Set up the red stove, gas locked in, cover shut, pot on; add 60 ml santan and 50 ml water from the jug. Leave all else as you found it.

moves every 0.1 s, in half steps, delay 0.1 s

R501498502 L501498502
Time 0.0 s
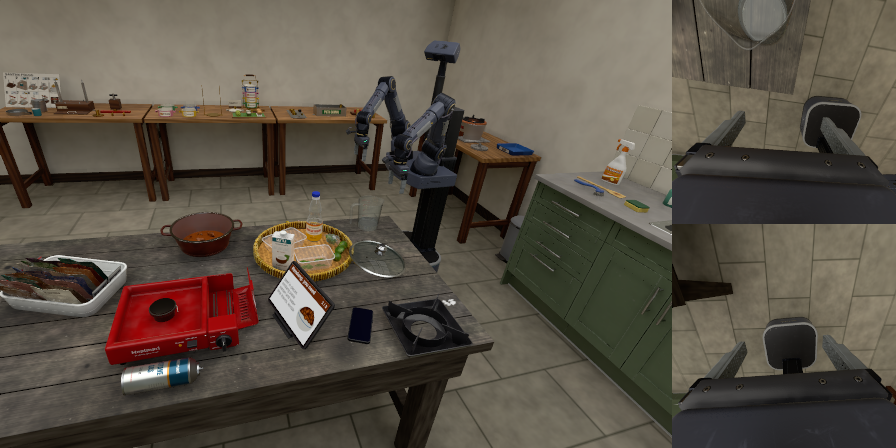C529 R549672760500600500467500595110e585574819 L589674657500600500467500595110e641577702

R501492502 L501492502
R501480502e500482500 L501478502e498482500
R501462502e498464500 L501460502e498464500
R501452502e498456500 L501452502e498456500
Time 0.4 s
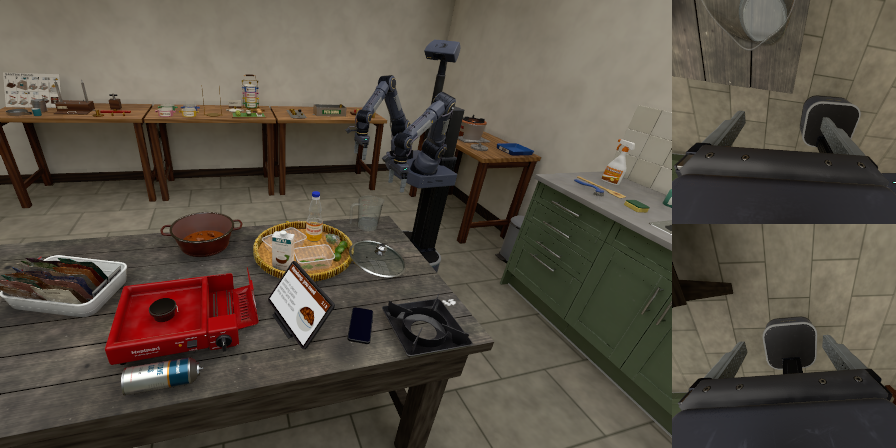C529 R549669760500600500467500595110e585573819 L589671657500600500467500595110e641576702

R501454502e500458500 L501454502e500458500
R501460502e499460498 L501458502e499460498
R501474502e497470495 L501472502e497470497
hold
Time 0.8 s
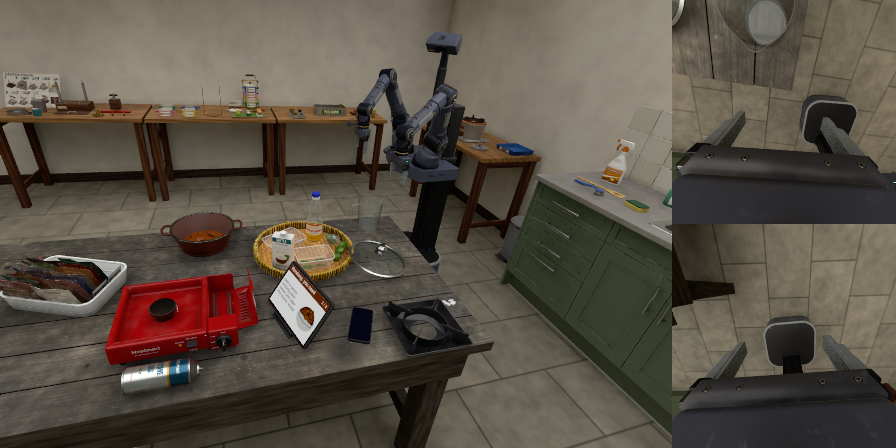C529 R549659760500600500467500595110e585563819 L589662657500600500467500595110e641566702

hold
hold
hold
hold
hold
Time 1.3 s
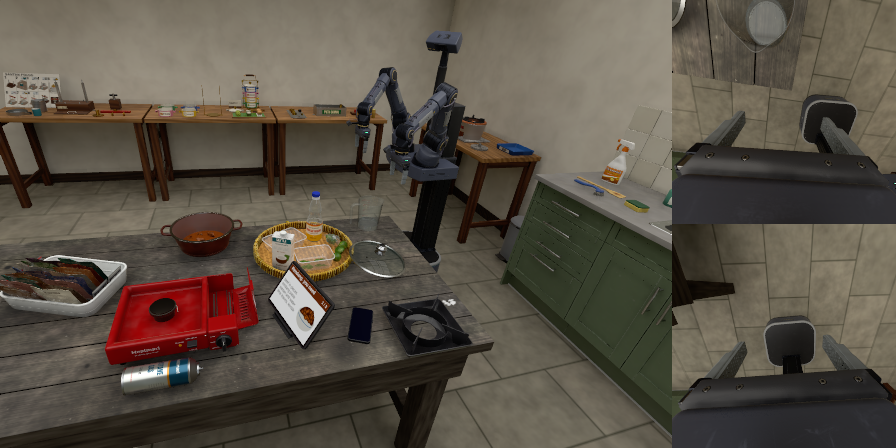C529 R549659760500600500467500595110e585562819 L589661657500600500467500595110e641564702

B500503500
B500507499
B499510498
B499513498
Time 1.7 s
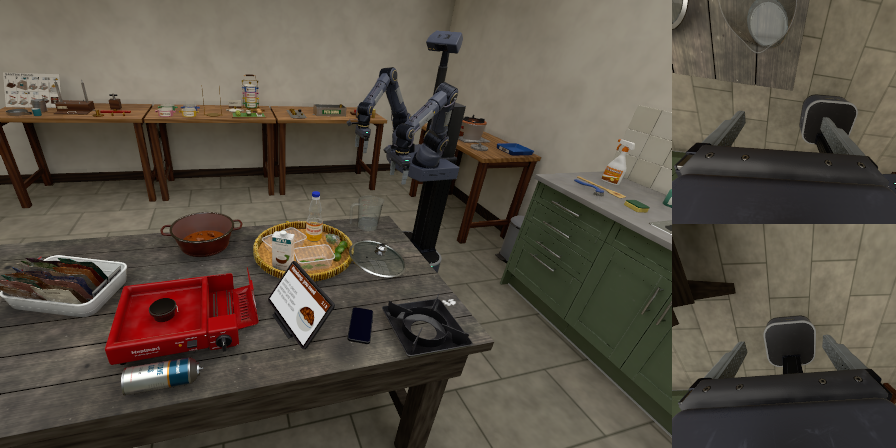C529 R550659759500600500468500595110e585562818 L589661656500600500468500595110e641564701

B499517497
B499521496
B499524496
B498528496
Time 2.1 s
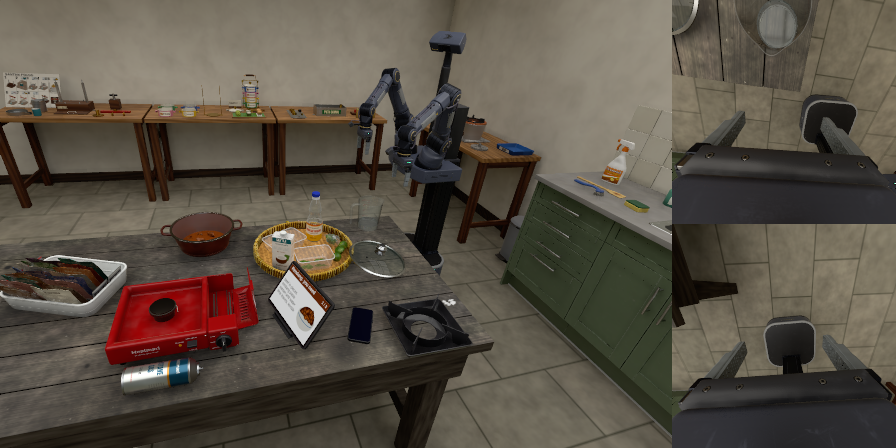C529 R552659753500600500468500595110e588562812 L591661649500600500468500595110e643564695

B498531495
B498535494
B498538494
B498541494
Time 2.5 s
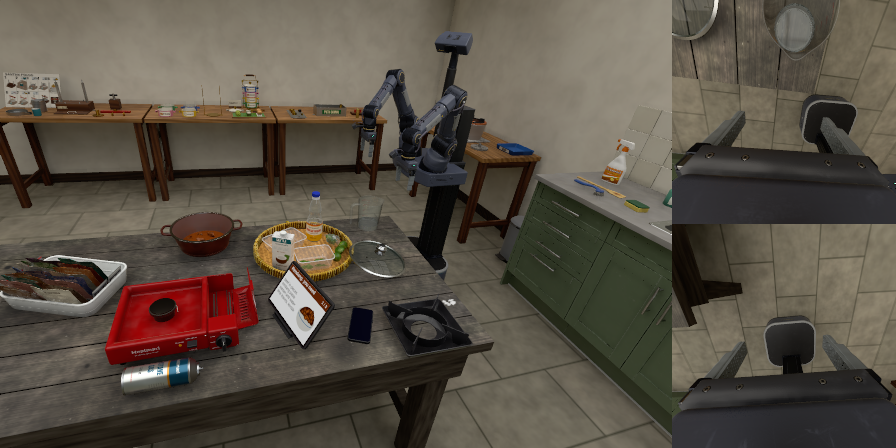C529 R557659741500600500470500595110e593562801 L594661638500600500470500595110e646564683

B498544493
B498548492
B497549492
B497553492
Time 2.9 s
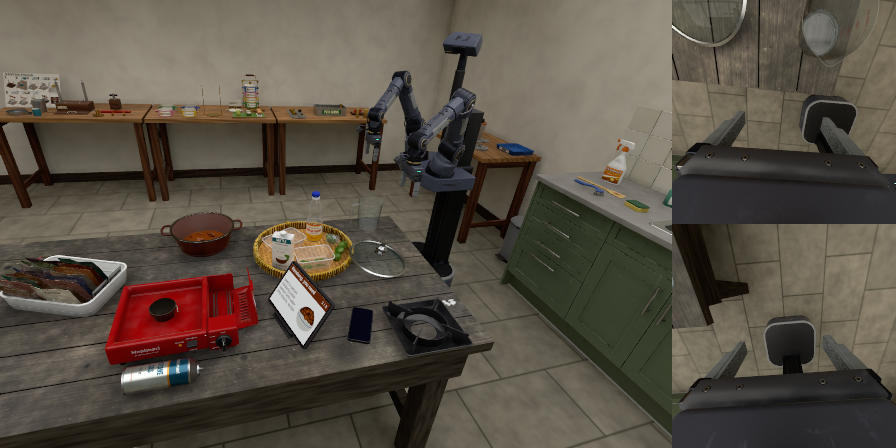C529 R563659726500600500472500596110e600562785 L597661621500600500472500596110e651564666

B497555491
B497558491
B497560490
B497562490
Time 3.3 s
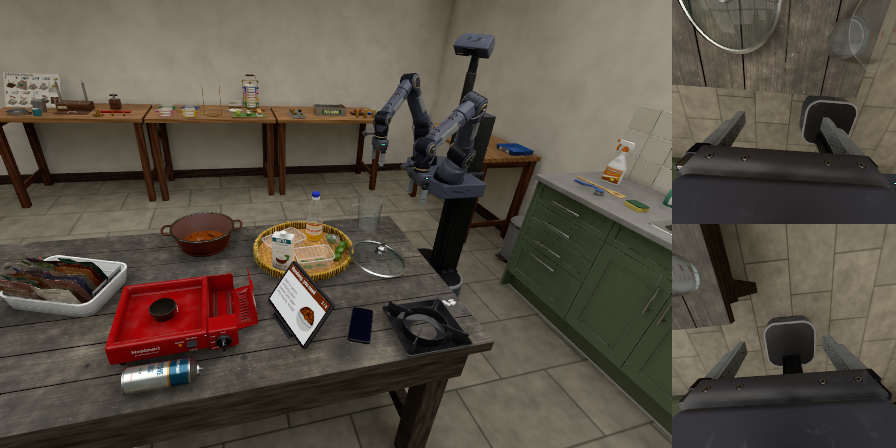C529 R570659706500600500474500597110e608562764 L601661600500600500474500597110e656564644

B497565490
B496567490
B496568489
B496571488
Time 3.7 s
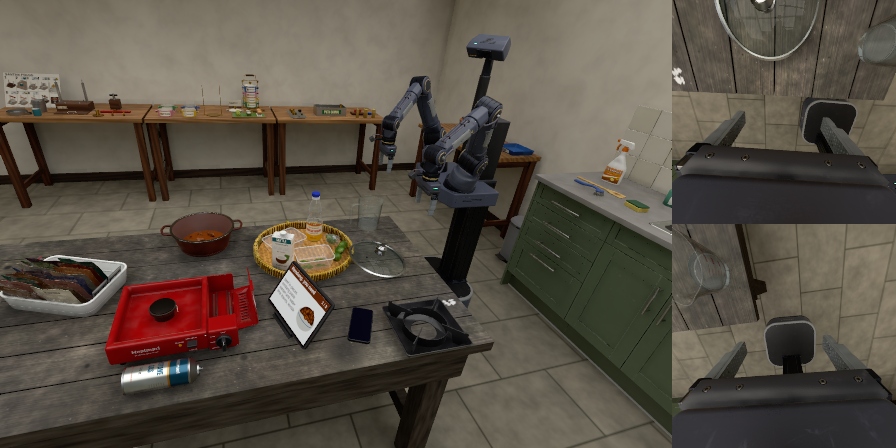C529 R577659683500600500477500597110e617562741 L605661576500600500477500597110e661564619

B497572488
B497572488
B496573488
B496576488
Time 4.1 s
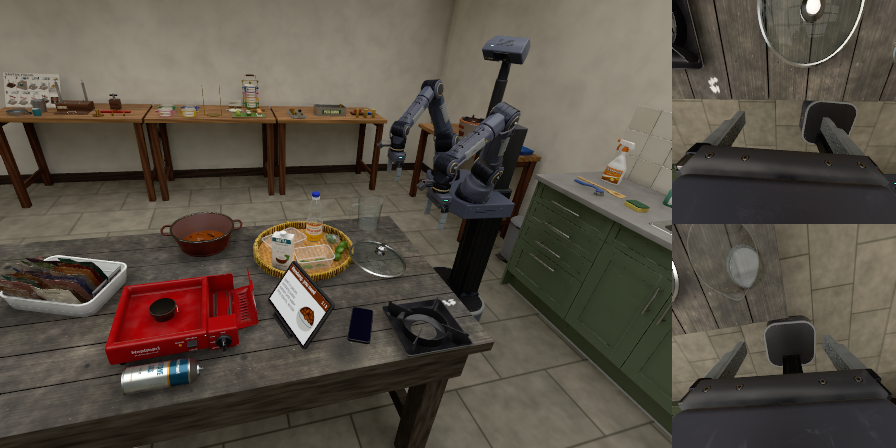C529 R584659657500600500481500598110e626562714 L609661549500600500481500598110e666564590

B496576488
B497577488
B496577488
B496579487
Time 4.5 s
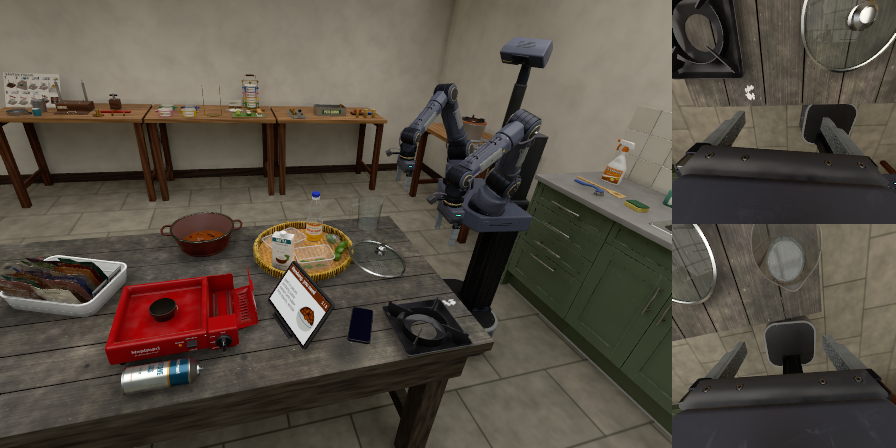C529 R591659629500600500484500599110e635562685 L612661521500600500484500599110e670564560

B496579487
B496579488
B496577488
B496578487
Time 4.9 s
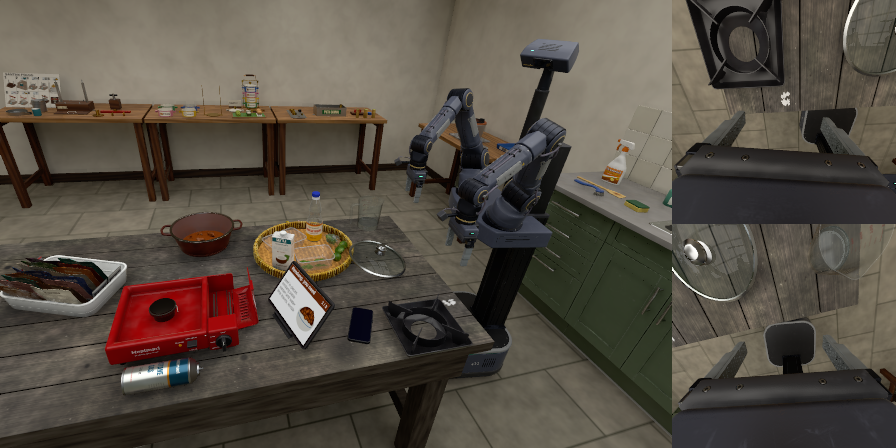C529 R597659600500600500488500599110e643562654 L614661491500600500488500599110e673564528

B497578487
B497577488
B496575488
B496574488
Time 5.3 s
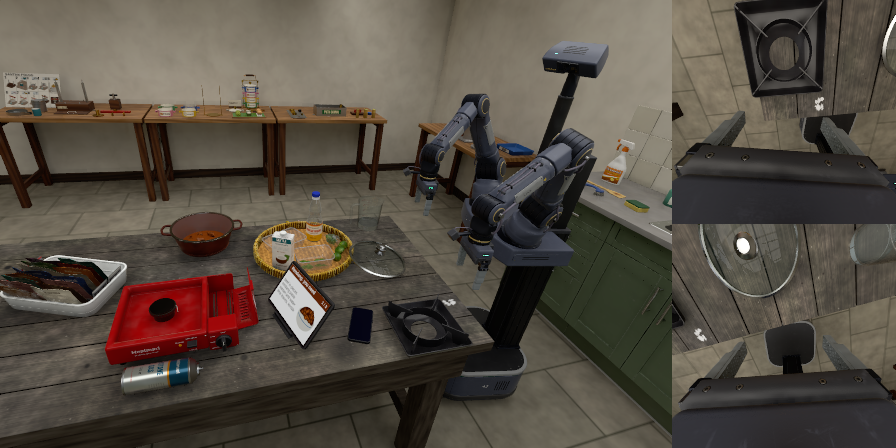C529 R601659571500600500492500600110e649562623 L614662462500600500492500600110e675564496

B496573488
B497572489
B497572489
B497570489
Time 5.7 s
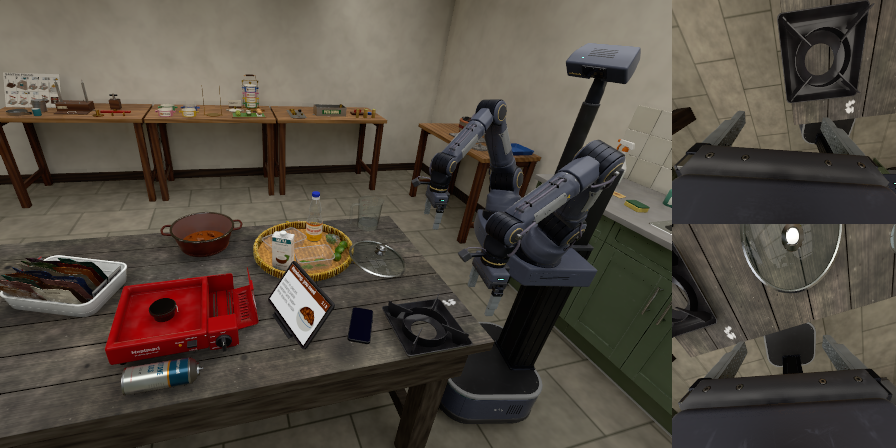C529 R605659544500600500495500600110e655562594 L614661435500600500495500600110e676564467

B496568489
B496567489
B497565489
B497561490
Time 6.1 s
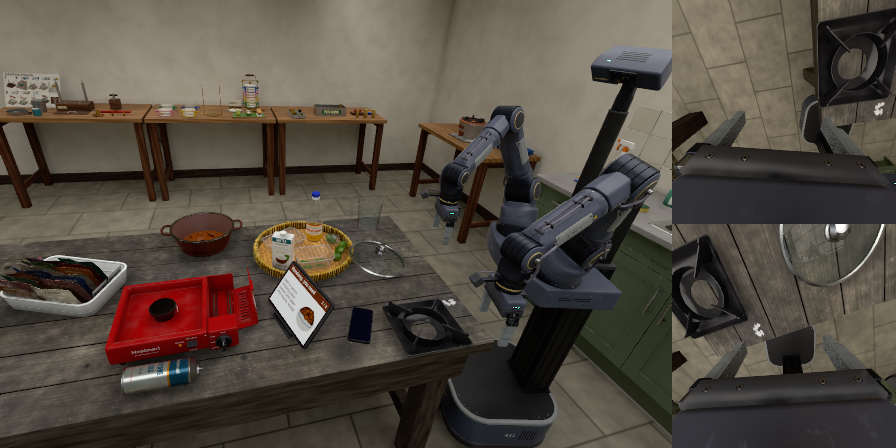C529 R607659519500600500499500600110e659562567 L612661409500600500499500600110e676564438

B497560490
B497556491
B497555491
B497552492
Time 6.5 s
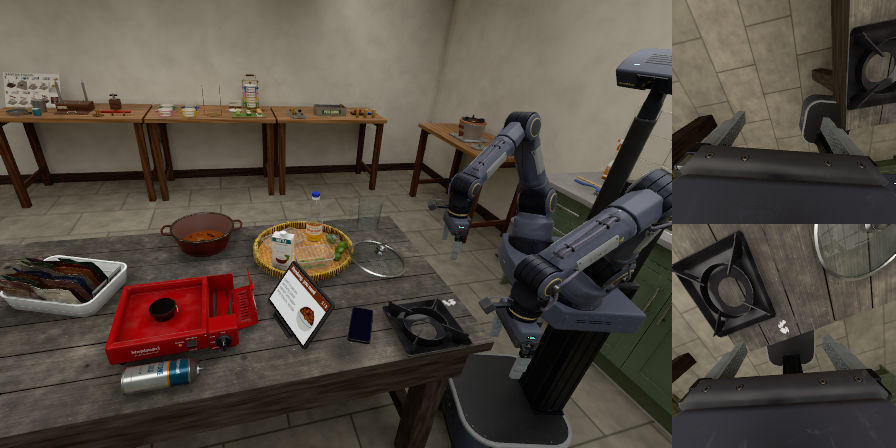C529 R608659497500600500501500600110e661562543 L610661387500600500501500600110e675564414

B497549492
B498547492
B498543493
B498540494
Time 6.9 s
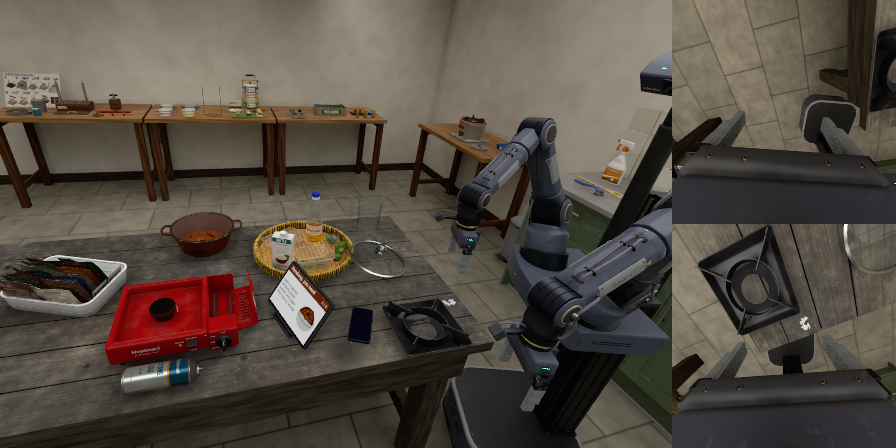C529 R609659479500600500504500600110e663562523 L609661369500600500504500600110e674564394

B498537494
B498533495
B498530495
B498527496
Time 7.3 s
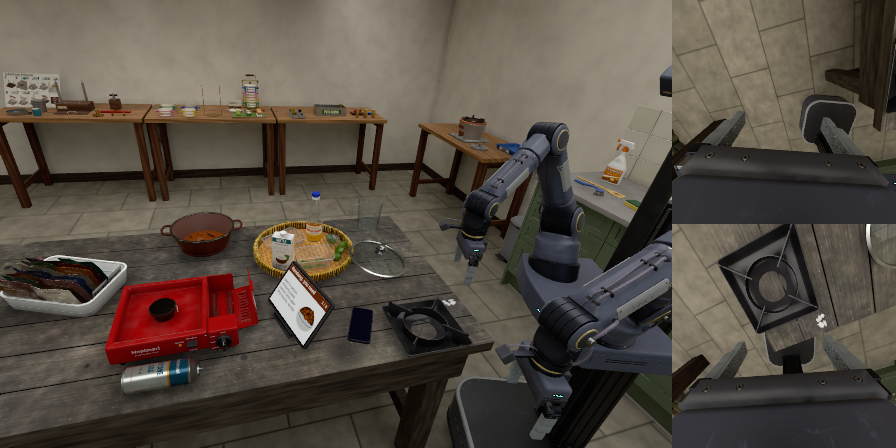C529 R609659465500600500505500600110e664562508 L607661355500600500505500600110e672564379

B499524496
B499521497
B499517497
B499513498
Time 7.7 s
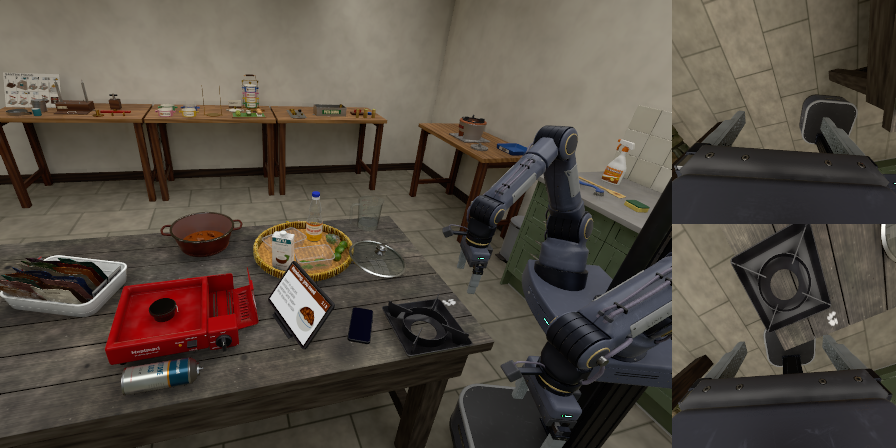C529 R609659457500600500507500600110e664562498 L606661347500600500507500600110e671564369

B500510498
B500506499
hold
B500503497
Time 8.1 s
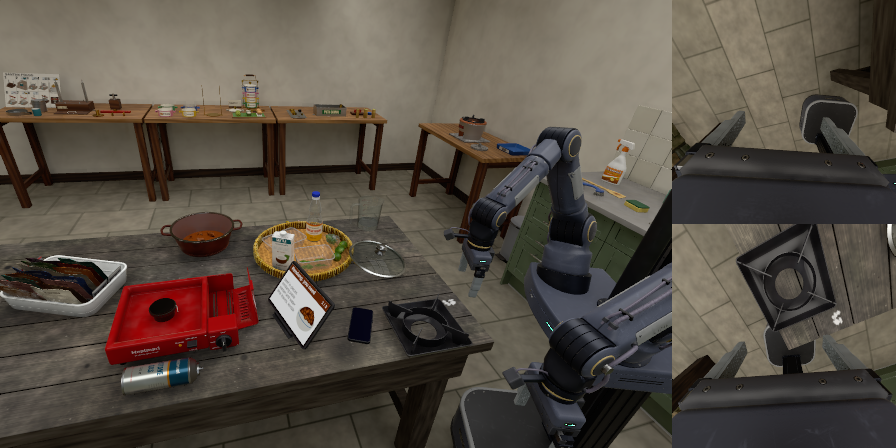C529 R609659454500600500507500600110e665562494 L605661344500600500507500600110e671564365

B501508491
B503514483
B505520477
B506527470
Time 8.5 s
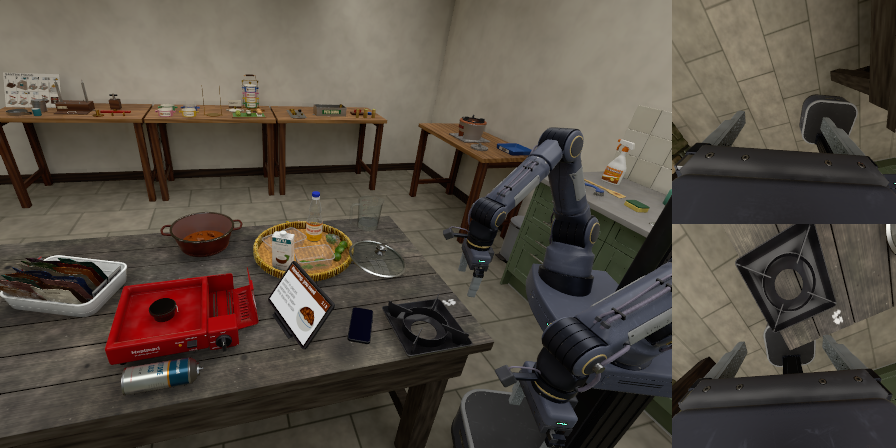C529 R608659454500600500510500599110e665562492 L601661344500600500510500599110e668564363

B507532463
B508538456
B509542451
B511548445
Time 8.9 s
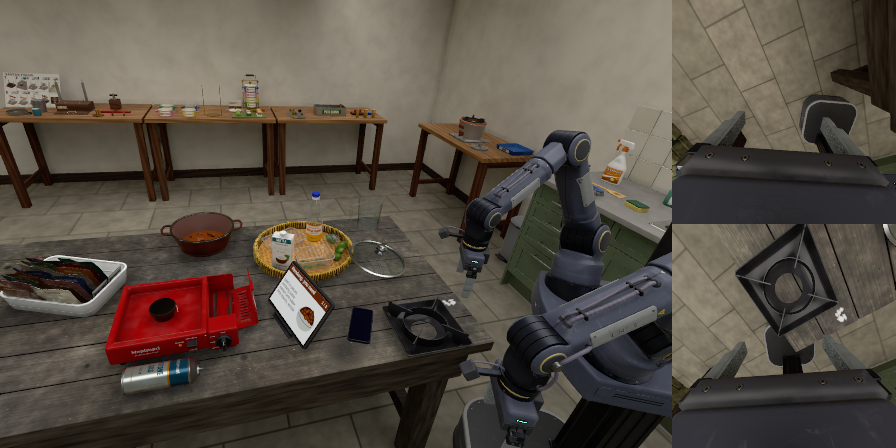C529 R605659452500600500522500598110e665562485 L585661344500600500522500598110e655565356

B513552440
B514555436
B515558433
B516562428
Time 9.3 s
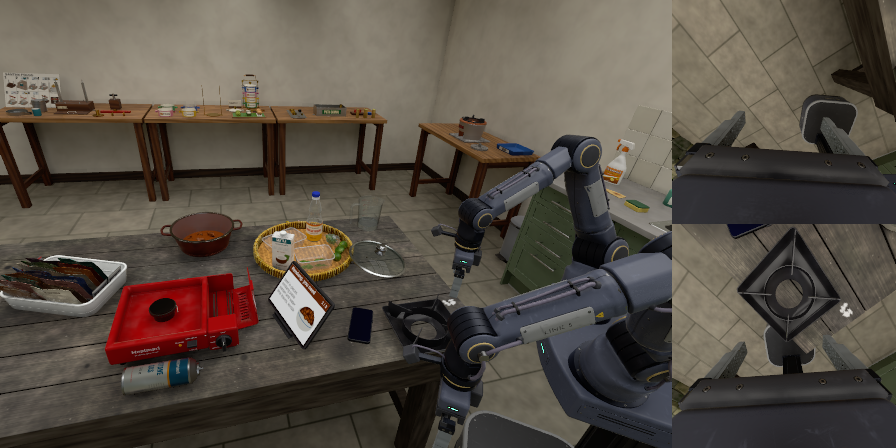C529 R599659452500600500539500592110e665562473 L559661349500600500539500592110e631565348

B516564425
B518568420
B518570418
B518570418
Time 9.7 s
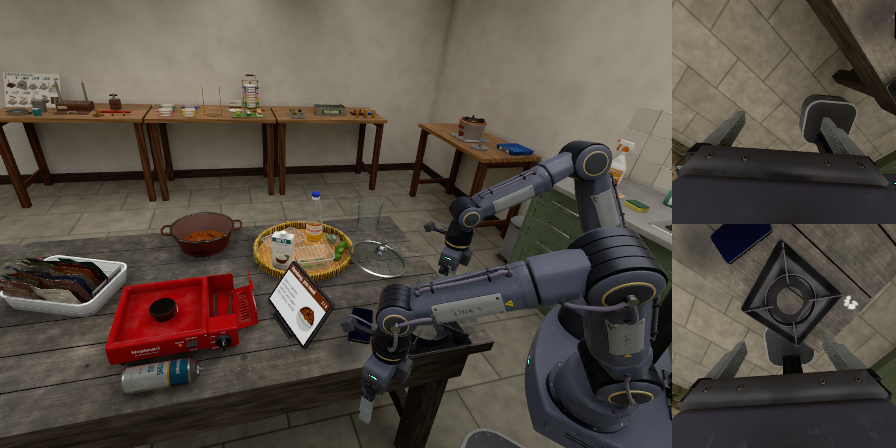C529 R592659452500600500559500581110e661562459 L530661361500600500559500581110e600565344

B519571417
B520573416
B519572417
B519573415
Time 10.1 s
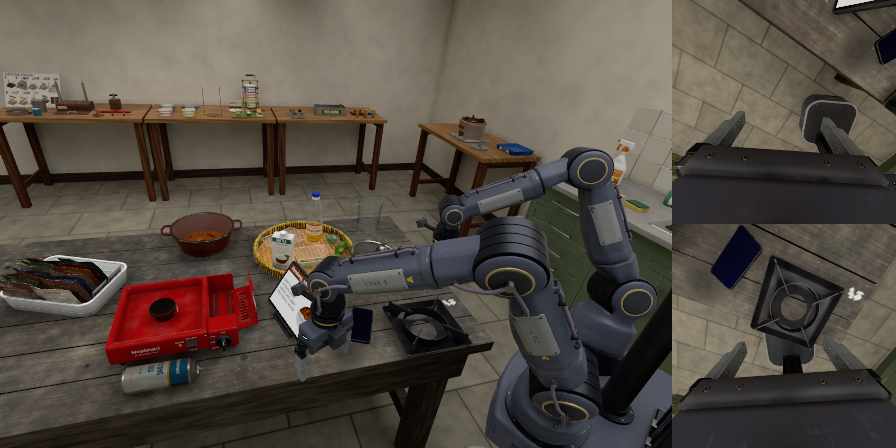C529 R584659454500600500577500564110e652562444 L502661381500600500577500564110e566565348

B519572415
B518568420
B518567422
B517566423
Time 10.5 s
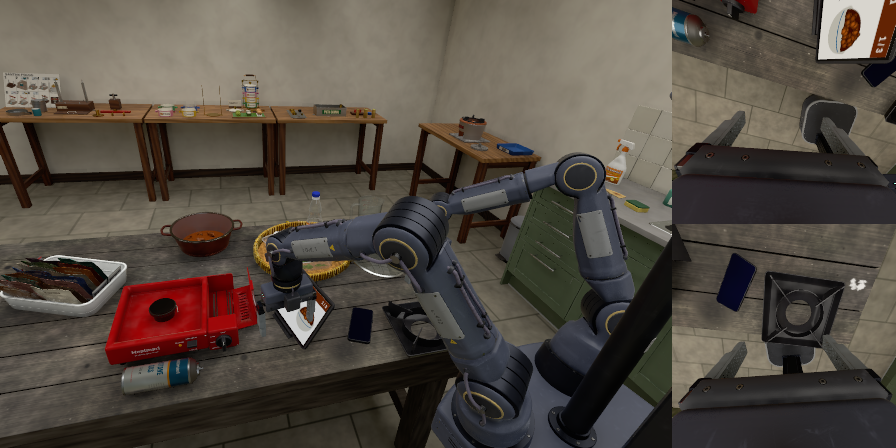C529 R577659459500600500590500543110e641562432 L480661408500600500590500543110e534565359

B516563427
B515559432
B514557434
B512551440
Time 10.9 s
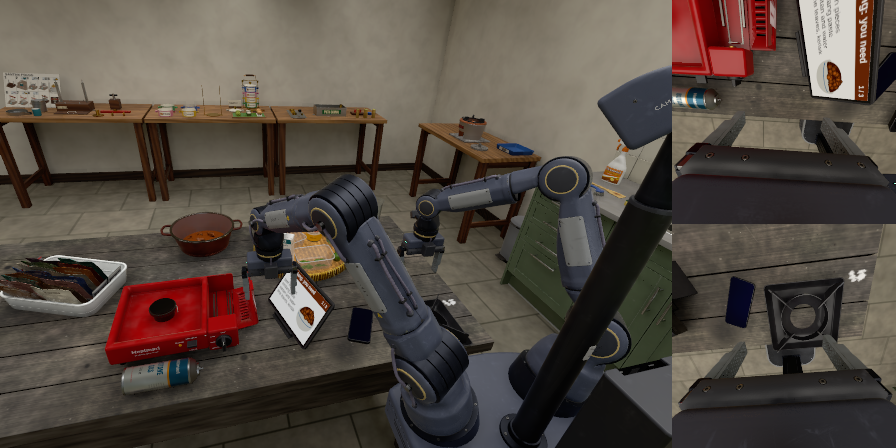C529 R572659463500600500597500523110e629562423 L466661435500600500597500523110e508564376

B511547445
B510542452
B509538456
B507532462
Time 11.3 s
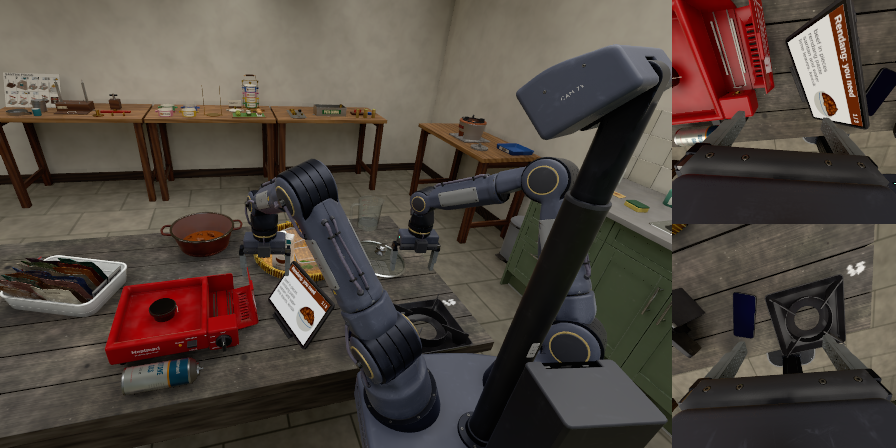C529 R570659468500600500600500507110e619562419 L460661456500600500600500507110e492564392

B506526470
B504521476
B503515483
B502509490
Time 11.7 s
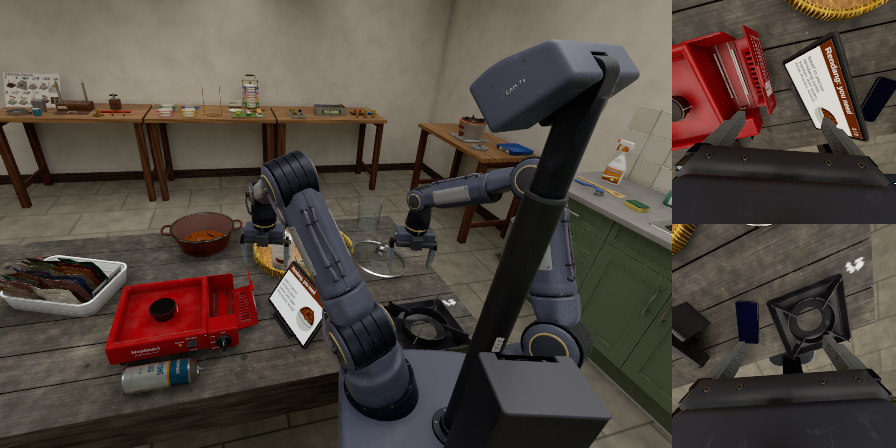C529 R568659470500600500600500499110e612562417 L458661468500600500600500499110e484564403

hold
hold
hold
hold
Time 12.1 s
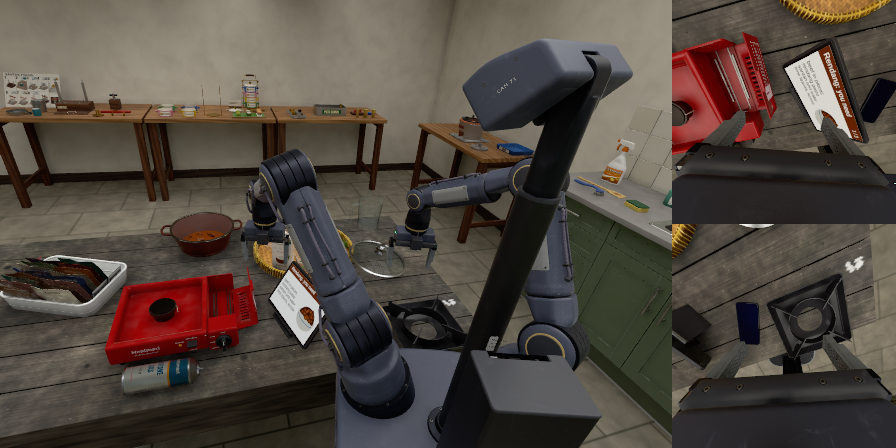C529 R568659471500600500600500498110e611562417 L458661469500600500600500498110e482564405

hold
L486498482500488500472
L471498462500474500500
L451498440500460500500
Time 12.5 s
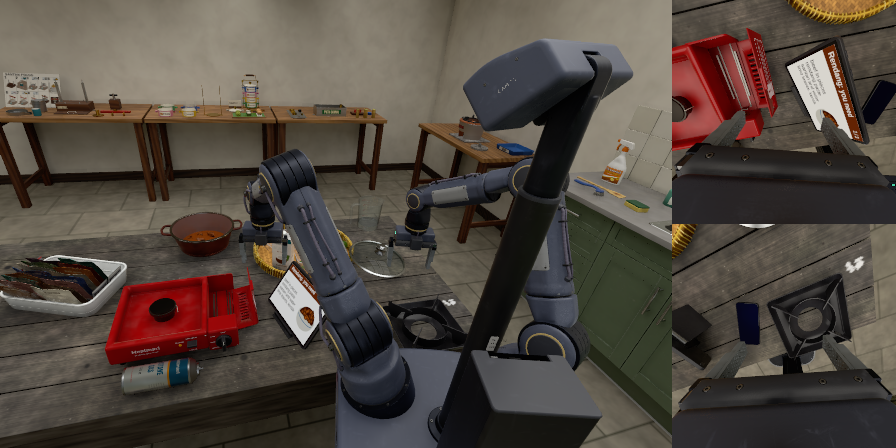C529 R568659471500600500600500498110e611562417 L456661467500600500600500504110e482564404

L439498425500450500500
L423496412500440500500
L417498405500434500500
L415498402500432500500
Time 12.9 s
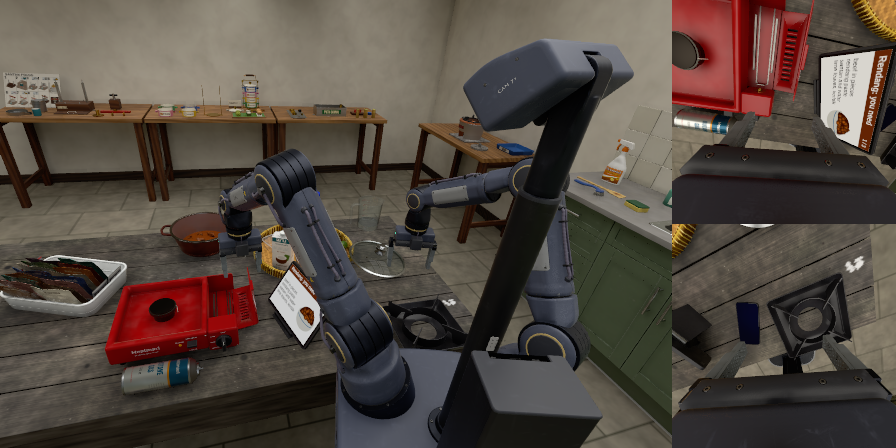C529 R568659471500600500600500498110e611562417 L441661451501600500591499542082e481562398

L417502403500434502500
L420510408500434502500
L424522411500434500500
L423540412500432500500
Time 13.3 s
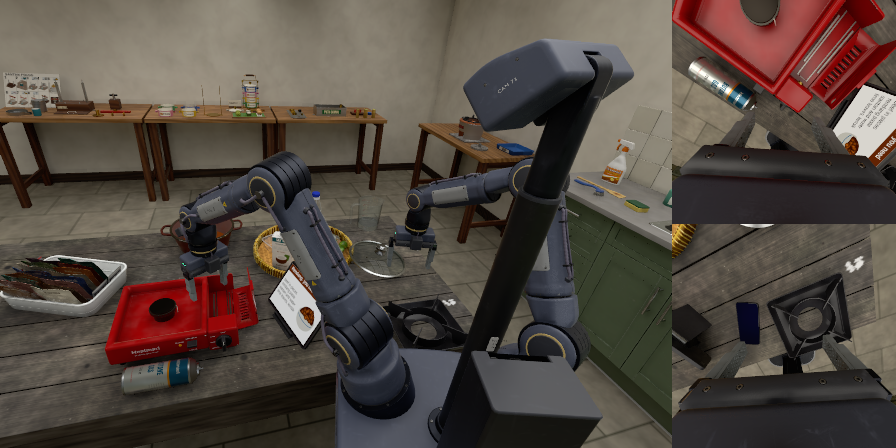C529 R568659471500600500600500498110e611562417 L424663431500600500560500580082e479562394

L428556416500432502500
L431566421500434502500
L433572421500434502500
L440570429500438500500
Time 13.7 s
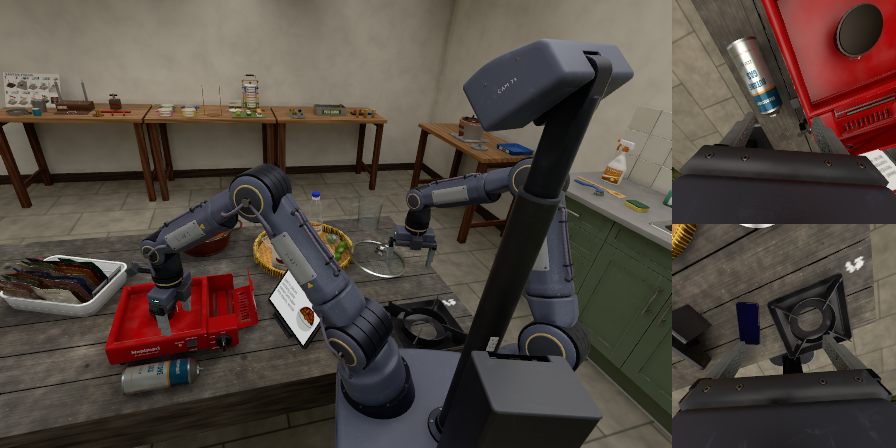C529 R568659471500600500600500498110e611562417 L408676414500600500514500599082e470569397

L444566434500442500500
L456552447501454502500
L469534461500468502500
L487516478500484502500
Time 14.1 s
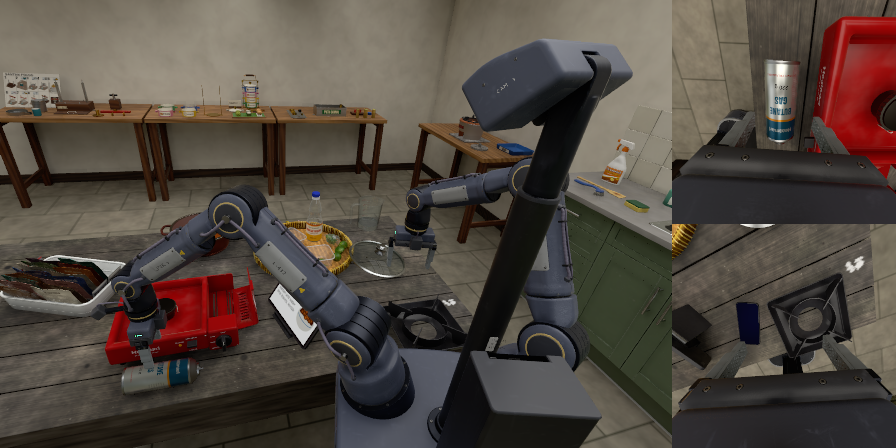C529 R568659471500600500600500498110e611562417 L397689401500600500475500597082e459581399

L498504493
L502498499
hold
hold
hold
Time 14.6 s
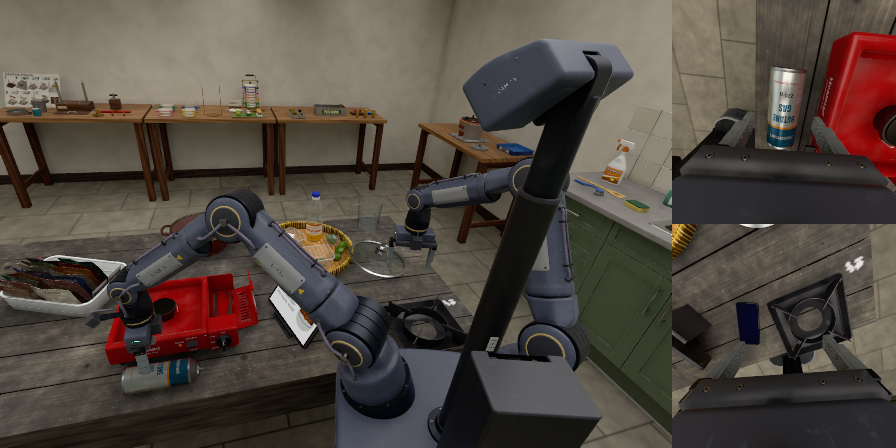C529 R568659471500600500600500498110e611562417 L395690400500600500471500596082e457583399

hold
L505496497
hold
L502496499
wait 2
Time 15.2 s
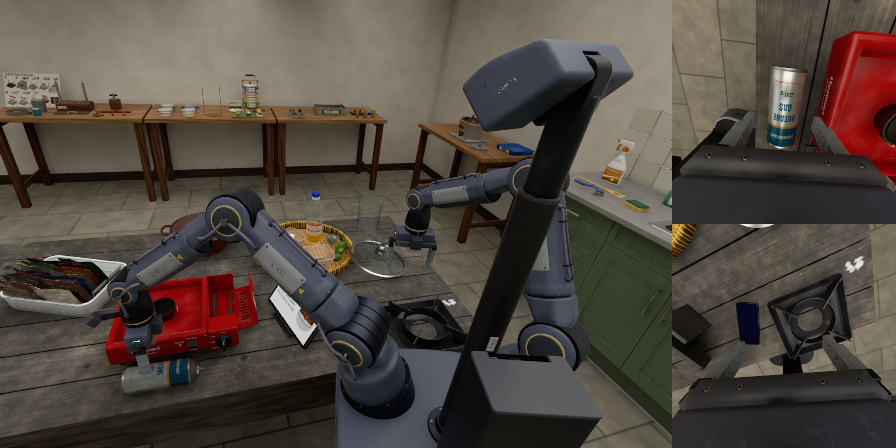C529 R568659471500600500600500498110e611562417 L396690400500600500471500596082e458583399

L502510499
L504524499
L506540501500502500500
L505548503500504500500
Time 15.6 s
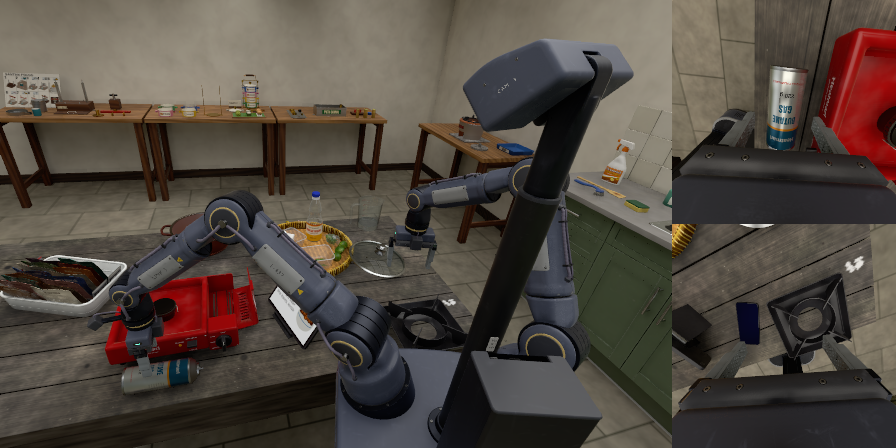C529 R568659471500600500600500498110e611562417 L396694400500600500471500596082e457584399

L506556501
L504558499
L502554499
L502542500502500500500
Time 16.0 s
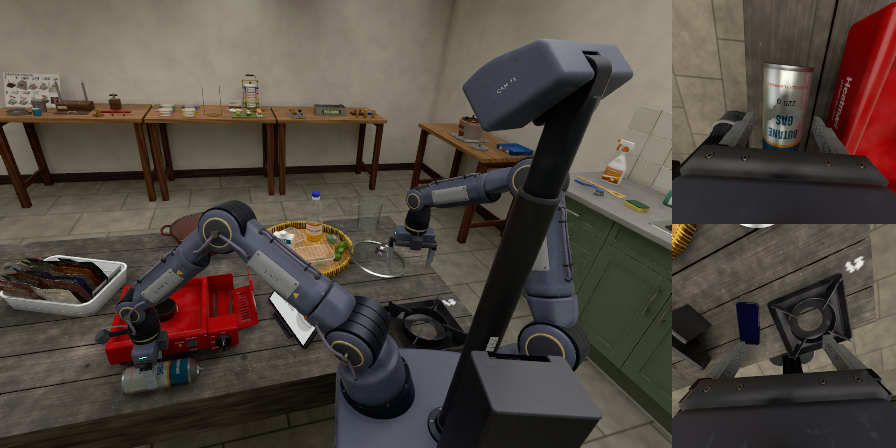C529 R568659471500600500600500498110e611562417 L397706400500600500473500596082e453591401

L502530499
L503518497
L503508497
L502502499
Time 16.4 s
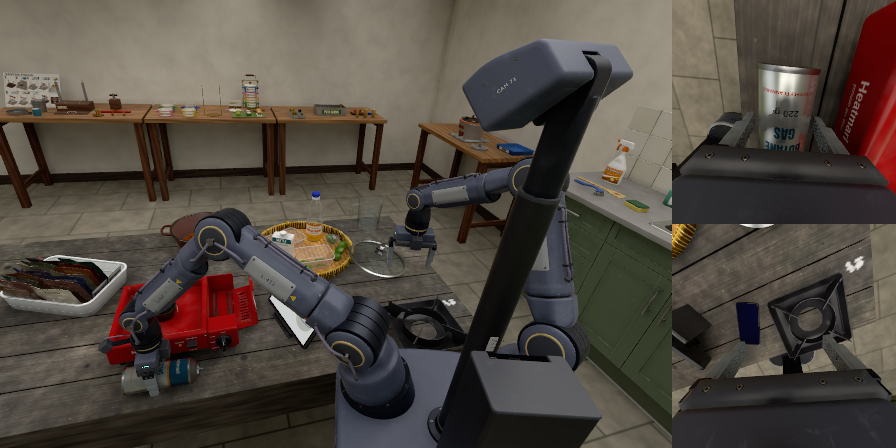C529 R568659471500600500600500498110e611562417 L397712401500600500473500596082e450595401

hold
L500498498500500500460
L500496498500500500460
L502496499500500500460
L502498499500500500460
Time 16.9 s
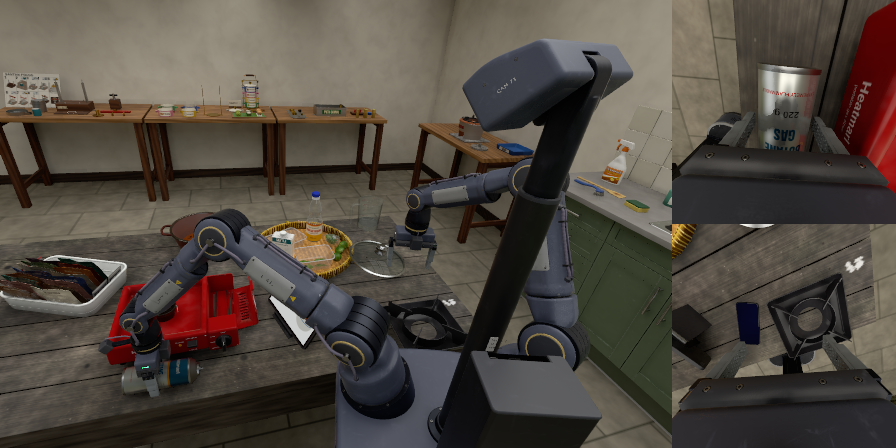C529 R568659471500600500600500498110e611562417 L397712401500600500473500596078e450596401

L502498499500500500460
L502498499500500500490
L502498499500500500490
L502498499500500500490
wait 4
L500488498
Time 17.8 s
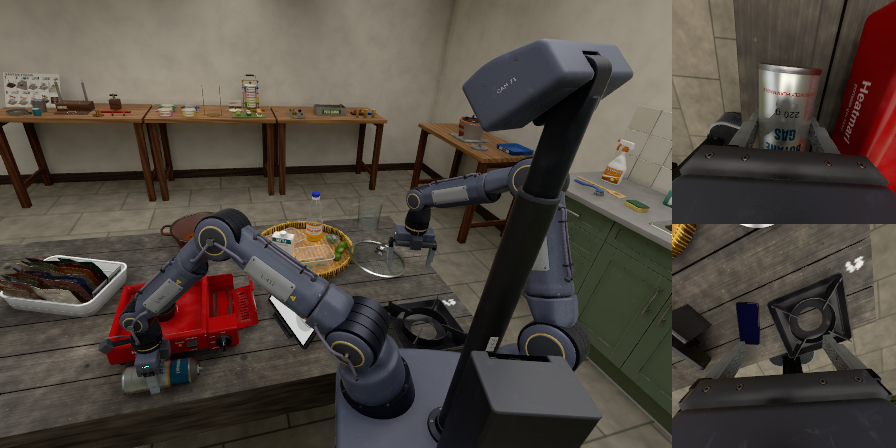C529 R568659471500600500600500498110e611562417 L397712401500600500473500596066e450596401

L500474498
L500448498
L502428499
L503410503500504500500
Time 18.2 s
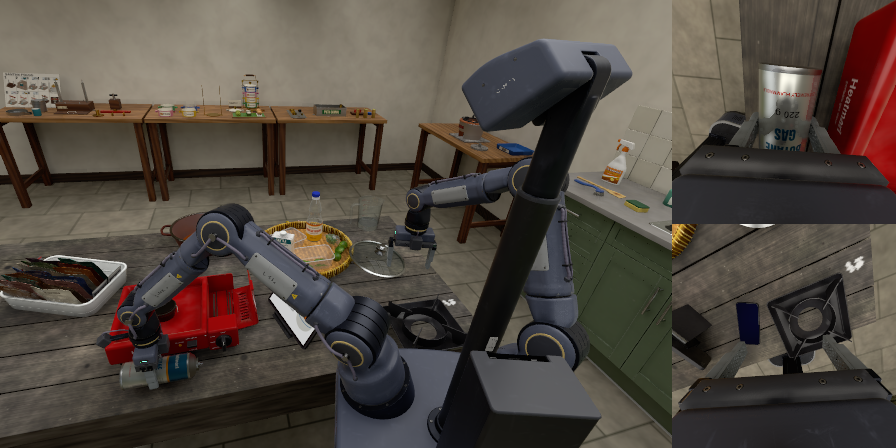C529 R568659471500600500600500498110e611562417 L397705401500600500473500596066e452593401

L505402512500508500500
L512404528498520500500
L520414551496534499500
L528432577494548500500
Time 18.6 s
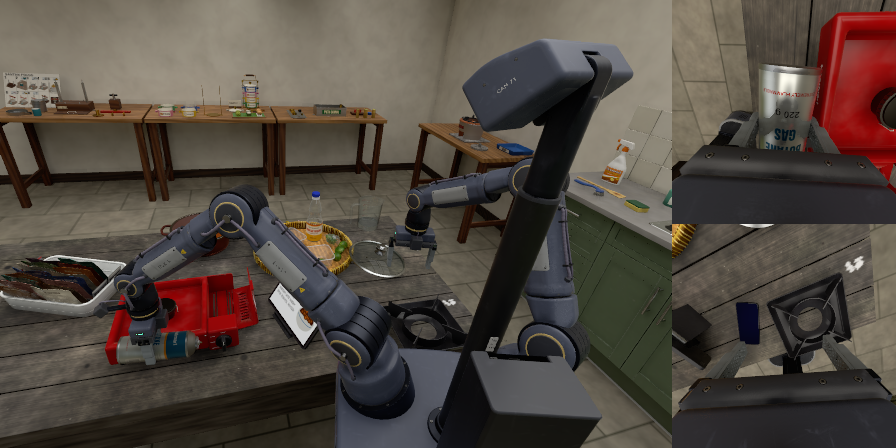C529 R568659470500600500600500498110e611562417 L398686405500600499484501599066e459581400

L534452595494560500500
L540470611494568500500
L543480622493572502500
L541490622493570504500
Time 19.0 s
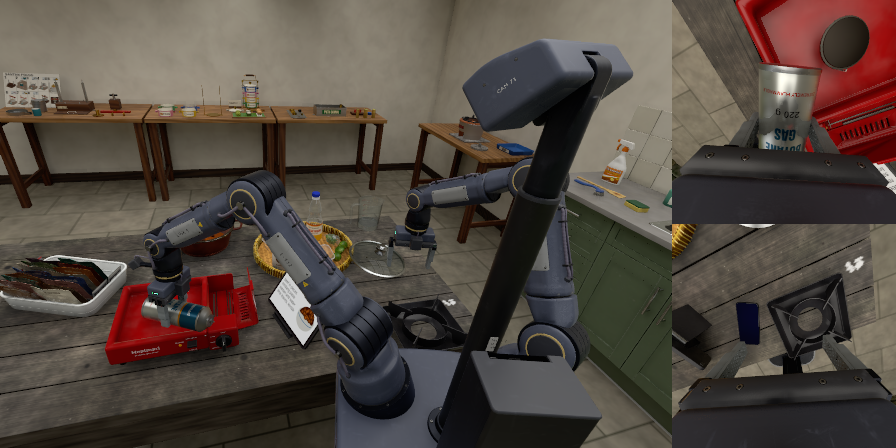C529 R568659471500600500600500498110e611562417 L405677426498600494528506596066e467575404

L542496626493572504500
L542504620495570505500
L540510619495568505500
L538516611497566505500
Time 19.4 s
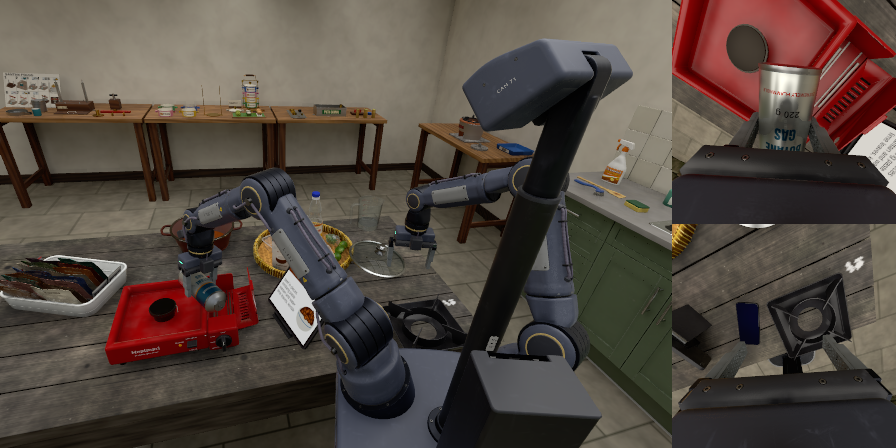C529 R568659471500600500600500498110e611562417 L414678453491599492573512568066e471577414

L535524600497560505500
L526524575499546506500
L518520552499532504500
L510508525500518502500
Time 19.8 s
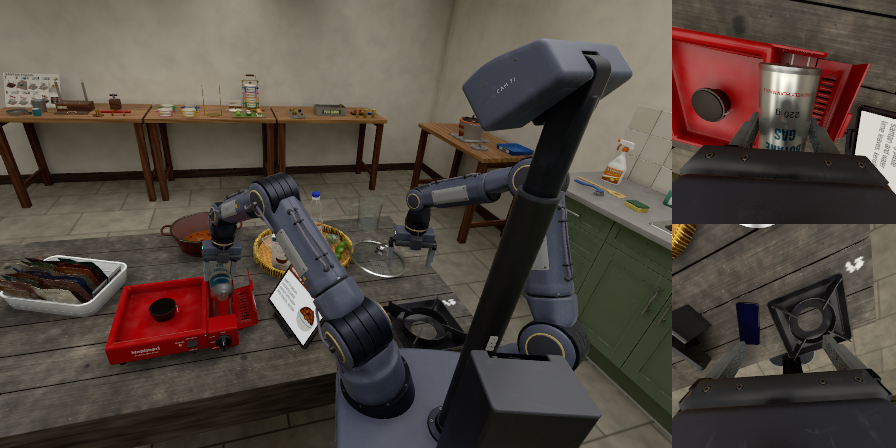C529 R568659471500600500600500498110e611562417 L420683473484599494593517534066e473584424

L504500507
hold
hold
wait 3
L501494496
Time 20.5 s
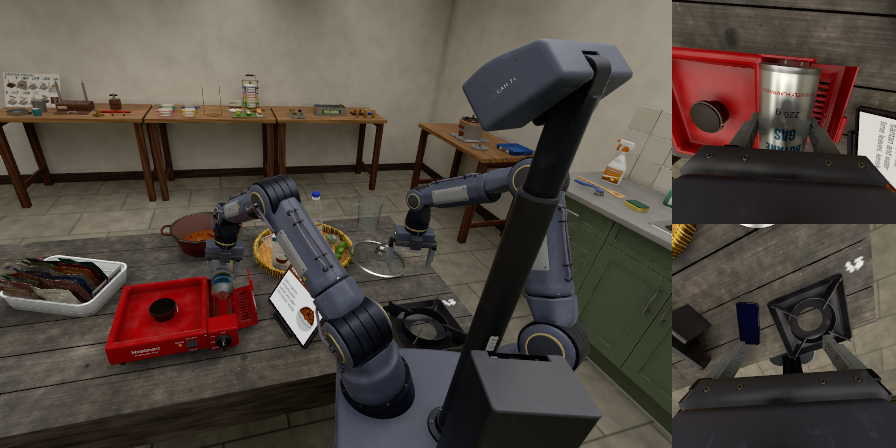C529 R568659471500600500600500498110e611562417 L421684475484598495594517529066e473586426

hold
L503496497
hold
hold
L502508499
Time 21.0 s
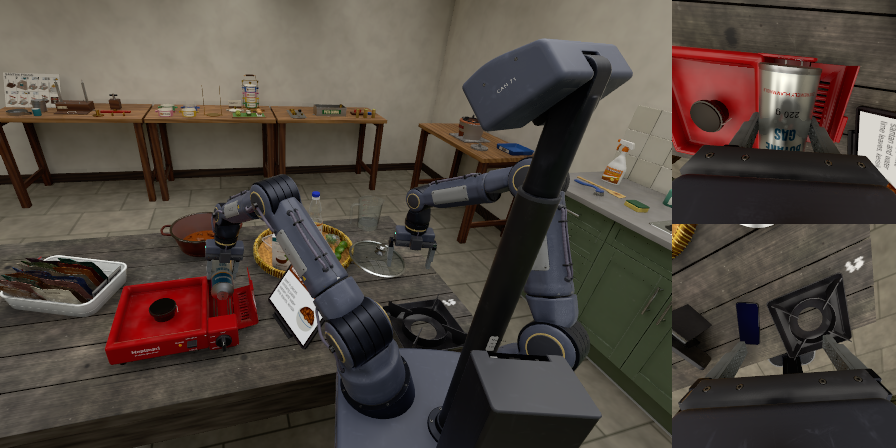C529 R568659471500600500600500498110e611562417 L421684475484599495594517529066e473586425

L504524499
L504540499
L504548499
L502554500
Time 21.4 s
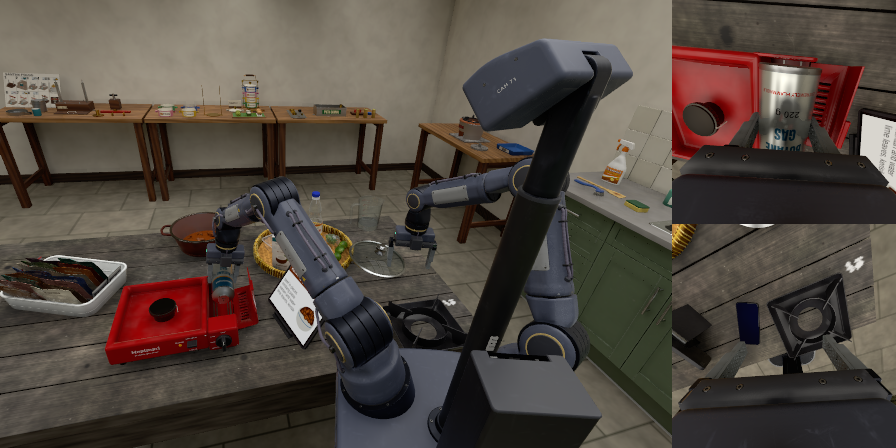C529 R568659471500600500600500498110e611562417 L421689475484598495594517529066e472588427

L501554504
L501548504
L499540504
L500530502
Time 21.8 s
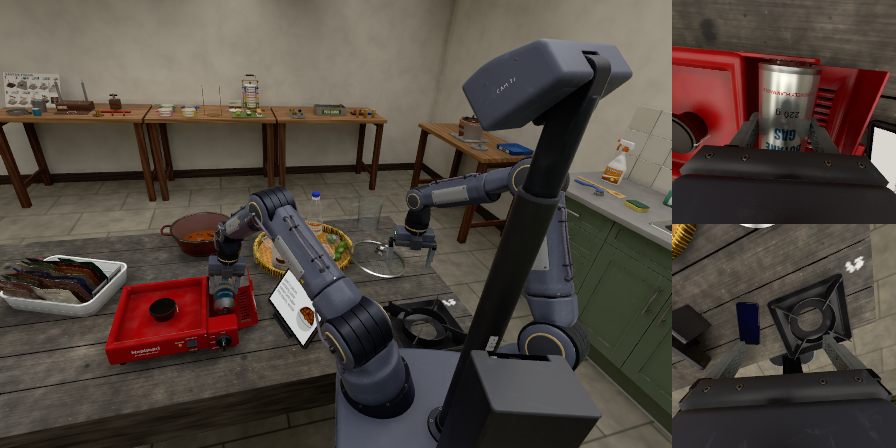C529 R568659471500600500600500498110e611562417 L421702476484599494594517529066e470595431

L502522500
L502512500
L502510499502500500510
L500504498502500500507
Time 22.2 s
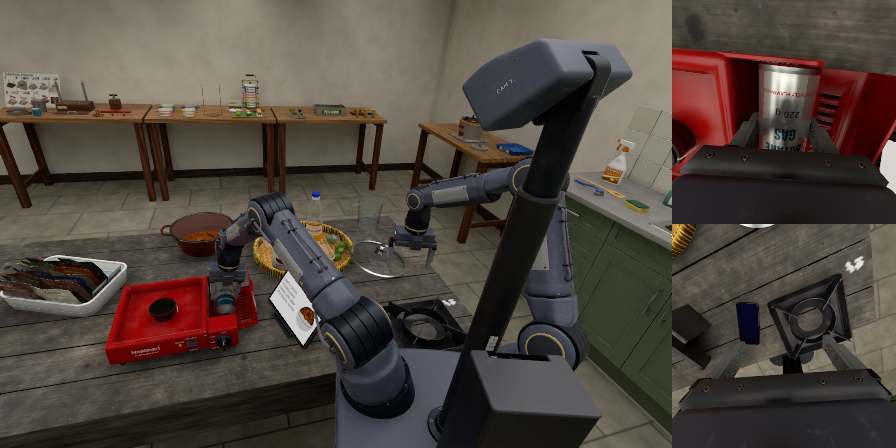C529 R568659471500600500600500498110e611562417 L421708477484599495594517529066e469600433

hold
hold
L502496499
L504488499
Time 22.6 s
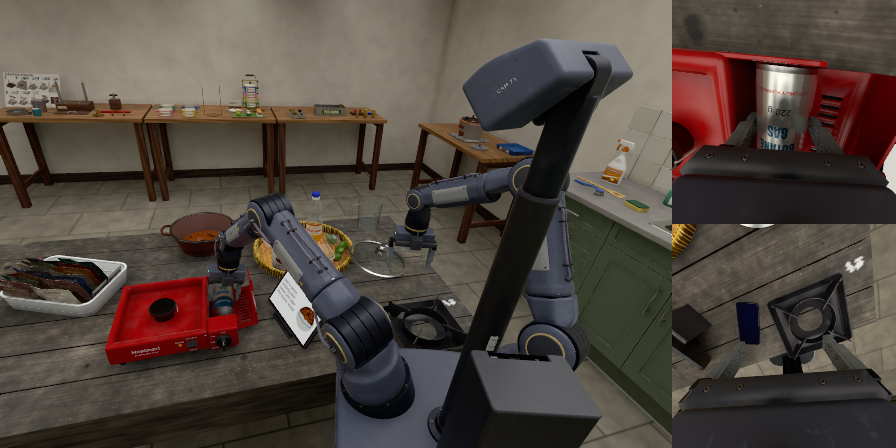C529 R568659471500600500600500498110e611562417 L420708477483598495594517529073e469600433

L505476497
L503460497
L502446499
L502436499
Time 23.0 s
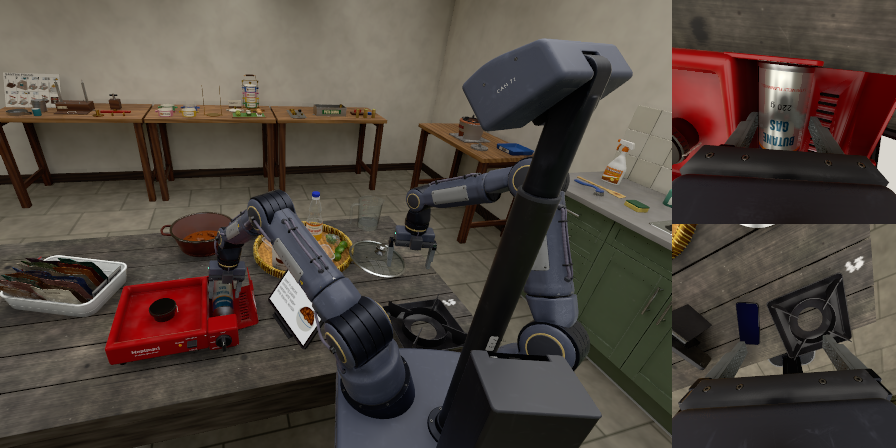C529 R568659471500600500600500498110e611562417 L420704477484599495594517529073e469597431

L501434496
L501446496
L500458498
L502476500
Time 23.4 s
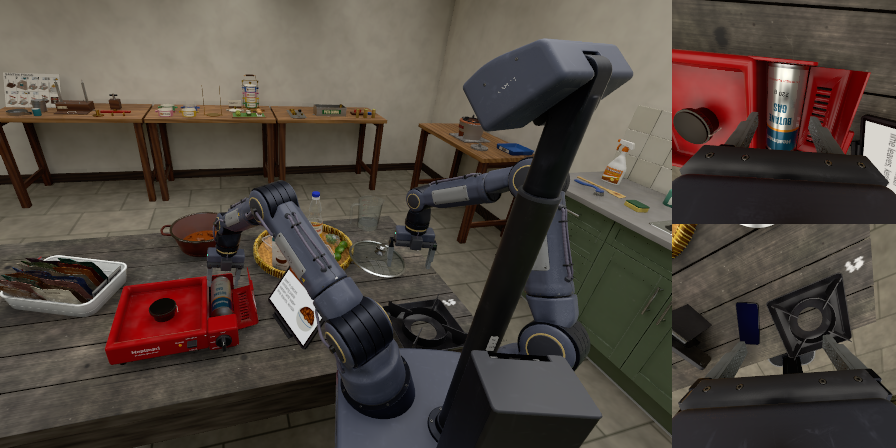C529 R568659471500600500600500498110e611562417 L420692476483599495594517529073e471590428

L502490499
hold
hold
L499498479502500499483
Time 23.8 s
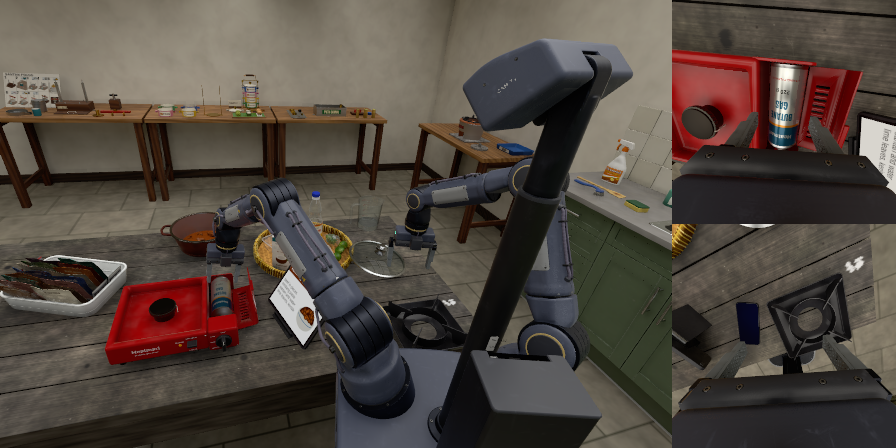C529 R568659471500600500600500498110e611562417 L421689477484599495594517529073e472589427

L498498458505500497466
L496496433507500496500
L495494414509500496460
L494494400512500495467
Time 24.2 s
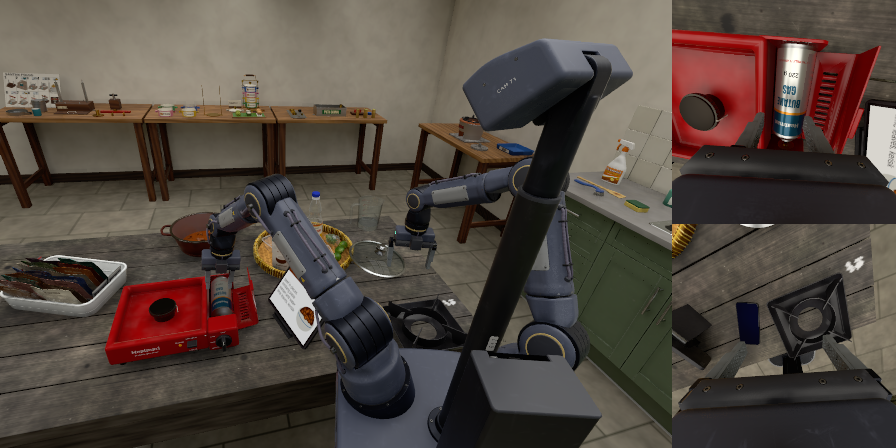C529 R568659471500600500600500498110e611562417 L420689466486599499595514530049e470584422

L496494394514500493466
L493496389514502493500
L493496389512502493487
L490500392512500493500
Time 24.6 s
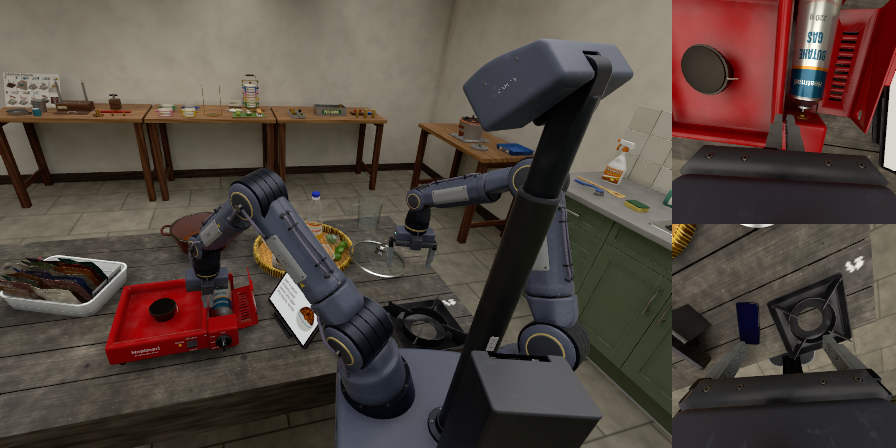C529 R568659471500600500600500498110e611562417 L418688444490599509595507530000e467575405

L488508400510500494500
L488522417507502496500
L490534440505502497500
L493542461502500499500
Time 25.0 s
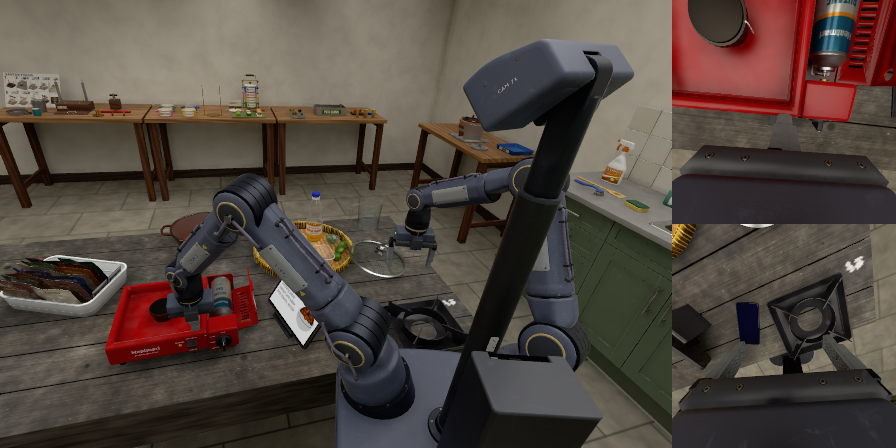C529 R568659470500600500600500498110e611562417 L415691425494599516596501530000e464573392

L495546478
L498540491
L500536498
L500530498
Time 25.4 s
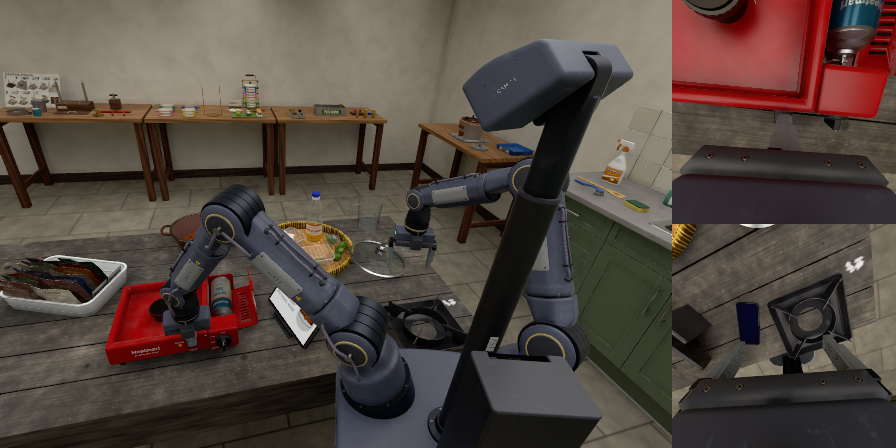C529 R568659471500600500600500498110e611562417 L414701421495599516596500530000e459578390

L502528499
L500522498
L500516498
hold
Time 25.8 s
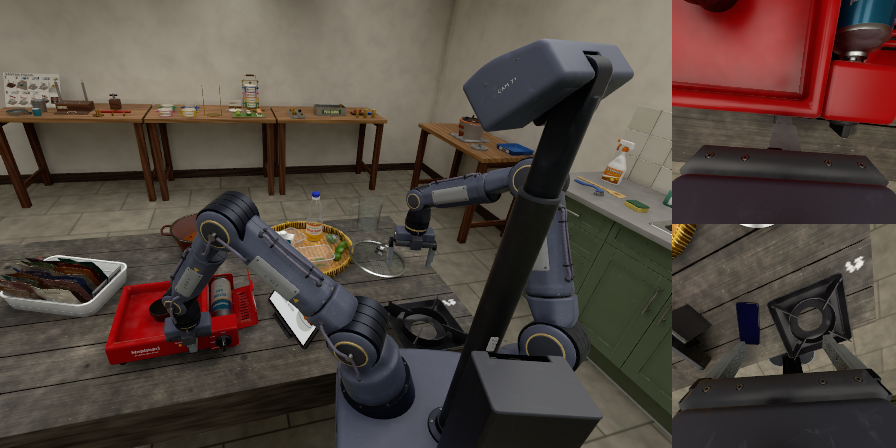C529 R568659471500600500600500498110e611562417 L414706421495599516595500530000e456582391

hold
hold
L502490499
L502472499
L512452501
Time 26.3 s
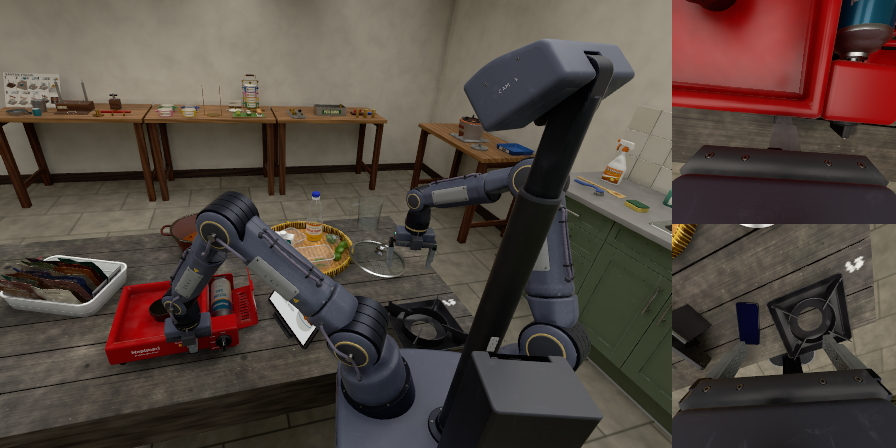C529 R568659471500600500600500498110e611562417 L414706421495599516595500530000e456582391

L524440504
L542444513
L560454523
L576470534
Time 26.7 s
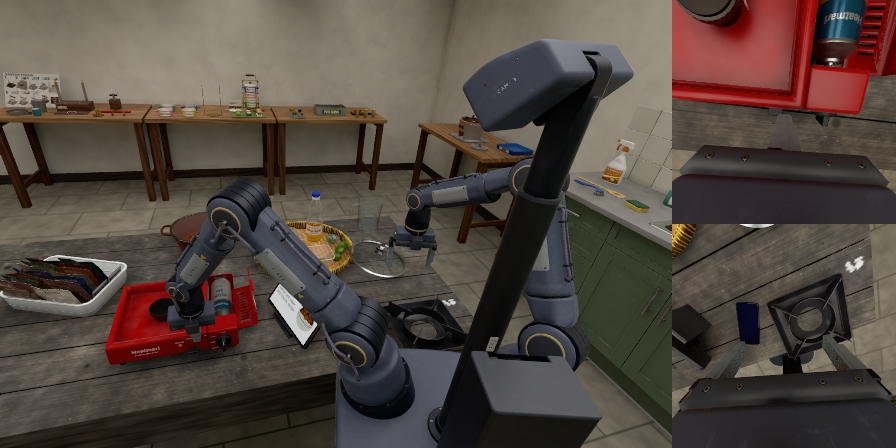C529 R568659471500600500600500498110e611562417 L419695423494598516595500530000e463574390

L590482543
L595494549
L597498549
L593502548
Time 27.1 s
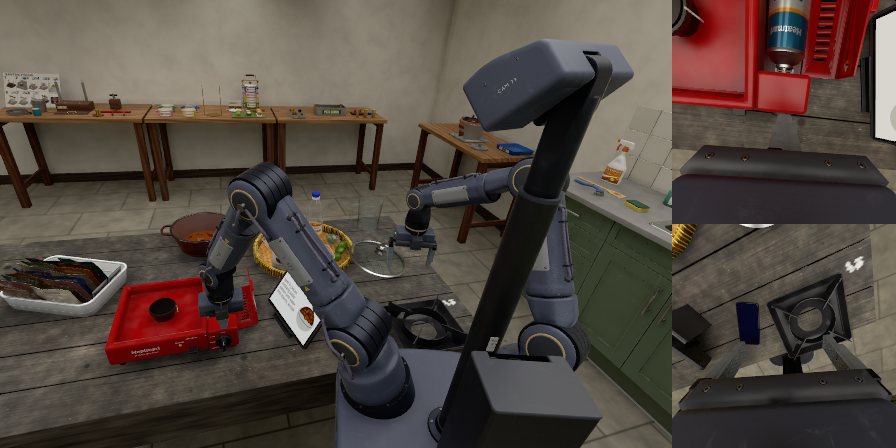C529 R568659471500600500600500498110e611562417 L437691432494598516595501530000e472567394

L592502552
L580506559
L560508565
L531510574
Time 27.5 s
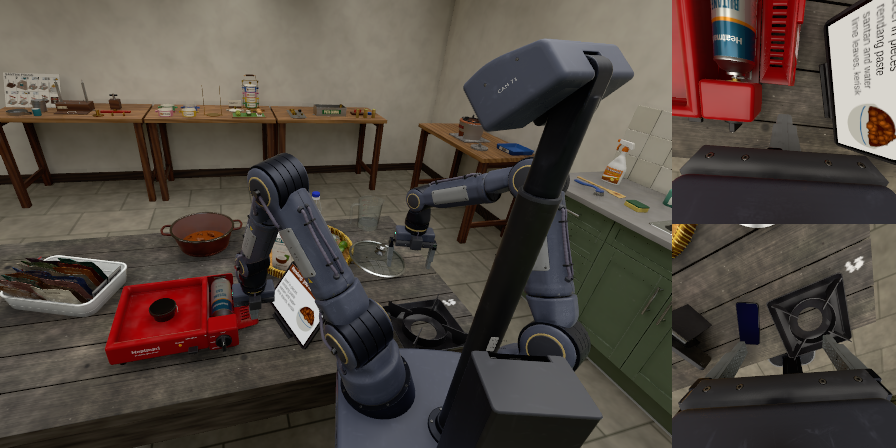C529 R568659471500600500600500498110e611562417 L455692443494599516595501530000e478565402

L504510575
L483510568
L469506558
L460500535
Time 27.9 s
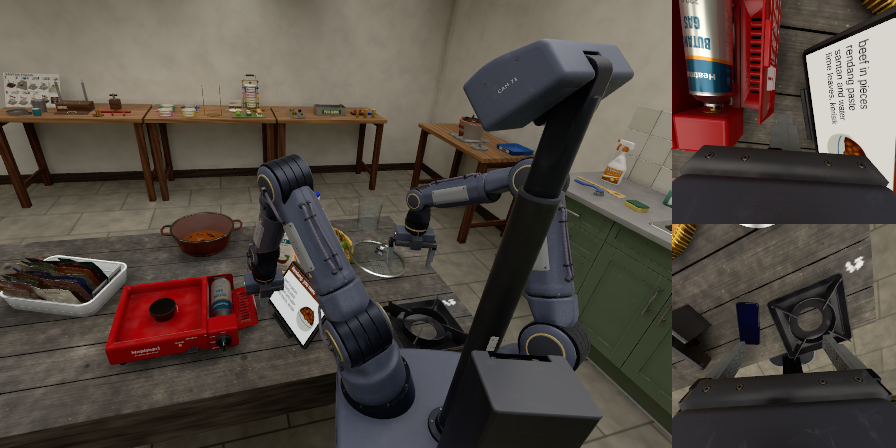C529 R568659471500600500600500498110e611562417 L457695459494599516595501530000e479570413

L454492517
L449486499
L447482489
L438486484
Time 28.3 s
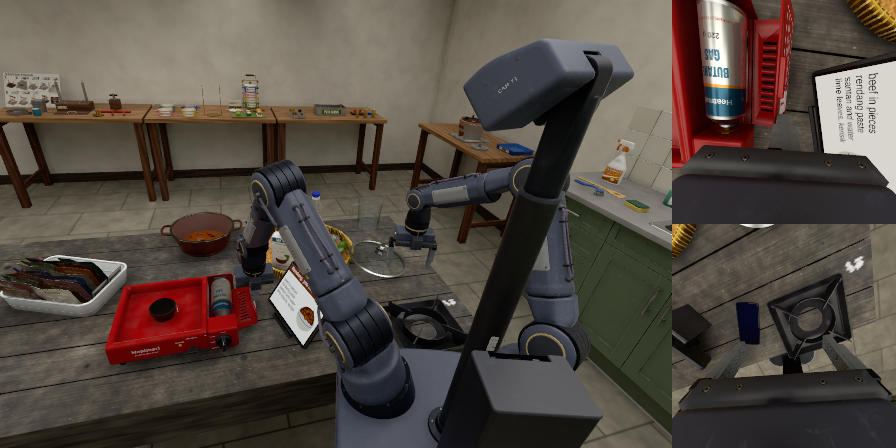C529 R568659470500600500600500498110e611562417 L448693464495599516596500530000e476573414

L436492484
L436502484
L442510483502500500500
L450516485
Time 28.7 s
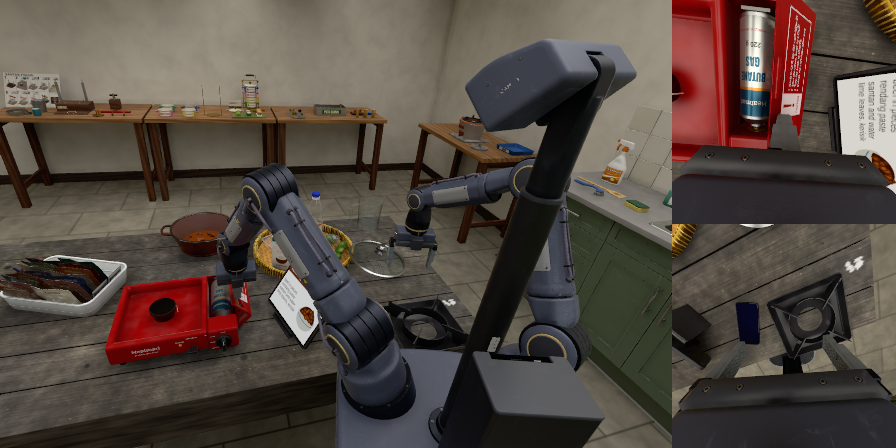C529 R568659470500600500600500498110e611562417 L435690460495599516595500530000e471574410

L458518487
L468518490
L475518492
L481516493
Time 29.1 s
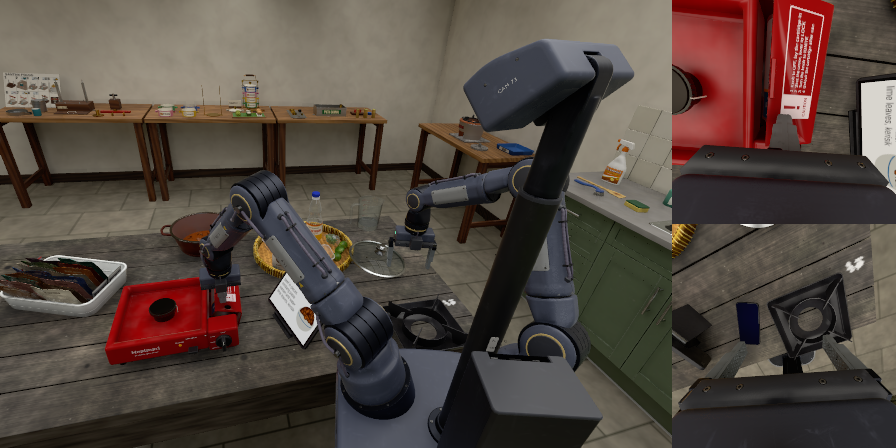C529 R568659471500600500600500498110e611562417 L425693457495599516595500530000e466578409

L485512494
L489508495
L493504494
L497502495
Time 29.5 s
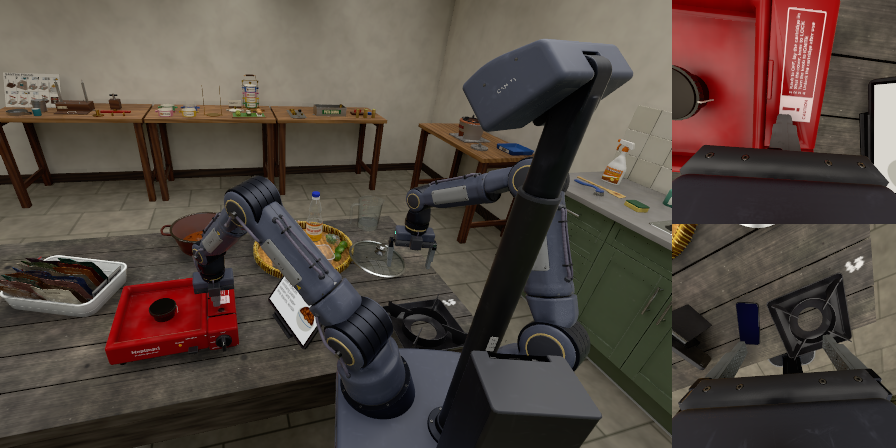C529 R568659471500600500600500498110e611562417 L421695456495599516595500530000e464581409

hold
hold
R523492500506500500500 L501484496
R549486500515500500500 L507464496500502502522
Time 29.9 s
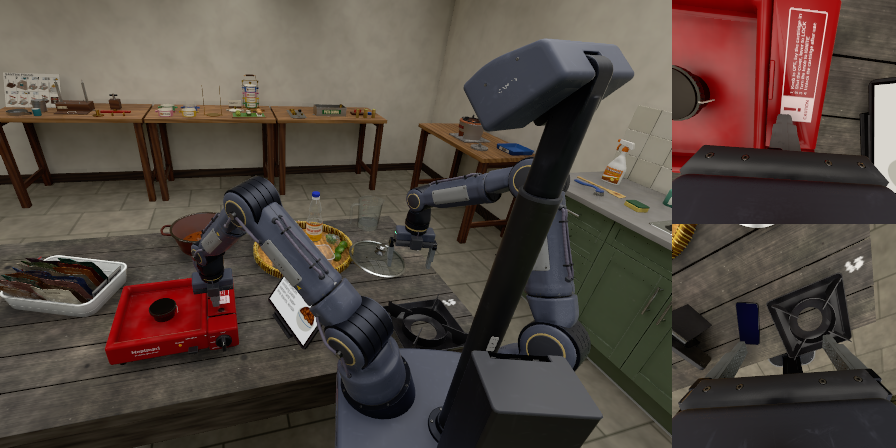C529 R568659471500600500600500498110e611562417 L421695456495599517595500530000e463581408

R579476499523500500500 L526442494500504502500
R599470500529500501500 L547432493500506500540
R617464503533500500500 L574428492498510500500
R627462503535500499500 L596432487496516499500
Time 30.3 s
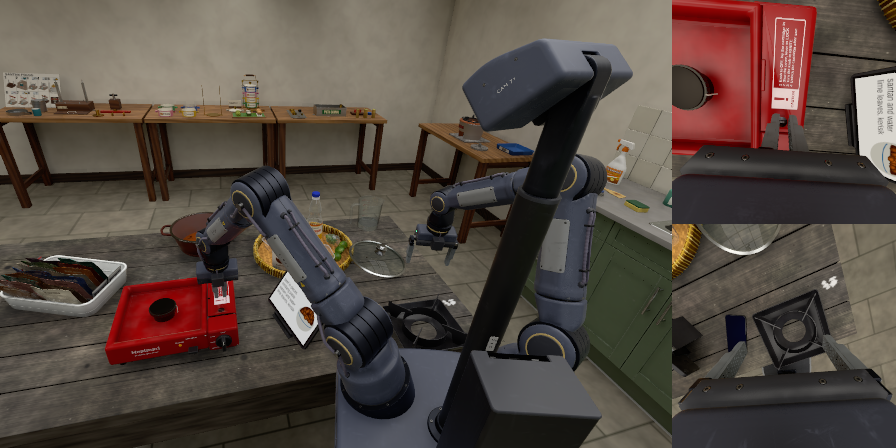C529 R586654471500598518600500498110e621556407 L427683455495599516596500527019e469574405

R630460502535500499500 L613442485496518499500
R623460502535500499500 L621452485496518499500
R615462502533500498500 L627464487496520499500
R607466500532502498500 L631476486494520499500
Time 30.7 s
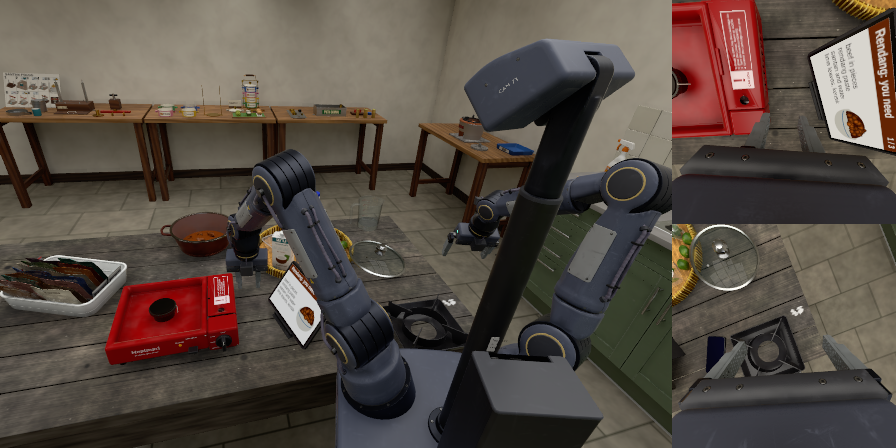C529 R612646472500590543600500498110e639552389 L451672453497599514599501514040e481562396

R587474499525502498500 L634488484494520499500
R560480501519500499500 L632496484496518499500
R531488502 L632500484496518499500
L636500485496520499500
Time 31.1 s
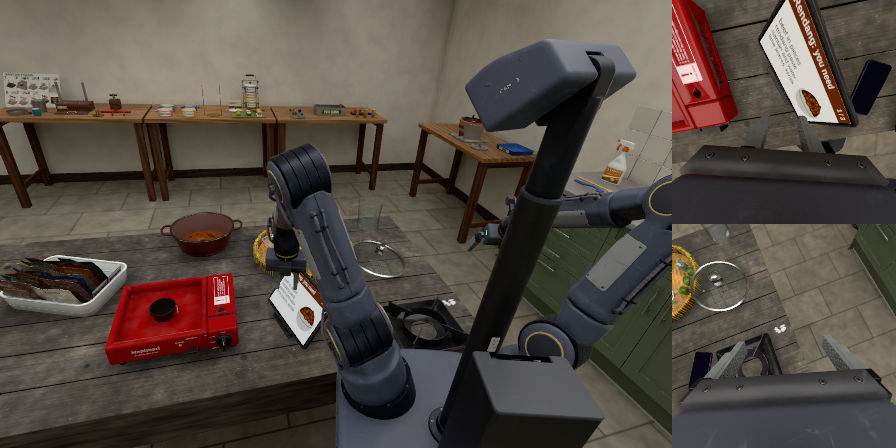C529 R628641473501582557600500498110e649553376 L480670450499599511600501499040e488557389

L634498484496520499500
L636500485496520499500
L634500484496518499500
L632500484494518499500
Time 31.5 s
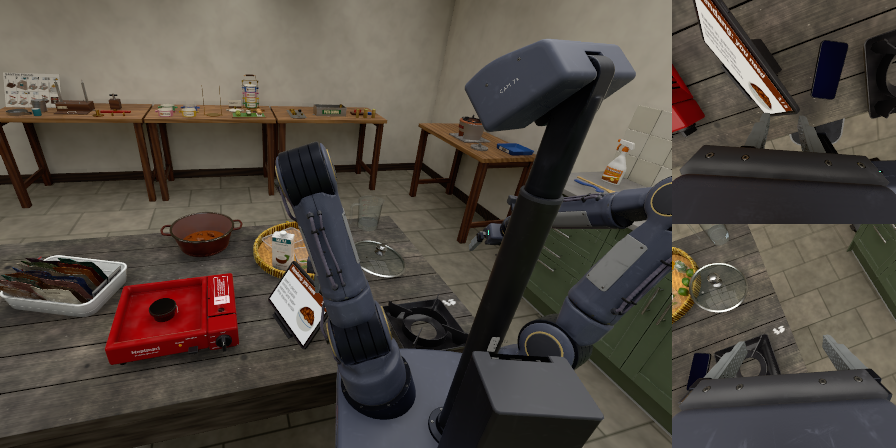C529 R629640473501582557600500498110e650553375 L509670447500600508599501485040e491555389

L634500484494520499500e517506554
L632504484496520499500
L630514485496518499500
R501498496 L627526487496518499500
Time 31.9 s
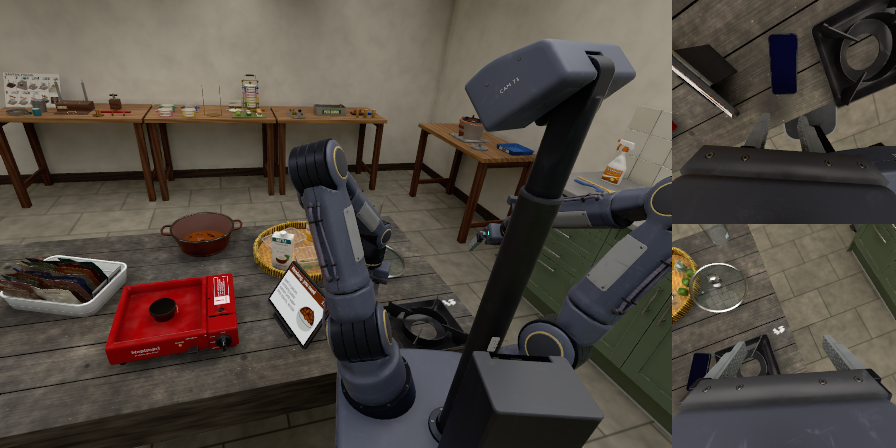C529 R629640473501582557600500498110e650553375 L537670444501600505596501471040e496556400

L621540485496518499500
L619552485496520499500
L609558486498518501500
L598558488498516501500
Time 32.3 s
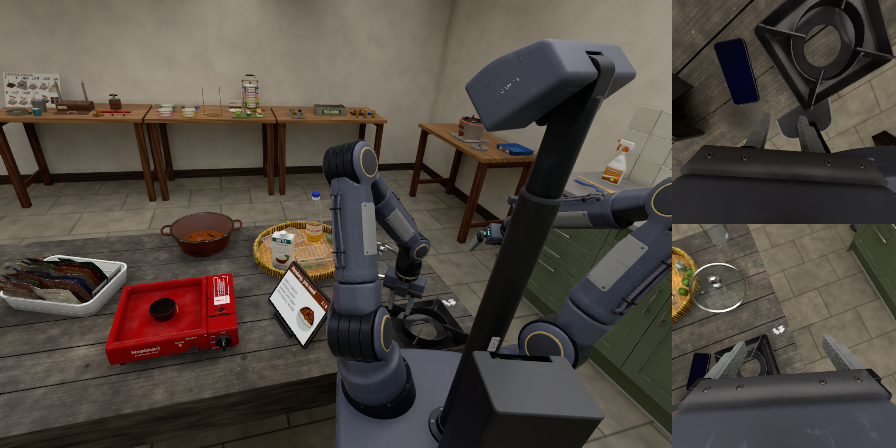C529 R629640473501582557600500498110e650553375 L562680441500600501591500458040e512561418

L577546491498512500500
L553532493498510500500
L526516496
L507506498500502498500
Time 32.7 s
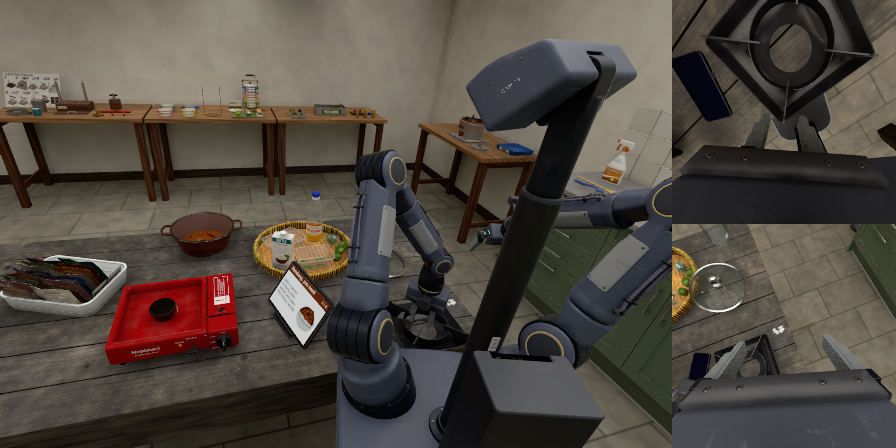C529 R629640473501582557600500498110e650553374 L577689439499600500587501450040e529568429

hold
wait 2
L499498498
L498498500
L496498499
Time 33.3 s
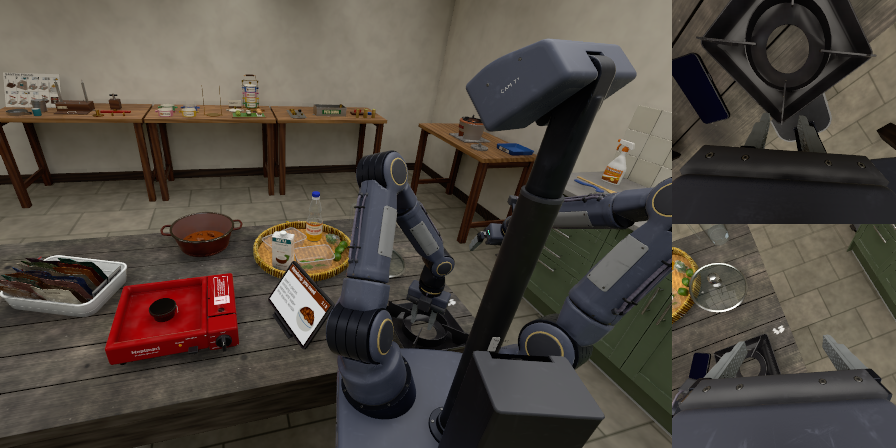C529 R629640473501582557600500498110e650553374 L578689439500600500586500450040e530569429

R497498497
hold
R499498498
hold
L499508498
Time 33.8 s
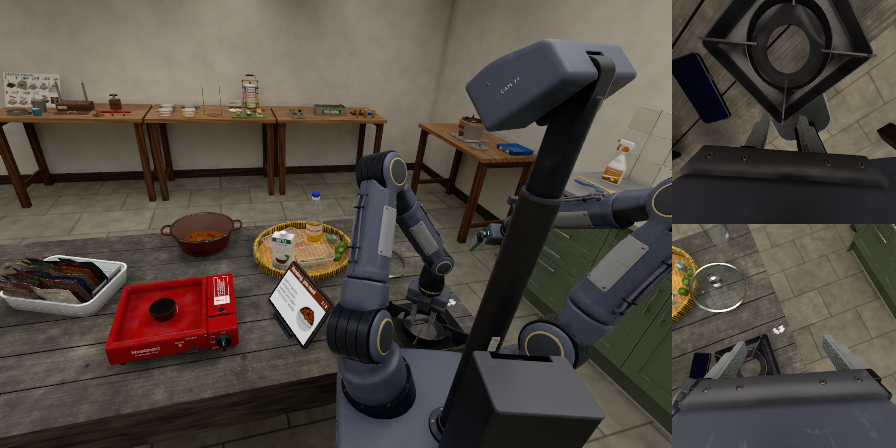C529 R629640473501582557600500498110e650553374 L577689440500600500586500450040e530569429

R499498498 L499522498
L499542498
L498558500e534534529
L498566500
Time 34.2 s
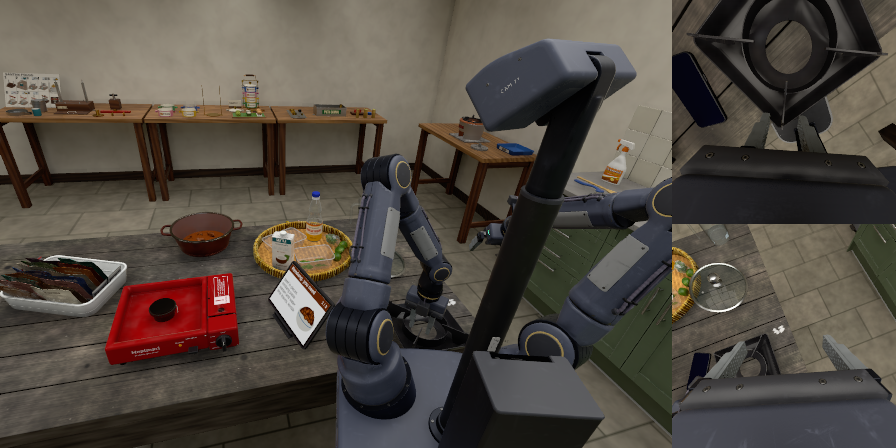C529 R629640473501582557600500498110e650553374 L577696440500600500586500450040e533571431

L499566498
L499554498
L499536498
L498520500
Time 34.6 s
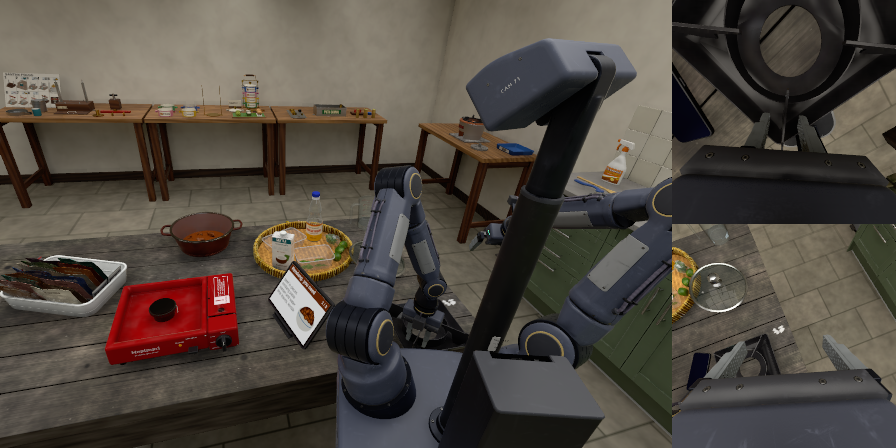C529 R629640473501582557600500498110e650553374 L577708440500600500586500450040e542579437

hold
hold
L499498498500500500460
hold
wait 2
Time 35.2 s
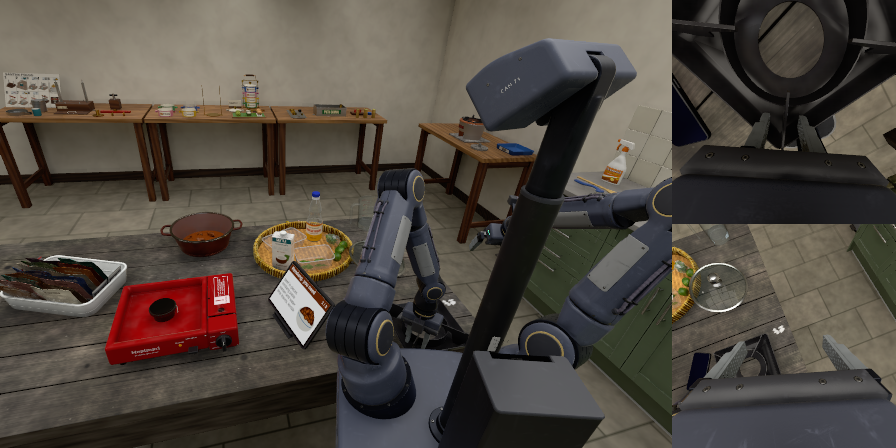C529 R629640473501582557600500498110e650553374 L577710440500600500586500450040e544580437

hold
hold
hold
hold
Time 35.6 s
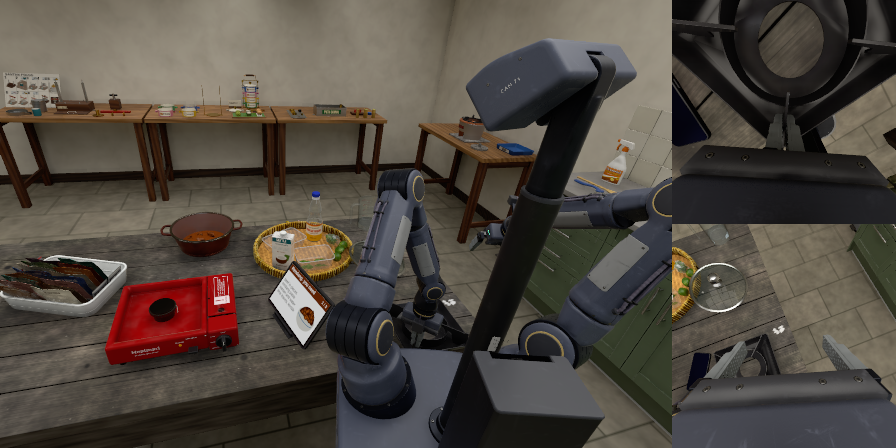C529 R629640473501582557600500498110e650553374 L577710440500600500586500450004e544580437

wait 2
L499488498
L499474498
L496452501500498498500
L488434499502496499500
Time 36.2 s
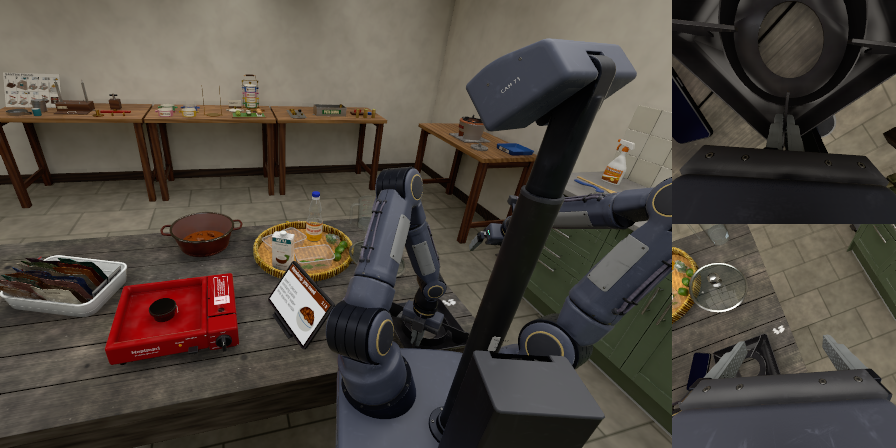C529 R629640473501582557600500498110e650553374 L577708439499600499586500450004e542579437

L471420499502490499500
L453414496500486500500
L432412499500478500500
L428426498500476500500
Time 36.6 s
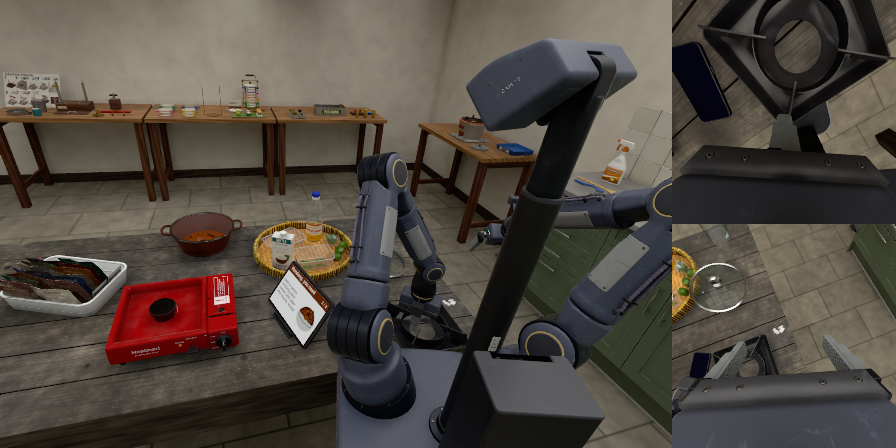C529 R629640473501582557600500498110e650553374 L571692440500600500590500456000e528568429

L457460497
hold
hold
L507504498500502500514
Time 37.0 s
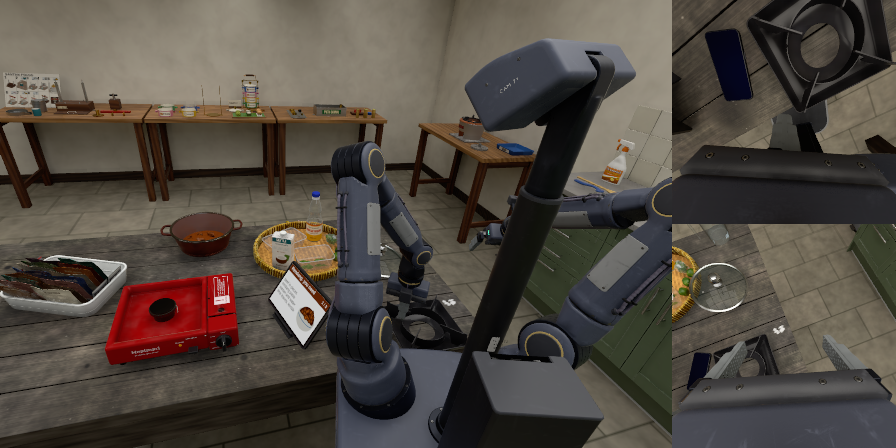C529 R629640473501582557600500498110e650553375 L562682439500600501594500465000e517562421

L515510498500506500528
L527518499500510500500
L535526499500512500537
L540532498500514500500
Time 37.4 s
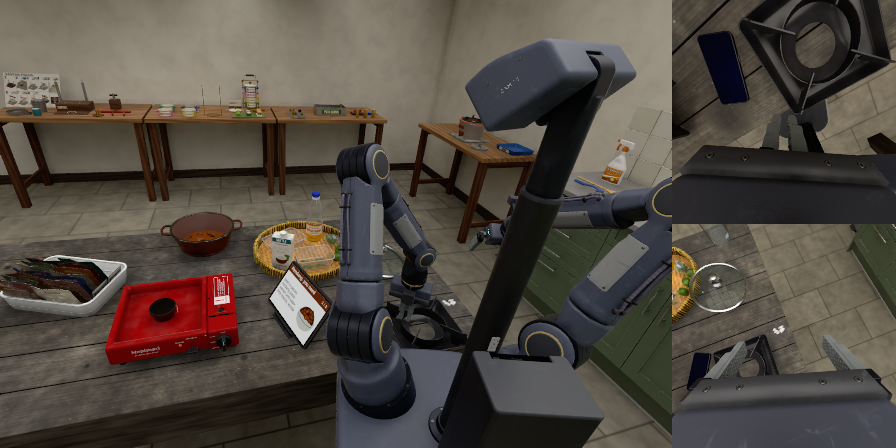C529 R629640473501582557600500498110e650553374 L565684440500600500592500462018e520564424

L540534496500516500500
L536540497500514500500
L527546499500510500500
L517554498
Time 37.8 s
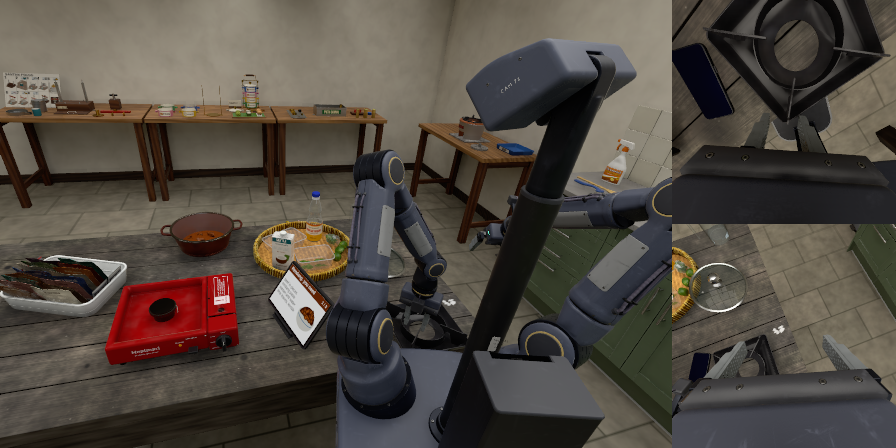C529 R629640473501582557600500498110e650553374 L574692439500600500588500452040e530569430

L509558498500502498500
L502556499
L499550498
L499536498
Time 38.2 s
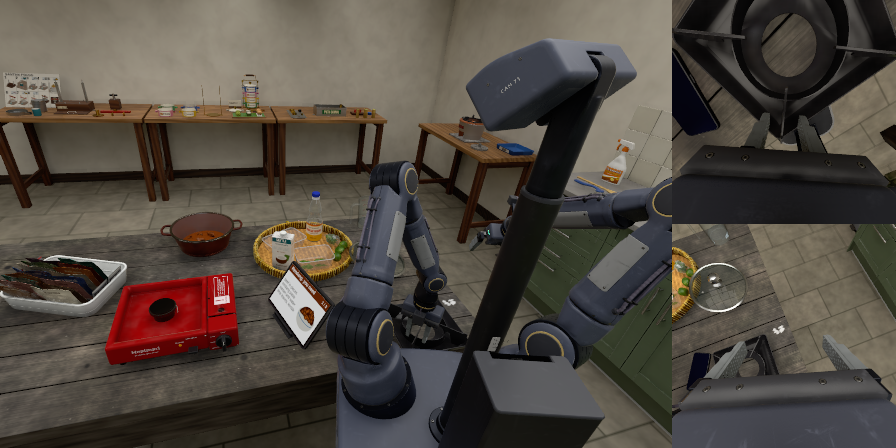C529 R629640473501582557600500498110e650553374 L576704439500600499587500450040e540576435

L499524498
hold
hold
hold
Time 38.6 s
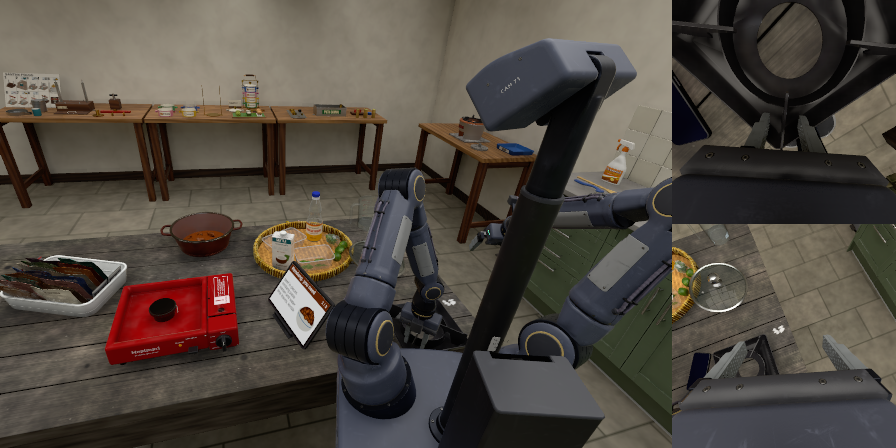C529 R629640473501582557600500498110e650553374 L576710439500600500587500450040e545580437

L499500498502500500460
hold
hold
hold
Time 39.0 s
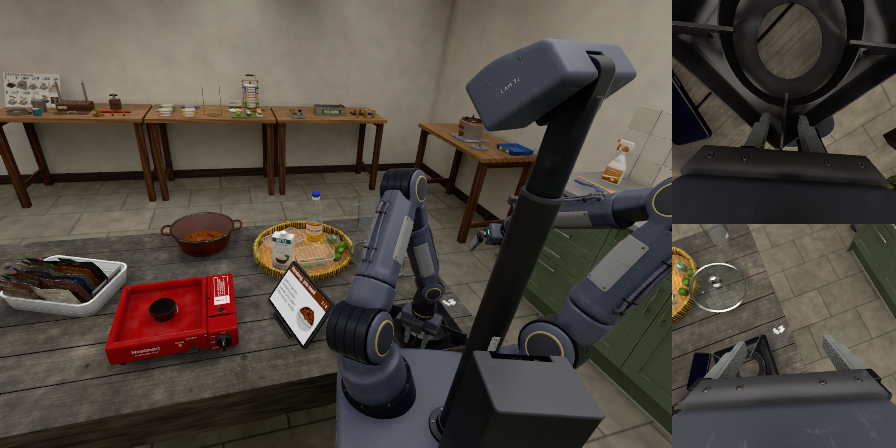C529 R629640473501582557600500498110e650553374 L576710439500600500587500450036e546579436

hold
hold
hold
hold
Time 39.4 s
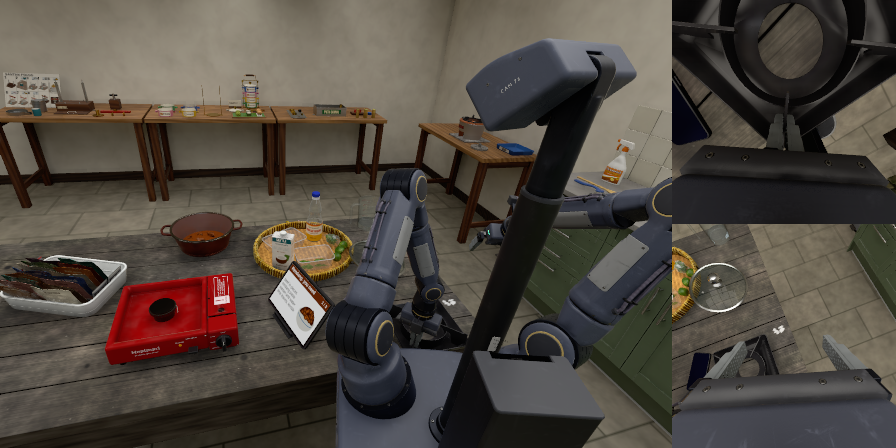C529 R629640473501582557600500498110e650553374 L576710439500600500587500450004e545579436

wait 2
L500492500
L500484500
L500470500
L499460498
L499450498
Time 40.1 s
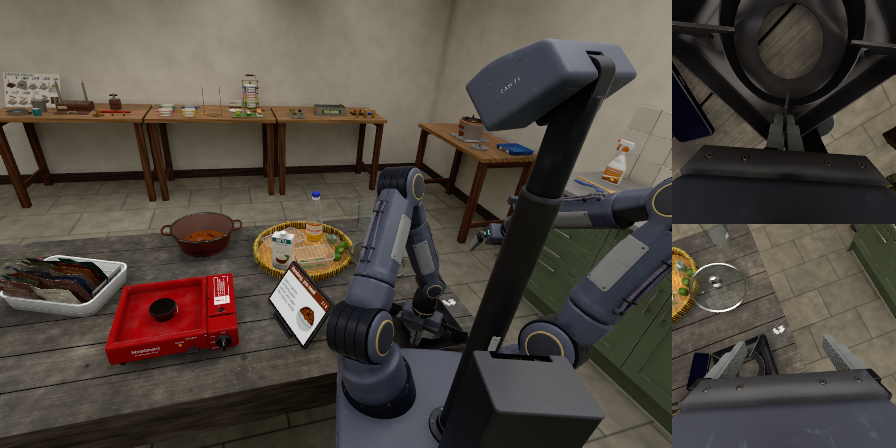C529 R629640473501582557600500498110e650553374 L576707439500600500587500450004e543578436

L499448498e458476487
L500454500e461480490
L498464500e474484489
L498478500e488490491
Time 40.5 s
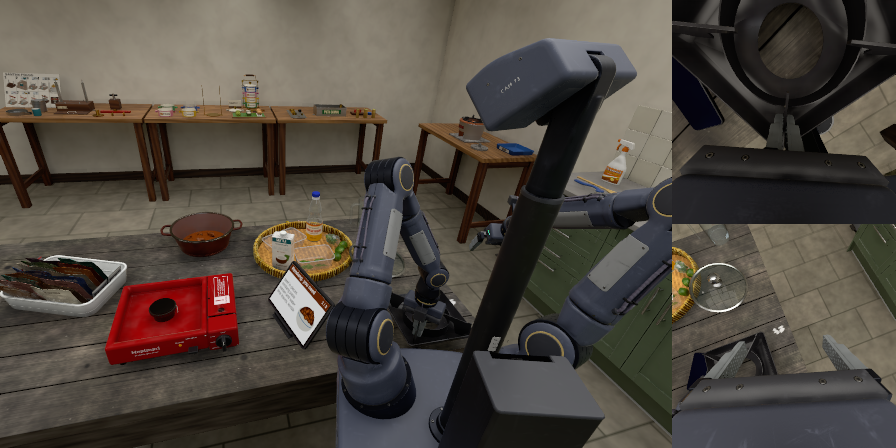C529 R629640473501582557600500498110e650553374 L576697439500600500587500450004e535573433

Le497496495
hold
hold
hold
L500498500
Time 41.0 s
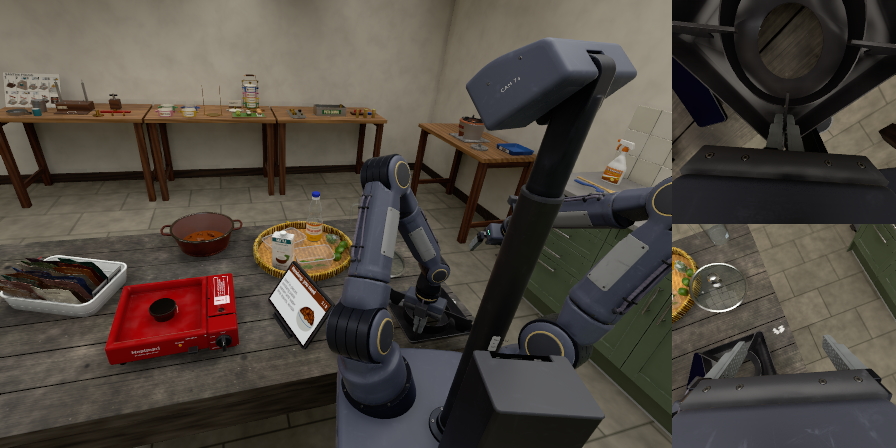C529 R629640473501582557600500498110e650553375 L576695439500600500587500450004e533571432

hold
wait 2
L482484498502496499500
L463466499502488499500
L440446499502480499500
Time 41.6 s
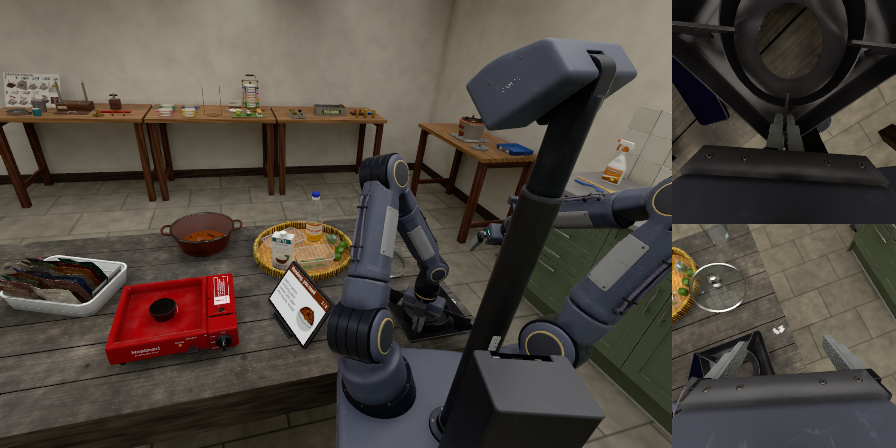C529 R629640473501582557600500498110e650553375 L574693439500600500588500452004e532570432

L424432499500476498500
L412422498500472498500
L403418498502468500500
L400424497502468500500
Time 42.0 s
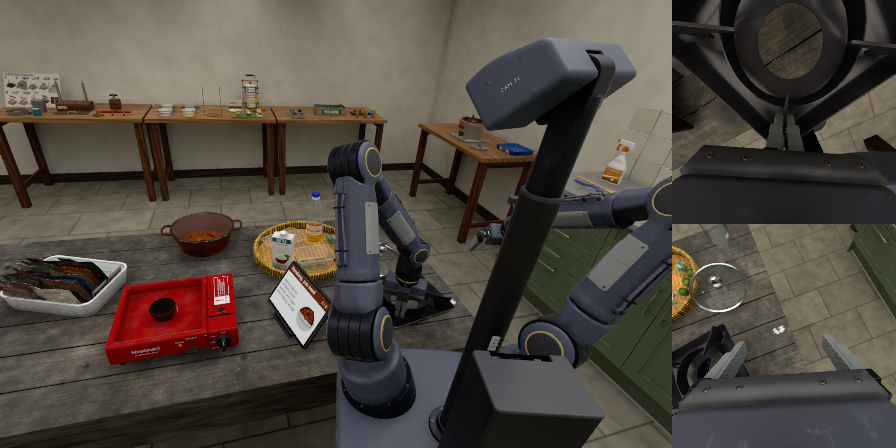C529 R629640473501582557600500498110e650553375 L558679439501600500595499469004e514561420

L393432498500468500500
L388450501500468500500
L382466501502468500500
L376482500502468500500
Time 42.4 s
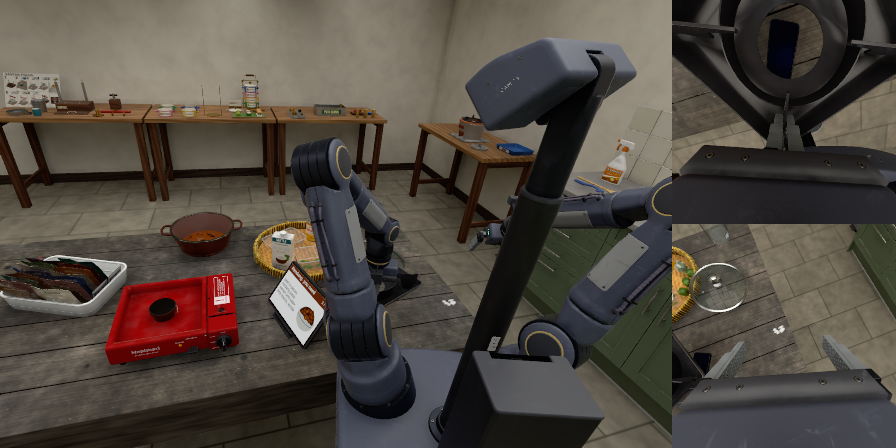C529 R629640473501582557600500498110e650553375 L535666439501600500600499493004e498555398

L372492499501468502500
L372498499501468502500
L370498500501468502500
L368498500502468500500
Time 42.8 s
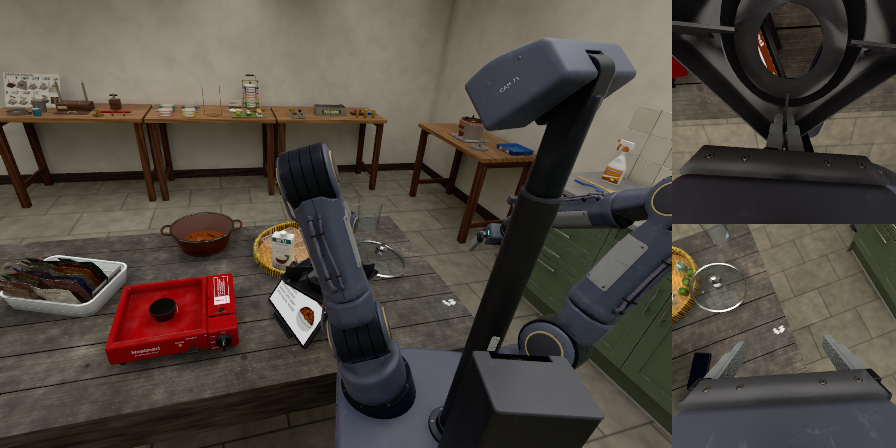C529 R629640473501582557600500498110e650553375 L508665439501600500599499517004e492554384

L370498500502468500500
L368498500501468502500
L370498500501468502500
L372498501501468502500
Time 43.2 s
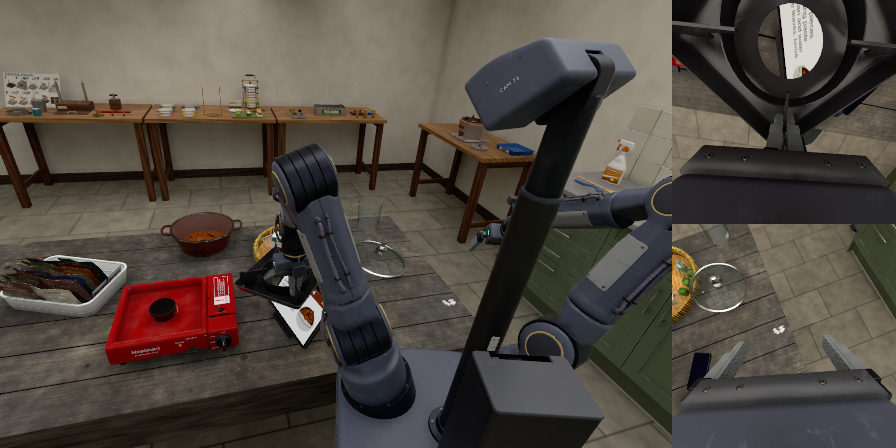C529 R629640473501582557600500498110e650553375 L480665439502600500592499540004e491554382

L372498501501468502500
L372498499501468502500
L372502499501468502500
L372510499501468502500
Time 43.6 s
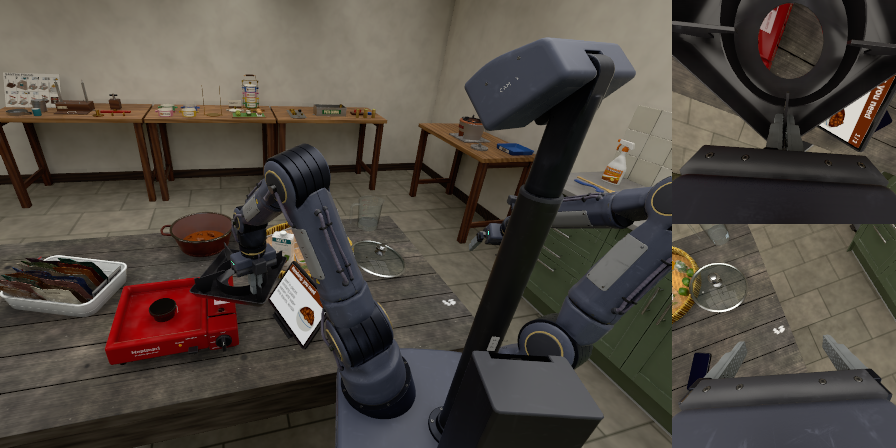C529 R629640473501582557600500498110e650553375 L453666439502600500580499560004e488556388

L374520499501468502500
L376532500501468502500
L383540499501470502500
L391542499501472502500
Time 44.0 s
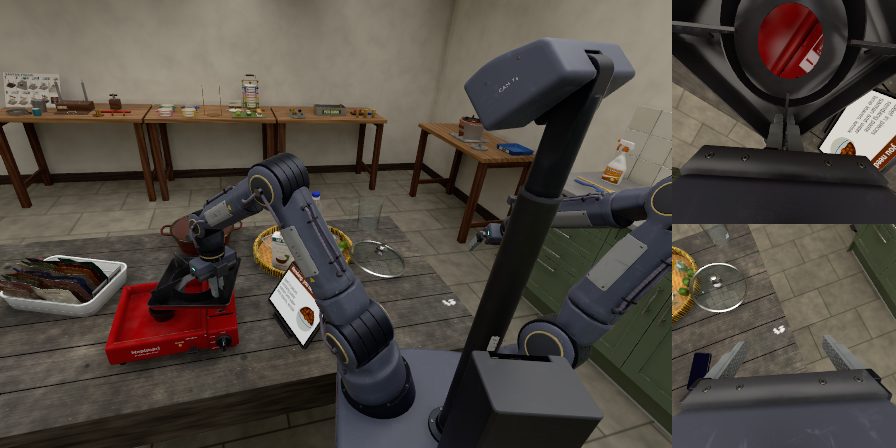C529 R629640473501582557600500498110e650553375 L426671439502600500563499577004e478565400

L402538498501472502500
L422530499503478503500
L446522501503484505500
L475510502501492504500
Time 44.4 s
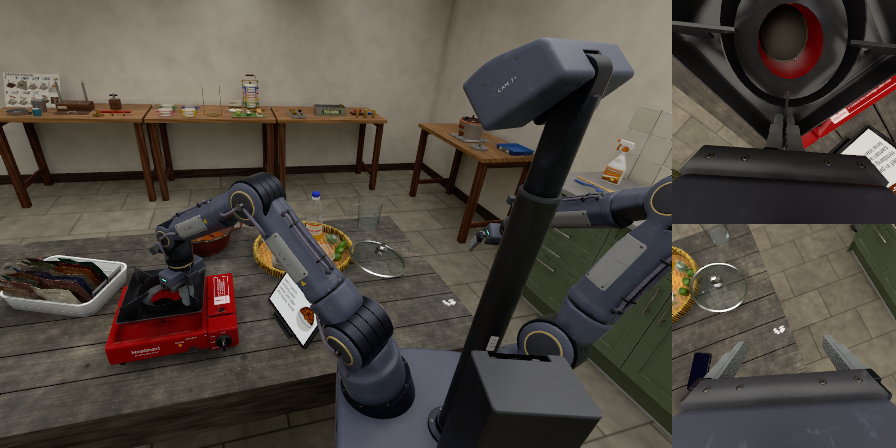C529 R628640473501582557600500498110e650553375 L407679439502600500549499587004e466578409

L494500500
hold
hold
hold
L502496499501500502500
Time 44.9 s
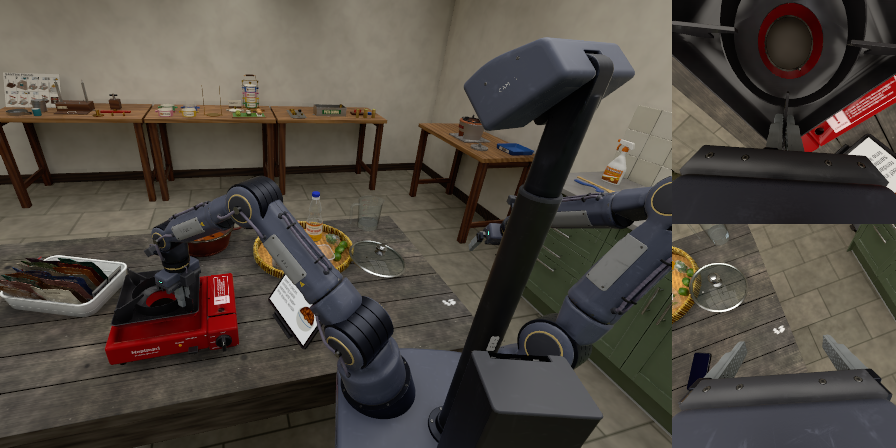C529 R629640473501582557600500498110e650553375 L405681439501600500547500588004e464581410

L500502498
L500512498
L500526498
L502536499
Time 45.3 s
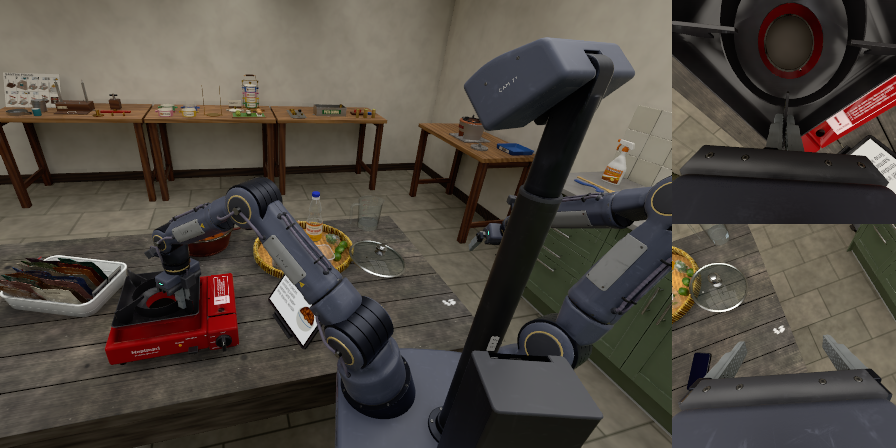C529 R629640473501582557600500498110e650553375 L404683439501600500547499588004e464581410

L502542499
L502544500
L500536500
L500528498
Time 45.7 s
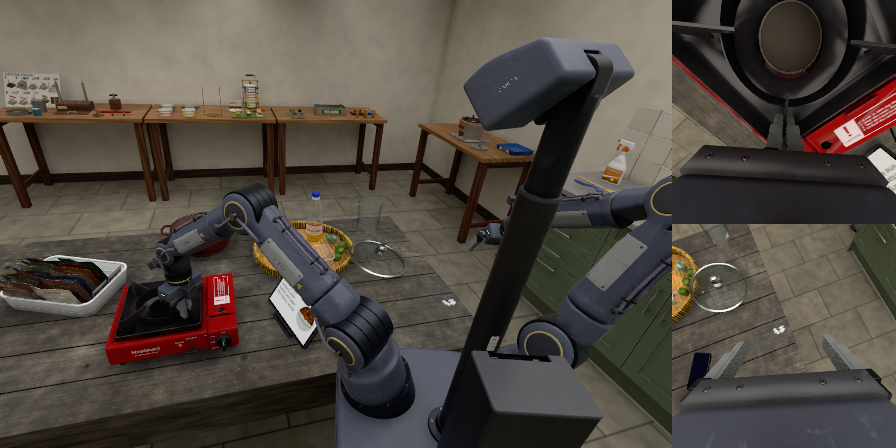C529 R629640473501582557600500498110e650553375 L405693439501600500547500588004e461586412

L500518498
L502510499
L502506499500500502527
hold
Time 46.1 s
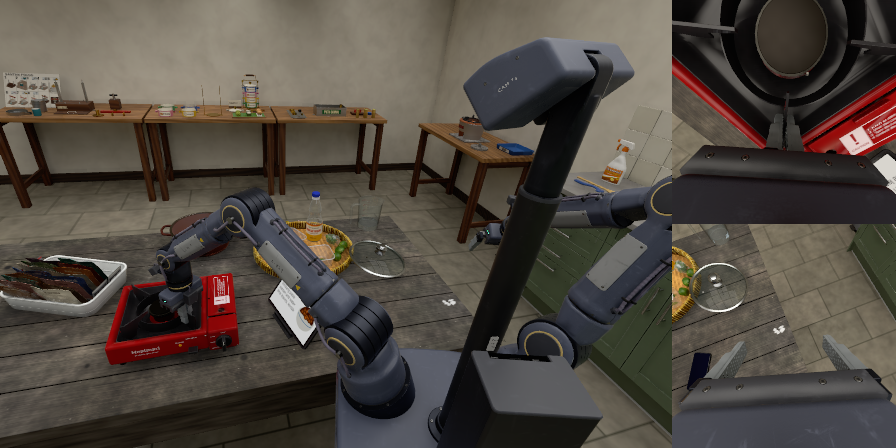C529 R628640473501582557600500498110e650553375 L404697439500600500547500588004e460589413

hold
hold
hold
hold
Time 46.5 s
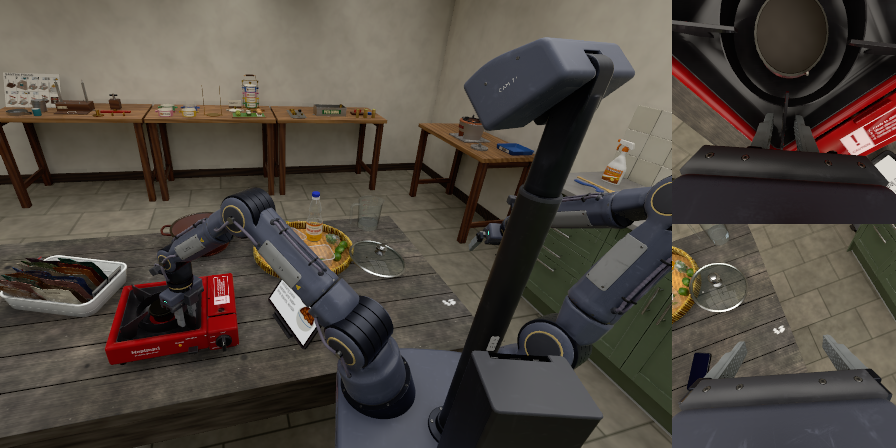C529 R629640473501582557600500498110e650553375 L404697439500600500547500588031e460589413

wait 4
L504496499
hold
hold
hold
L503482497
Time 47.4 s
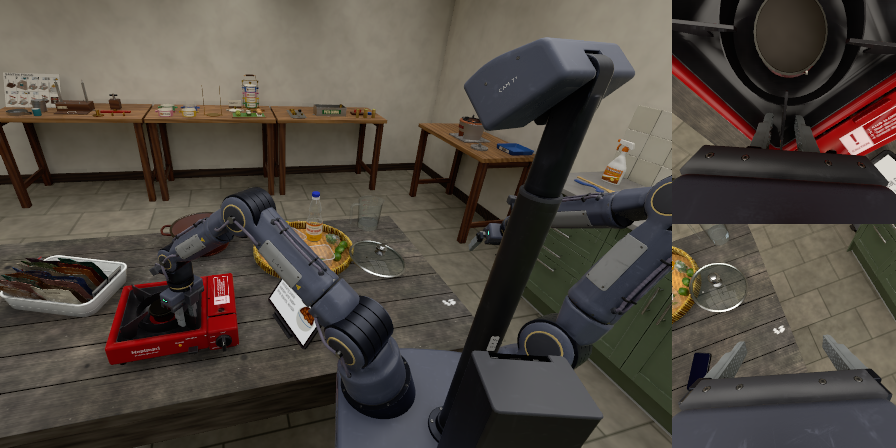C529 R629640473501582557600500498110e650553375 L405697439500600500547500588031e460589413

L503464497
L502442499
L502428499
L500414498
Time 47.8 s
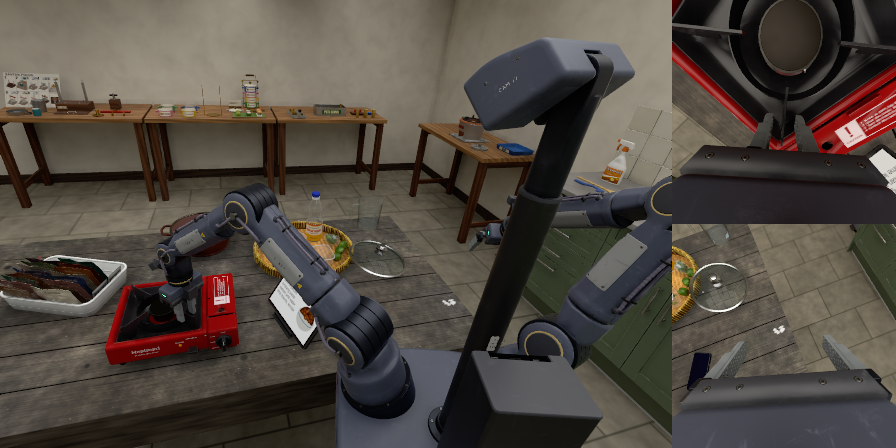C529 R629640473502582557600500498110e650553375 L405690439500600500547500588031e462585412

L500414498
L500424498
L502440499
L502466499
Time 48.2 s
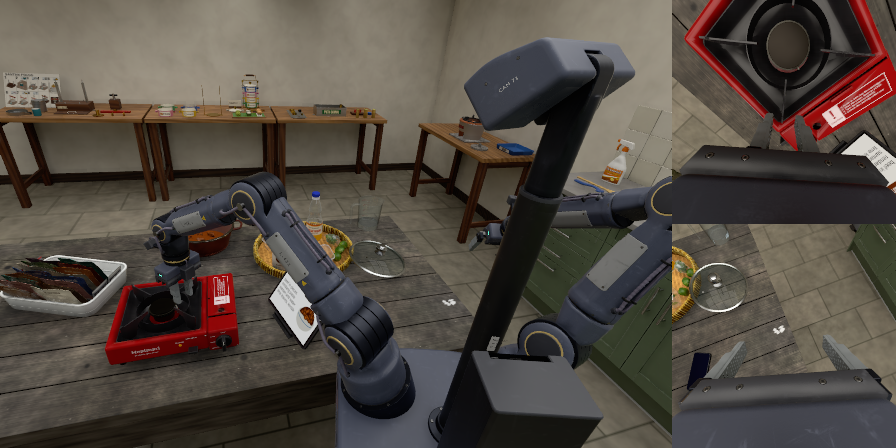C529 R629640473501582557600500498110e650553375 L405673439500600500547500588031e467577408

hold
hold
hold
hold
B500496502
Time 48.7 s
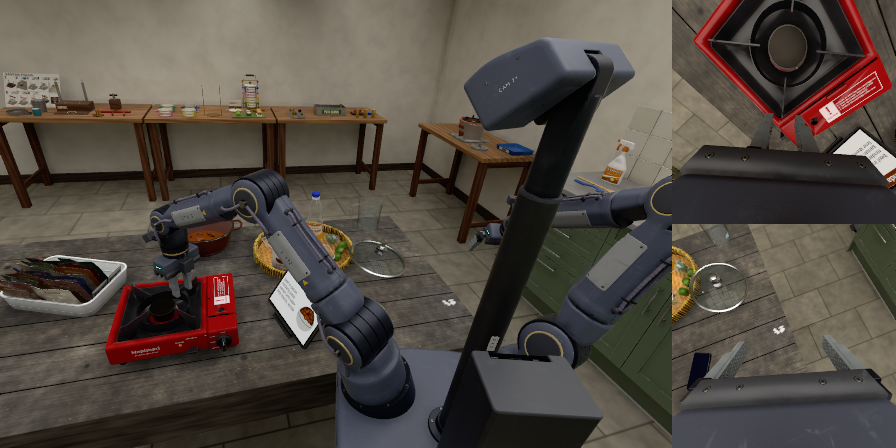C529 R629640473501582557600500498110e650553375 L405669439500600500547500588031e468576407

B500490506
B501482511
L505494497 B501474515
B501467520
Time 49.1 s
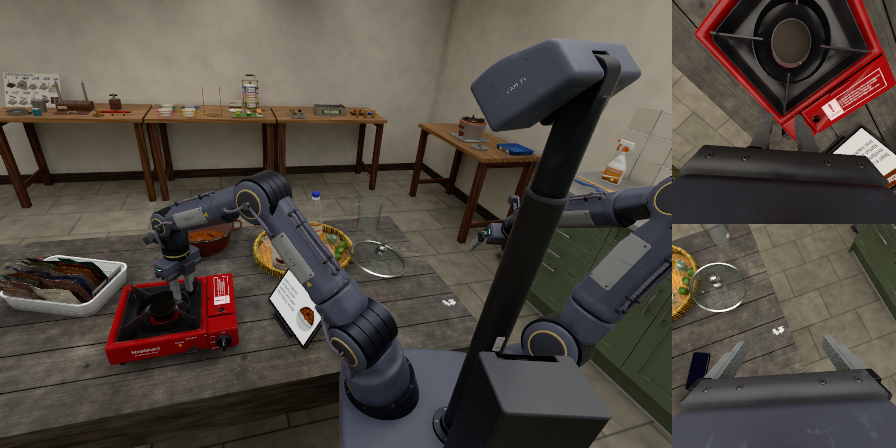C529 R630640474501582557600500500110e653553376 L407669436500600500545500589031e471576406

B502460524
B503455528
B503449531
B503443535
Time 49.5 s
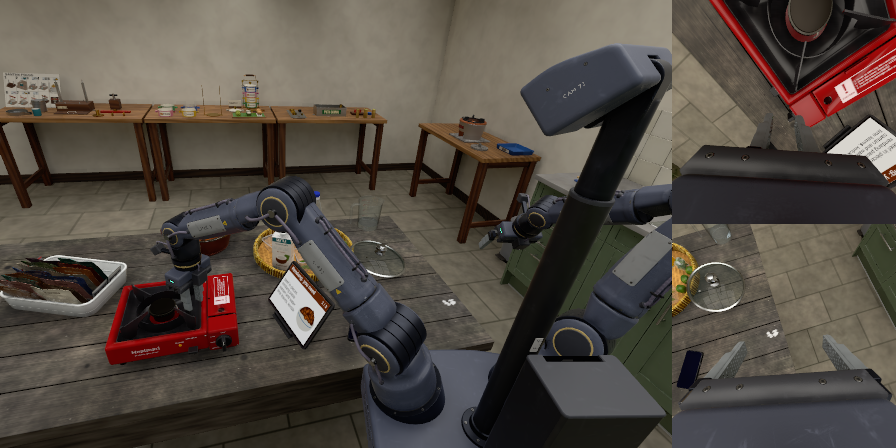C529 R639640478497582557600500506110e668553382 L419669426500600500539500592031e484576399

B503440537
B504435540
B504432541
B504430542
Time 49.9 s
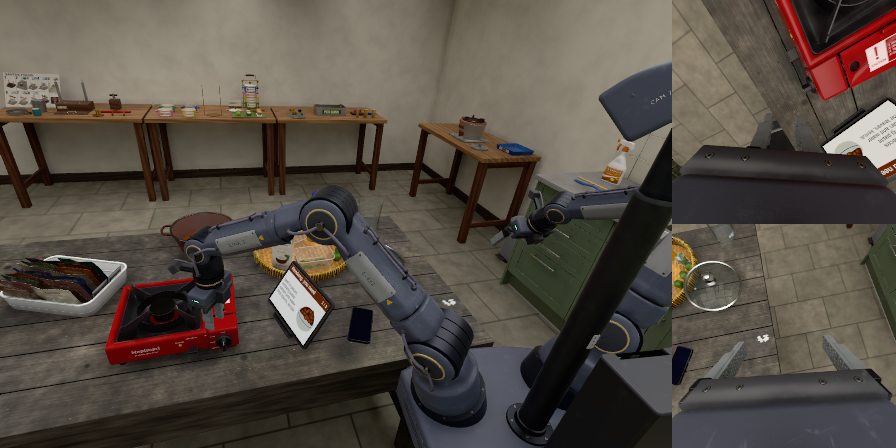C529 R651640486490582556598500517110e691553394 L438669410500600500529500596031e506576391

B505427544
B505426545
B505426545
B504429543
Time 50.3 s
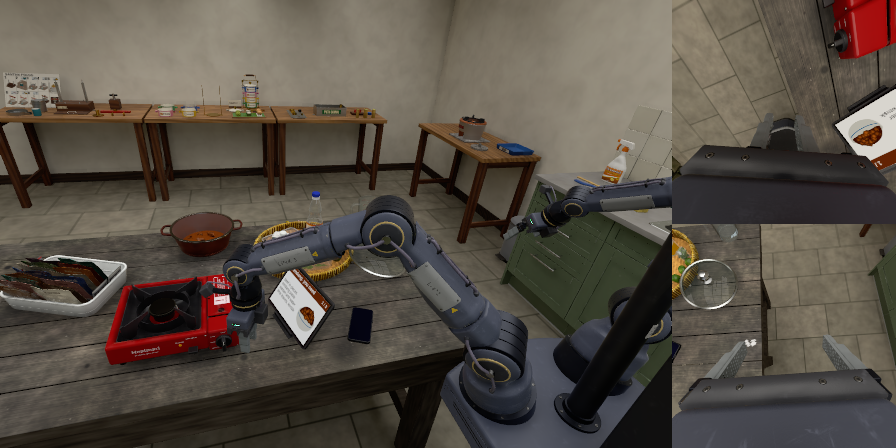C529 R665640497483582555595500530110e716553412 L464669394500600500516500599031e533576384

B505430543
B505432542
B504435540
B503439537
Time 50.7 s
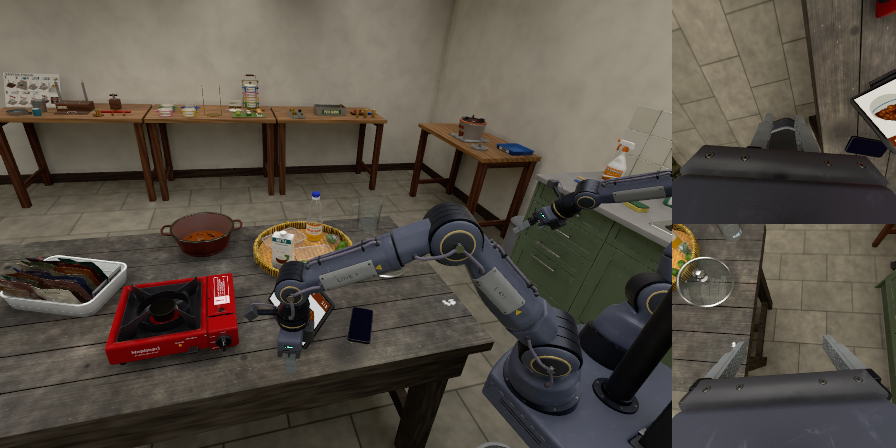C529 R677640510476582552591500542110e739553432 L490669382500600500503500600031e561576381

B503442535
B503448532
B502453529
B502460524
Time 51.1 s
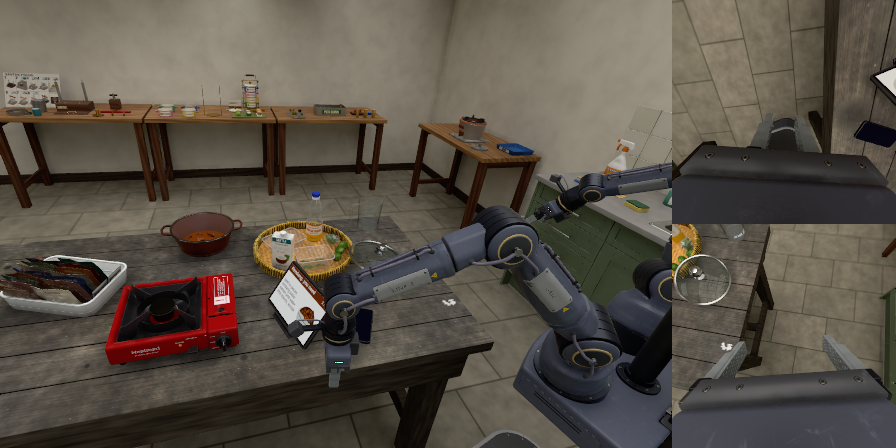C529 R685640522471582549586500551110e755553450 L513669375500600500493500600031e583576381

B501467520
B501474516
B501481512
B501488507
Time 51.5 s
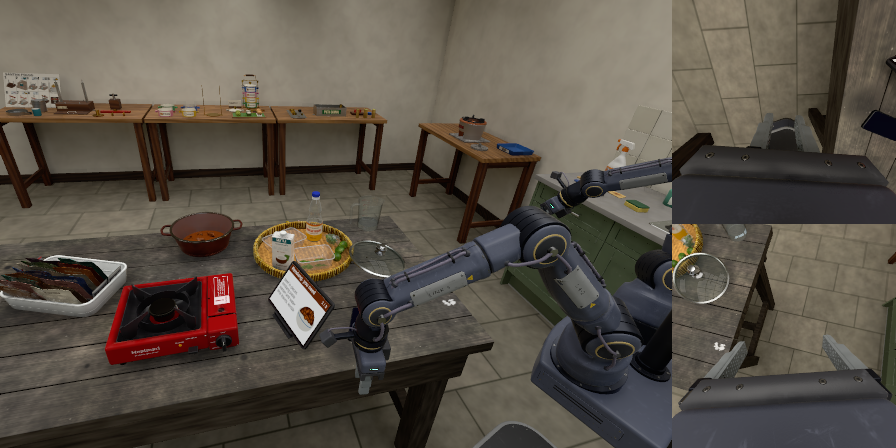C529 R690640529468582547582500557110e764553462 L527669372500600500486500599031e597576382

hold
B501498501
B503496503
B505492506
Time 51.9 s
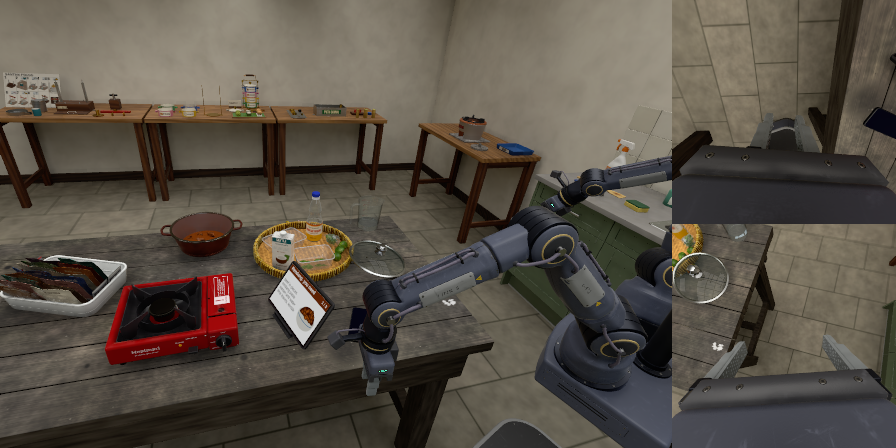C529 R690640531467582547582500558110e765553465 L530669371500600500485500599031e599576383

B507488508
B509485509
B511481511
B513479513
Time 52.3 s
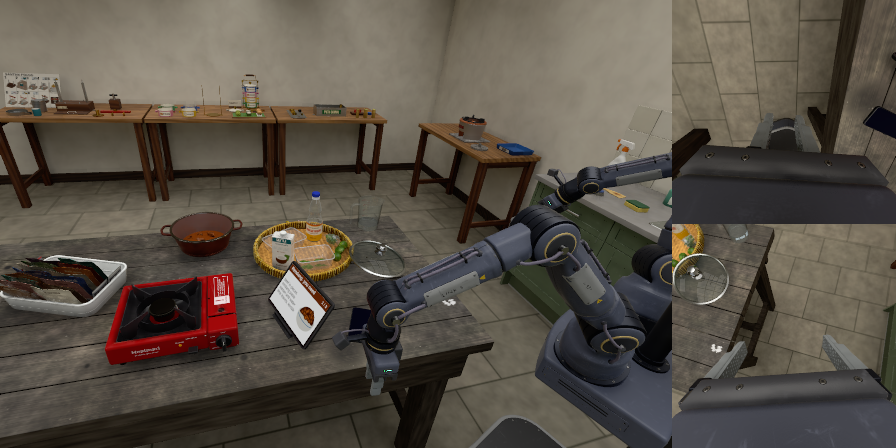C529 R690640535466582546580500559110e766553471 L533669372500600500483500599031e602576386

B515476516
B517473518
B520469520
B522466522
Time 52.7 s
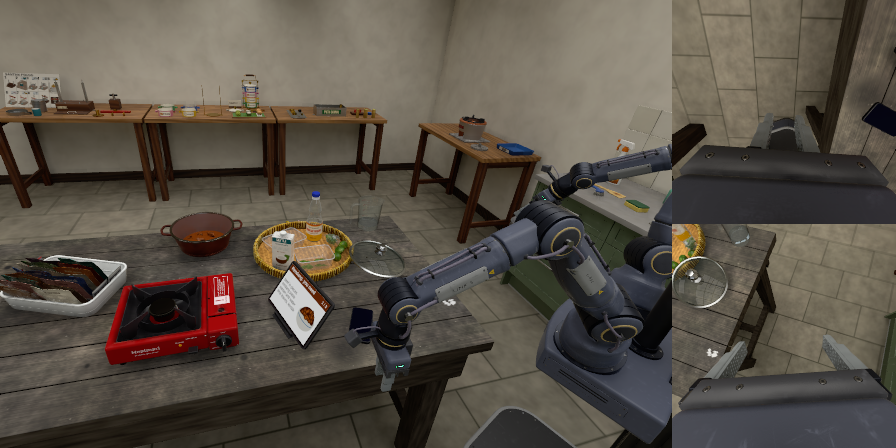C529 R688640545464582545578500563110e768553484 L539669375500600500478500598031e608576392

B523463524
B524462524
B526459526
B528456529
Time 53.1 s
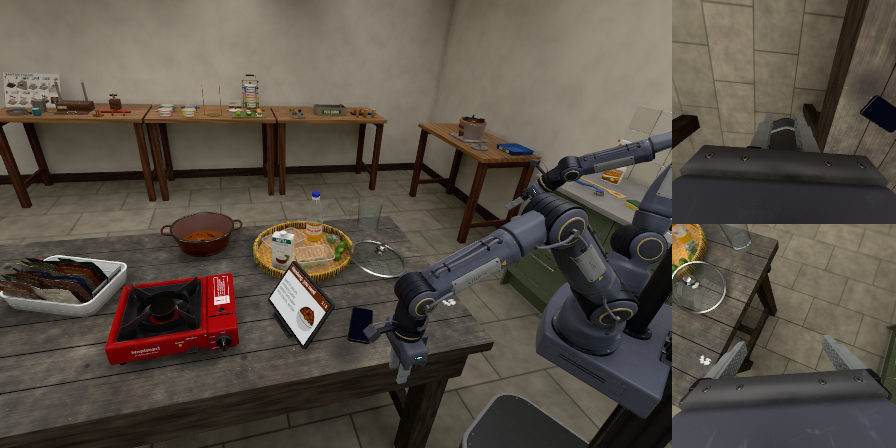C529 R686640560461582542573500568110e769553505 L548669380500600500472500596031e616576401

B529454530
B531452531
B533450533
B534448534
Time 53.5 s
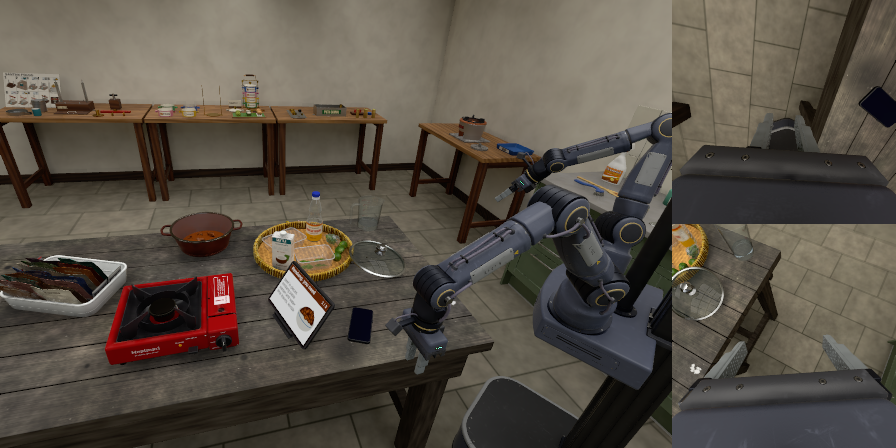C529 R680640579458582539567500574110e768553531 L560669387500600500463500593031e625576415

B535446535
B537443537
B537442538
B539441539
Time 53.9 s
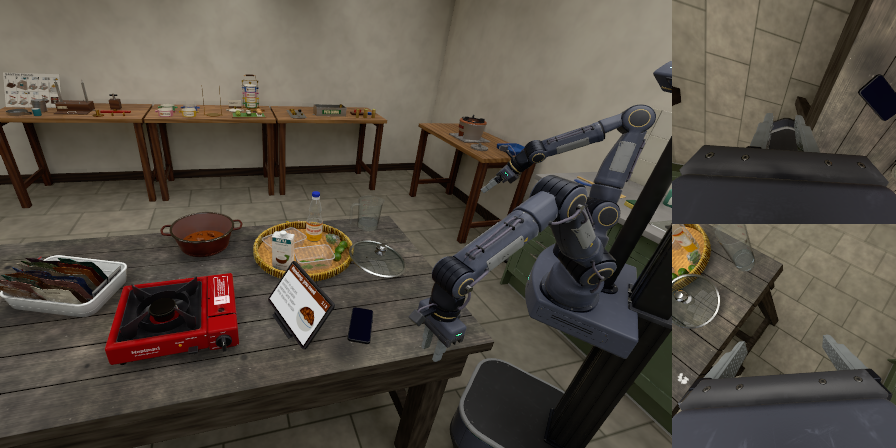C529 R672640600454582534559500581110e764553562 L572669397500600500454500589031e634576431

B540439540
B541438540
B540438540
B542436542
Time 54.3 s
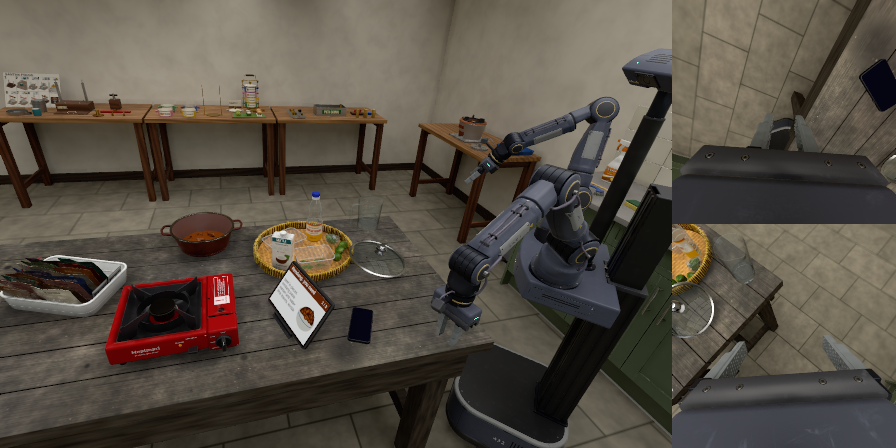C529 R660640623450582528549500587110e757553596 L585669410500600500444500583031e642576451

B542435542
B542437541
B543435543
B543435543
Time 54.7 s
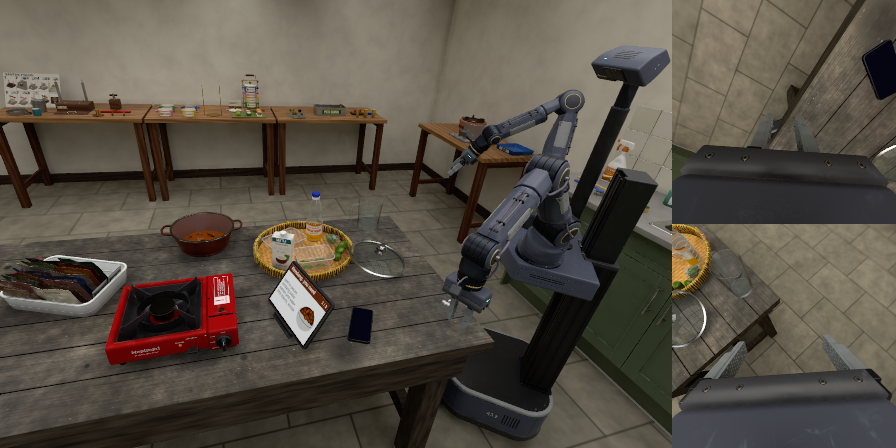C529 R645640646447582522538500593110e744553631 L597669425500600500434500575031e648576472

B542436542
B543434543
B542435542
B541437541
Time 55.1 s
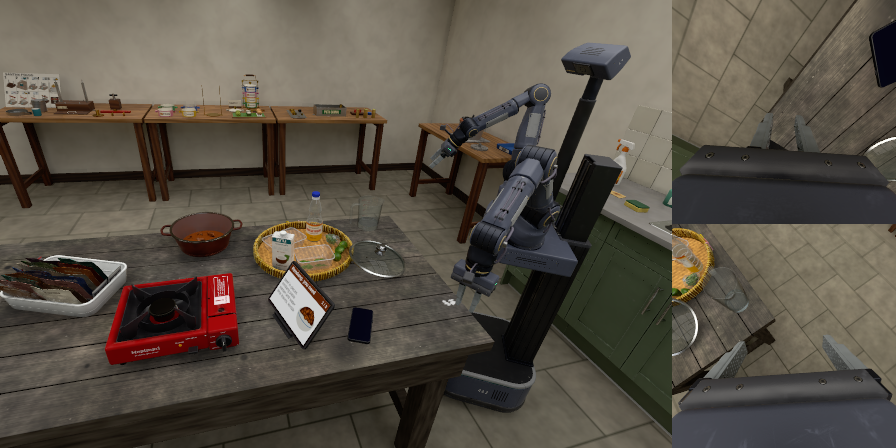C529 R626640667445582515525500597110e726553665 L607669441500600500425500566031e652576495

B542437542
B541438541
B541438540
B540439539
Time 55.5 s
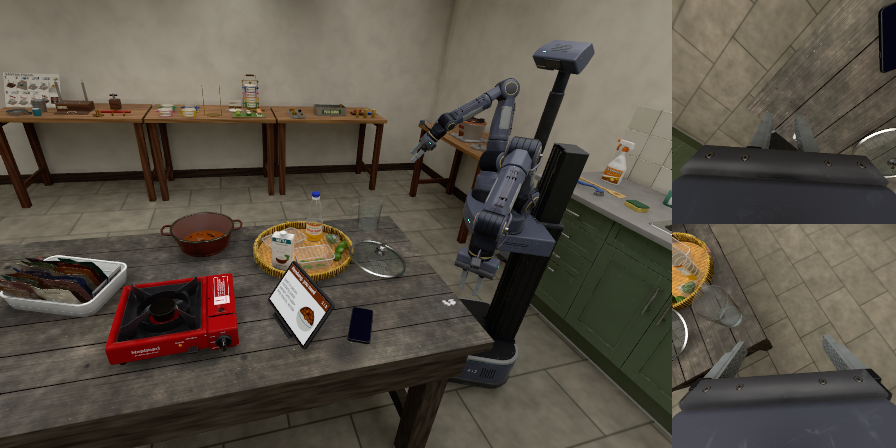C529 R606640685443582508513500599110e705553695 L614669459500600500417500556031e653576518

B540440539
B537443537
B536444537
B535445536
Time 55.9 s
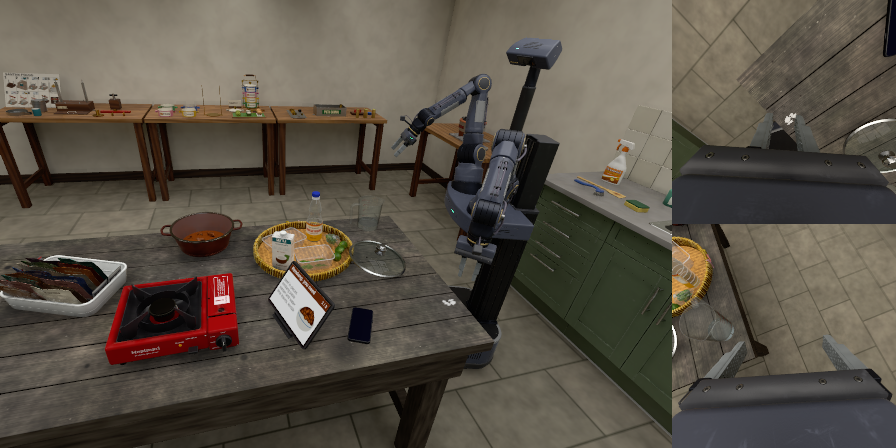C529 R585640700443582501502500600110e683553721 L619669476500600500411500547031e650576539

B534448534
B533450533
B532451532
B530453530
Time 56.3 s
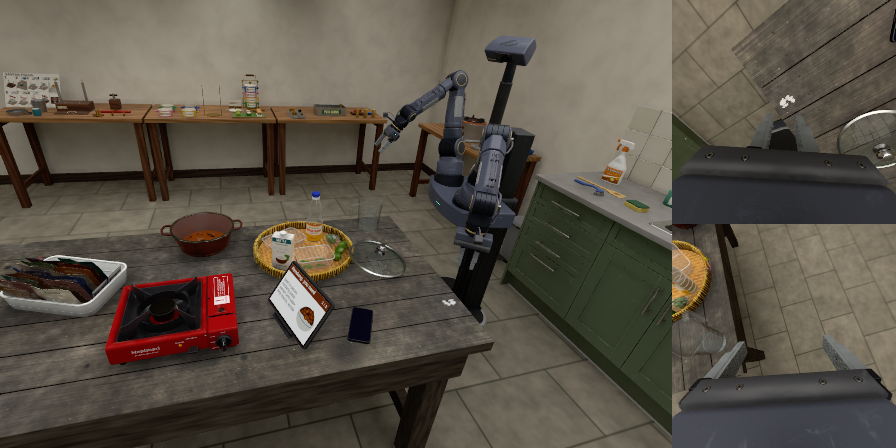C529 R565640710443582495491500600110e660553741 L622669491500600500407500537031e647576557

B529455529
B527457528
B525461525
B523464524
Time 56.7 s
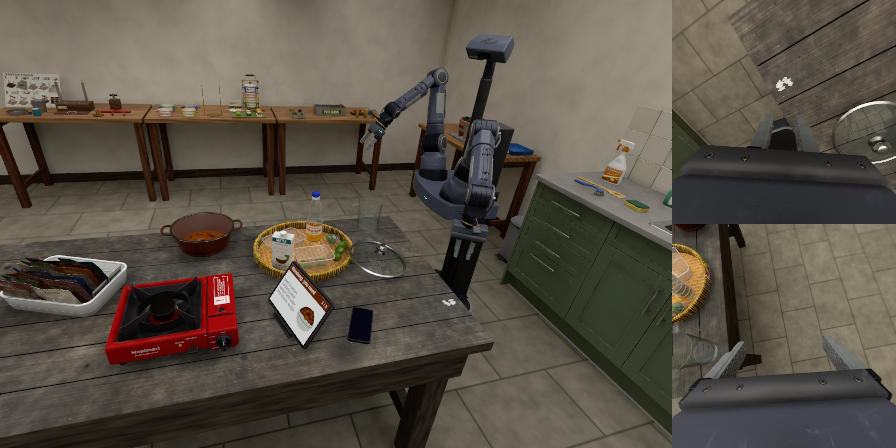C529 R547640717444582490483500598110e639553757 L623669504500600500404500529031e642576572

B521467522
B519469520
B518472518
B516474516
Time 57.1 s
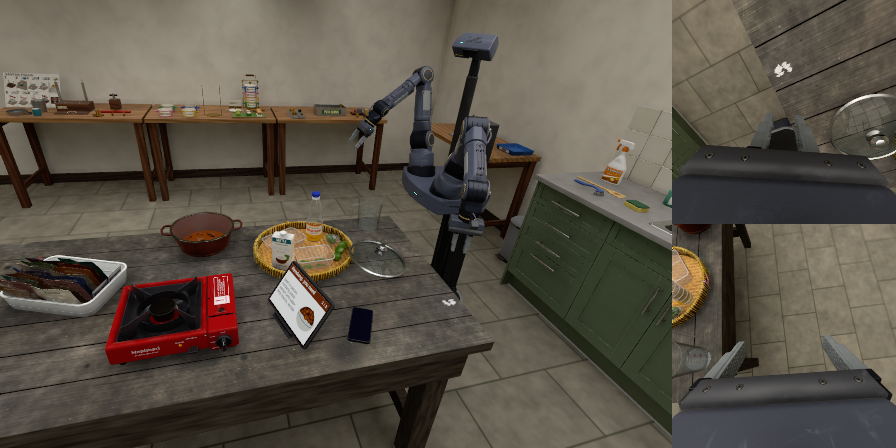C529 R533640722444582487476500597110e622553768 L623669514500600500403500522031e638576583

B513478514
B512481512
B510484510
B507488508
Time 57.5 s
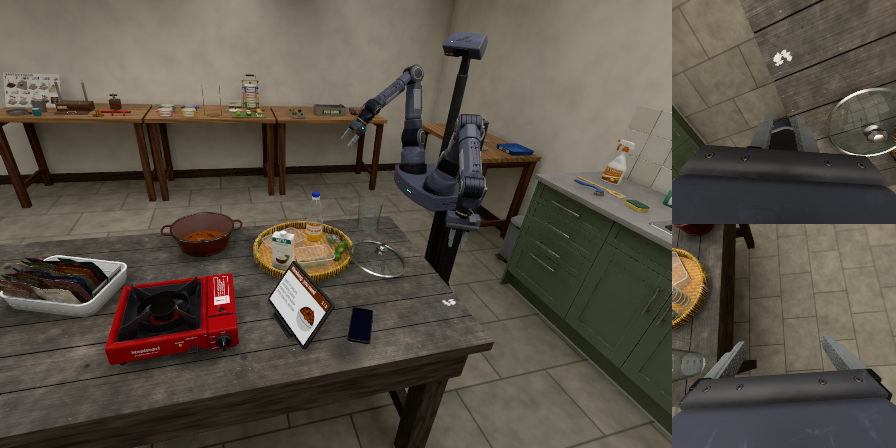C529 R524640724445582484472500596110e611553774 L623669521500600500402500518031e634576590

B505491506
B504495504
B502497502
B502498502
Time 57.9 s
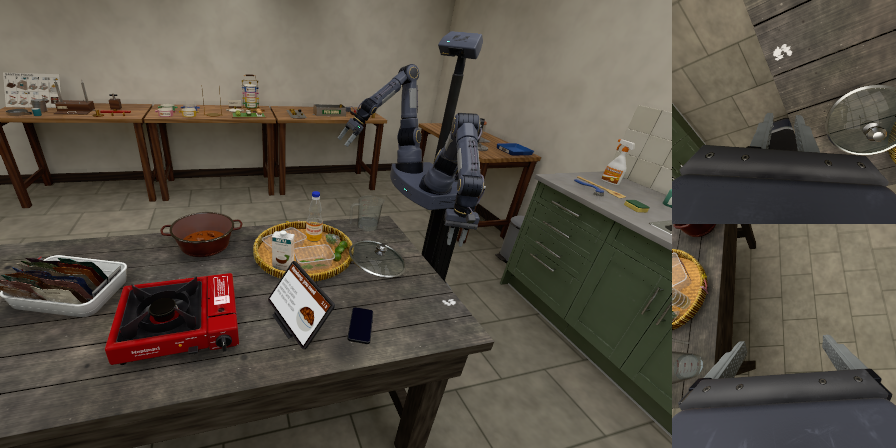C529 R520640725445582483470500595110e606553777 L623669524500600500401500516031e633576593

B504495505
B509491510
B512487514
B516483518
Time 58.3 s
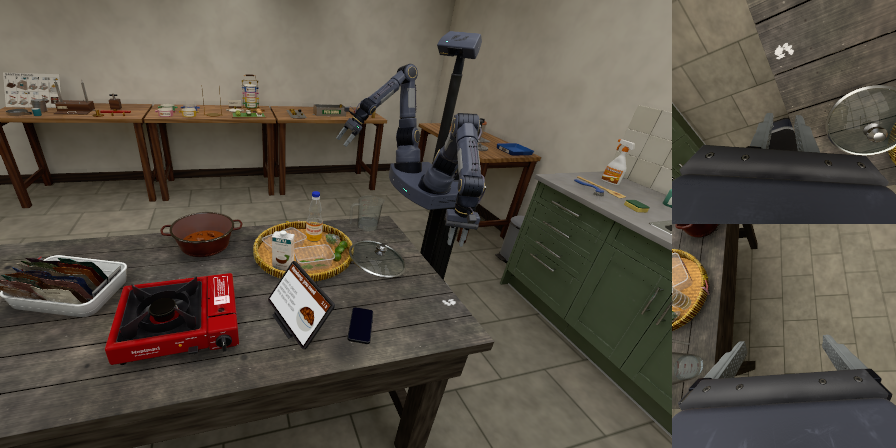C529 R518640724445582482469500595110e603553777 L624669524500600500401500515031e632576595

B520480521
B524476526
B527473530
B529471533
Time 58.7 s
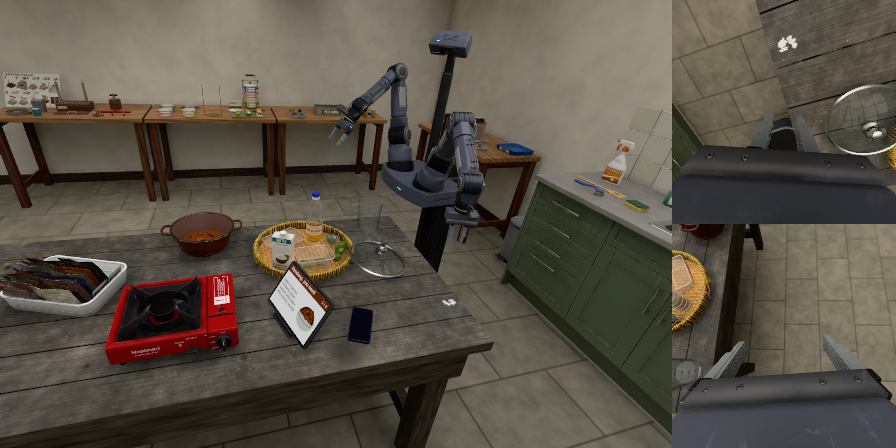C529 R506640722447582479463500593110e588553780 L625669529500600500400500508031e629576600

B533467536
B536464539
B540461543
B542460546
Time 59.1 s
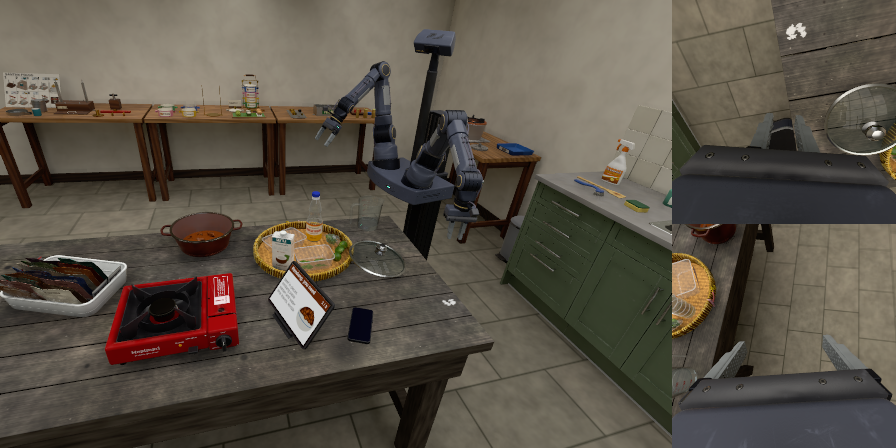C529 R488640716449582473453500588110e563553782 L626669537500600500400500498031e623576607

B544457549
B547454551
B549453552
B550453554
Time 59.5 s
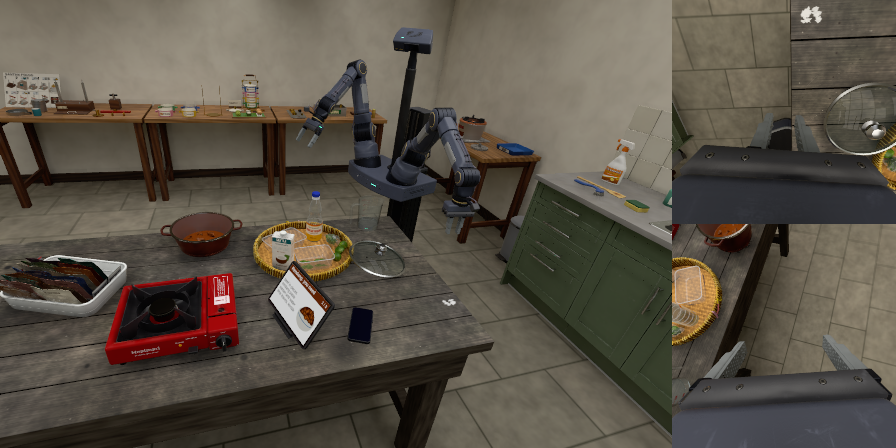C529 R465640704454582466441500581110e529553781 L627669547500600500401500483031e614576616

B551451556
B552450557
B554448558
B554448558
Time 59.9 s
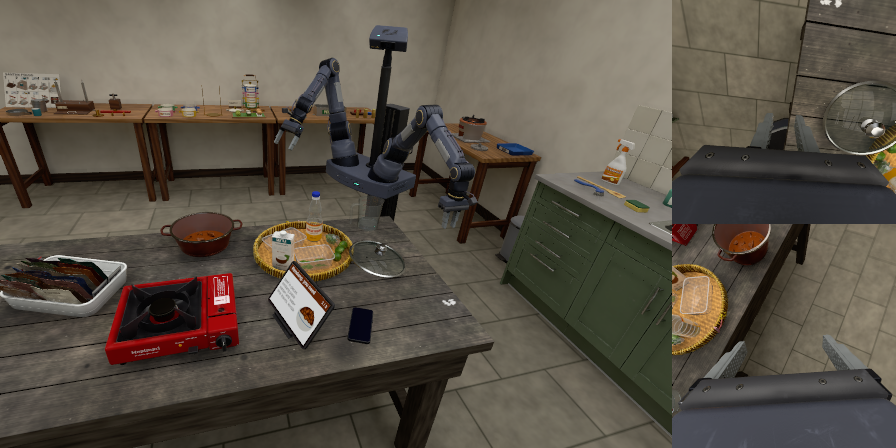C529 R440640687460582459428500570110e491553773 L626669559500600500406500467031e602576625

B555448559
B556448560
B555448560
B555447560
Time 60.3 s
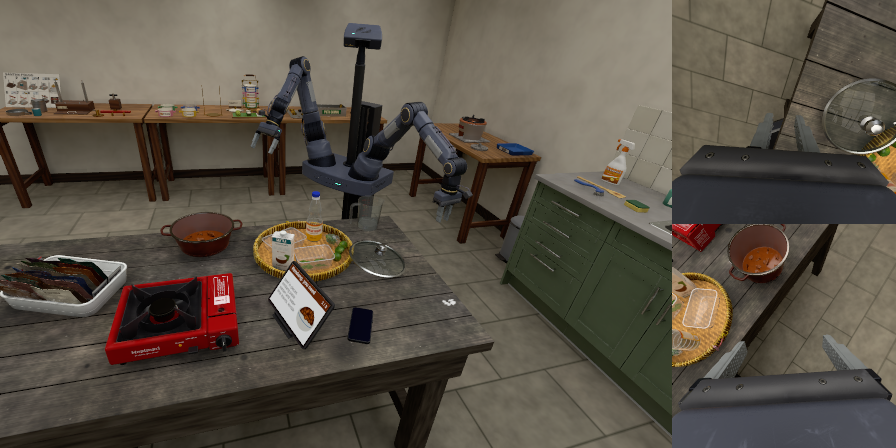C529 R417640665468582453417500556110e453553758 L623669571500600500413500451031e587576632

B553448558
B551450555
B551451555
B550453554
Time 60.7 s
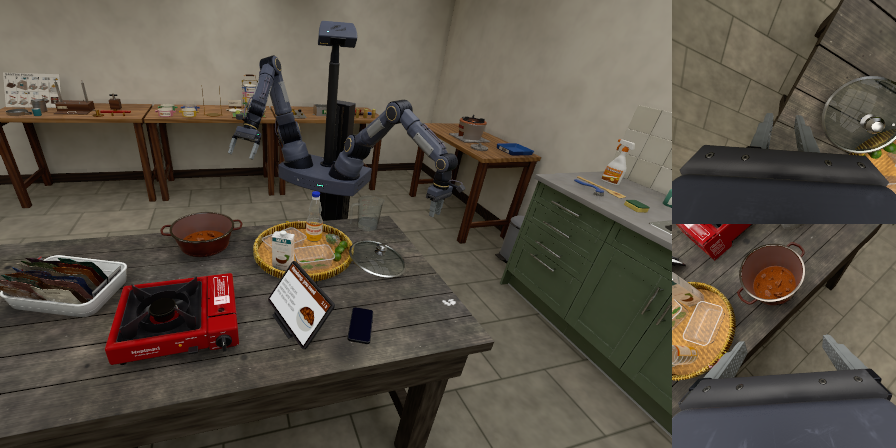C529 R399640639476582448409500541110e418553738 L618669582500600500422500437031e572576636

B548454552
B546455550
B544457548
B542460545
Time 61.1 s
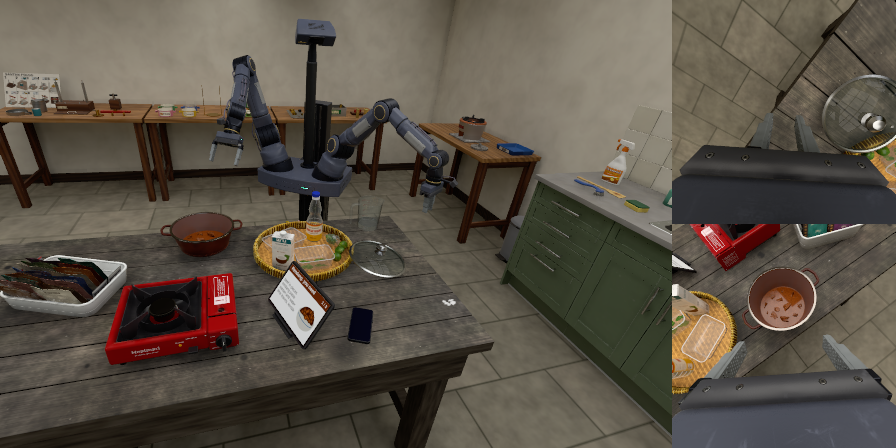C529 R386640614484582445404500527110e390553714 L612669591500600500433500426031e559576638

B537464541
B535465539
B531469535
B529471531
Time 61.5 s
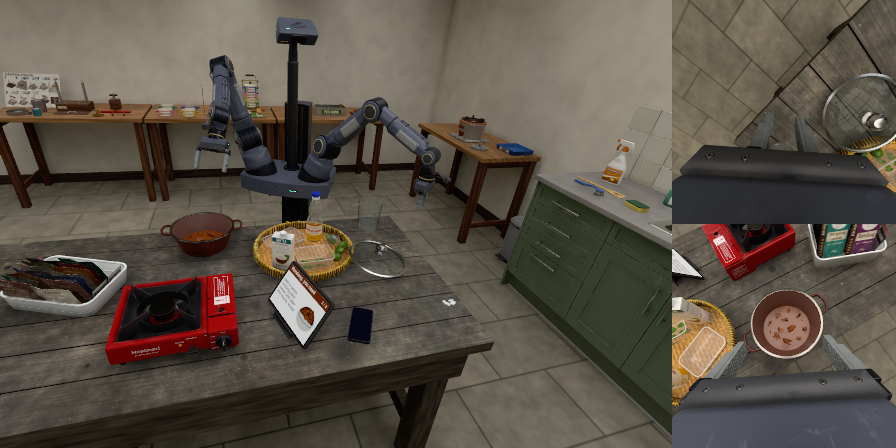C529 R379640592492582443401500514110e371553692 L606669598500600500443500418031e547576637

B525475527
B521479523
B517483520
B513486516
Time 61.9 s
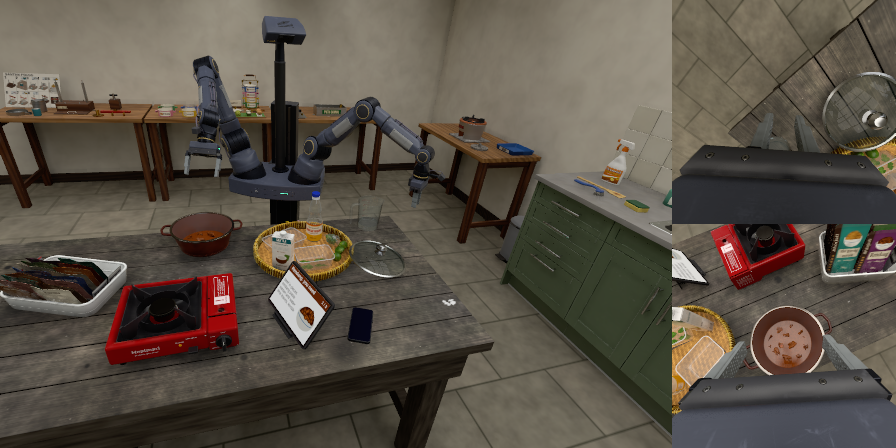C529 R376640577496582443400500506110e359553676 L601669602500600500450500413031e540576636

B510489512
B507493507
hold
hold
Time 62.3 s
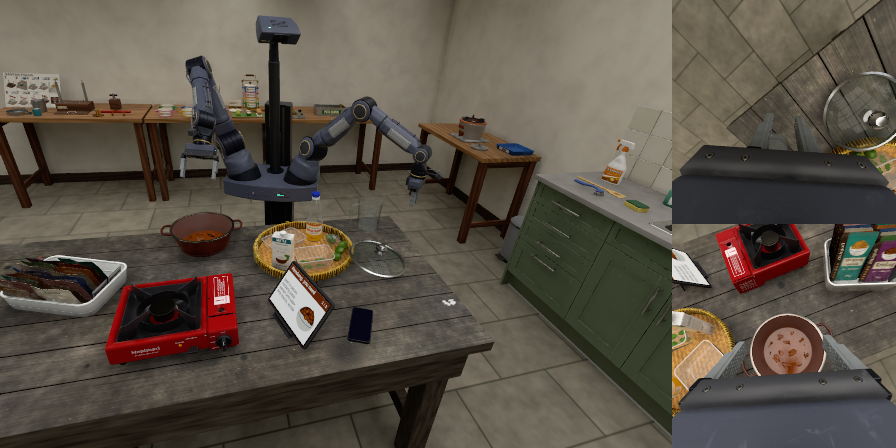C529 R375640570499582443400500502110e354553669 L599669604500600500453500412031e536576636

hold
hold
hold
hold
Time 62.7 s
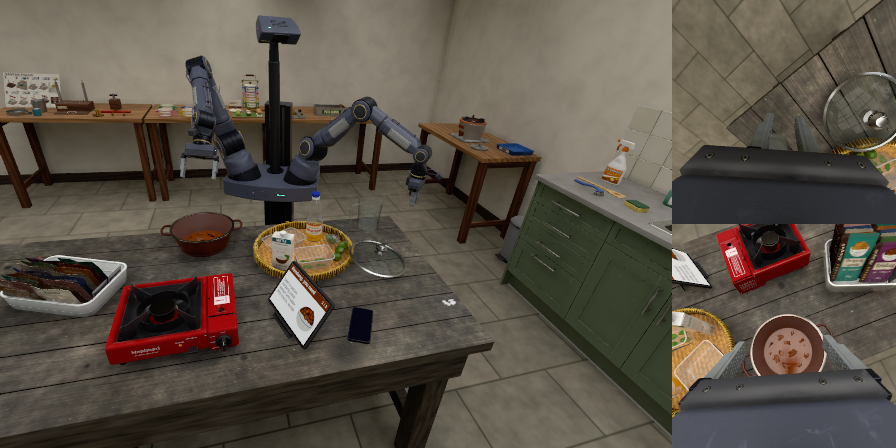C529 R376640570499582443400500502110e354553668 L599669604500600500453500412031e536576636

B500495502
B500487507
B501476513
B502466518
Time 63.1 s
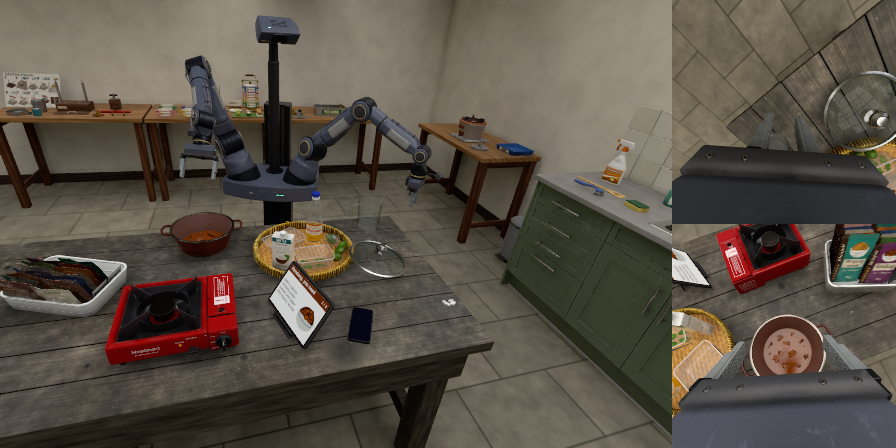C529 R375640570499582443400499501110e352553668 L598670605500600500454500411031e534576636

B502457522
B502449526
B503443530
B504438533
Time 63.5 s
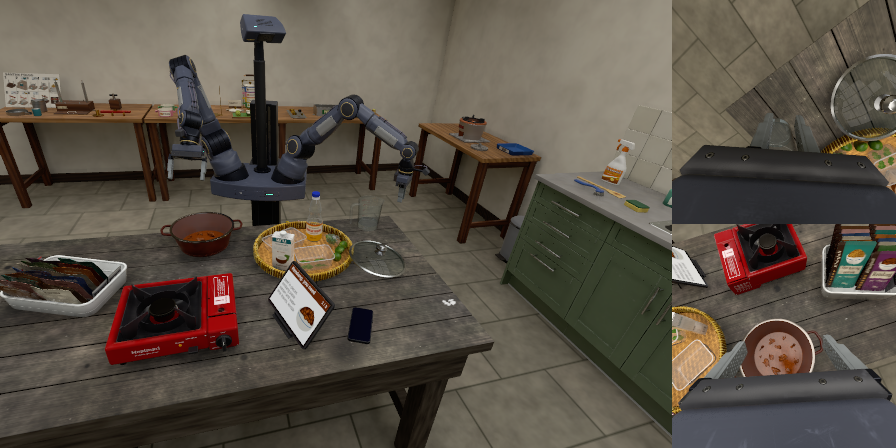C529 R364640566503582443400500495110e336553662 L585669615500600500460500408031e520576642

B504433536
B504431536
B504430537
B504431536
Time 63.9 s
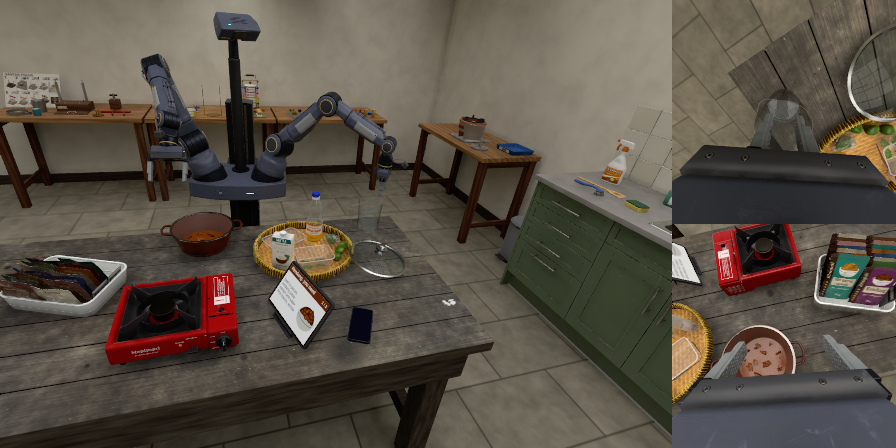C529 R349640558508582443401500485110e311553651 L564669630500600500469500405031e496576650

B503434535
B503439532
B503445529
B502452525
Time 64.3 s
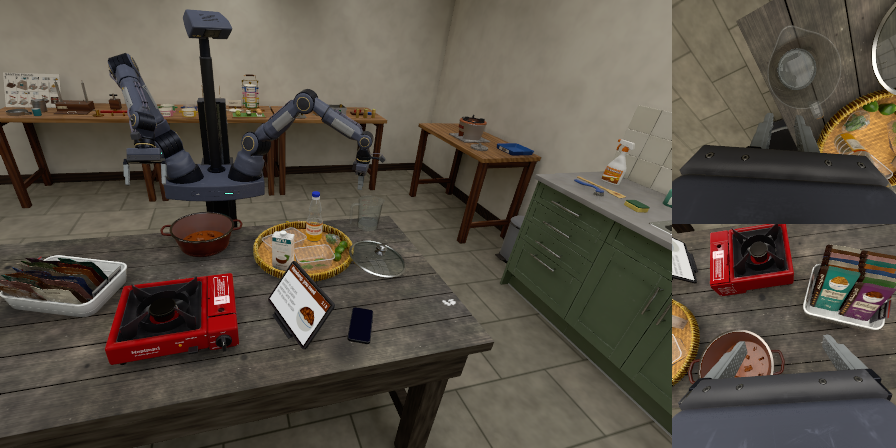C529 R334640548514582445403500475110e287553637 L540669642500600500479500402031e471576655

B502459522
B501468517
B501478512
B500489505
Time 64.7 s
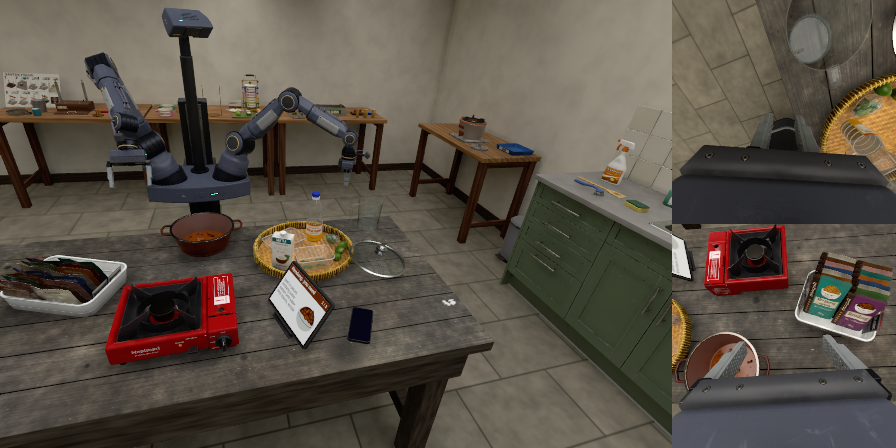C529 R325640541518582446405500468110e272553627 L524669648500600500486500401031e455576657

B501495503
B501492506
B503483511
B505472517
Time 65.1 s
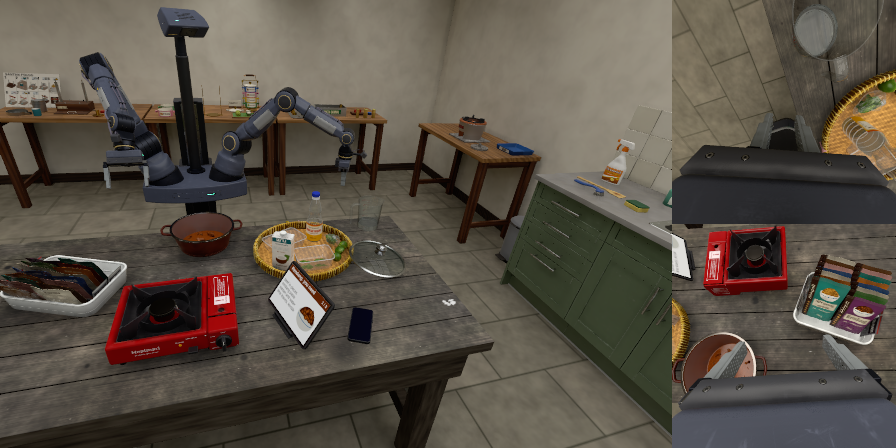C529 R324640540519582446406499467110e269553624 L522670650500600500487500401031e451576657

B507464523
B508456528
B510449532
B512444536
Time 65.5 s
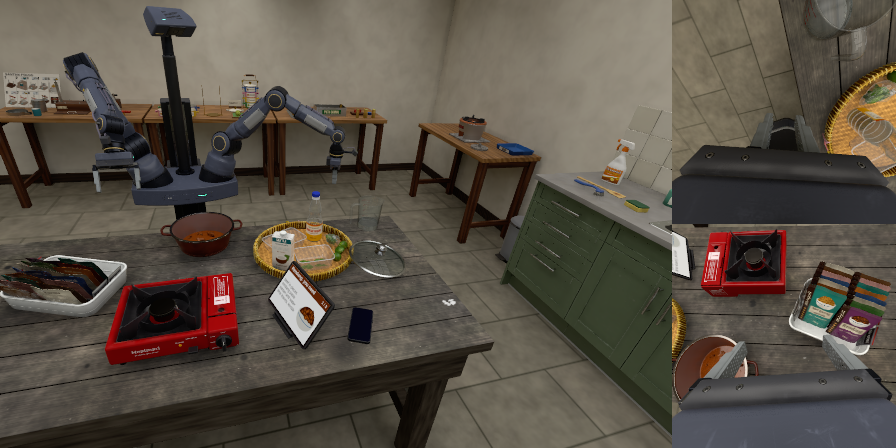C529 R319640532522582447408500461110e259553612 L509669654500600500494500400031e438576657

B513440540
B513435543
B514431545
B514432544
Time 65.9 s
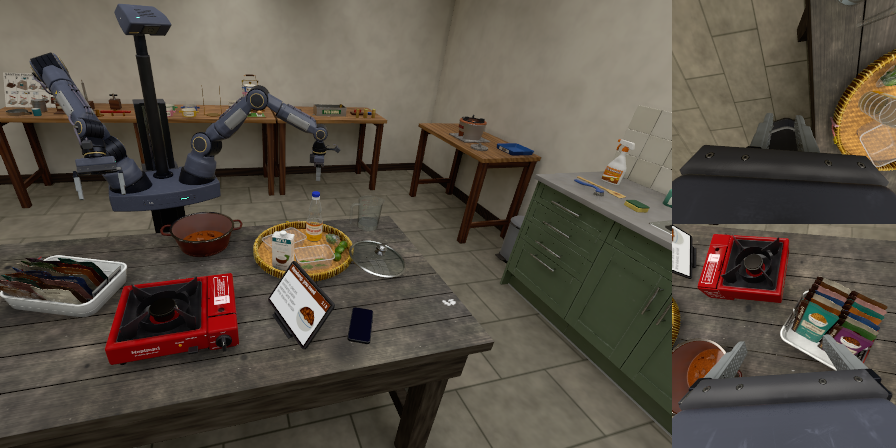C529 R313640517528582450413499450110e244553589 L487670661500600500506500400031e417576655

B515431545
B514432544
B513434542
B513435542
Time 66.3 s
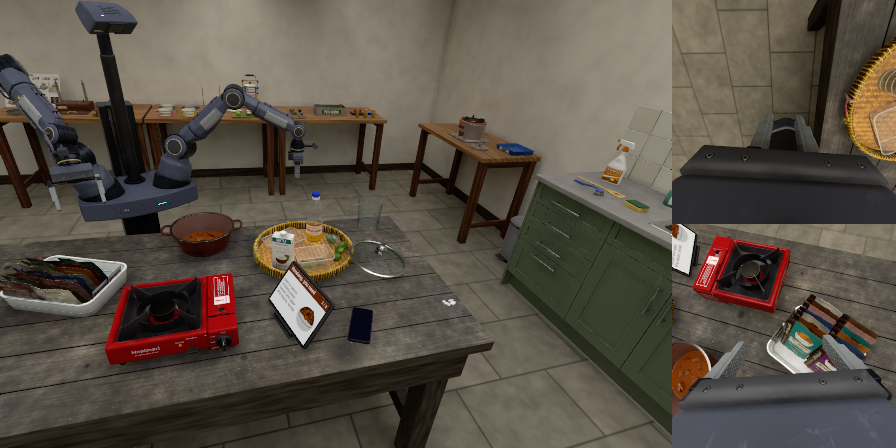C529 R307640498535582454421500439110e230553562 L461669664500600500519500402031e392576650

B512441538
B511448534
B509454530
B508461526
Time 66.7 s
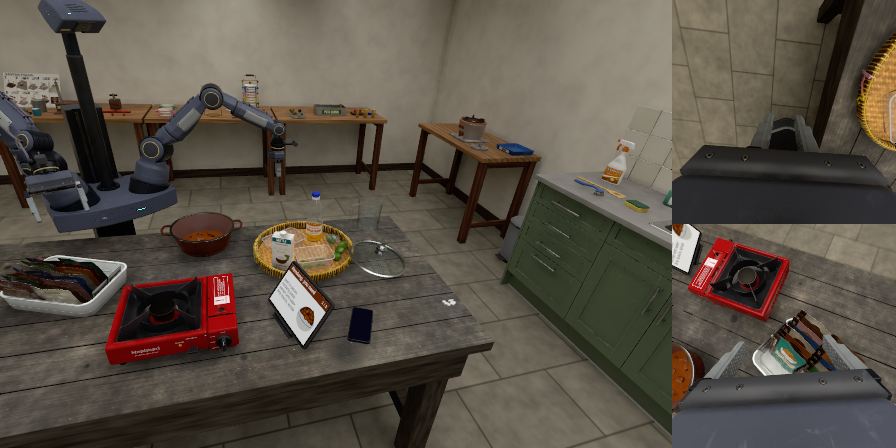C529 R304640482540582459428500431110e220553536 L438669664500600500530500405031e372576642

B506469520
B504477515
B502487508
hold
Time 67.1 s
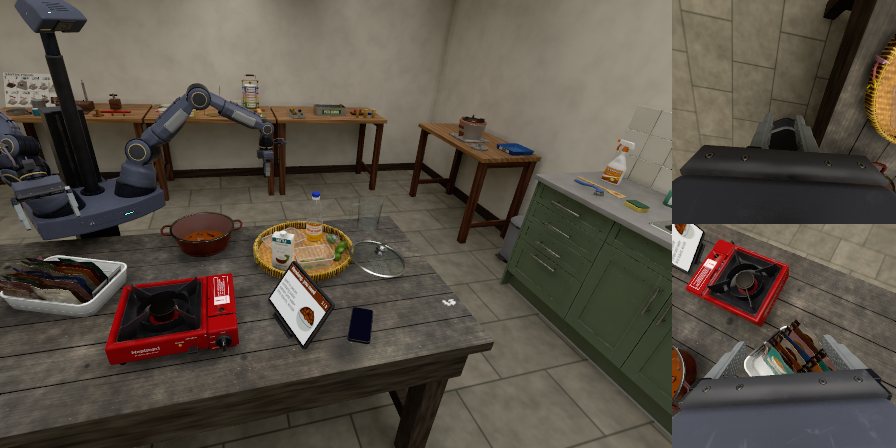C529 R304640473542582461433500426110e216553522 L426669663500600500536500407031e361576637

hold
R507506520500504500460 L498502485501512494500
R512516540502506500460 L493504461503524488500
R521528563503510503460 L488506433502540482500
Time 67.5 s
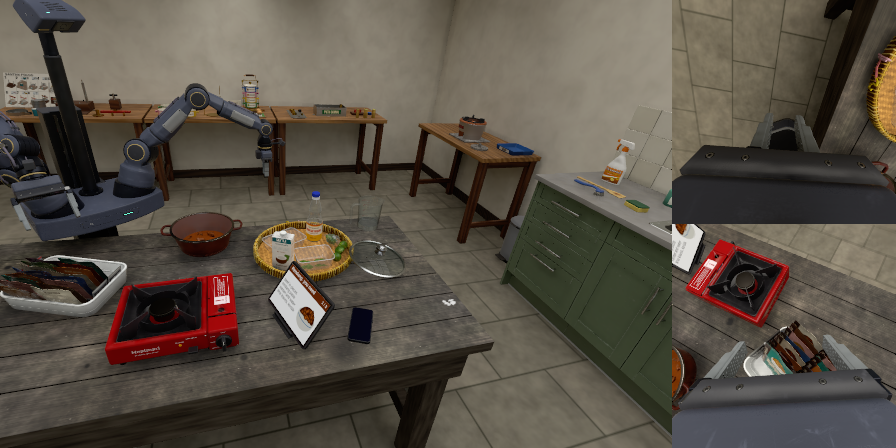C529 R305641474542582461432500426110e217553521 L425670663501600501533500406031e359575637

R529536582503514503460 L486508416502552476500
R536540594503516503460 L485510405501558471500
R538542604505518503460 L483512395498564468500
R538544609505520503465 L483512388494566467500
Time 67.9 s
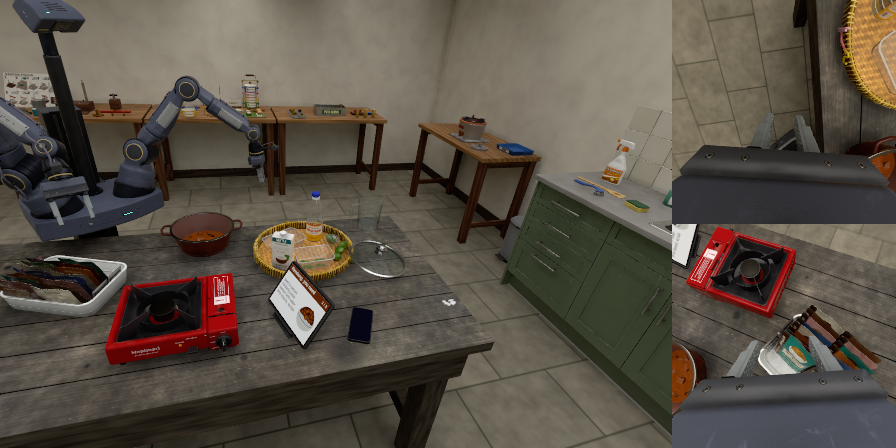C529 R311648490536584459426500433066e228551521 L423672646518598499499499400031e351567635

R540546609505520503500 L482512384491568469500
R539546607508518502500 L481510386487566472500
R541544607508518502500 L478510385484566473500
R538544609506518501500 L476510384480566474500
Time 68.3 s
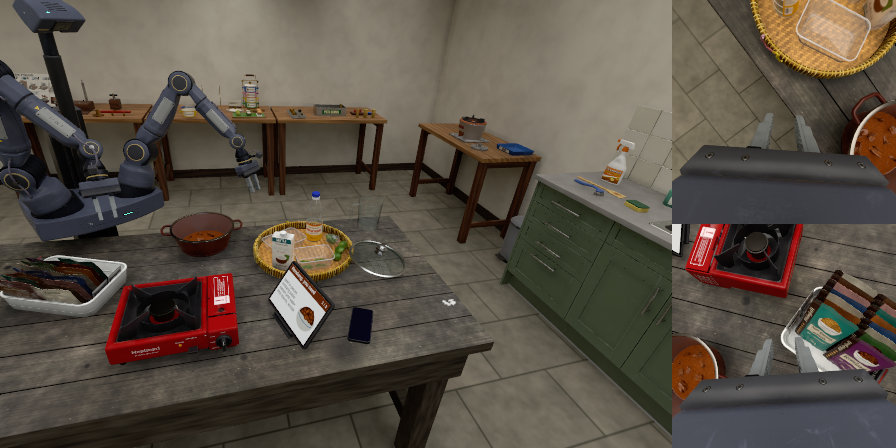C529 R320658513528586458417500444031e249551530 L420675621535591479451499413031e345564639

R538544609505518503500 L474510384477568478500
R540546609508518502500 L475508388476564481500
R541546607508518502500 L476506399475558483500
R535540598506518501500 L480502423480544489500
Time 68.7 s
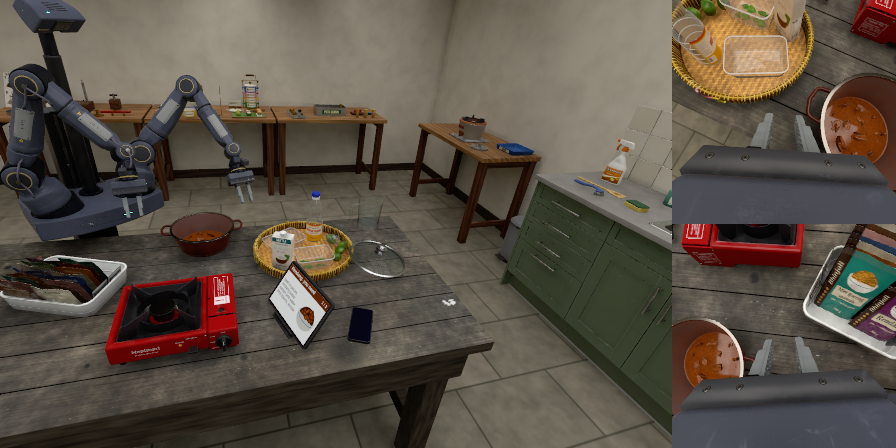C529 R329668537520588458410500456031e269556545 L415677597532580450416499446031e349572651

R531536590506516501500 L483500444485532492500
R525530572506512501500 L489500468491518496500
R518522552504508501500
R506510524
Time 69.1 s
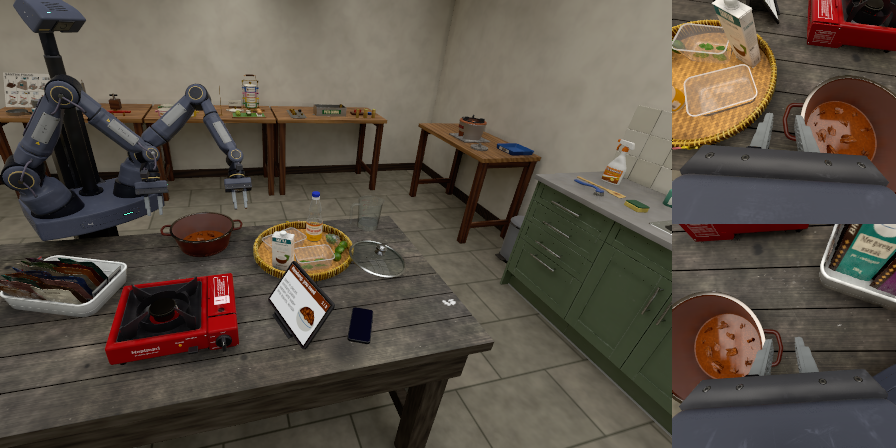C529 R336676556514590459406499467031e281564556 L412678585522572434405500468031e354581657

R500502508
hold
hold
hold
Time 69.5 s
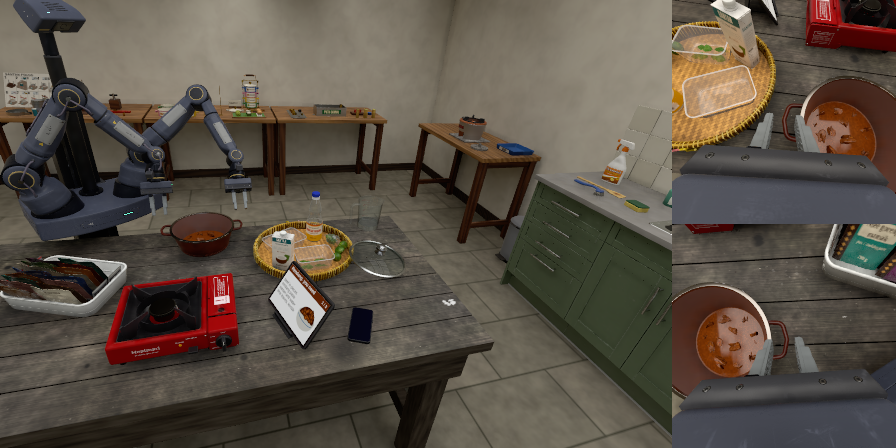C529 R338677559513591460405500469031e283566559 L412678585522572434405500468031e354581657

hold
R497498497
R495498495
hold
R496498499
hold
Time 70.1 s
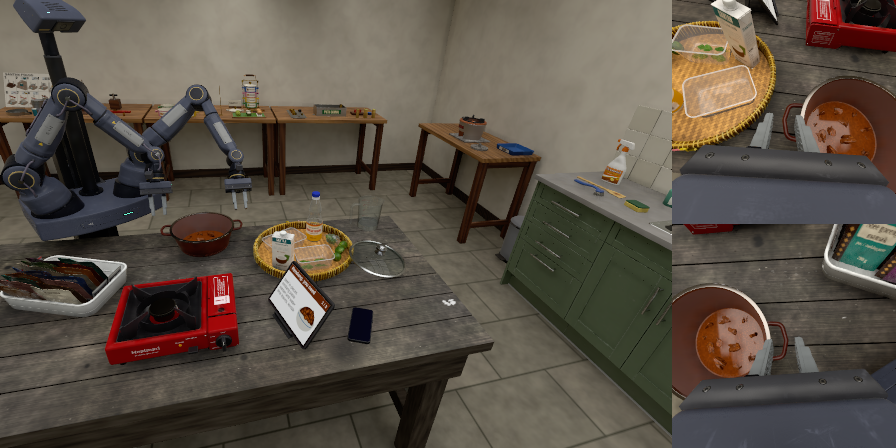C529 R337677559513591460405500469031e282566558 L412678585522572434405500468031e354581657

hold
R499510498 L497508495
R498524493 L497522489
R498540491 L498536485500502500500
R498550491500502498500 L498544483
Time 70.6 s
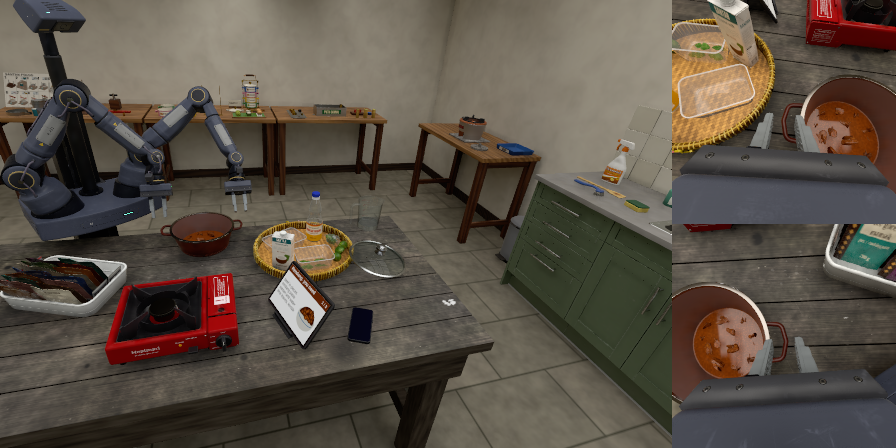C529 R337681558513591460405500469031e284567559 L412682583522572434405500469031e356583658

R498554491 L500548484
R498552491 L500546485
R498546491 L499540487
R500538494 L501534488
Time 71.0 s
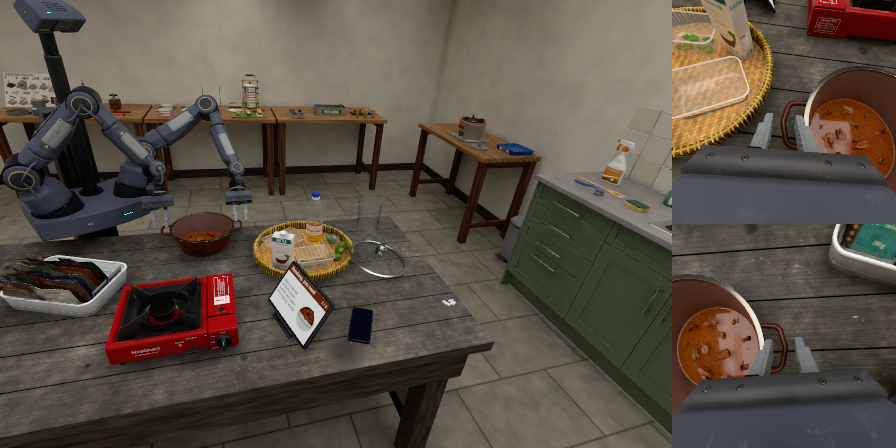C529 R338692556513591460405500469031e289573563 L412692580521572434405500469031e362592658

R500526494 L501522490
R499516496 L500514492
R499508498
hold
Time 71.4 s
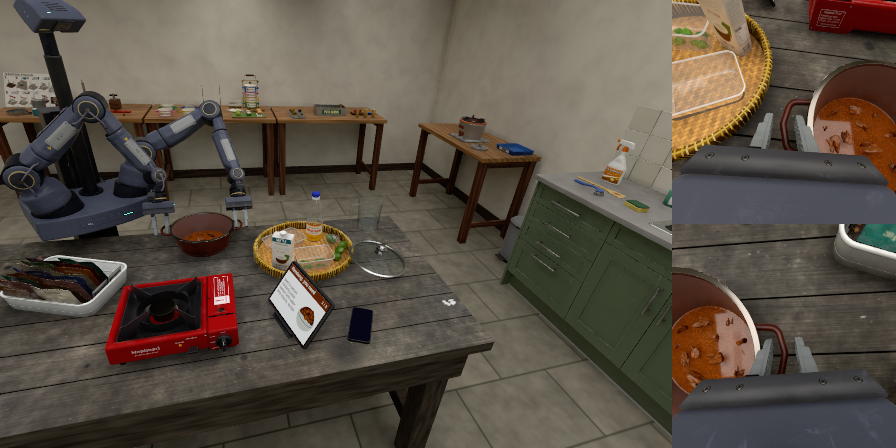C529 R338698555513591460405500469031e292577565 L413697578521572434405500469031e366597658

hold
R498498501500500500497 L496498501500500500497
R498498500500500500496 L496498499500500500496
L498498500
R496498499 L498498500500500500497
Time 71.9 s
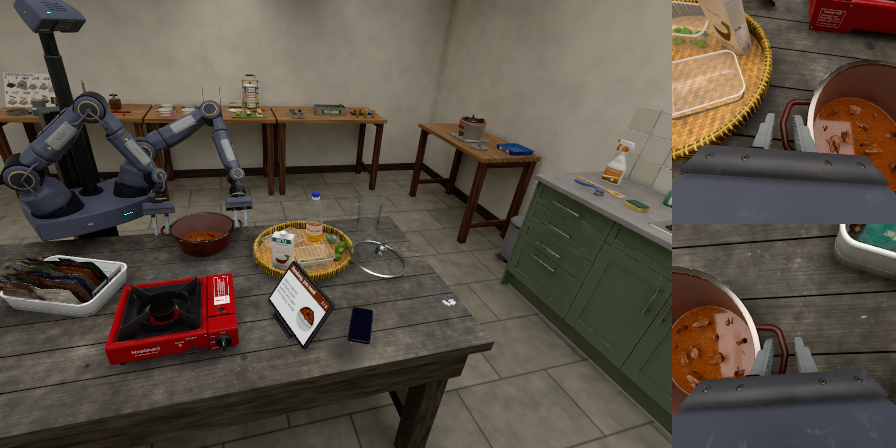C529 R338698555513591460405500469027e293577565 L413697578521572434405500469027e366597658

R496498501500500500497
L498498500500500500497
R498498500500500500497
L498498500500500500497
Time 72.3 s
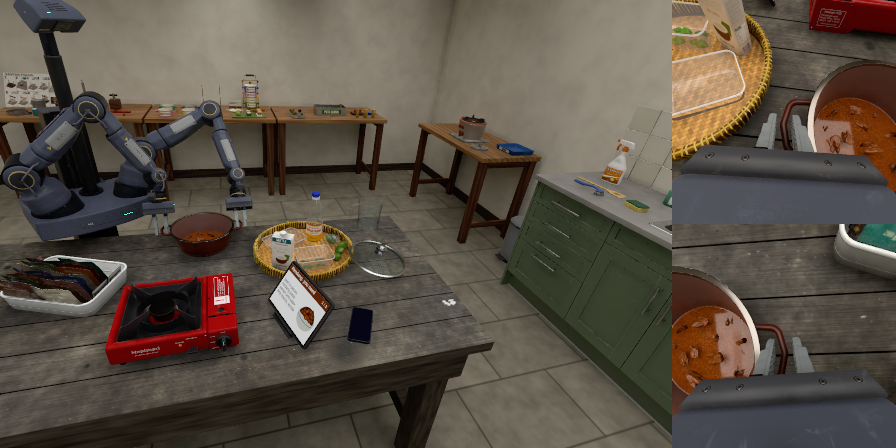C529 R338698555513591460405500469021e292577565 L413697578521572434405500469021e366597658

R498500500500500500497
L496498501500500500497
R498498501500500500497
R498498500 L498498501500500498497
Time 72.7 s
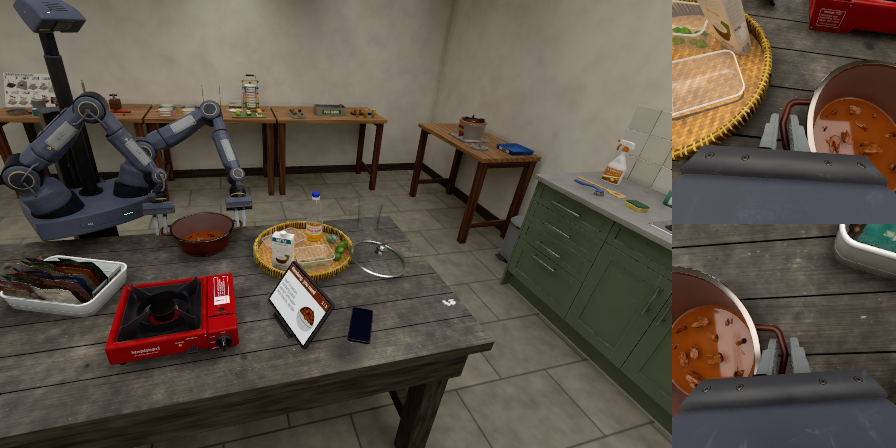C529 R338698555513591460405500469015e293577564 L413697578521572434405500469015e366597658

R498498500500500498497
hold
R494500499500500500500 L500498500500500500500
hold
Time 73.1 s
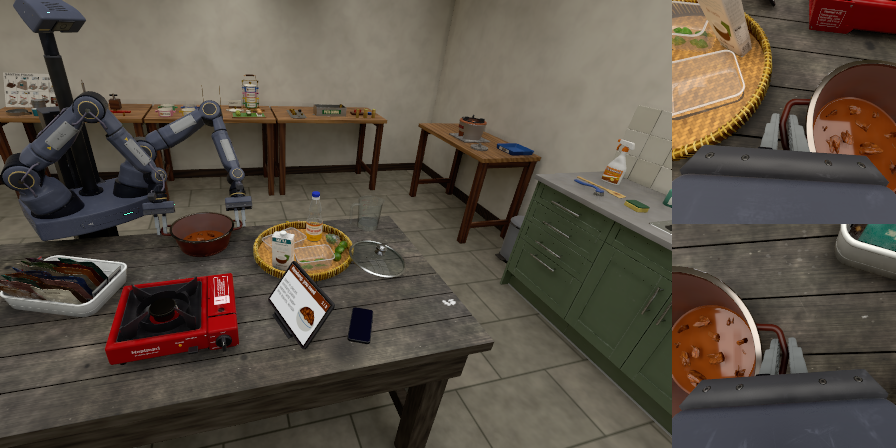C529 R338697555514591460405501469013e292577565 L413697578522572434405500469013e366597658

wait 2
R496500499500500500494 L500498502500500500493
R496500499500500500494 L500498502500500500493
R494500499500502500494 L500498502500502498493
hold
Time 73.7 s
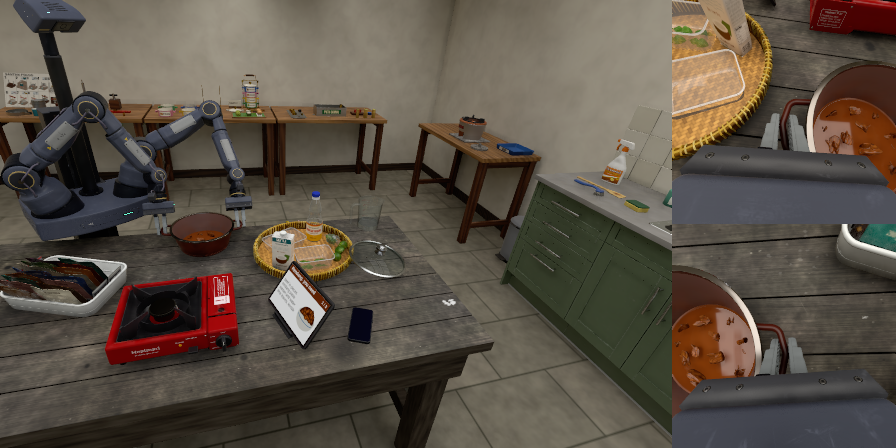C529 R338698555514591460405501467012e292577565 L413697578522572434405499468013e366597658

R495498497 L498496501
R495494497 L498492501
R495488495 L498486501
R495478495 L497476503
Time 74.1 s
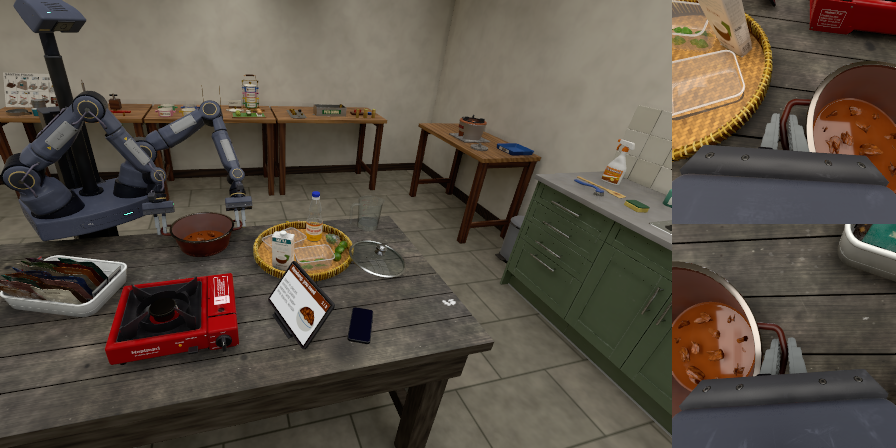C529 R338697555515591461406501466011e292576565 L413697577522572434405500469012e366597658

R495468495 L497466503
R497462495 L499458504
R497454495 L500452502
R497446495 L500444502
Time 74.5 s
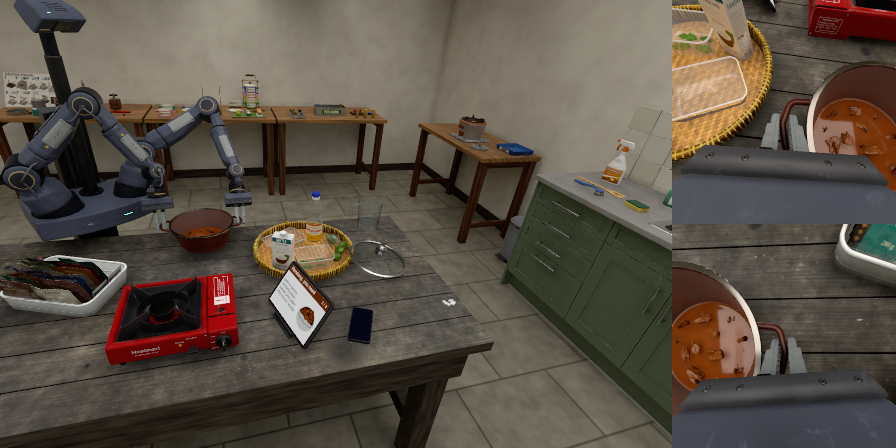C529 R338692555515591461406501466011e290573563 L413691578522572434405500468012e364593657

R496440491498508500500 L498436500
R497434487 L499430496
R497432479 L499430489500500498500
R497436470498506500500 L498436483
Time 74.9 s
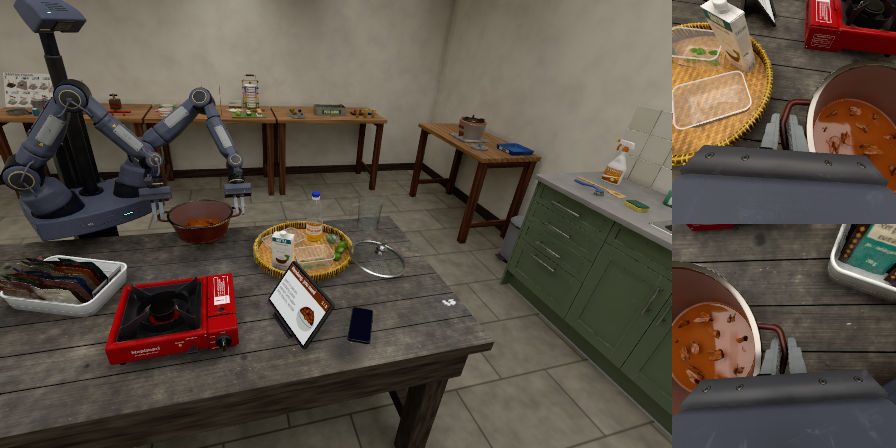C529 R338680554515591461406501465011e284567558 L413679577522572434405500468012e359583654

R500440461 L500438475500498498500
R500448452498506500500 L500446469
R500454442498504500500 L500452461500498498500
R502462435498504500500e483486452 L501460455499496498500
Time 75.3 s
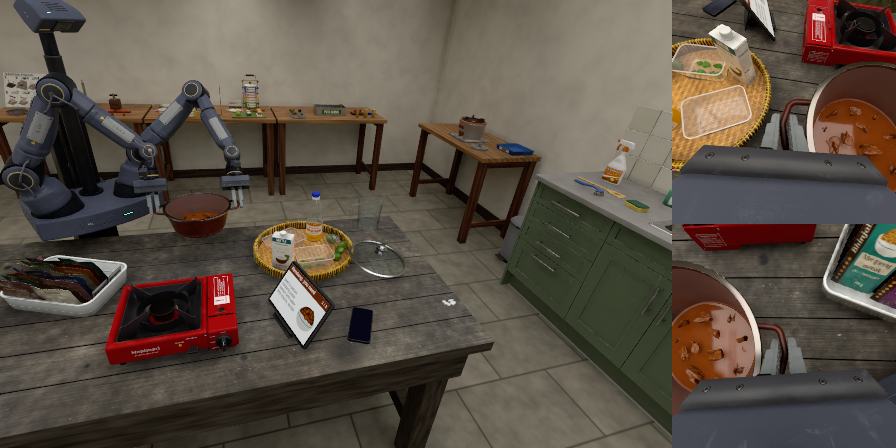C529 R339669547516591461407500463011e278561551 L413669571523572435406499466012e354575648

R503470422498504500500 L501468447499496498500
R505478415500504500500 L501474438500496498500
R505484406500502500500 L501482432500496498500
R505490400500502500500 L500486426499496498500
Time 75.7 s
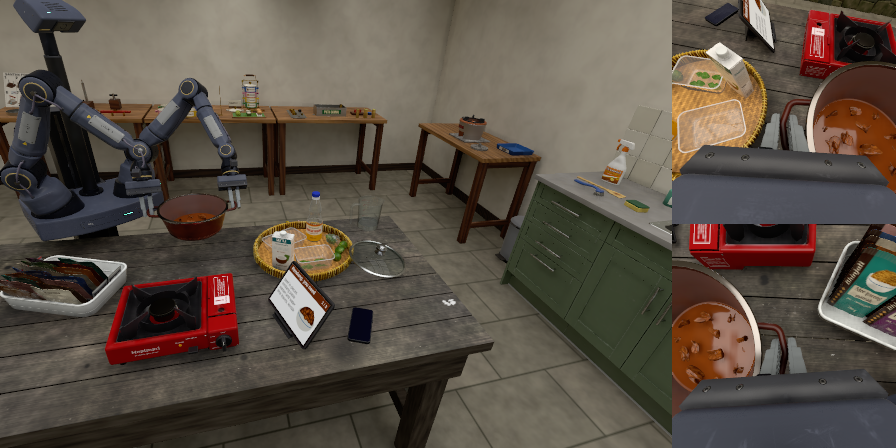C529 R341665531518591462409501459011e274559540 L414664558526573436407500462012e355572640

R505492398498502500500 L500490426499494498500
R506492396498502500500 L501488424499494498500
R506492394498502500500 L499490421499494498500
R506492394498502500500 L499490421499496498500
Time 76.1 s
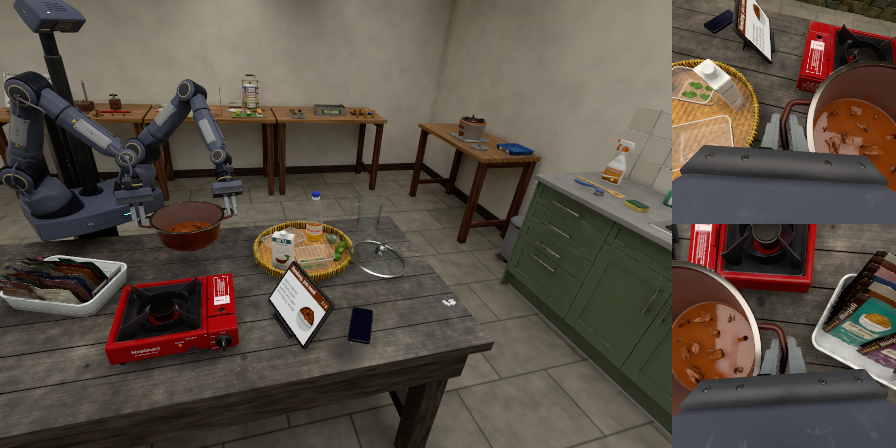C529 R343665511520591463411501454011e272559530 L414664542530572438410500457012e358571627

R506492394500502500500 L499490421498494500500
R506492396500502500500 L499488423498494500500
R506494396498502500500 L499486423499496498500
R505494398498502500500 L499488423499496498500
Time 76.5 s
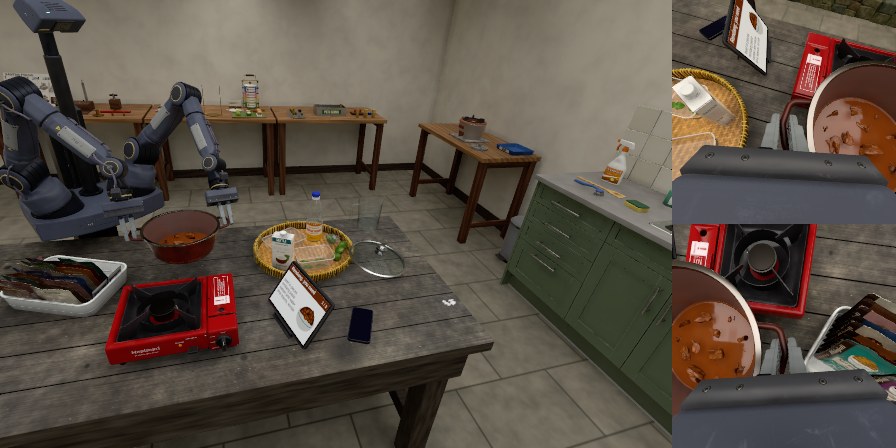C529 R345665490522591464414501449011e271561519 L414664525533573440412500452012e358571610

R506492396498502500500 L499490423498494500500
R508492397498502500500 L499488423498494500500
R508492397498502500500 L499488423498494500500
R508492397498502500500 L499488423498494500500
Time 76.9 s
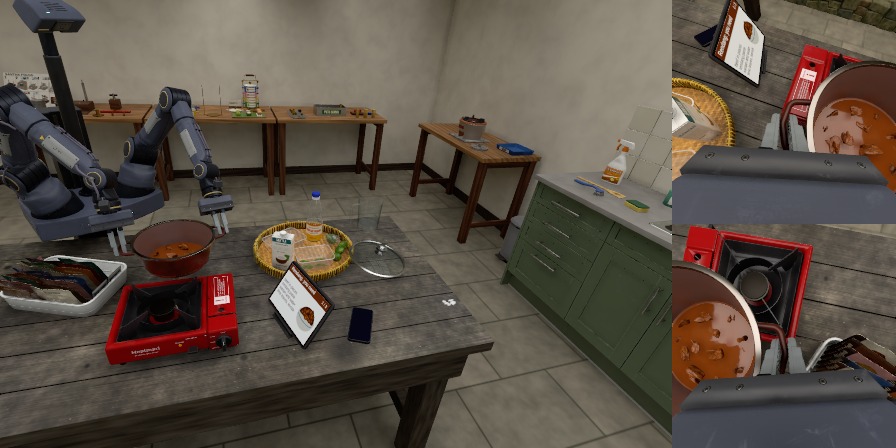C529 R347665470524591465417501445011e271565508 L415664508536573442415500447012e355572593

R508492395498502500500 L499488423498494500500
R508492397498502500500 L499488423499494498500
R507492401498502500500 L496490425499496498500
R505494408498502500500 L496492433499496498500
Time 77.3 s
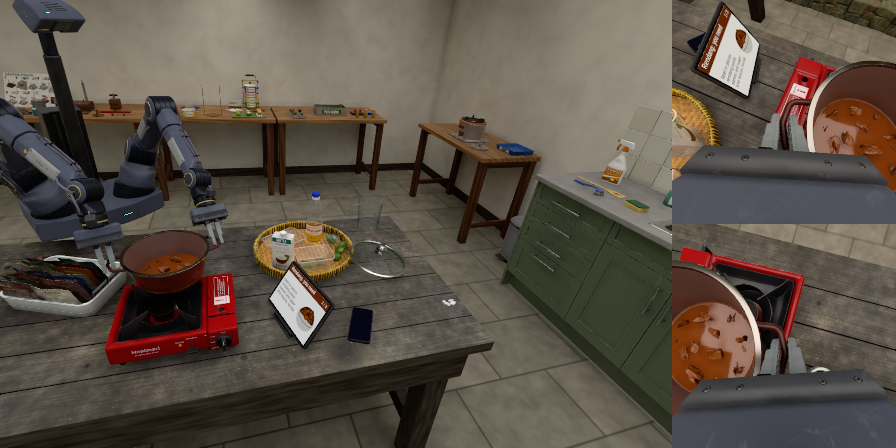C529 R349665449525591467420500440011e271572497 L415665492539573444418500443012e348577575

R507498417498504500500 L499496440496496499500
R506500429498504500500 L499498448497498497500
R504500437 L499498456499498498500
R501500447498506500500 L497498464499498498500
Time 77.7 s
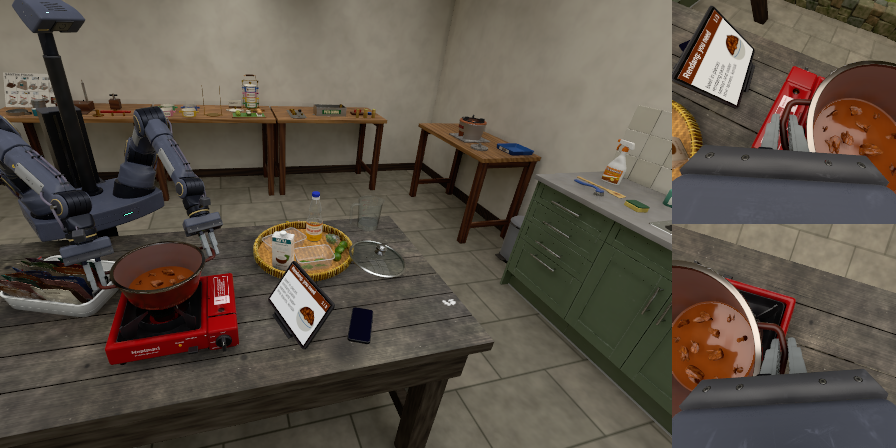C529 R351667434526591468422500437011e272581488 L415666479542573445420500440012e343584563

R501500455498506500500 L499500471
R501500463 L499500479496500499500
R502500476498508500500 L501500490
R498500483 L499498496
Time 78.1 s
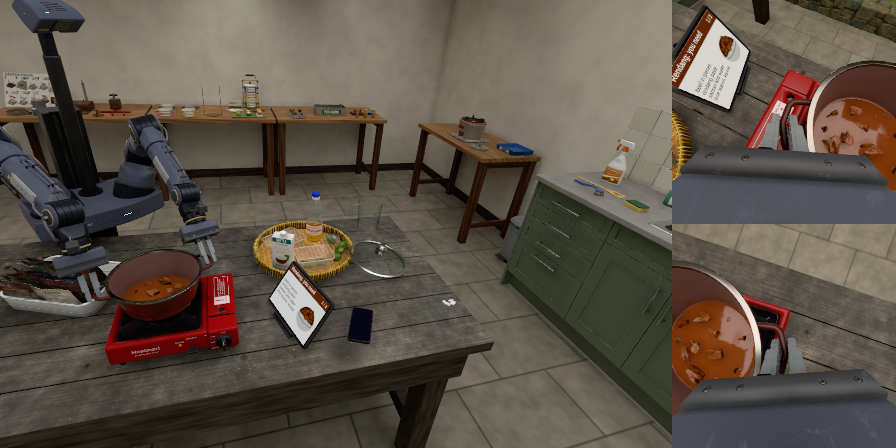C529 R352669426527591469424500435011e273587484 L415669472543573446422500438012e341590556

R496498491 L498496500
R498500493 L500498502
hold
R498502493499508498519 L500500502499502498518
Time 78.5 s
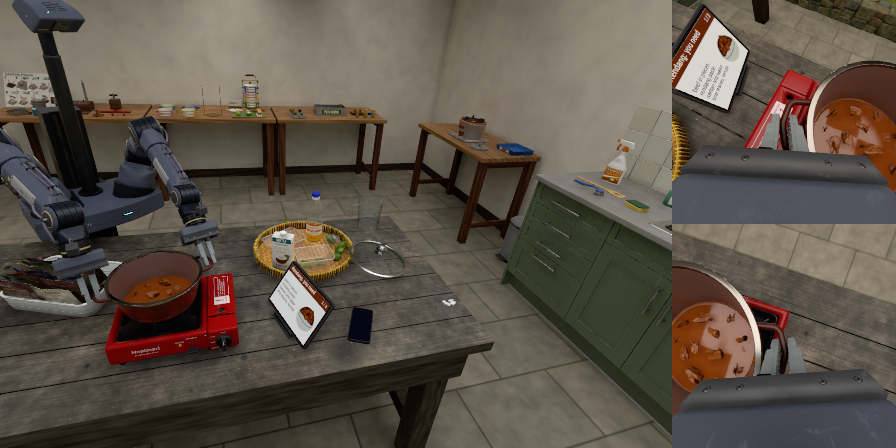C529 R352670426527591468424500435011e274588483 L415669472543573446422500438012e341592555

hold
hold
hold
hold
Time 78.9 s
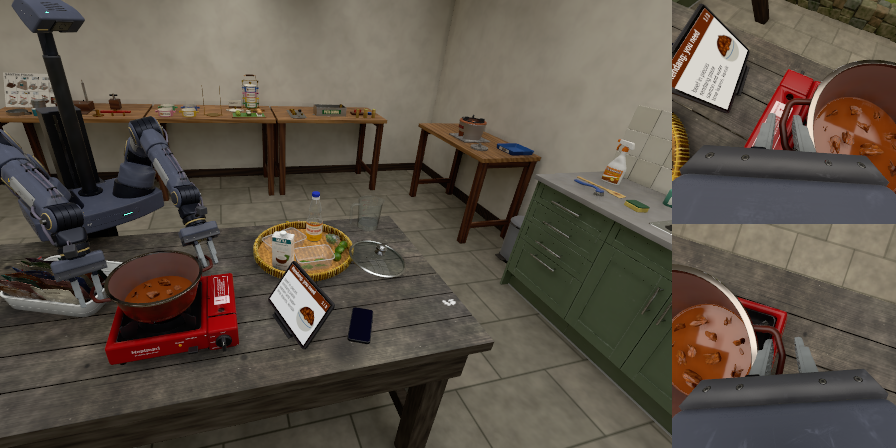C529 R352671424527591468422501437030e274589483 L415670472543573446421500438030e341592555

hold
hold
hold
hold
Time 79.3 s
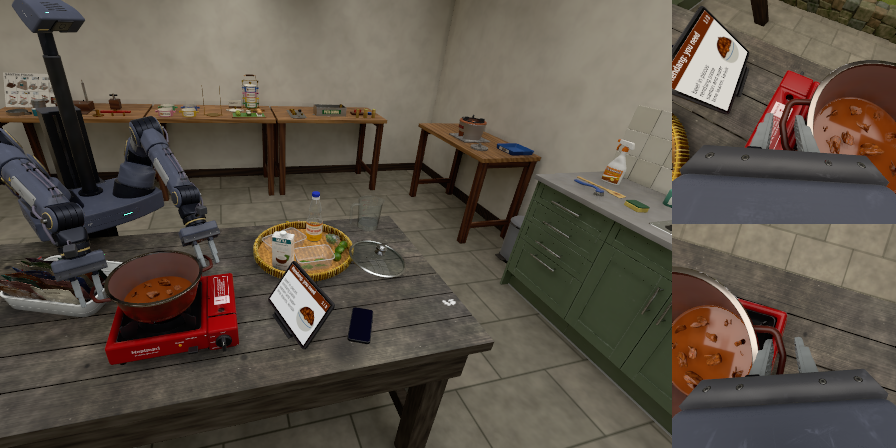C529 R352671424527591467421501438030e274589483 L415670472543572445421500439030e342592556

hold
R501496504 L499498504
hold
L499498504
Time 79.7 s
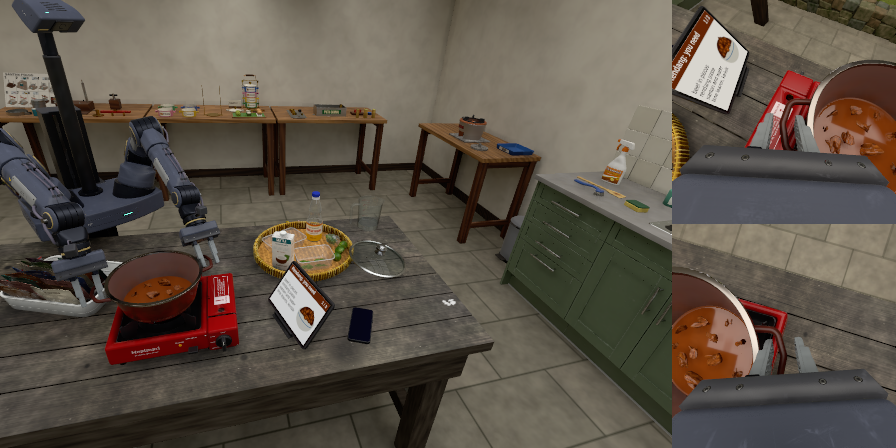C529 R352670425527591467421501438030e274589483 L415670472543572445421500439030e342592556

R499498504
hold
L499496504
R497490503 L497488505
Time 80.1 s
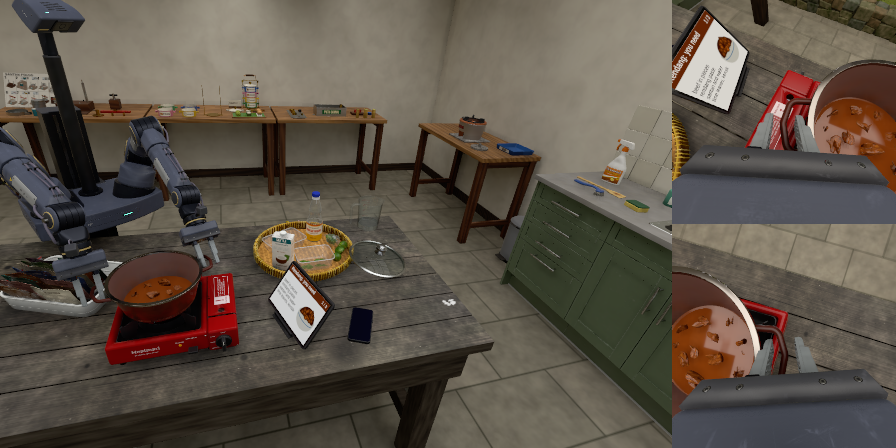C529 R352670425527591467421501438030e274589484 L415670472543572445421500439030e342592556

R497480505 L494478509
R494464507 L493460511
R494452509 L492446515500498500540
R494444509 L497440528498496500540
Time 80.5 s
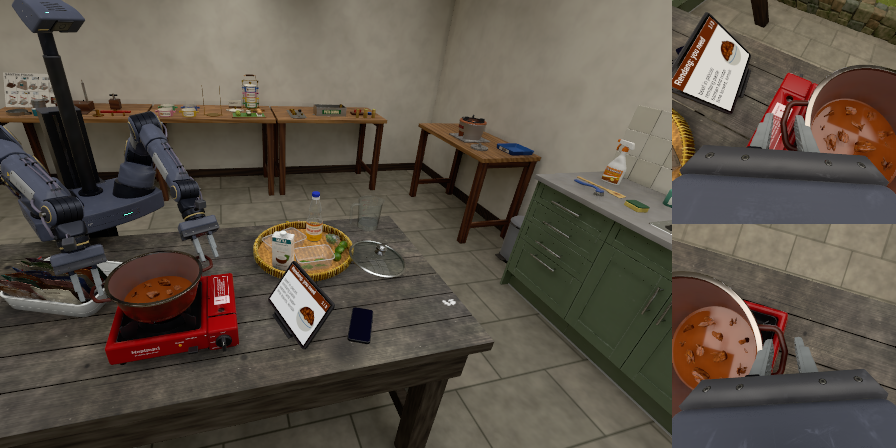C529 R352665425527591467421501438030e273586485 L414664473543572445421500438030e341588557

R496440507 L506442543498490500540
R497448505 L523454566497482497540
R499456504e494496500 L534468585495476495534
R497474503 L545482606495472495500
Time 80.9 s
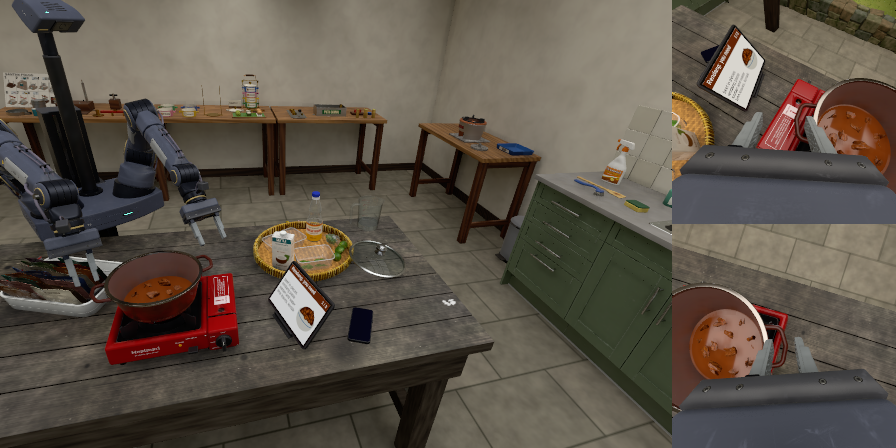C529 R351654426527591467421501438030e271582487 L417653484549570448427500431068e336579562

L549494618493468494500
L553506625494464492500
R500498502 L551516624496464491500
L548528613496466491500
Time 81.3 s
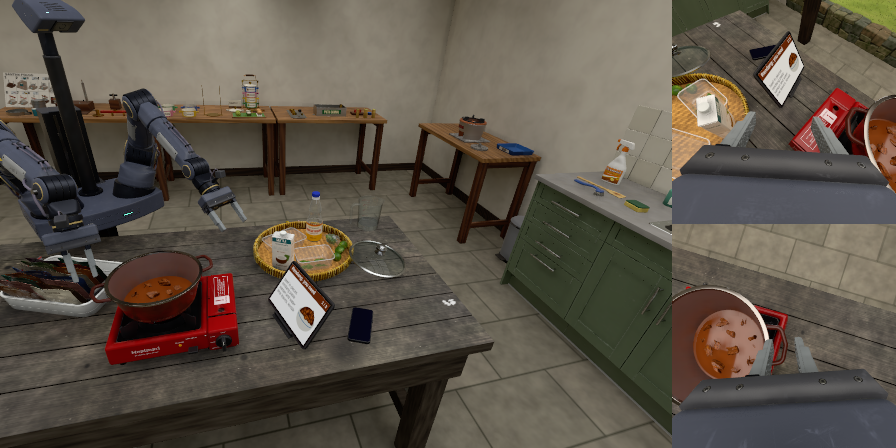C529 R351652427527591467421501438030e270581487 L427653509564565459446500416080e334572569

L546544613496464491500
L542552603496466493500
L538554596498470493500
L530546578498476493500
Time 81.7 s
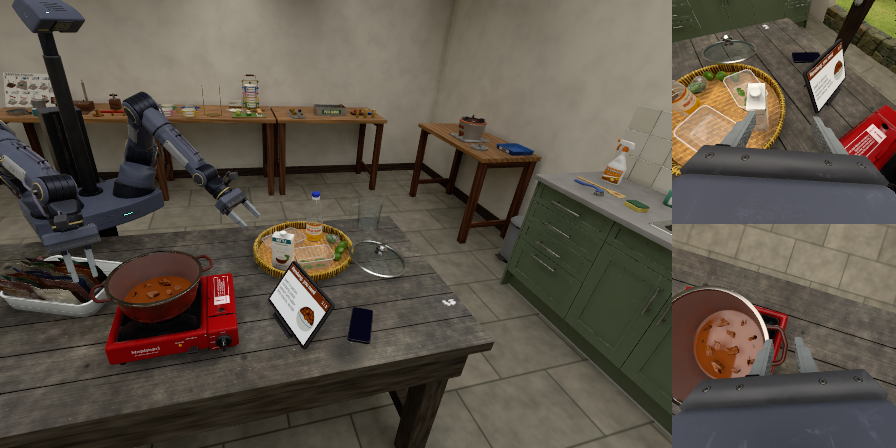C529 R351652427527591467421501438030e270582487 L437662531576560474468500405080e335575566

L521534557500482494500e517528482
L510518533501488496500
L503506513
hold
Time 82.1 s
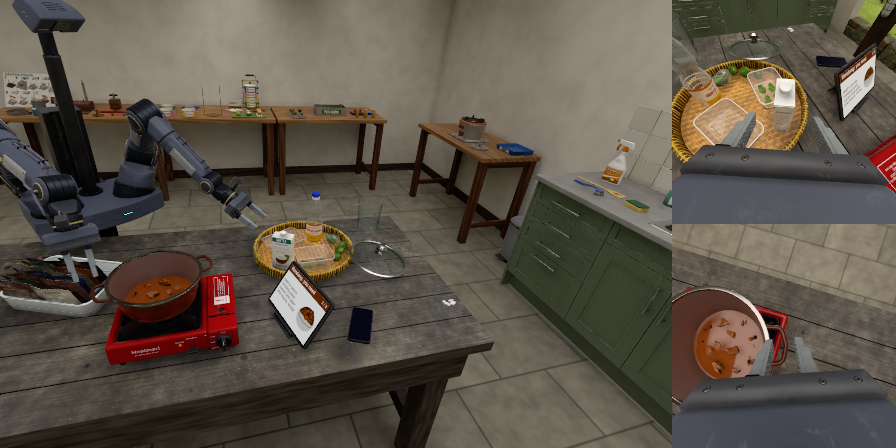C529 R351652427527591467421501438030e270581487 L441669542580557483480500402080e339580563

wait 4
L498498500
hold
hold
L498498501
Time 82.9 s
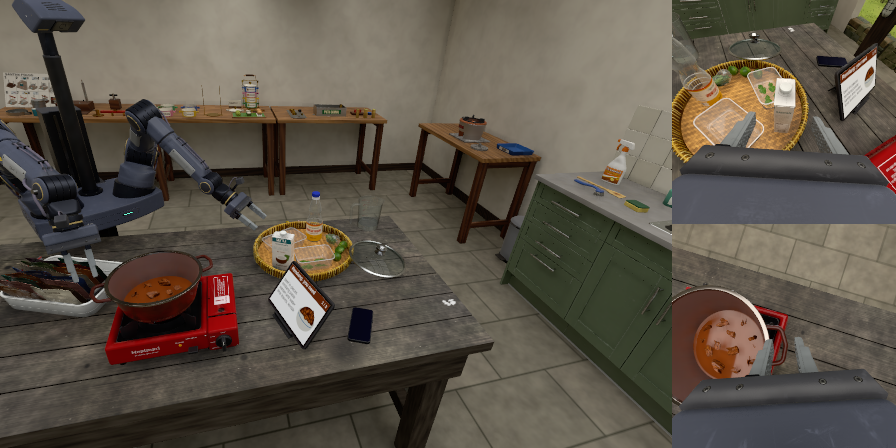C529 R351652427527591467421501438030e270581487 L441669541580557483479500402080e338581562

hold
L502504500498500500497
L509518498498500500496
L519536497
L530554495500500500497
L534562494
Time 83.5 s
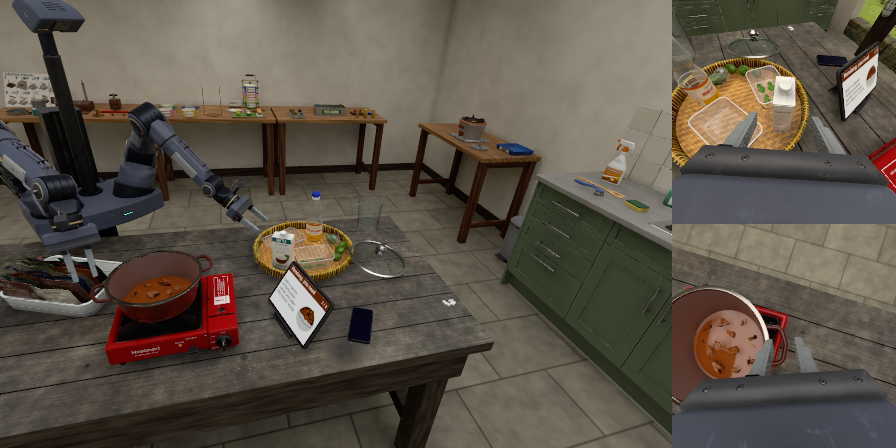C529 R351652427527591467421501438030e270581487 L443673541580557483480500402076e342584562

L539566493500498500497
L541558492
L541550492500500500497
L536540495
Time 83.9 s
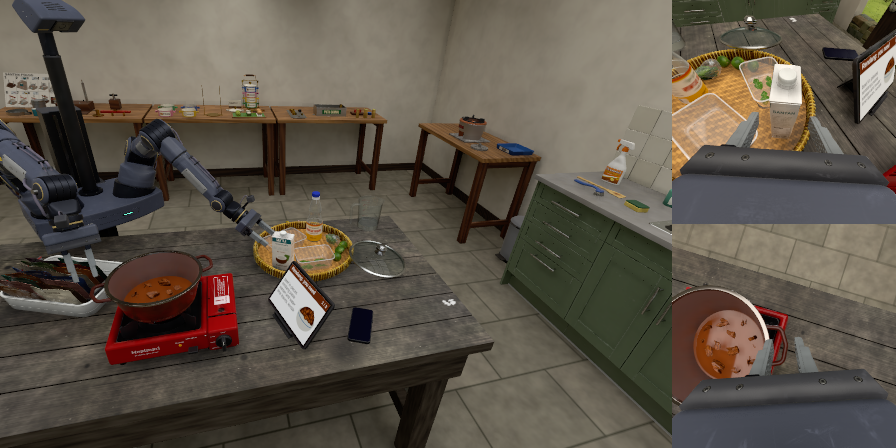C529 R351652427527591467421501438030e270581487 L452687539580557484480500402071e350597558

L533532494498500500497
L528526495
L523520498500500500497
L515512500
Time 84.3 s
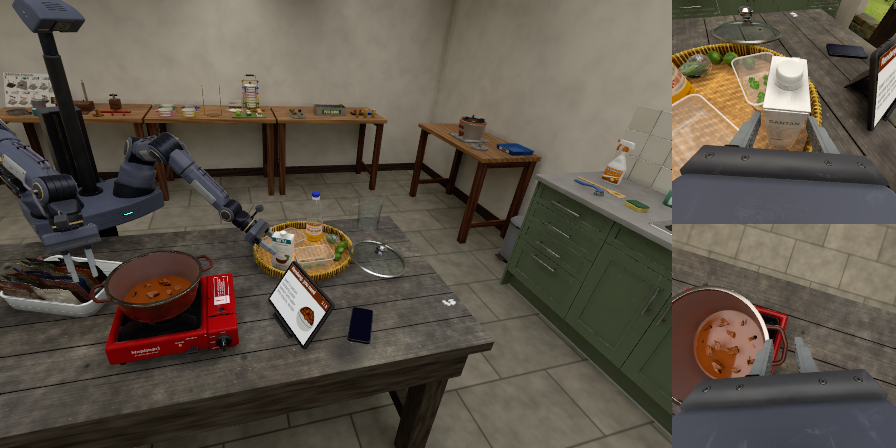C529 R351652427527591467421501438030e270581487 L459695537580557484480499402065e355608558

L506504500500502500497
hold
hold
L498498501500500500497
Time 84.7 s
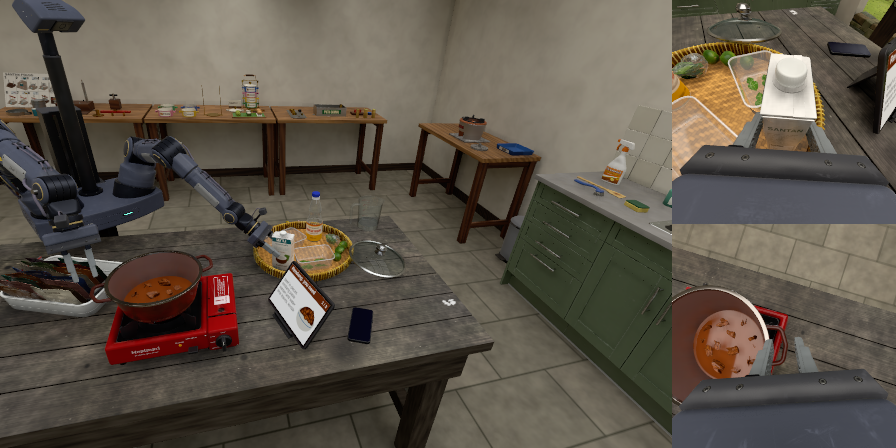C529 R351652427527591467421501438030e270581487 L462697537580558483480500402059e357610558

hold
L498498501500500500497
hold
L498498501500500500497
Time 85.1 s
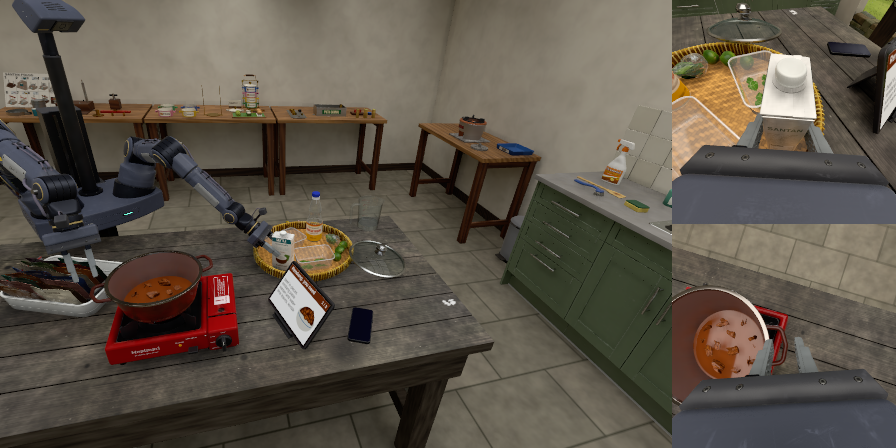C529 R351652427527591467421501438030e270581487 L462697537580558483480500402053e357610558

hold
L498498501500500500497
L500498502
L500498502500500500497
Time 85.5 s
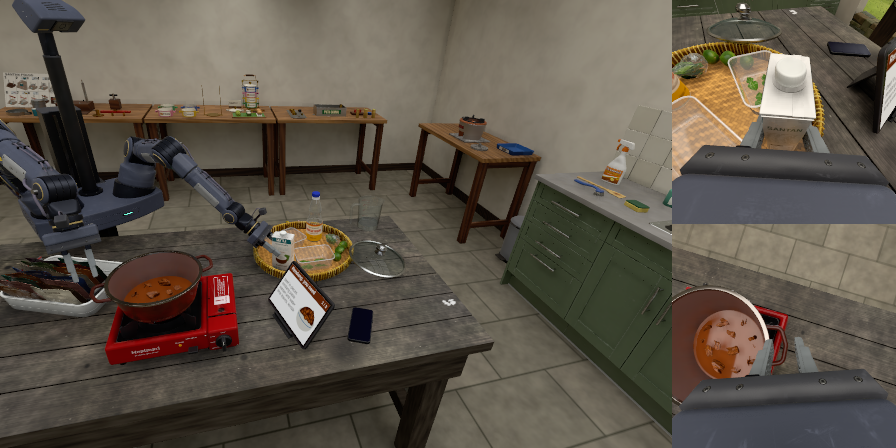C529 R351652427527591467421501438030e270581487 L461697537580558483480500402047e357610558

hold
L498498501498500500497
hold
hold
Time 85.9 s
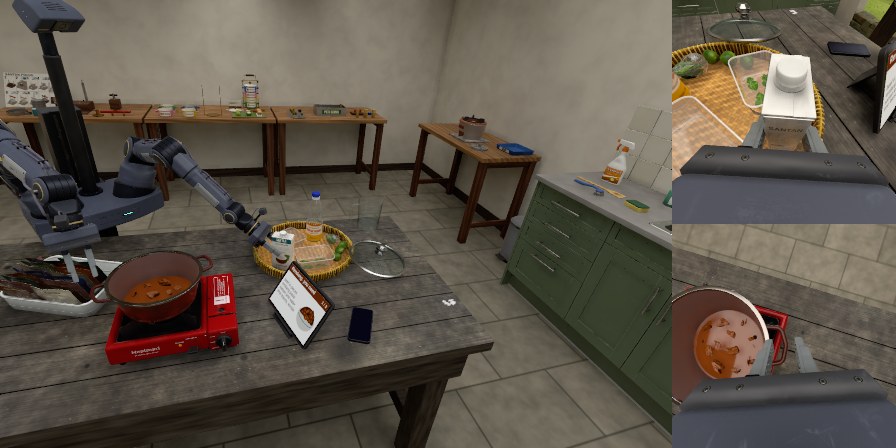C529 R351652427527591467421501438030e270581487 L462697537580558483480500402045e357610559

hold
L498488500
L500474502
L500450502500500498500
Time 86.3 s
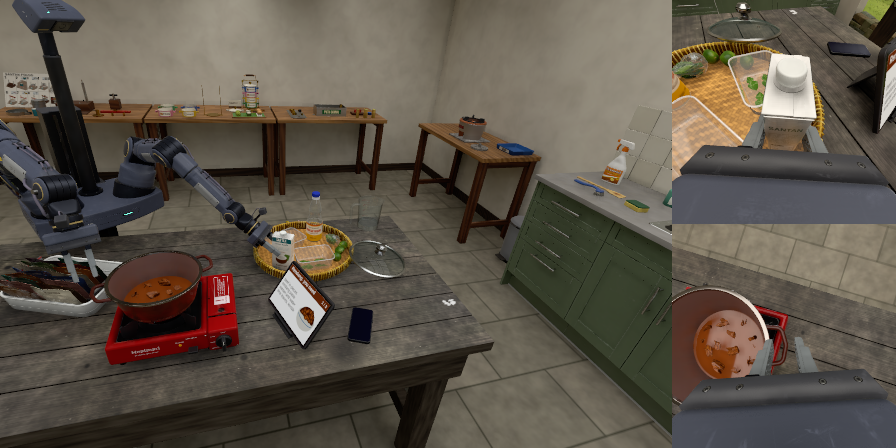C529 R351652427527591467421501438030e270581487 L461697537580558483480499402045e357610559

L500430502
L498416500
L498416501
L498428501
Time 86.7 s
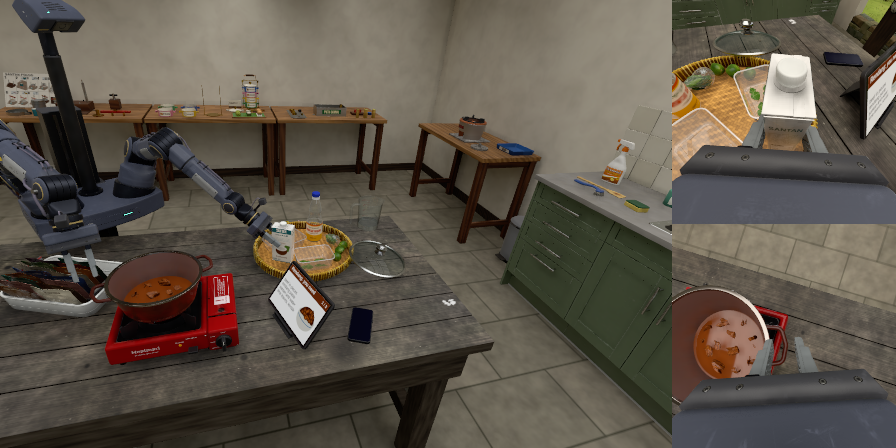C529 R351652427527591467421501438030e270581487 L462684537580558483480500402045e354602559

L499448504
L500470502
hold
hold
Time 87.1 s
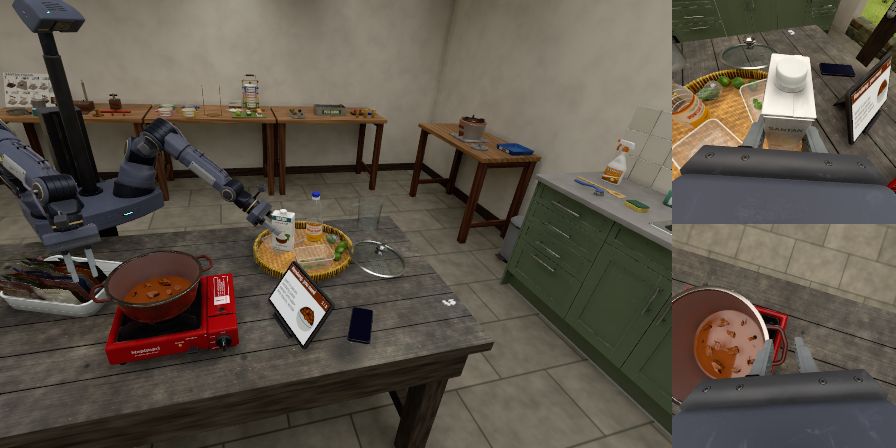C529 R351652427527591467421501438030e270581487 L462673537580558483480500402045e351595561

hold
R490482516501514502509 L479494493499504498500
R479464534505530503510 L456490485499510498500
R471442559509544504500 L432486475499516498500
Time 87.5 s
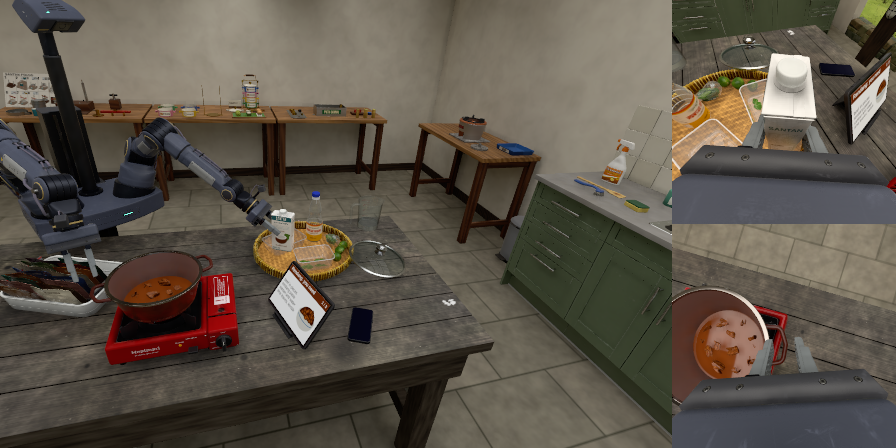C529 R351651427525591467419500441030e270580488 L460673536580558483479500402045e350594561

R461430573513558505500 L415484468500520500500
R458418586516570504500 L399484458500526500500
R456414594518574502500 L393484457500528500500
R461420606520578501500 L388484453500528500500
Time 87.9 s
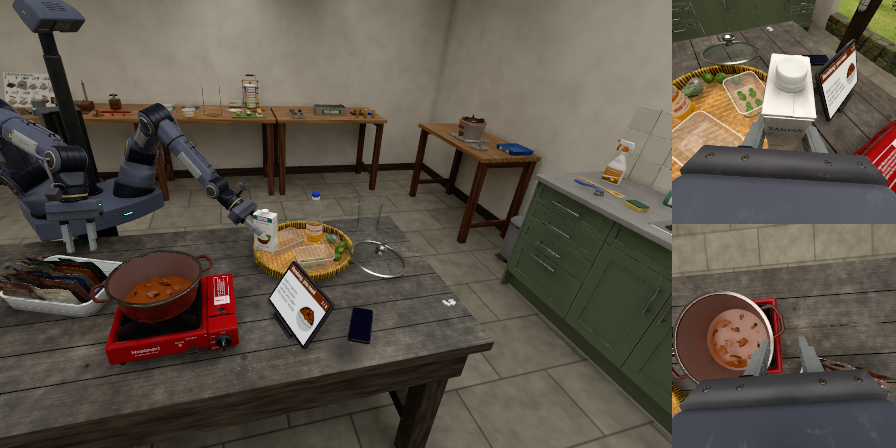C529 R344637442509594468403501478040e270571498 L444671529577557471465500406045e346582567

R473436613520578501500 L386482453500528500500
R492460620519578499500 L386482453500528498500
R510478624518578494500 L388482455500528498500
R531498621517578492500 L388484455500528500500
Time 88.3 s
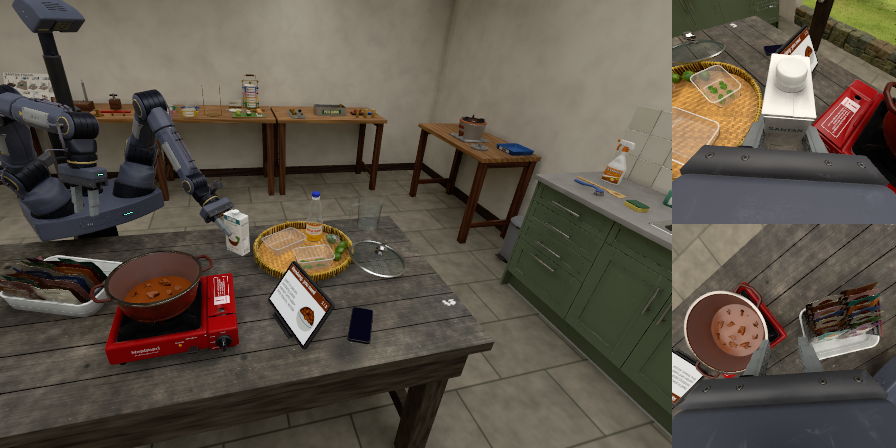C529 R338624465494598481406501534040e270565508 L420668519569557456446500416045e339572573

R552512612515578489500 L387482457500528500500
R570524592513574489500 L388484455500528500500
R576528573511566488500 L386482455498528500500
R566526548507550489500 L387482457498528500500
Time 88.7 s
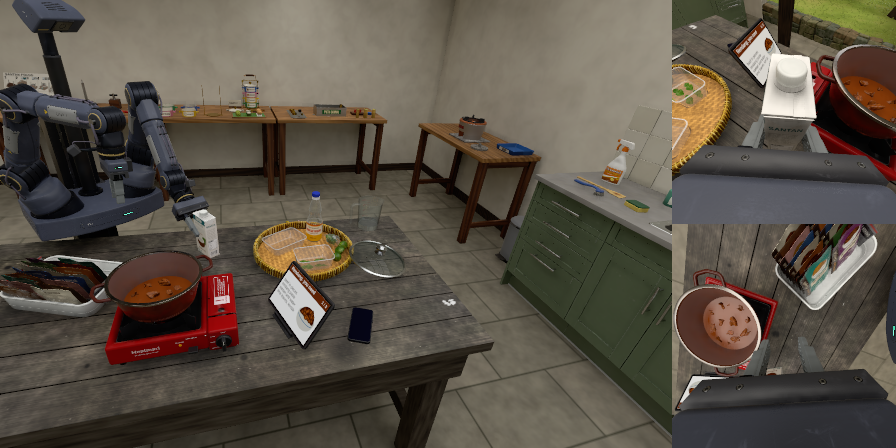C529 R349625488495600495439501579040e277566515 L396665509558557443430500429045e332566576

R551518534504536491500 L387482457500528500500
R527510517503520495500 L393484458500526500500
R507502506 L402486463498524500500
L421488472498518500500
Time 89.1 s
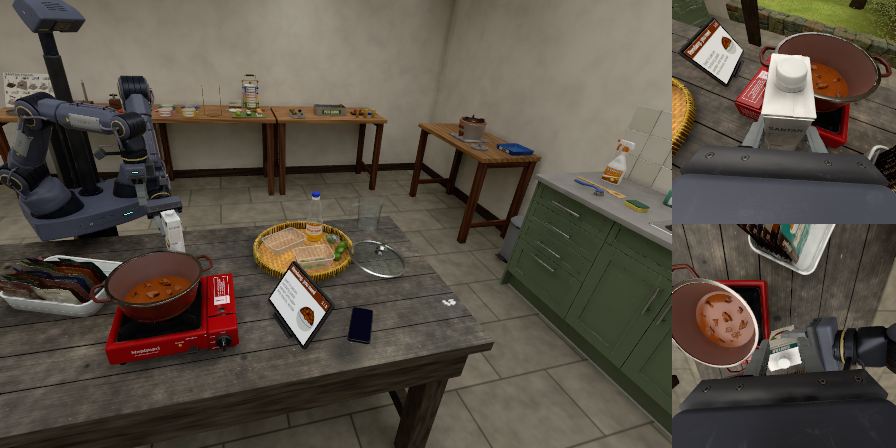C529 R360630496499600500463500593040e285571518 L373662500546558432417500444045e325562578

L445490480500514498500
L471492491
hold
hold
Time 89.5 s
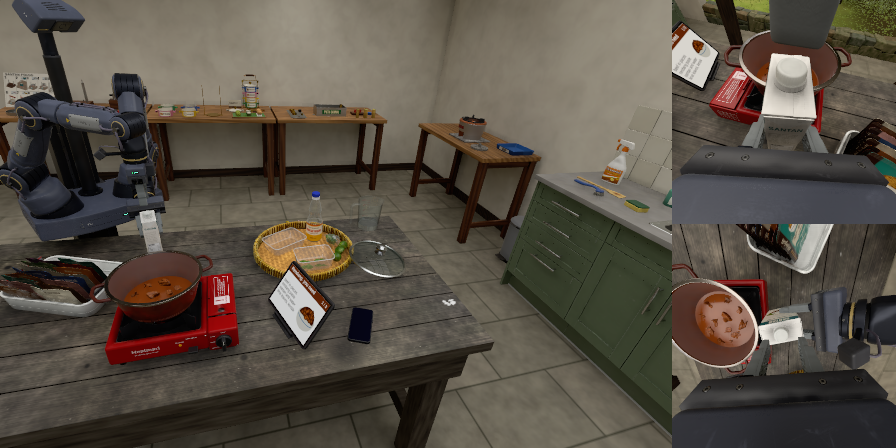C529 R360630496500600500463500593040e285571518 L360660495539557428412501453045e321561578

L500498502498500501500
hold
hold
hold
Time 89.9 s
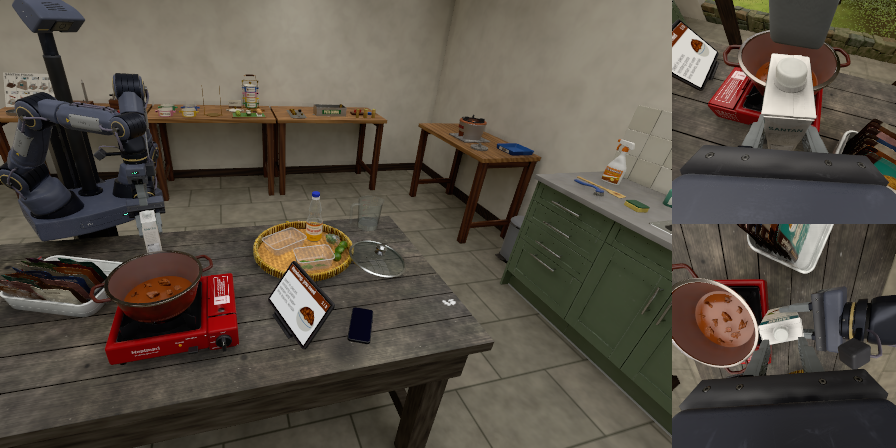C529 R360630496500600500463500593040e285571518 L360660495538557427412500453045e322561578

hold
hold
R496500501
hold
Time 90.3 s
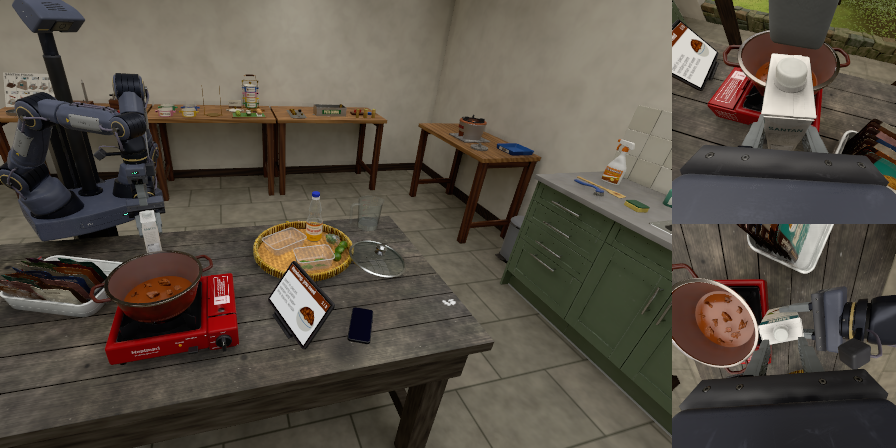C529 R360630496500600500463500593040e285571518 L360660495538557427412500453045e322561578

hold
hold
R500506500500506500500
R500516498500512500500
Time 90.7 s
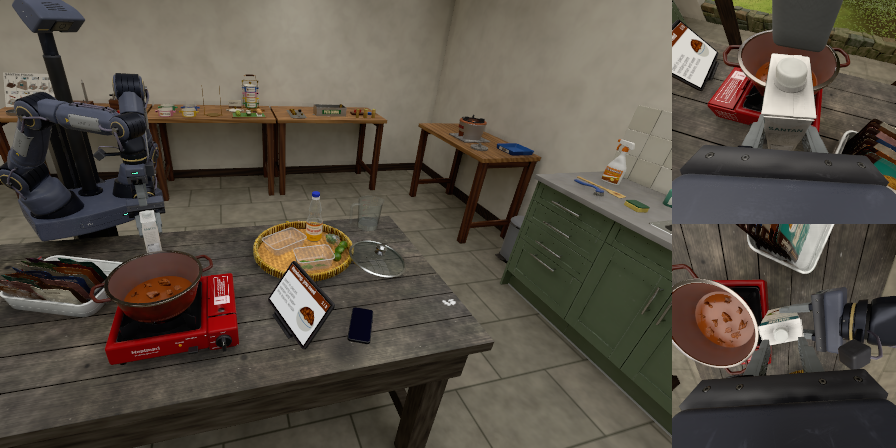C529 R360630495500600500463500593040e285571518 L360660495538557427412500453045e322561578

R501528496498516500500e504508491
R501532496498516500500
R500534498500512500500
R500532498500508500500
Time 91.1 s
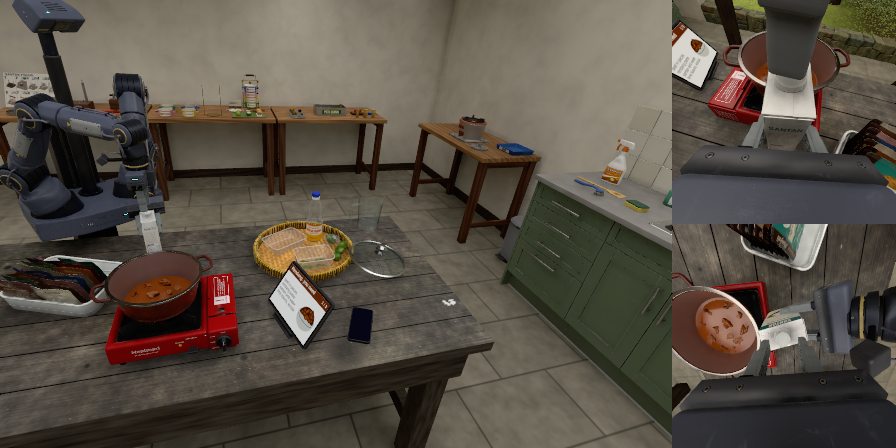C529 R361636495500600500473500596040e285572517 L360660495538557427412500453045e322561578

R498526500
R498516501500502500460
hold
hold
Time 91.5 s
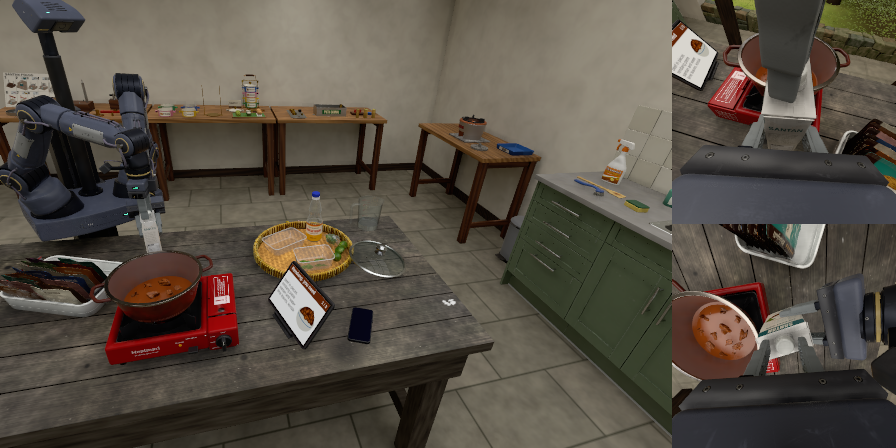C529 R361641494499600500477500597040e286573516 L360660495538557427412500453045e322561578

hold
hold
hold
R498498501500494498500
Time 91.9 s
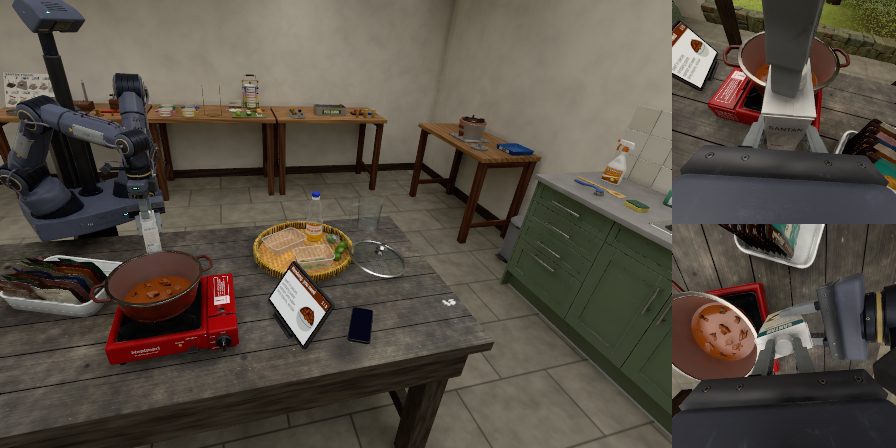C529 R361641494499600500477500597026e286573516 L360660495538557427412500453045e322561578

R498498501500474498500
R498498501500448500500
R498498500500416500500 L498496501
R498498500500392500500
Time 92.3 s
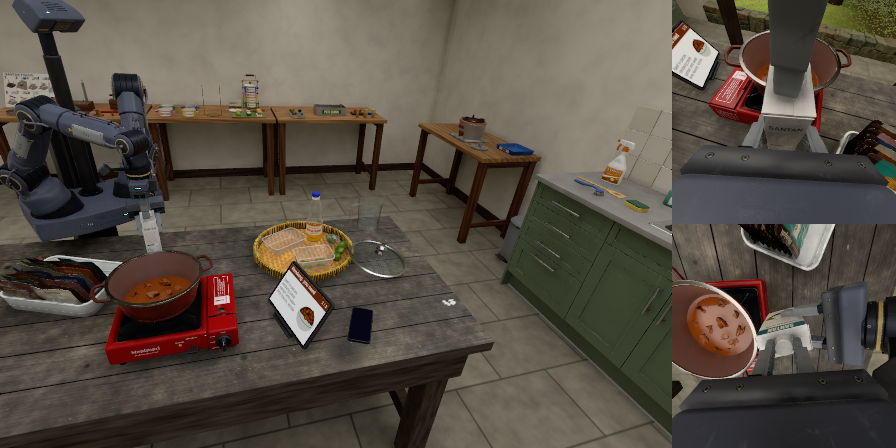C529 R361641494500600500461500592026e286573515 L360660495539557428412500452045e321561578

R498498500500386500500
R498498501500386500500
R498498501500386500500
R496498501500386500500
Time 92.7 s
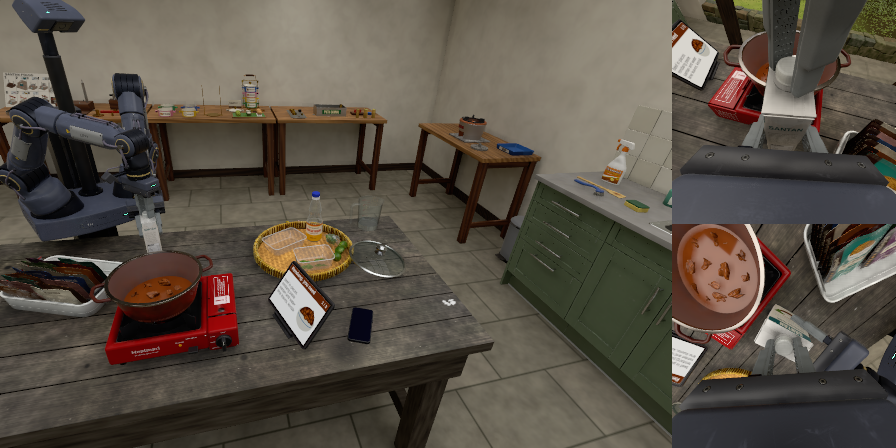C529 R361641494500600500406500535026e285574511 L360660495538557428412500453045e322561578

R498498500500384500500
R498498501500386500500
R498498501498388500500
R498498501498388500500
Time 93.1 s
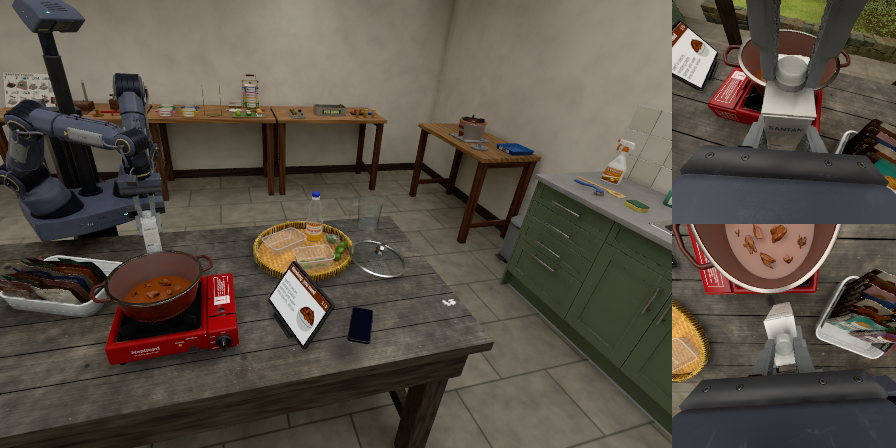C529 R361641494500600500411500454026e284575507 L360660495538557428412500453045e322561578

R498498501500388502500e500516477
R498498500500386502500
R498498500498384500500
R498498501498384500500
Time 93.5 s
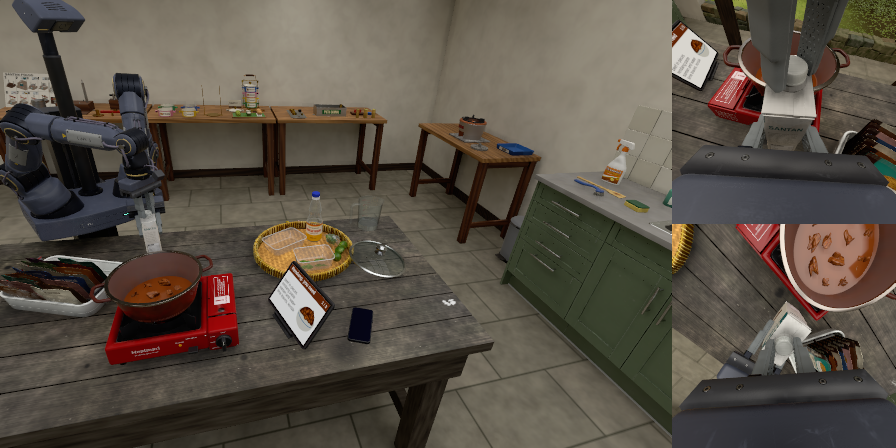C529 R361641494500600500474500403026e283577503 L360660495538557427412499453045e322561578

R498498501498386500500
R498498500498388500500
R498498500498386500500
R498498501498388500500
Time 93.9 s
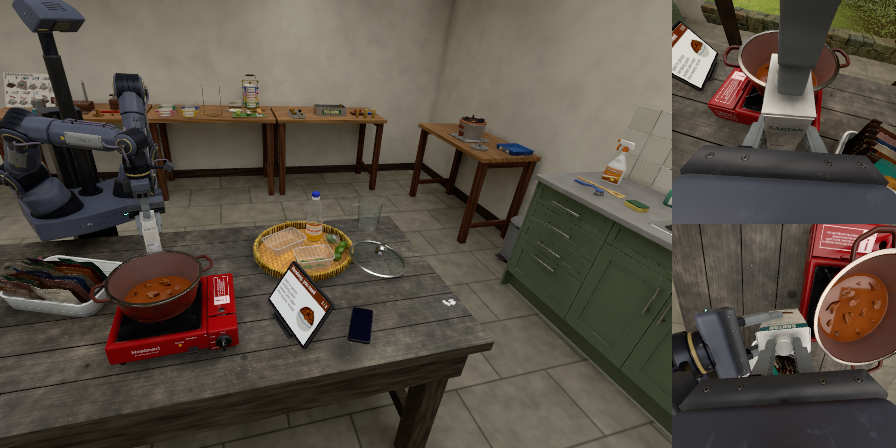C529 R361641494500600500555500417026e283579500 L360660495538557427412500453045e322561578

R498498501498384500500
R498498501500386500500e502520482
R498498500500388500500
R498498500498388500500
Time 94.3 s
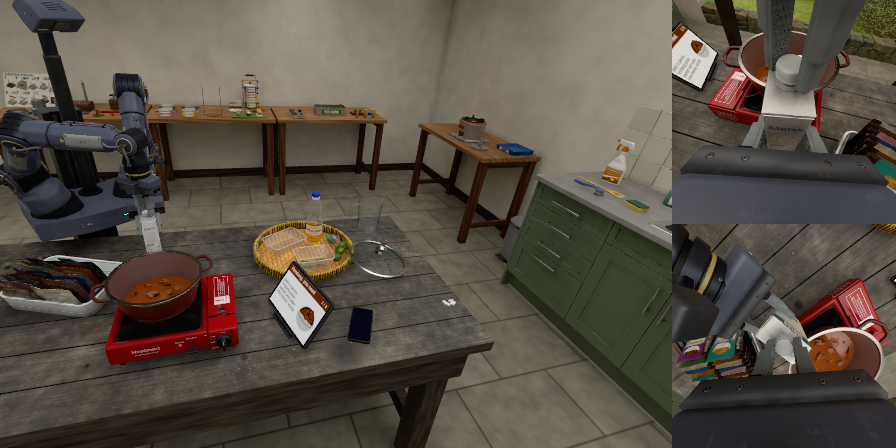C529 R361641494499600500599501484026e282582496 L360660495538557427412500453045e322561578

R498498501498406500500
R498498501498428500500
R498494501500460500500
R498488501
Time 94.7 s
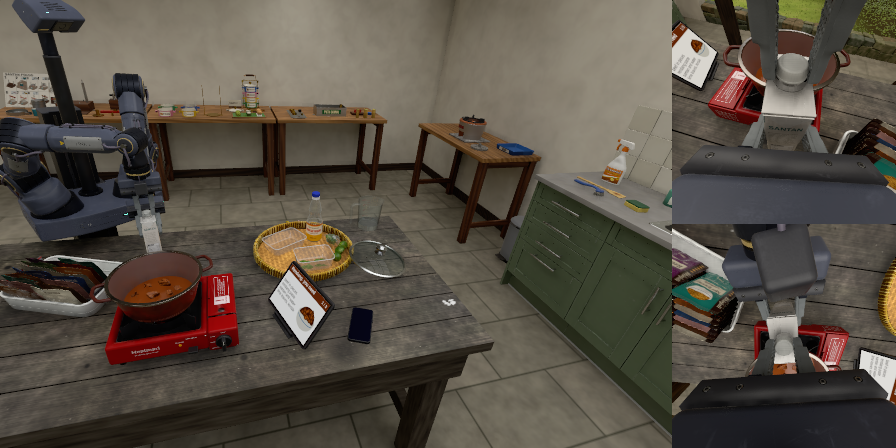C529 R361641494500600500586501551026e282584494 L360660495538557427412500453045e322561578

R498484501500498500500
R499480504
R499482504
R500486502
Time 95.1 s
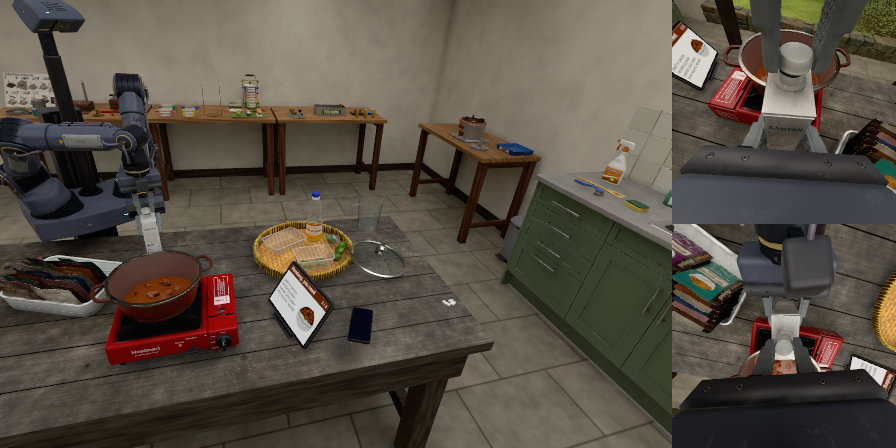C529 R361638494500600500582501557026e283584495 L360660495538557427412500453045e322561578

R498492501
hold
hold
hold
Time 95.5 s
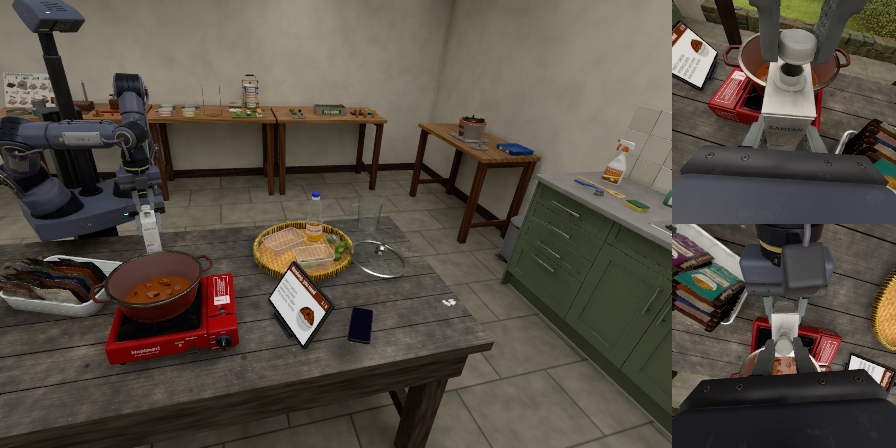C529 R361636494500600500582501557026e283583495 L360660495538557427412500453045e322561578

hold
R498496501 L500494502
R498484501500504500500 L509484506501500496500
R498472500502510500500 L522470512501502494500
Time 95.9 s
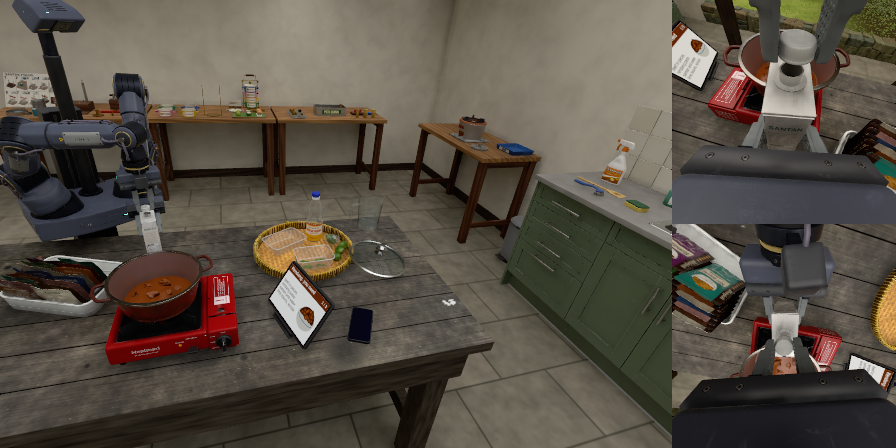C529 R361636494500600500582501557026e283583495 L360660495538557427412500453045e322561578

R496466493504524501500 L533456517502502492500
R495468486506540501500 L544448521503502488500
R492478482508558502500 L553440520505504487500
R491488477510570502500 L564436516506504485500
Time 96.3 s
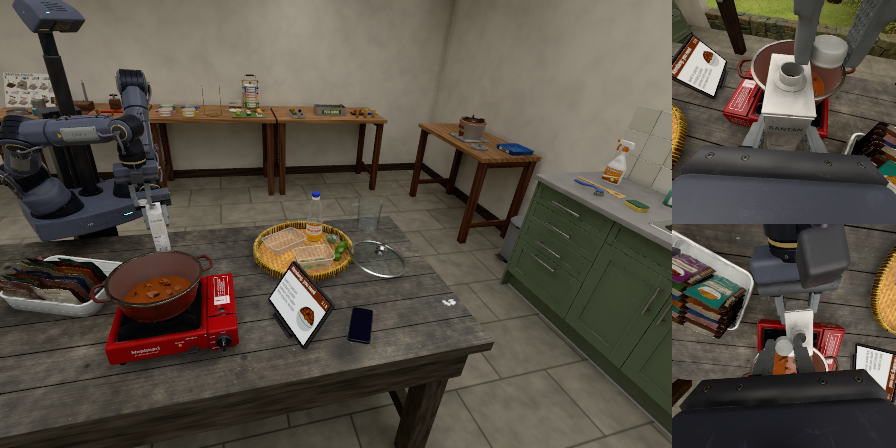C529 R361630492499600503591500541026e283583497 L367652498540557428411506455045e322558585

R492496473512578501500 L575438507506504483500
R492498473513580499500e487508478 L580448495506506483500
R491498469511582497500 L584458478506506483500
R493498469511580497500 L584470463506504483500
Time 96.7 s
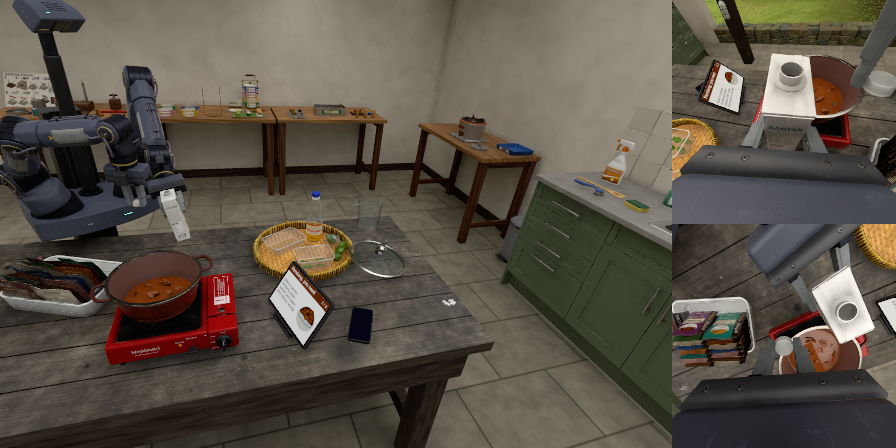C529 R359629487502599511599499487026e282583494 L383640499544556430411518459045e326556592

R494498467512582495500 L578482443507504481500
R494498466512582493500 L574490428507506481500
R493498463511582488500 L564494417507506481500
R493498461509582488500 L559496414505504481500
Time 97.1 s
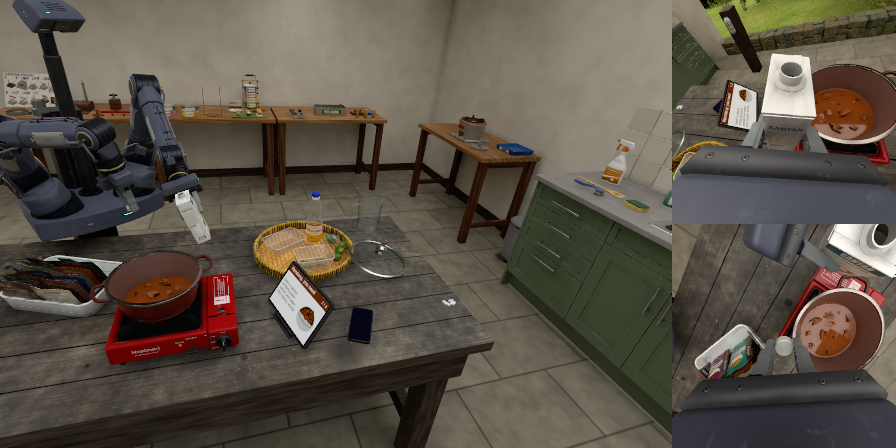C529 R359629479514598515575500434026e275581490 L400637488548555431412531464045e334563583

R494500459507580487500 L541498420505504479500
R494506459506580485500 L528502429508504475500
R492514457502582482500 L518506438509502471500
R493522455501580480500 L510510453510502468500
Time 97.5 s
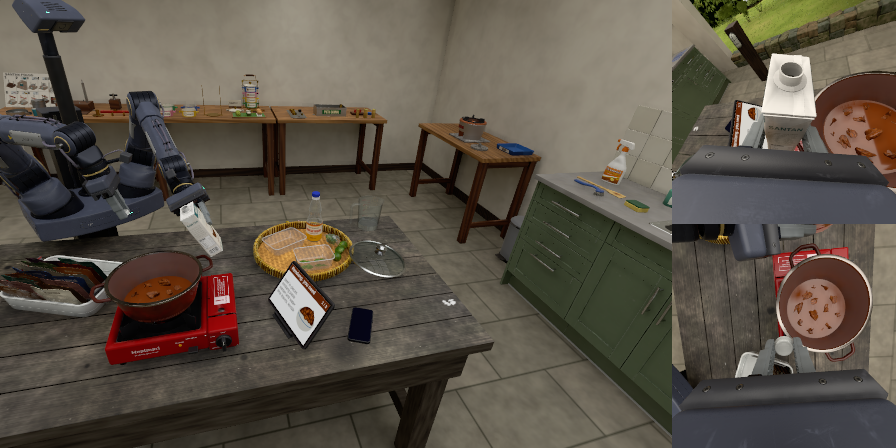C529 R358629470530595507523500403026e264575489 L411637471554551433417547469045e336574567

R492530450497580479500 L502514468511502464500
R492534449493578478500 L496516483511502464500
R490536448491572479500e498482522 L492516492512500462500
R489534452491566479500 L492516498512500462500
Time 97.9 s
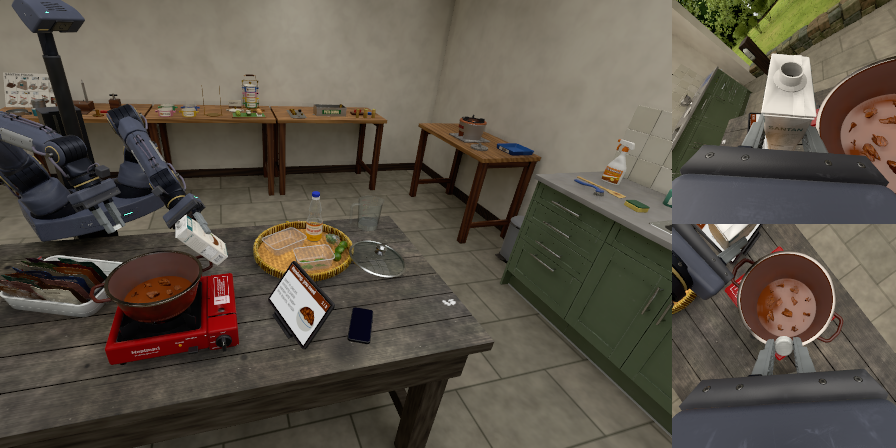C529 R356636459542589484466499406026e258569493 L413641463564543437431568475045e325584552

R491528461492552483500 L490514499511500464500
R492518473493538488500 L493510502510500468500
R495510486495522495500 L495508503509500471500
L497506503506500477500
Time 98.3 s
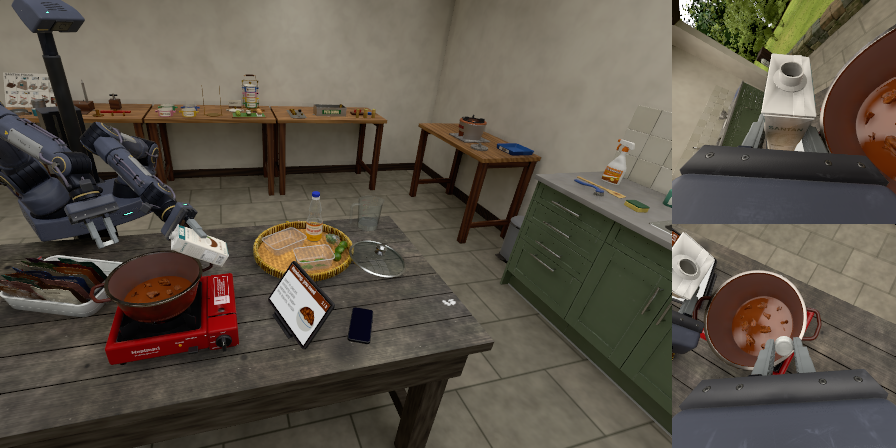C529 R355642450542582462432500427026e260566498 L412645462574530440451585483045e308599540

L498506501504500483500
L498502501503500486500
L499500504502498492500
L499498504
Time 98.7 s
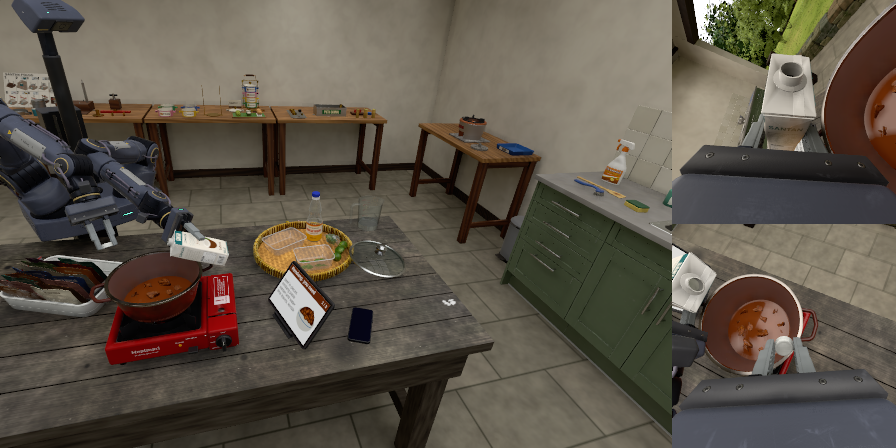C529 R354643450541582460430500429026e261566499 L411647462577523441463592487045e301610536

L499496504500500498500
L499496504
hold
hold
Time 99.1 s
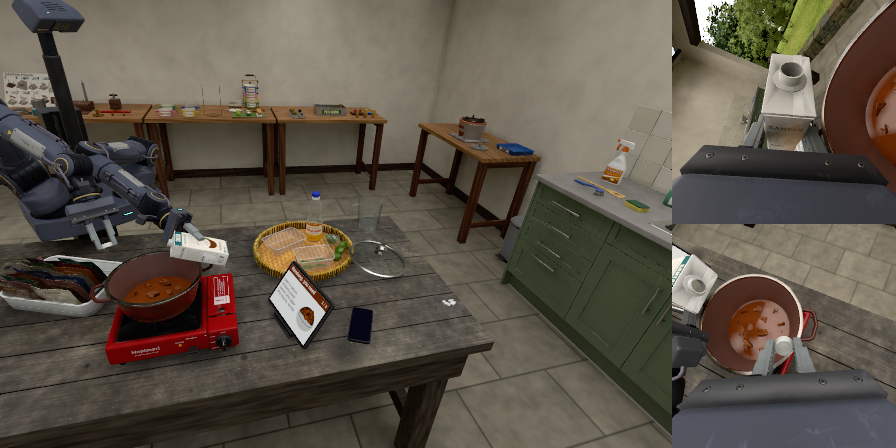C529 R354643450541582460430500429026e261566499 L411647462578522441464593487045e301612535

hold
L501496504
R501500504 L501494504
hold
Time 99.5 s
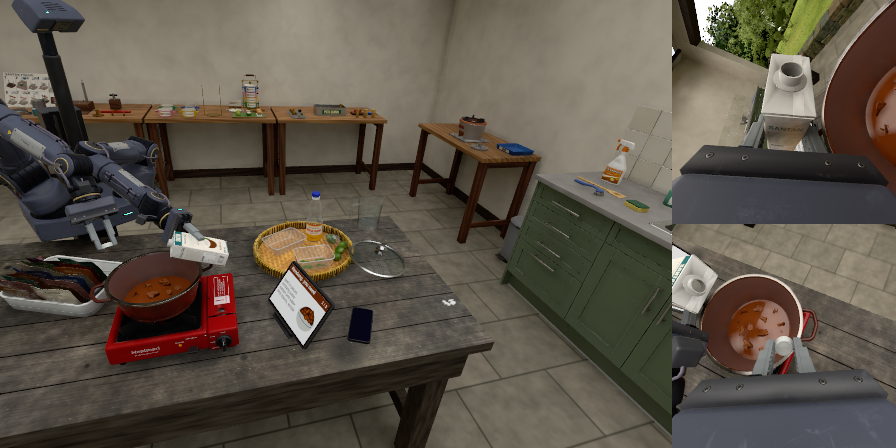C529 R354643450541582460430500429026e261566499 L411647462578522441464592487045e301611535

hold
L499496504
hold
hold
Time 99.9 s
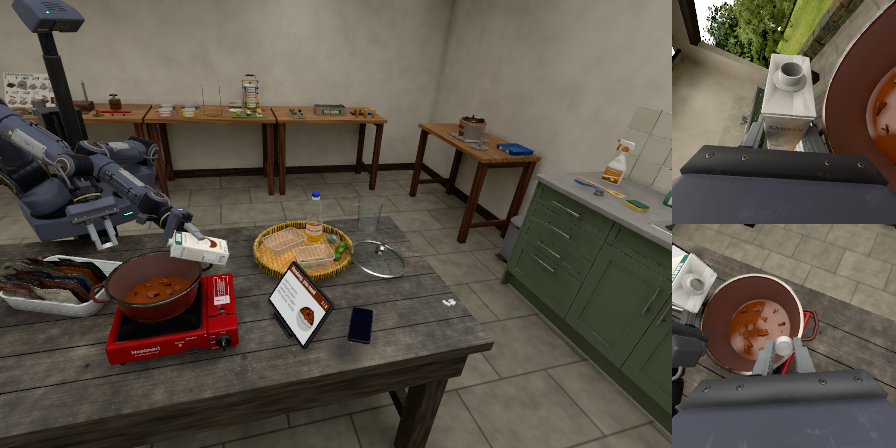C529 R355643450541582460430500429026e262566499 L411647462578522441464592487045e301611536

hold
hold
hold
hold
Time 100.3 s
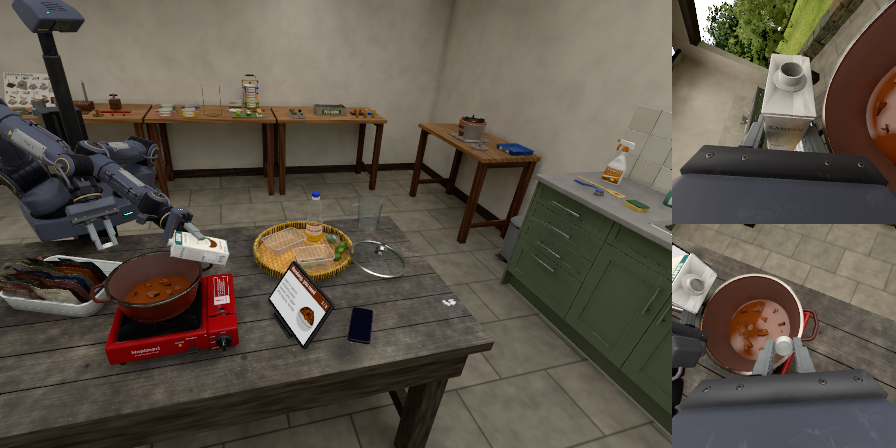C529 R355643450541582460430500429026e262566499 L411647462578522441464592487045e301611536

hold
hold
hold
hold
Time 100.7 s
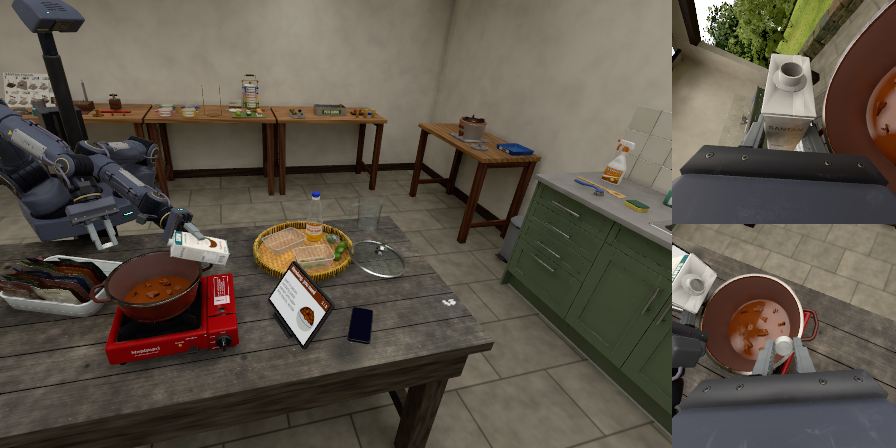C529 R355643450541582460430500429026e262566499 L411647462578522441464592487045e301611536

hold
hold
hold
hold
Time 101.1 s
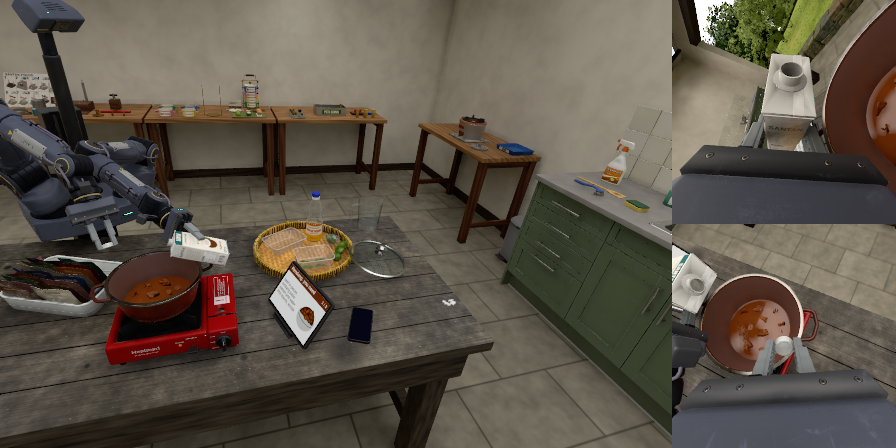C529 R355643450541582460430500429026e262566499 L411647462578522441464592487045e301611536

hold
hold
hold
hold
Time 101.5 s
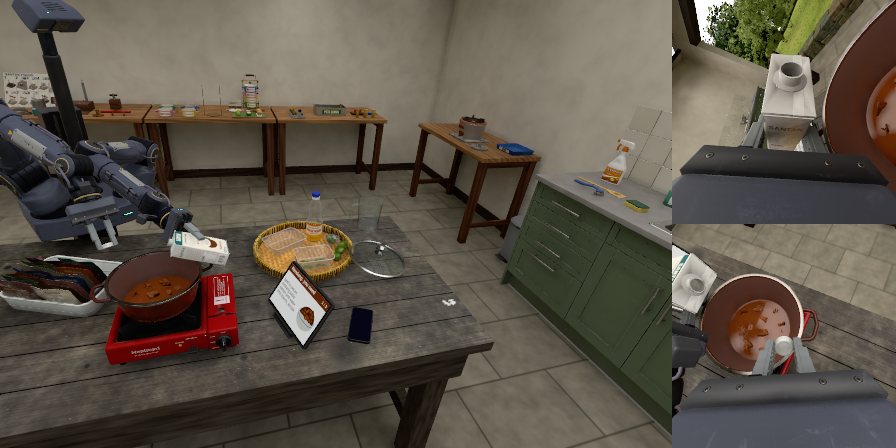C529 R355643450541582460430500429026e262566499 L411647462578522441464592487045e301611536

hold
hold
hold
hold
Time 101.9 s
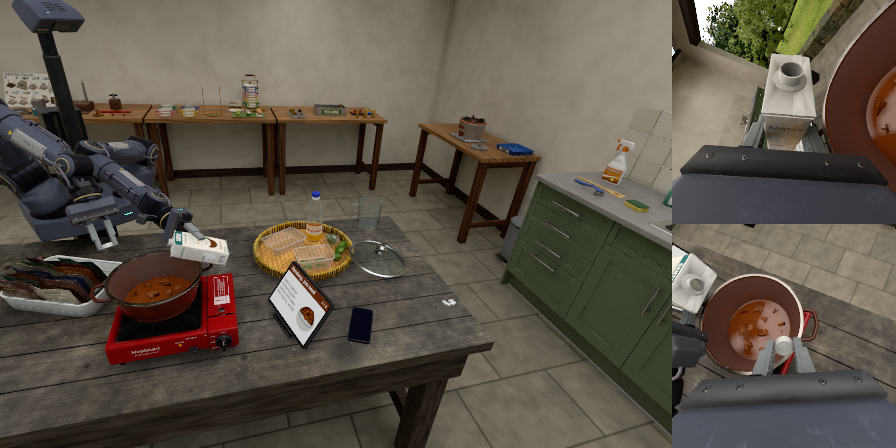C529 R355643450541582460430500429026e262566499 L411647462578522441464592487045e301611536

hold
hold
hold
hold
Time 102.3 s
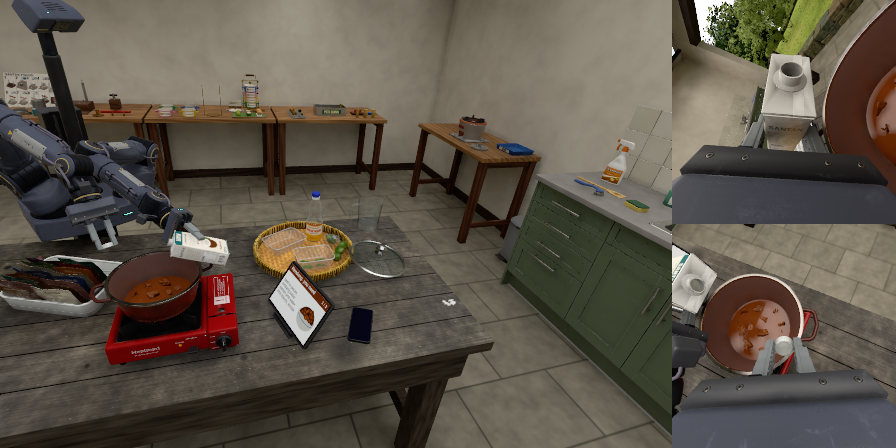C529 R355643450541582460430500429026e262566499 L411647462578522441464592487045e301611536

hold
hold
hold
hold
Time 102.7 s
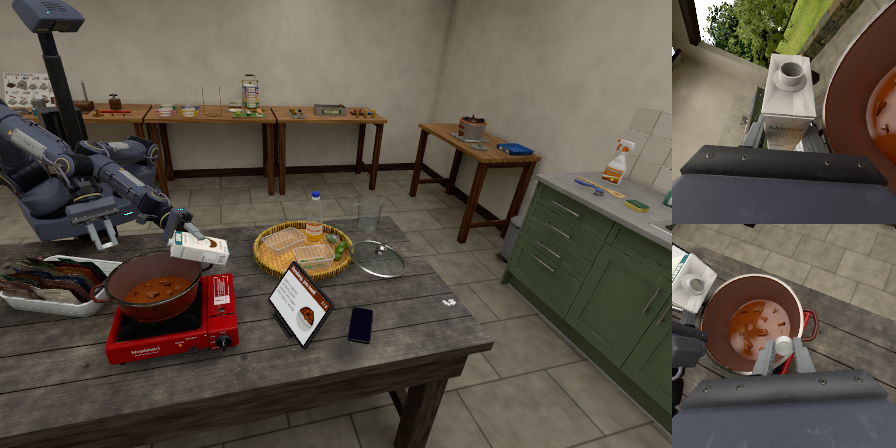C529 R355643450541582460430500429026e262566499 L411647462578522441464592487045e301611536

hold
hold
hold
hold
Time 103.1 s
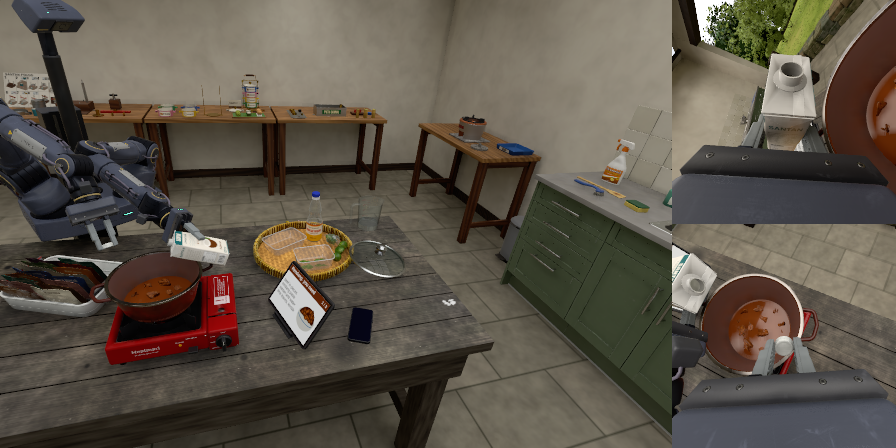C529 R355643450541582460430500429026e262566499 L411647462578522441464592487045e301611536

hold
hold
hold
hold
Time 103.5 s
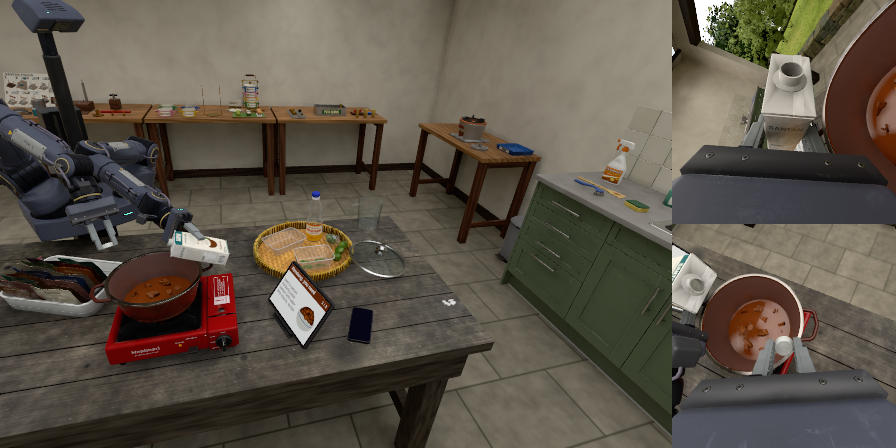C529 R355643450541582460430500429026e262566499 L411647462578522441464592487045e301611536

hold
hold
hold
hold
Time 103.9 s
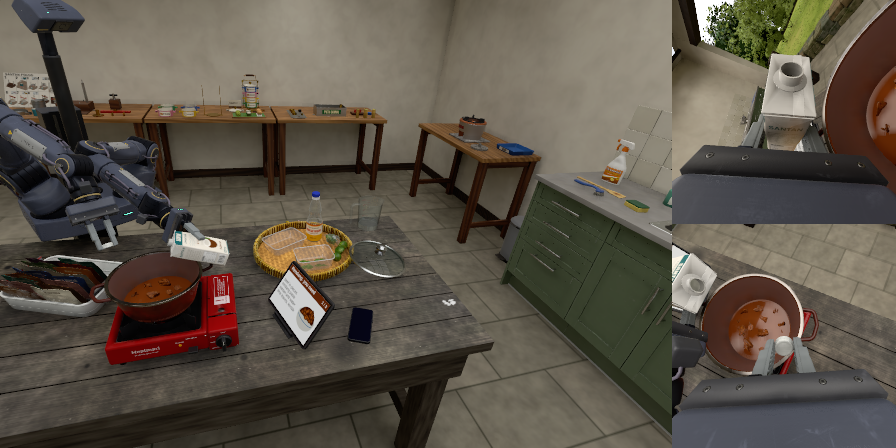C529 R355643450541582460430500429026e262566499 L411647462578522441464592487045e301611536

hold
hold
hold
hold
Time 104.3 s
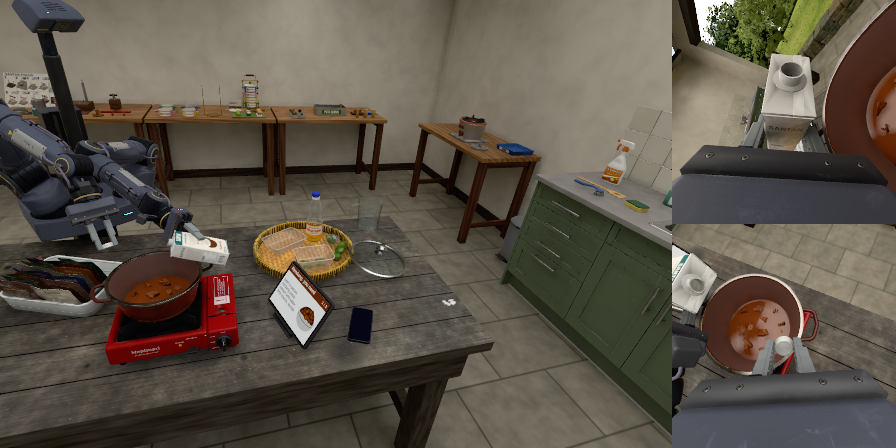C529 R355643450541582460430500429026e262566499 L411647462578522441464592487045e301611536

hold
hold
hold
hold
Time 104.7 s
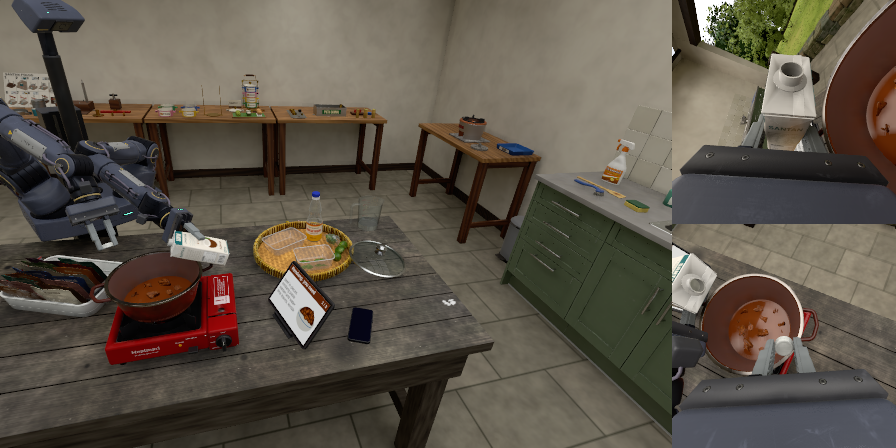C529 R355643450541582460430500429026e262566499 L411647462578522441464592487045e301611536

hold
hold
hold
hold
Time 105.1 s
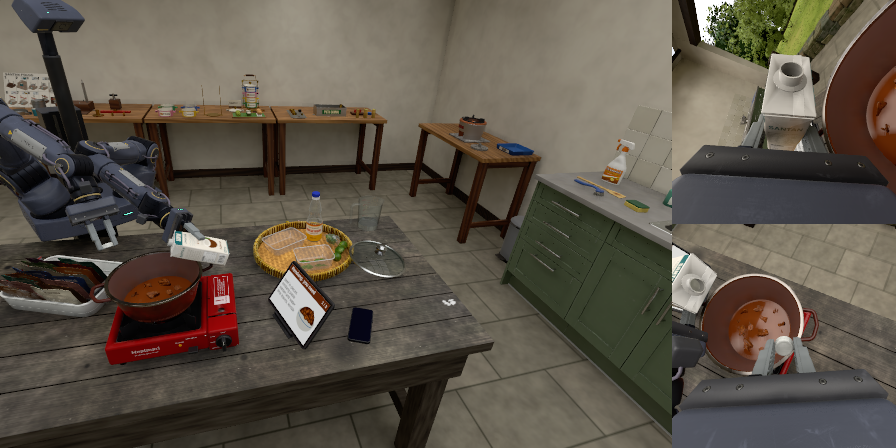C529 R355643450541582460430500429026e262566499 L411647462578522441464592487045e301611536

L501492504502500490500
L502488507505500481500
L500486506509500471500
L500484506510500468500
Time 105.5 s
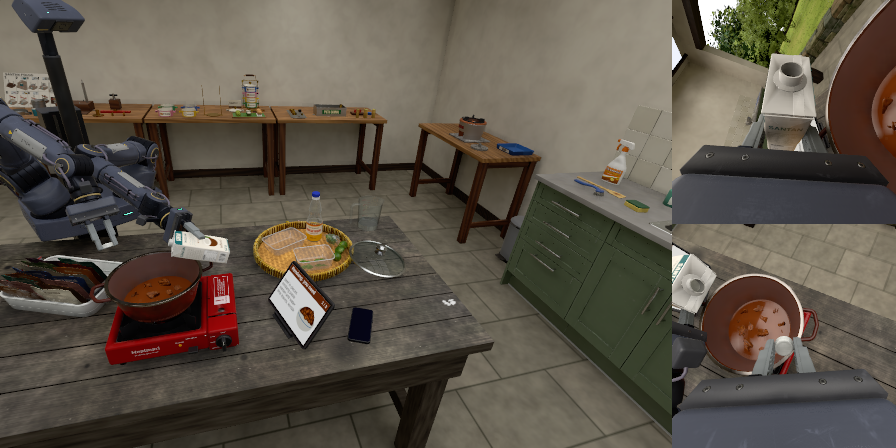C529 R355643450541582460430500429026e262566499 L412646463579519442470595490045e299616535

L499486504510500469500
L499488504508500475500
L499492504504500484500
hold
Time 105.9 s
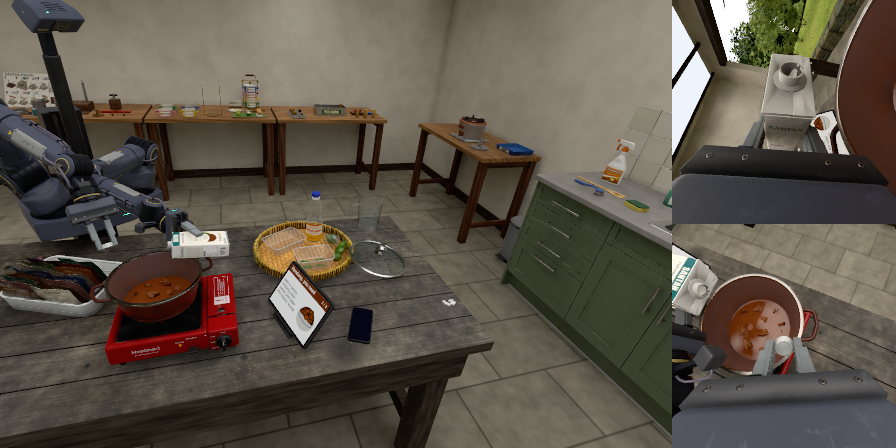C529 R355643450541582460430500429026e262566499 L412643463582506443490599497045e295631533

L499496504
hold
hold
hold
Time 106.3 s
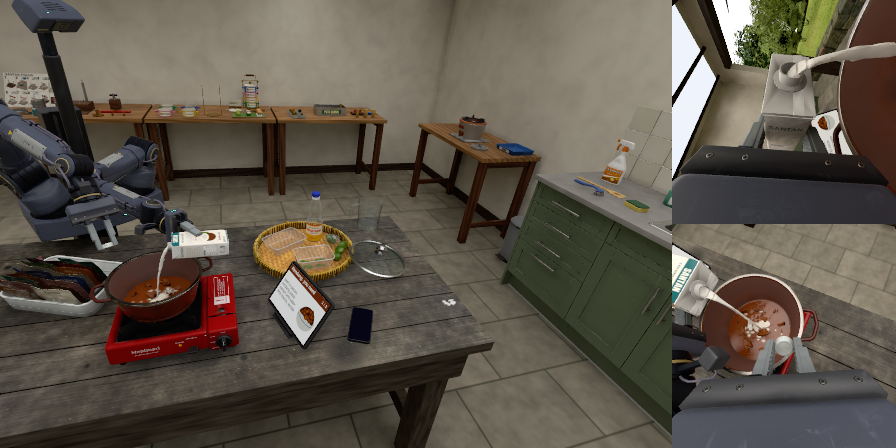C529 R355643450541582460430500429026e262566499 L412643463582505443493600498045e294634533

hold
hold
hold
hold
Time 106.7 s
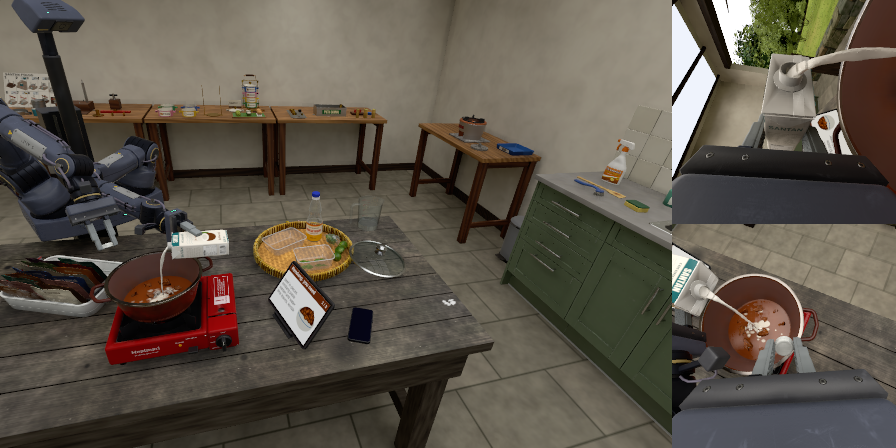C529 R355643450541582460430500429026e262566499 L412643463582505443493600498045e294634533

hold
hold
hold
hold
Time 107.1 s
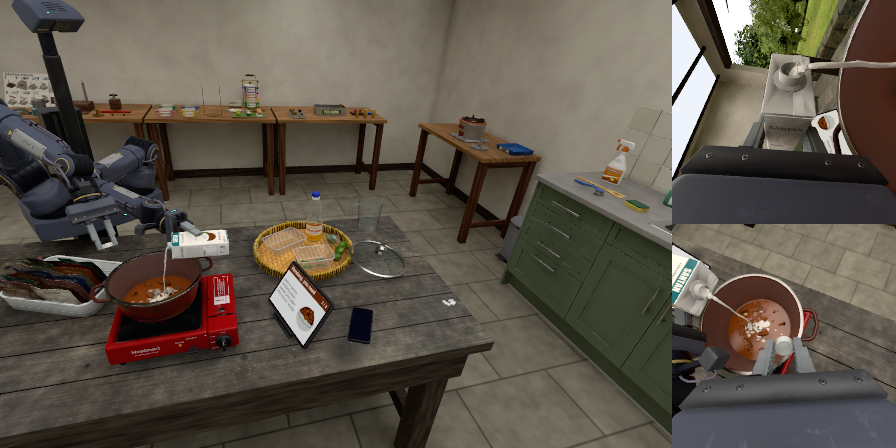C529 R355643450541582460430500429026e262566499 L412643463582505443493600498045e294634533

hold
hold
hold
hold
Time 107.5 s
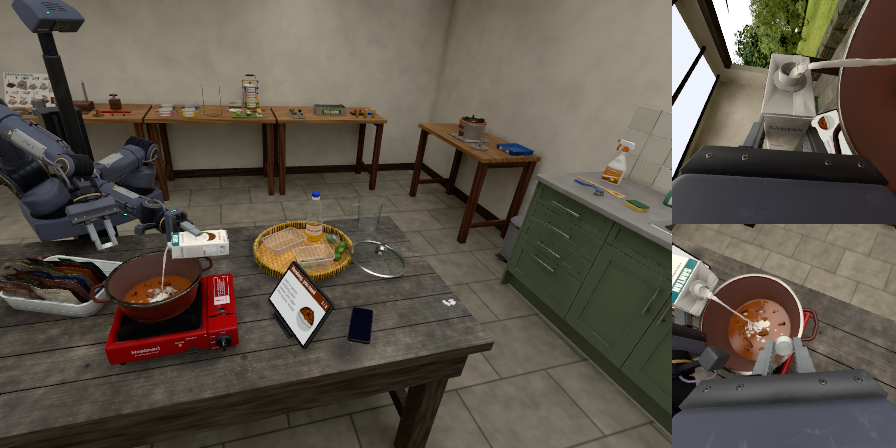C529 R355643450541582460430500429026e262566499 L412643463582505443493600498045e294634533

L499498504496500507500
L499502504494500517500
L499502504490500524500
L499506504489500528500
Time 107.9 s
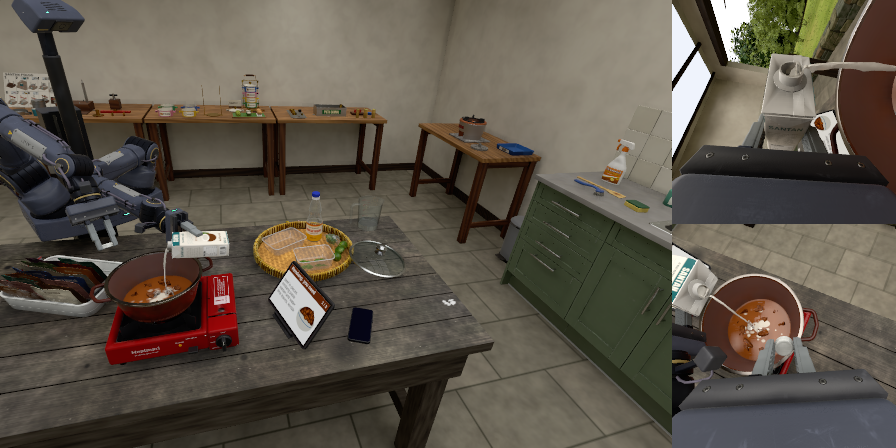C529 R355643450541582460430500429026e262566499 L412644463581508443487599495045e295629533

L498506501489500526500
L498506501493500519500
L498502501495500511500
hold
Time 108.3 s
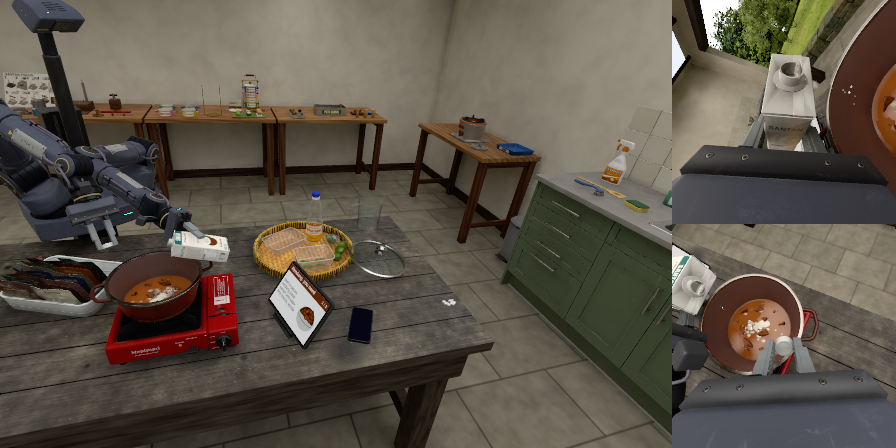C529 R355643450541582460430500429026e262566499 L412646463579519442469594489045e299615535

hold
hold
hold
hold
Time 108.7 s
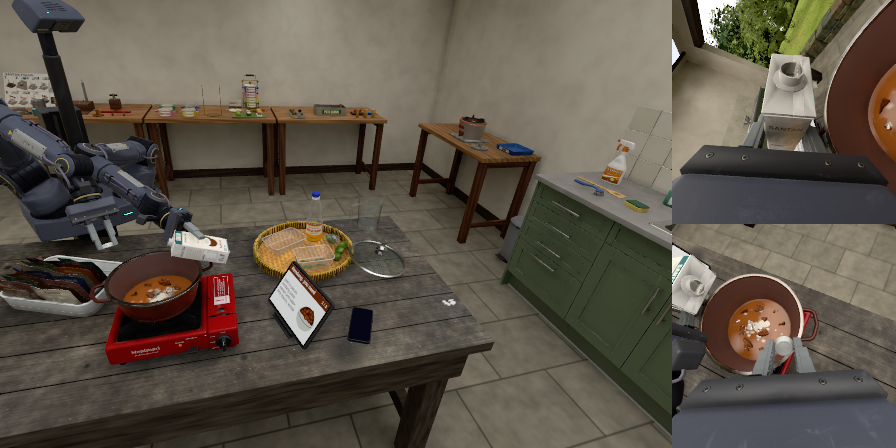C529 R355643450541582460430500429026e262566499 L411646463579521442467593488045e299613535

hold
hold
hold
hold
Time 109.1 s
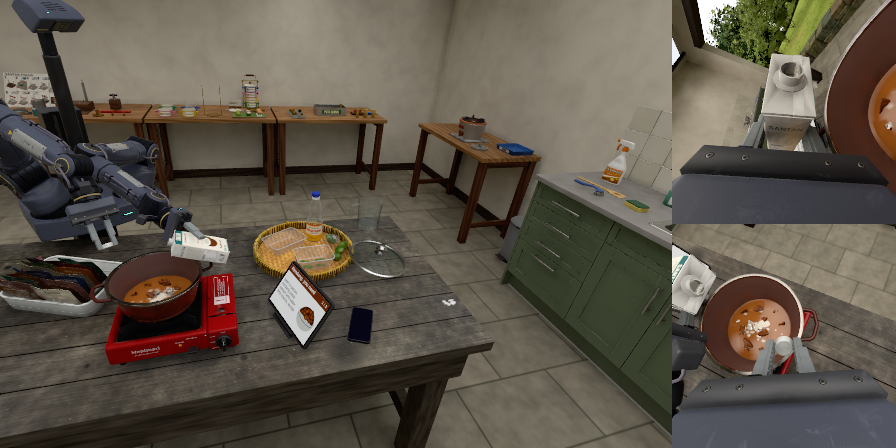C529 R355643450541582460430500429026e262566499 L411646463579520442467594488045e299613535

hold
L499494504496500507500
L501492504494500517500
L507486506489500526500
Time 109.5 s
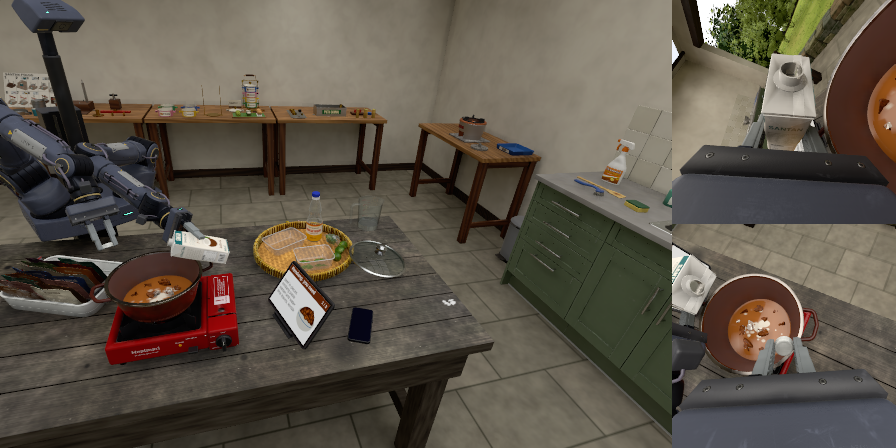C529 R355643450541582460430500429026e262566499 L411646463578522441465593487045e300611536

L507484506487500536500
L509478506485500542500
L506470508482502545500
L502466515482504545500
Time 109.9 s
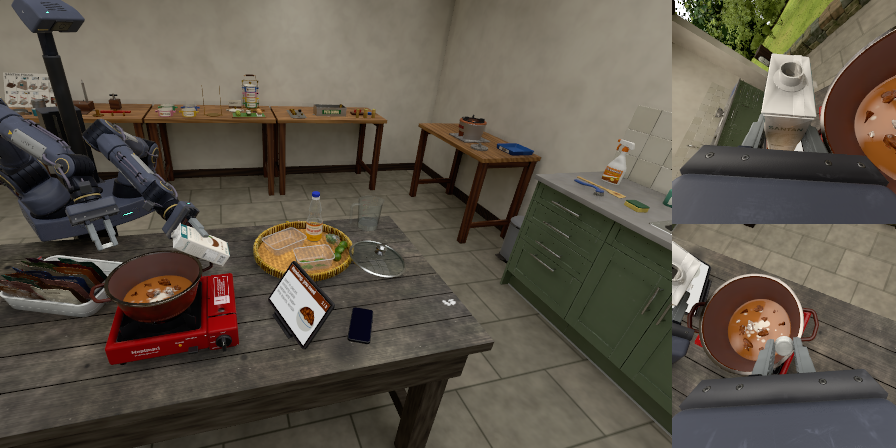C529 R355643450541582460430500429026e262566499 L413644464571536439442579479045e314592545

R497494503500498500500 L492460523483506543500
R489480501503484505500 L472460536486512538500
R477462500506468510500 L450464551490518532500
R463442499509448515500 L428466566491522527500
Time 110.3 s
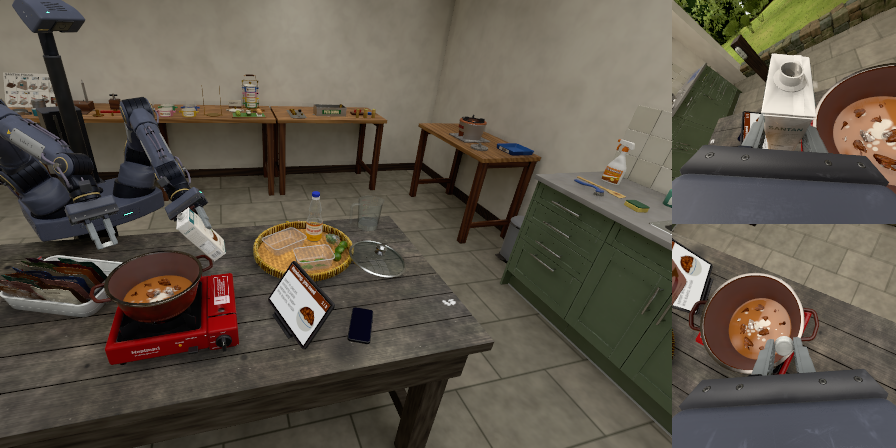C529 R354642450541583462433500426026e260566498 L411637468555549432420555475045e336576565

R455426499510430519500 L409470574495526521500
R451418500507416522500 L393476572497530520500
R448418501504408524500 L383482563497532520500
R450430510502402525500 L373490553499532520500
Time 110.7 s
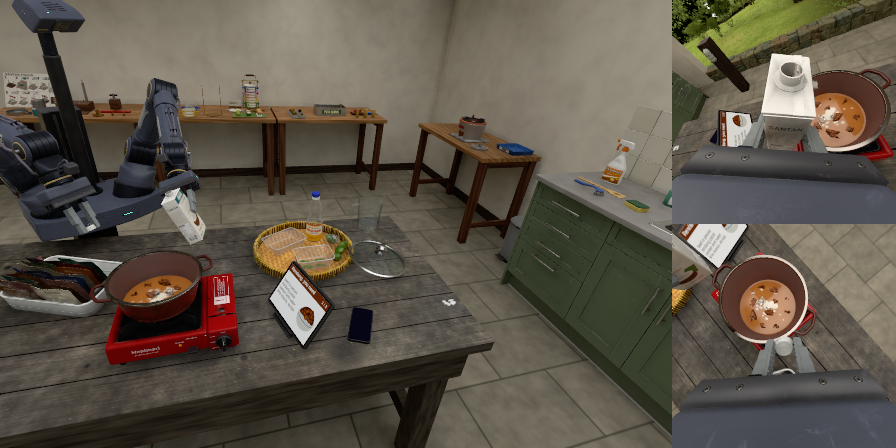C529 R346627449542590487474498403026e250569490 L394631482532553422408539488045e346566594

R455448524498402524500 L368498539501532521500
R459466539493400521500 L368508524500532523500
R466482551491400518500 L375518514502530523500
R477496558488400515500 L392538495505532522500
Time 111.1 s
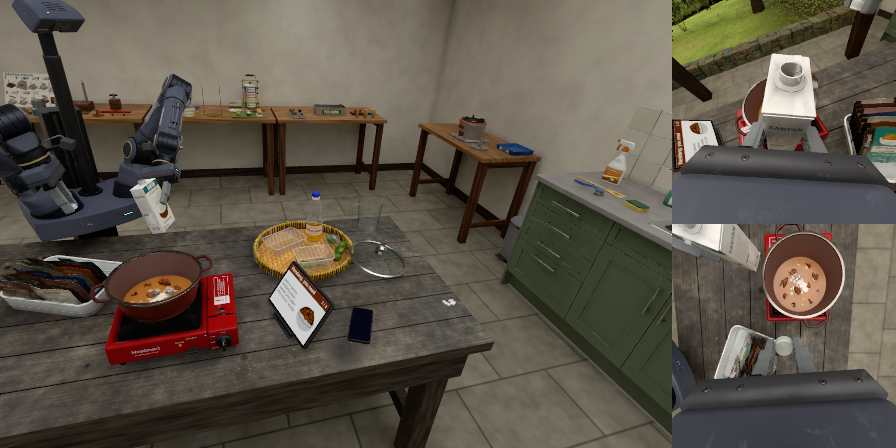C529 R336615453526596511545498411026e253574486 L367630491505556417404524510045e352566611

R490506557486402513500 L413556476505532522500
R506514551485402509500e532512502 L438574460505528520500
R517516546486402507500e536516503 L457578450504526517500
R524516543485400502500e536514505 L469568453504522516500
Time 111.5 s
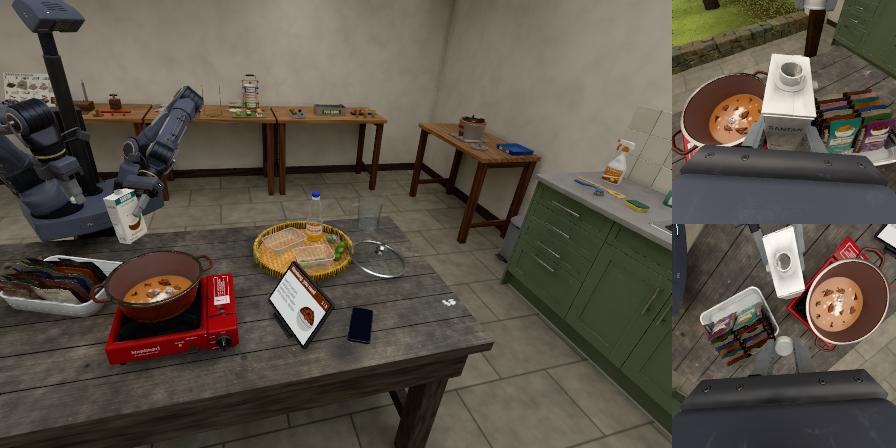C529 R334616465507599514593499464026e259575487 L349640486479558421406509532045e363577605

R527516540486402499500 L479548468503514511500e529560452
R528516538486408497500 L485526484501508504500e512532470
R527514534488414497500 Le505514487
R522512526491430496500
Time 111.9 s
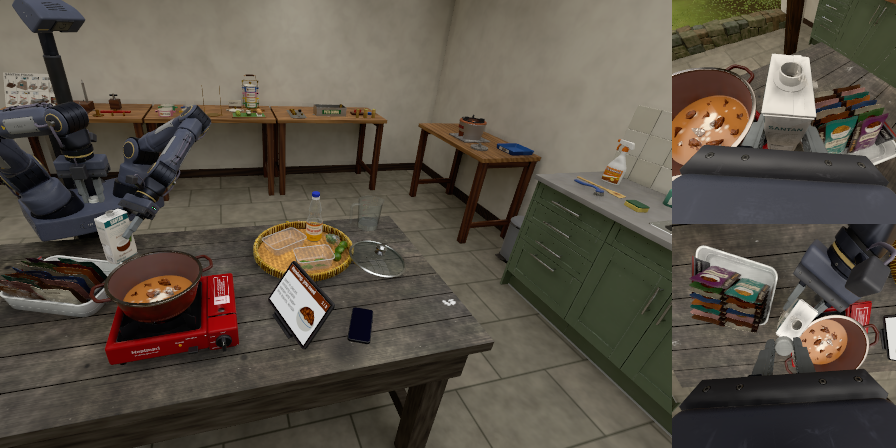C529 R340620473499600505594499534026e265577488 L344652478465557426410501543045e370590595

R516508518493452496500
R508504510497474497500 L500498502500500502500
hold
hold
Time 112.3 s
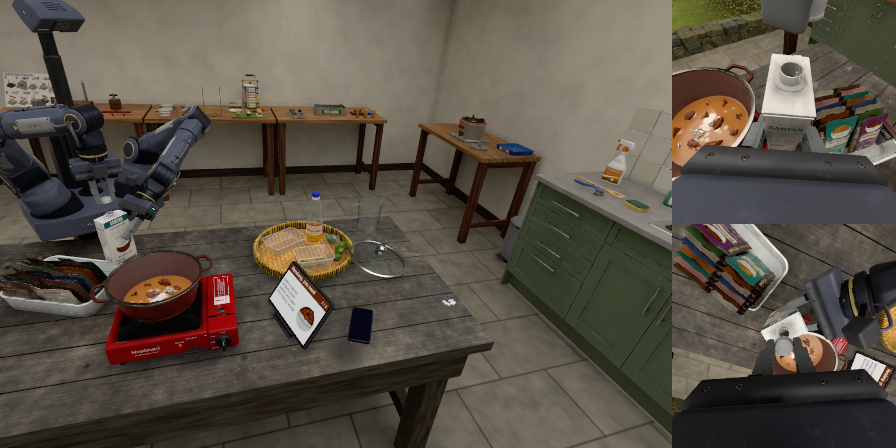C529 R343622477500600500574500567026e267577488 L344652478465557426410500543045e371590595

R498498501500500500500 L498496501
hold
hold
hold
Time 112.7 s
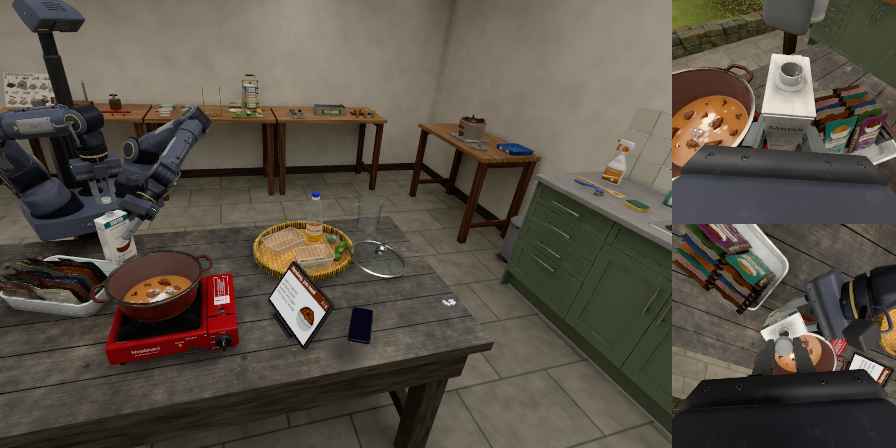C529 R344622477500600500573500568026e267577488 L344652478464557426410500543045e371591595

R496498501
L498496500
hold
hold
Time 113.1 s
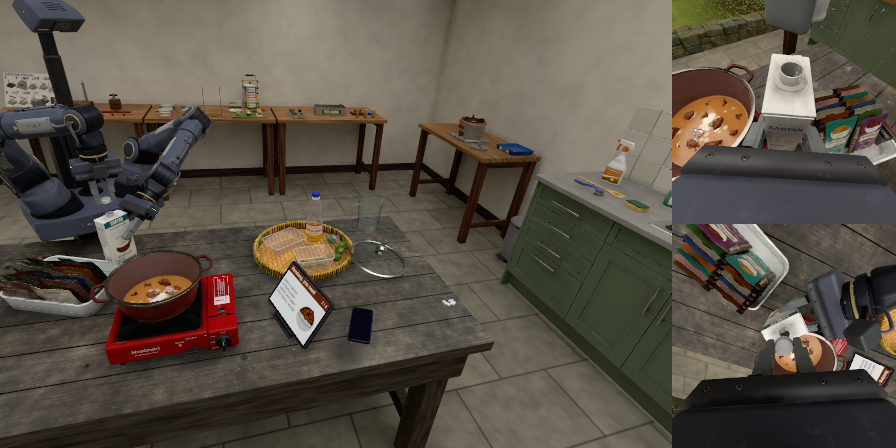C529 R343622477500600500574500568026e266577488 L344652478465557426410500543045e371591595

hold
R498504501500494500500
R498512501500488500500
R500520502500484500500
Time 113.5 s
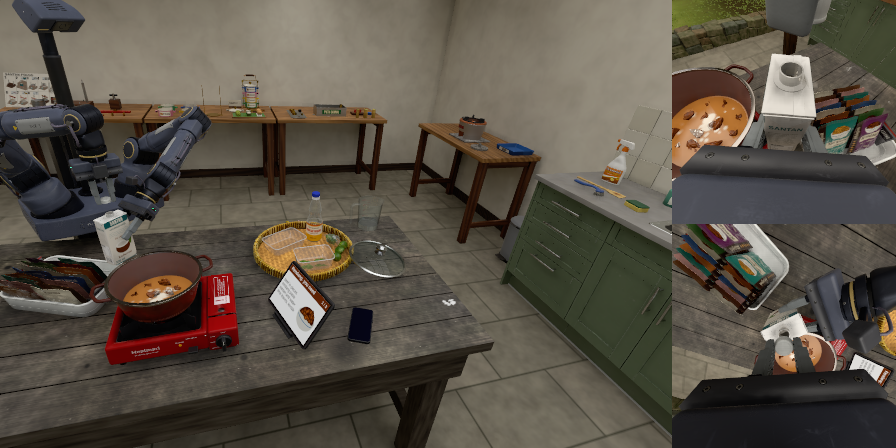C529 R343623477500600500572500569026e266577488 L344652478465557426410500543045e371591595

R500524502500482500500
R500526500500484500500
R500526500500488500500
R500524502
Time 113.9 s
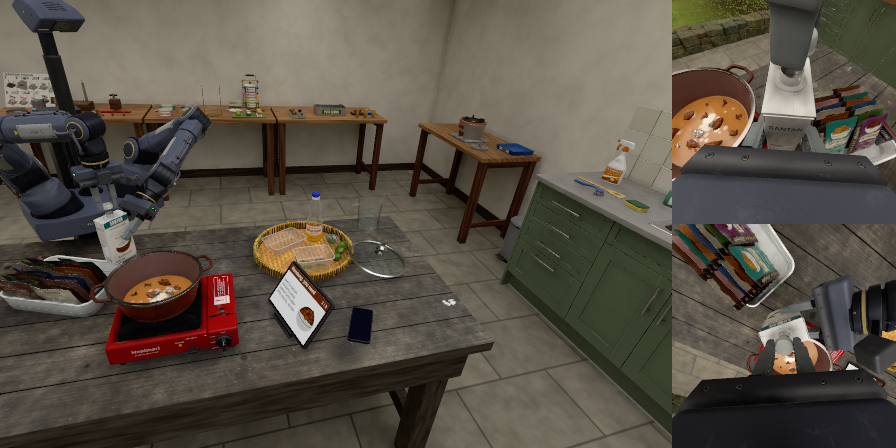C529 R344628477500600500564500577026e266579486 L344652478465557426410500543045e371591595

R497520503
R498512501
R498506501
hold
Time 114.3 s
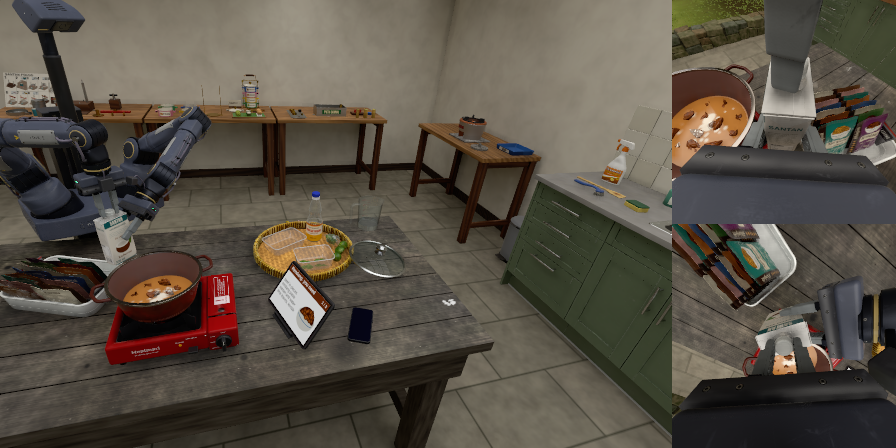C529 R344632477500600500562500579026e266580485 L344652478465557426410500543045e371591595

R498500501
hold
hold
R498500501498514500500
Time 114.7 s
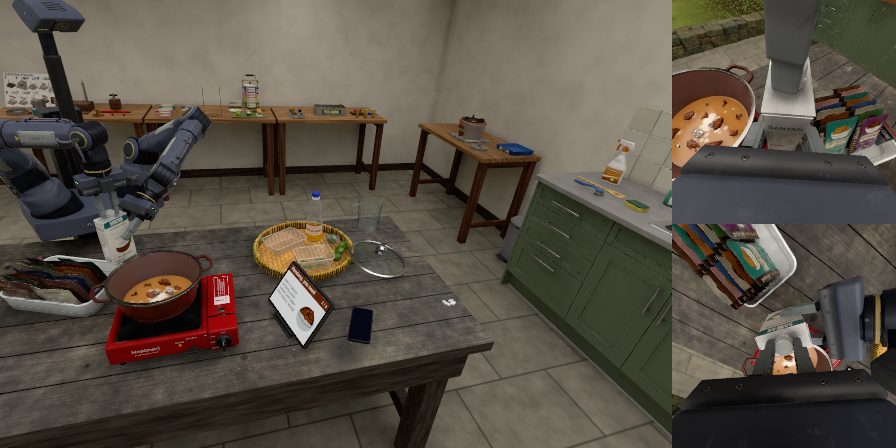C529 R344633477500600501562500579026e266580485 L344652478465557426410500543045e371591595

R500500502498540500500
R500502502498566500500
R500502502498584500500
R498500501498592500500
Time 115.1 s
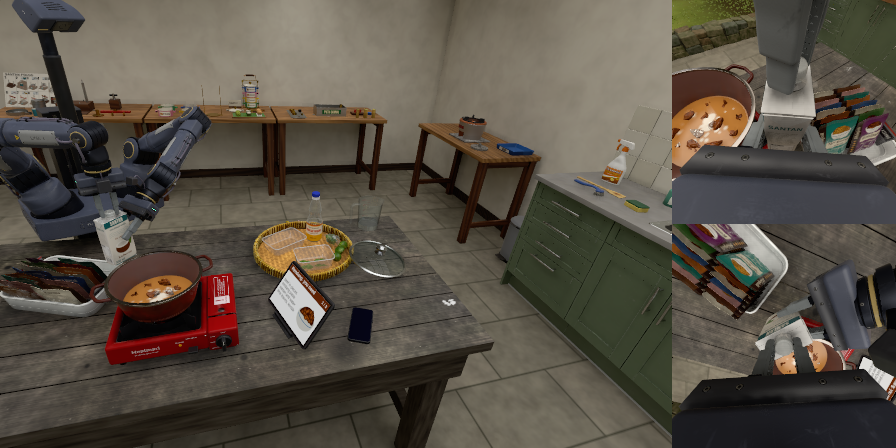C529 R344633477500600500581500559026e266579486 L344652478465557426410500543045e371591595

R498500501499594498500
R498500501499594498500
R500500502498596500500
R500500500498592500500
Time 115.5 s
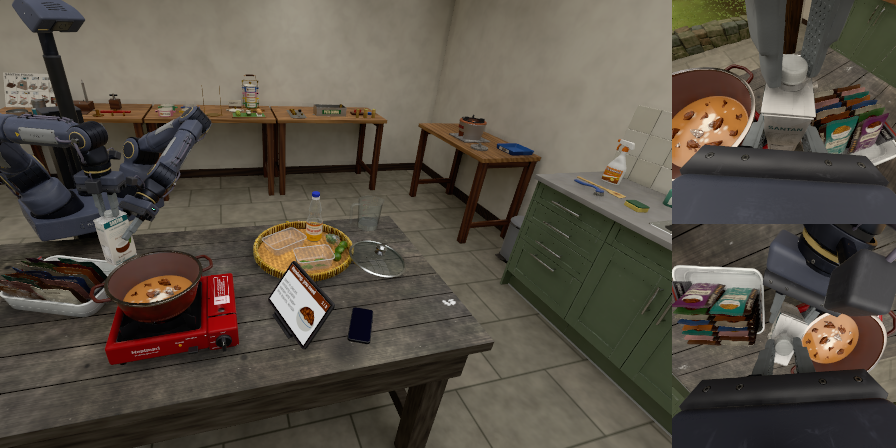C529 R343633477500600500600500494026e266576489 L344652478465557426410501543045e371591595

R500502500498592500500
R498502500498596500500
R498500501498596500500 L497496503
R498500501498594500500
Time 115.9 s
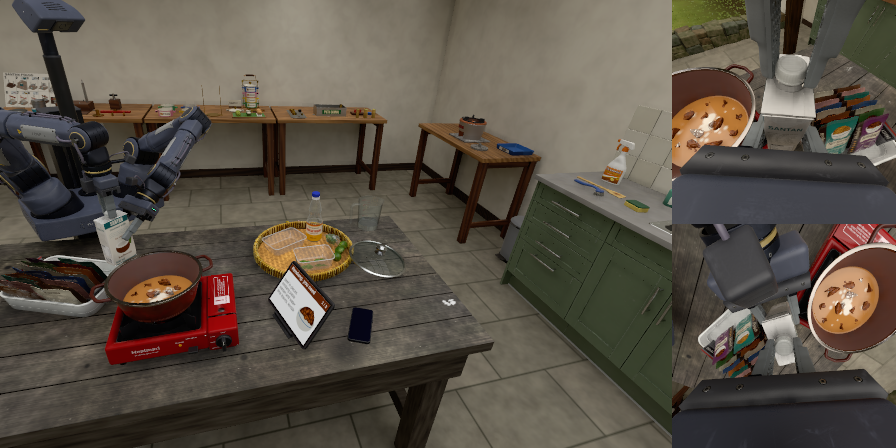C529 R344633477500600500573500432026e267573493 L344652478465557426410500543045e371591595

R498500501498594500500
R498500500498596500500
R498500500498594500500
R498502500498594500500
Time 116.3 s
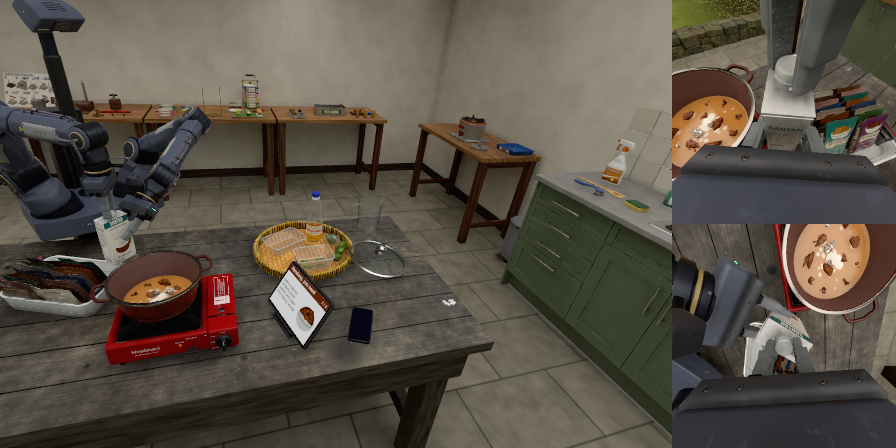C529 R344633477500600500512500401026e267571496 L344652478465557426410500543045e371591595

R498502500498594500500
R498500500498594500500
R498500501500596500500
R498500501500596500500
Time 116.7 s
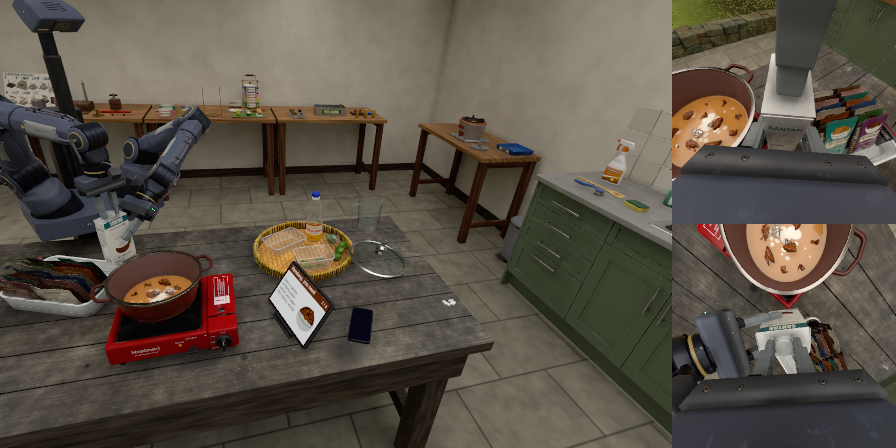C529 R344633477500600500446500416026e268569499 L344652478464557426410500543045e371591595

R500502502498594500500
R500502500498594500500
R498500501500596500500
R498500500500594500500
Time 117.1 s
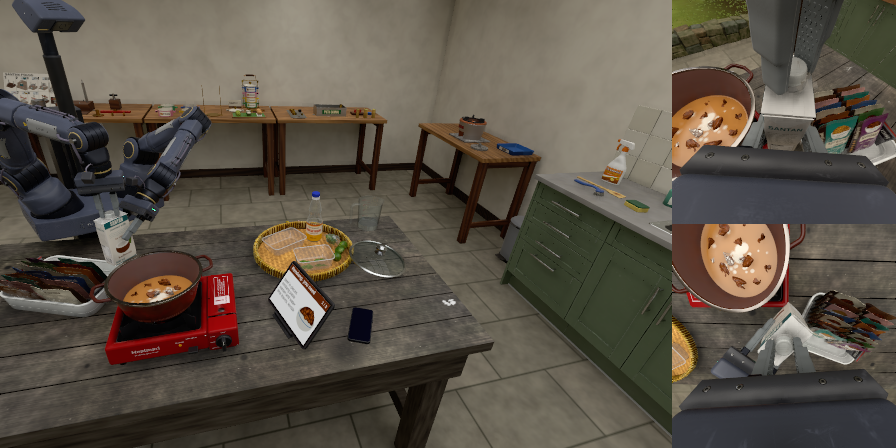C529 R344634477500600500404500471026e269567503 L344652478465557426410500543045e371591595

R498500501500592500500
R498502501500586500500
R498502501500572500500
R498500500500556500500
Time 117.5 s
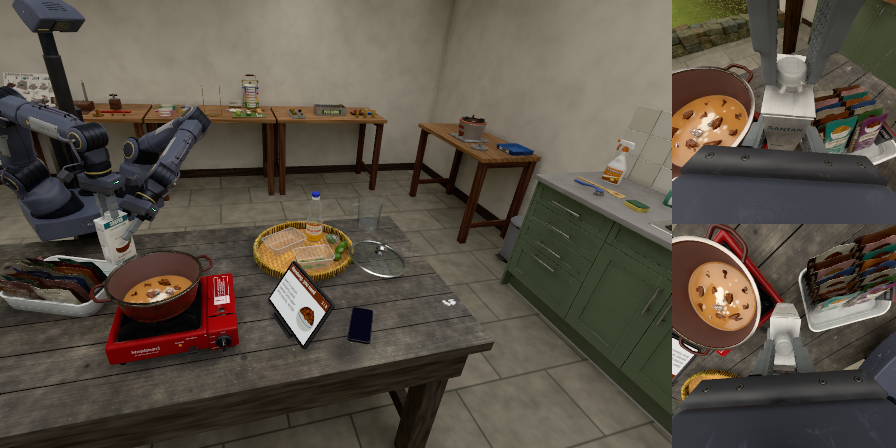C529 R344634477500600500407500536026e271566506 L344652478464558426410500543045e371591595

R500500500500546500500
R500502500498530500500
hold
hold
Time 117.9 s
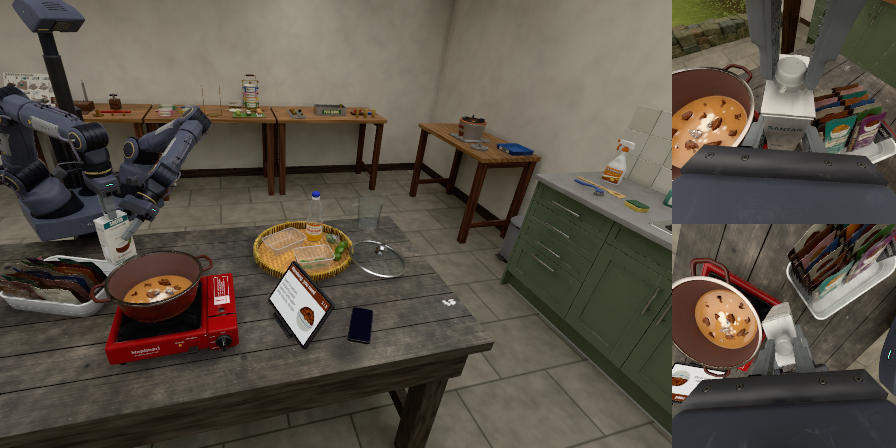C529 R344634477500600500422500563026e272566508 L344652478463558427411500545045e371591595

R498500500500504500515
hold
hold
hold
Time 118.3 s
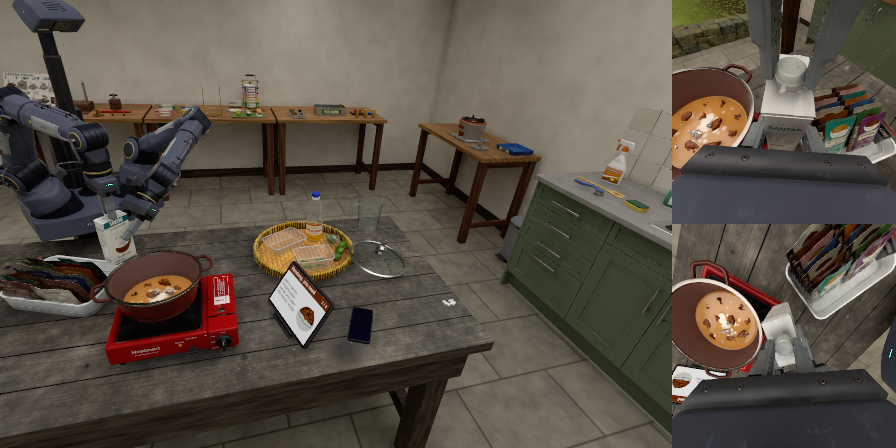C529 R343634477500600500423500563026e272566508 L344652478463558427411500545045e371591594

hold
L500498502498496500500
hold
R497486503
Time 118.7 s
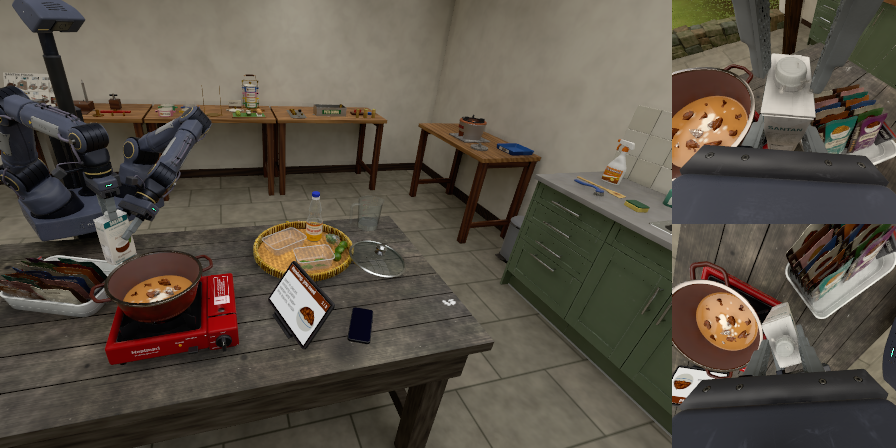C529 R344634477500600500424500564041e272566508 L344652478465557426410500543045e371591595

R497472503500498500500 L499496504
R489464501498490501500 L508498518500492500500
R480468499493480504500 L522502536500484500500
R463478499488468507500 L536508563500472500500
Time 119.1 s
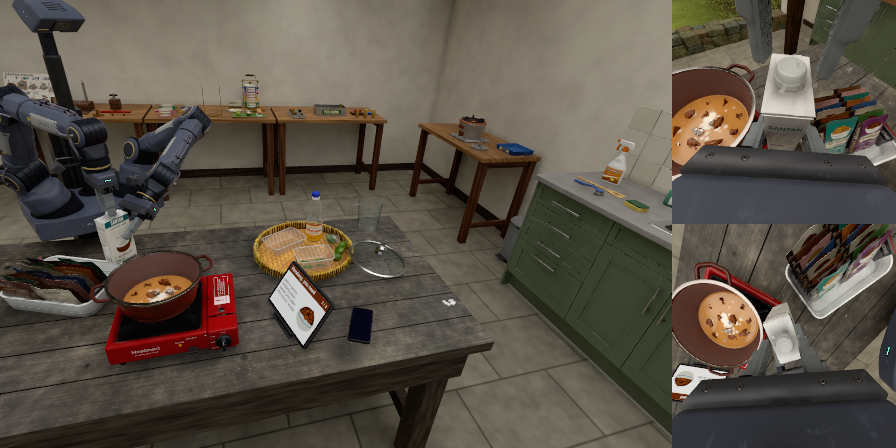C529 R343630477499600500422500562041e271565509 L345652479466557425409500541045e370590596

R453494496483456508500 L548510580498464500500
R442508494480446507500 L563514592500456500500
R440518493478440507500 L574516591500454502500
R438522493474436506500 L588516584500452500500
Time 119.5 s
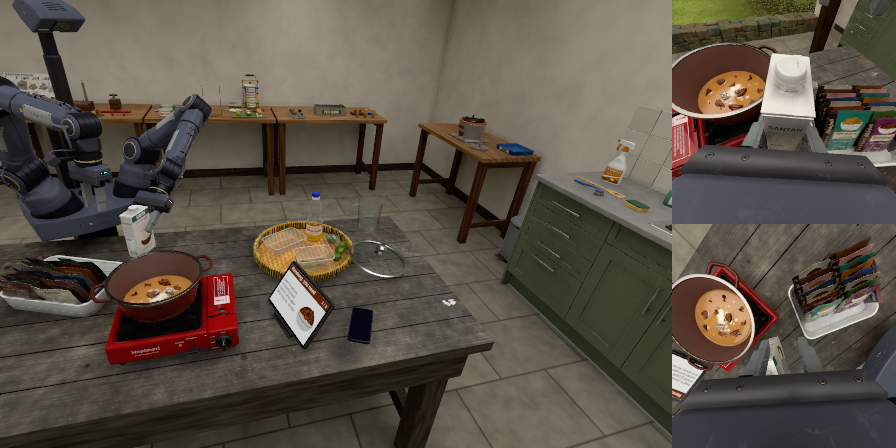C529 R334628475496599487407501536041e263560511 L355655495487557419401500516045e367581610

R438524493472436503500 L600518577500452500500
R440524493473436499500 L607518566500452500500
R444522492476438498500 L613518560500452500500
R442522494476438496500 L620518557500450500500
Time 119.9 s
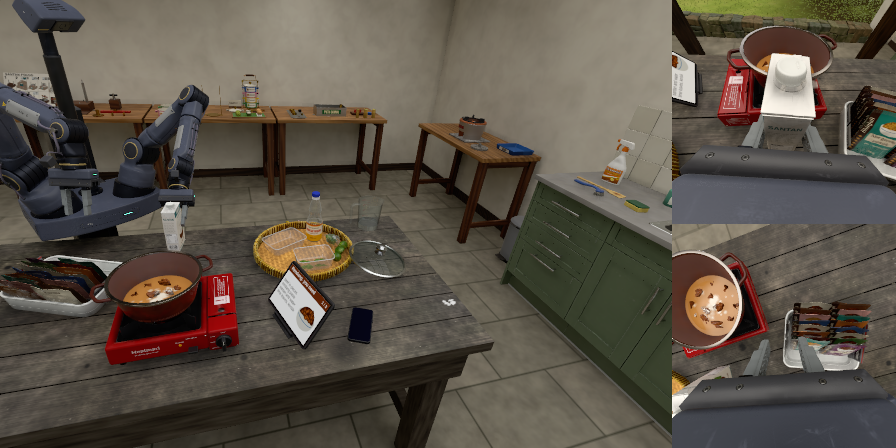C529 R321633474505595468401501489041e246554514 L376659511516557419402500481045e363575619

R443522496477438492500 L620518557500450500500e498498493
R449522499478442488500 L617516552500452500500
R452518500480446489500 L620516547500452500500
R463514501486456490500 L623516537498450500500
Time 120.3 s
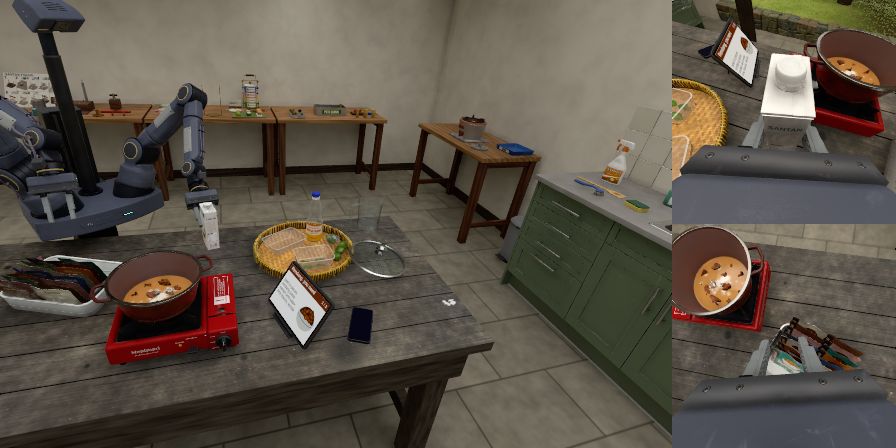C529 R310638472527587459416501446041e226552517 L402664524543558431415500447045e362574617

R473510499490468491500 L626518532499450498500
R485506500495484497500 L626516526500452498500
L627516522500452500500
R498498501500500500500 L625516521500450500500e503534406
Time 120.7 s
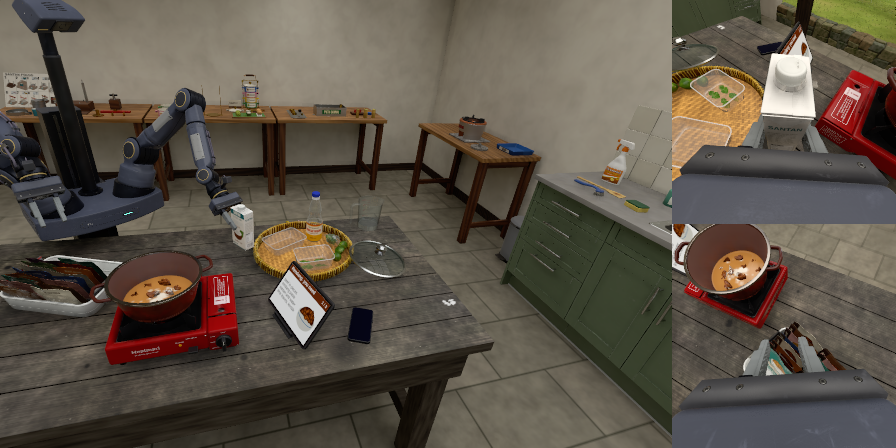C529 R304641472542582461432500427041e216553520 L429668531565557451440500420045e363577606

L618520522500452500500e501546399
L601524517500460498500e503556406
L576532509499470498500e508562426
L548546504499480498500
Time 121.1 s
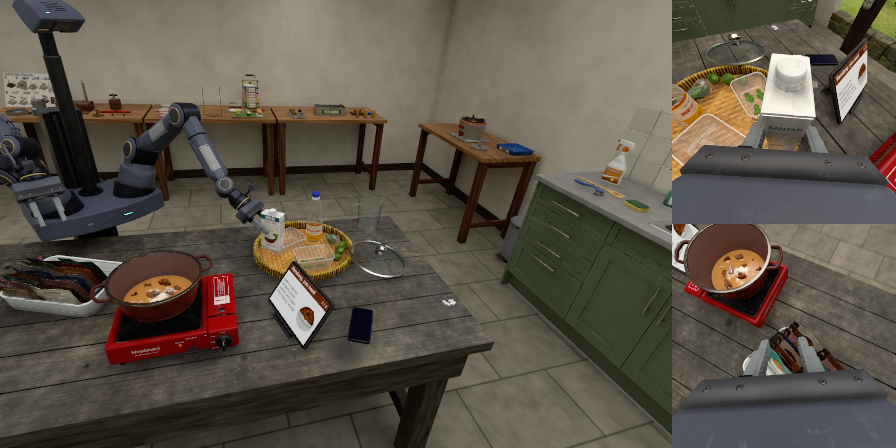C529 R304641472542582461432500427041e216553520 L454674537578558476470500404045e364586586

L527562501498490500500
L509566496500496500500
L503562497
L497550497
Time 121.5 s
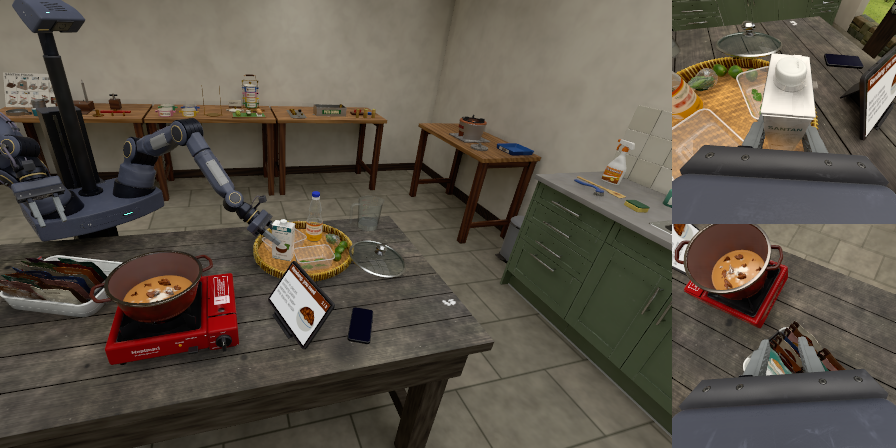C529 R304641472542582461432500427041e216553520 L462687538580558484481500402045e368598579

L496540501
L496526499
L498514500500500498521
hold
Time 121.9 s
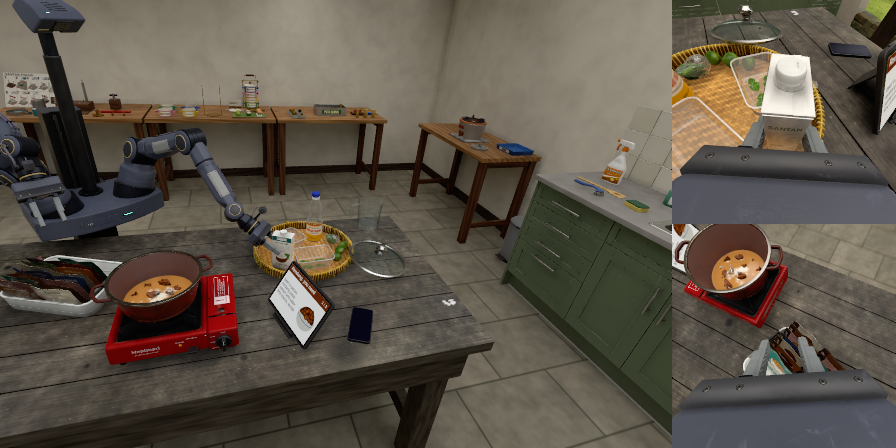C529 R304641472542582461432500427041e216553520 L462696537580558484480500402045e370605578

hold
hold
hold
L498500501
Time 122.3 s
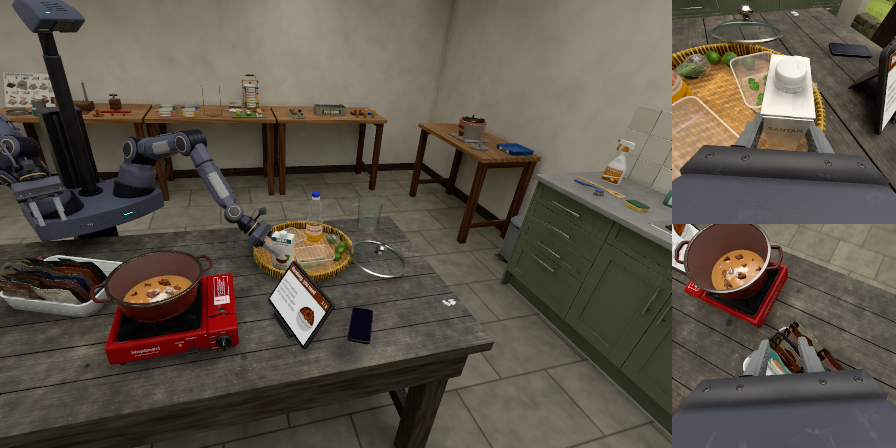C529 R304641472542582461432500427041e216553520 L462697537581557484481500402063e370606578

hold
hold
hold
hold
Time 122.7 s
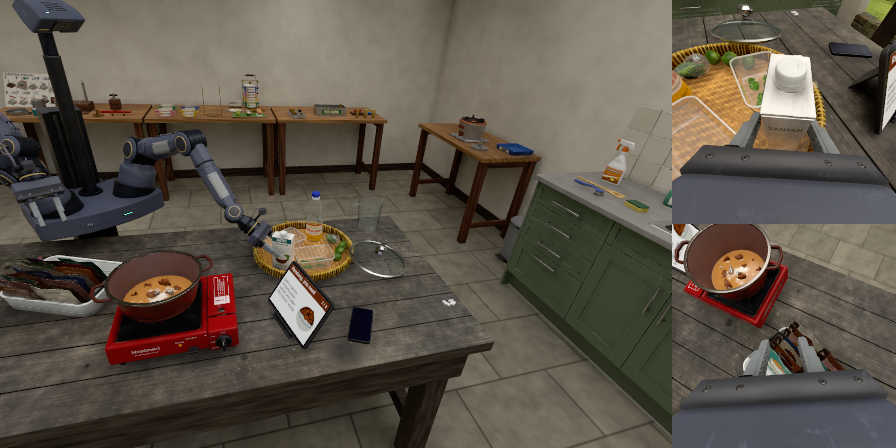C529 R304641472542582461432500427041e216553520 L462697537580557484481500402066e370606578

L487488503
L476474506
L463454507
L454440511
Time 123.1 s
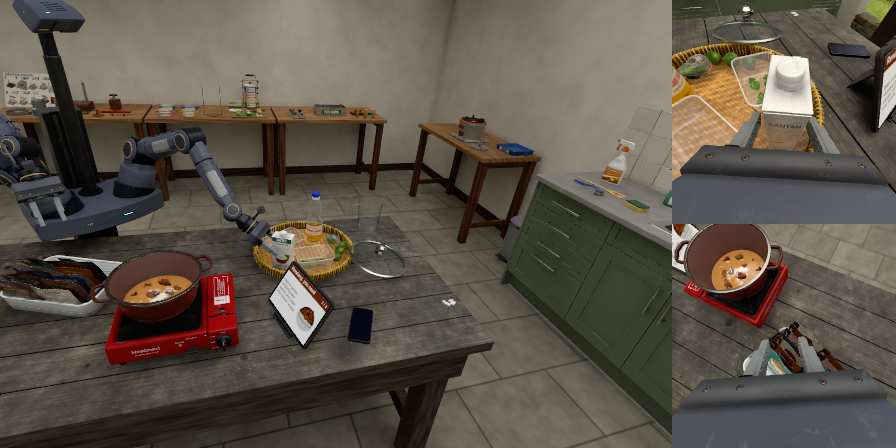C529 R304641472542582461432500427041e216553520 L459695537580557484481500402066e369603578

L447428515500502502500
L443420523500504502500
L439420538501506504500
L437426554502510507500
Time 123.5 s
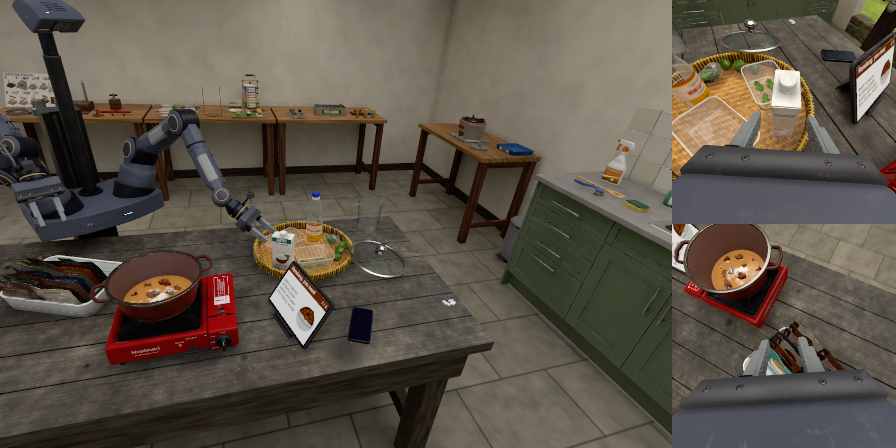C529 R304641472542582461432500427041e216553520 L449680541580558483479500402066e363586584

L432432574504514509500
L429440585503518511500
L426442595503520513500
L426446595505520514500
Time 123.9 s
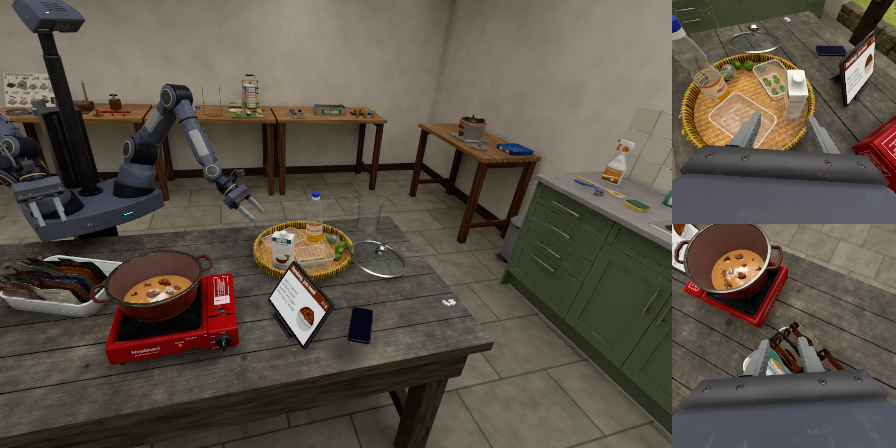C529 R304641472542582461432500427041e216553520 L434666554574563476469500405066e353568601

L430448590505520512500
L436452581505518512500
L445460571506516510500
L458470551504512507500
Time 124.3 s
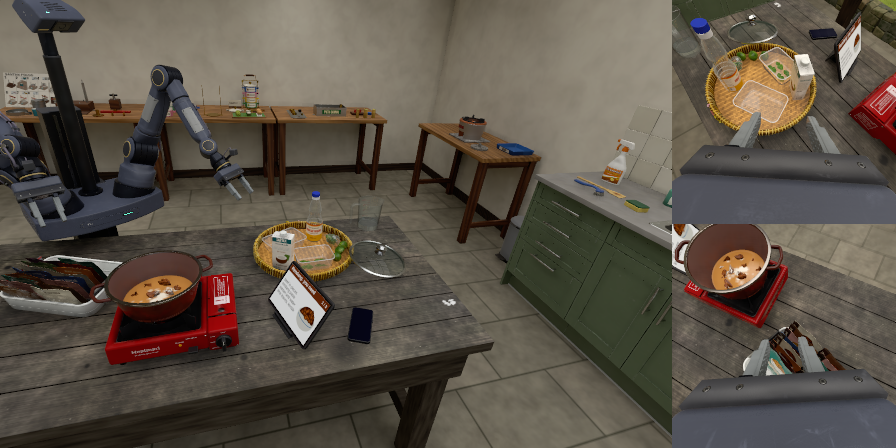C529 R304641472542582461432500427041e216553520 L420654573564570469456500410066e337556620

L469476542503510505500e449482506
L472478538503508505500e455486507
L472476538503508505500e456488518
L469478540503508505500e460492527
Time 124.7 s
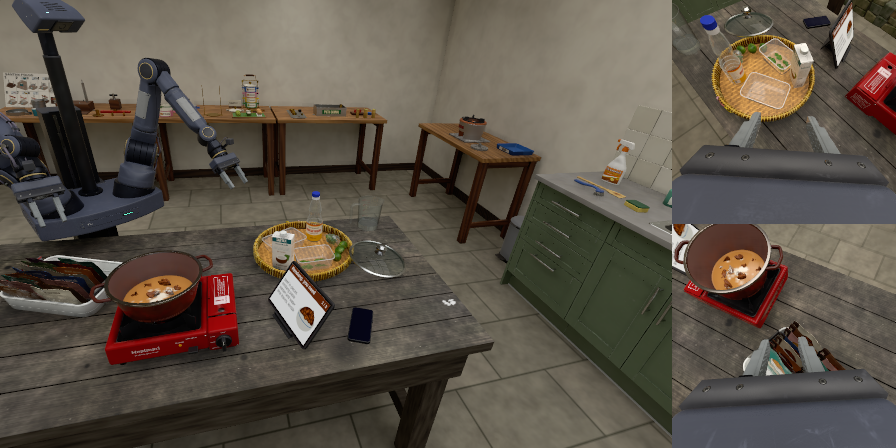C529 R304641472542582461432500427041e216553520 L412649582559573465449500414066e325552624

L473482534503506505500e467494525
L478484530503504505500e470496513
L479484528503504503500e469494498
L479484528503506503500e467492483
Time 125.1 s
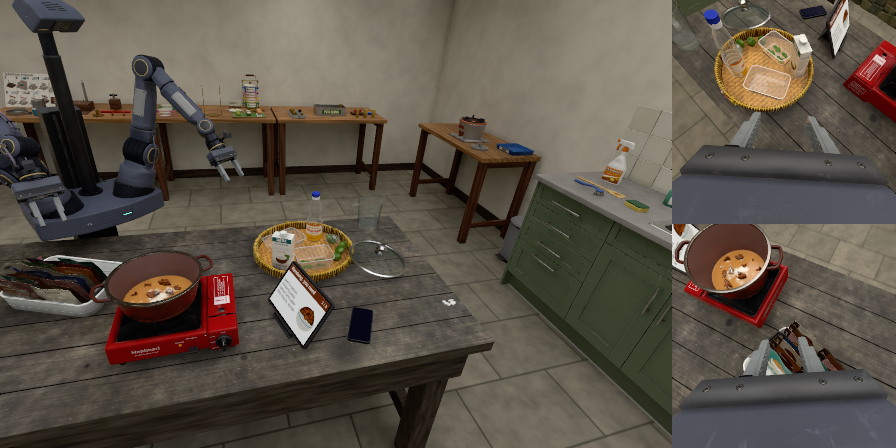C529 R304641472542582461432500427041e216553520 L407645590554576464445500417066e317551629

L479482528501506502500e468492473
L478482530501506502500e467492467
L473480534503506503500e465492460
L457470555505510505500e454494445
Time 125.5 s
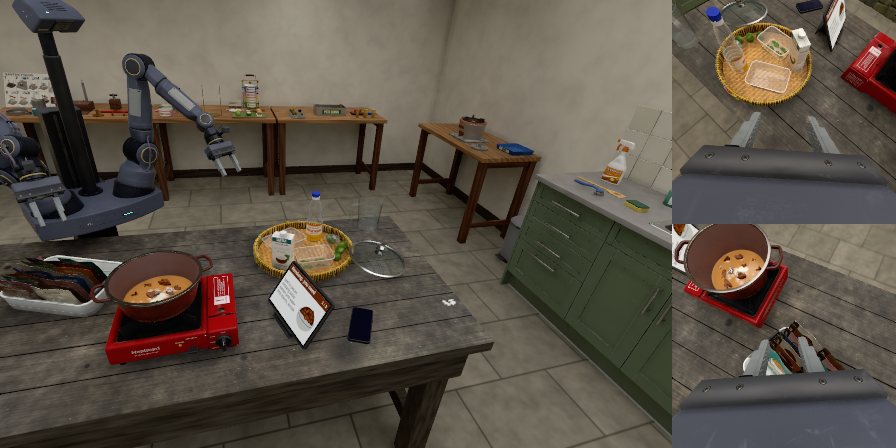C529 R304641472542582461432500427041e216553520 L402642595551577463441500419066e310549624

L448460567506514508500e454498430
L452460560504514507500e468502432
L464474543503510505500e488504451
L482488522
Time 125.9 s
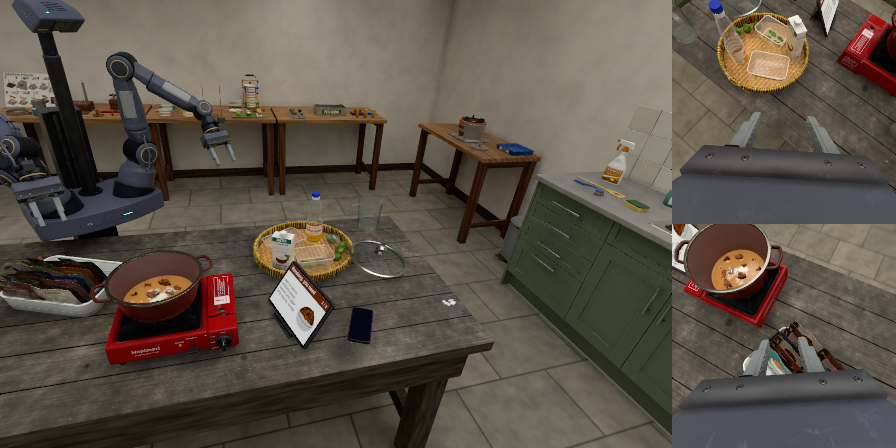C529 R304641472542582461432500427041e216553520 L393635607544581461434500425066e302549611

hold
hold
hold
hold
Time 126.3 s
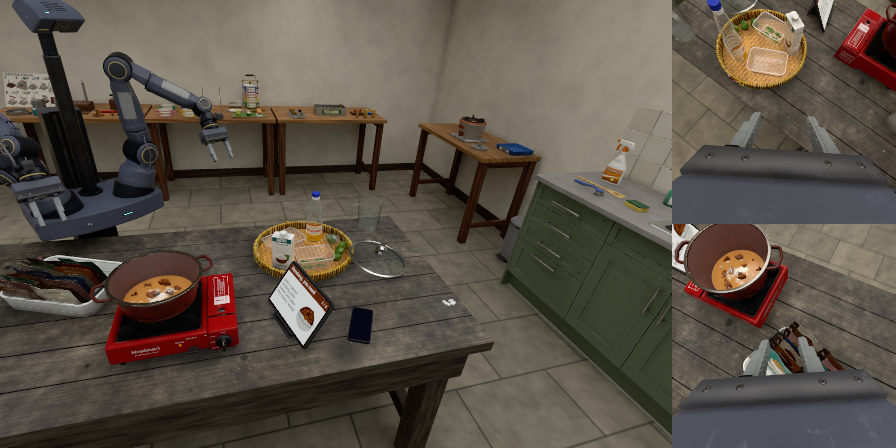C529 R304641472542582461432500427041e216553520 L391633609543581461433500426066e301549608

hold
B502505501
B506514501
B510524501
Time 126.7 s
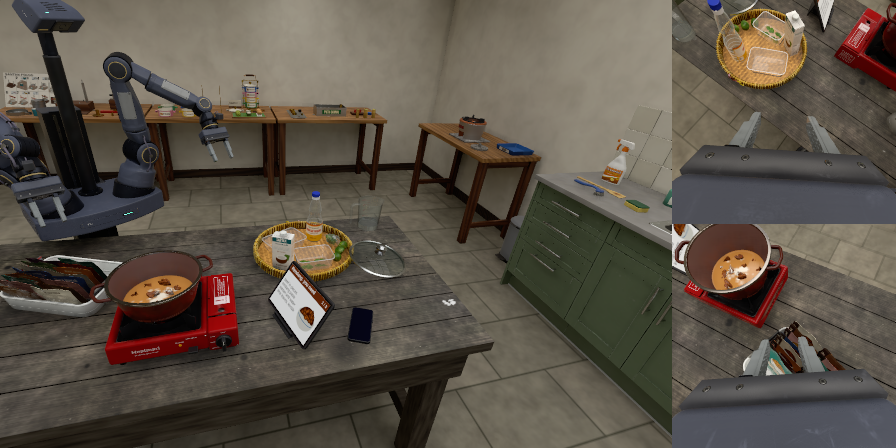C529 R304641472542582461432500427041e217553520 L391633610543581461433500426066e302549609

B512533502
B515541503
L501500504 B518548503
B520553503
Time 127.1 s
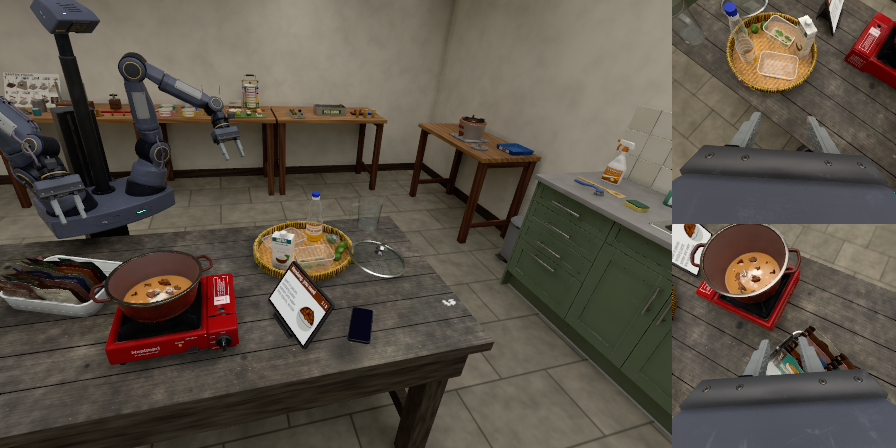C529 R318641479542582461433500426041e230553526 L404633617543581461433500425066e314549616

B522558503
B524562503
B524564504
B525566504
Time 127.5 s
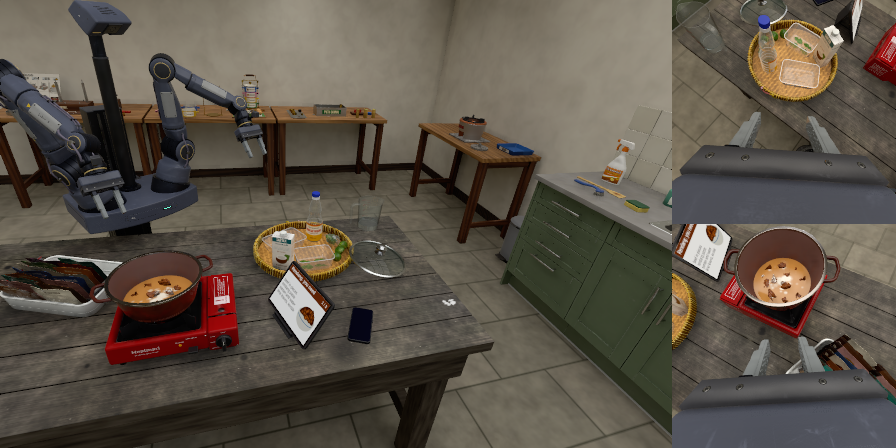C529 R342641492543582461433500426041e254553538 L427633630543581462434500425066e337549628

B524565504
B524563503
B523561503
B522557503
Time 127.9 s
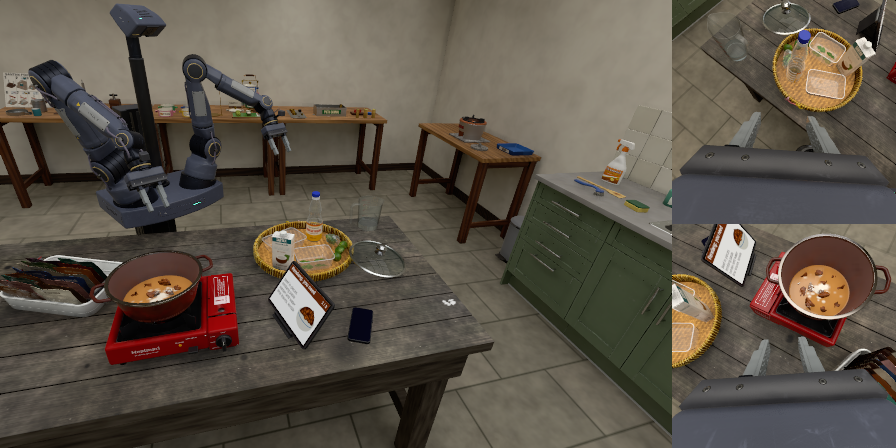C529 R369641506543582462434500425041e280553552 L453633646544581462435500424066e363549642

B519551504
B516543503
B514536502
B511527501
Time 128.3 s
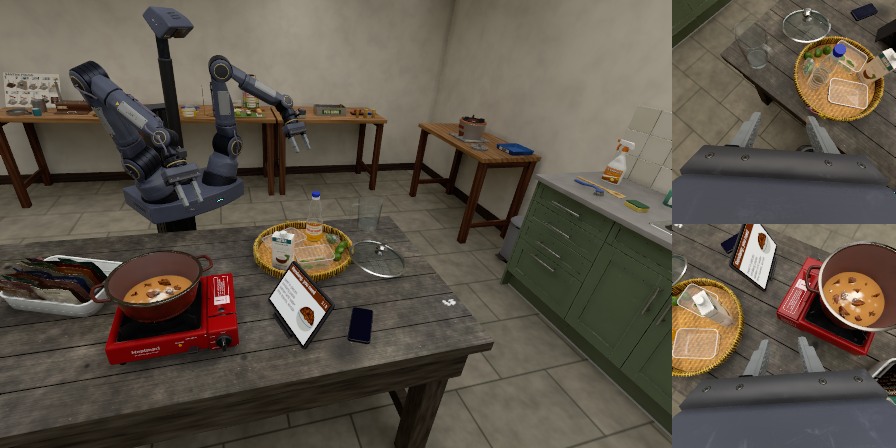C529 R392641519543582462435499424041e302553563 L474633659544582462436499423066e383549654

L495498497502500500500 B507519501
L496498499 B503510501
B503506501
B506509501
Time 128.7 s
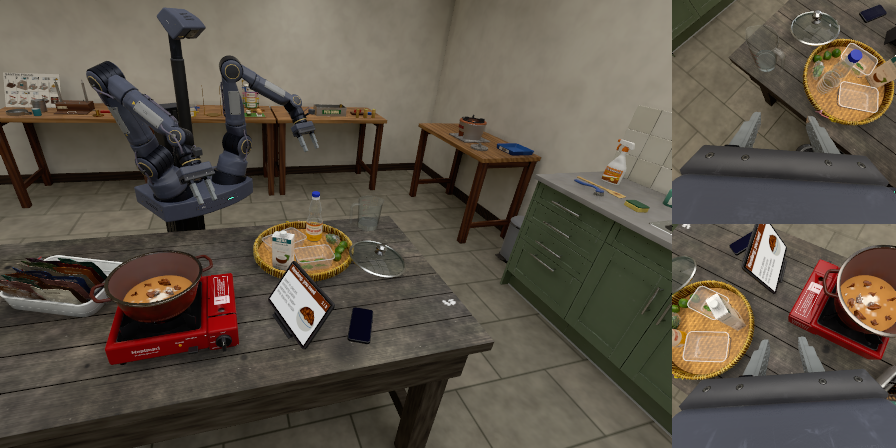C529 R400641523543582462435499424041e310553567 L482633664544582463436500423066e391549658

B512518502
B519528503
B525536504
B529543504
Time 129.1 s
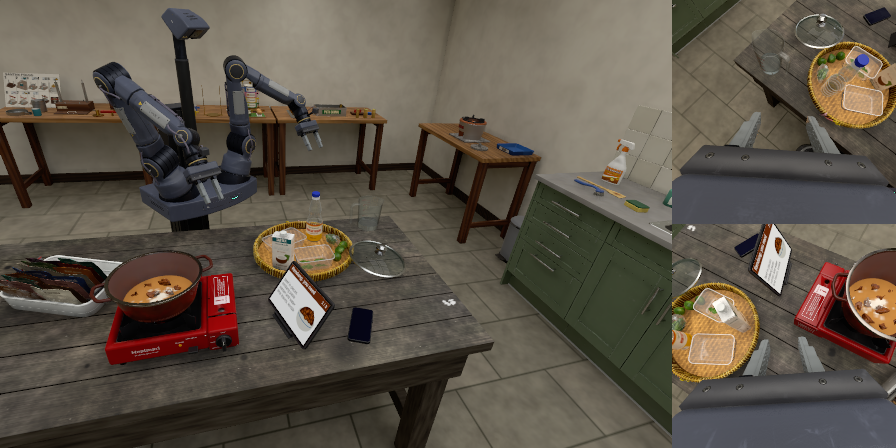C529 R408641525544582463435500424041e319553569 L488633666544582464436500423066e400549661

B532549505
B535552506
B537555506
B538557506
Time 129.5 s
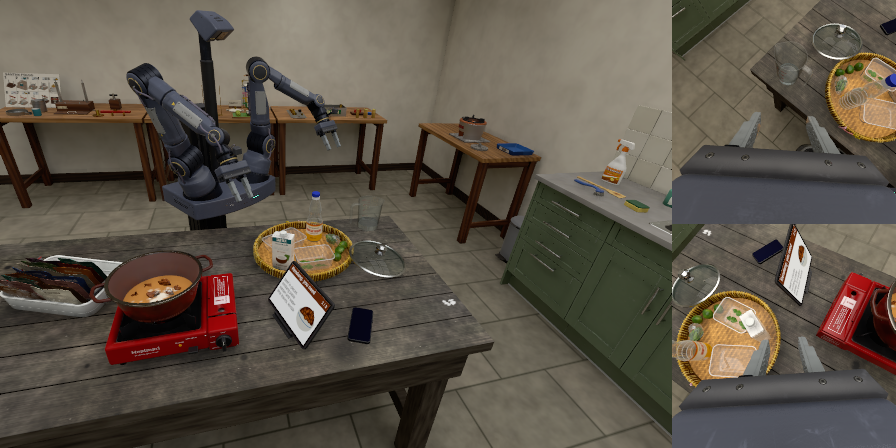C529 R434641533544582463437500423041e343553576 L512633676545582464438500422066e422549669

B537557506
B535553506
B533549506
B529543505
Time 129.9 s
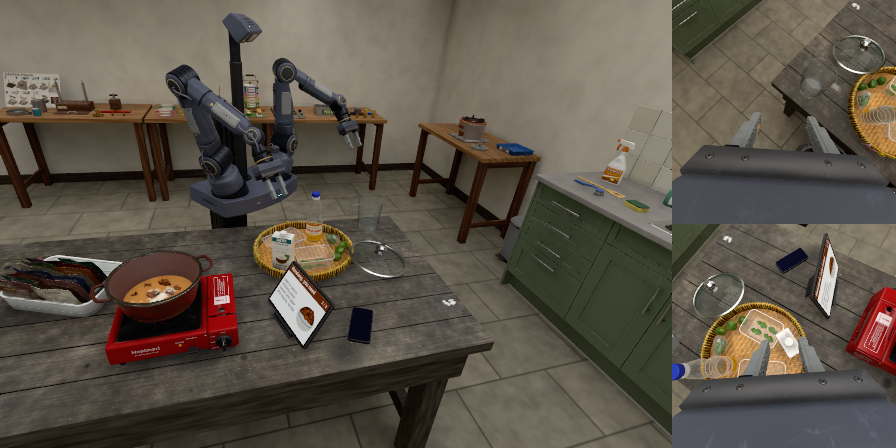C529 R463641543545582464438500422041e371553584 L539633687545582465439500421066e449549678

B525537504
B519529503
B513520502
B506510501
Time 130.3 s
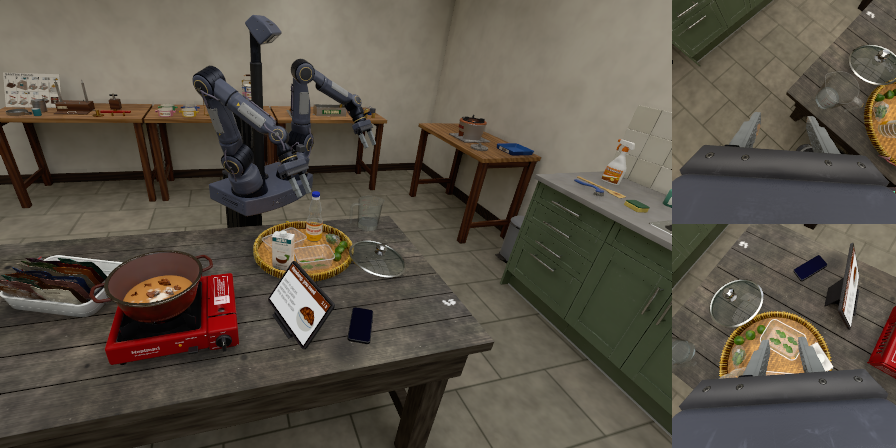C529 R483641550545582464439499421041e391553590 L557633695546582465440500420066e467549685

hold
hold
hold
hold
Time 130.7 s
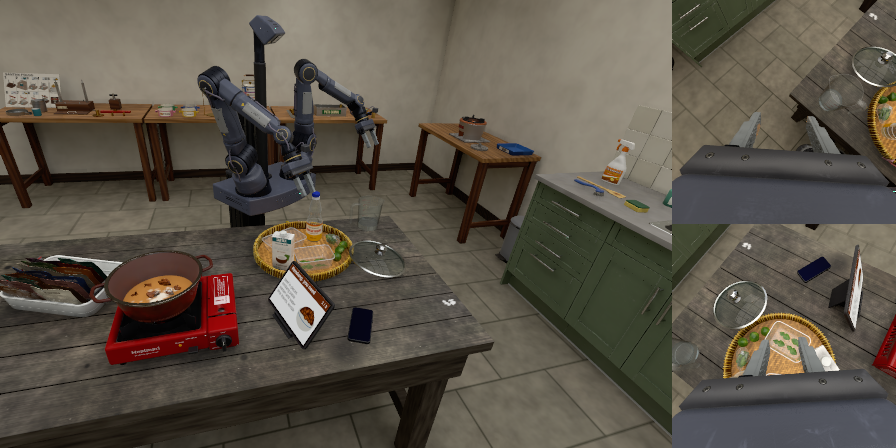C529 R485641551545582465439500421041e393553591 L559633696546582466440500420066e470549686

hold
hold
hold
R512498519500492500514
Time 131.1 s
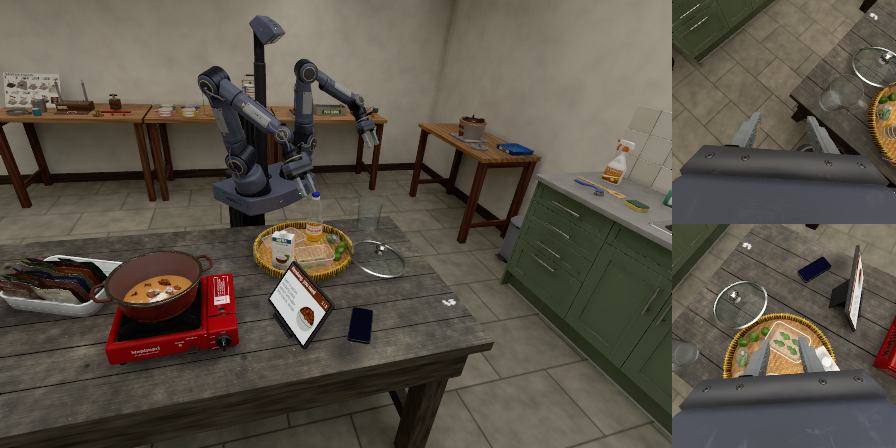C529 R486641551545582465439500421041e394553591 L559633696546582466440500420066e470549686

R527500542501484502500
R543500567503476505500
R556500587503468505500
R566500599503464505500
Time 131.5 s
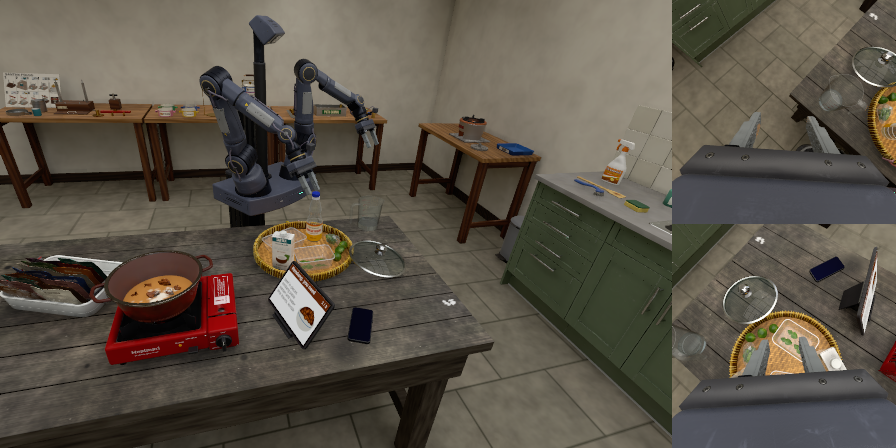C529 R491641559547583470448499415049e397553590 L559633696546582466440500420066e470549686

R570500608502460507500
R570504608502458507500
R571512609502458507500
R568526606502458507500
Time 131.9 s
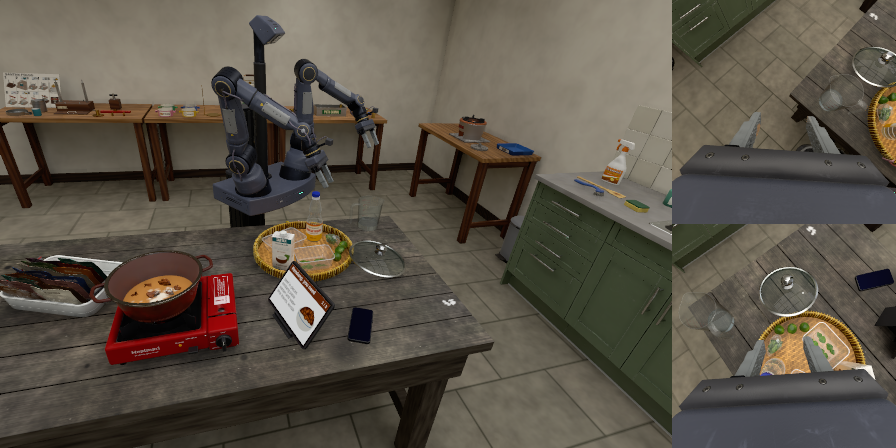C529 R506641581550586486474499404055e408553588 L559633696546582466440500420066e470549686

R562538598502458507500
R558554595500458506500
R557566591500458506500
R553570586501460504500
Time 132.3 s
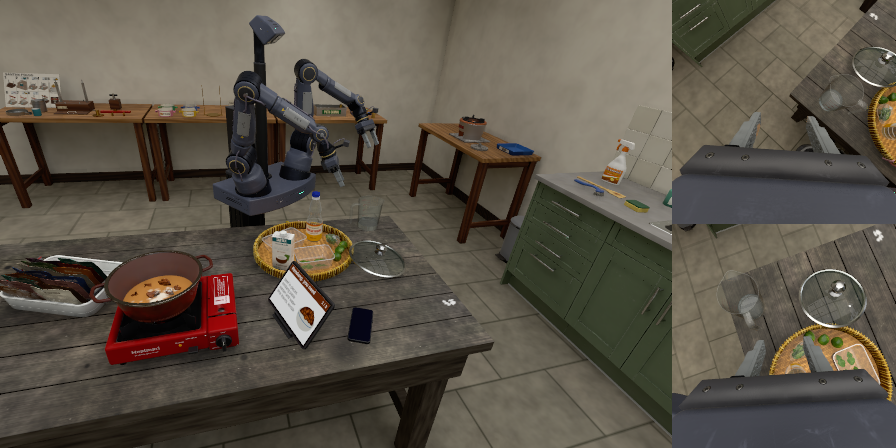C529 R520649602546589501504499400055e428555587 L559633696546582466440500420066e470549686

R543564573499466504500
R533550558499472504500
R523534541500480502500
R511518521
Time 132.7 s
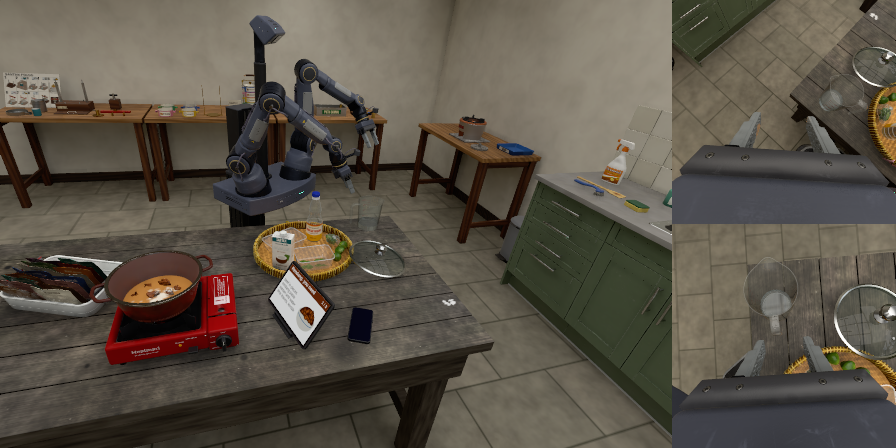C529 R530663619541590512530500405055e447563587 L560633696546582466440500420066e470549686

hold
R498498500500500500500
hold
hold
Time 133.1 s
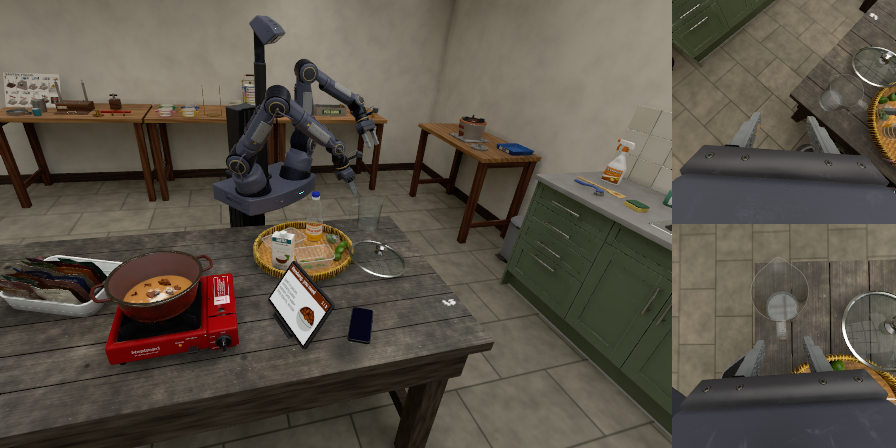C529 R532665621540591514534500406055e451565588 L559633696546582466440500420066e470549686

R498512500499500504500
R498530501498500508500
R499550504497502512500
R499564504495502513500
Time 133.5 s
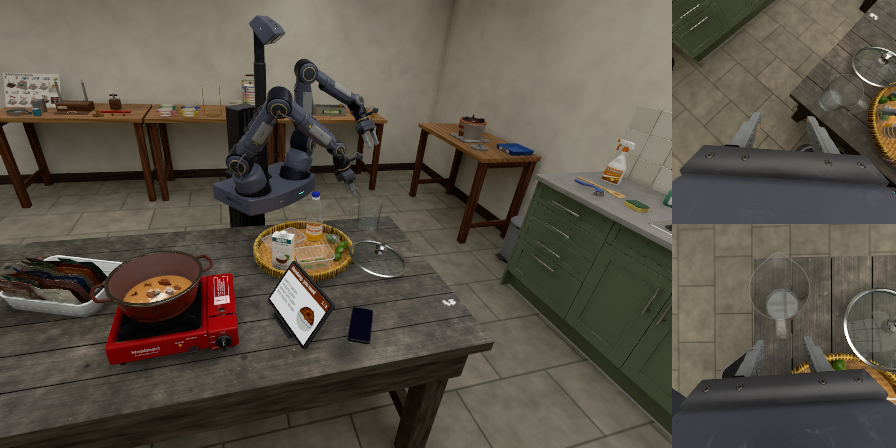C529 R532669621537592514534500406055e453567588 L559633696546582466440500420066e470549686

R500574506495502513500
R500574506495504513500
R501568504495502511500
R501558502498502508500
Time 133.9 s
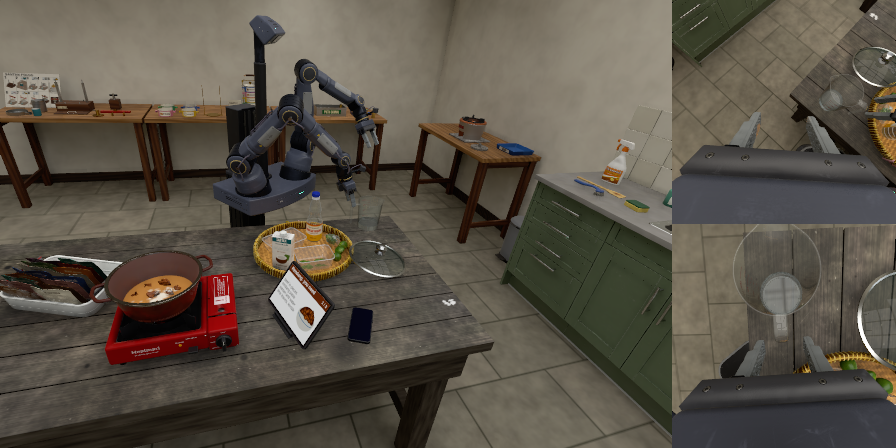C529 R532684623528596510532500405055e464574592 L560633696546582466440500420066e470549686

R501548502
R502540500500500500500
R502530500
R501518502
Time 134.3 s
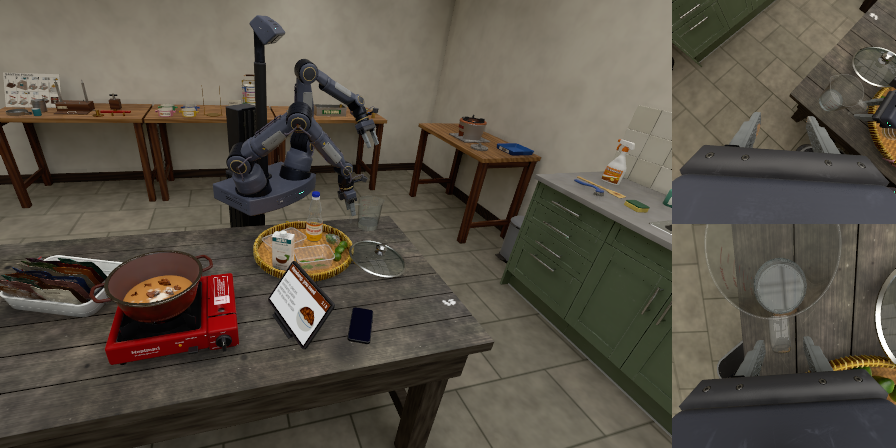C529 R533695623524597508532500405055e471580595 L560633696546582466440500420066e470549686

R500508502
hold
hold
R496498499500500500460
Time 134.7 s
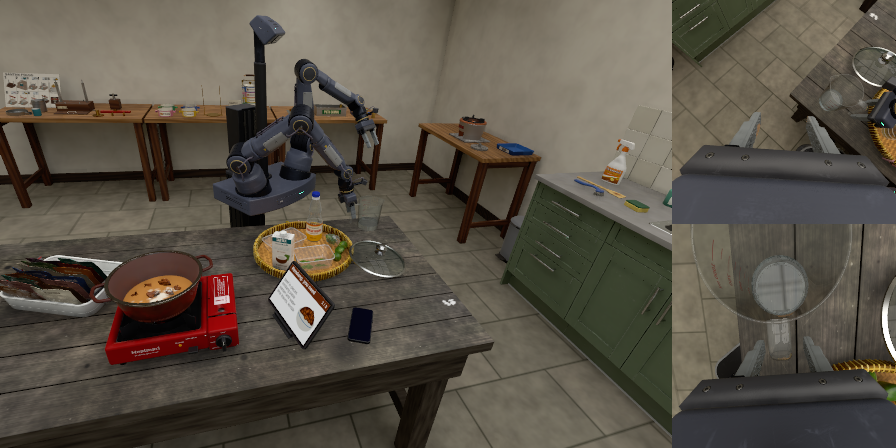C529 R534698623525597508532500405055e473582596 L560633696546582466440500420066e470549686

R496498499500500500460
R496498499500500500460
R498500500500500500460
R498500500500500500465
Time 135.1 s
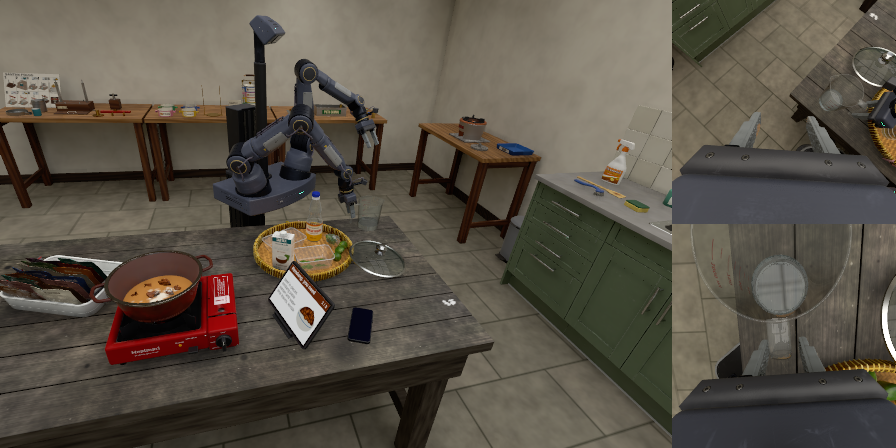C529 R534698623524597508532500405035e473582596 L560633696546582466440500420066e470549686

hold
hold
hold
hold
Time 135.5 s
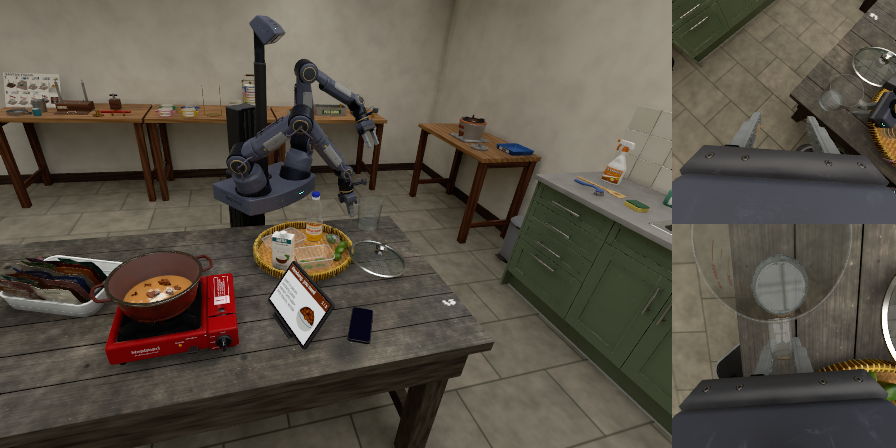C529 R534698623524597508532500405022e473582595 L560633696546582466440500420066e470549686

hold
R498490500
R498480500
R500462500
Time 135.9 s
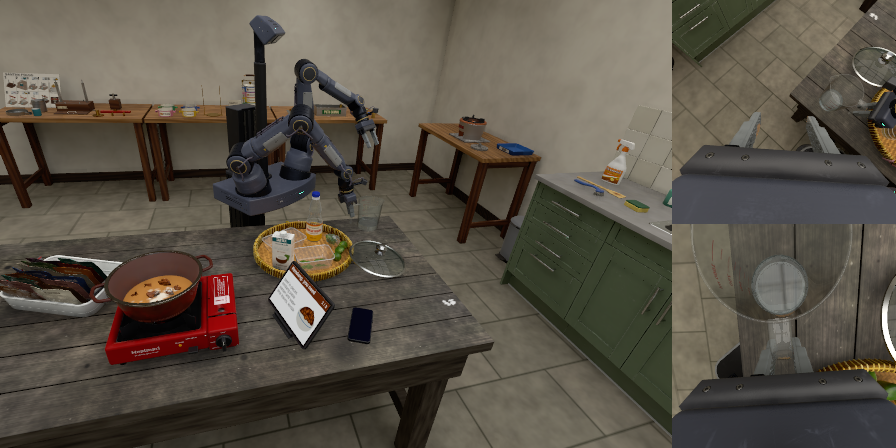C529 R533697623524597508532500405022e473582595 L560633696546582466440500420066e470549686

R500446502
R498434501
R498432500501500496500
R498442500
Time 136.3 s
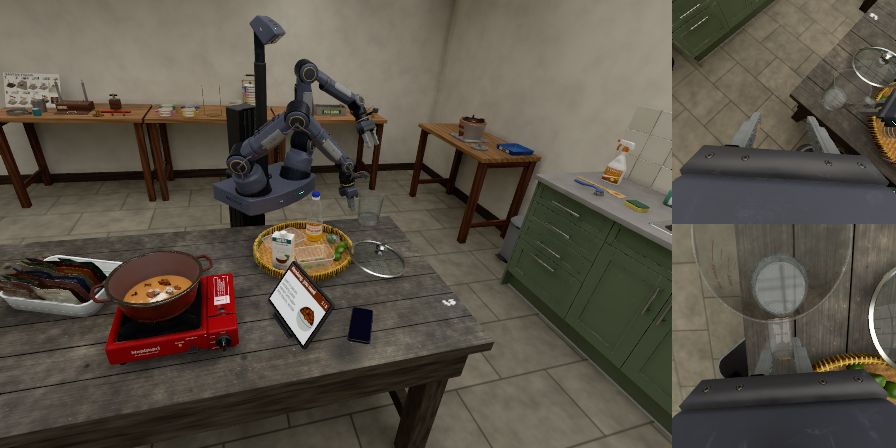C529 R533688623523597508532500405022e468577594 L560633696546582466440500420066e470549686

R498456500
R498476500
hold
hold
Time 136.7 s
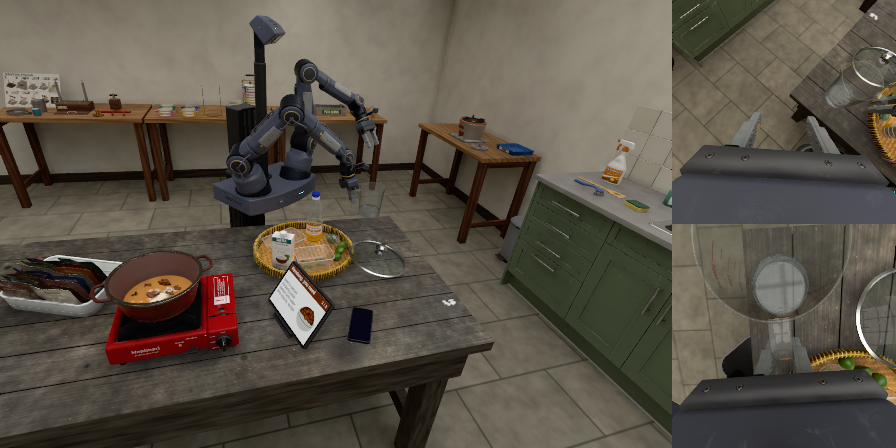C529 R533679623524597508532500405022e464573593 L560633696546582466440500420066e470549686

hold
R498496500501500496500
hold
Le497498512
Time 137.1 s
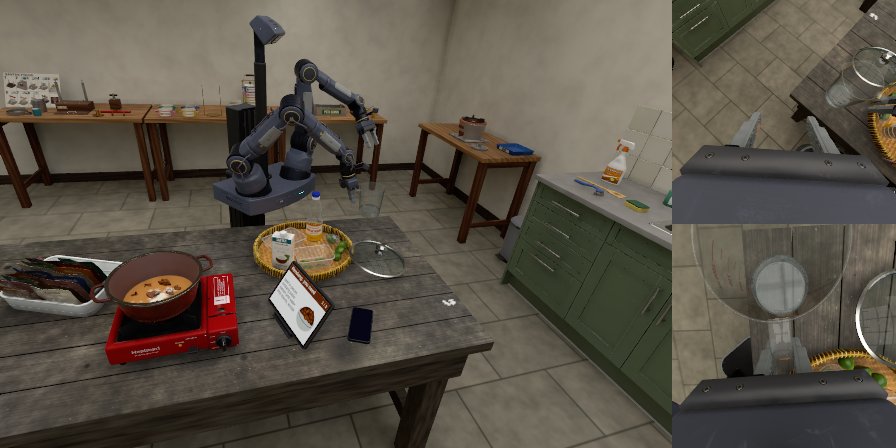C529 R533679623524597508532500405022e464573593 L560633696546582466440500420066e470549686

Le492498523
Le491498527
R493490494 L494498490
R487478478 L485500469500504500500e484500500
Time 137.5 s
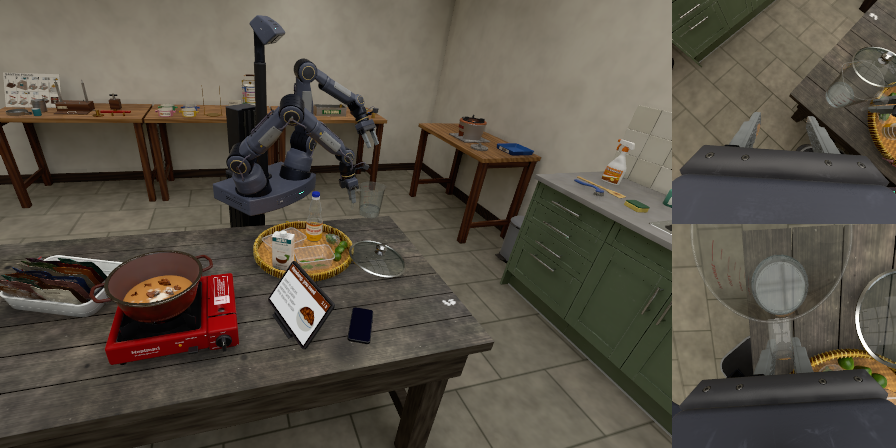C529 R533679623524597508532500405022e464573593 L560633696546582465440500420066e468548690

R476464455 L473502444500508500500e472502487
R465448435 L465502419500510500500e461504474
R456438421 L456502398500512498500e453508467
R450428411 L451504384500514500500e448510468
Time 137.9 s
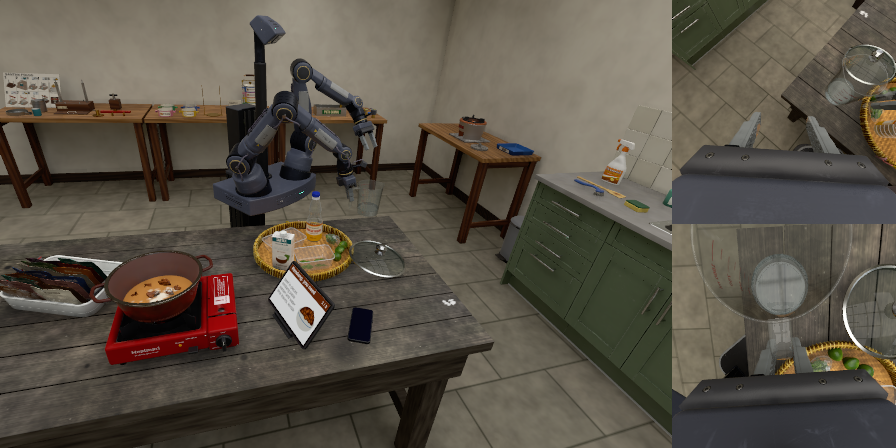C529 R529672615524597508532500405022e456569587 L555634685544582463436500423066e463549687

R448424404 L448504380500516500500e450512471
R448424404 L447504377500516500500e453512474
R450426405 L448504380498516500500e458512477
R448424404 L447506377498516500500e465514477
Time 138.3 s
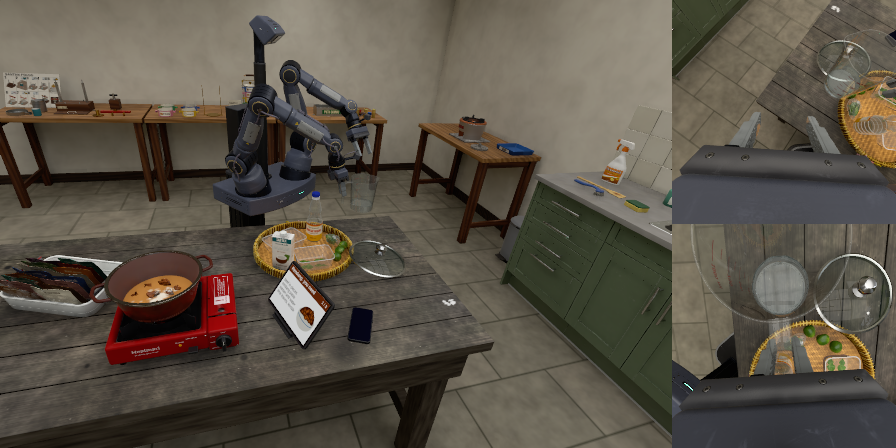C529 R519658595524597509532500405022e437563577 L545635660540582460429500430066e452551680

R448424404 L448504378500516500500
R448422404 L449504376500516500500
R449426407 L450504378498516500500e492506490
R451428407 L450504380498516500500e503500495
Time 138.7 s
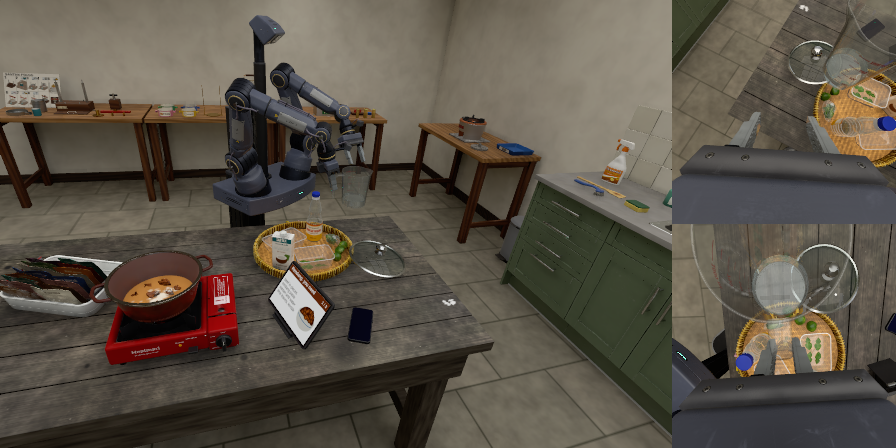C529 R507642574524597509532501405022e419559575 L534637633535582456421501439066e444555674

R448432404 L450502378498516501500e509502488
R442442405 L450502378498516501500e507506471
R433458405 L450502378498516500500e503514457
R426474403 L450502378498516500500e500518451
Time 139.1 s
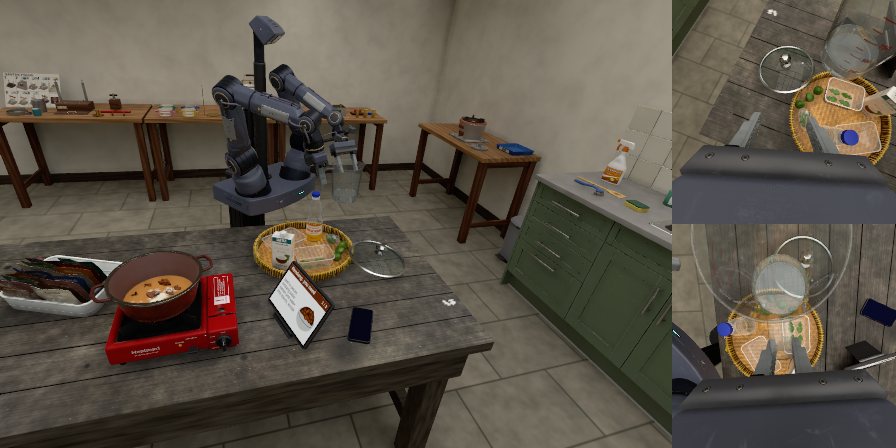C529 R496628554524597509532501405022e409558576 L524638607530582452415500448066e445556670

R417486403 L449504376498516500500e502524445
R415494404 L451502376498516500500e499530440
R414498408 L450502378498516500500e496536435
R410500409 L450502378498516501500e497542431
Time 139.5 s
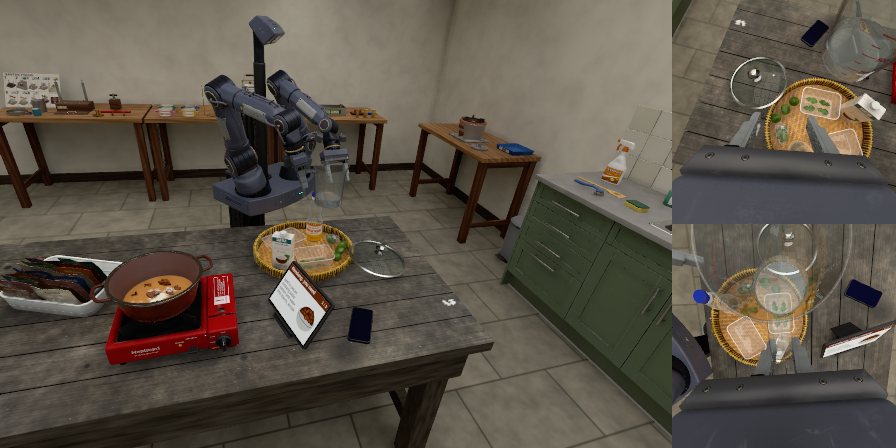C529 R479625533525596509532501405022e403558576 L513640581525582449409501458066e443561658

R406502416 L452502379498516501500e501544432
R404506424 L454502381498516500500e505548433
R398508423 L450502378498516500500e509554432
R397508425 L450500378498516500500e515560434
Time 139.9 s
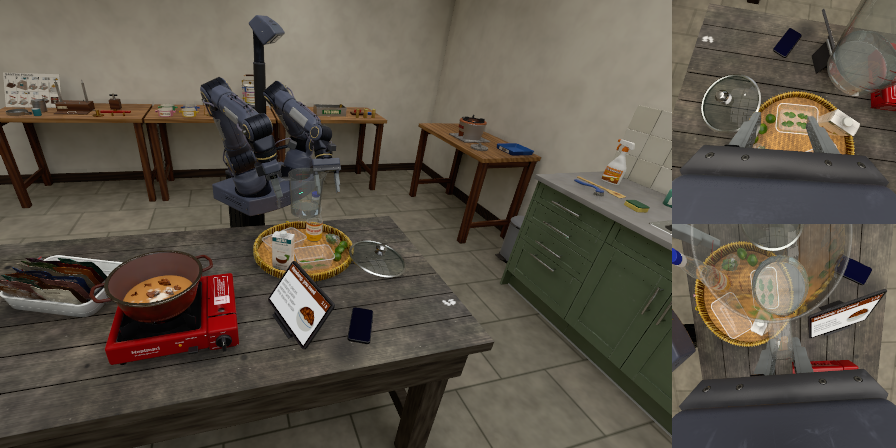C529 R459627514525596509532500405022e400560573 L503641555518582446405500468066e443571644

R397508426 L453500385498516500500e521562435
R397508426 L459500393498514500500e528562439
R399508427 L465500409498512501500e532558446
R397510426 L473500429498510501500
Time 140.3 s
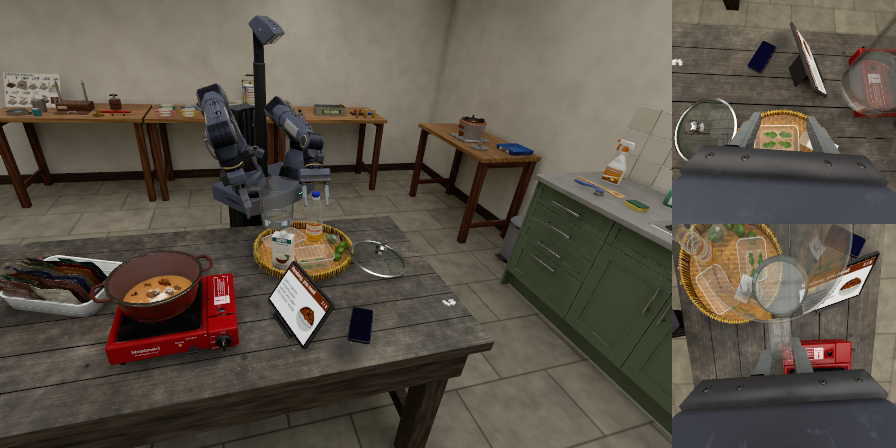C529 R437629497525596509532500405022e398564566 L492643529512582445402500479066e446584630

R400508429 L484496457498506500500
R405508435499498498500 L492494482
R419506444 L499496498498502500500
R439504458500500500500
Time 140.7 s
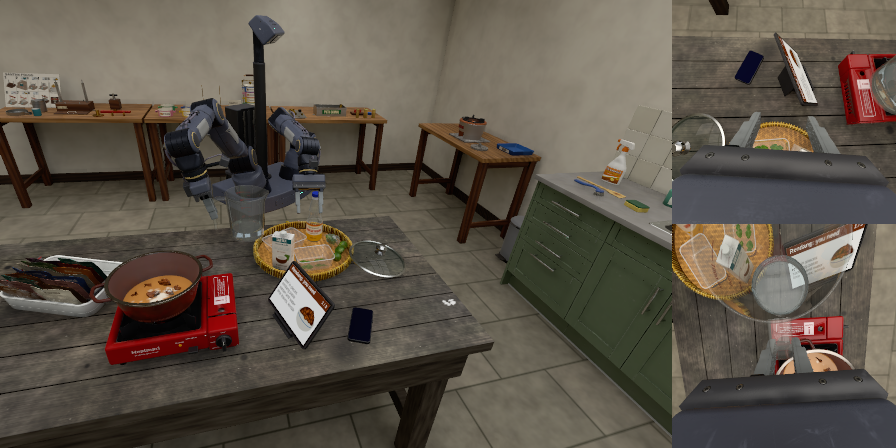C529 R416632481525596509533500406022e396575554 L488643518510582444401500483066e451592624

R461500474
R484498490 L501496504
hold
hold
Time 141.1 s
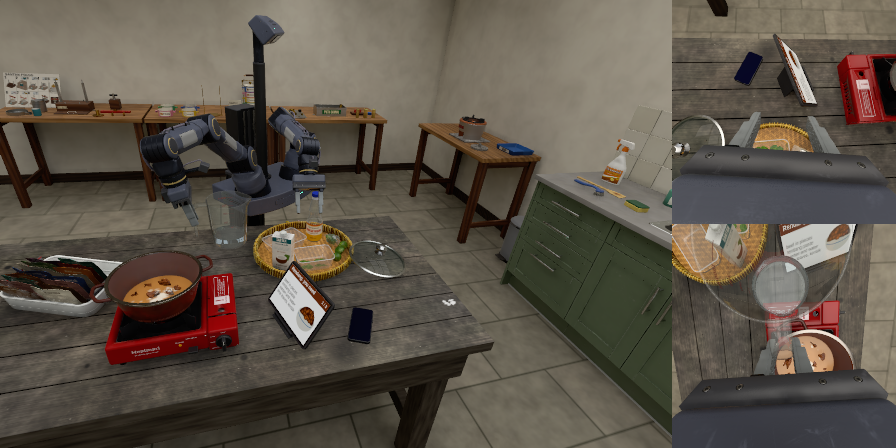C529 R406633474524597509533501406022e395584547 L488643518509582443401500484066e451591624

hold
hold
hold
R502496509 L500498506
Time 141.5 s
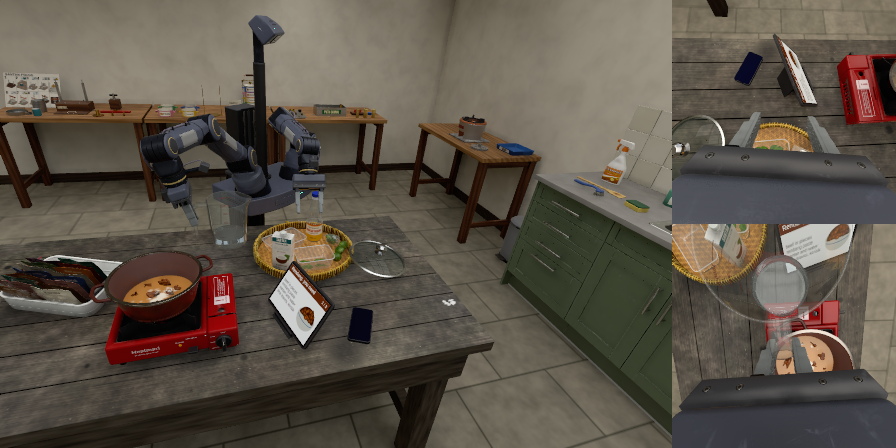C529 R407633474524597509533500406022e395584547 L488643518509582443401500484066e451591624

R504494509
L500498506
hold
hold
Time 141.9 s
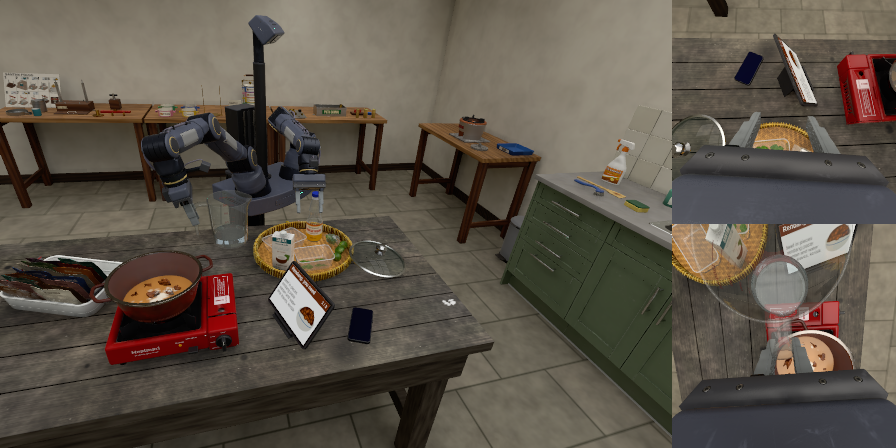C529 R407633474524597509533500406022e395583548 L488643519509582443401500484066e451591624

hold
B499498500
B496492500
B492484501
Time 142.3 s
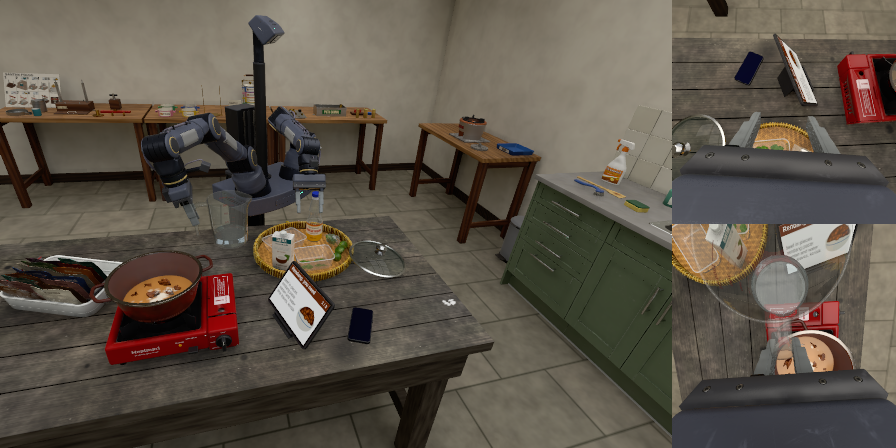C529 R407633474524597509533500406022e395583547 L488643519509582443401500484066e451591624

B487475501
B483467501
B479459501
B476453501
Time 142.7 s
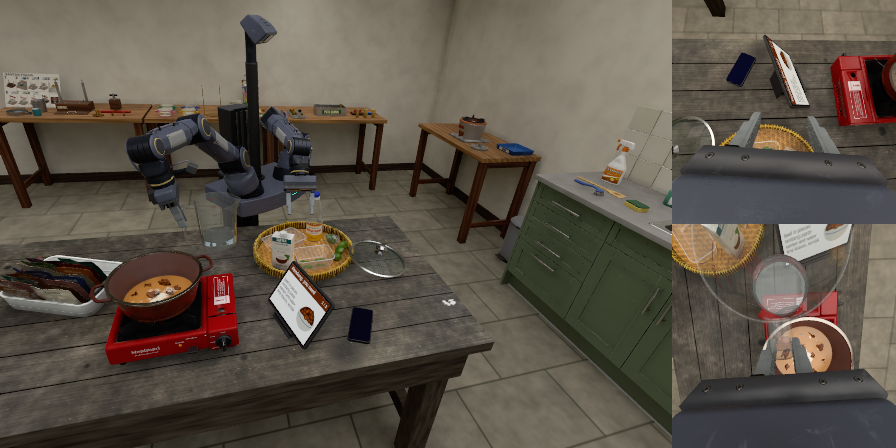C529 R397633469524597509533500406022e385584542 L478643514509582443401500484066e440591619

B473447501
B470443502
B469440502
B468437502
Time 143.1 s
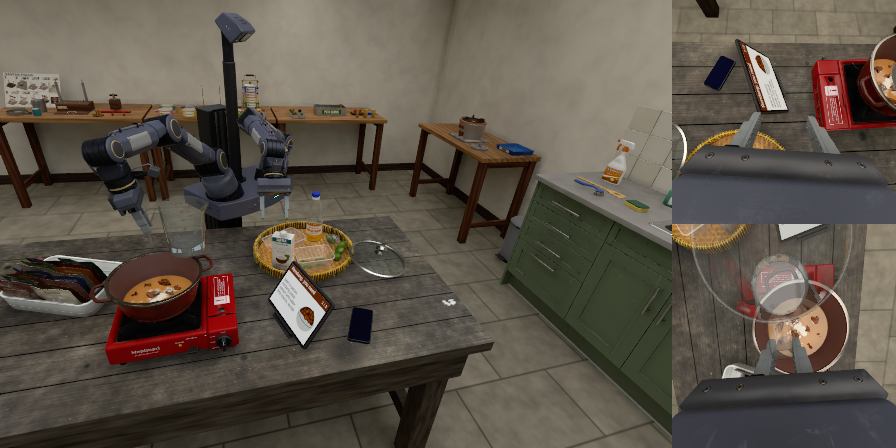C529 R376633458524597509534500406022e363583532 L457643503510582443401500483066e419591609

B468436501
B469439501
R504494507 B469440502
B471444502
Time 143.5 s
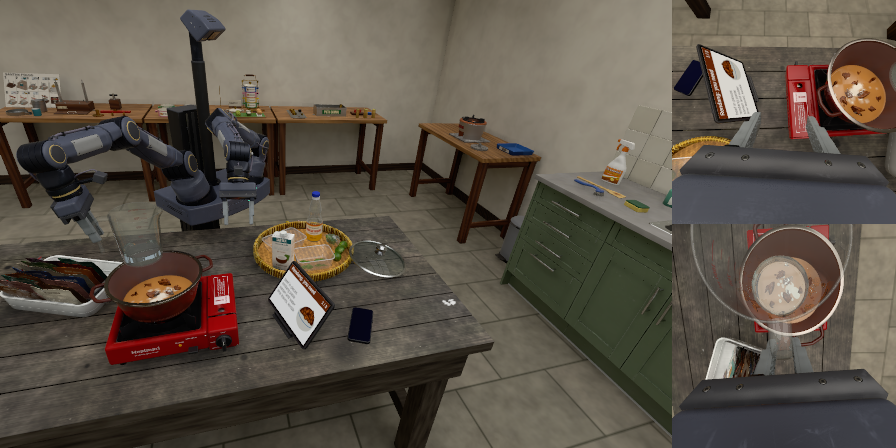C529 R350633444524597509534501406022e337583518 L430643490510582444401500483066e392591595

B474448501
B477454501
B479460501
B483467501
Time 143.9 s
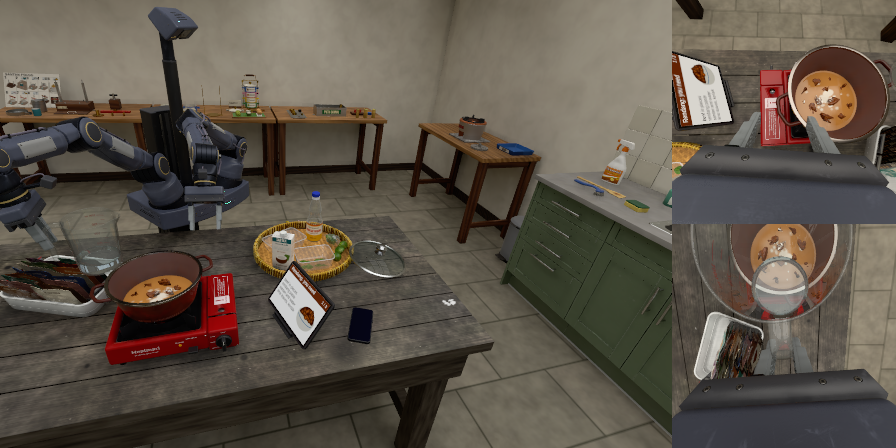C529 R328633433524597509534500406022e315583507 L409643479510582444402500482066e370591584

B487475501
B492484501
B496493500
hold
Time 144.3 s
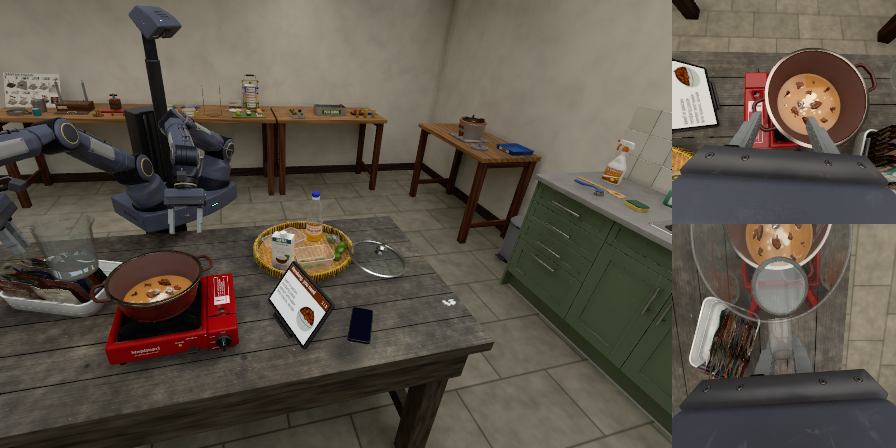C529 R317633427524597509535500406022e304583501 L398643474510582444402500482066e359591578

hold
hold
hold
hold
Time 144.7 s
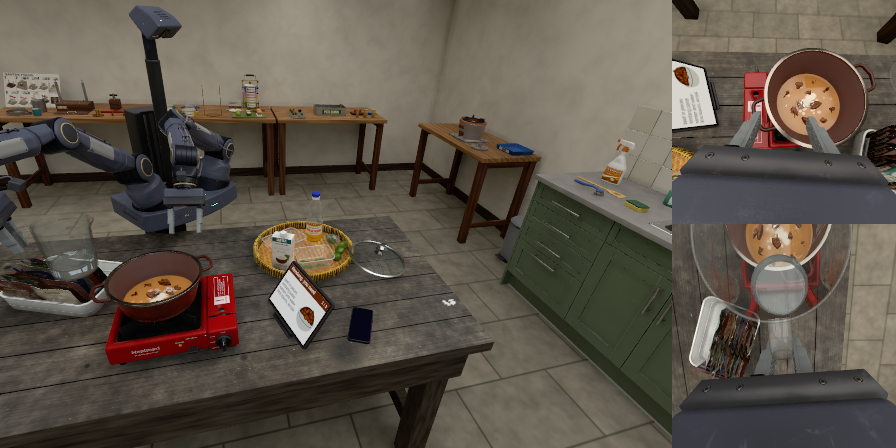C529 R317633428524597509535500406022e304583501 L398643474510582444402500482066e358591578

hold
hold
R501492504499500504500
R503488505496500509500
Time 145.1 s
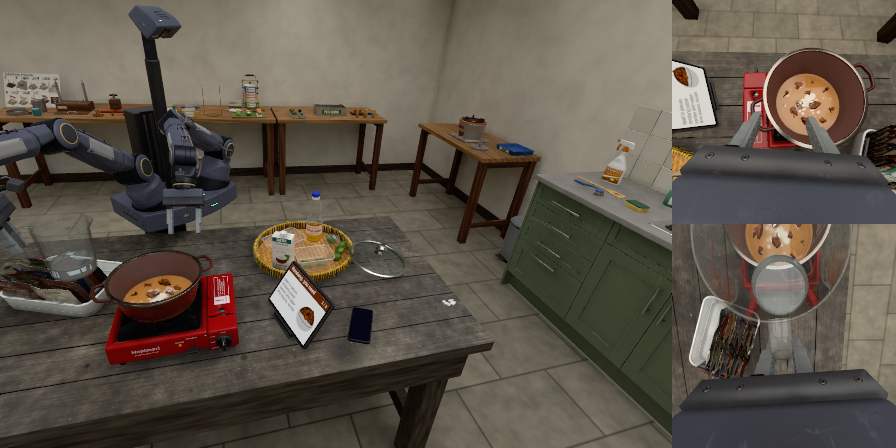C529 R317633427524597509535500406022e304583501 L397643473510582444402500482066e358591578

R507482506495500513500
R506480508494500517500
R510478509492500523500
R514476510489500526500
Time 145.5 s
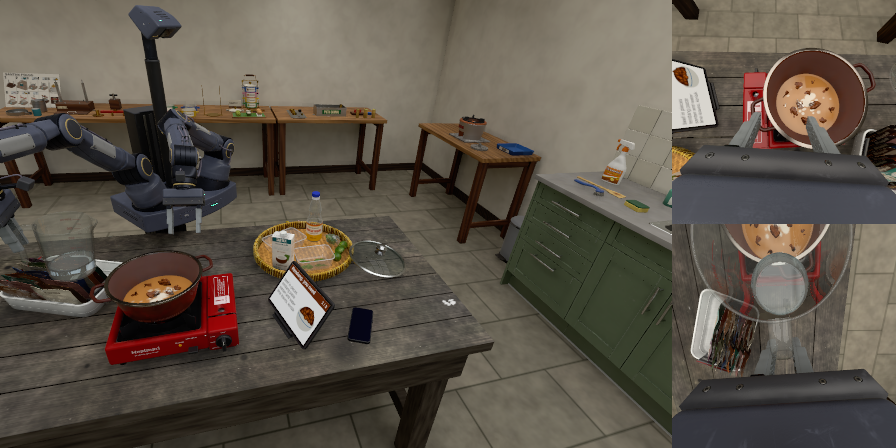C529 R318631427513599505535501406022e307579503 L397643474510582444402500482066e358591578

R520474511489500528500
R522474512488502530500
R524474512488500532500
R526476513490500532500
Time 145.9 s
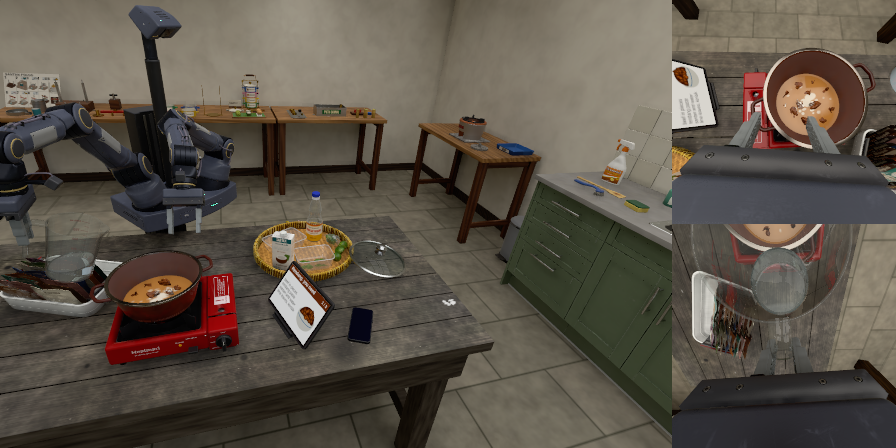C529 R322626429490599496534500406022e313573508 L397643474510582444402500482066e358591578

R529480516490500531500
R531484516488500530500
R531486516488500530500
R531488516491500529500
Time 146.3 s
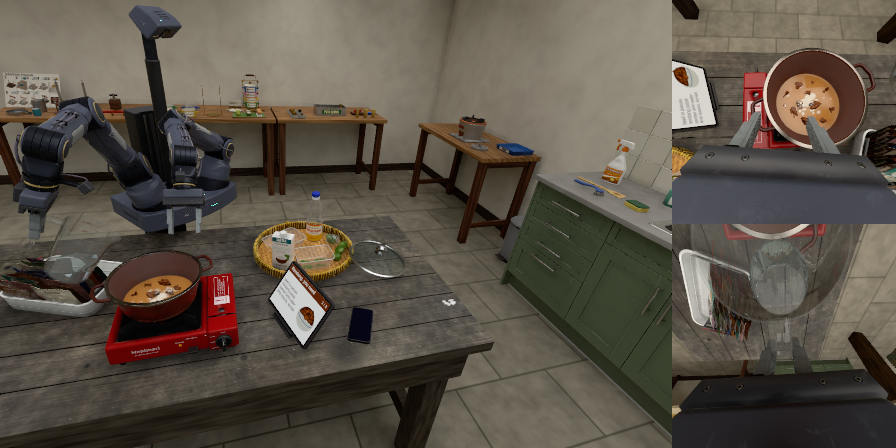C529 R327623431466593488534500406022e321569513 L397643473510582444402500482066e358591578

R530492514491500527500
R526494513492500525500
R524494512493500521500
R520494511494500517500
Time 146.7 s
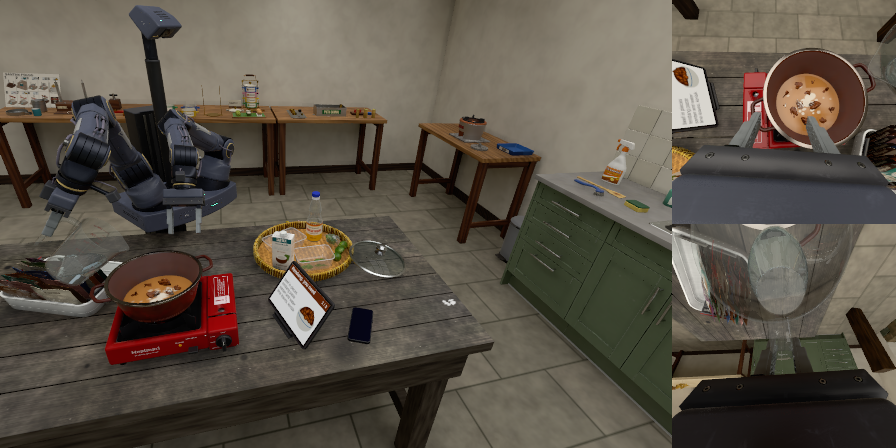C529 R334621433446582481534501406022e328569514 L397643473510582444402500482066e358591578

R516496510494500515500
R510496509495500511500
R506496508
R501496504500500502500
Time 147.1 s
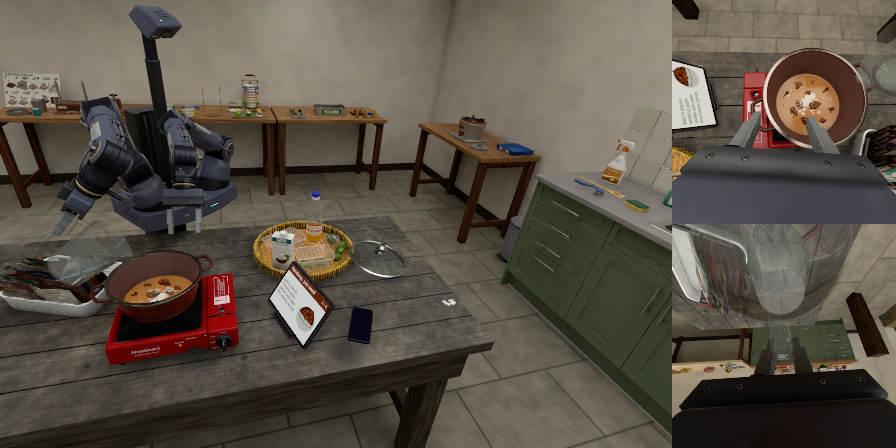C529 R337621434437575477534500406022e333569515 L397643473510582444402500482066e358591578

hold
hold
hold
hold
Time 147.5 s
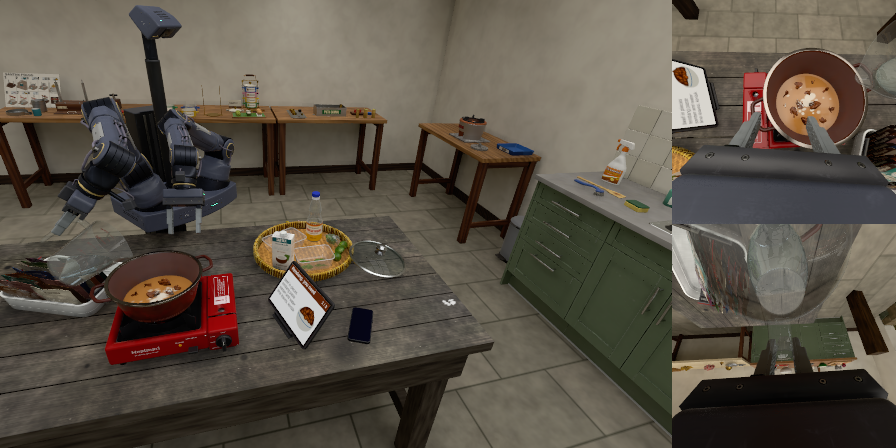C529 R337621434437574477534501406022e333570515 L397643473510582444402500482066e358591578

hold
R499496504
hold
hold
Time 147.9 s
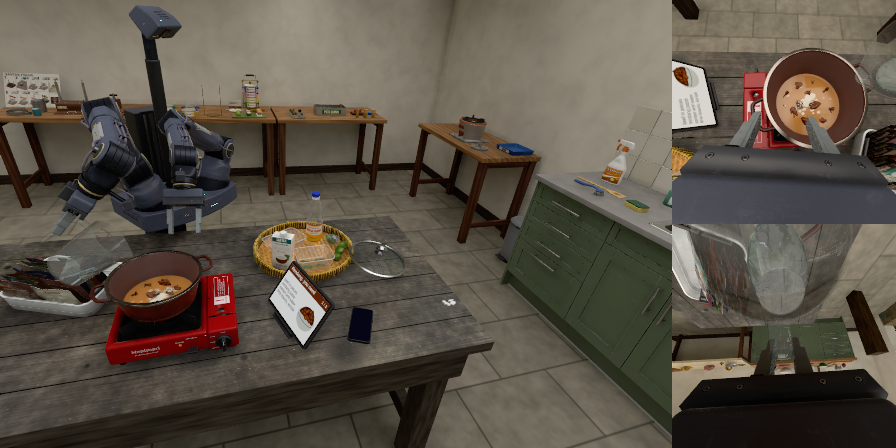C529 R337621434437574477534500406022e333570515 L397643473510582444402500482066e358591578

hold
hold
hold
hold
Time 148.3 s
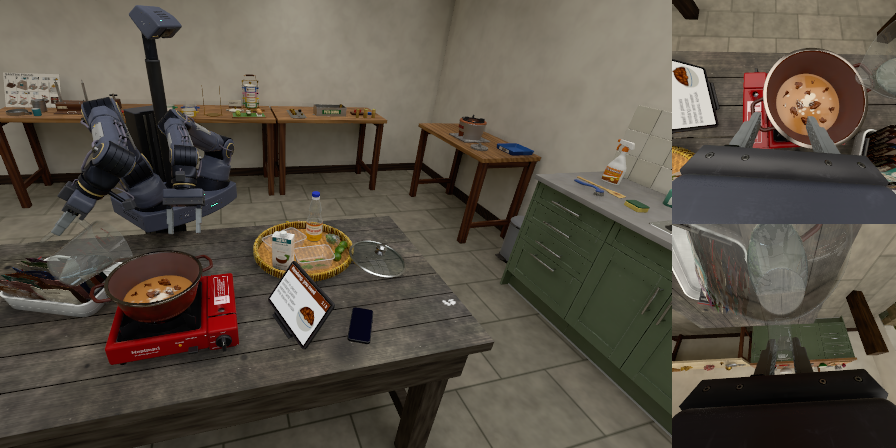C529 R337621434437574477534500406022e333570515 L397643473510582444402500482066e358591578

hold
hold
hold
hold
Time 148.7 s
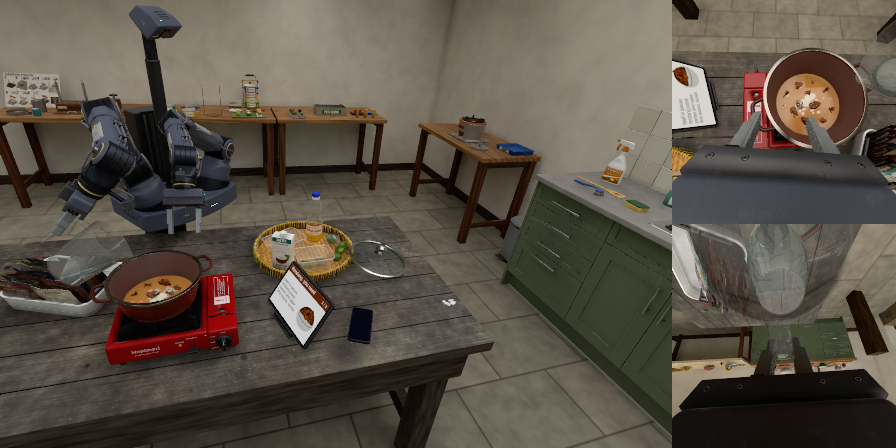C529 R337621434437574477534500406022e333570515 L397643473510582444402500482066e358591578

hold
R505496505497500505500
R512498509495500513500
R518500511493500519500
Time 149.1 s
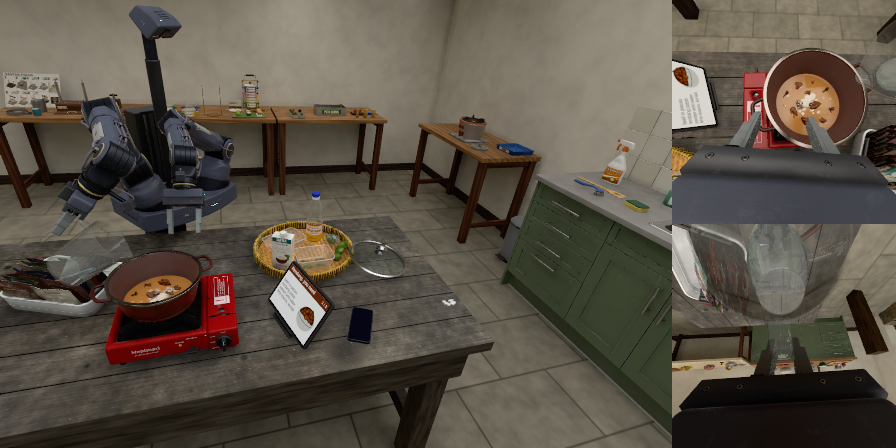C529 R338621434436573477534500406022e334570515 L397643473510582444402500482066e358591578

R520500511493500521500
R520500511493500519500
R516498510494500515500
hold
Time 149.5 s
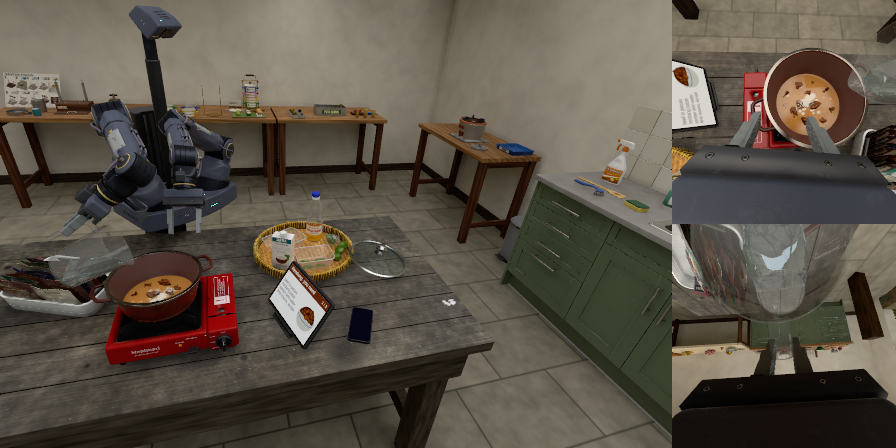C529 R342622436426562473534500406022e340571515 L397643473510582444402500482066e358591578

hold
R499496504
hold
hold
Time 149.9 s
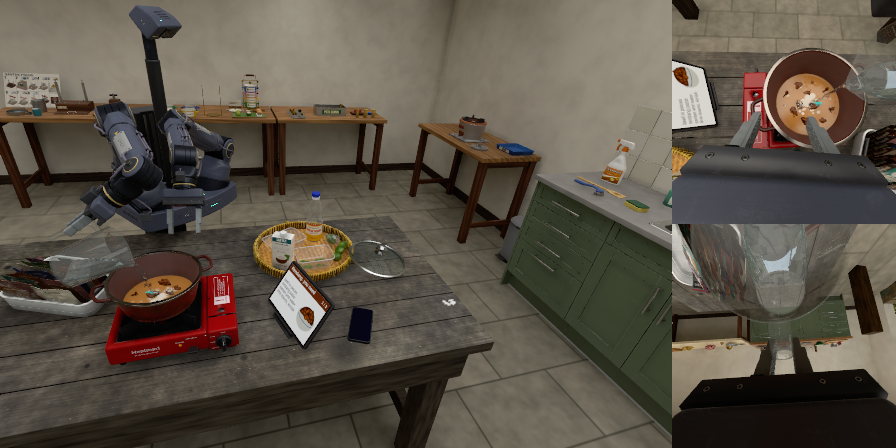C529 R343622436424559472534500406022e342572515 L397643473510582444402500482066e358591578

hold
hold
R499496504500500502500
hold
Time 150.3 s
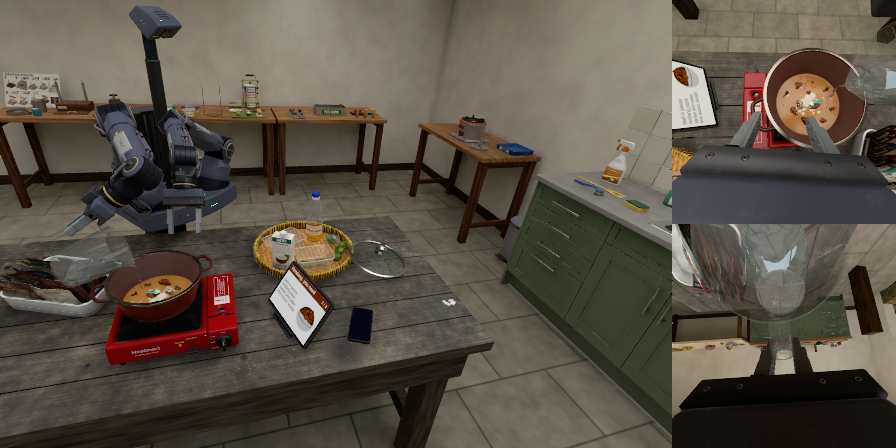C529 R343622436424559472534500406022e342572515 L397643473510582444402500482066e358591578

hold
hold
hold
hold
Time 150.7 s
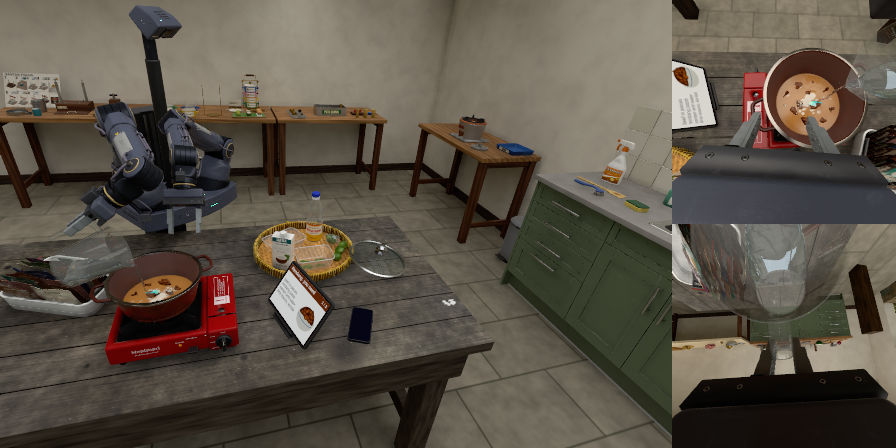C529 R343622436424558472534500406022e342572515 L397643473510582444402500482066e358591578

hold
hold
hold
hold
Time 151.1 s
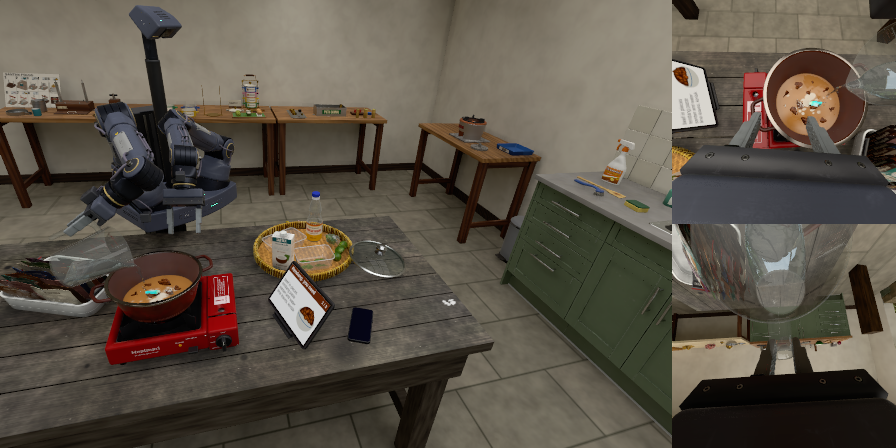C529 R343622436424558472534500406022e342572515 L397643473510582444402500482066e358591578

R501496504
hold
R501496504500500502500
hold
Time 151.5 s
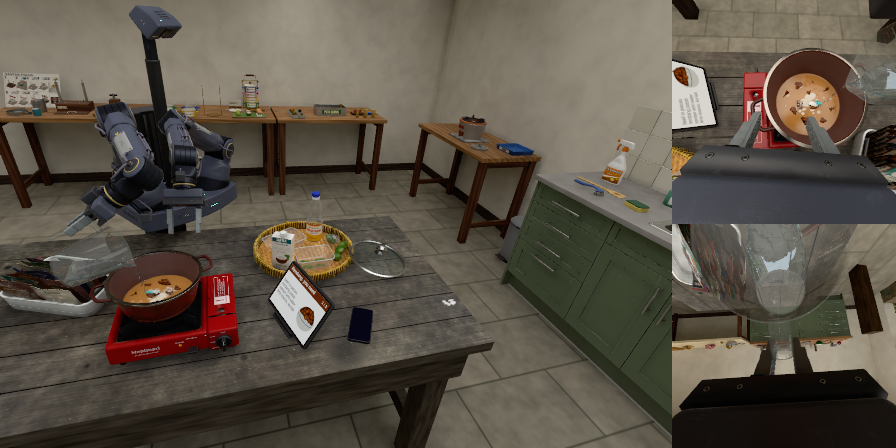C529 R343622436424558472534500406022e342572515 L397643473510582444402500482066e358591578

hold
hold
hold
hold
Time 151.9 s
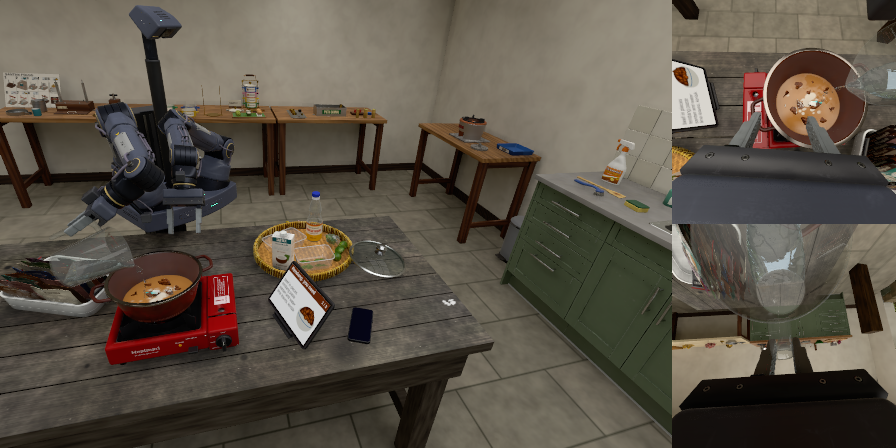C529 R343622436423558472534501406022e342572515 L397643473510582444402500482066e358591578

hold
hold
hold
R492496500502500490500
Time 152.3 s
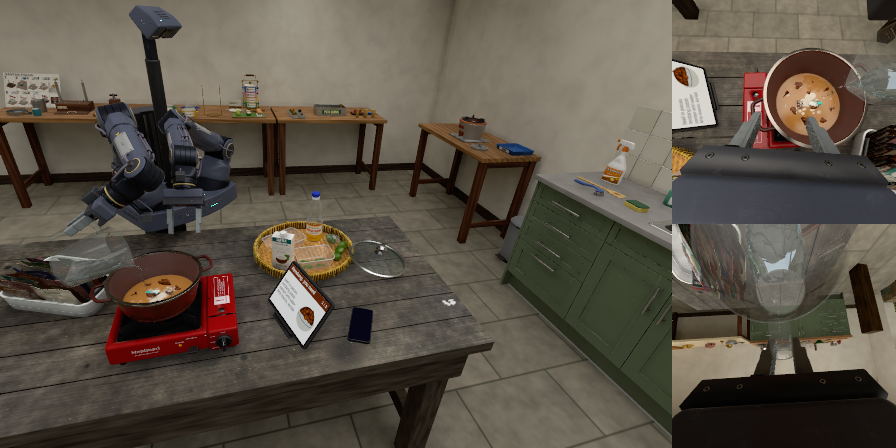C529 R343622436423558472534501406022e342572515 L397643473510582444402500482066e358591578

R482496498507500481500
R474494496508500477500
R476494496505500481500
R488494499503500488500
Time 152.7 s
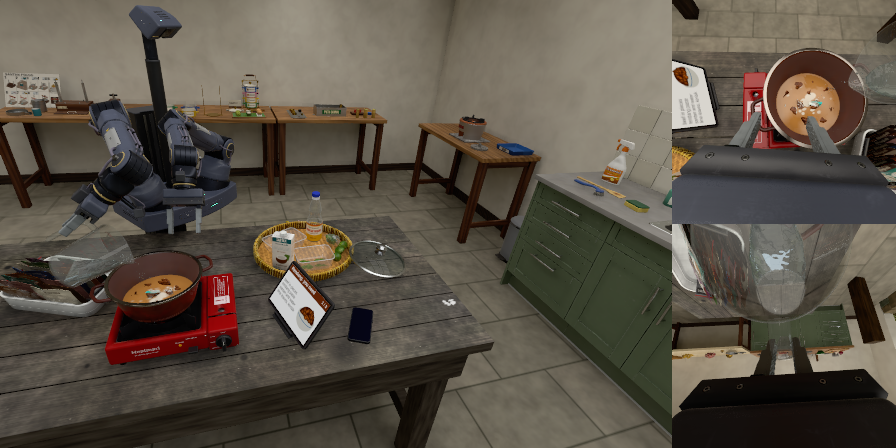C529 R340622435430567475534501406022e337571515 L397643473510582444402500482066e358591578

hold
hold
R499496504
hold
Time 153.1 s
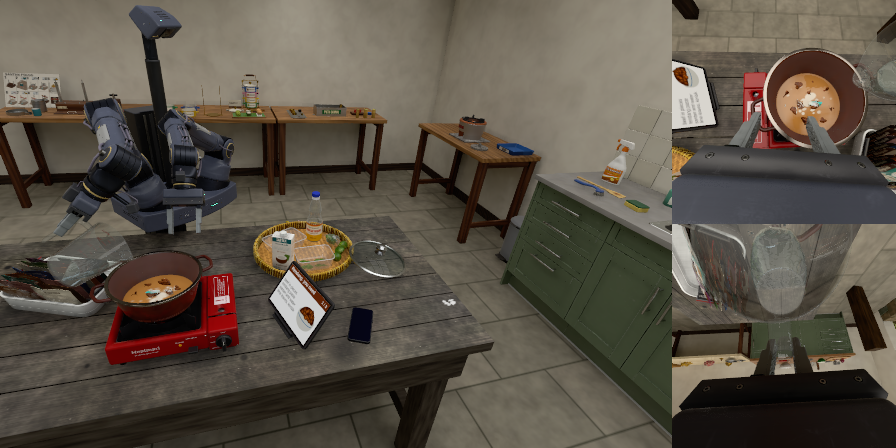C529 R338622435434571476534500406022e335570515 L397643473510582444402500482066e358591578

hold
hold
R497496503
hold
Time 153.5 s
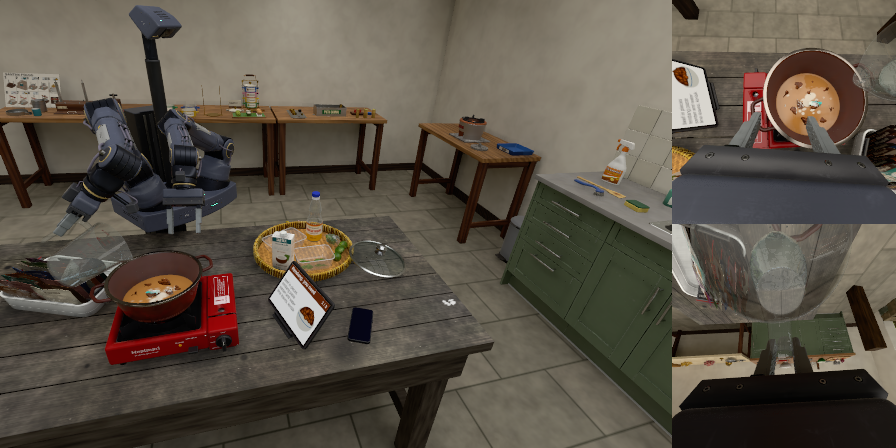C529 R338622435434571476534500406022e335570515 L397643473510582444402500482066e358591578

hold
hold
hold
hold
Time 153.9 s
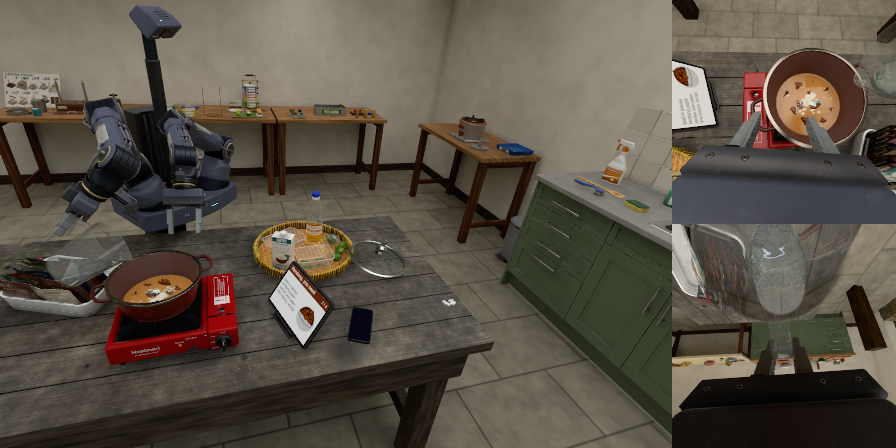C529 R338622434434571476534500406022e335570515 L397643473510582444402500482066e358591578

hold
hold
hold
hold
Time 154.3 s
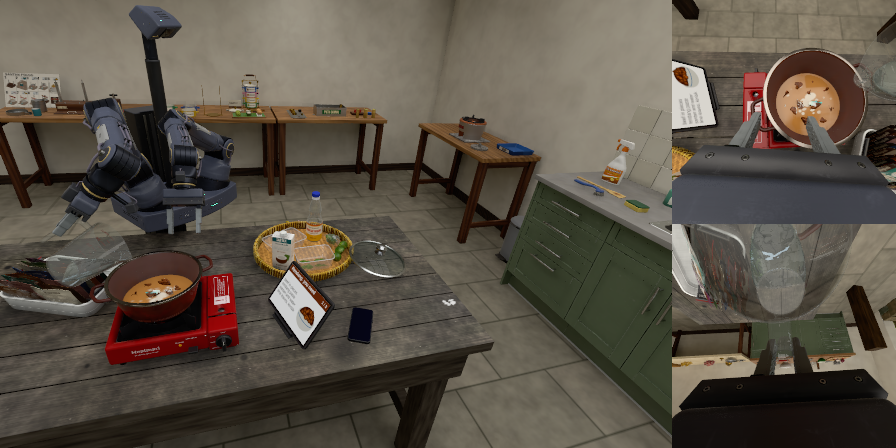C529 R338622434434571476534500406022e335570515 L397643473510582444402500482066e358591578

hold
hold
hold
hold
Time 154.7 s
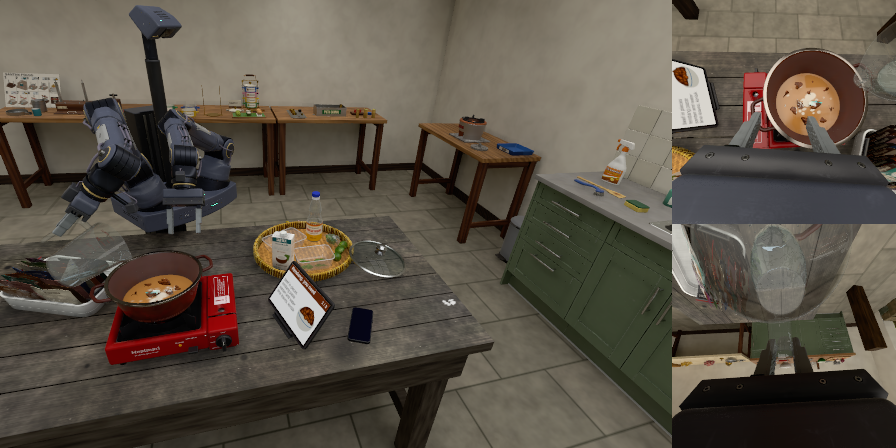C529 R338622434434571476534500406022e335570515 L397643473510582444402500482066e358591578

hold
hold
hold
hold
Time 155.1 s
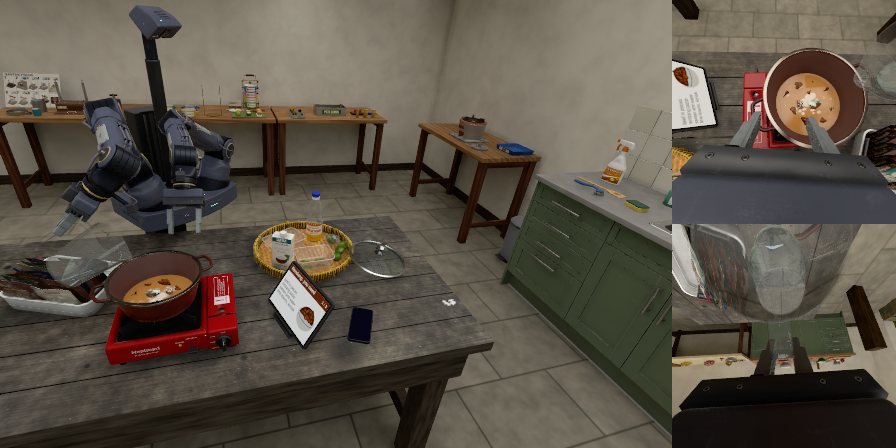C529 R338622434434571476534500406022e335570515 L397643473510582444402500482066e358591578

hold
hold
hold
hold
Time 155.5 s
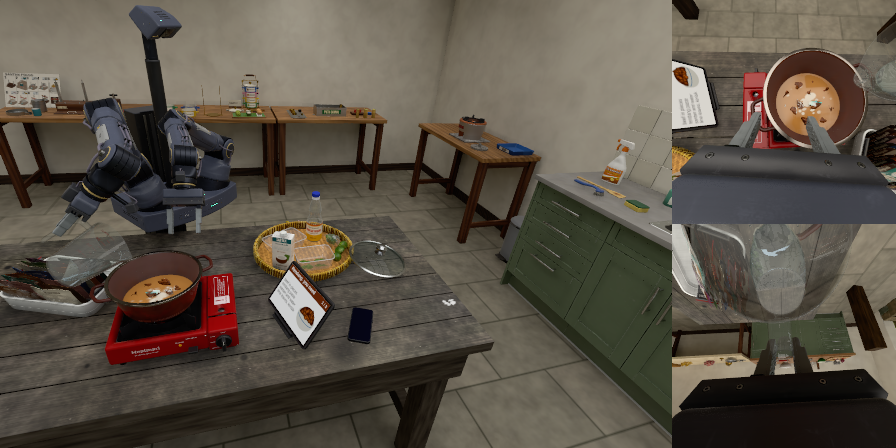C529 R338622434434571476534500406022e335570515 L397643473510582444402500482066e358591578

hold
hold
hold
hold
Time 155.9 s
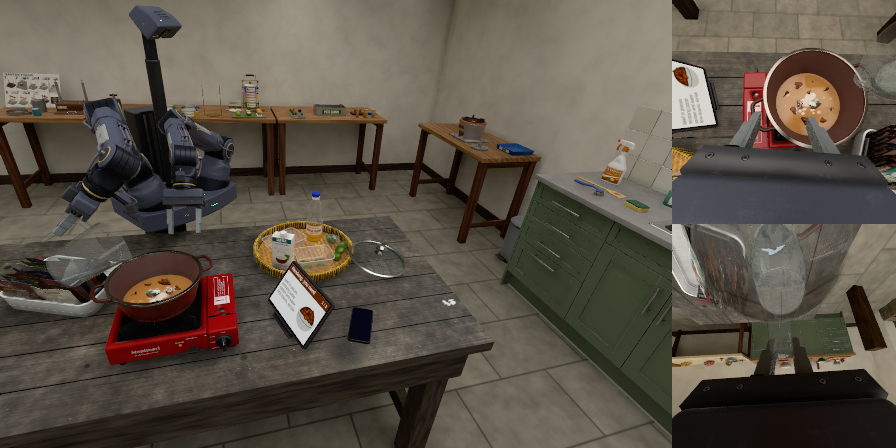C529 R338622434434571476534500406022e335570515 L397643473510582444402500482066e358591578

hold
hold
hold
hold
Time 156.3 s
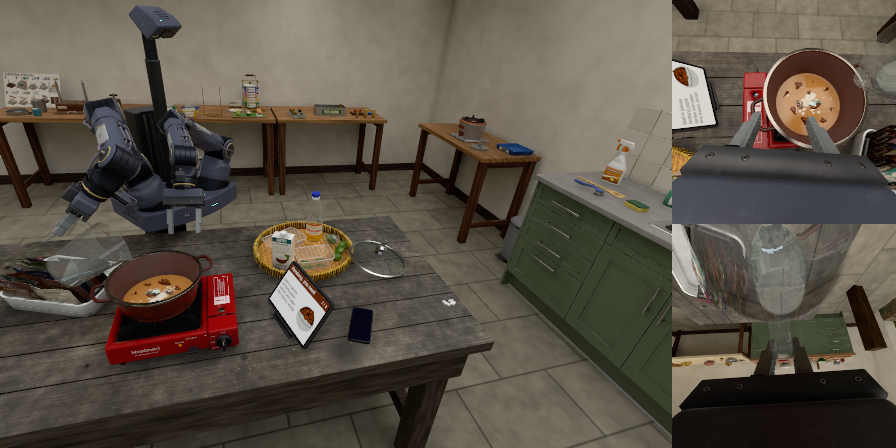C529 R338622434434571476534500406022e335570515 L397643473510582444402500482066e358591578

hold
hold
hold
hold
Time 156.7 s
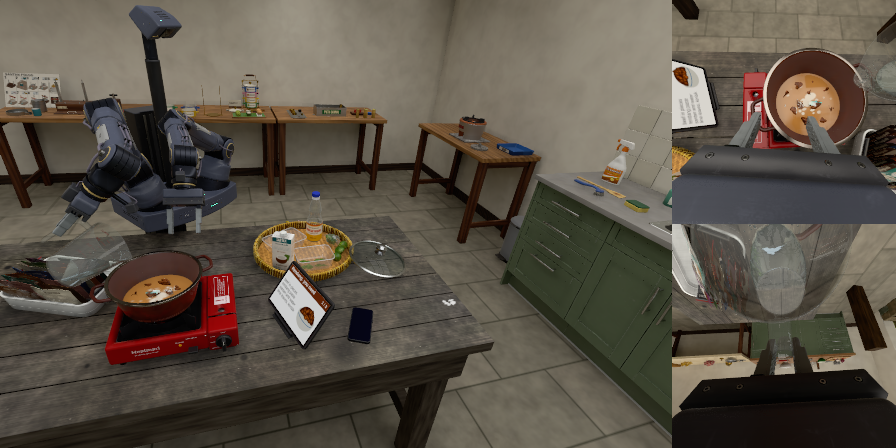C529 R338622434434571476534500406022e335570515 L397643473510582444402500482066e358591578

hold
hold
hold
hold
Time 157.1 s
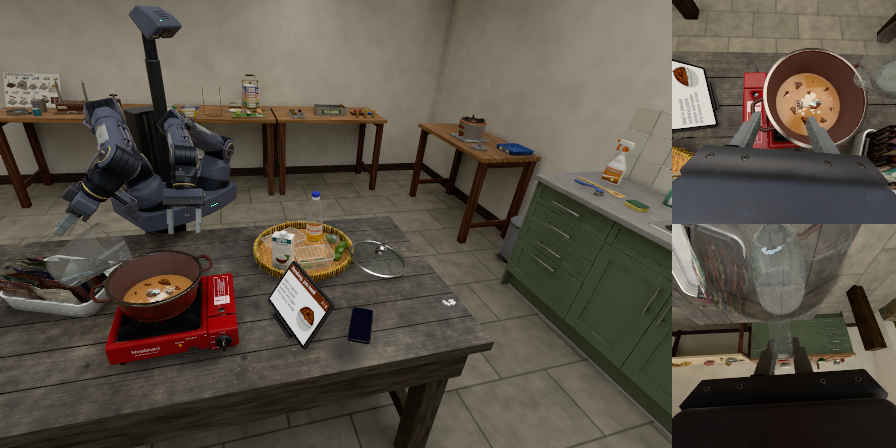C529 R338622434434571476534500406022e335570515 L397643473510582444402500482066e358591578

hold
hold
hold
hold
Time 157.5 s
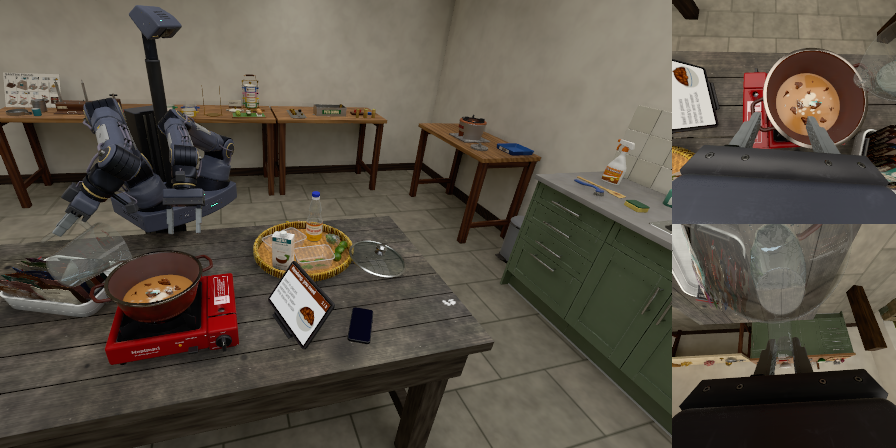C529 R338622434434571476534500406022e335570515 L397643473510582444402500482066e358591578

hold
hold
hold
hold
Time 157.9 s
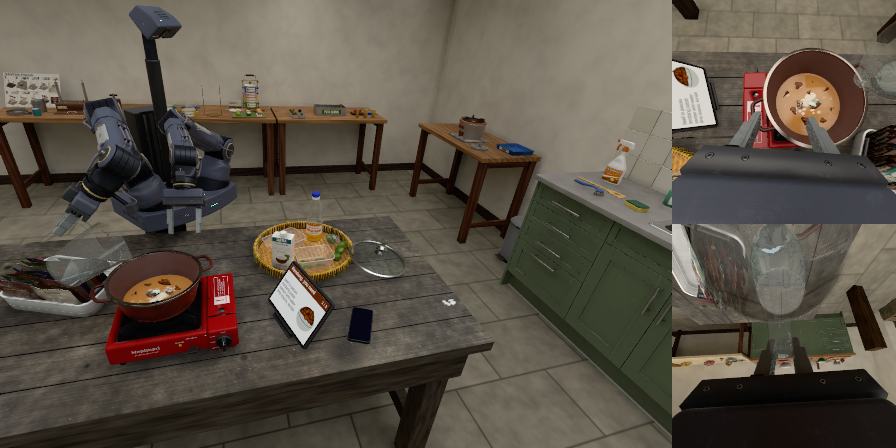C529 R338622434434571476534500406022e335570515 L397643473510582444402500482066e358591578

hold
hold
R493496502502500492500
R488494499503500486500
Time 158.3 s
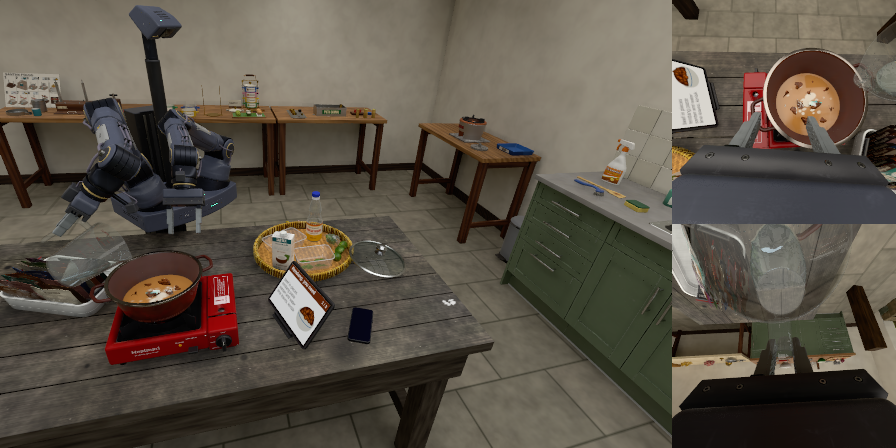C529 R338622434434571476534500406022e335570515 L397643473510582444402500482066e358591578

R478494497506500483500
R476496496507500479500
R471498493509500471500
R467500492513500466500
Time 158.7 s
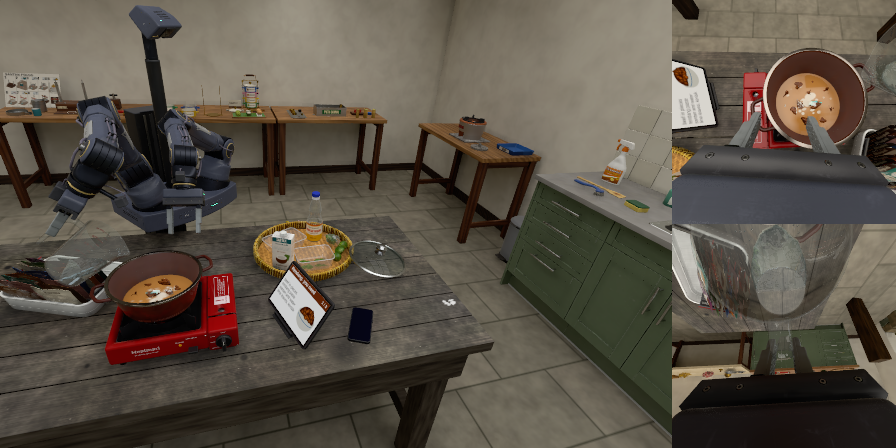C529 R334622433443580480534500406022e330569514 L397643473510582444402500482066e358591578

R461500490513500464500
R463504491512500462500
R465508491512500462500
R467512492514500462500
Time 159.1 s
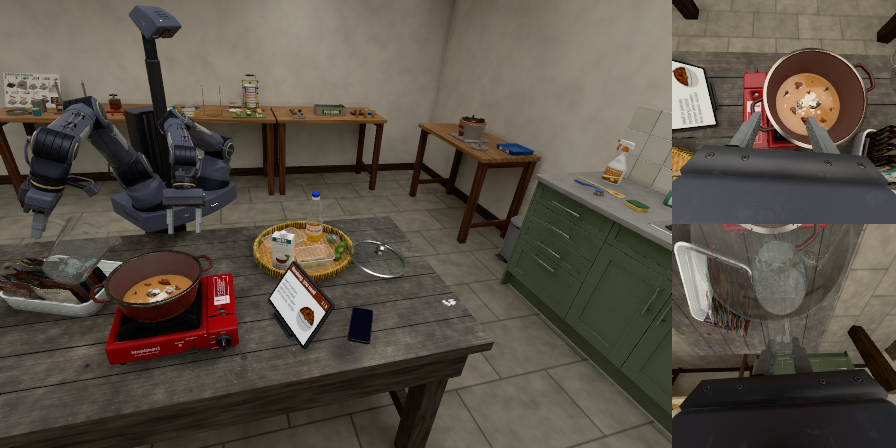C529 R327623430466593488534501406022e321569512 L397643473510582444402500482066e358591578

R472516495514500462500
R476520496514500460500
R480520497513500464500
R482518498511500464500
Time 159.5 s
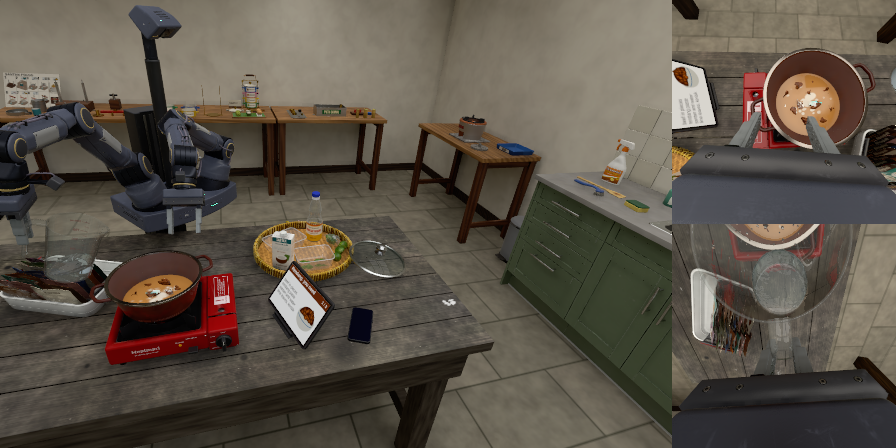C529 R321627428494600499534501406022e313574507 L397643473510582444402500482066e358591578

R488516499510500469500
R491514502509502473500 L499498504
R497512503507502479500
R497506503506500485500
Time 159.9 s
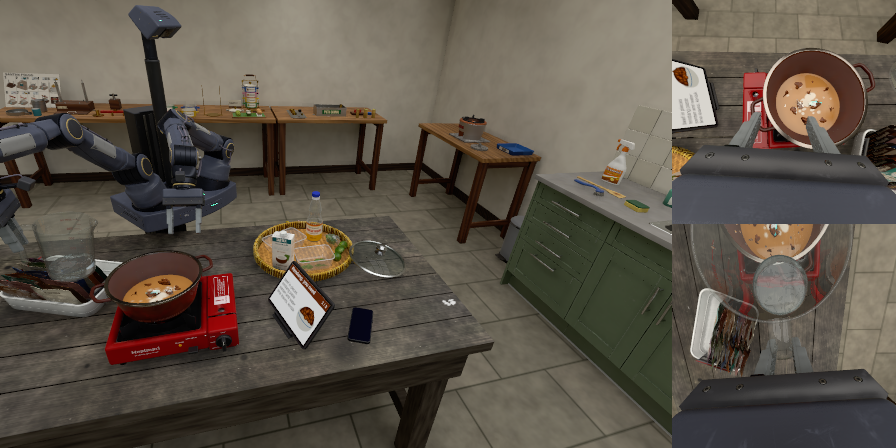C529 R318631427517598506534500406022e306580502 L397643473510582444402500482066e358591578

R499502504502498490500
R499498504501500494500
R499496506
hold
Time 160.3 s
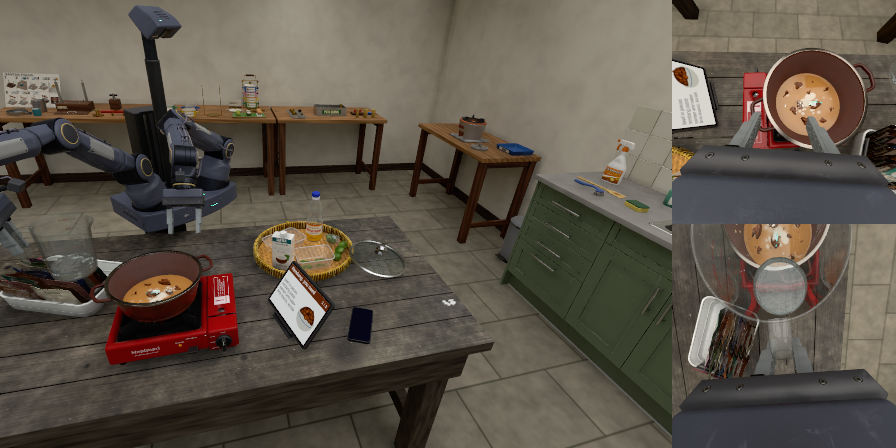C529 R317633427524597509534500406022e304583501 L397643473510582444402500482066e358591578

hold
B502504500
B507512500
B512521499
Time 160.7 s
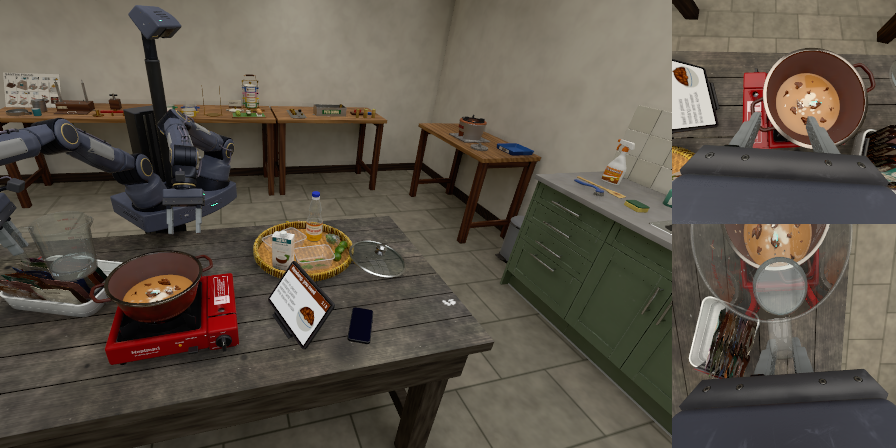C529 R317633427524597509534500406022e305583501 L397643474510582444402500482066e359591578

B516529499
B520537499
B524543499
B527550499
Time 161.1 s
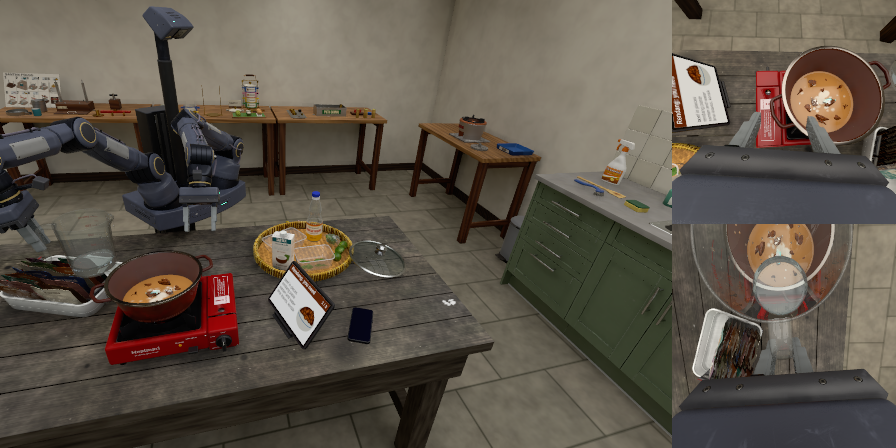C529 R330633433524597509534500406022e316583507 L410643479510582444402500482066e371591584

B529554499
B532558498
B534560498
B534561499
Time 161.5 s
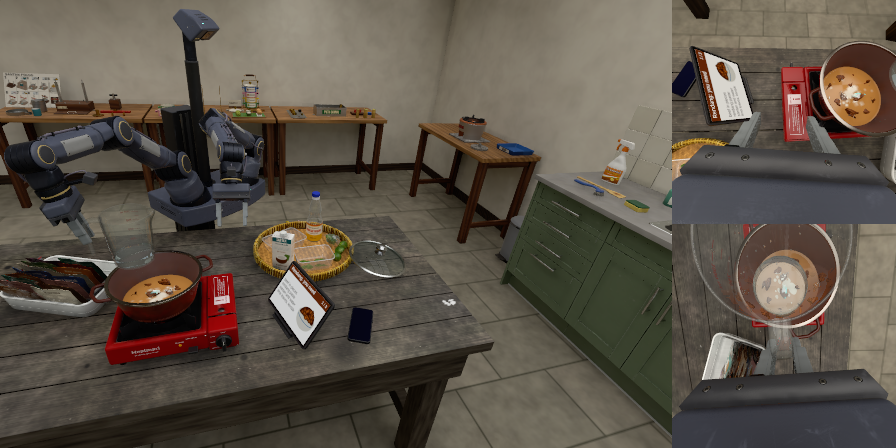C529 R352633444524597509533500406022e339583518 L432643490510582444401500483066e394591595

B534562499
B532560498
B531557498
B529554499
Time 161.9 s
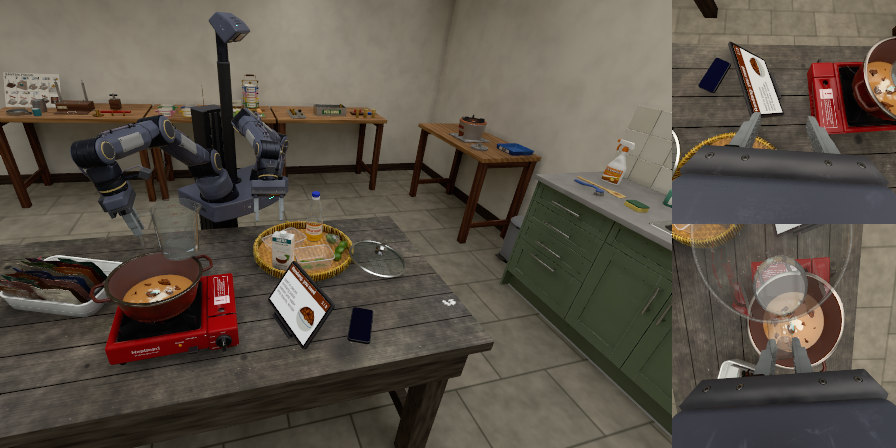C529 R378632457524597509533500406022e365583530 L459643502509582443401500483066e420591607

B527548499
B522541499
B520536499
B515527500
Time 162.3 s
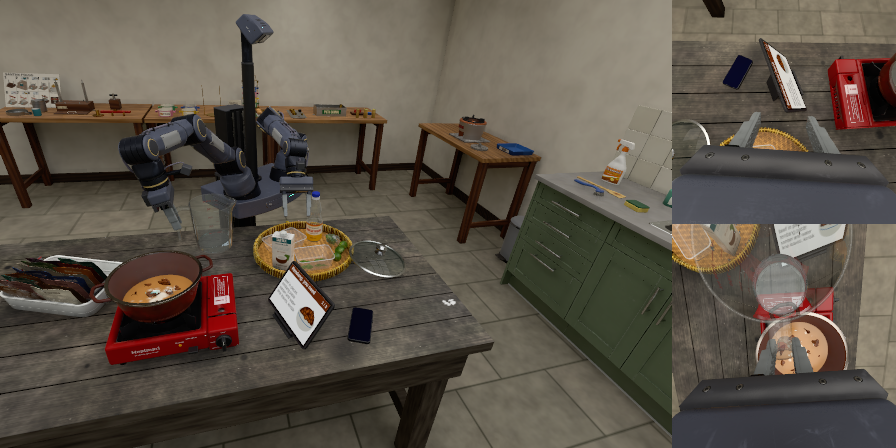C529 R399633467524597509533500405022e387583540 L479643512509582443401500484066e442591617

B510518500
B505510500
hold
hold
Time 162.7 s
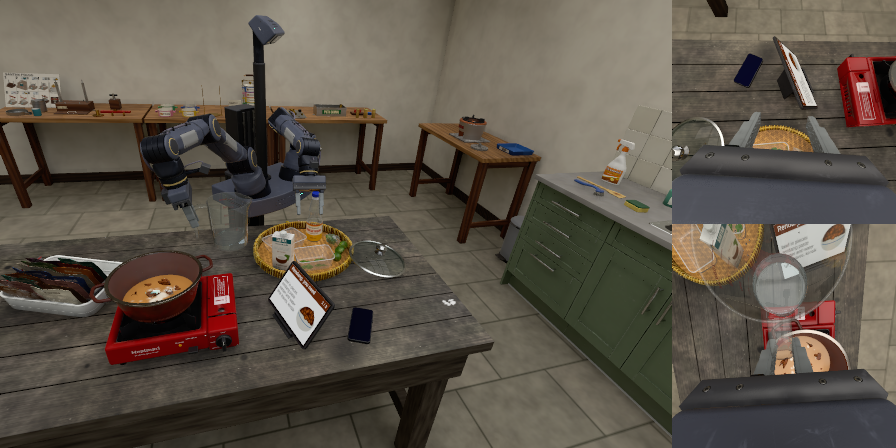C529 R408633471524597509533500405022e396583544 L489643516509582443401500484066e451591621

hold
hold
hold
hold
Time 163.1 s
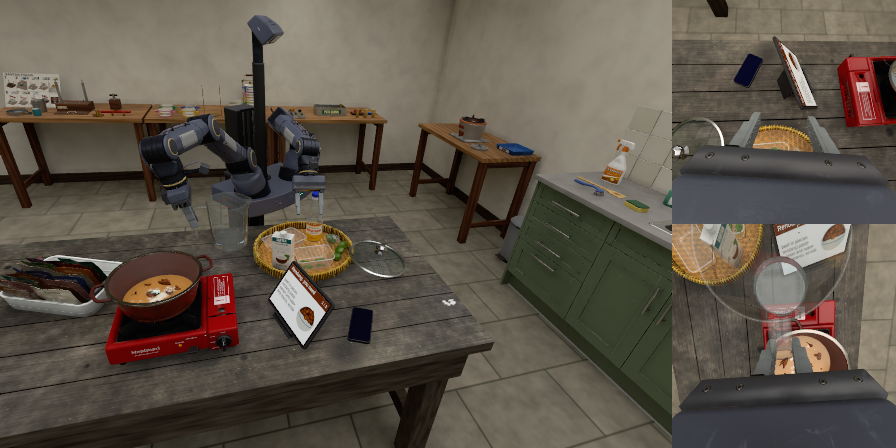C529 R408633471524597509533500405022e396583545 L488643516509582443401500484066e451591621

hold
R514494520 L508496525500498500500
R529492540 L520496552500494500500
R548486564 L532492584498490500500
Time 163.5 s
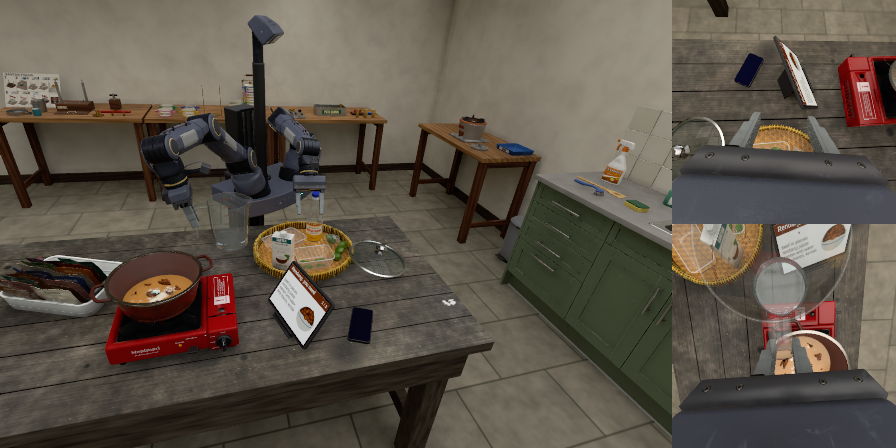C529 R409633472524597509532501405022e396581546 L489643517510582444401500483066e450590622

R562484580 L539492607500488500500e470442554
R573484593 L547490623500484500500e474440562
R579484596 L552490629500484500500e482442563
R580484599 L553492631500484500500
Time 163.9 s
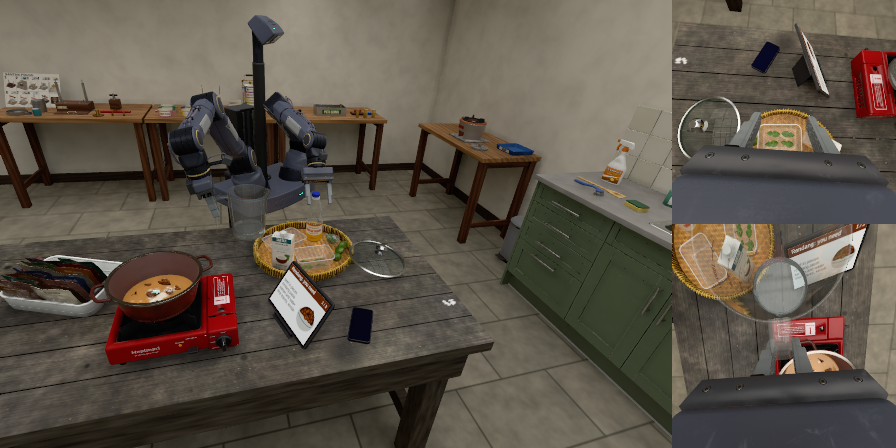C529 R421631487524597508532500405022e396567561 L497642538515582444403500474066e445577634

R582484601 L554492635502482499500
R578484598 L552492635502482499500e499452568
R580484599 L552490635500484500500e503456569
R582484599 L555490634500484500500
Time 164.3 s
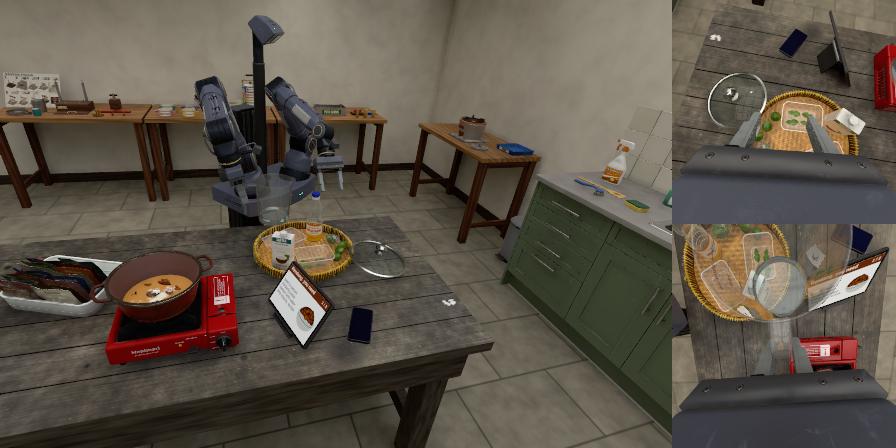C529 R438628508524597508532500405022e395558575 L508640566521582446407500463066e444564649

R582484601 L554490635502482500500
R578486598 L553492633502482500500e512470567
R580488599 L554492635500482498500e512474567
R582492599 L556490636500482498500e512476567
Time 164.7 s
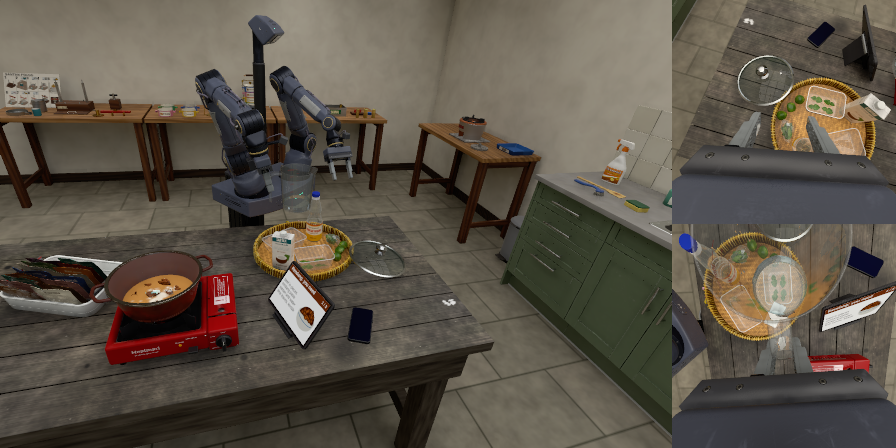C529 R456626528524597508532500405022e393554584 L519639594527582449412499452066e447556665

R578494598 L555490634502484500500e511482563
R582496601 L556490636502482500500e510486558
R580494601 L556490636500482498500e507490553
R582494599 L556490638500482498500e505492545
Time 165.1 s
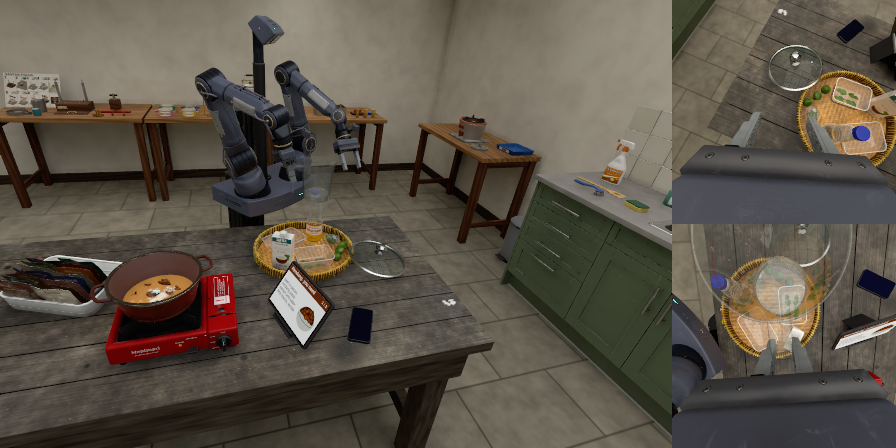C529 R473625549524597508532500405022e393554585 L531637622533582453419499442066e450551680

R582496601 L556490638500482498500e508496533
R582498599 L554488635502482500500
R580498599 L556488638502482500500
R579500596501502496500 L556488638500482498500e527496499
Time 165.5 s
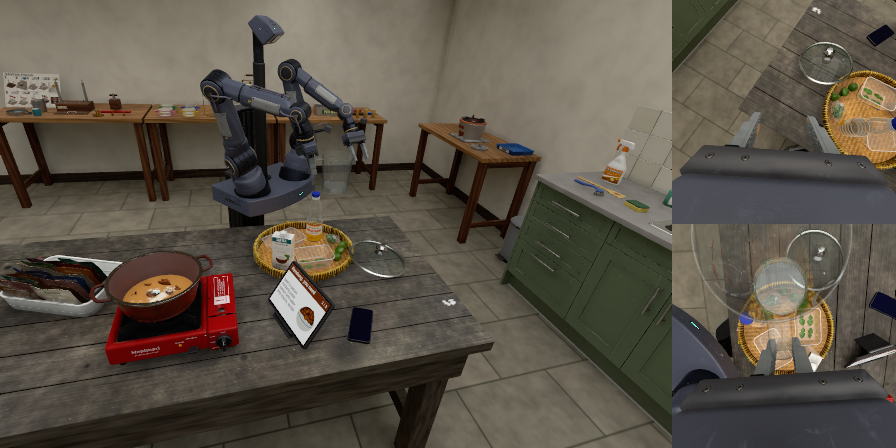C529 R490625570524597508532500405022e401555580 L542636650538582457426499432066e452550688

R577504596 L554490635500482498500e537496483
R571522588 L552488629502482499500e552496468
R563542578 L545488615502486499500e561498464
R555566570 L536490596502488499500e560500468
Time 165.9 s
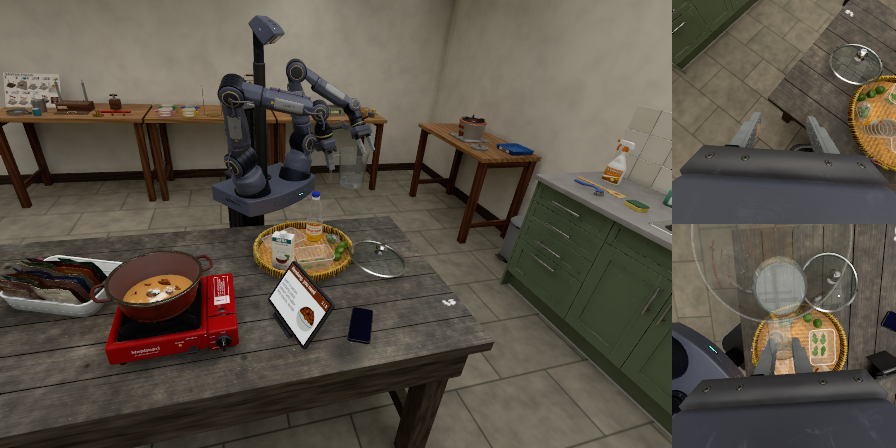C529 R507628590524597507531499405022e416557575 L553634678543582462435499424066e460549686

R550584564 L524494568500490498500e547502477
R543594556 L512496534e526502488
R542602554 L503496513
R543602552
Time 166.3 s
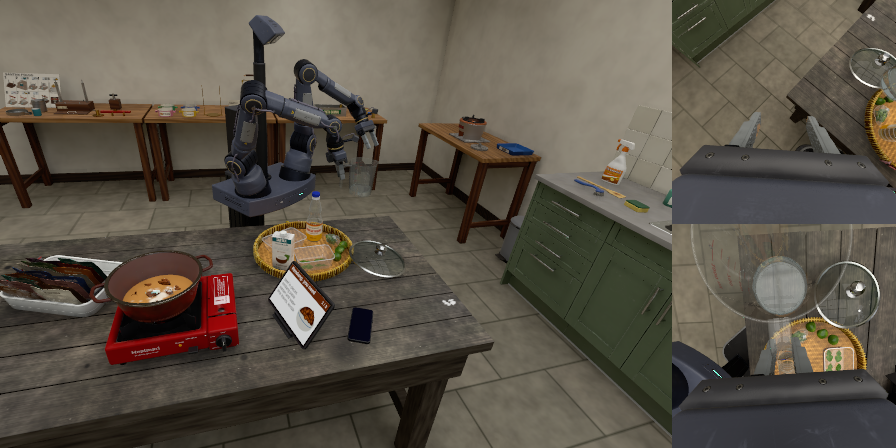C529 R518645604524597508531500405022e434561575 L559633693546582465440500420066e470549681

R542602554
R542602554
R541600550
R535598542
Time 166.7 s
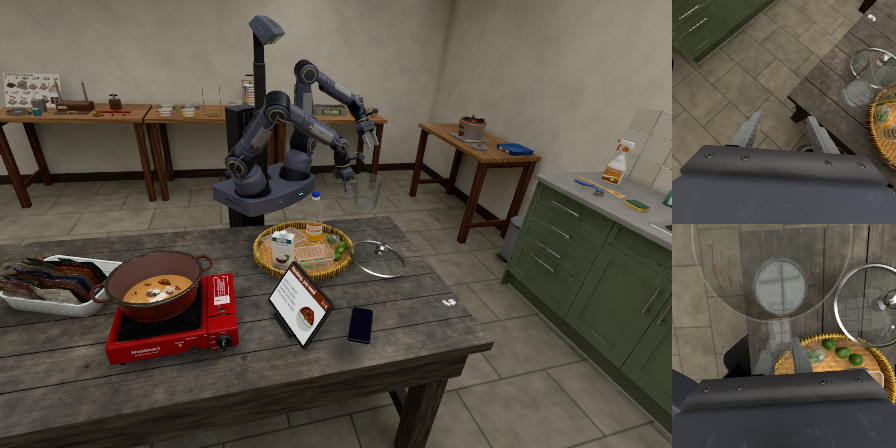C529 R528667616524597508531500405022e454570580 L559633693546582465440500420066e470549681

R527592532
R516580518
R507568506
R500554500 L496498499
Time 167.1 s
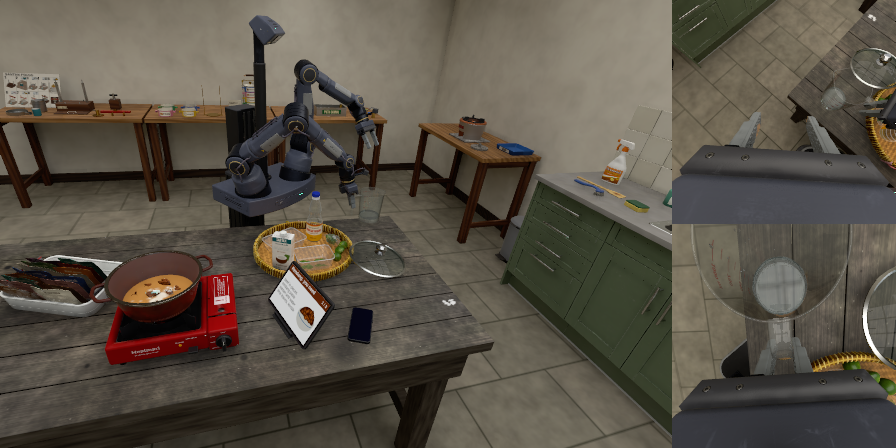C529 R534688624524597508532500405022e469580587 L559633693546582465440500420066e470549681

R498538500
R499522498
R499514498500500500528
hold
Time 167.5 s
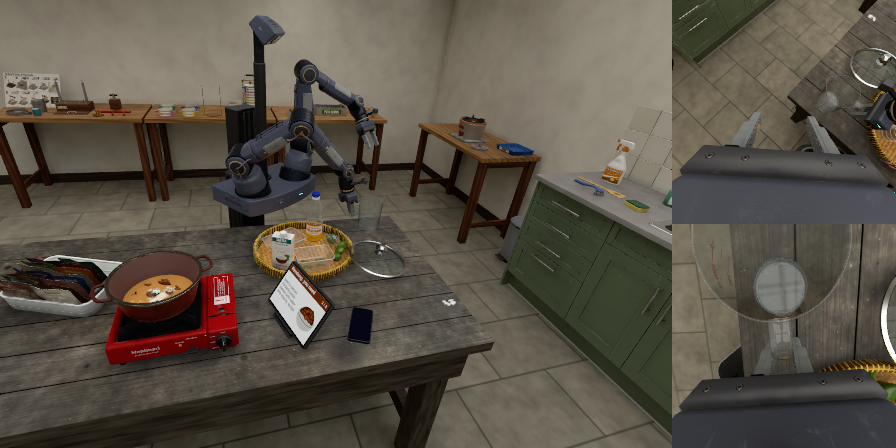C529 R534697624524597508532500405022e474584589 L559633693546582465440500420066e470549681

hold
hold
hold
hold
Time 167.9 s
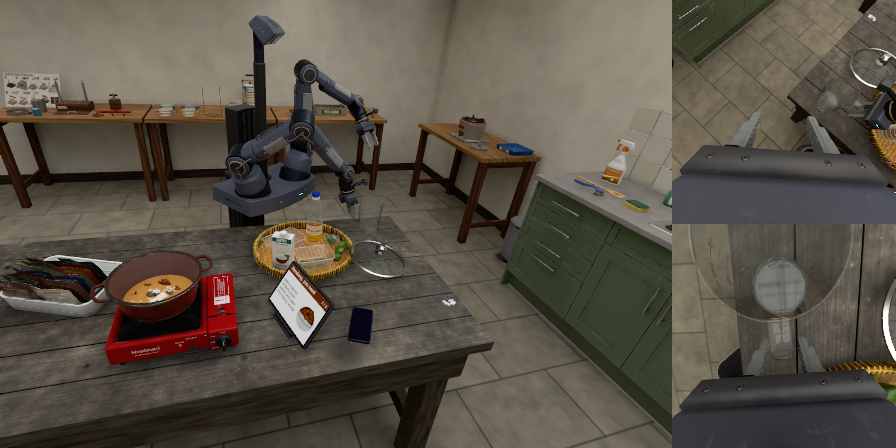C529 R535698624524597508532500405046e474585589 L559633693546582465440500420066e470549681

hold
hold
hold
L496498499
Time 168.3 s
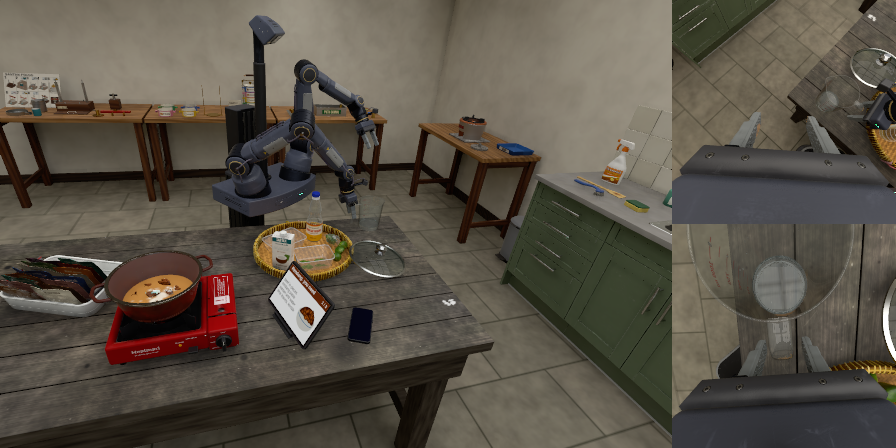C529 R534698624524597508532500405050e474585589 L559633693546582465440500420066e470549681

R499500496 L495498497
hold
R497498497
L496498499
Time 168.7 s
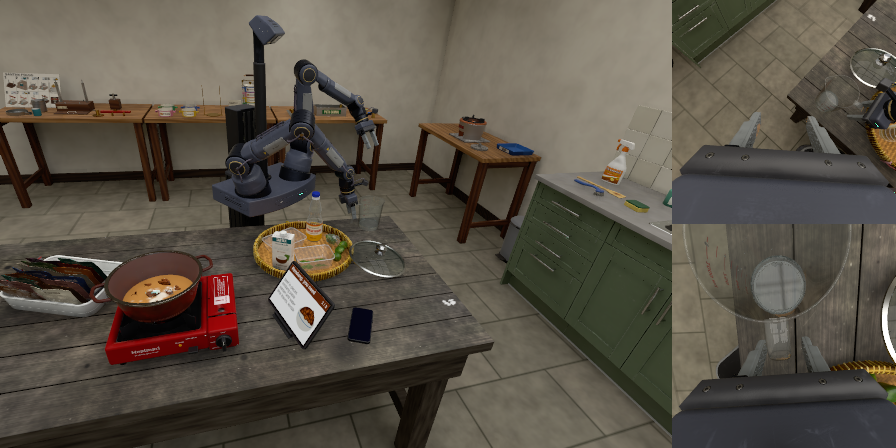C529 R535698623524597508531500405050e474585589 L559633693546582465440500420066e470549681

hold
hold
R498486500
R498470500500500500505
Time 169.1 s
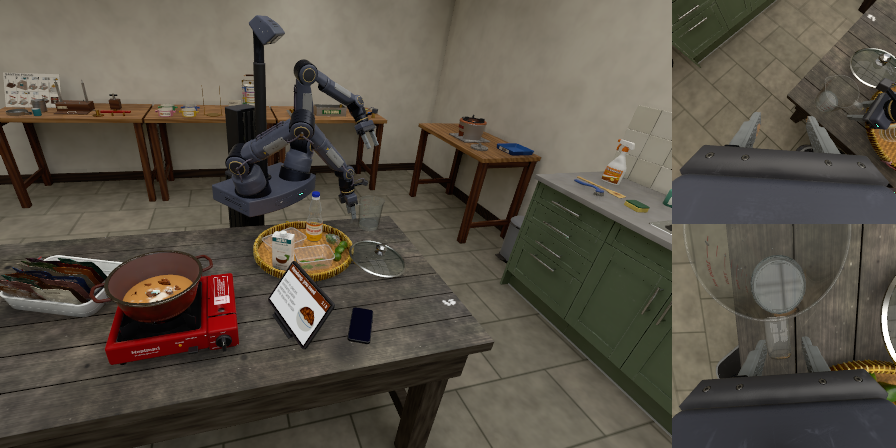C529 R534698623524597508532500405050e474585589 L559633692546582465440500420066e470549681

R498448500
R498430500500500500515e470472480
R498414500
R498402500500500500510
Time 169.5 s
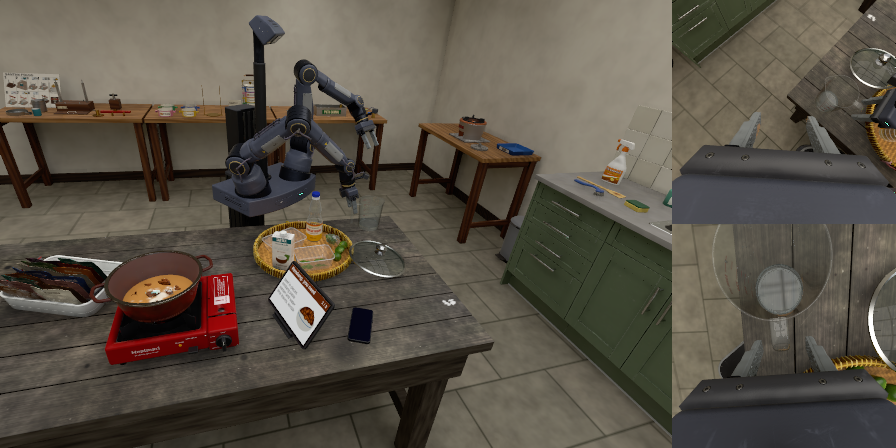C529 R534688623524597508531500405065e470580587 L559633692546582465440500420066e470549681

R498396500
R498390500500500500505
R496394499
R498402501
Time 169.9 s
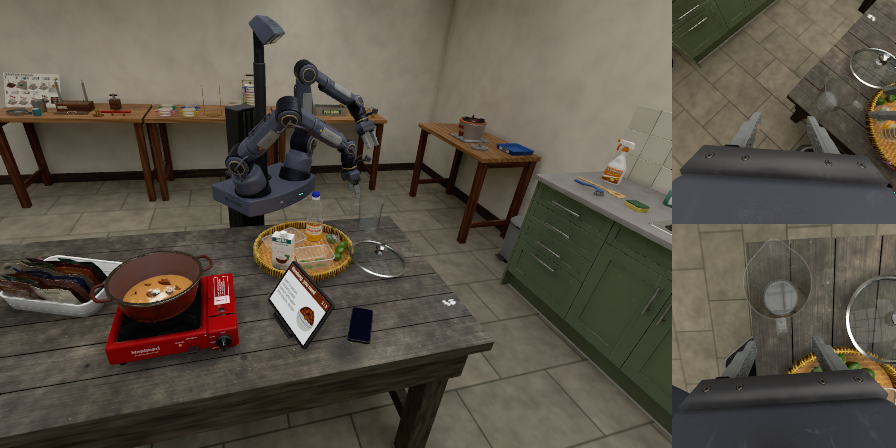C529 R535667623524597508531500405080e460572584 L559633692546582465440500420066e470549681

R498420501
R498444500
R498466500
hold
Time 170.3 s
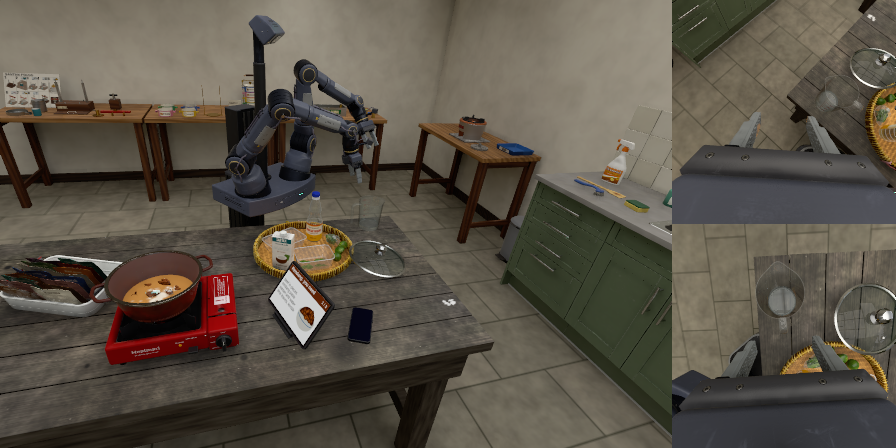C529 R535650623524597508532500405080e454567584 L559633692546582465440500420066e470549681

hold
hold
hold
hold
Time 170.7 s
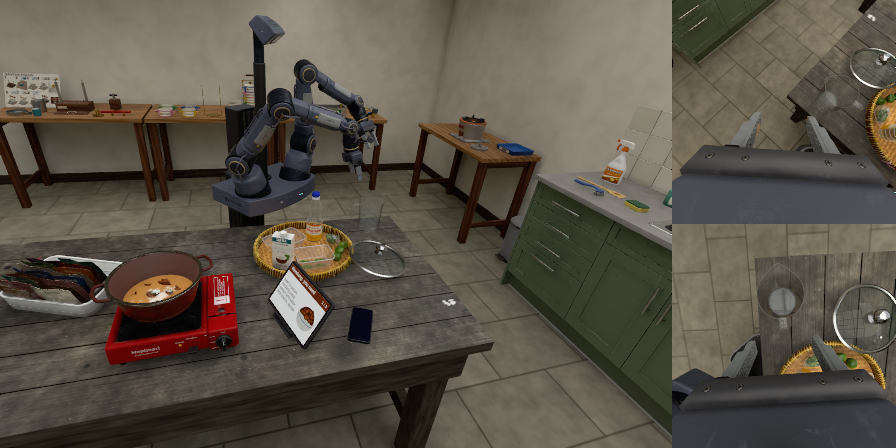C529 R535648623524597508531500405080e454567585 L559633692546582465440500420066e470549681

hold
hold
hold
hold
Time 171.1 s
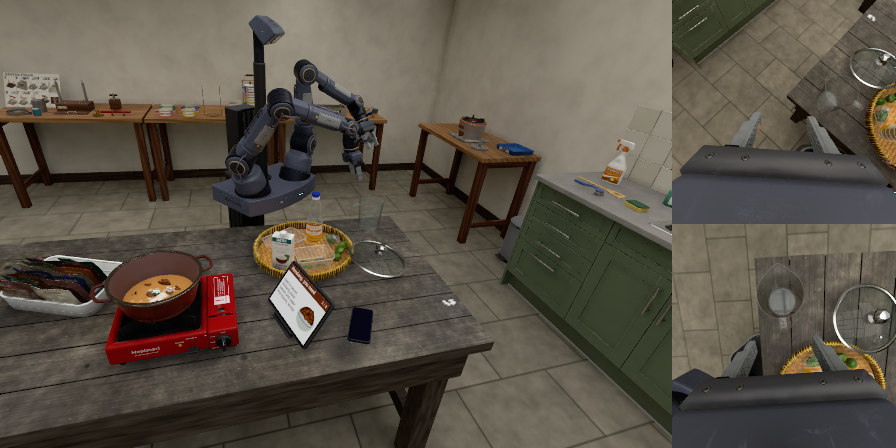C529 R535648623524597508531500405080e454567585 L559633692546582465440500420066e470549681

hold
hold
hold
hold
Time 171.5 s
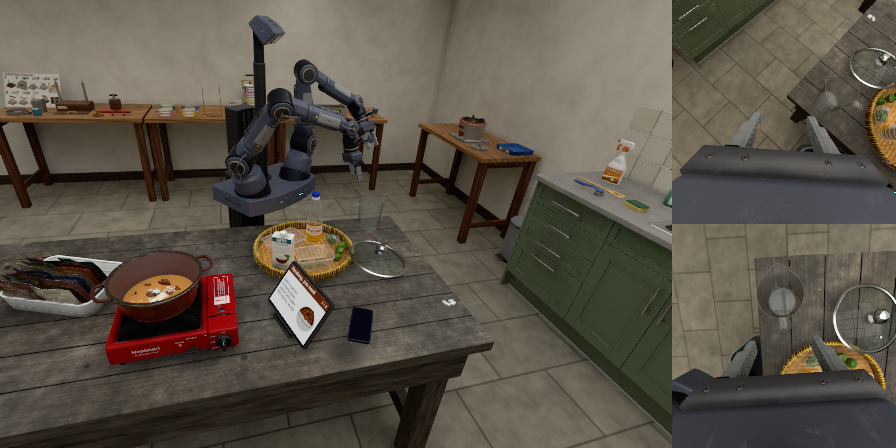C529 R535648623524597508531500405080e454567585 L559633692546582465440500420066e470549681

hold
hold
hold
hold
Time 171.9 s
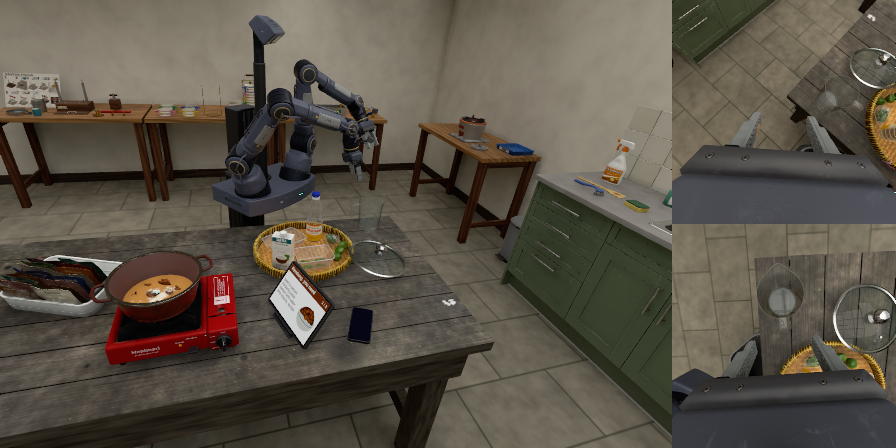C529 R535648623524597508531500405080e454567585 L559633692546582465440500420066e470549681

done
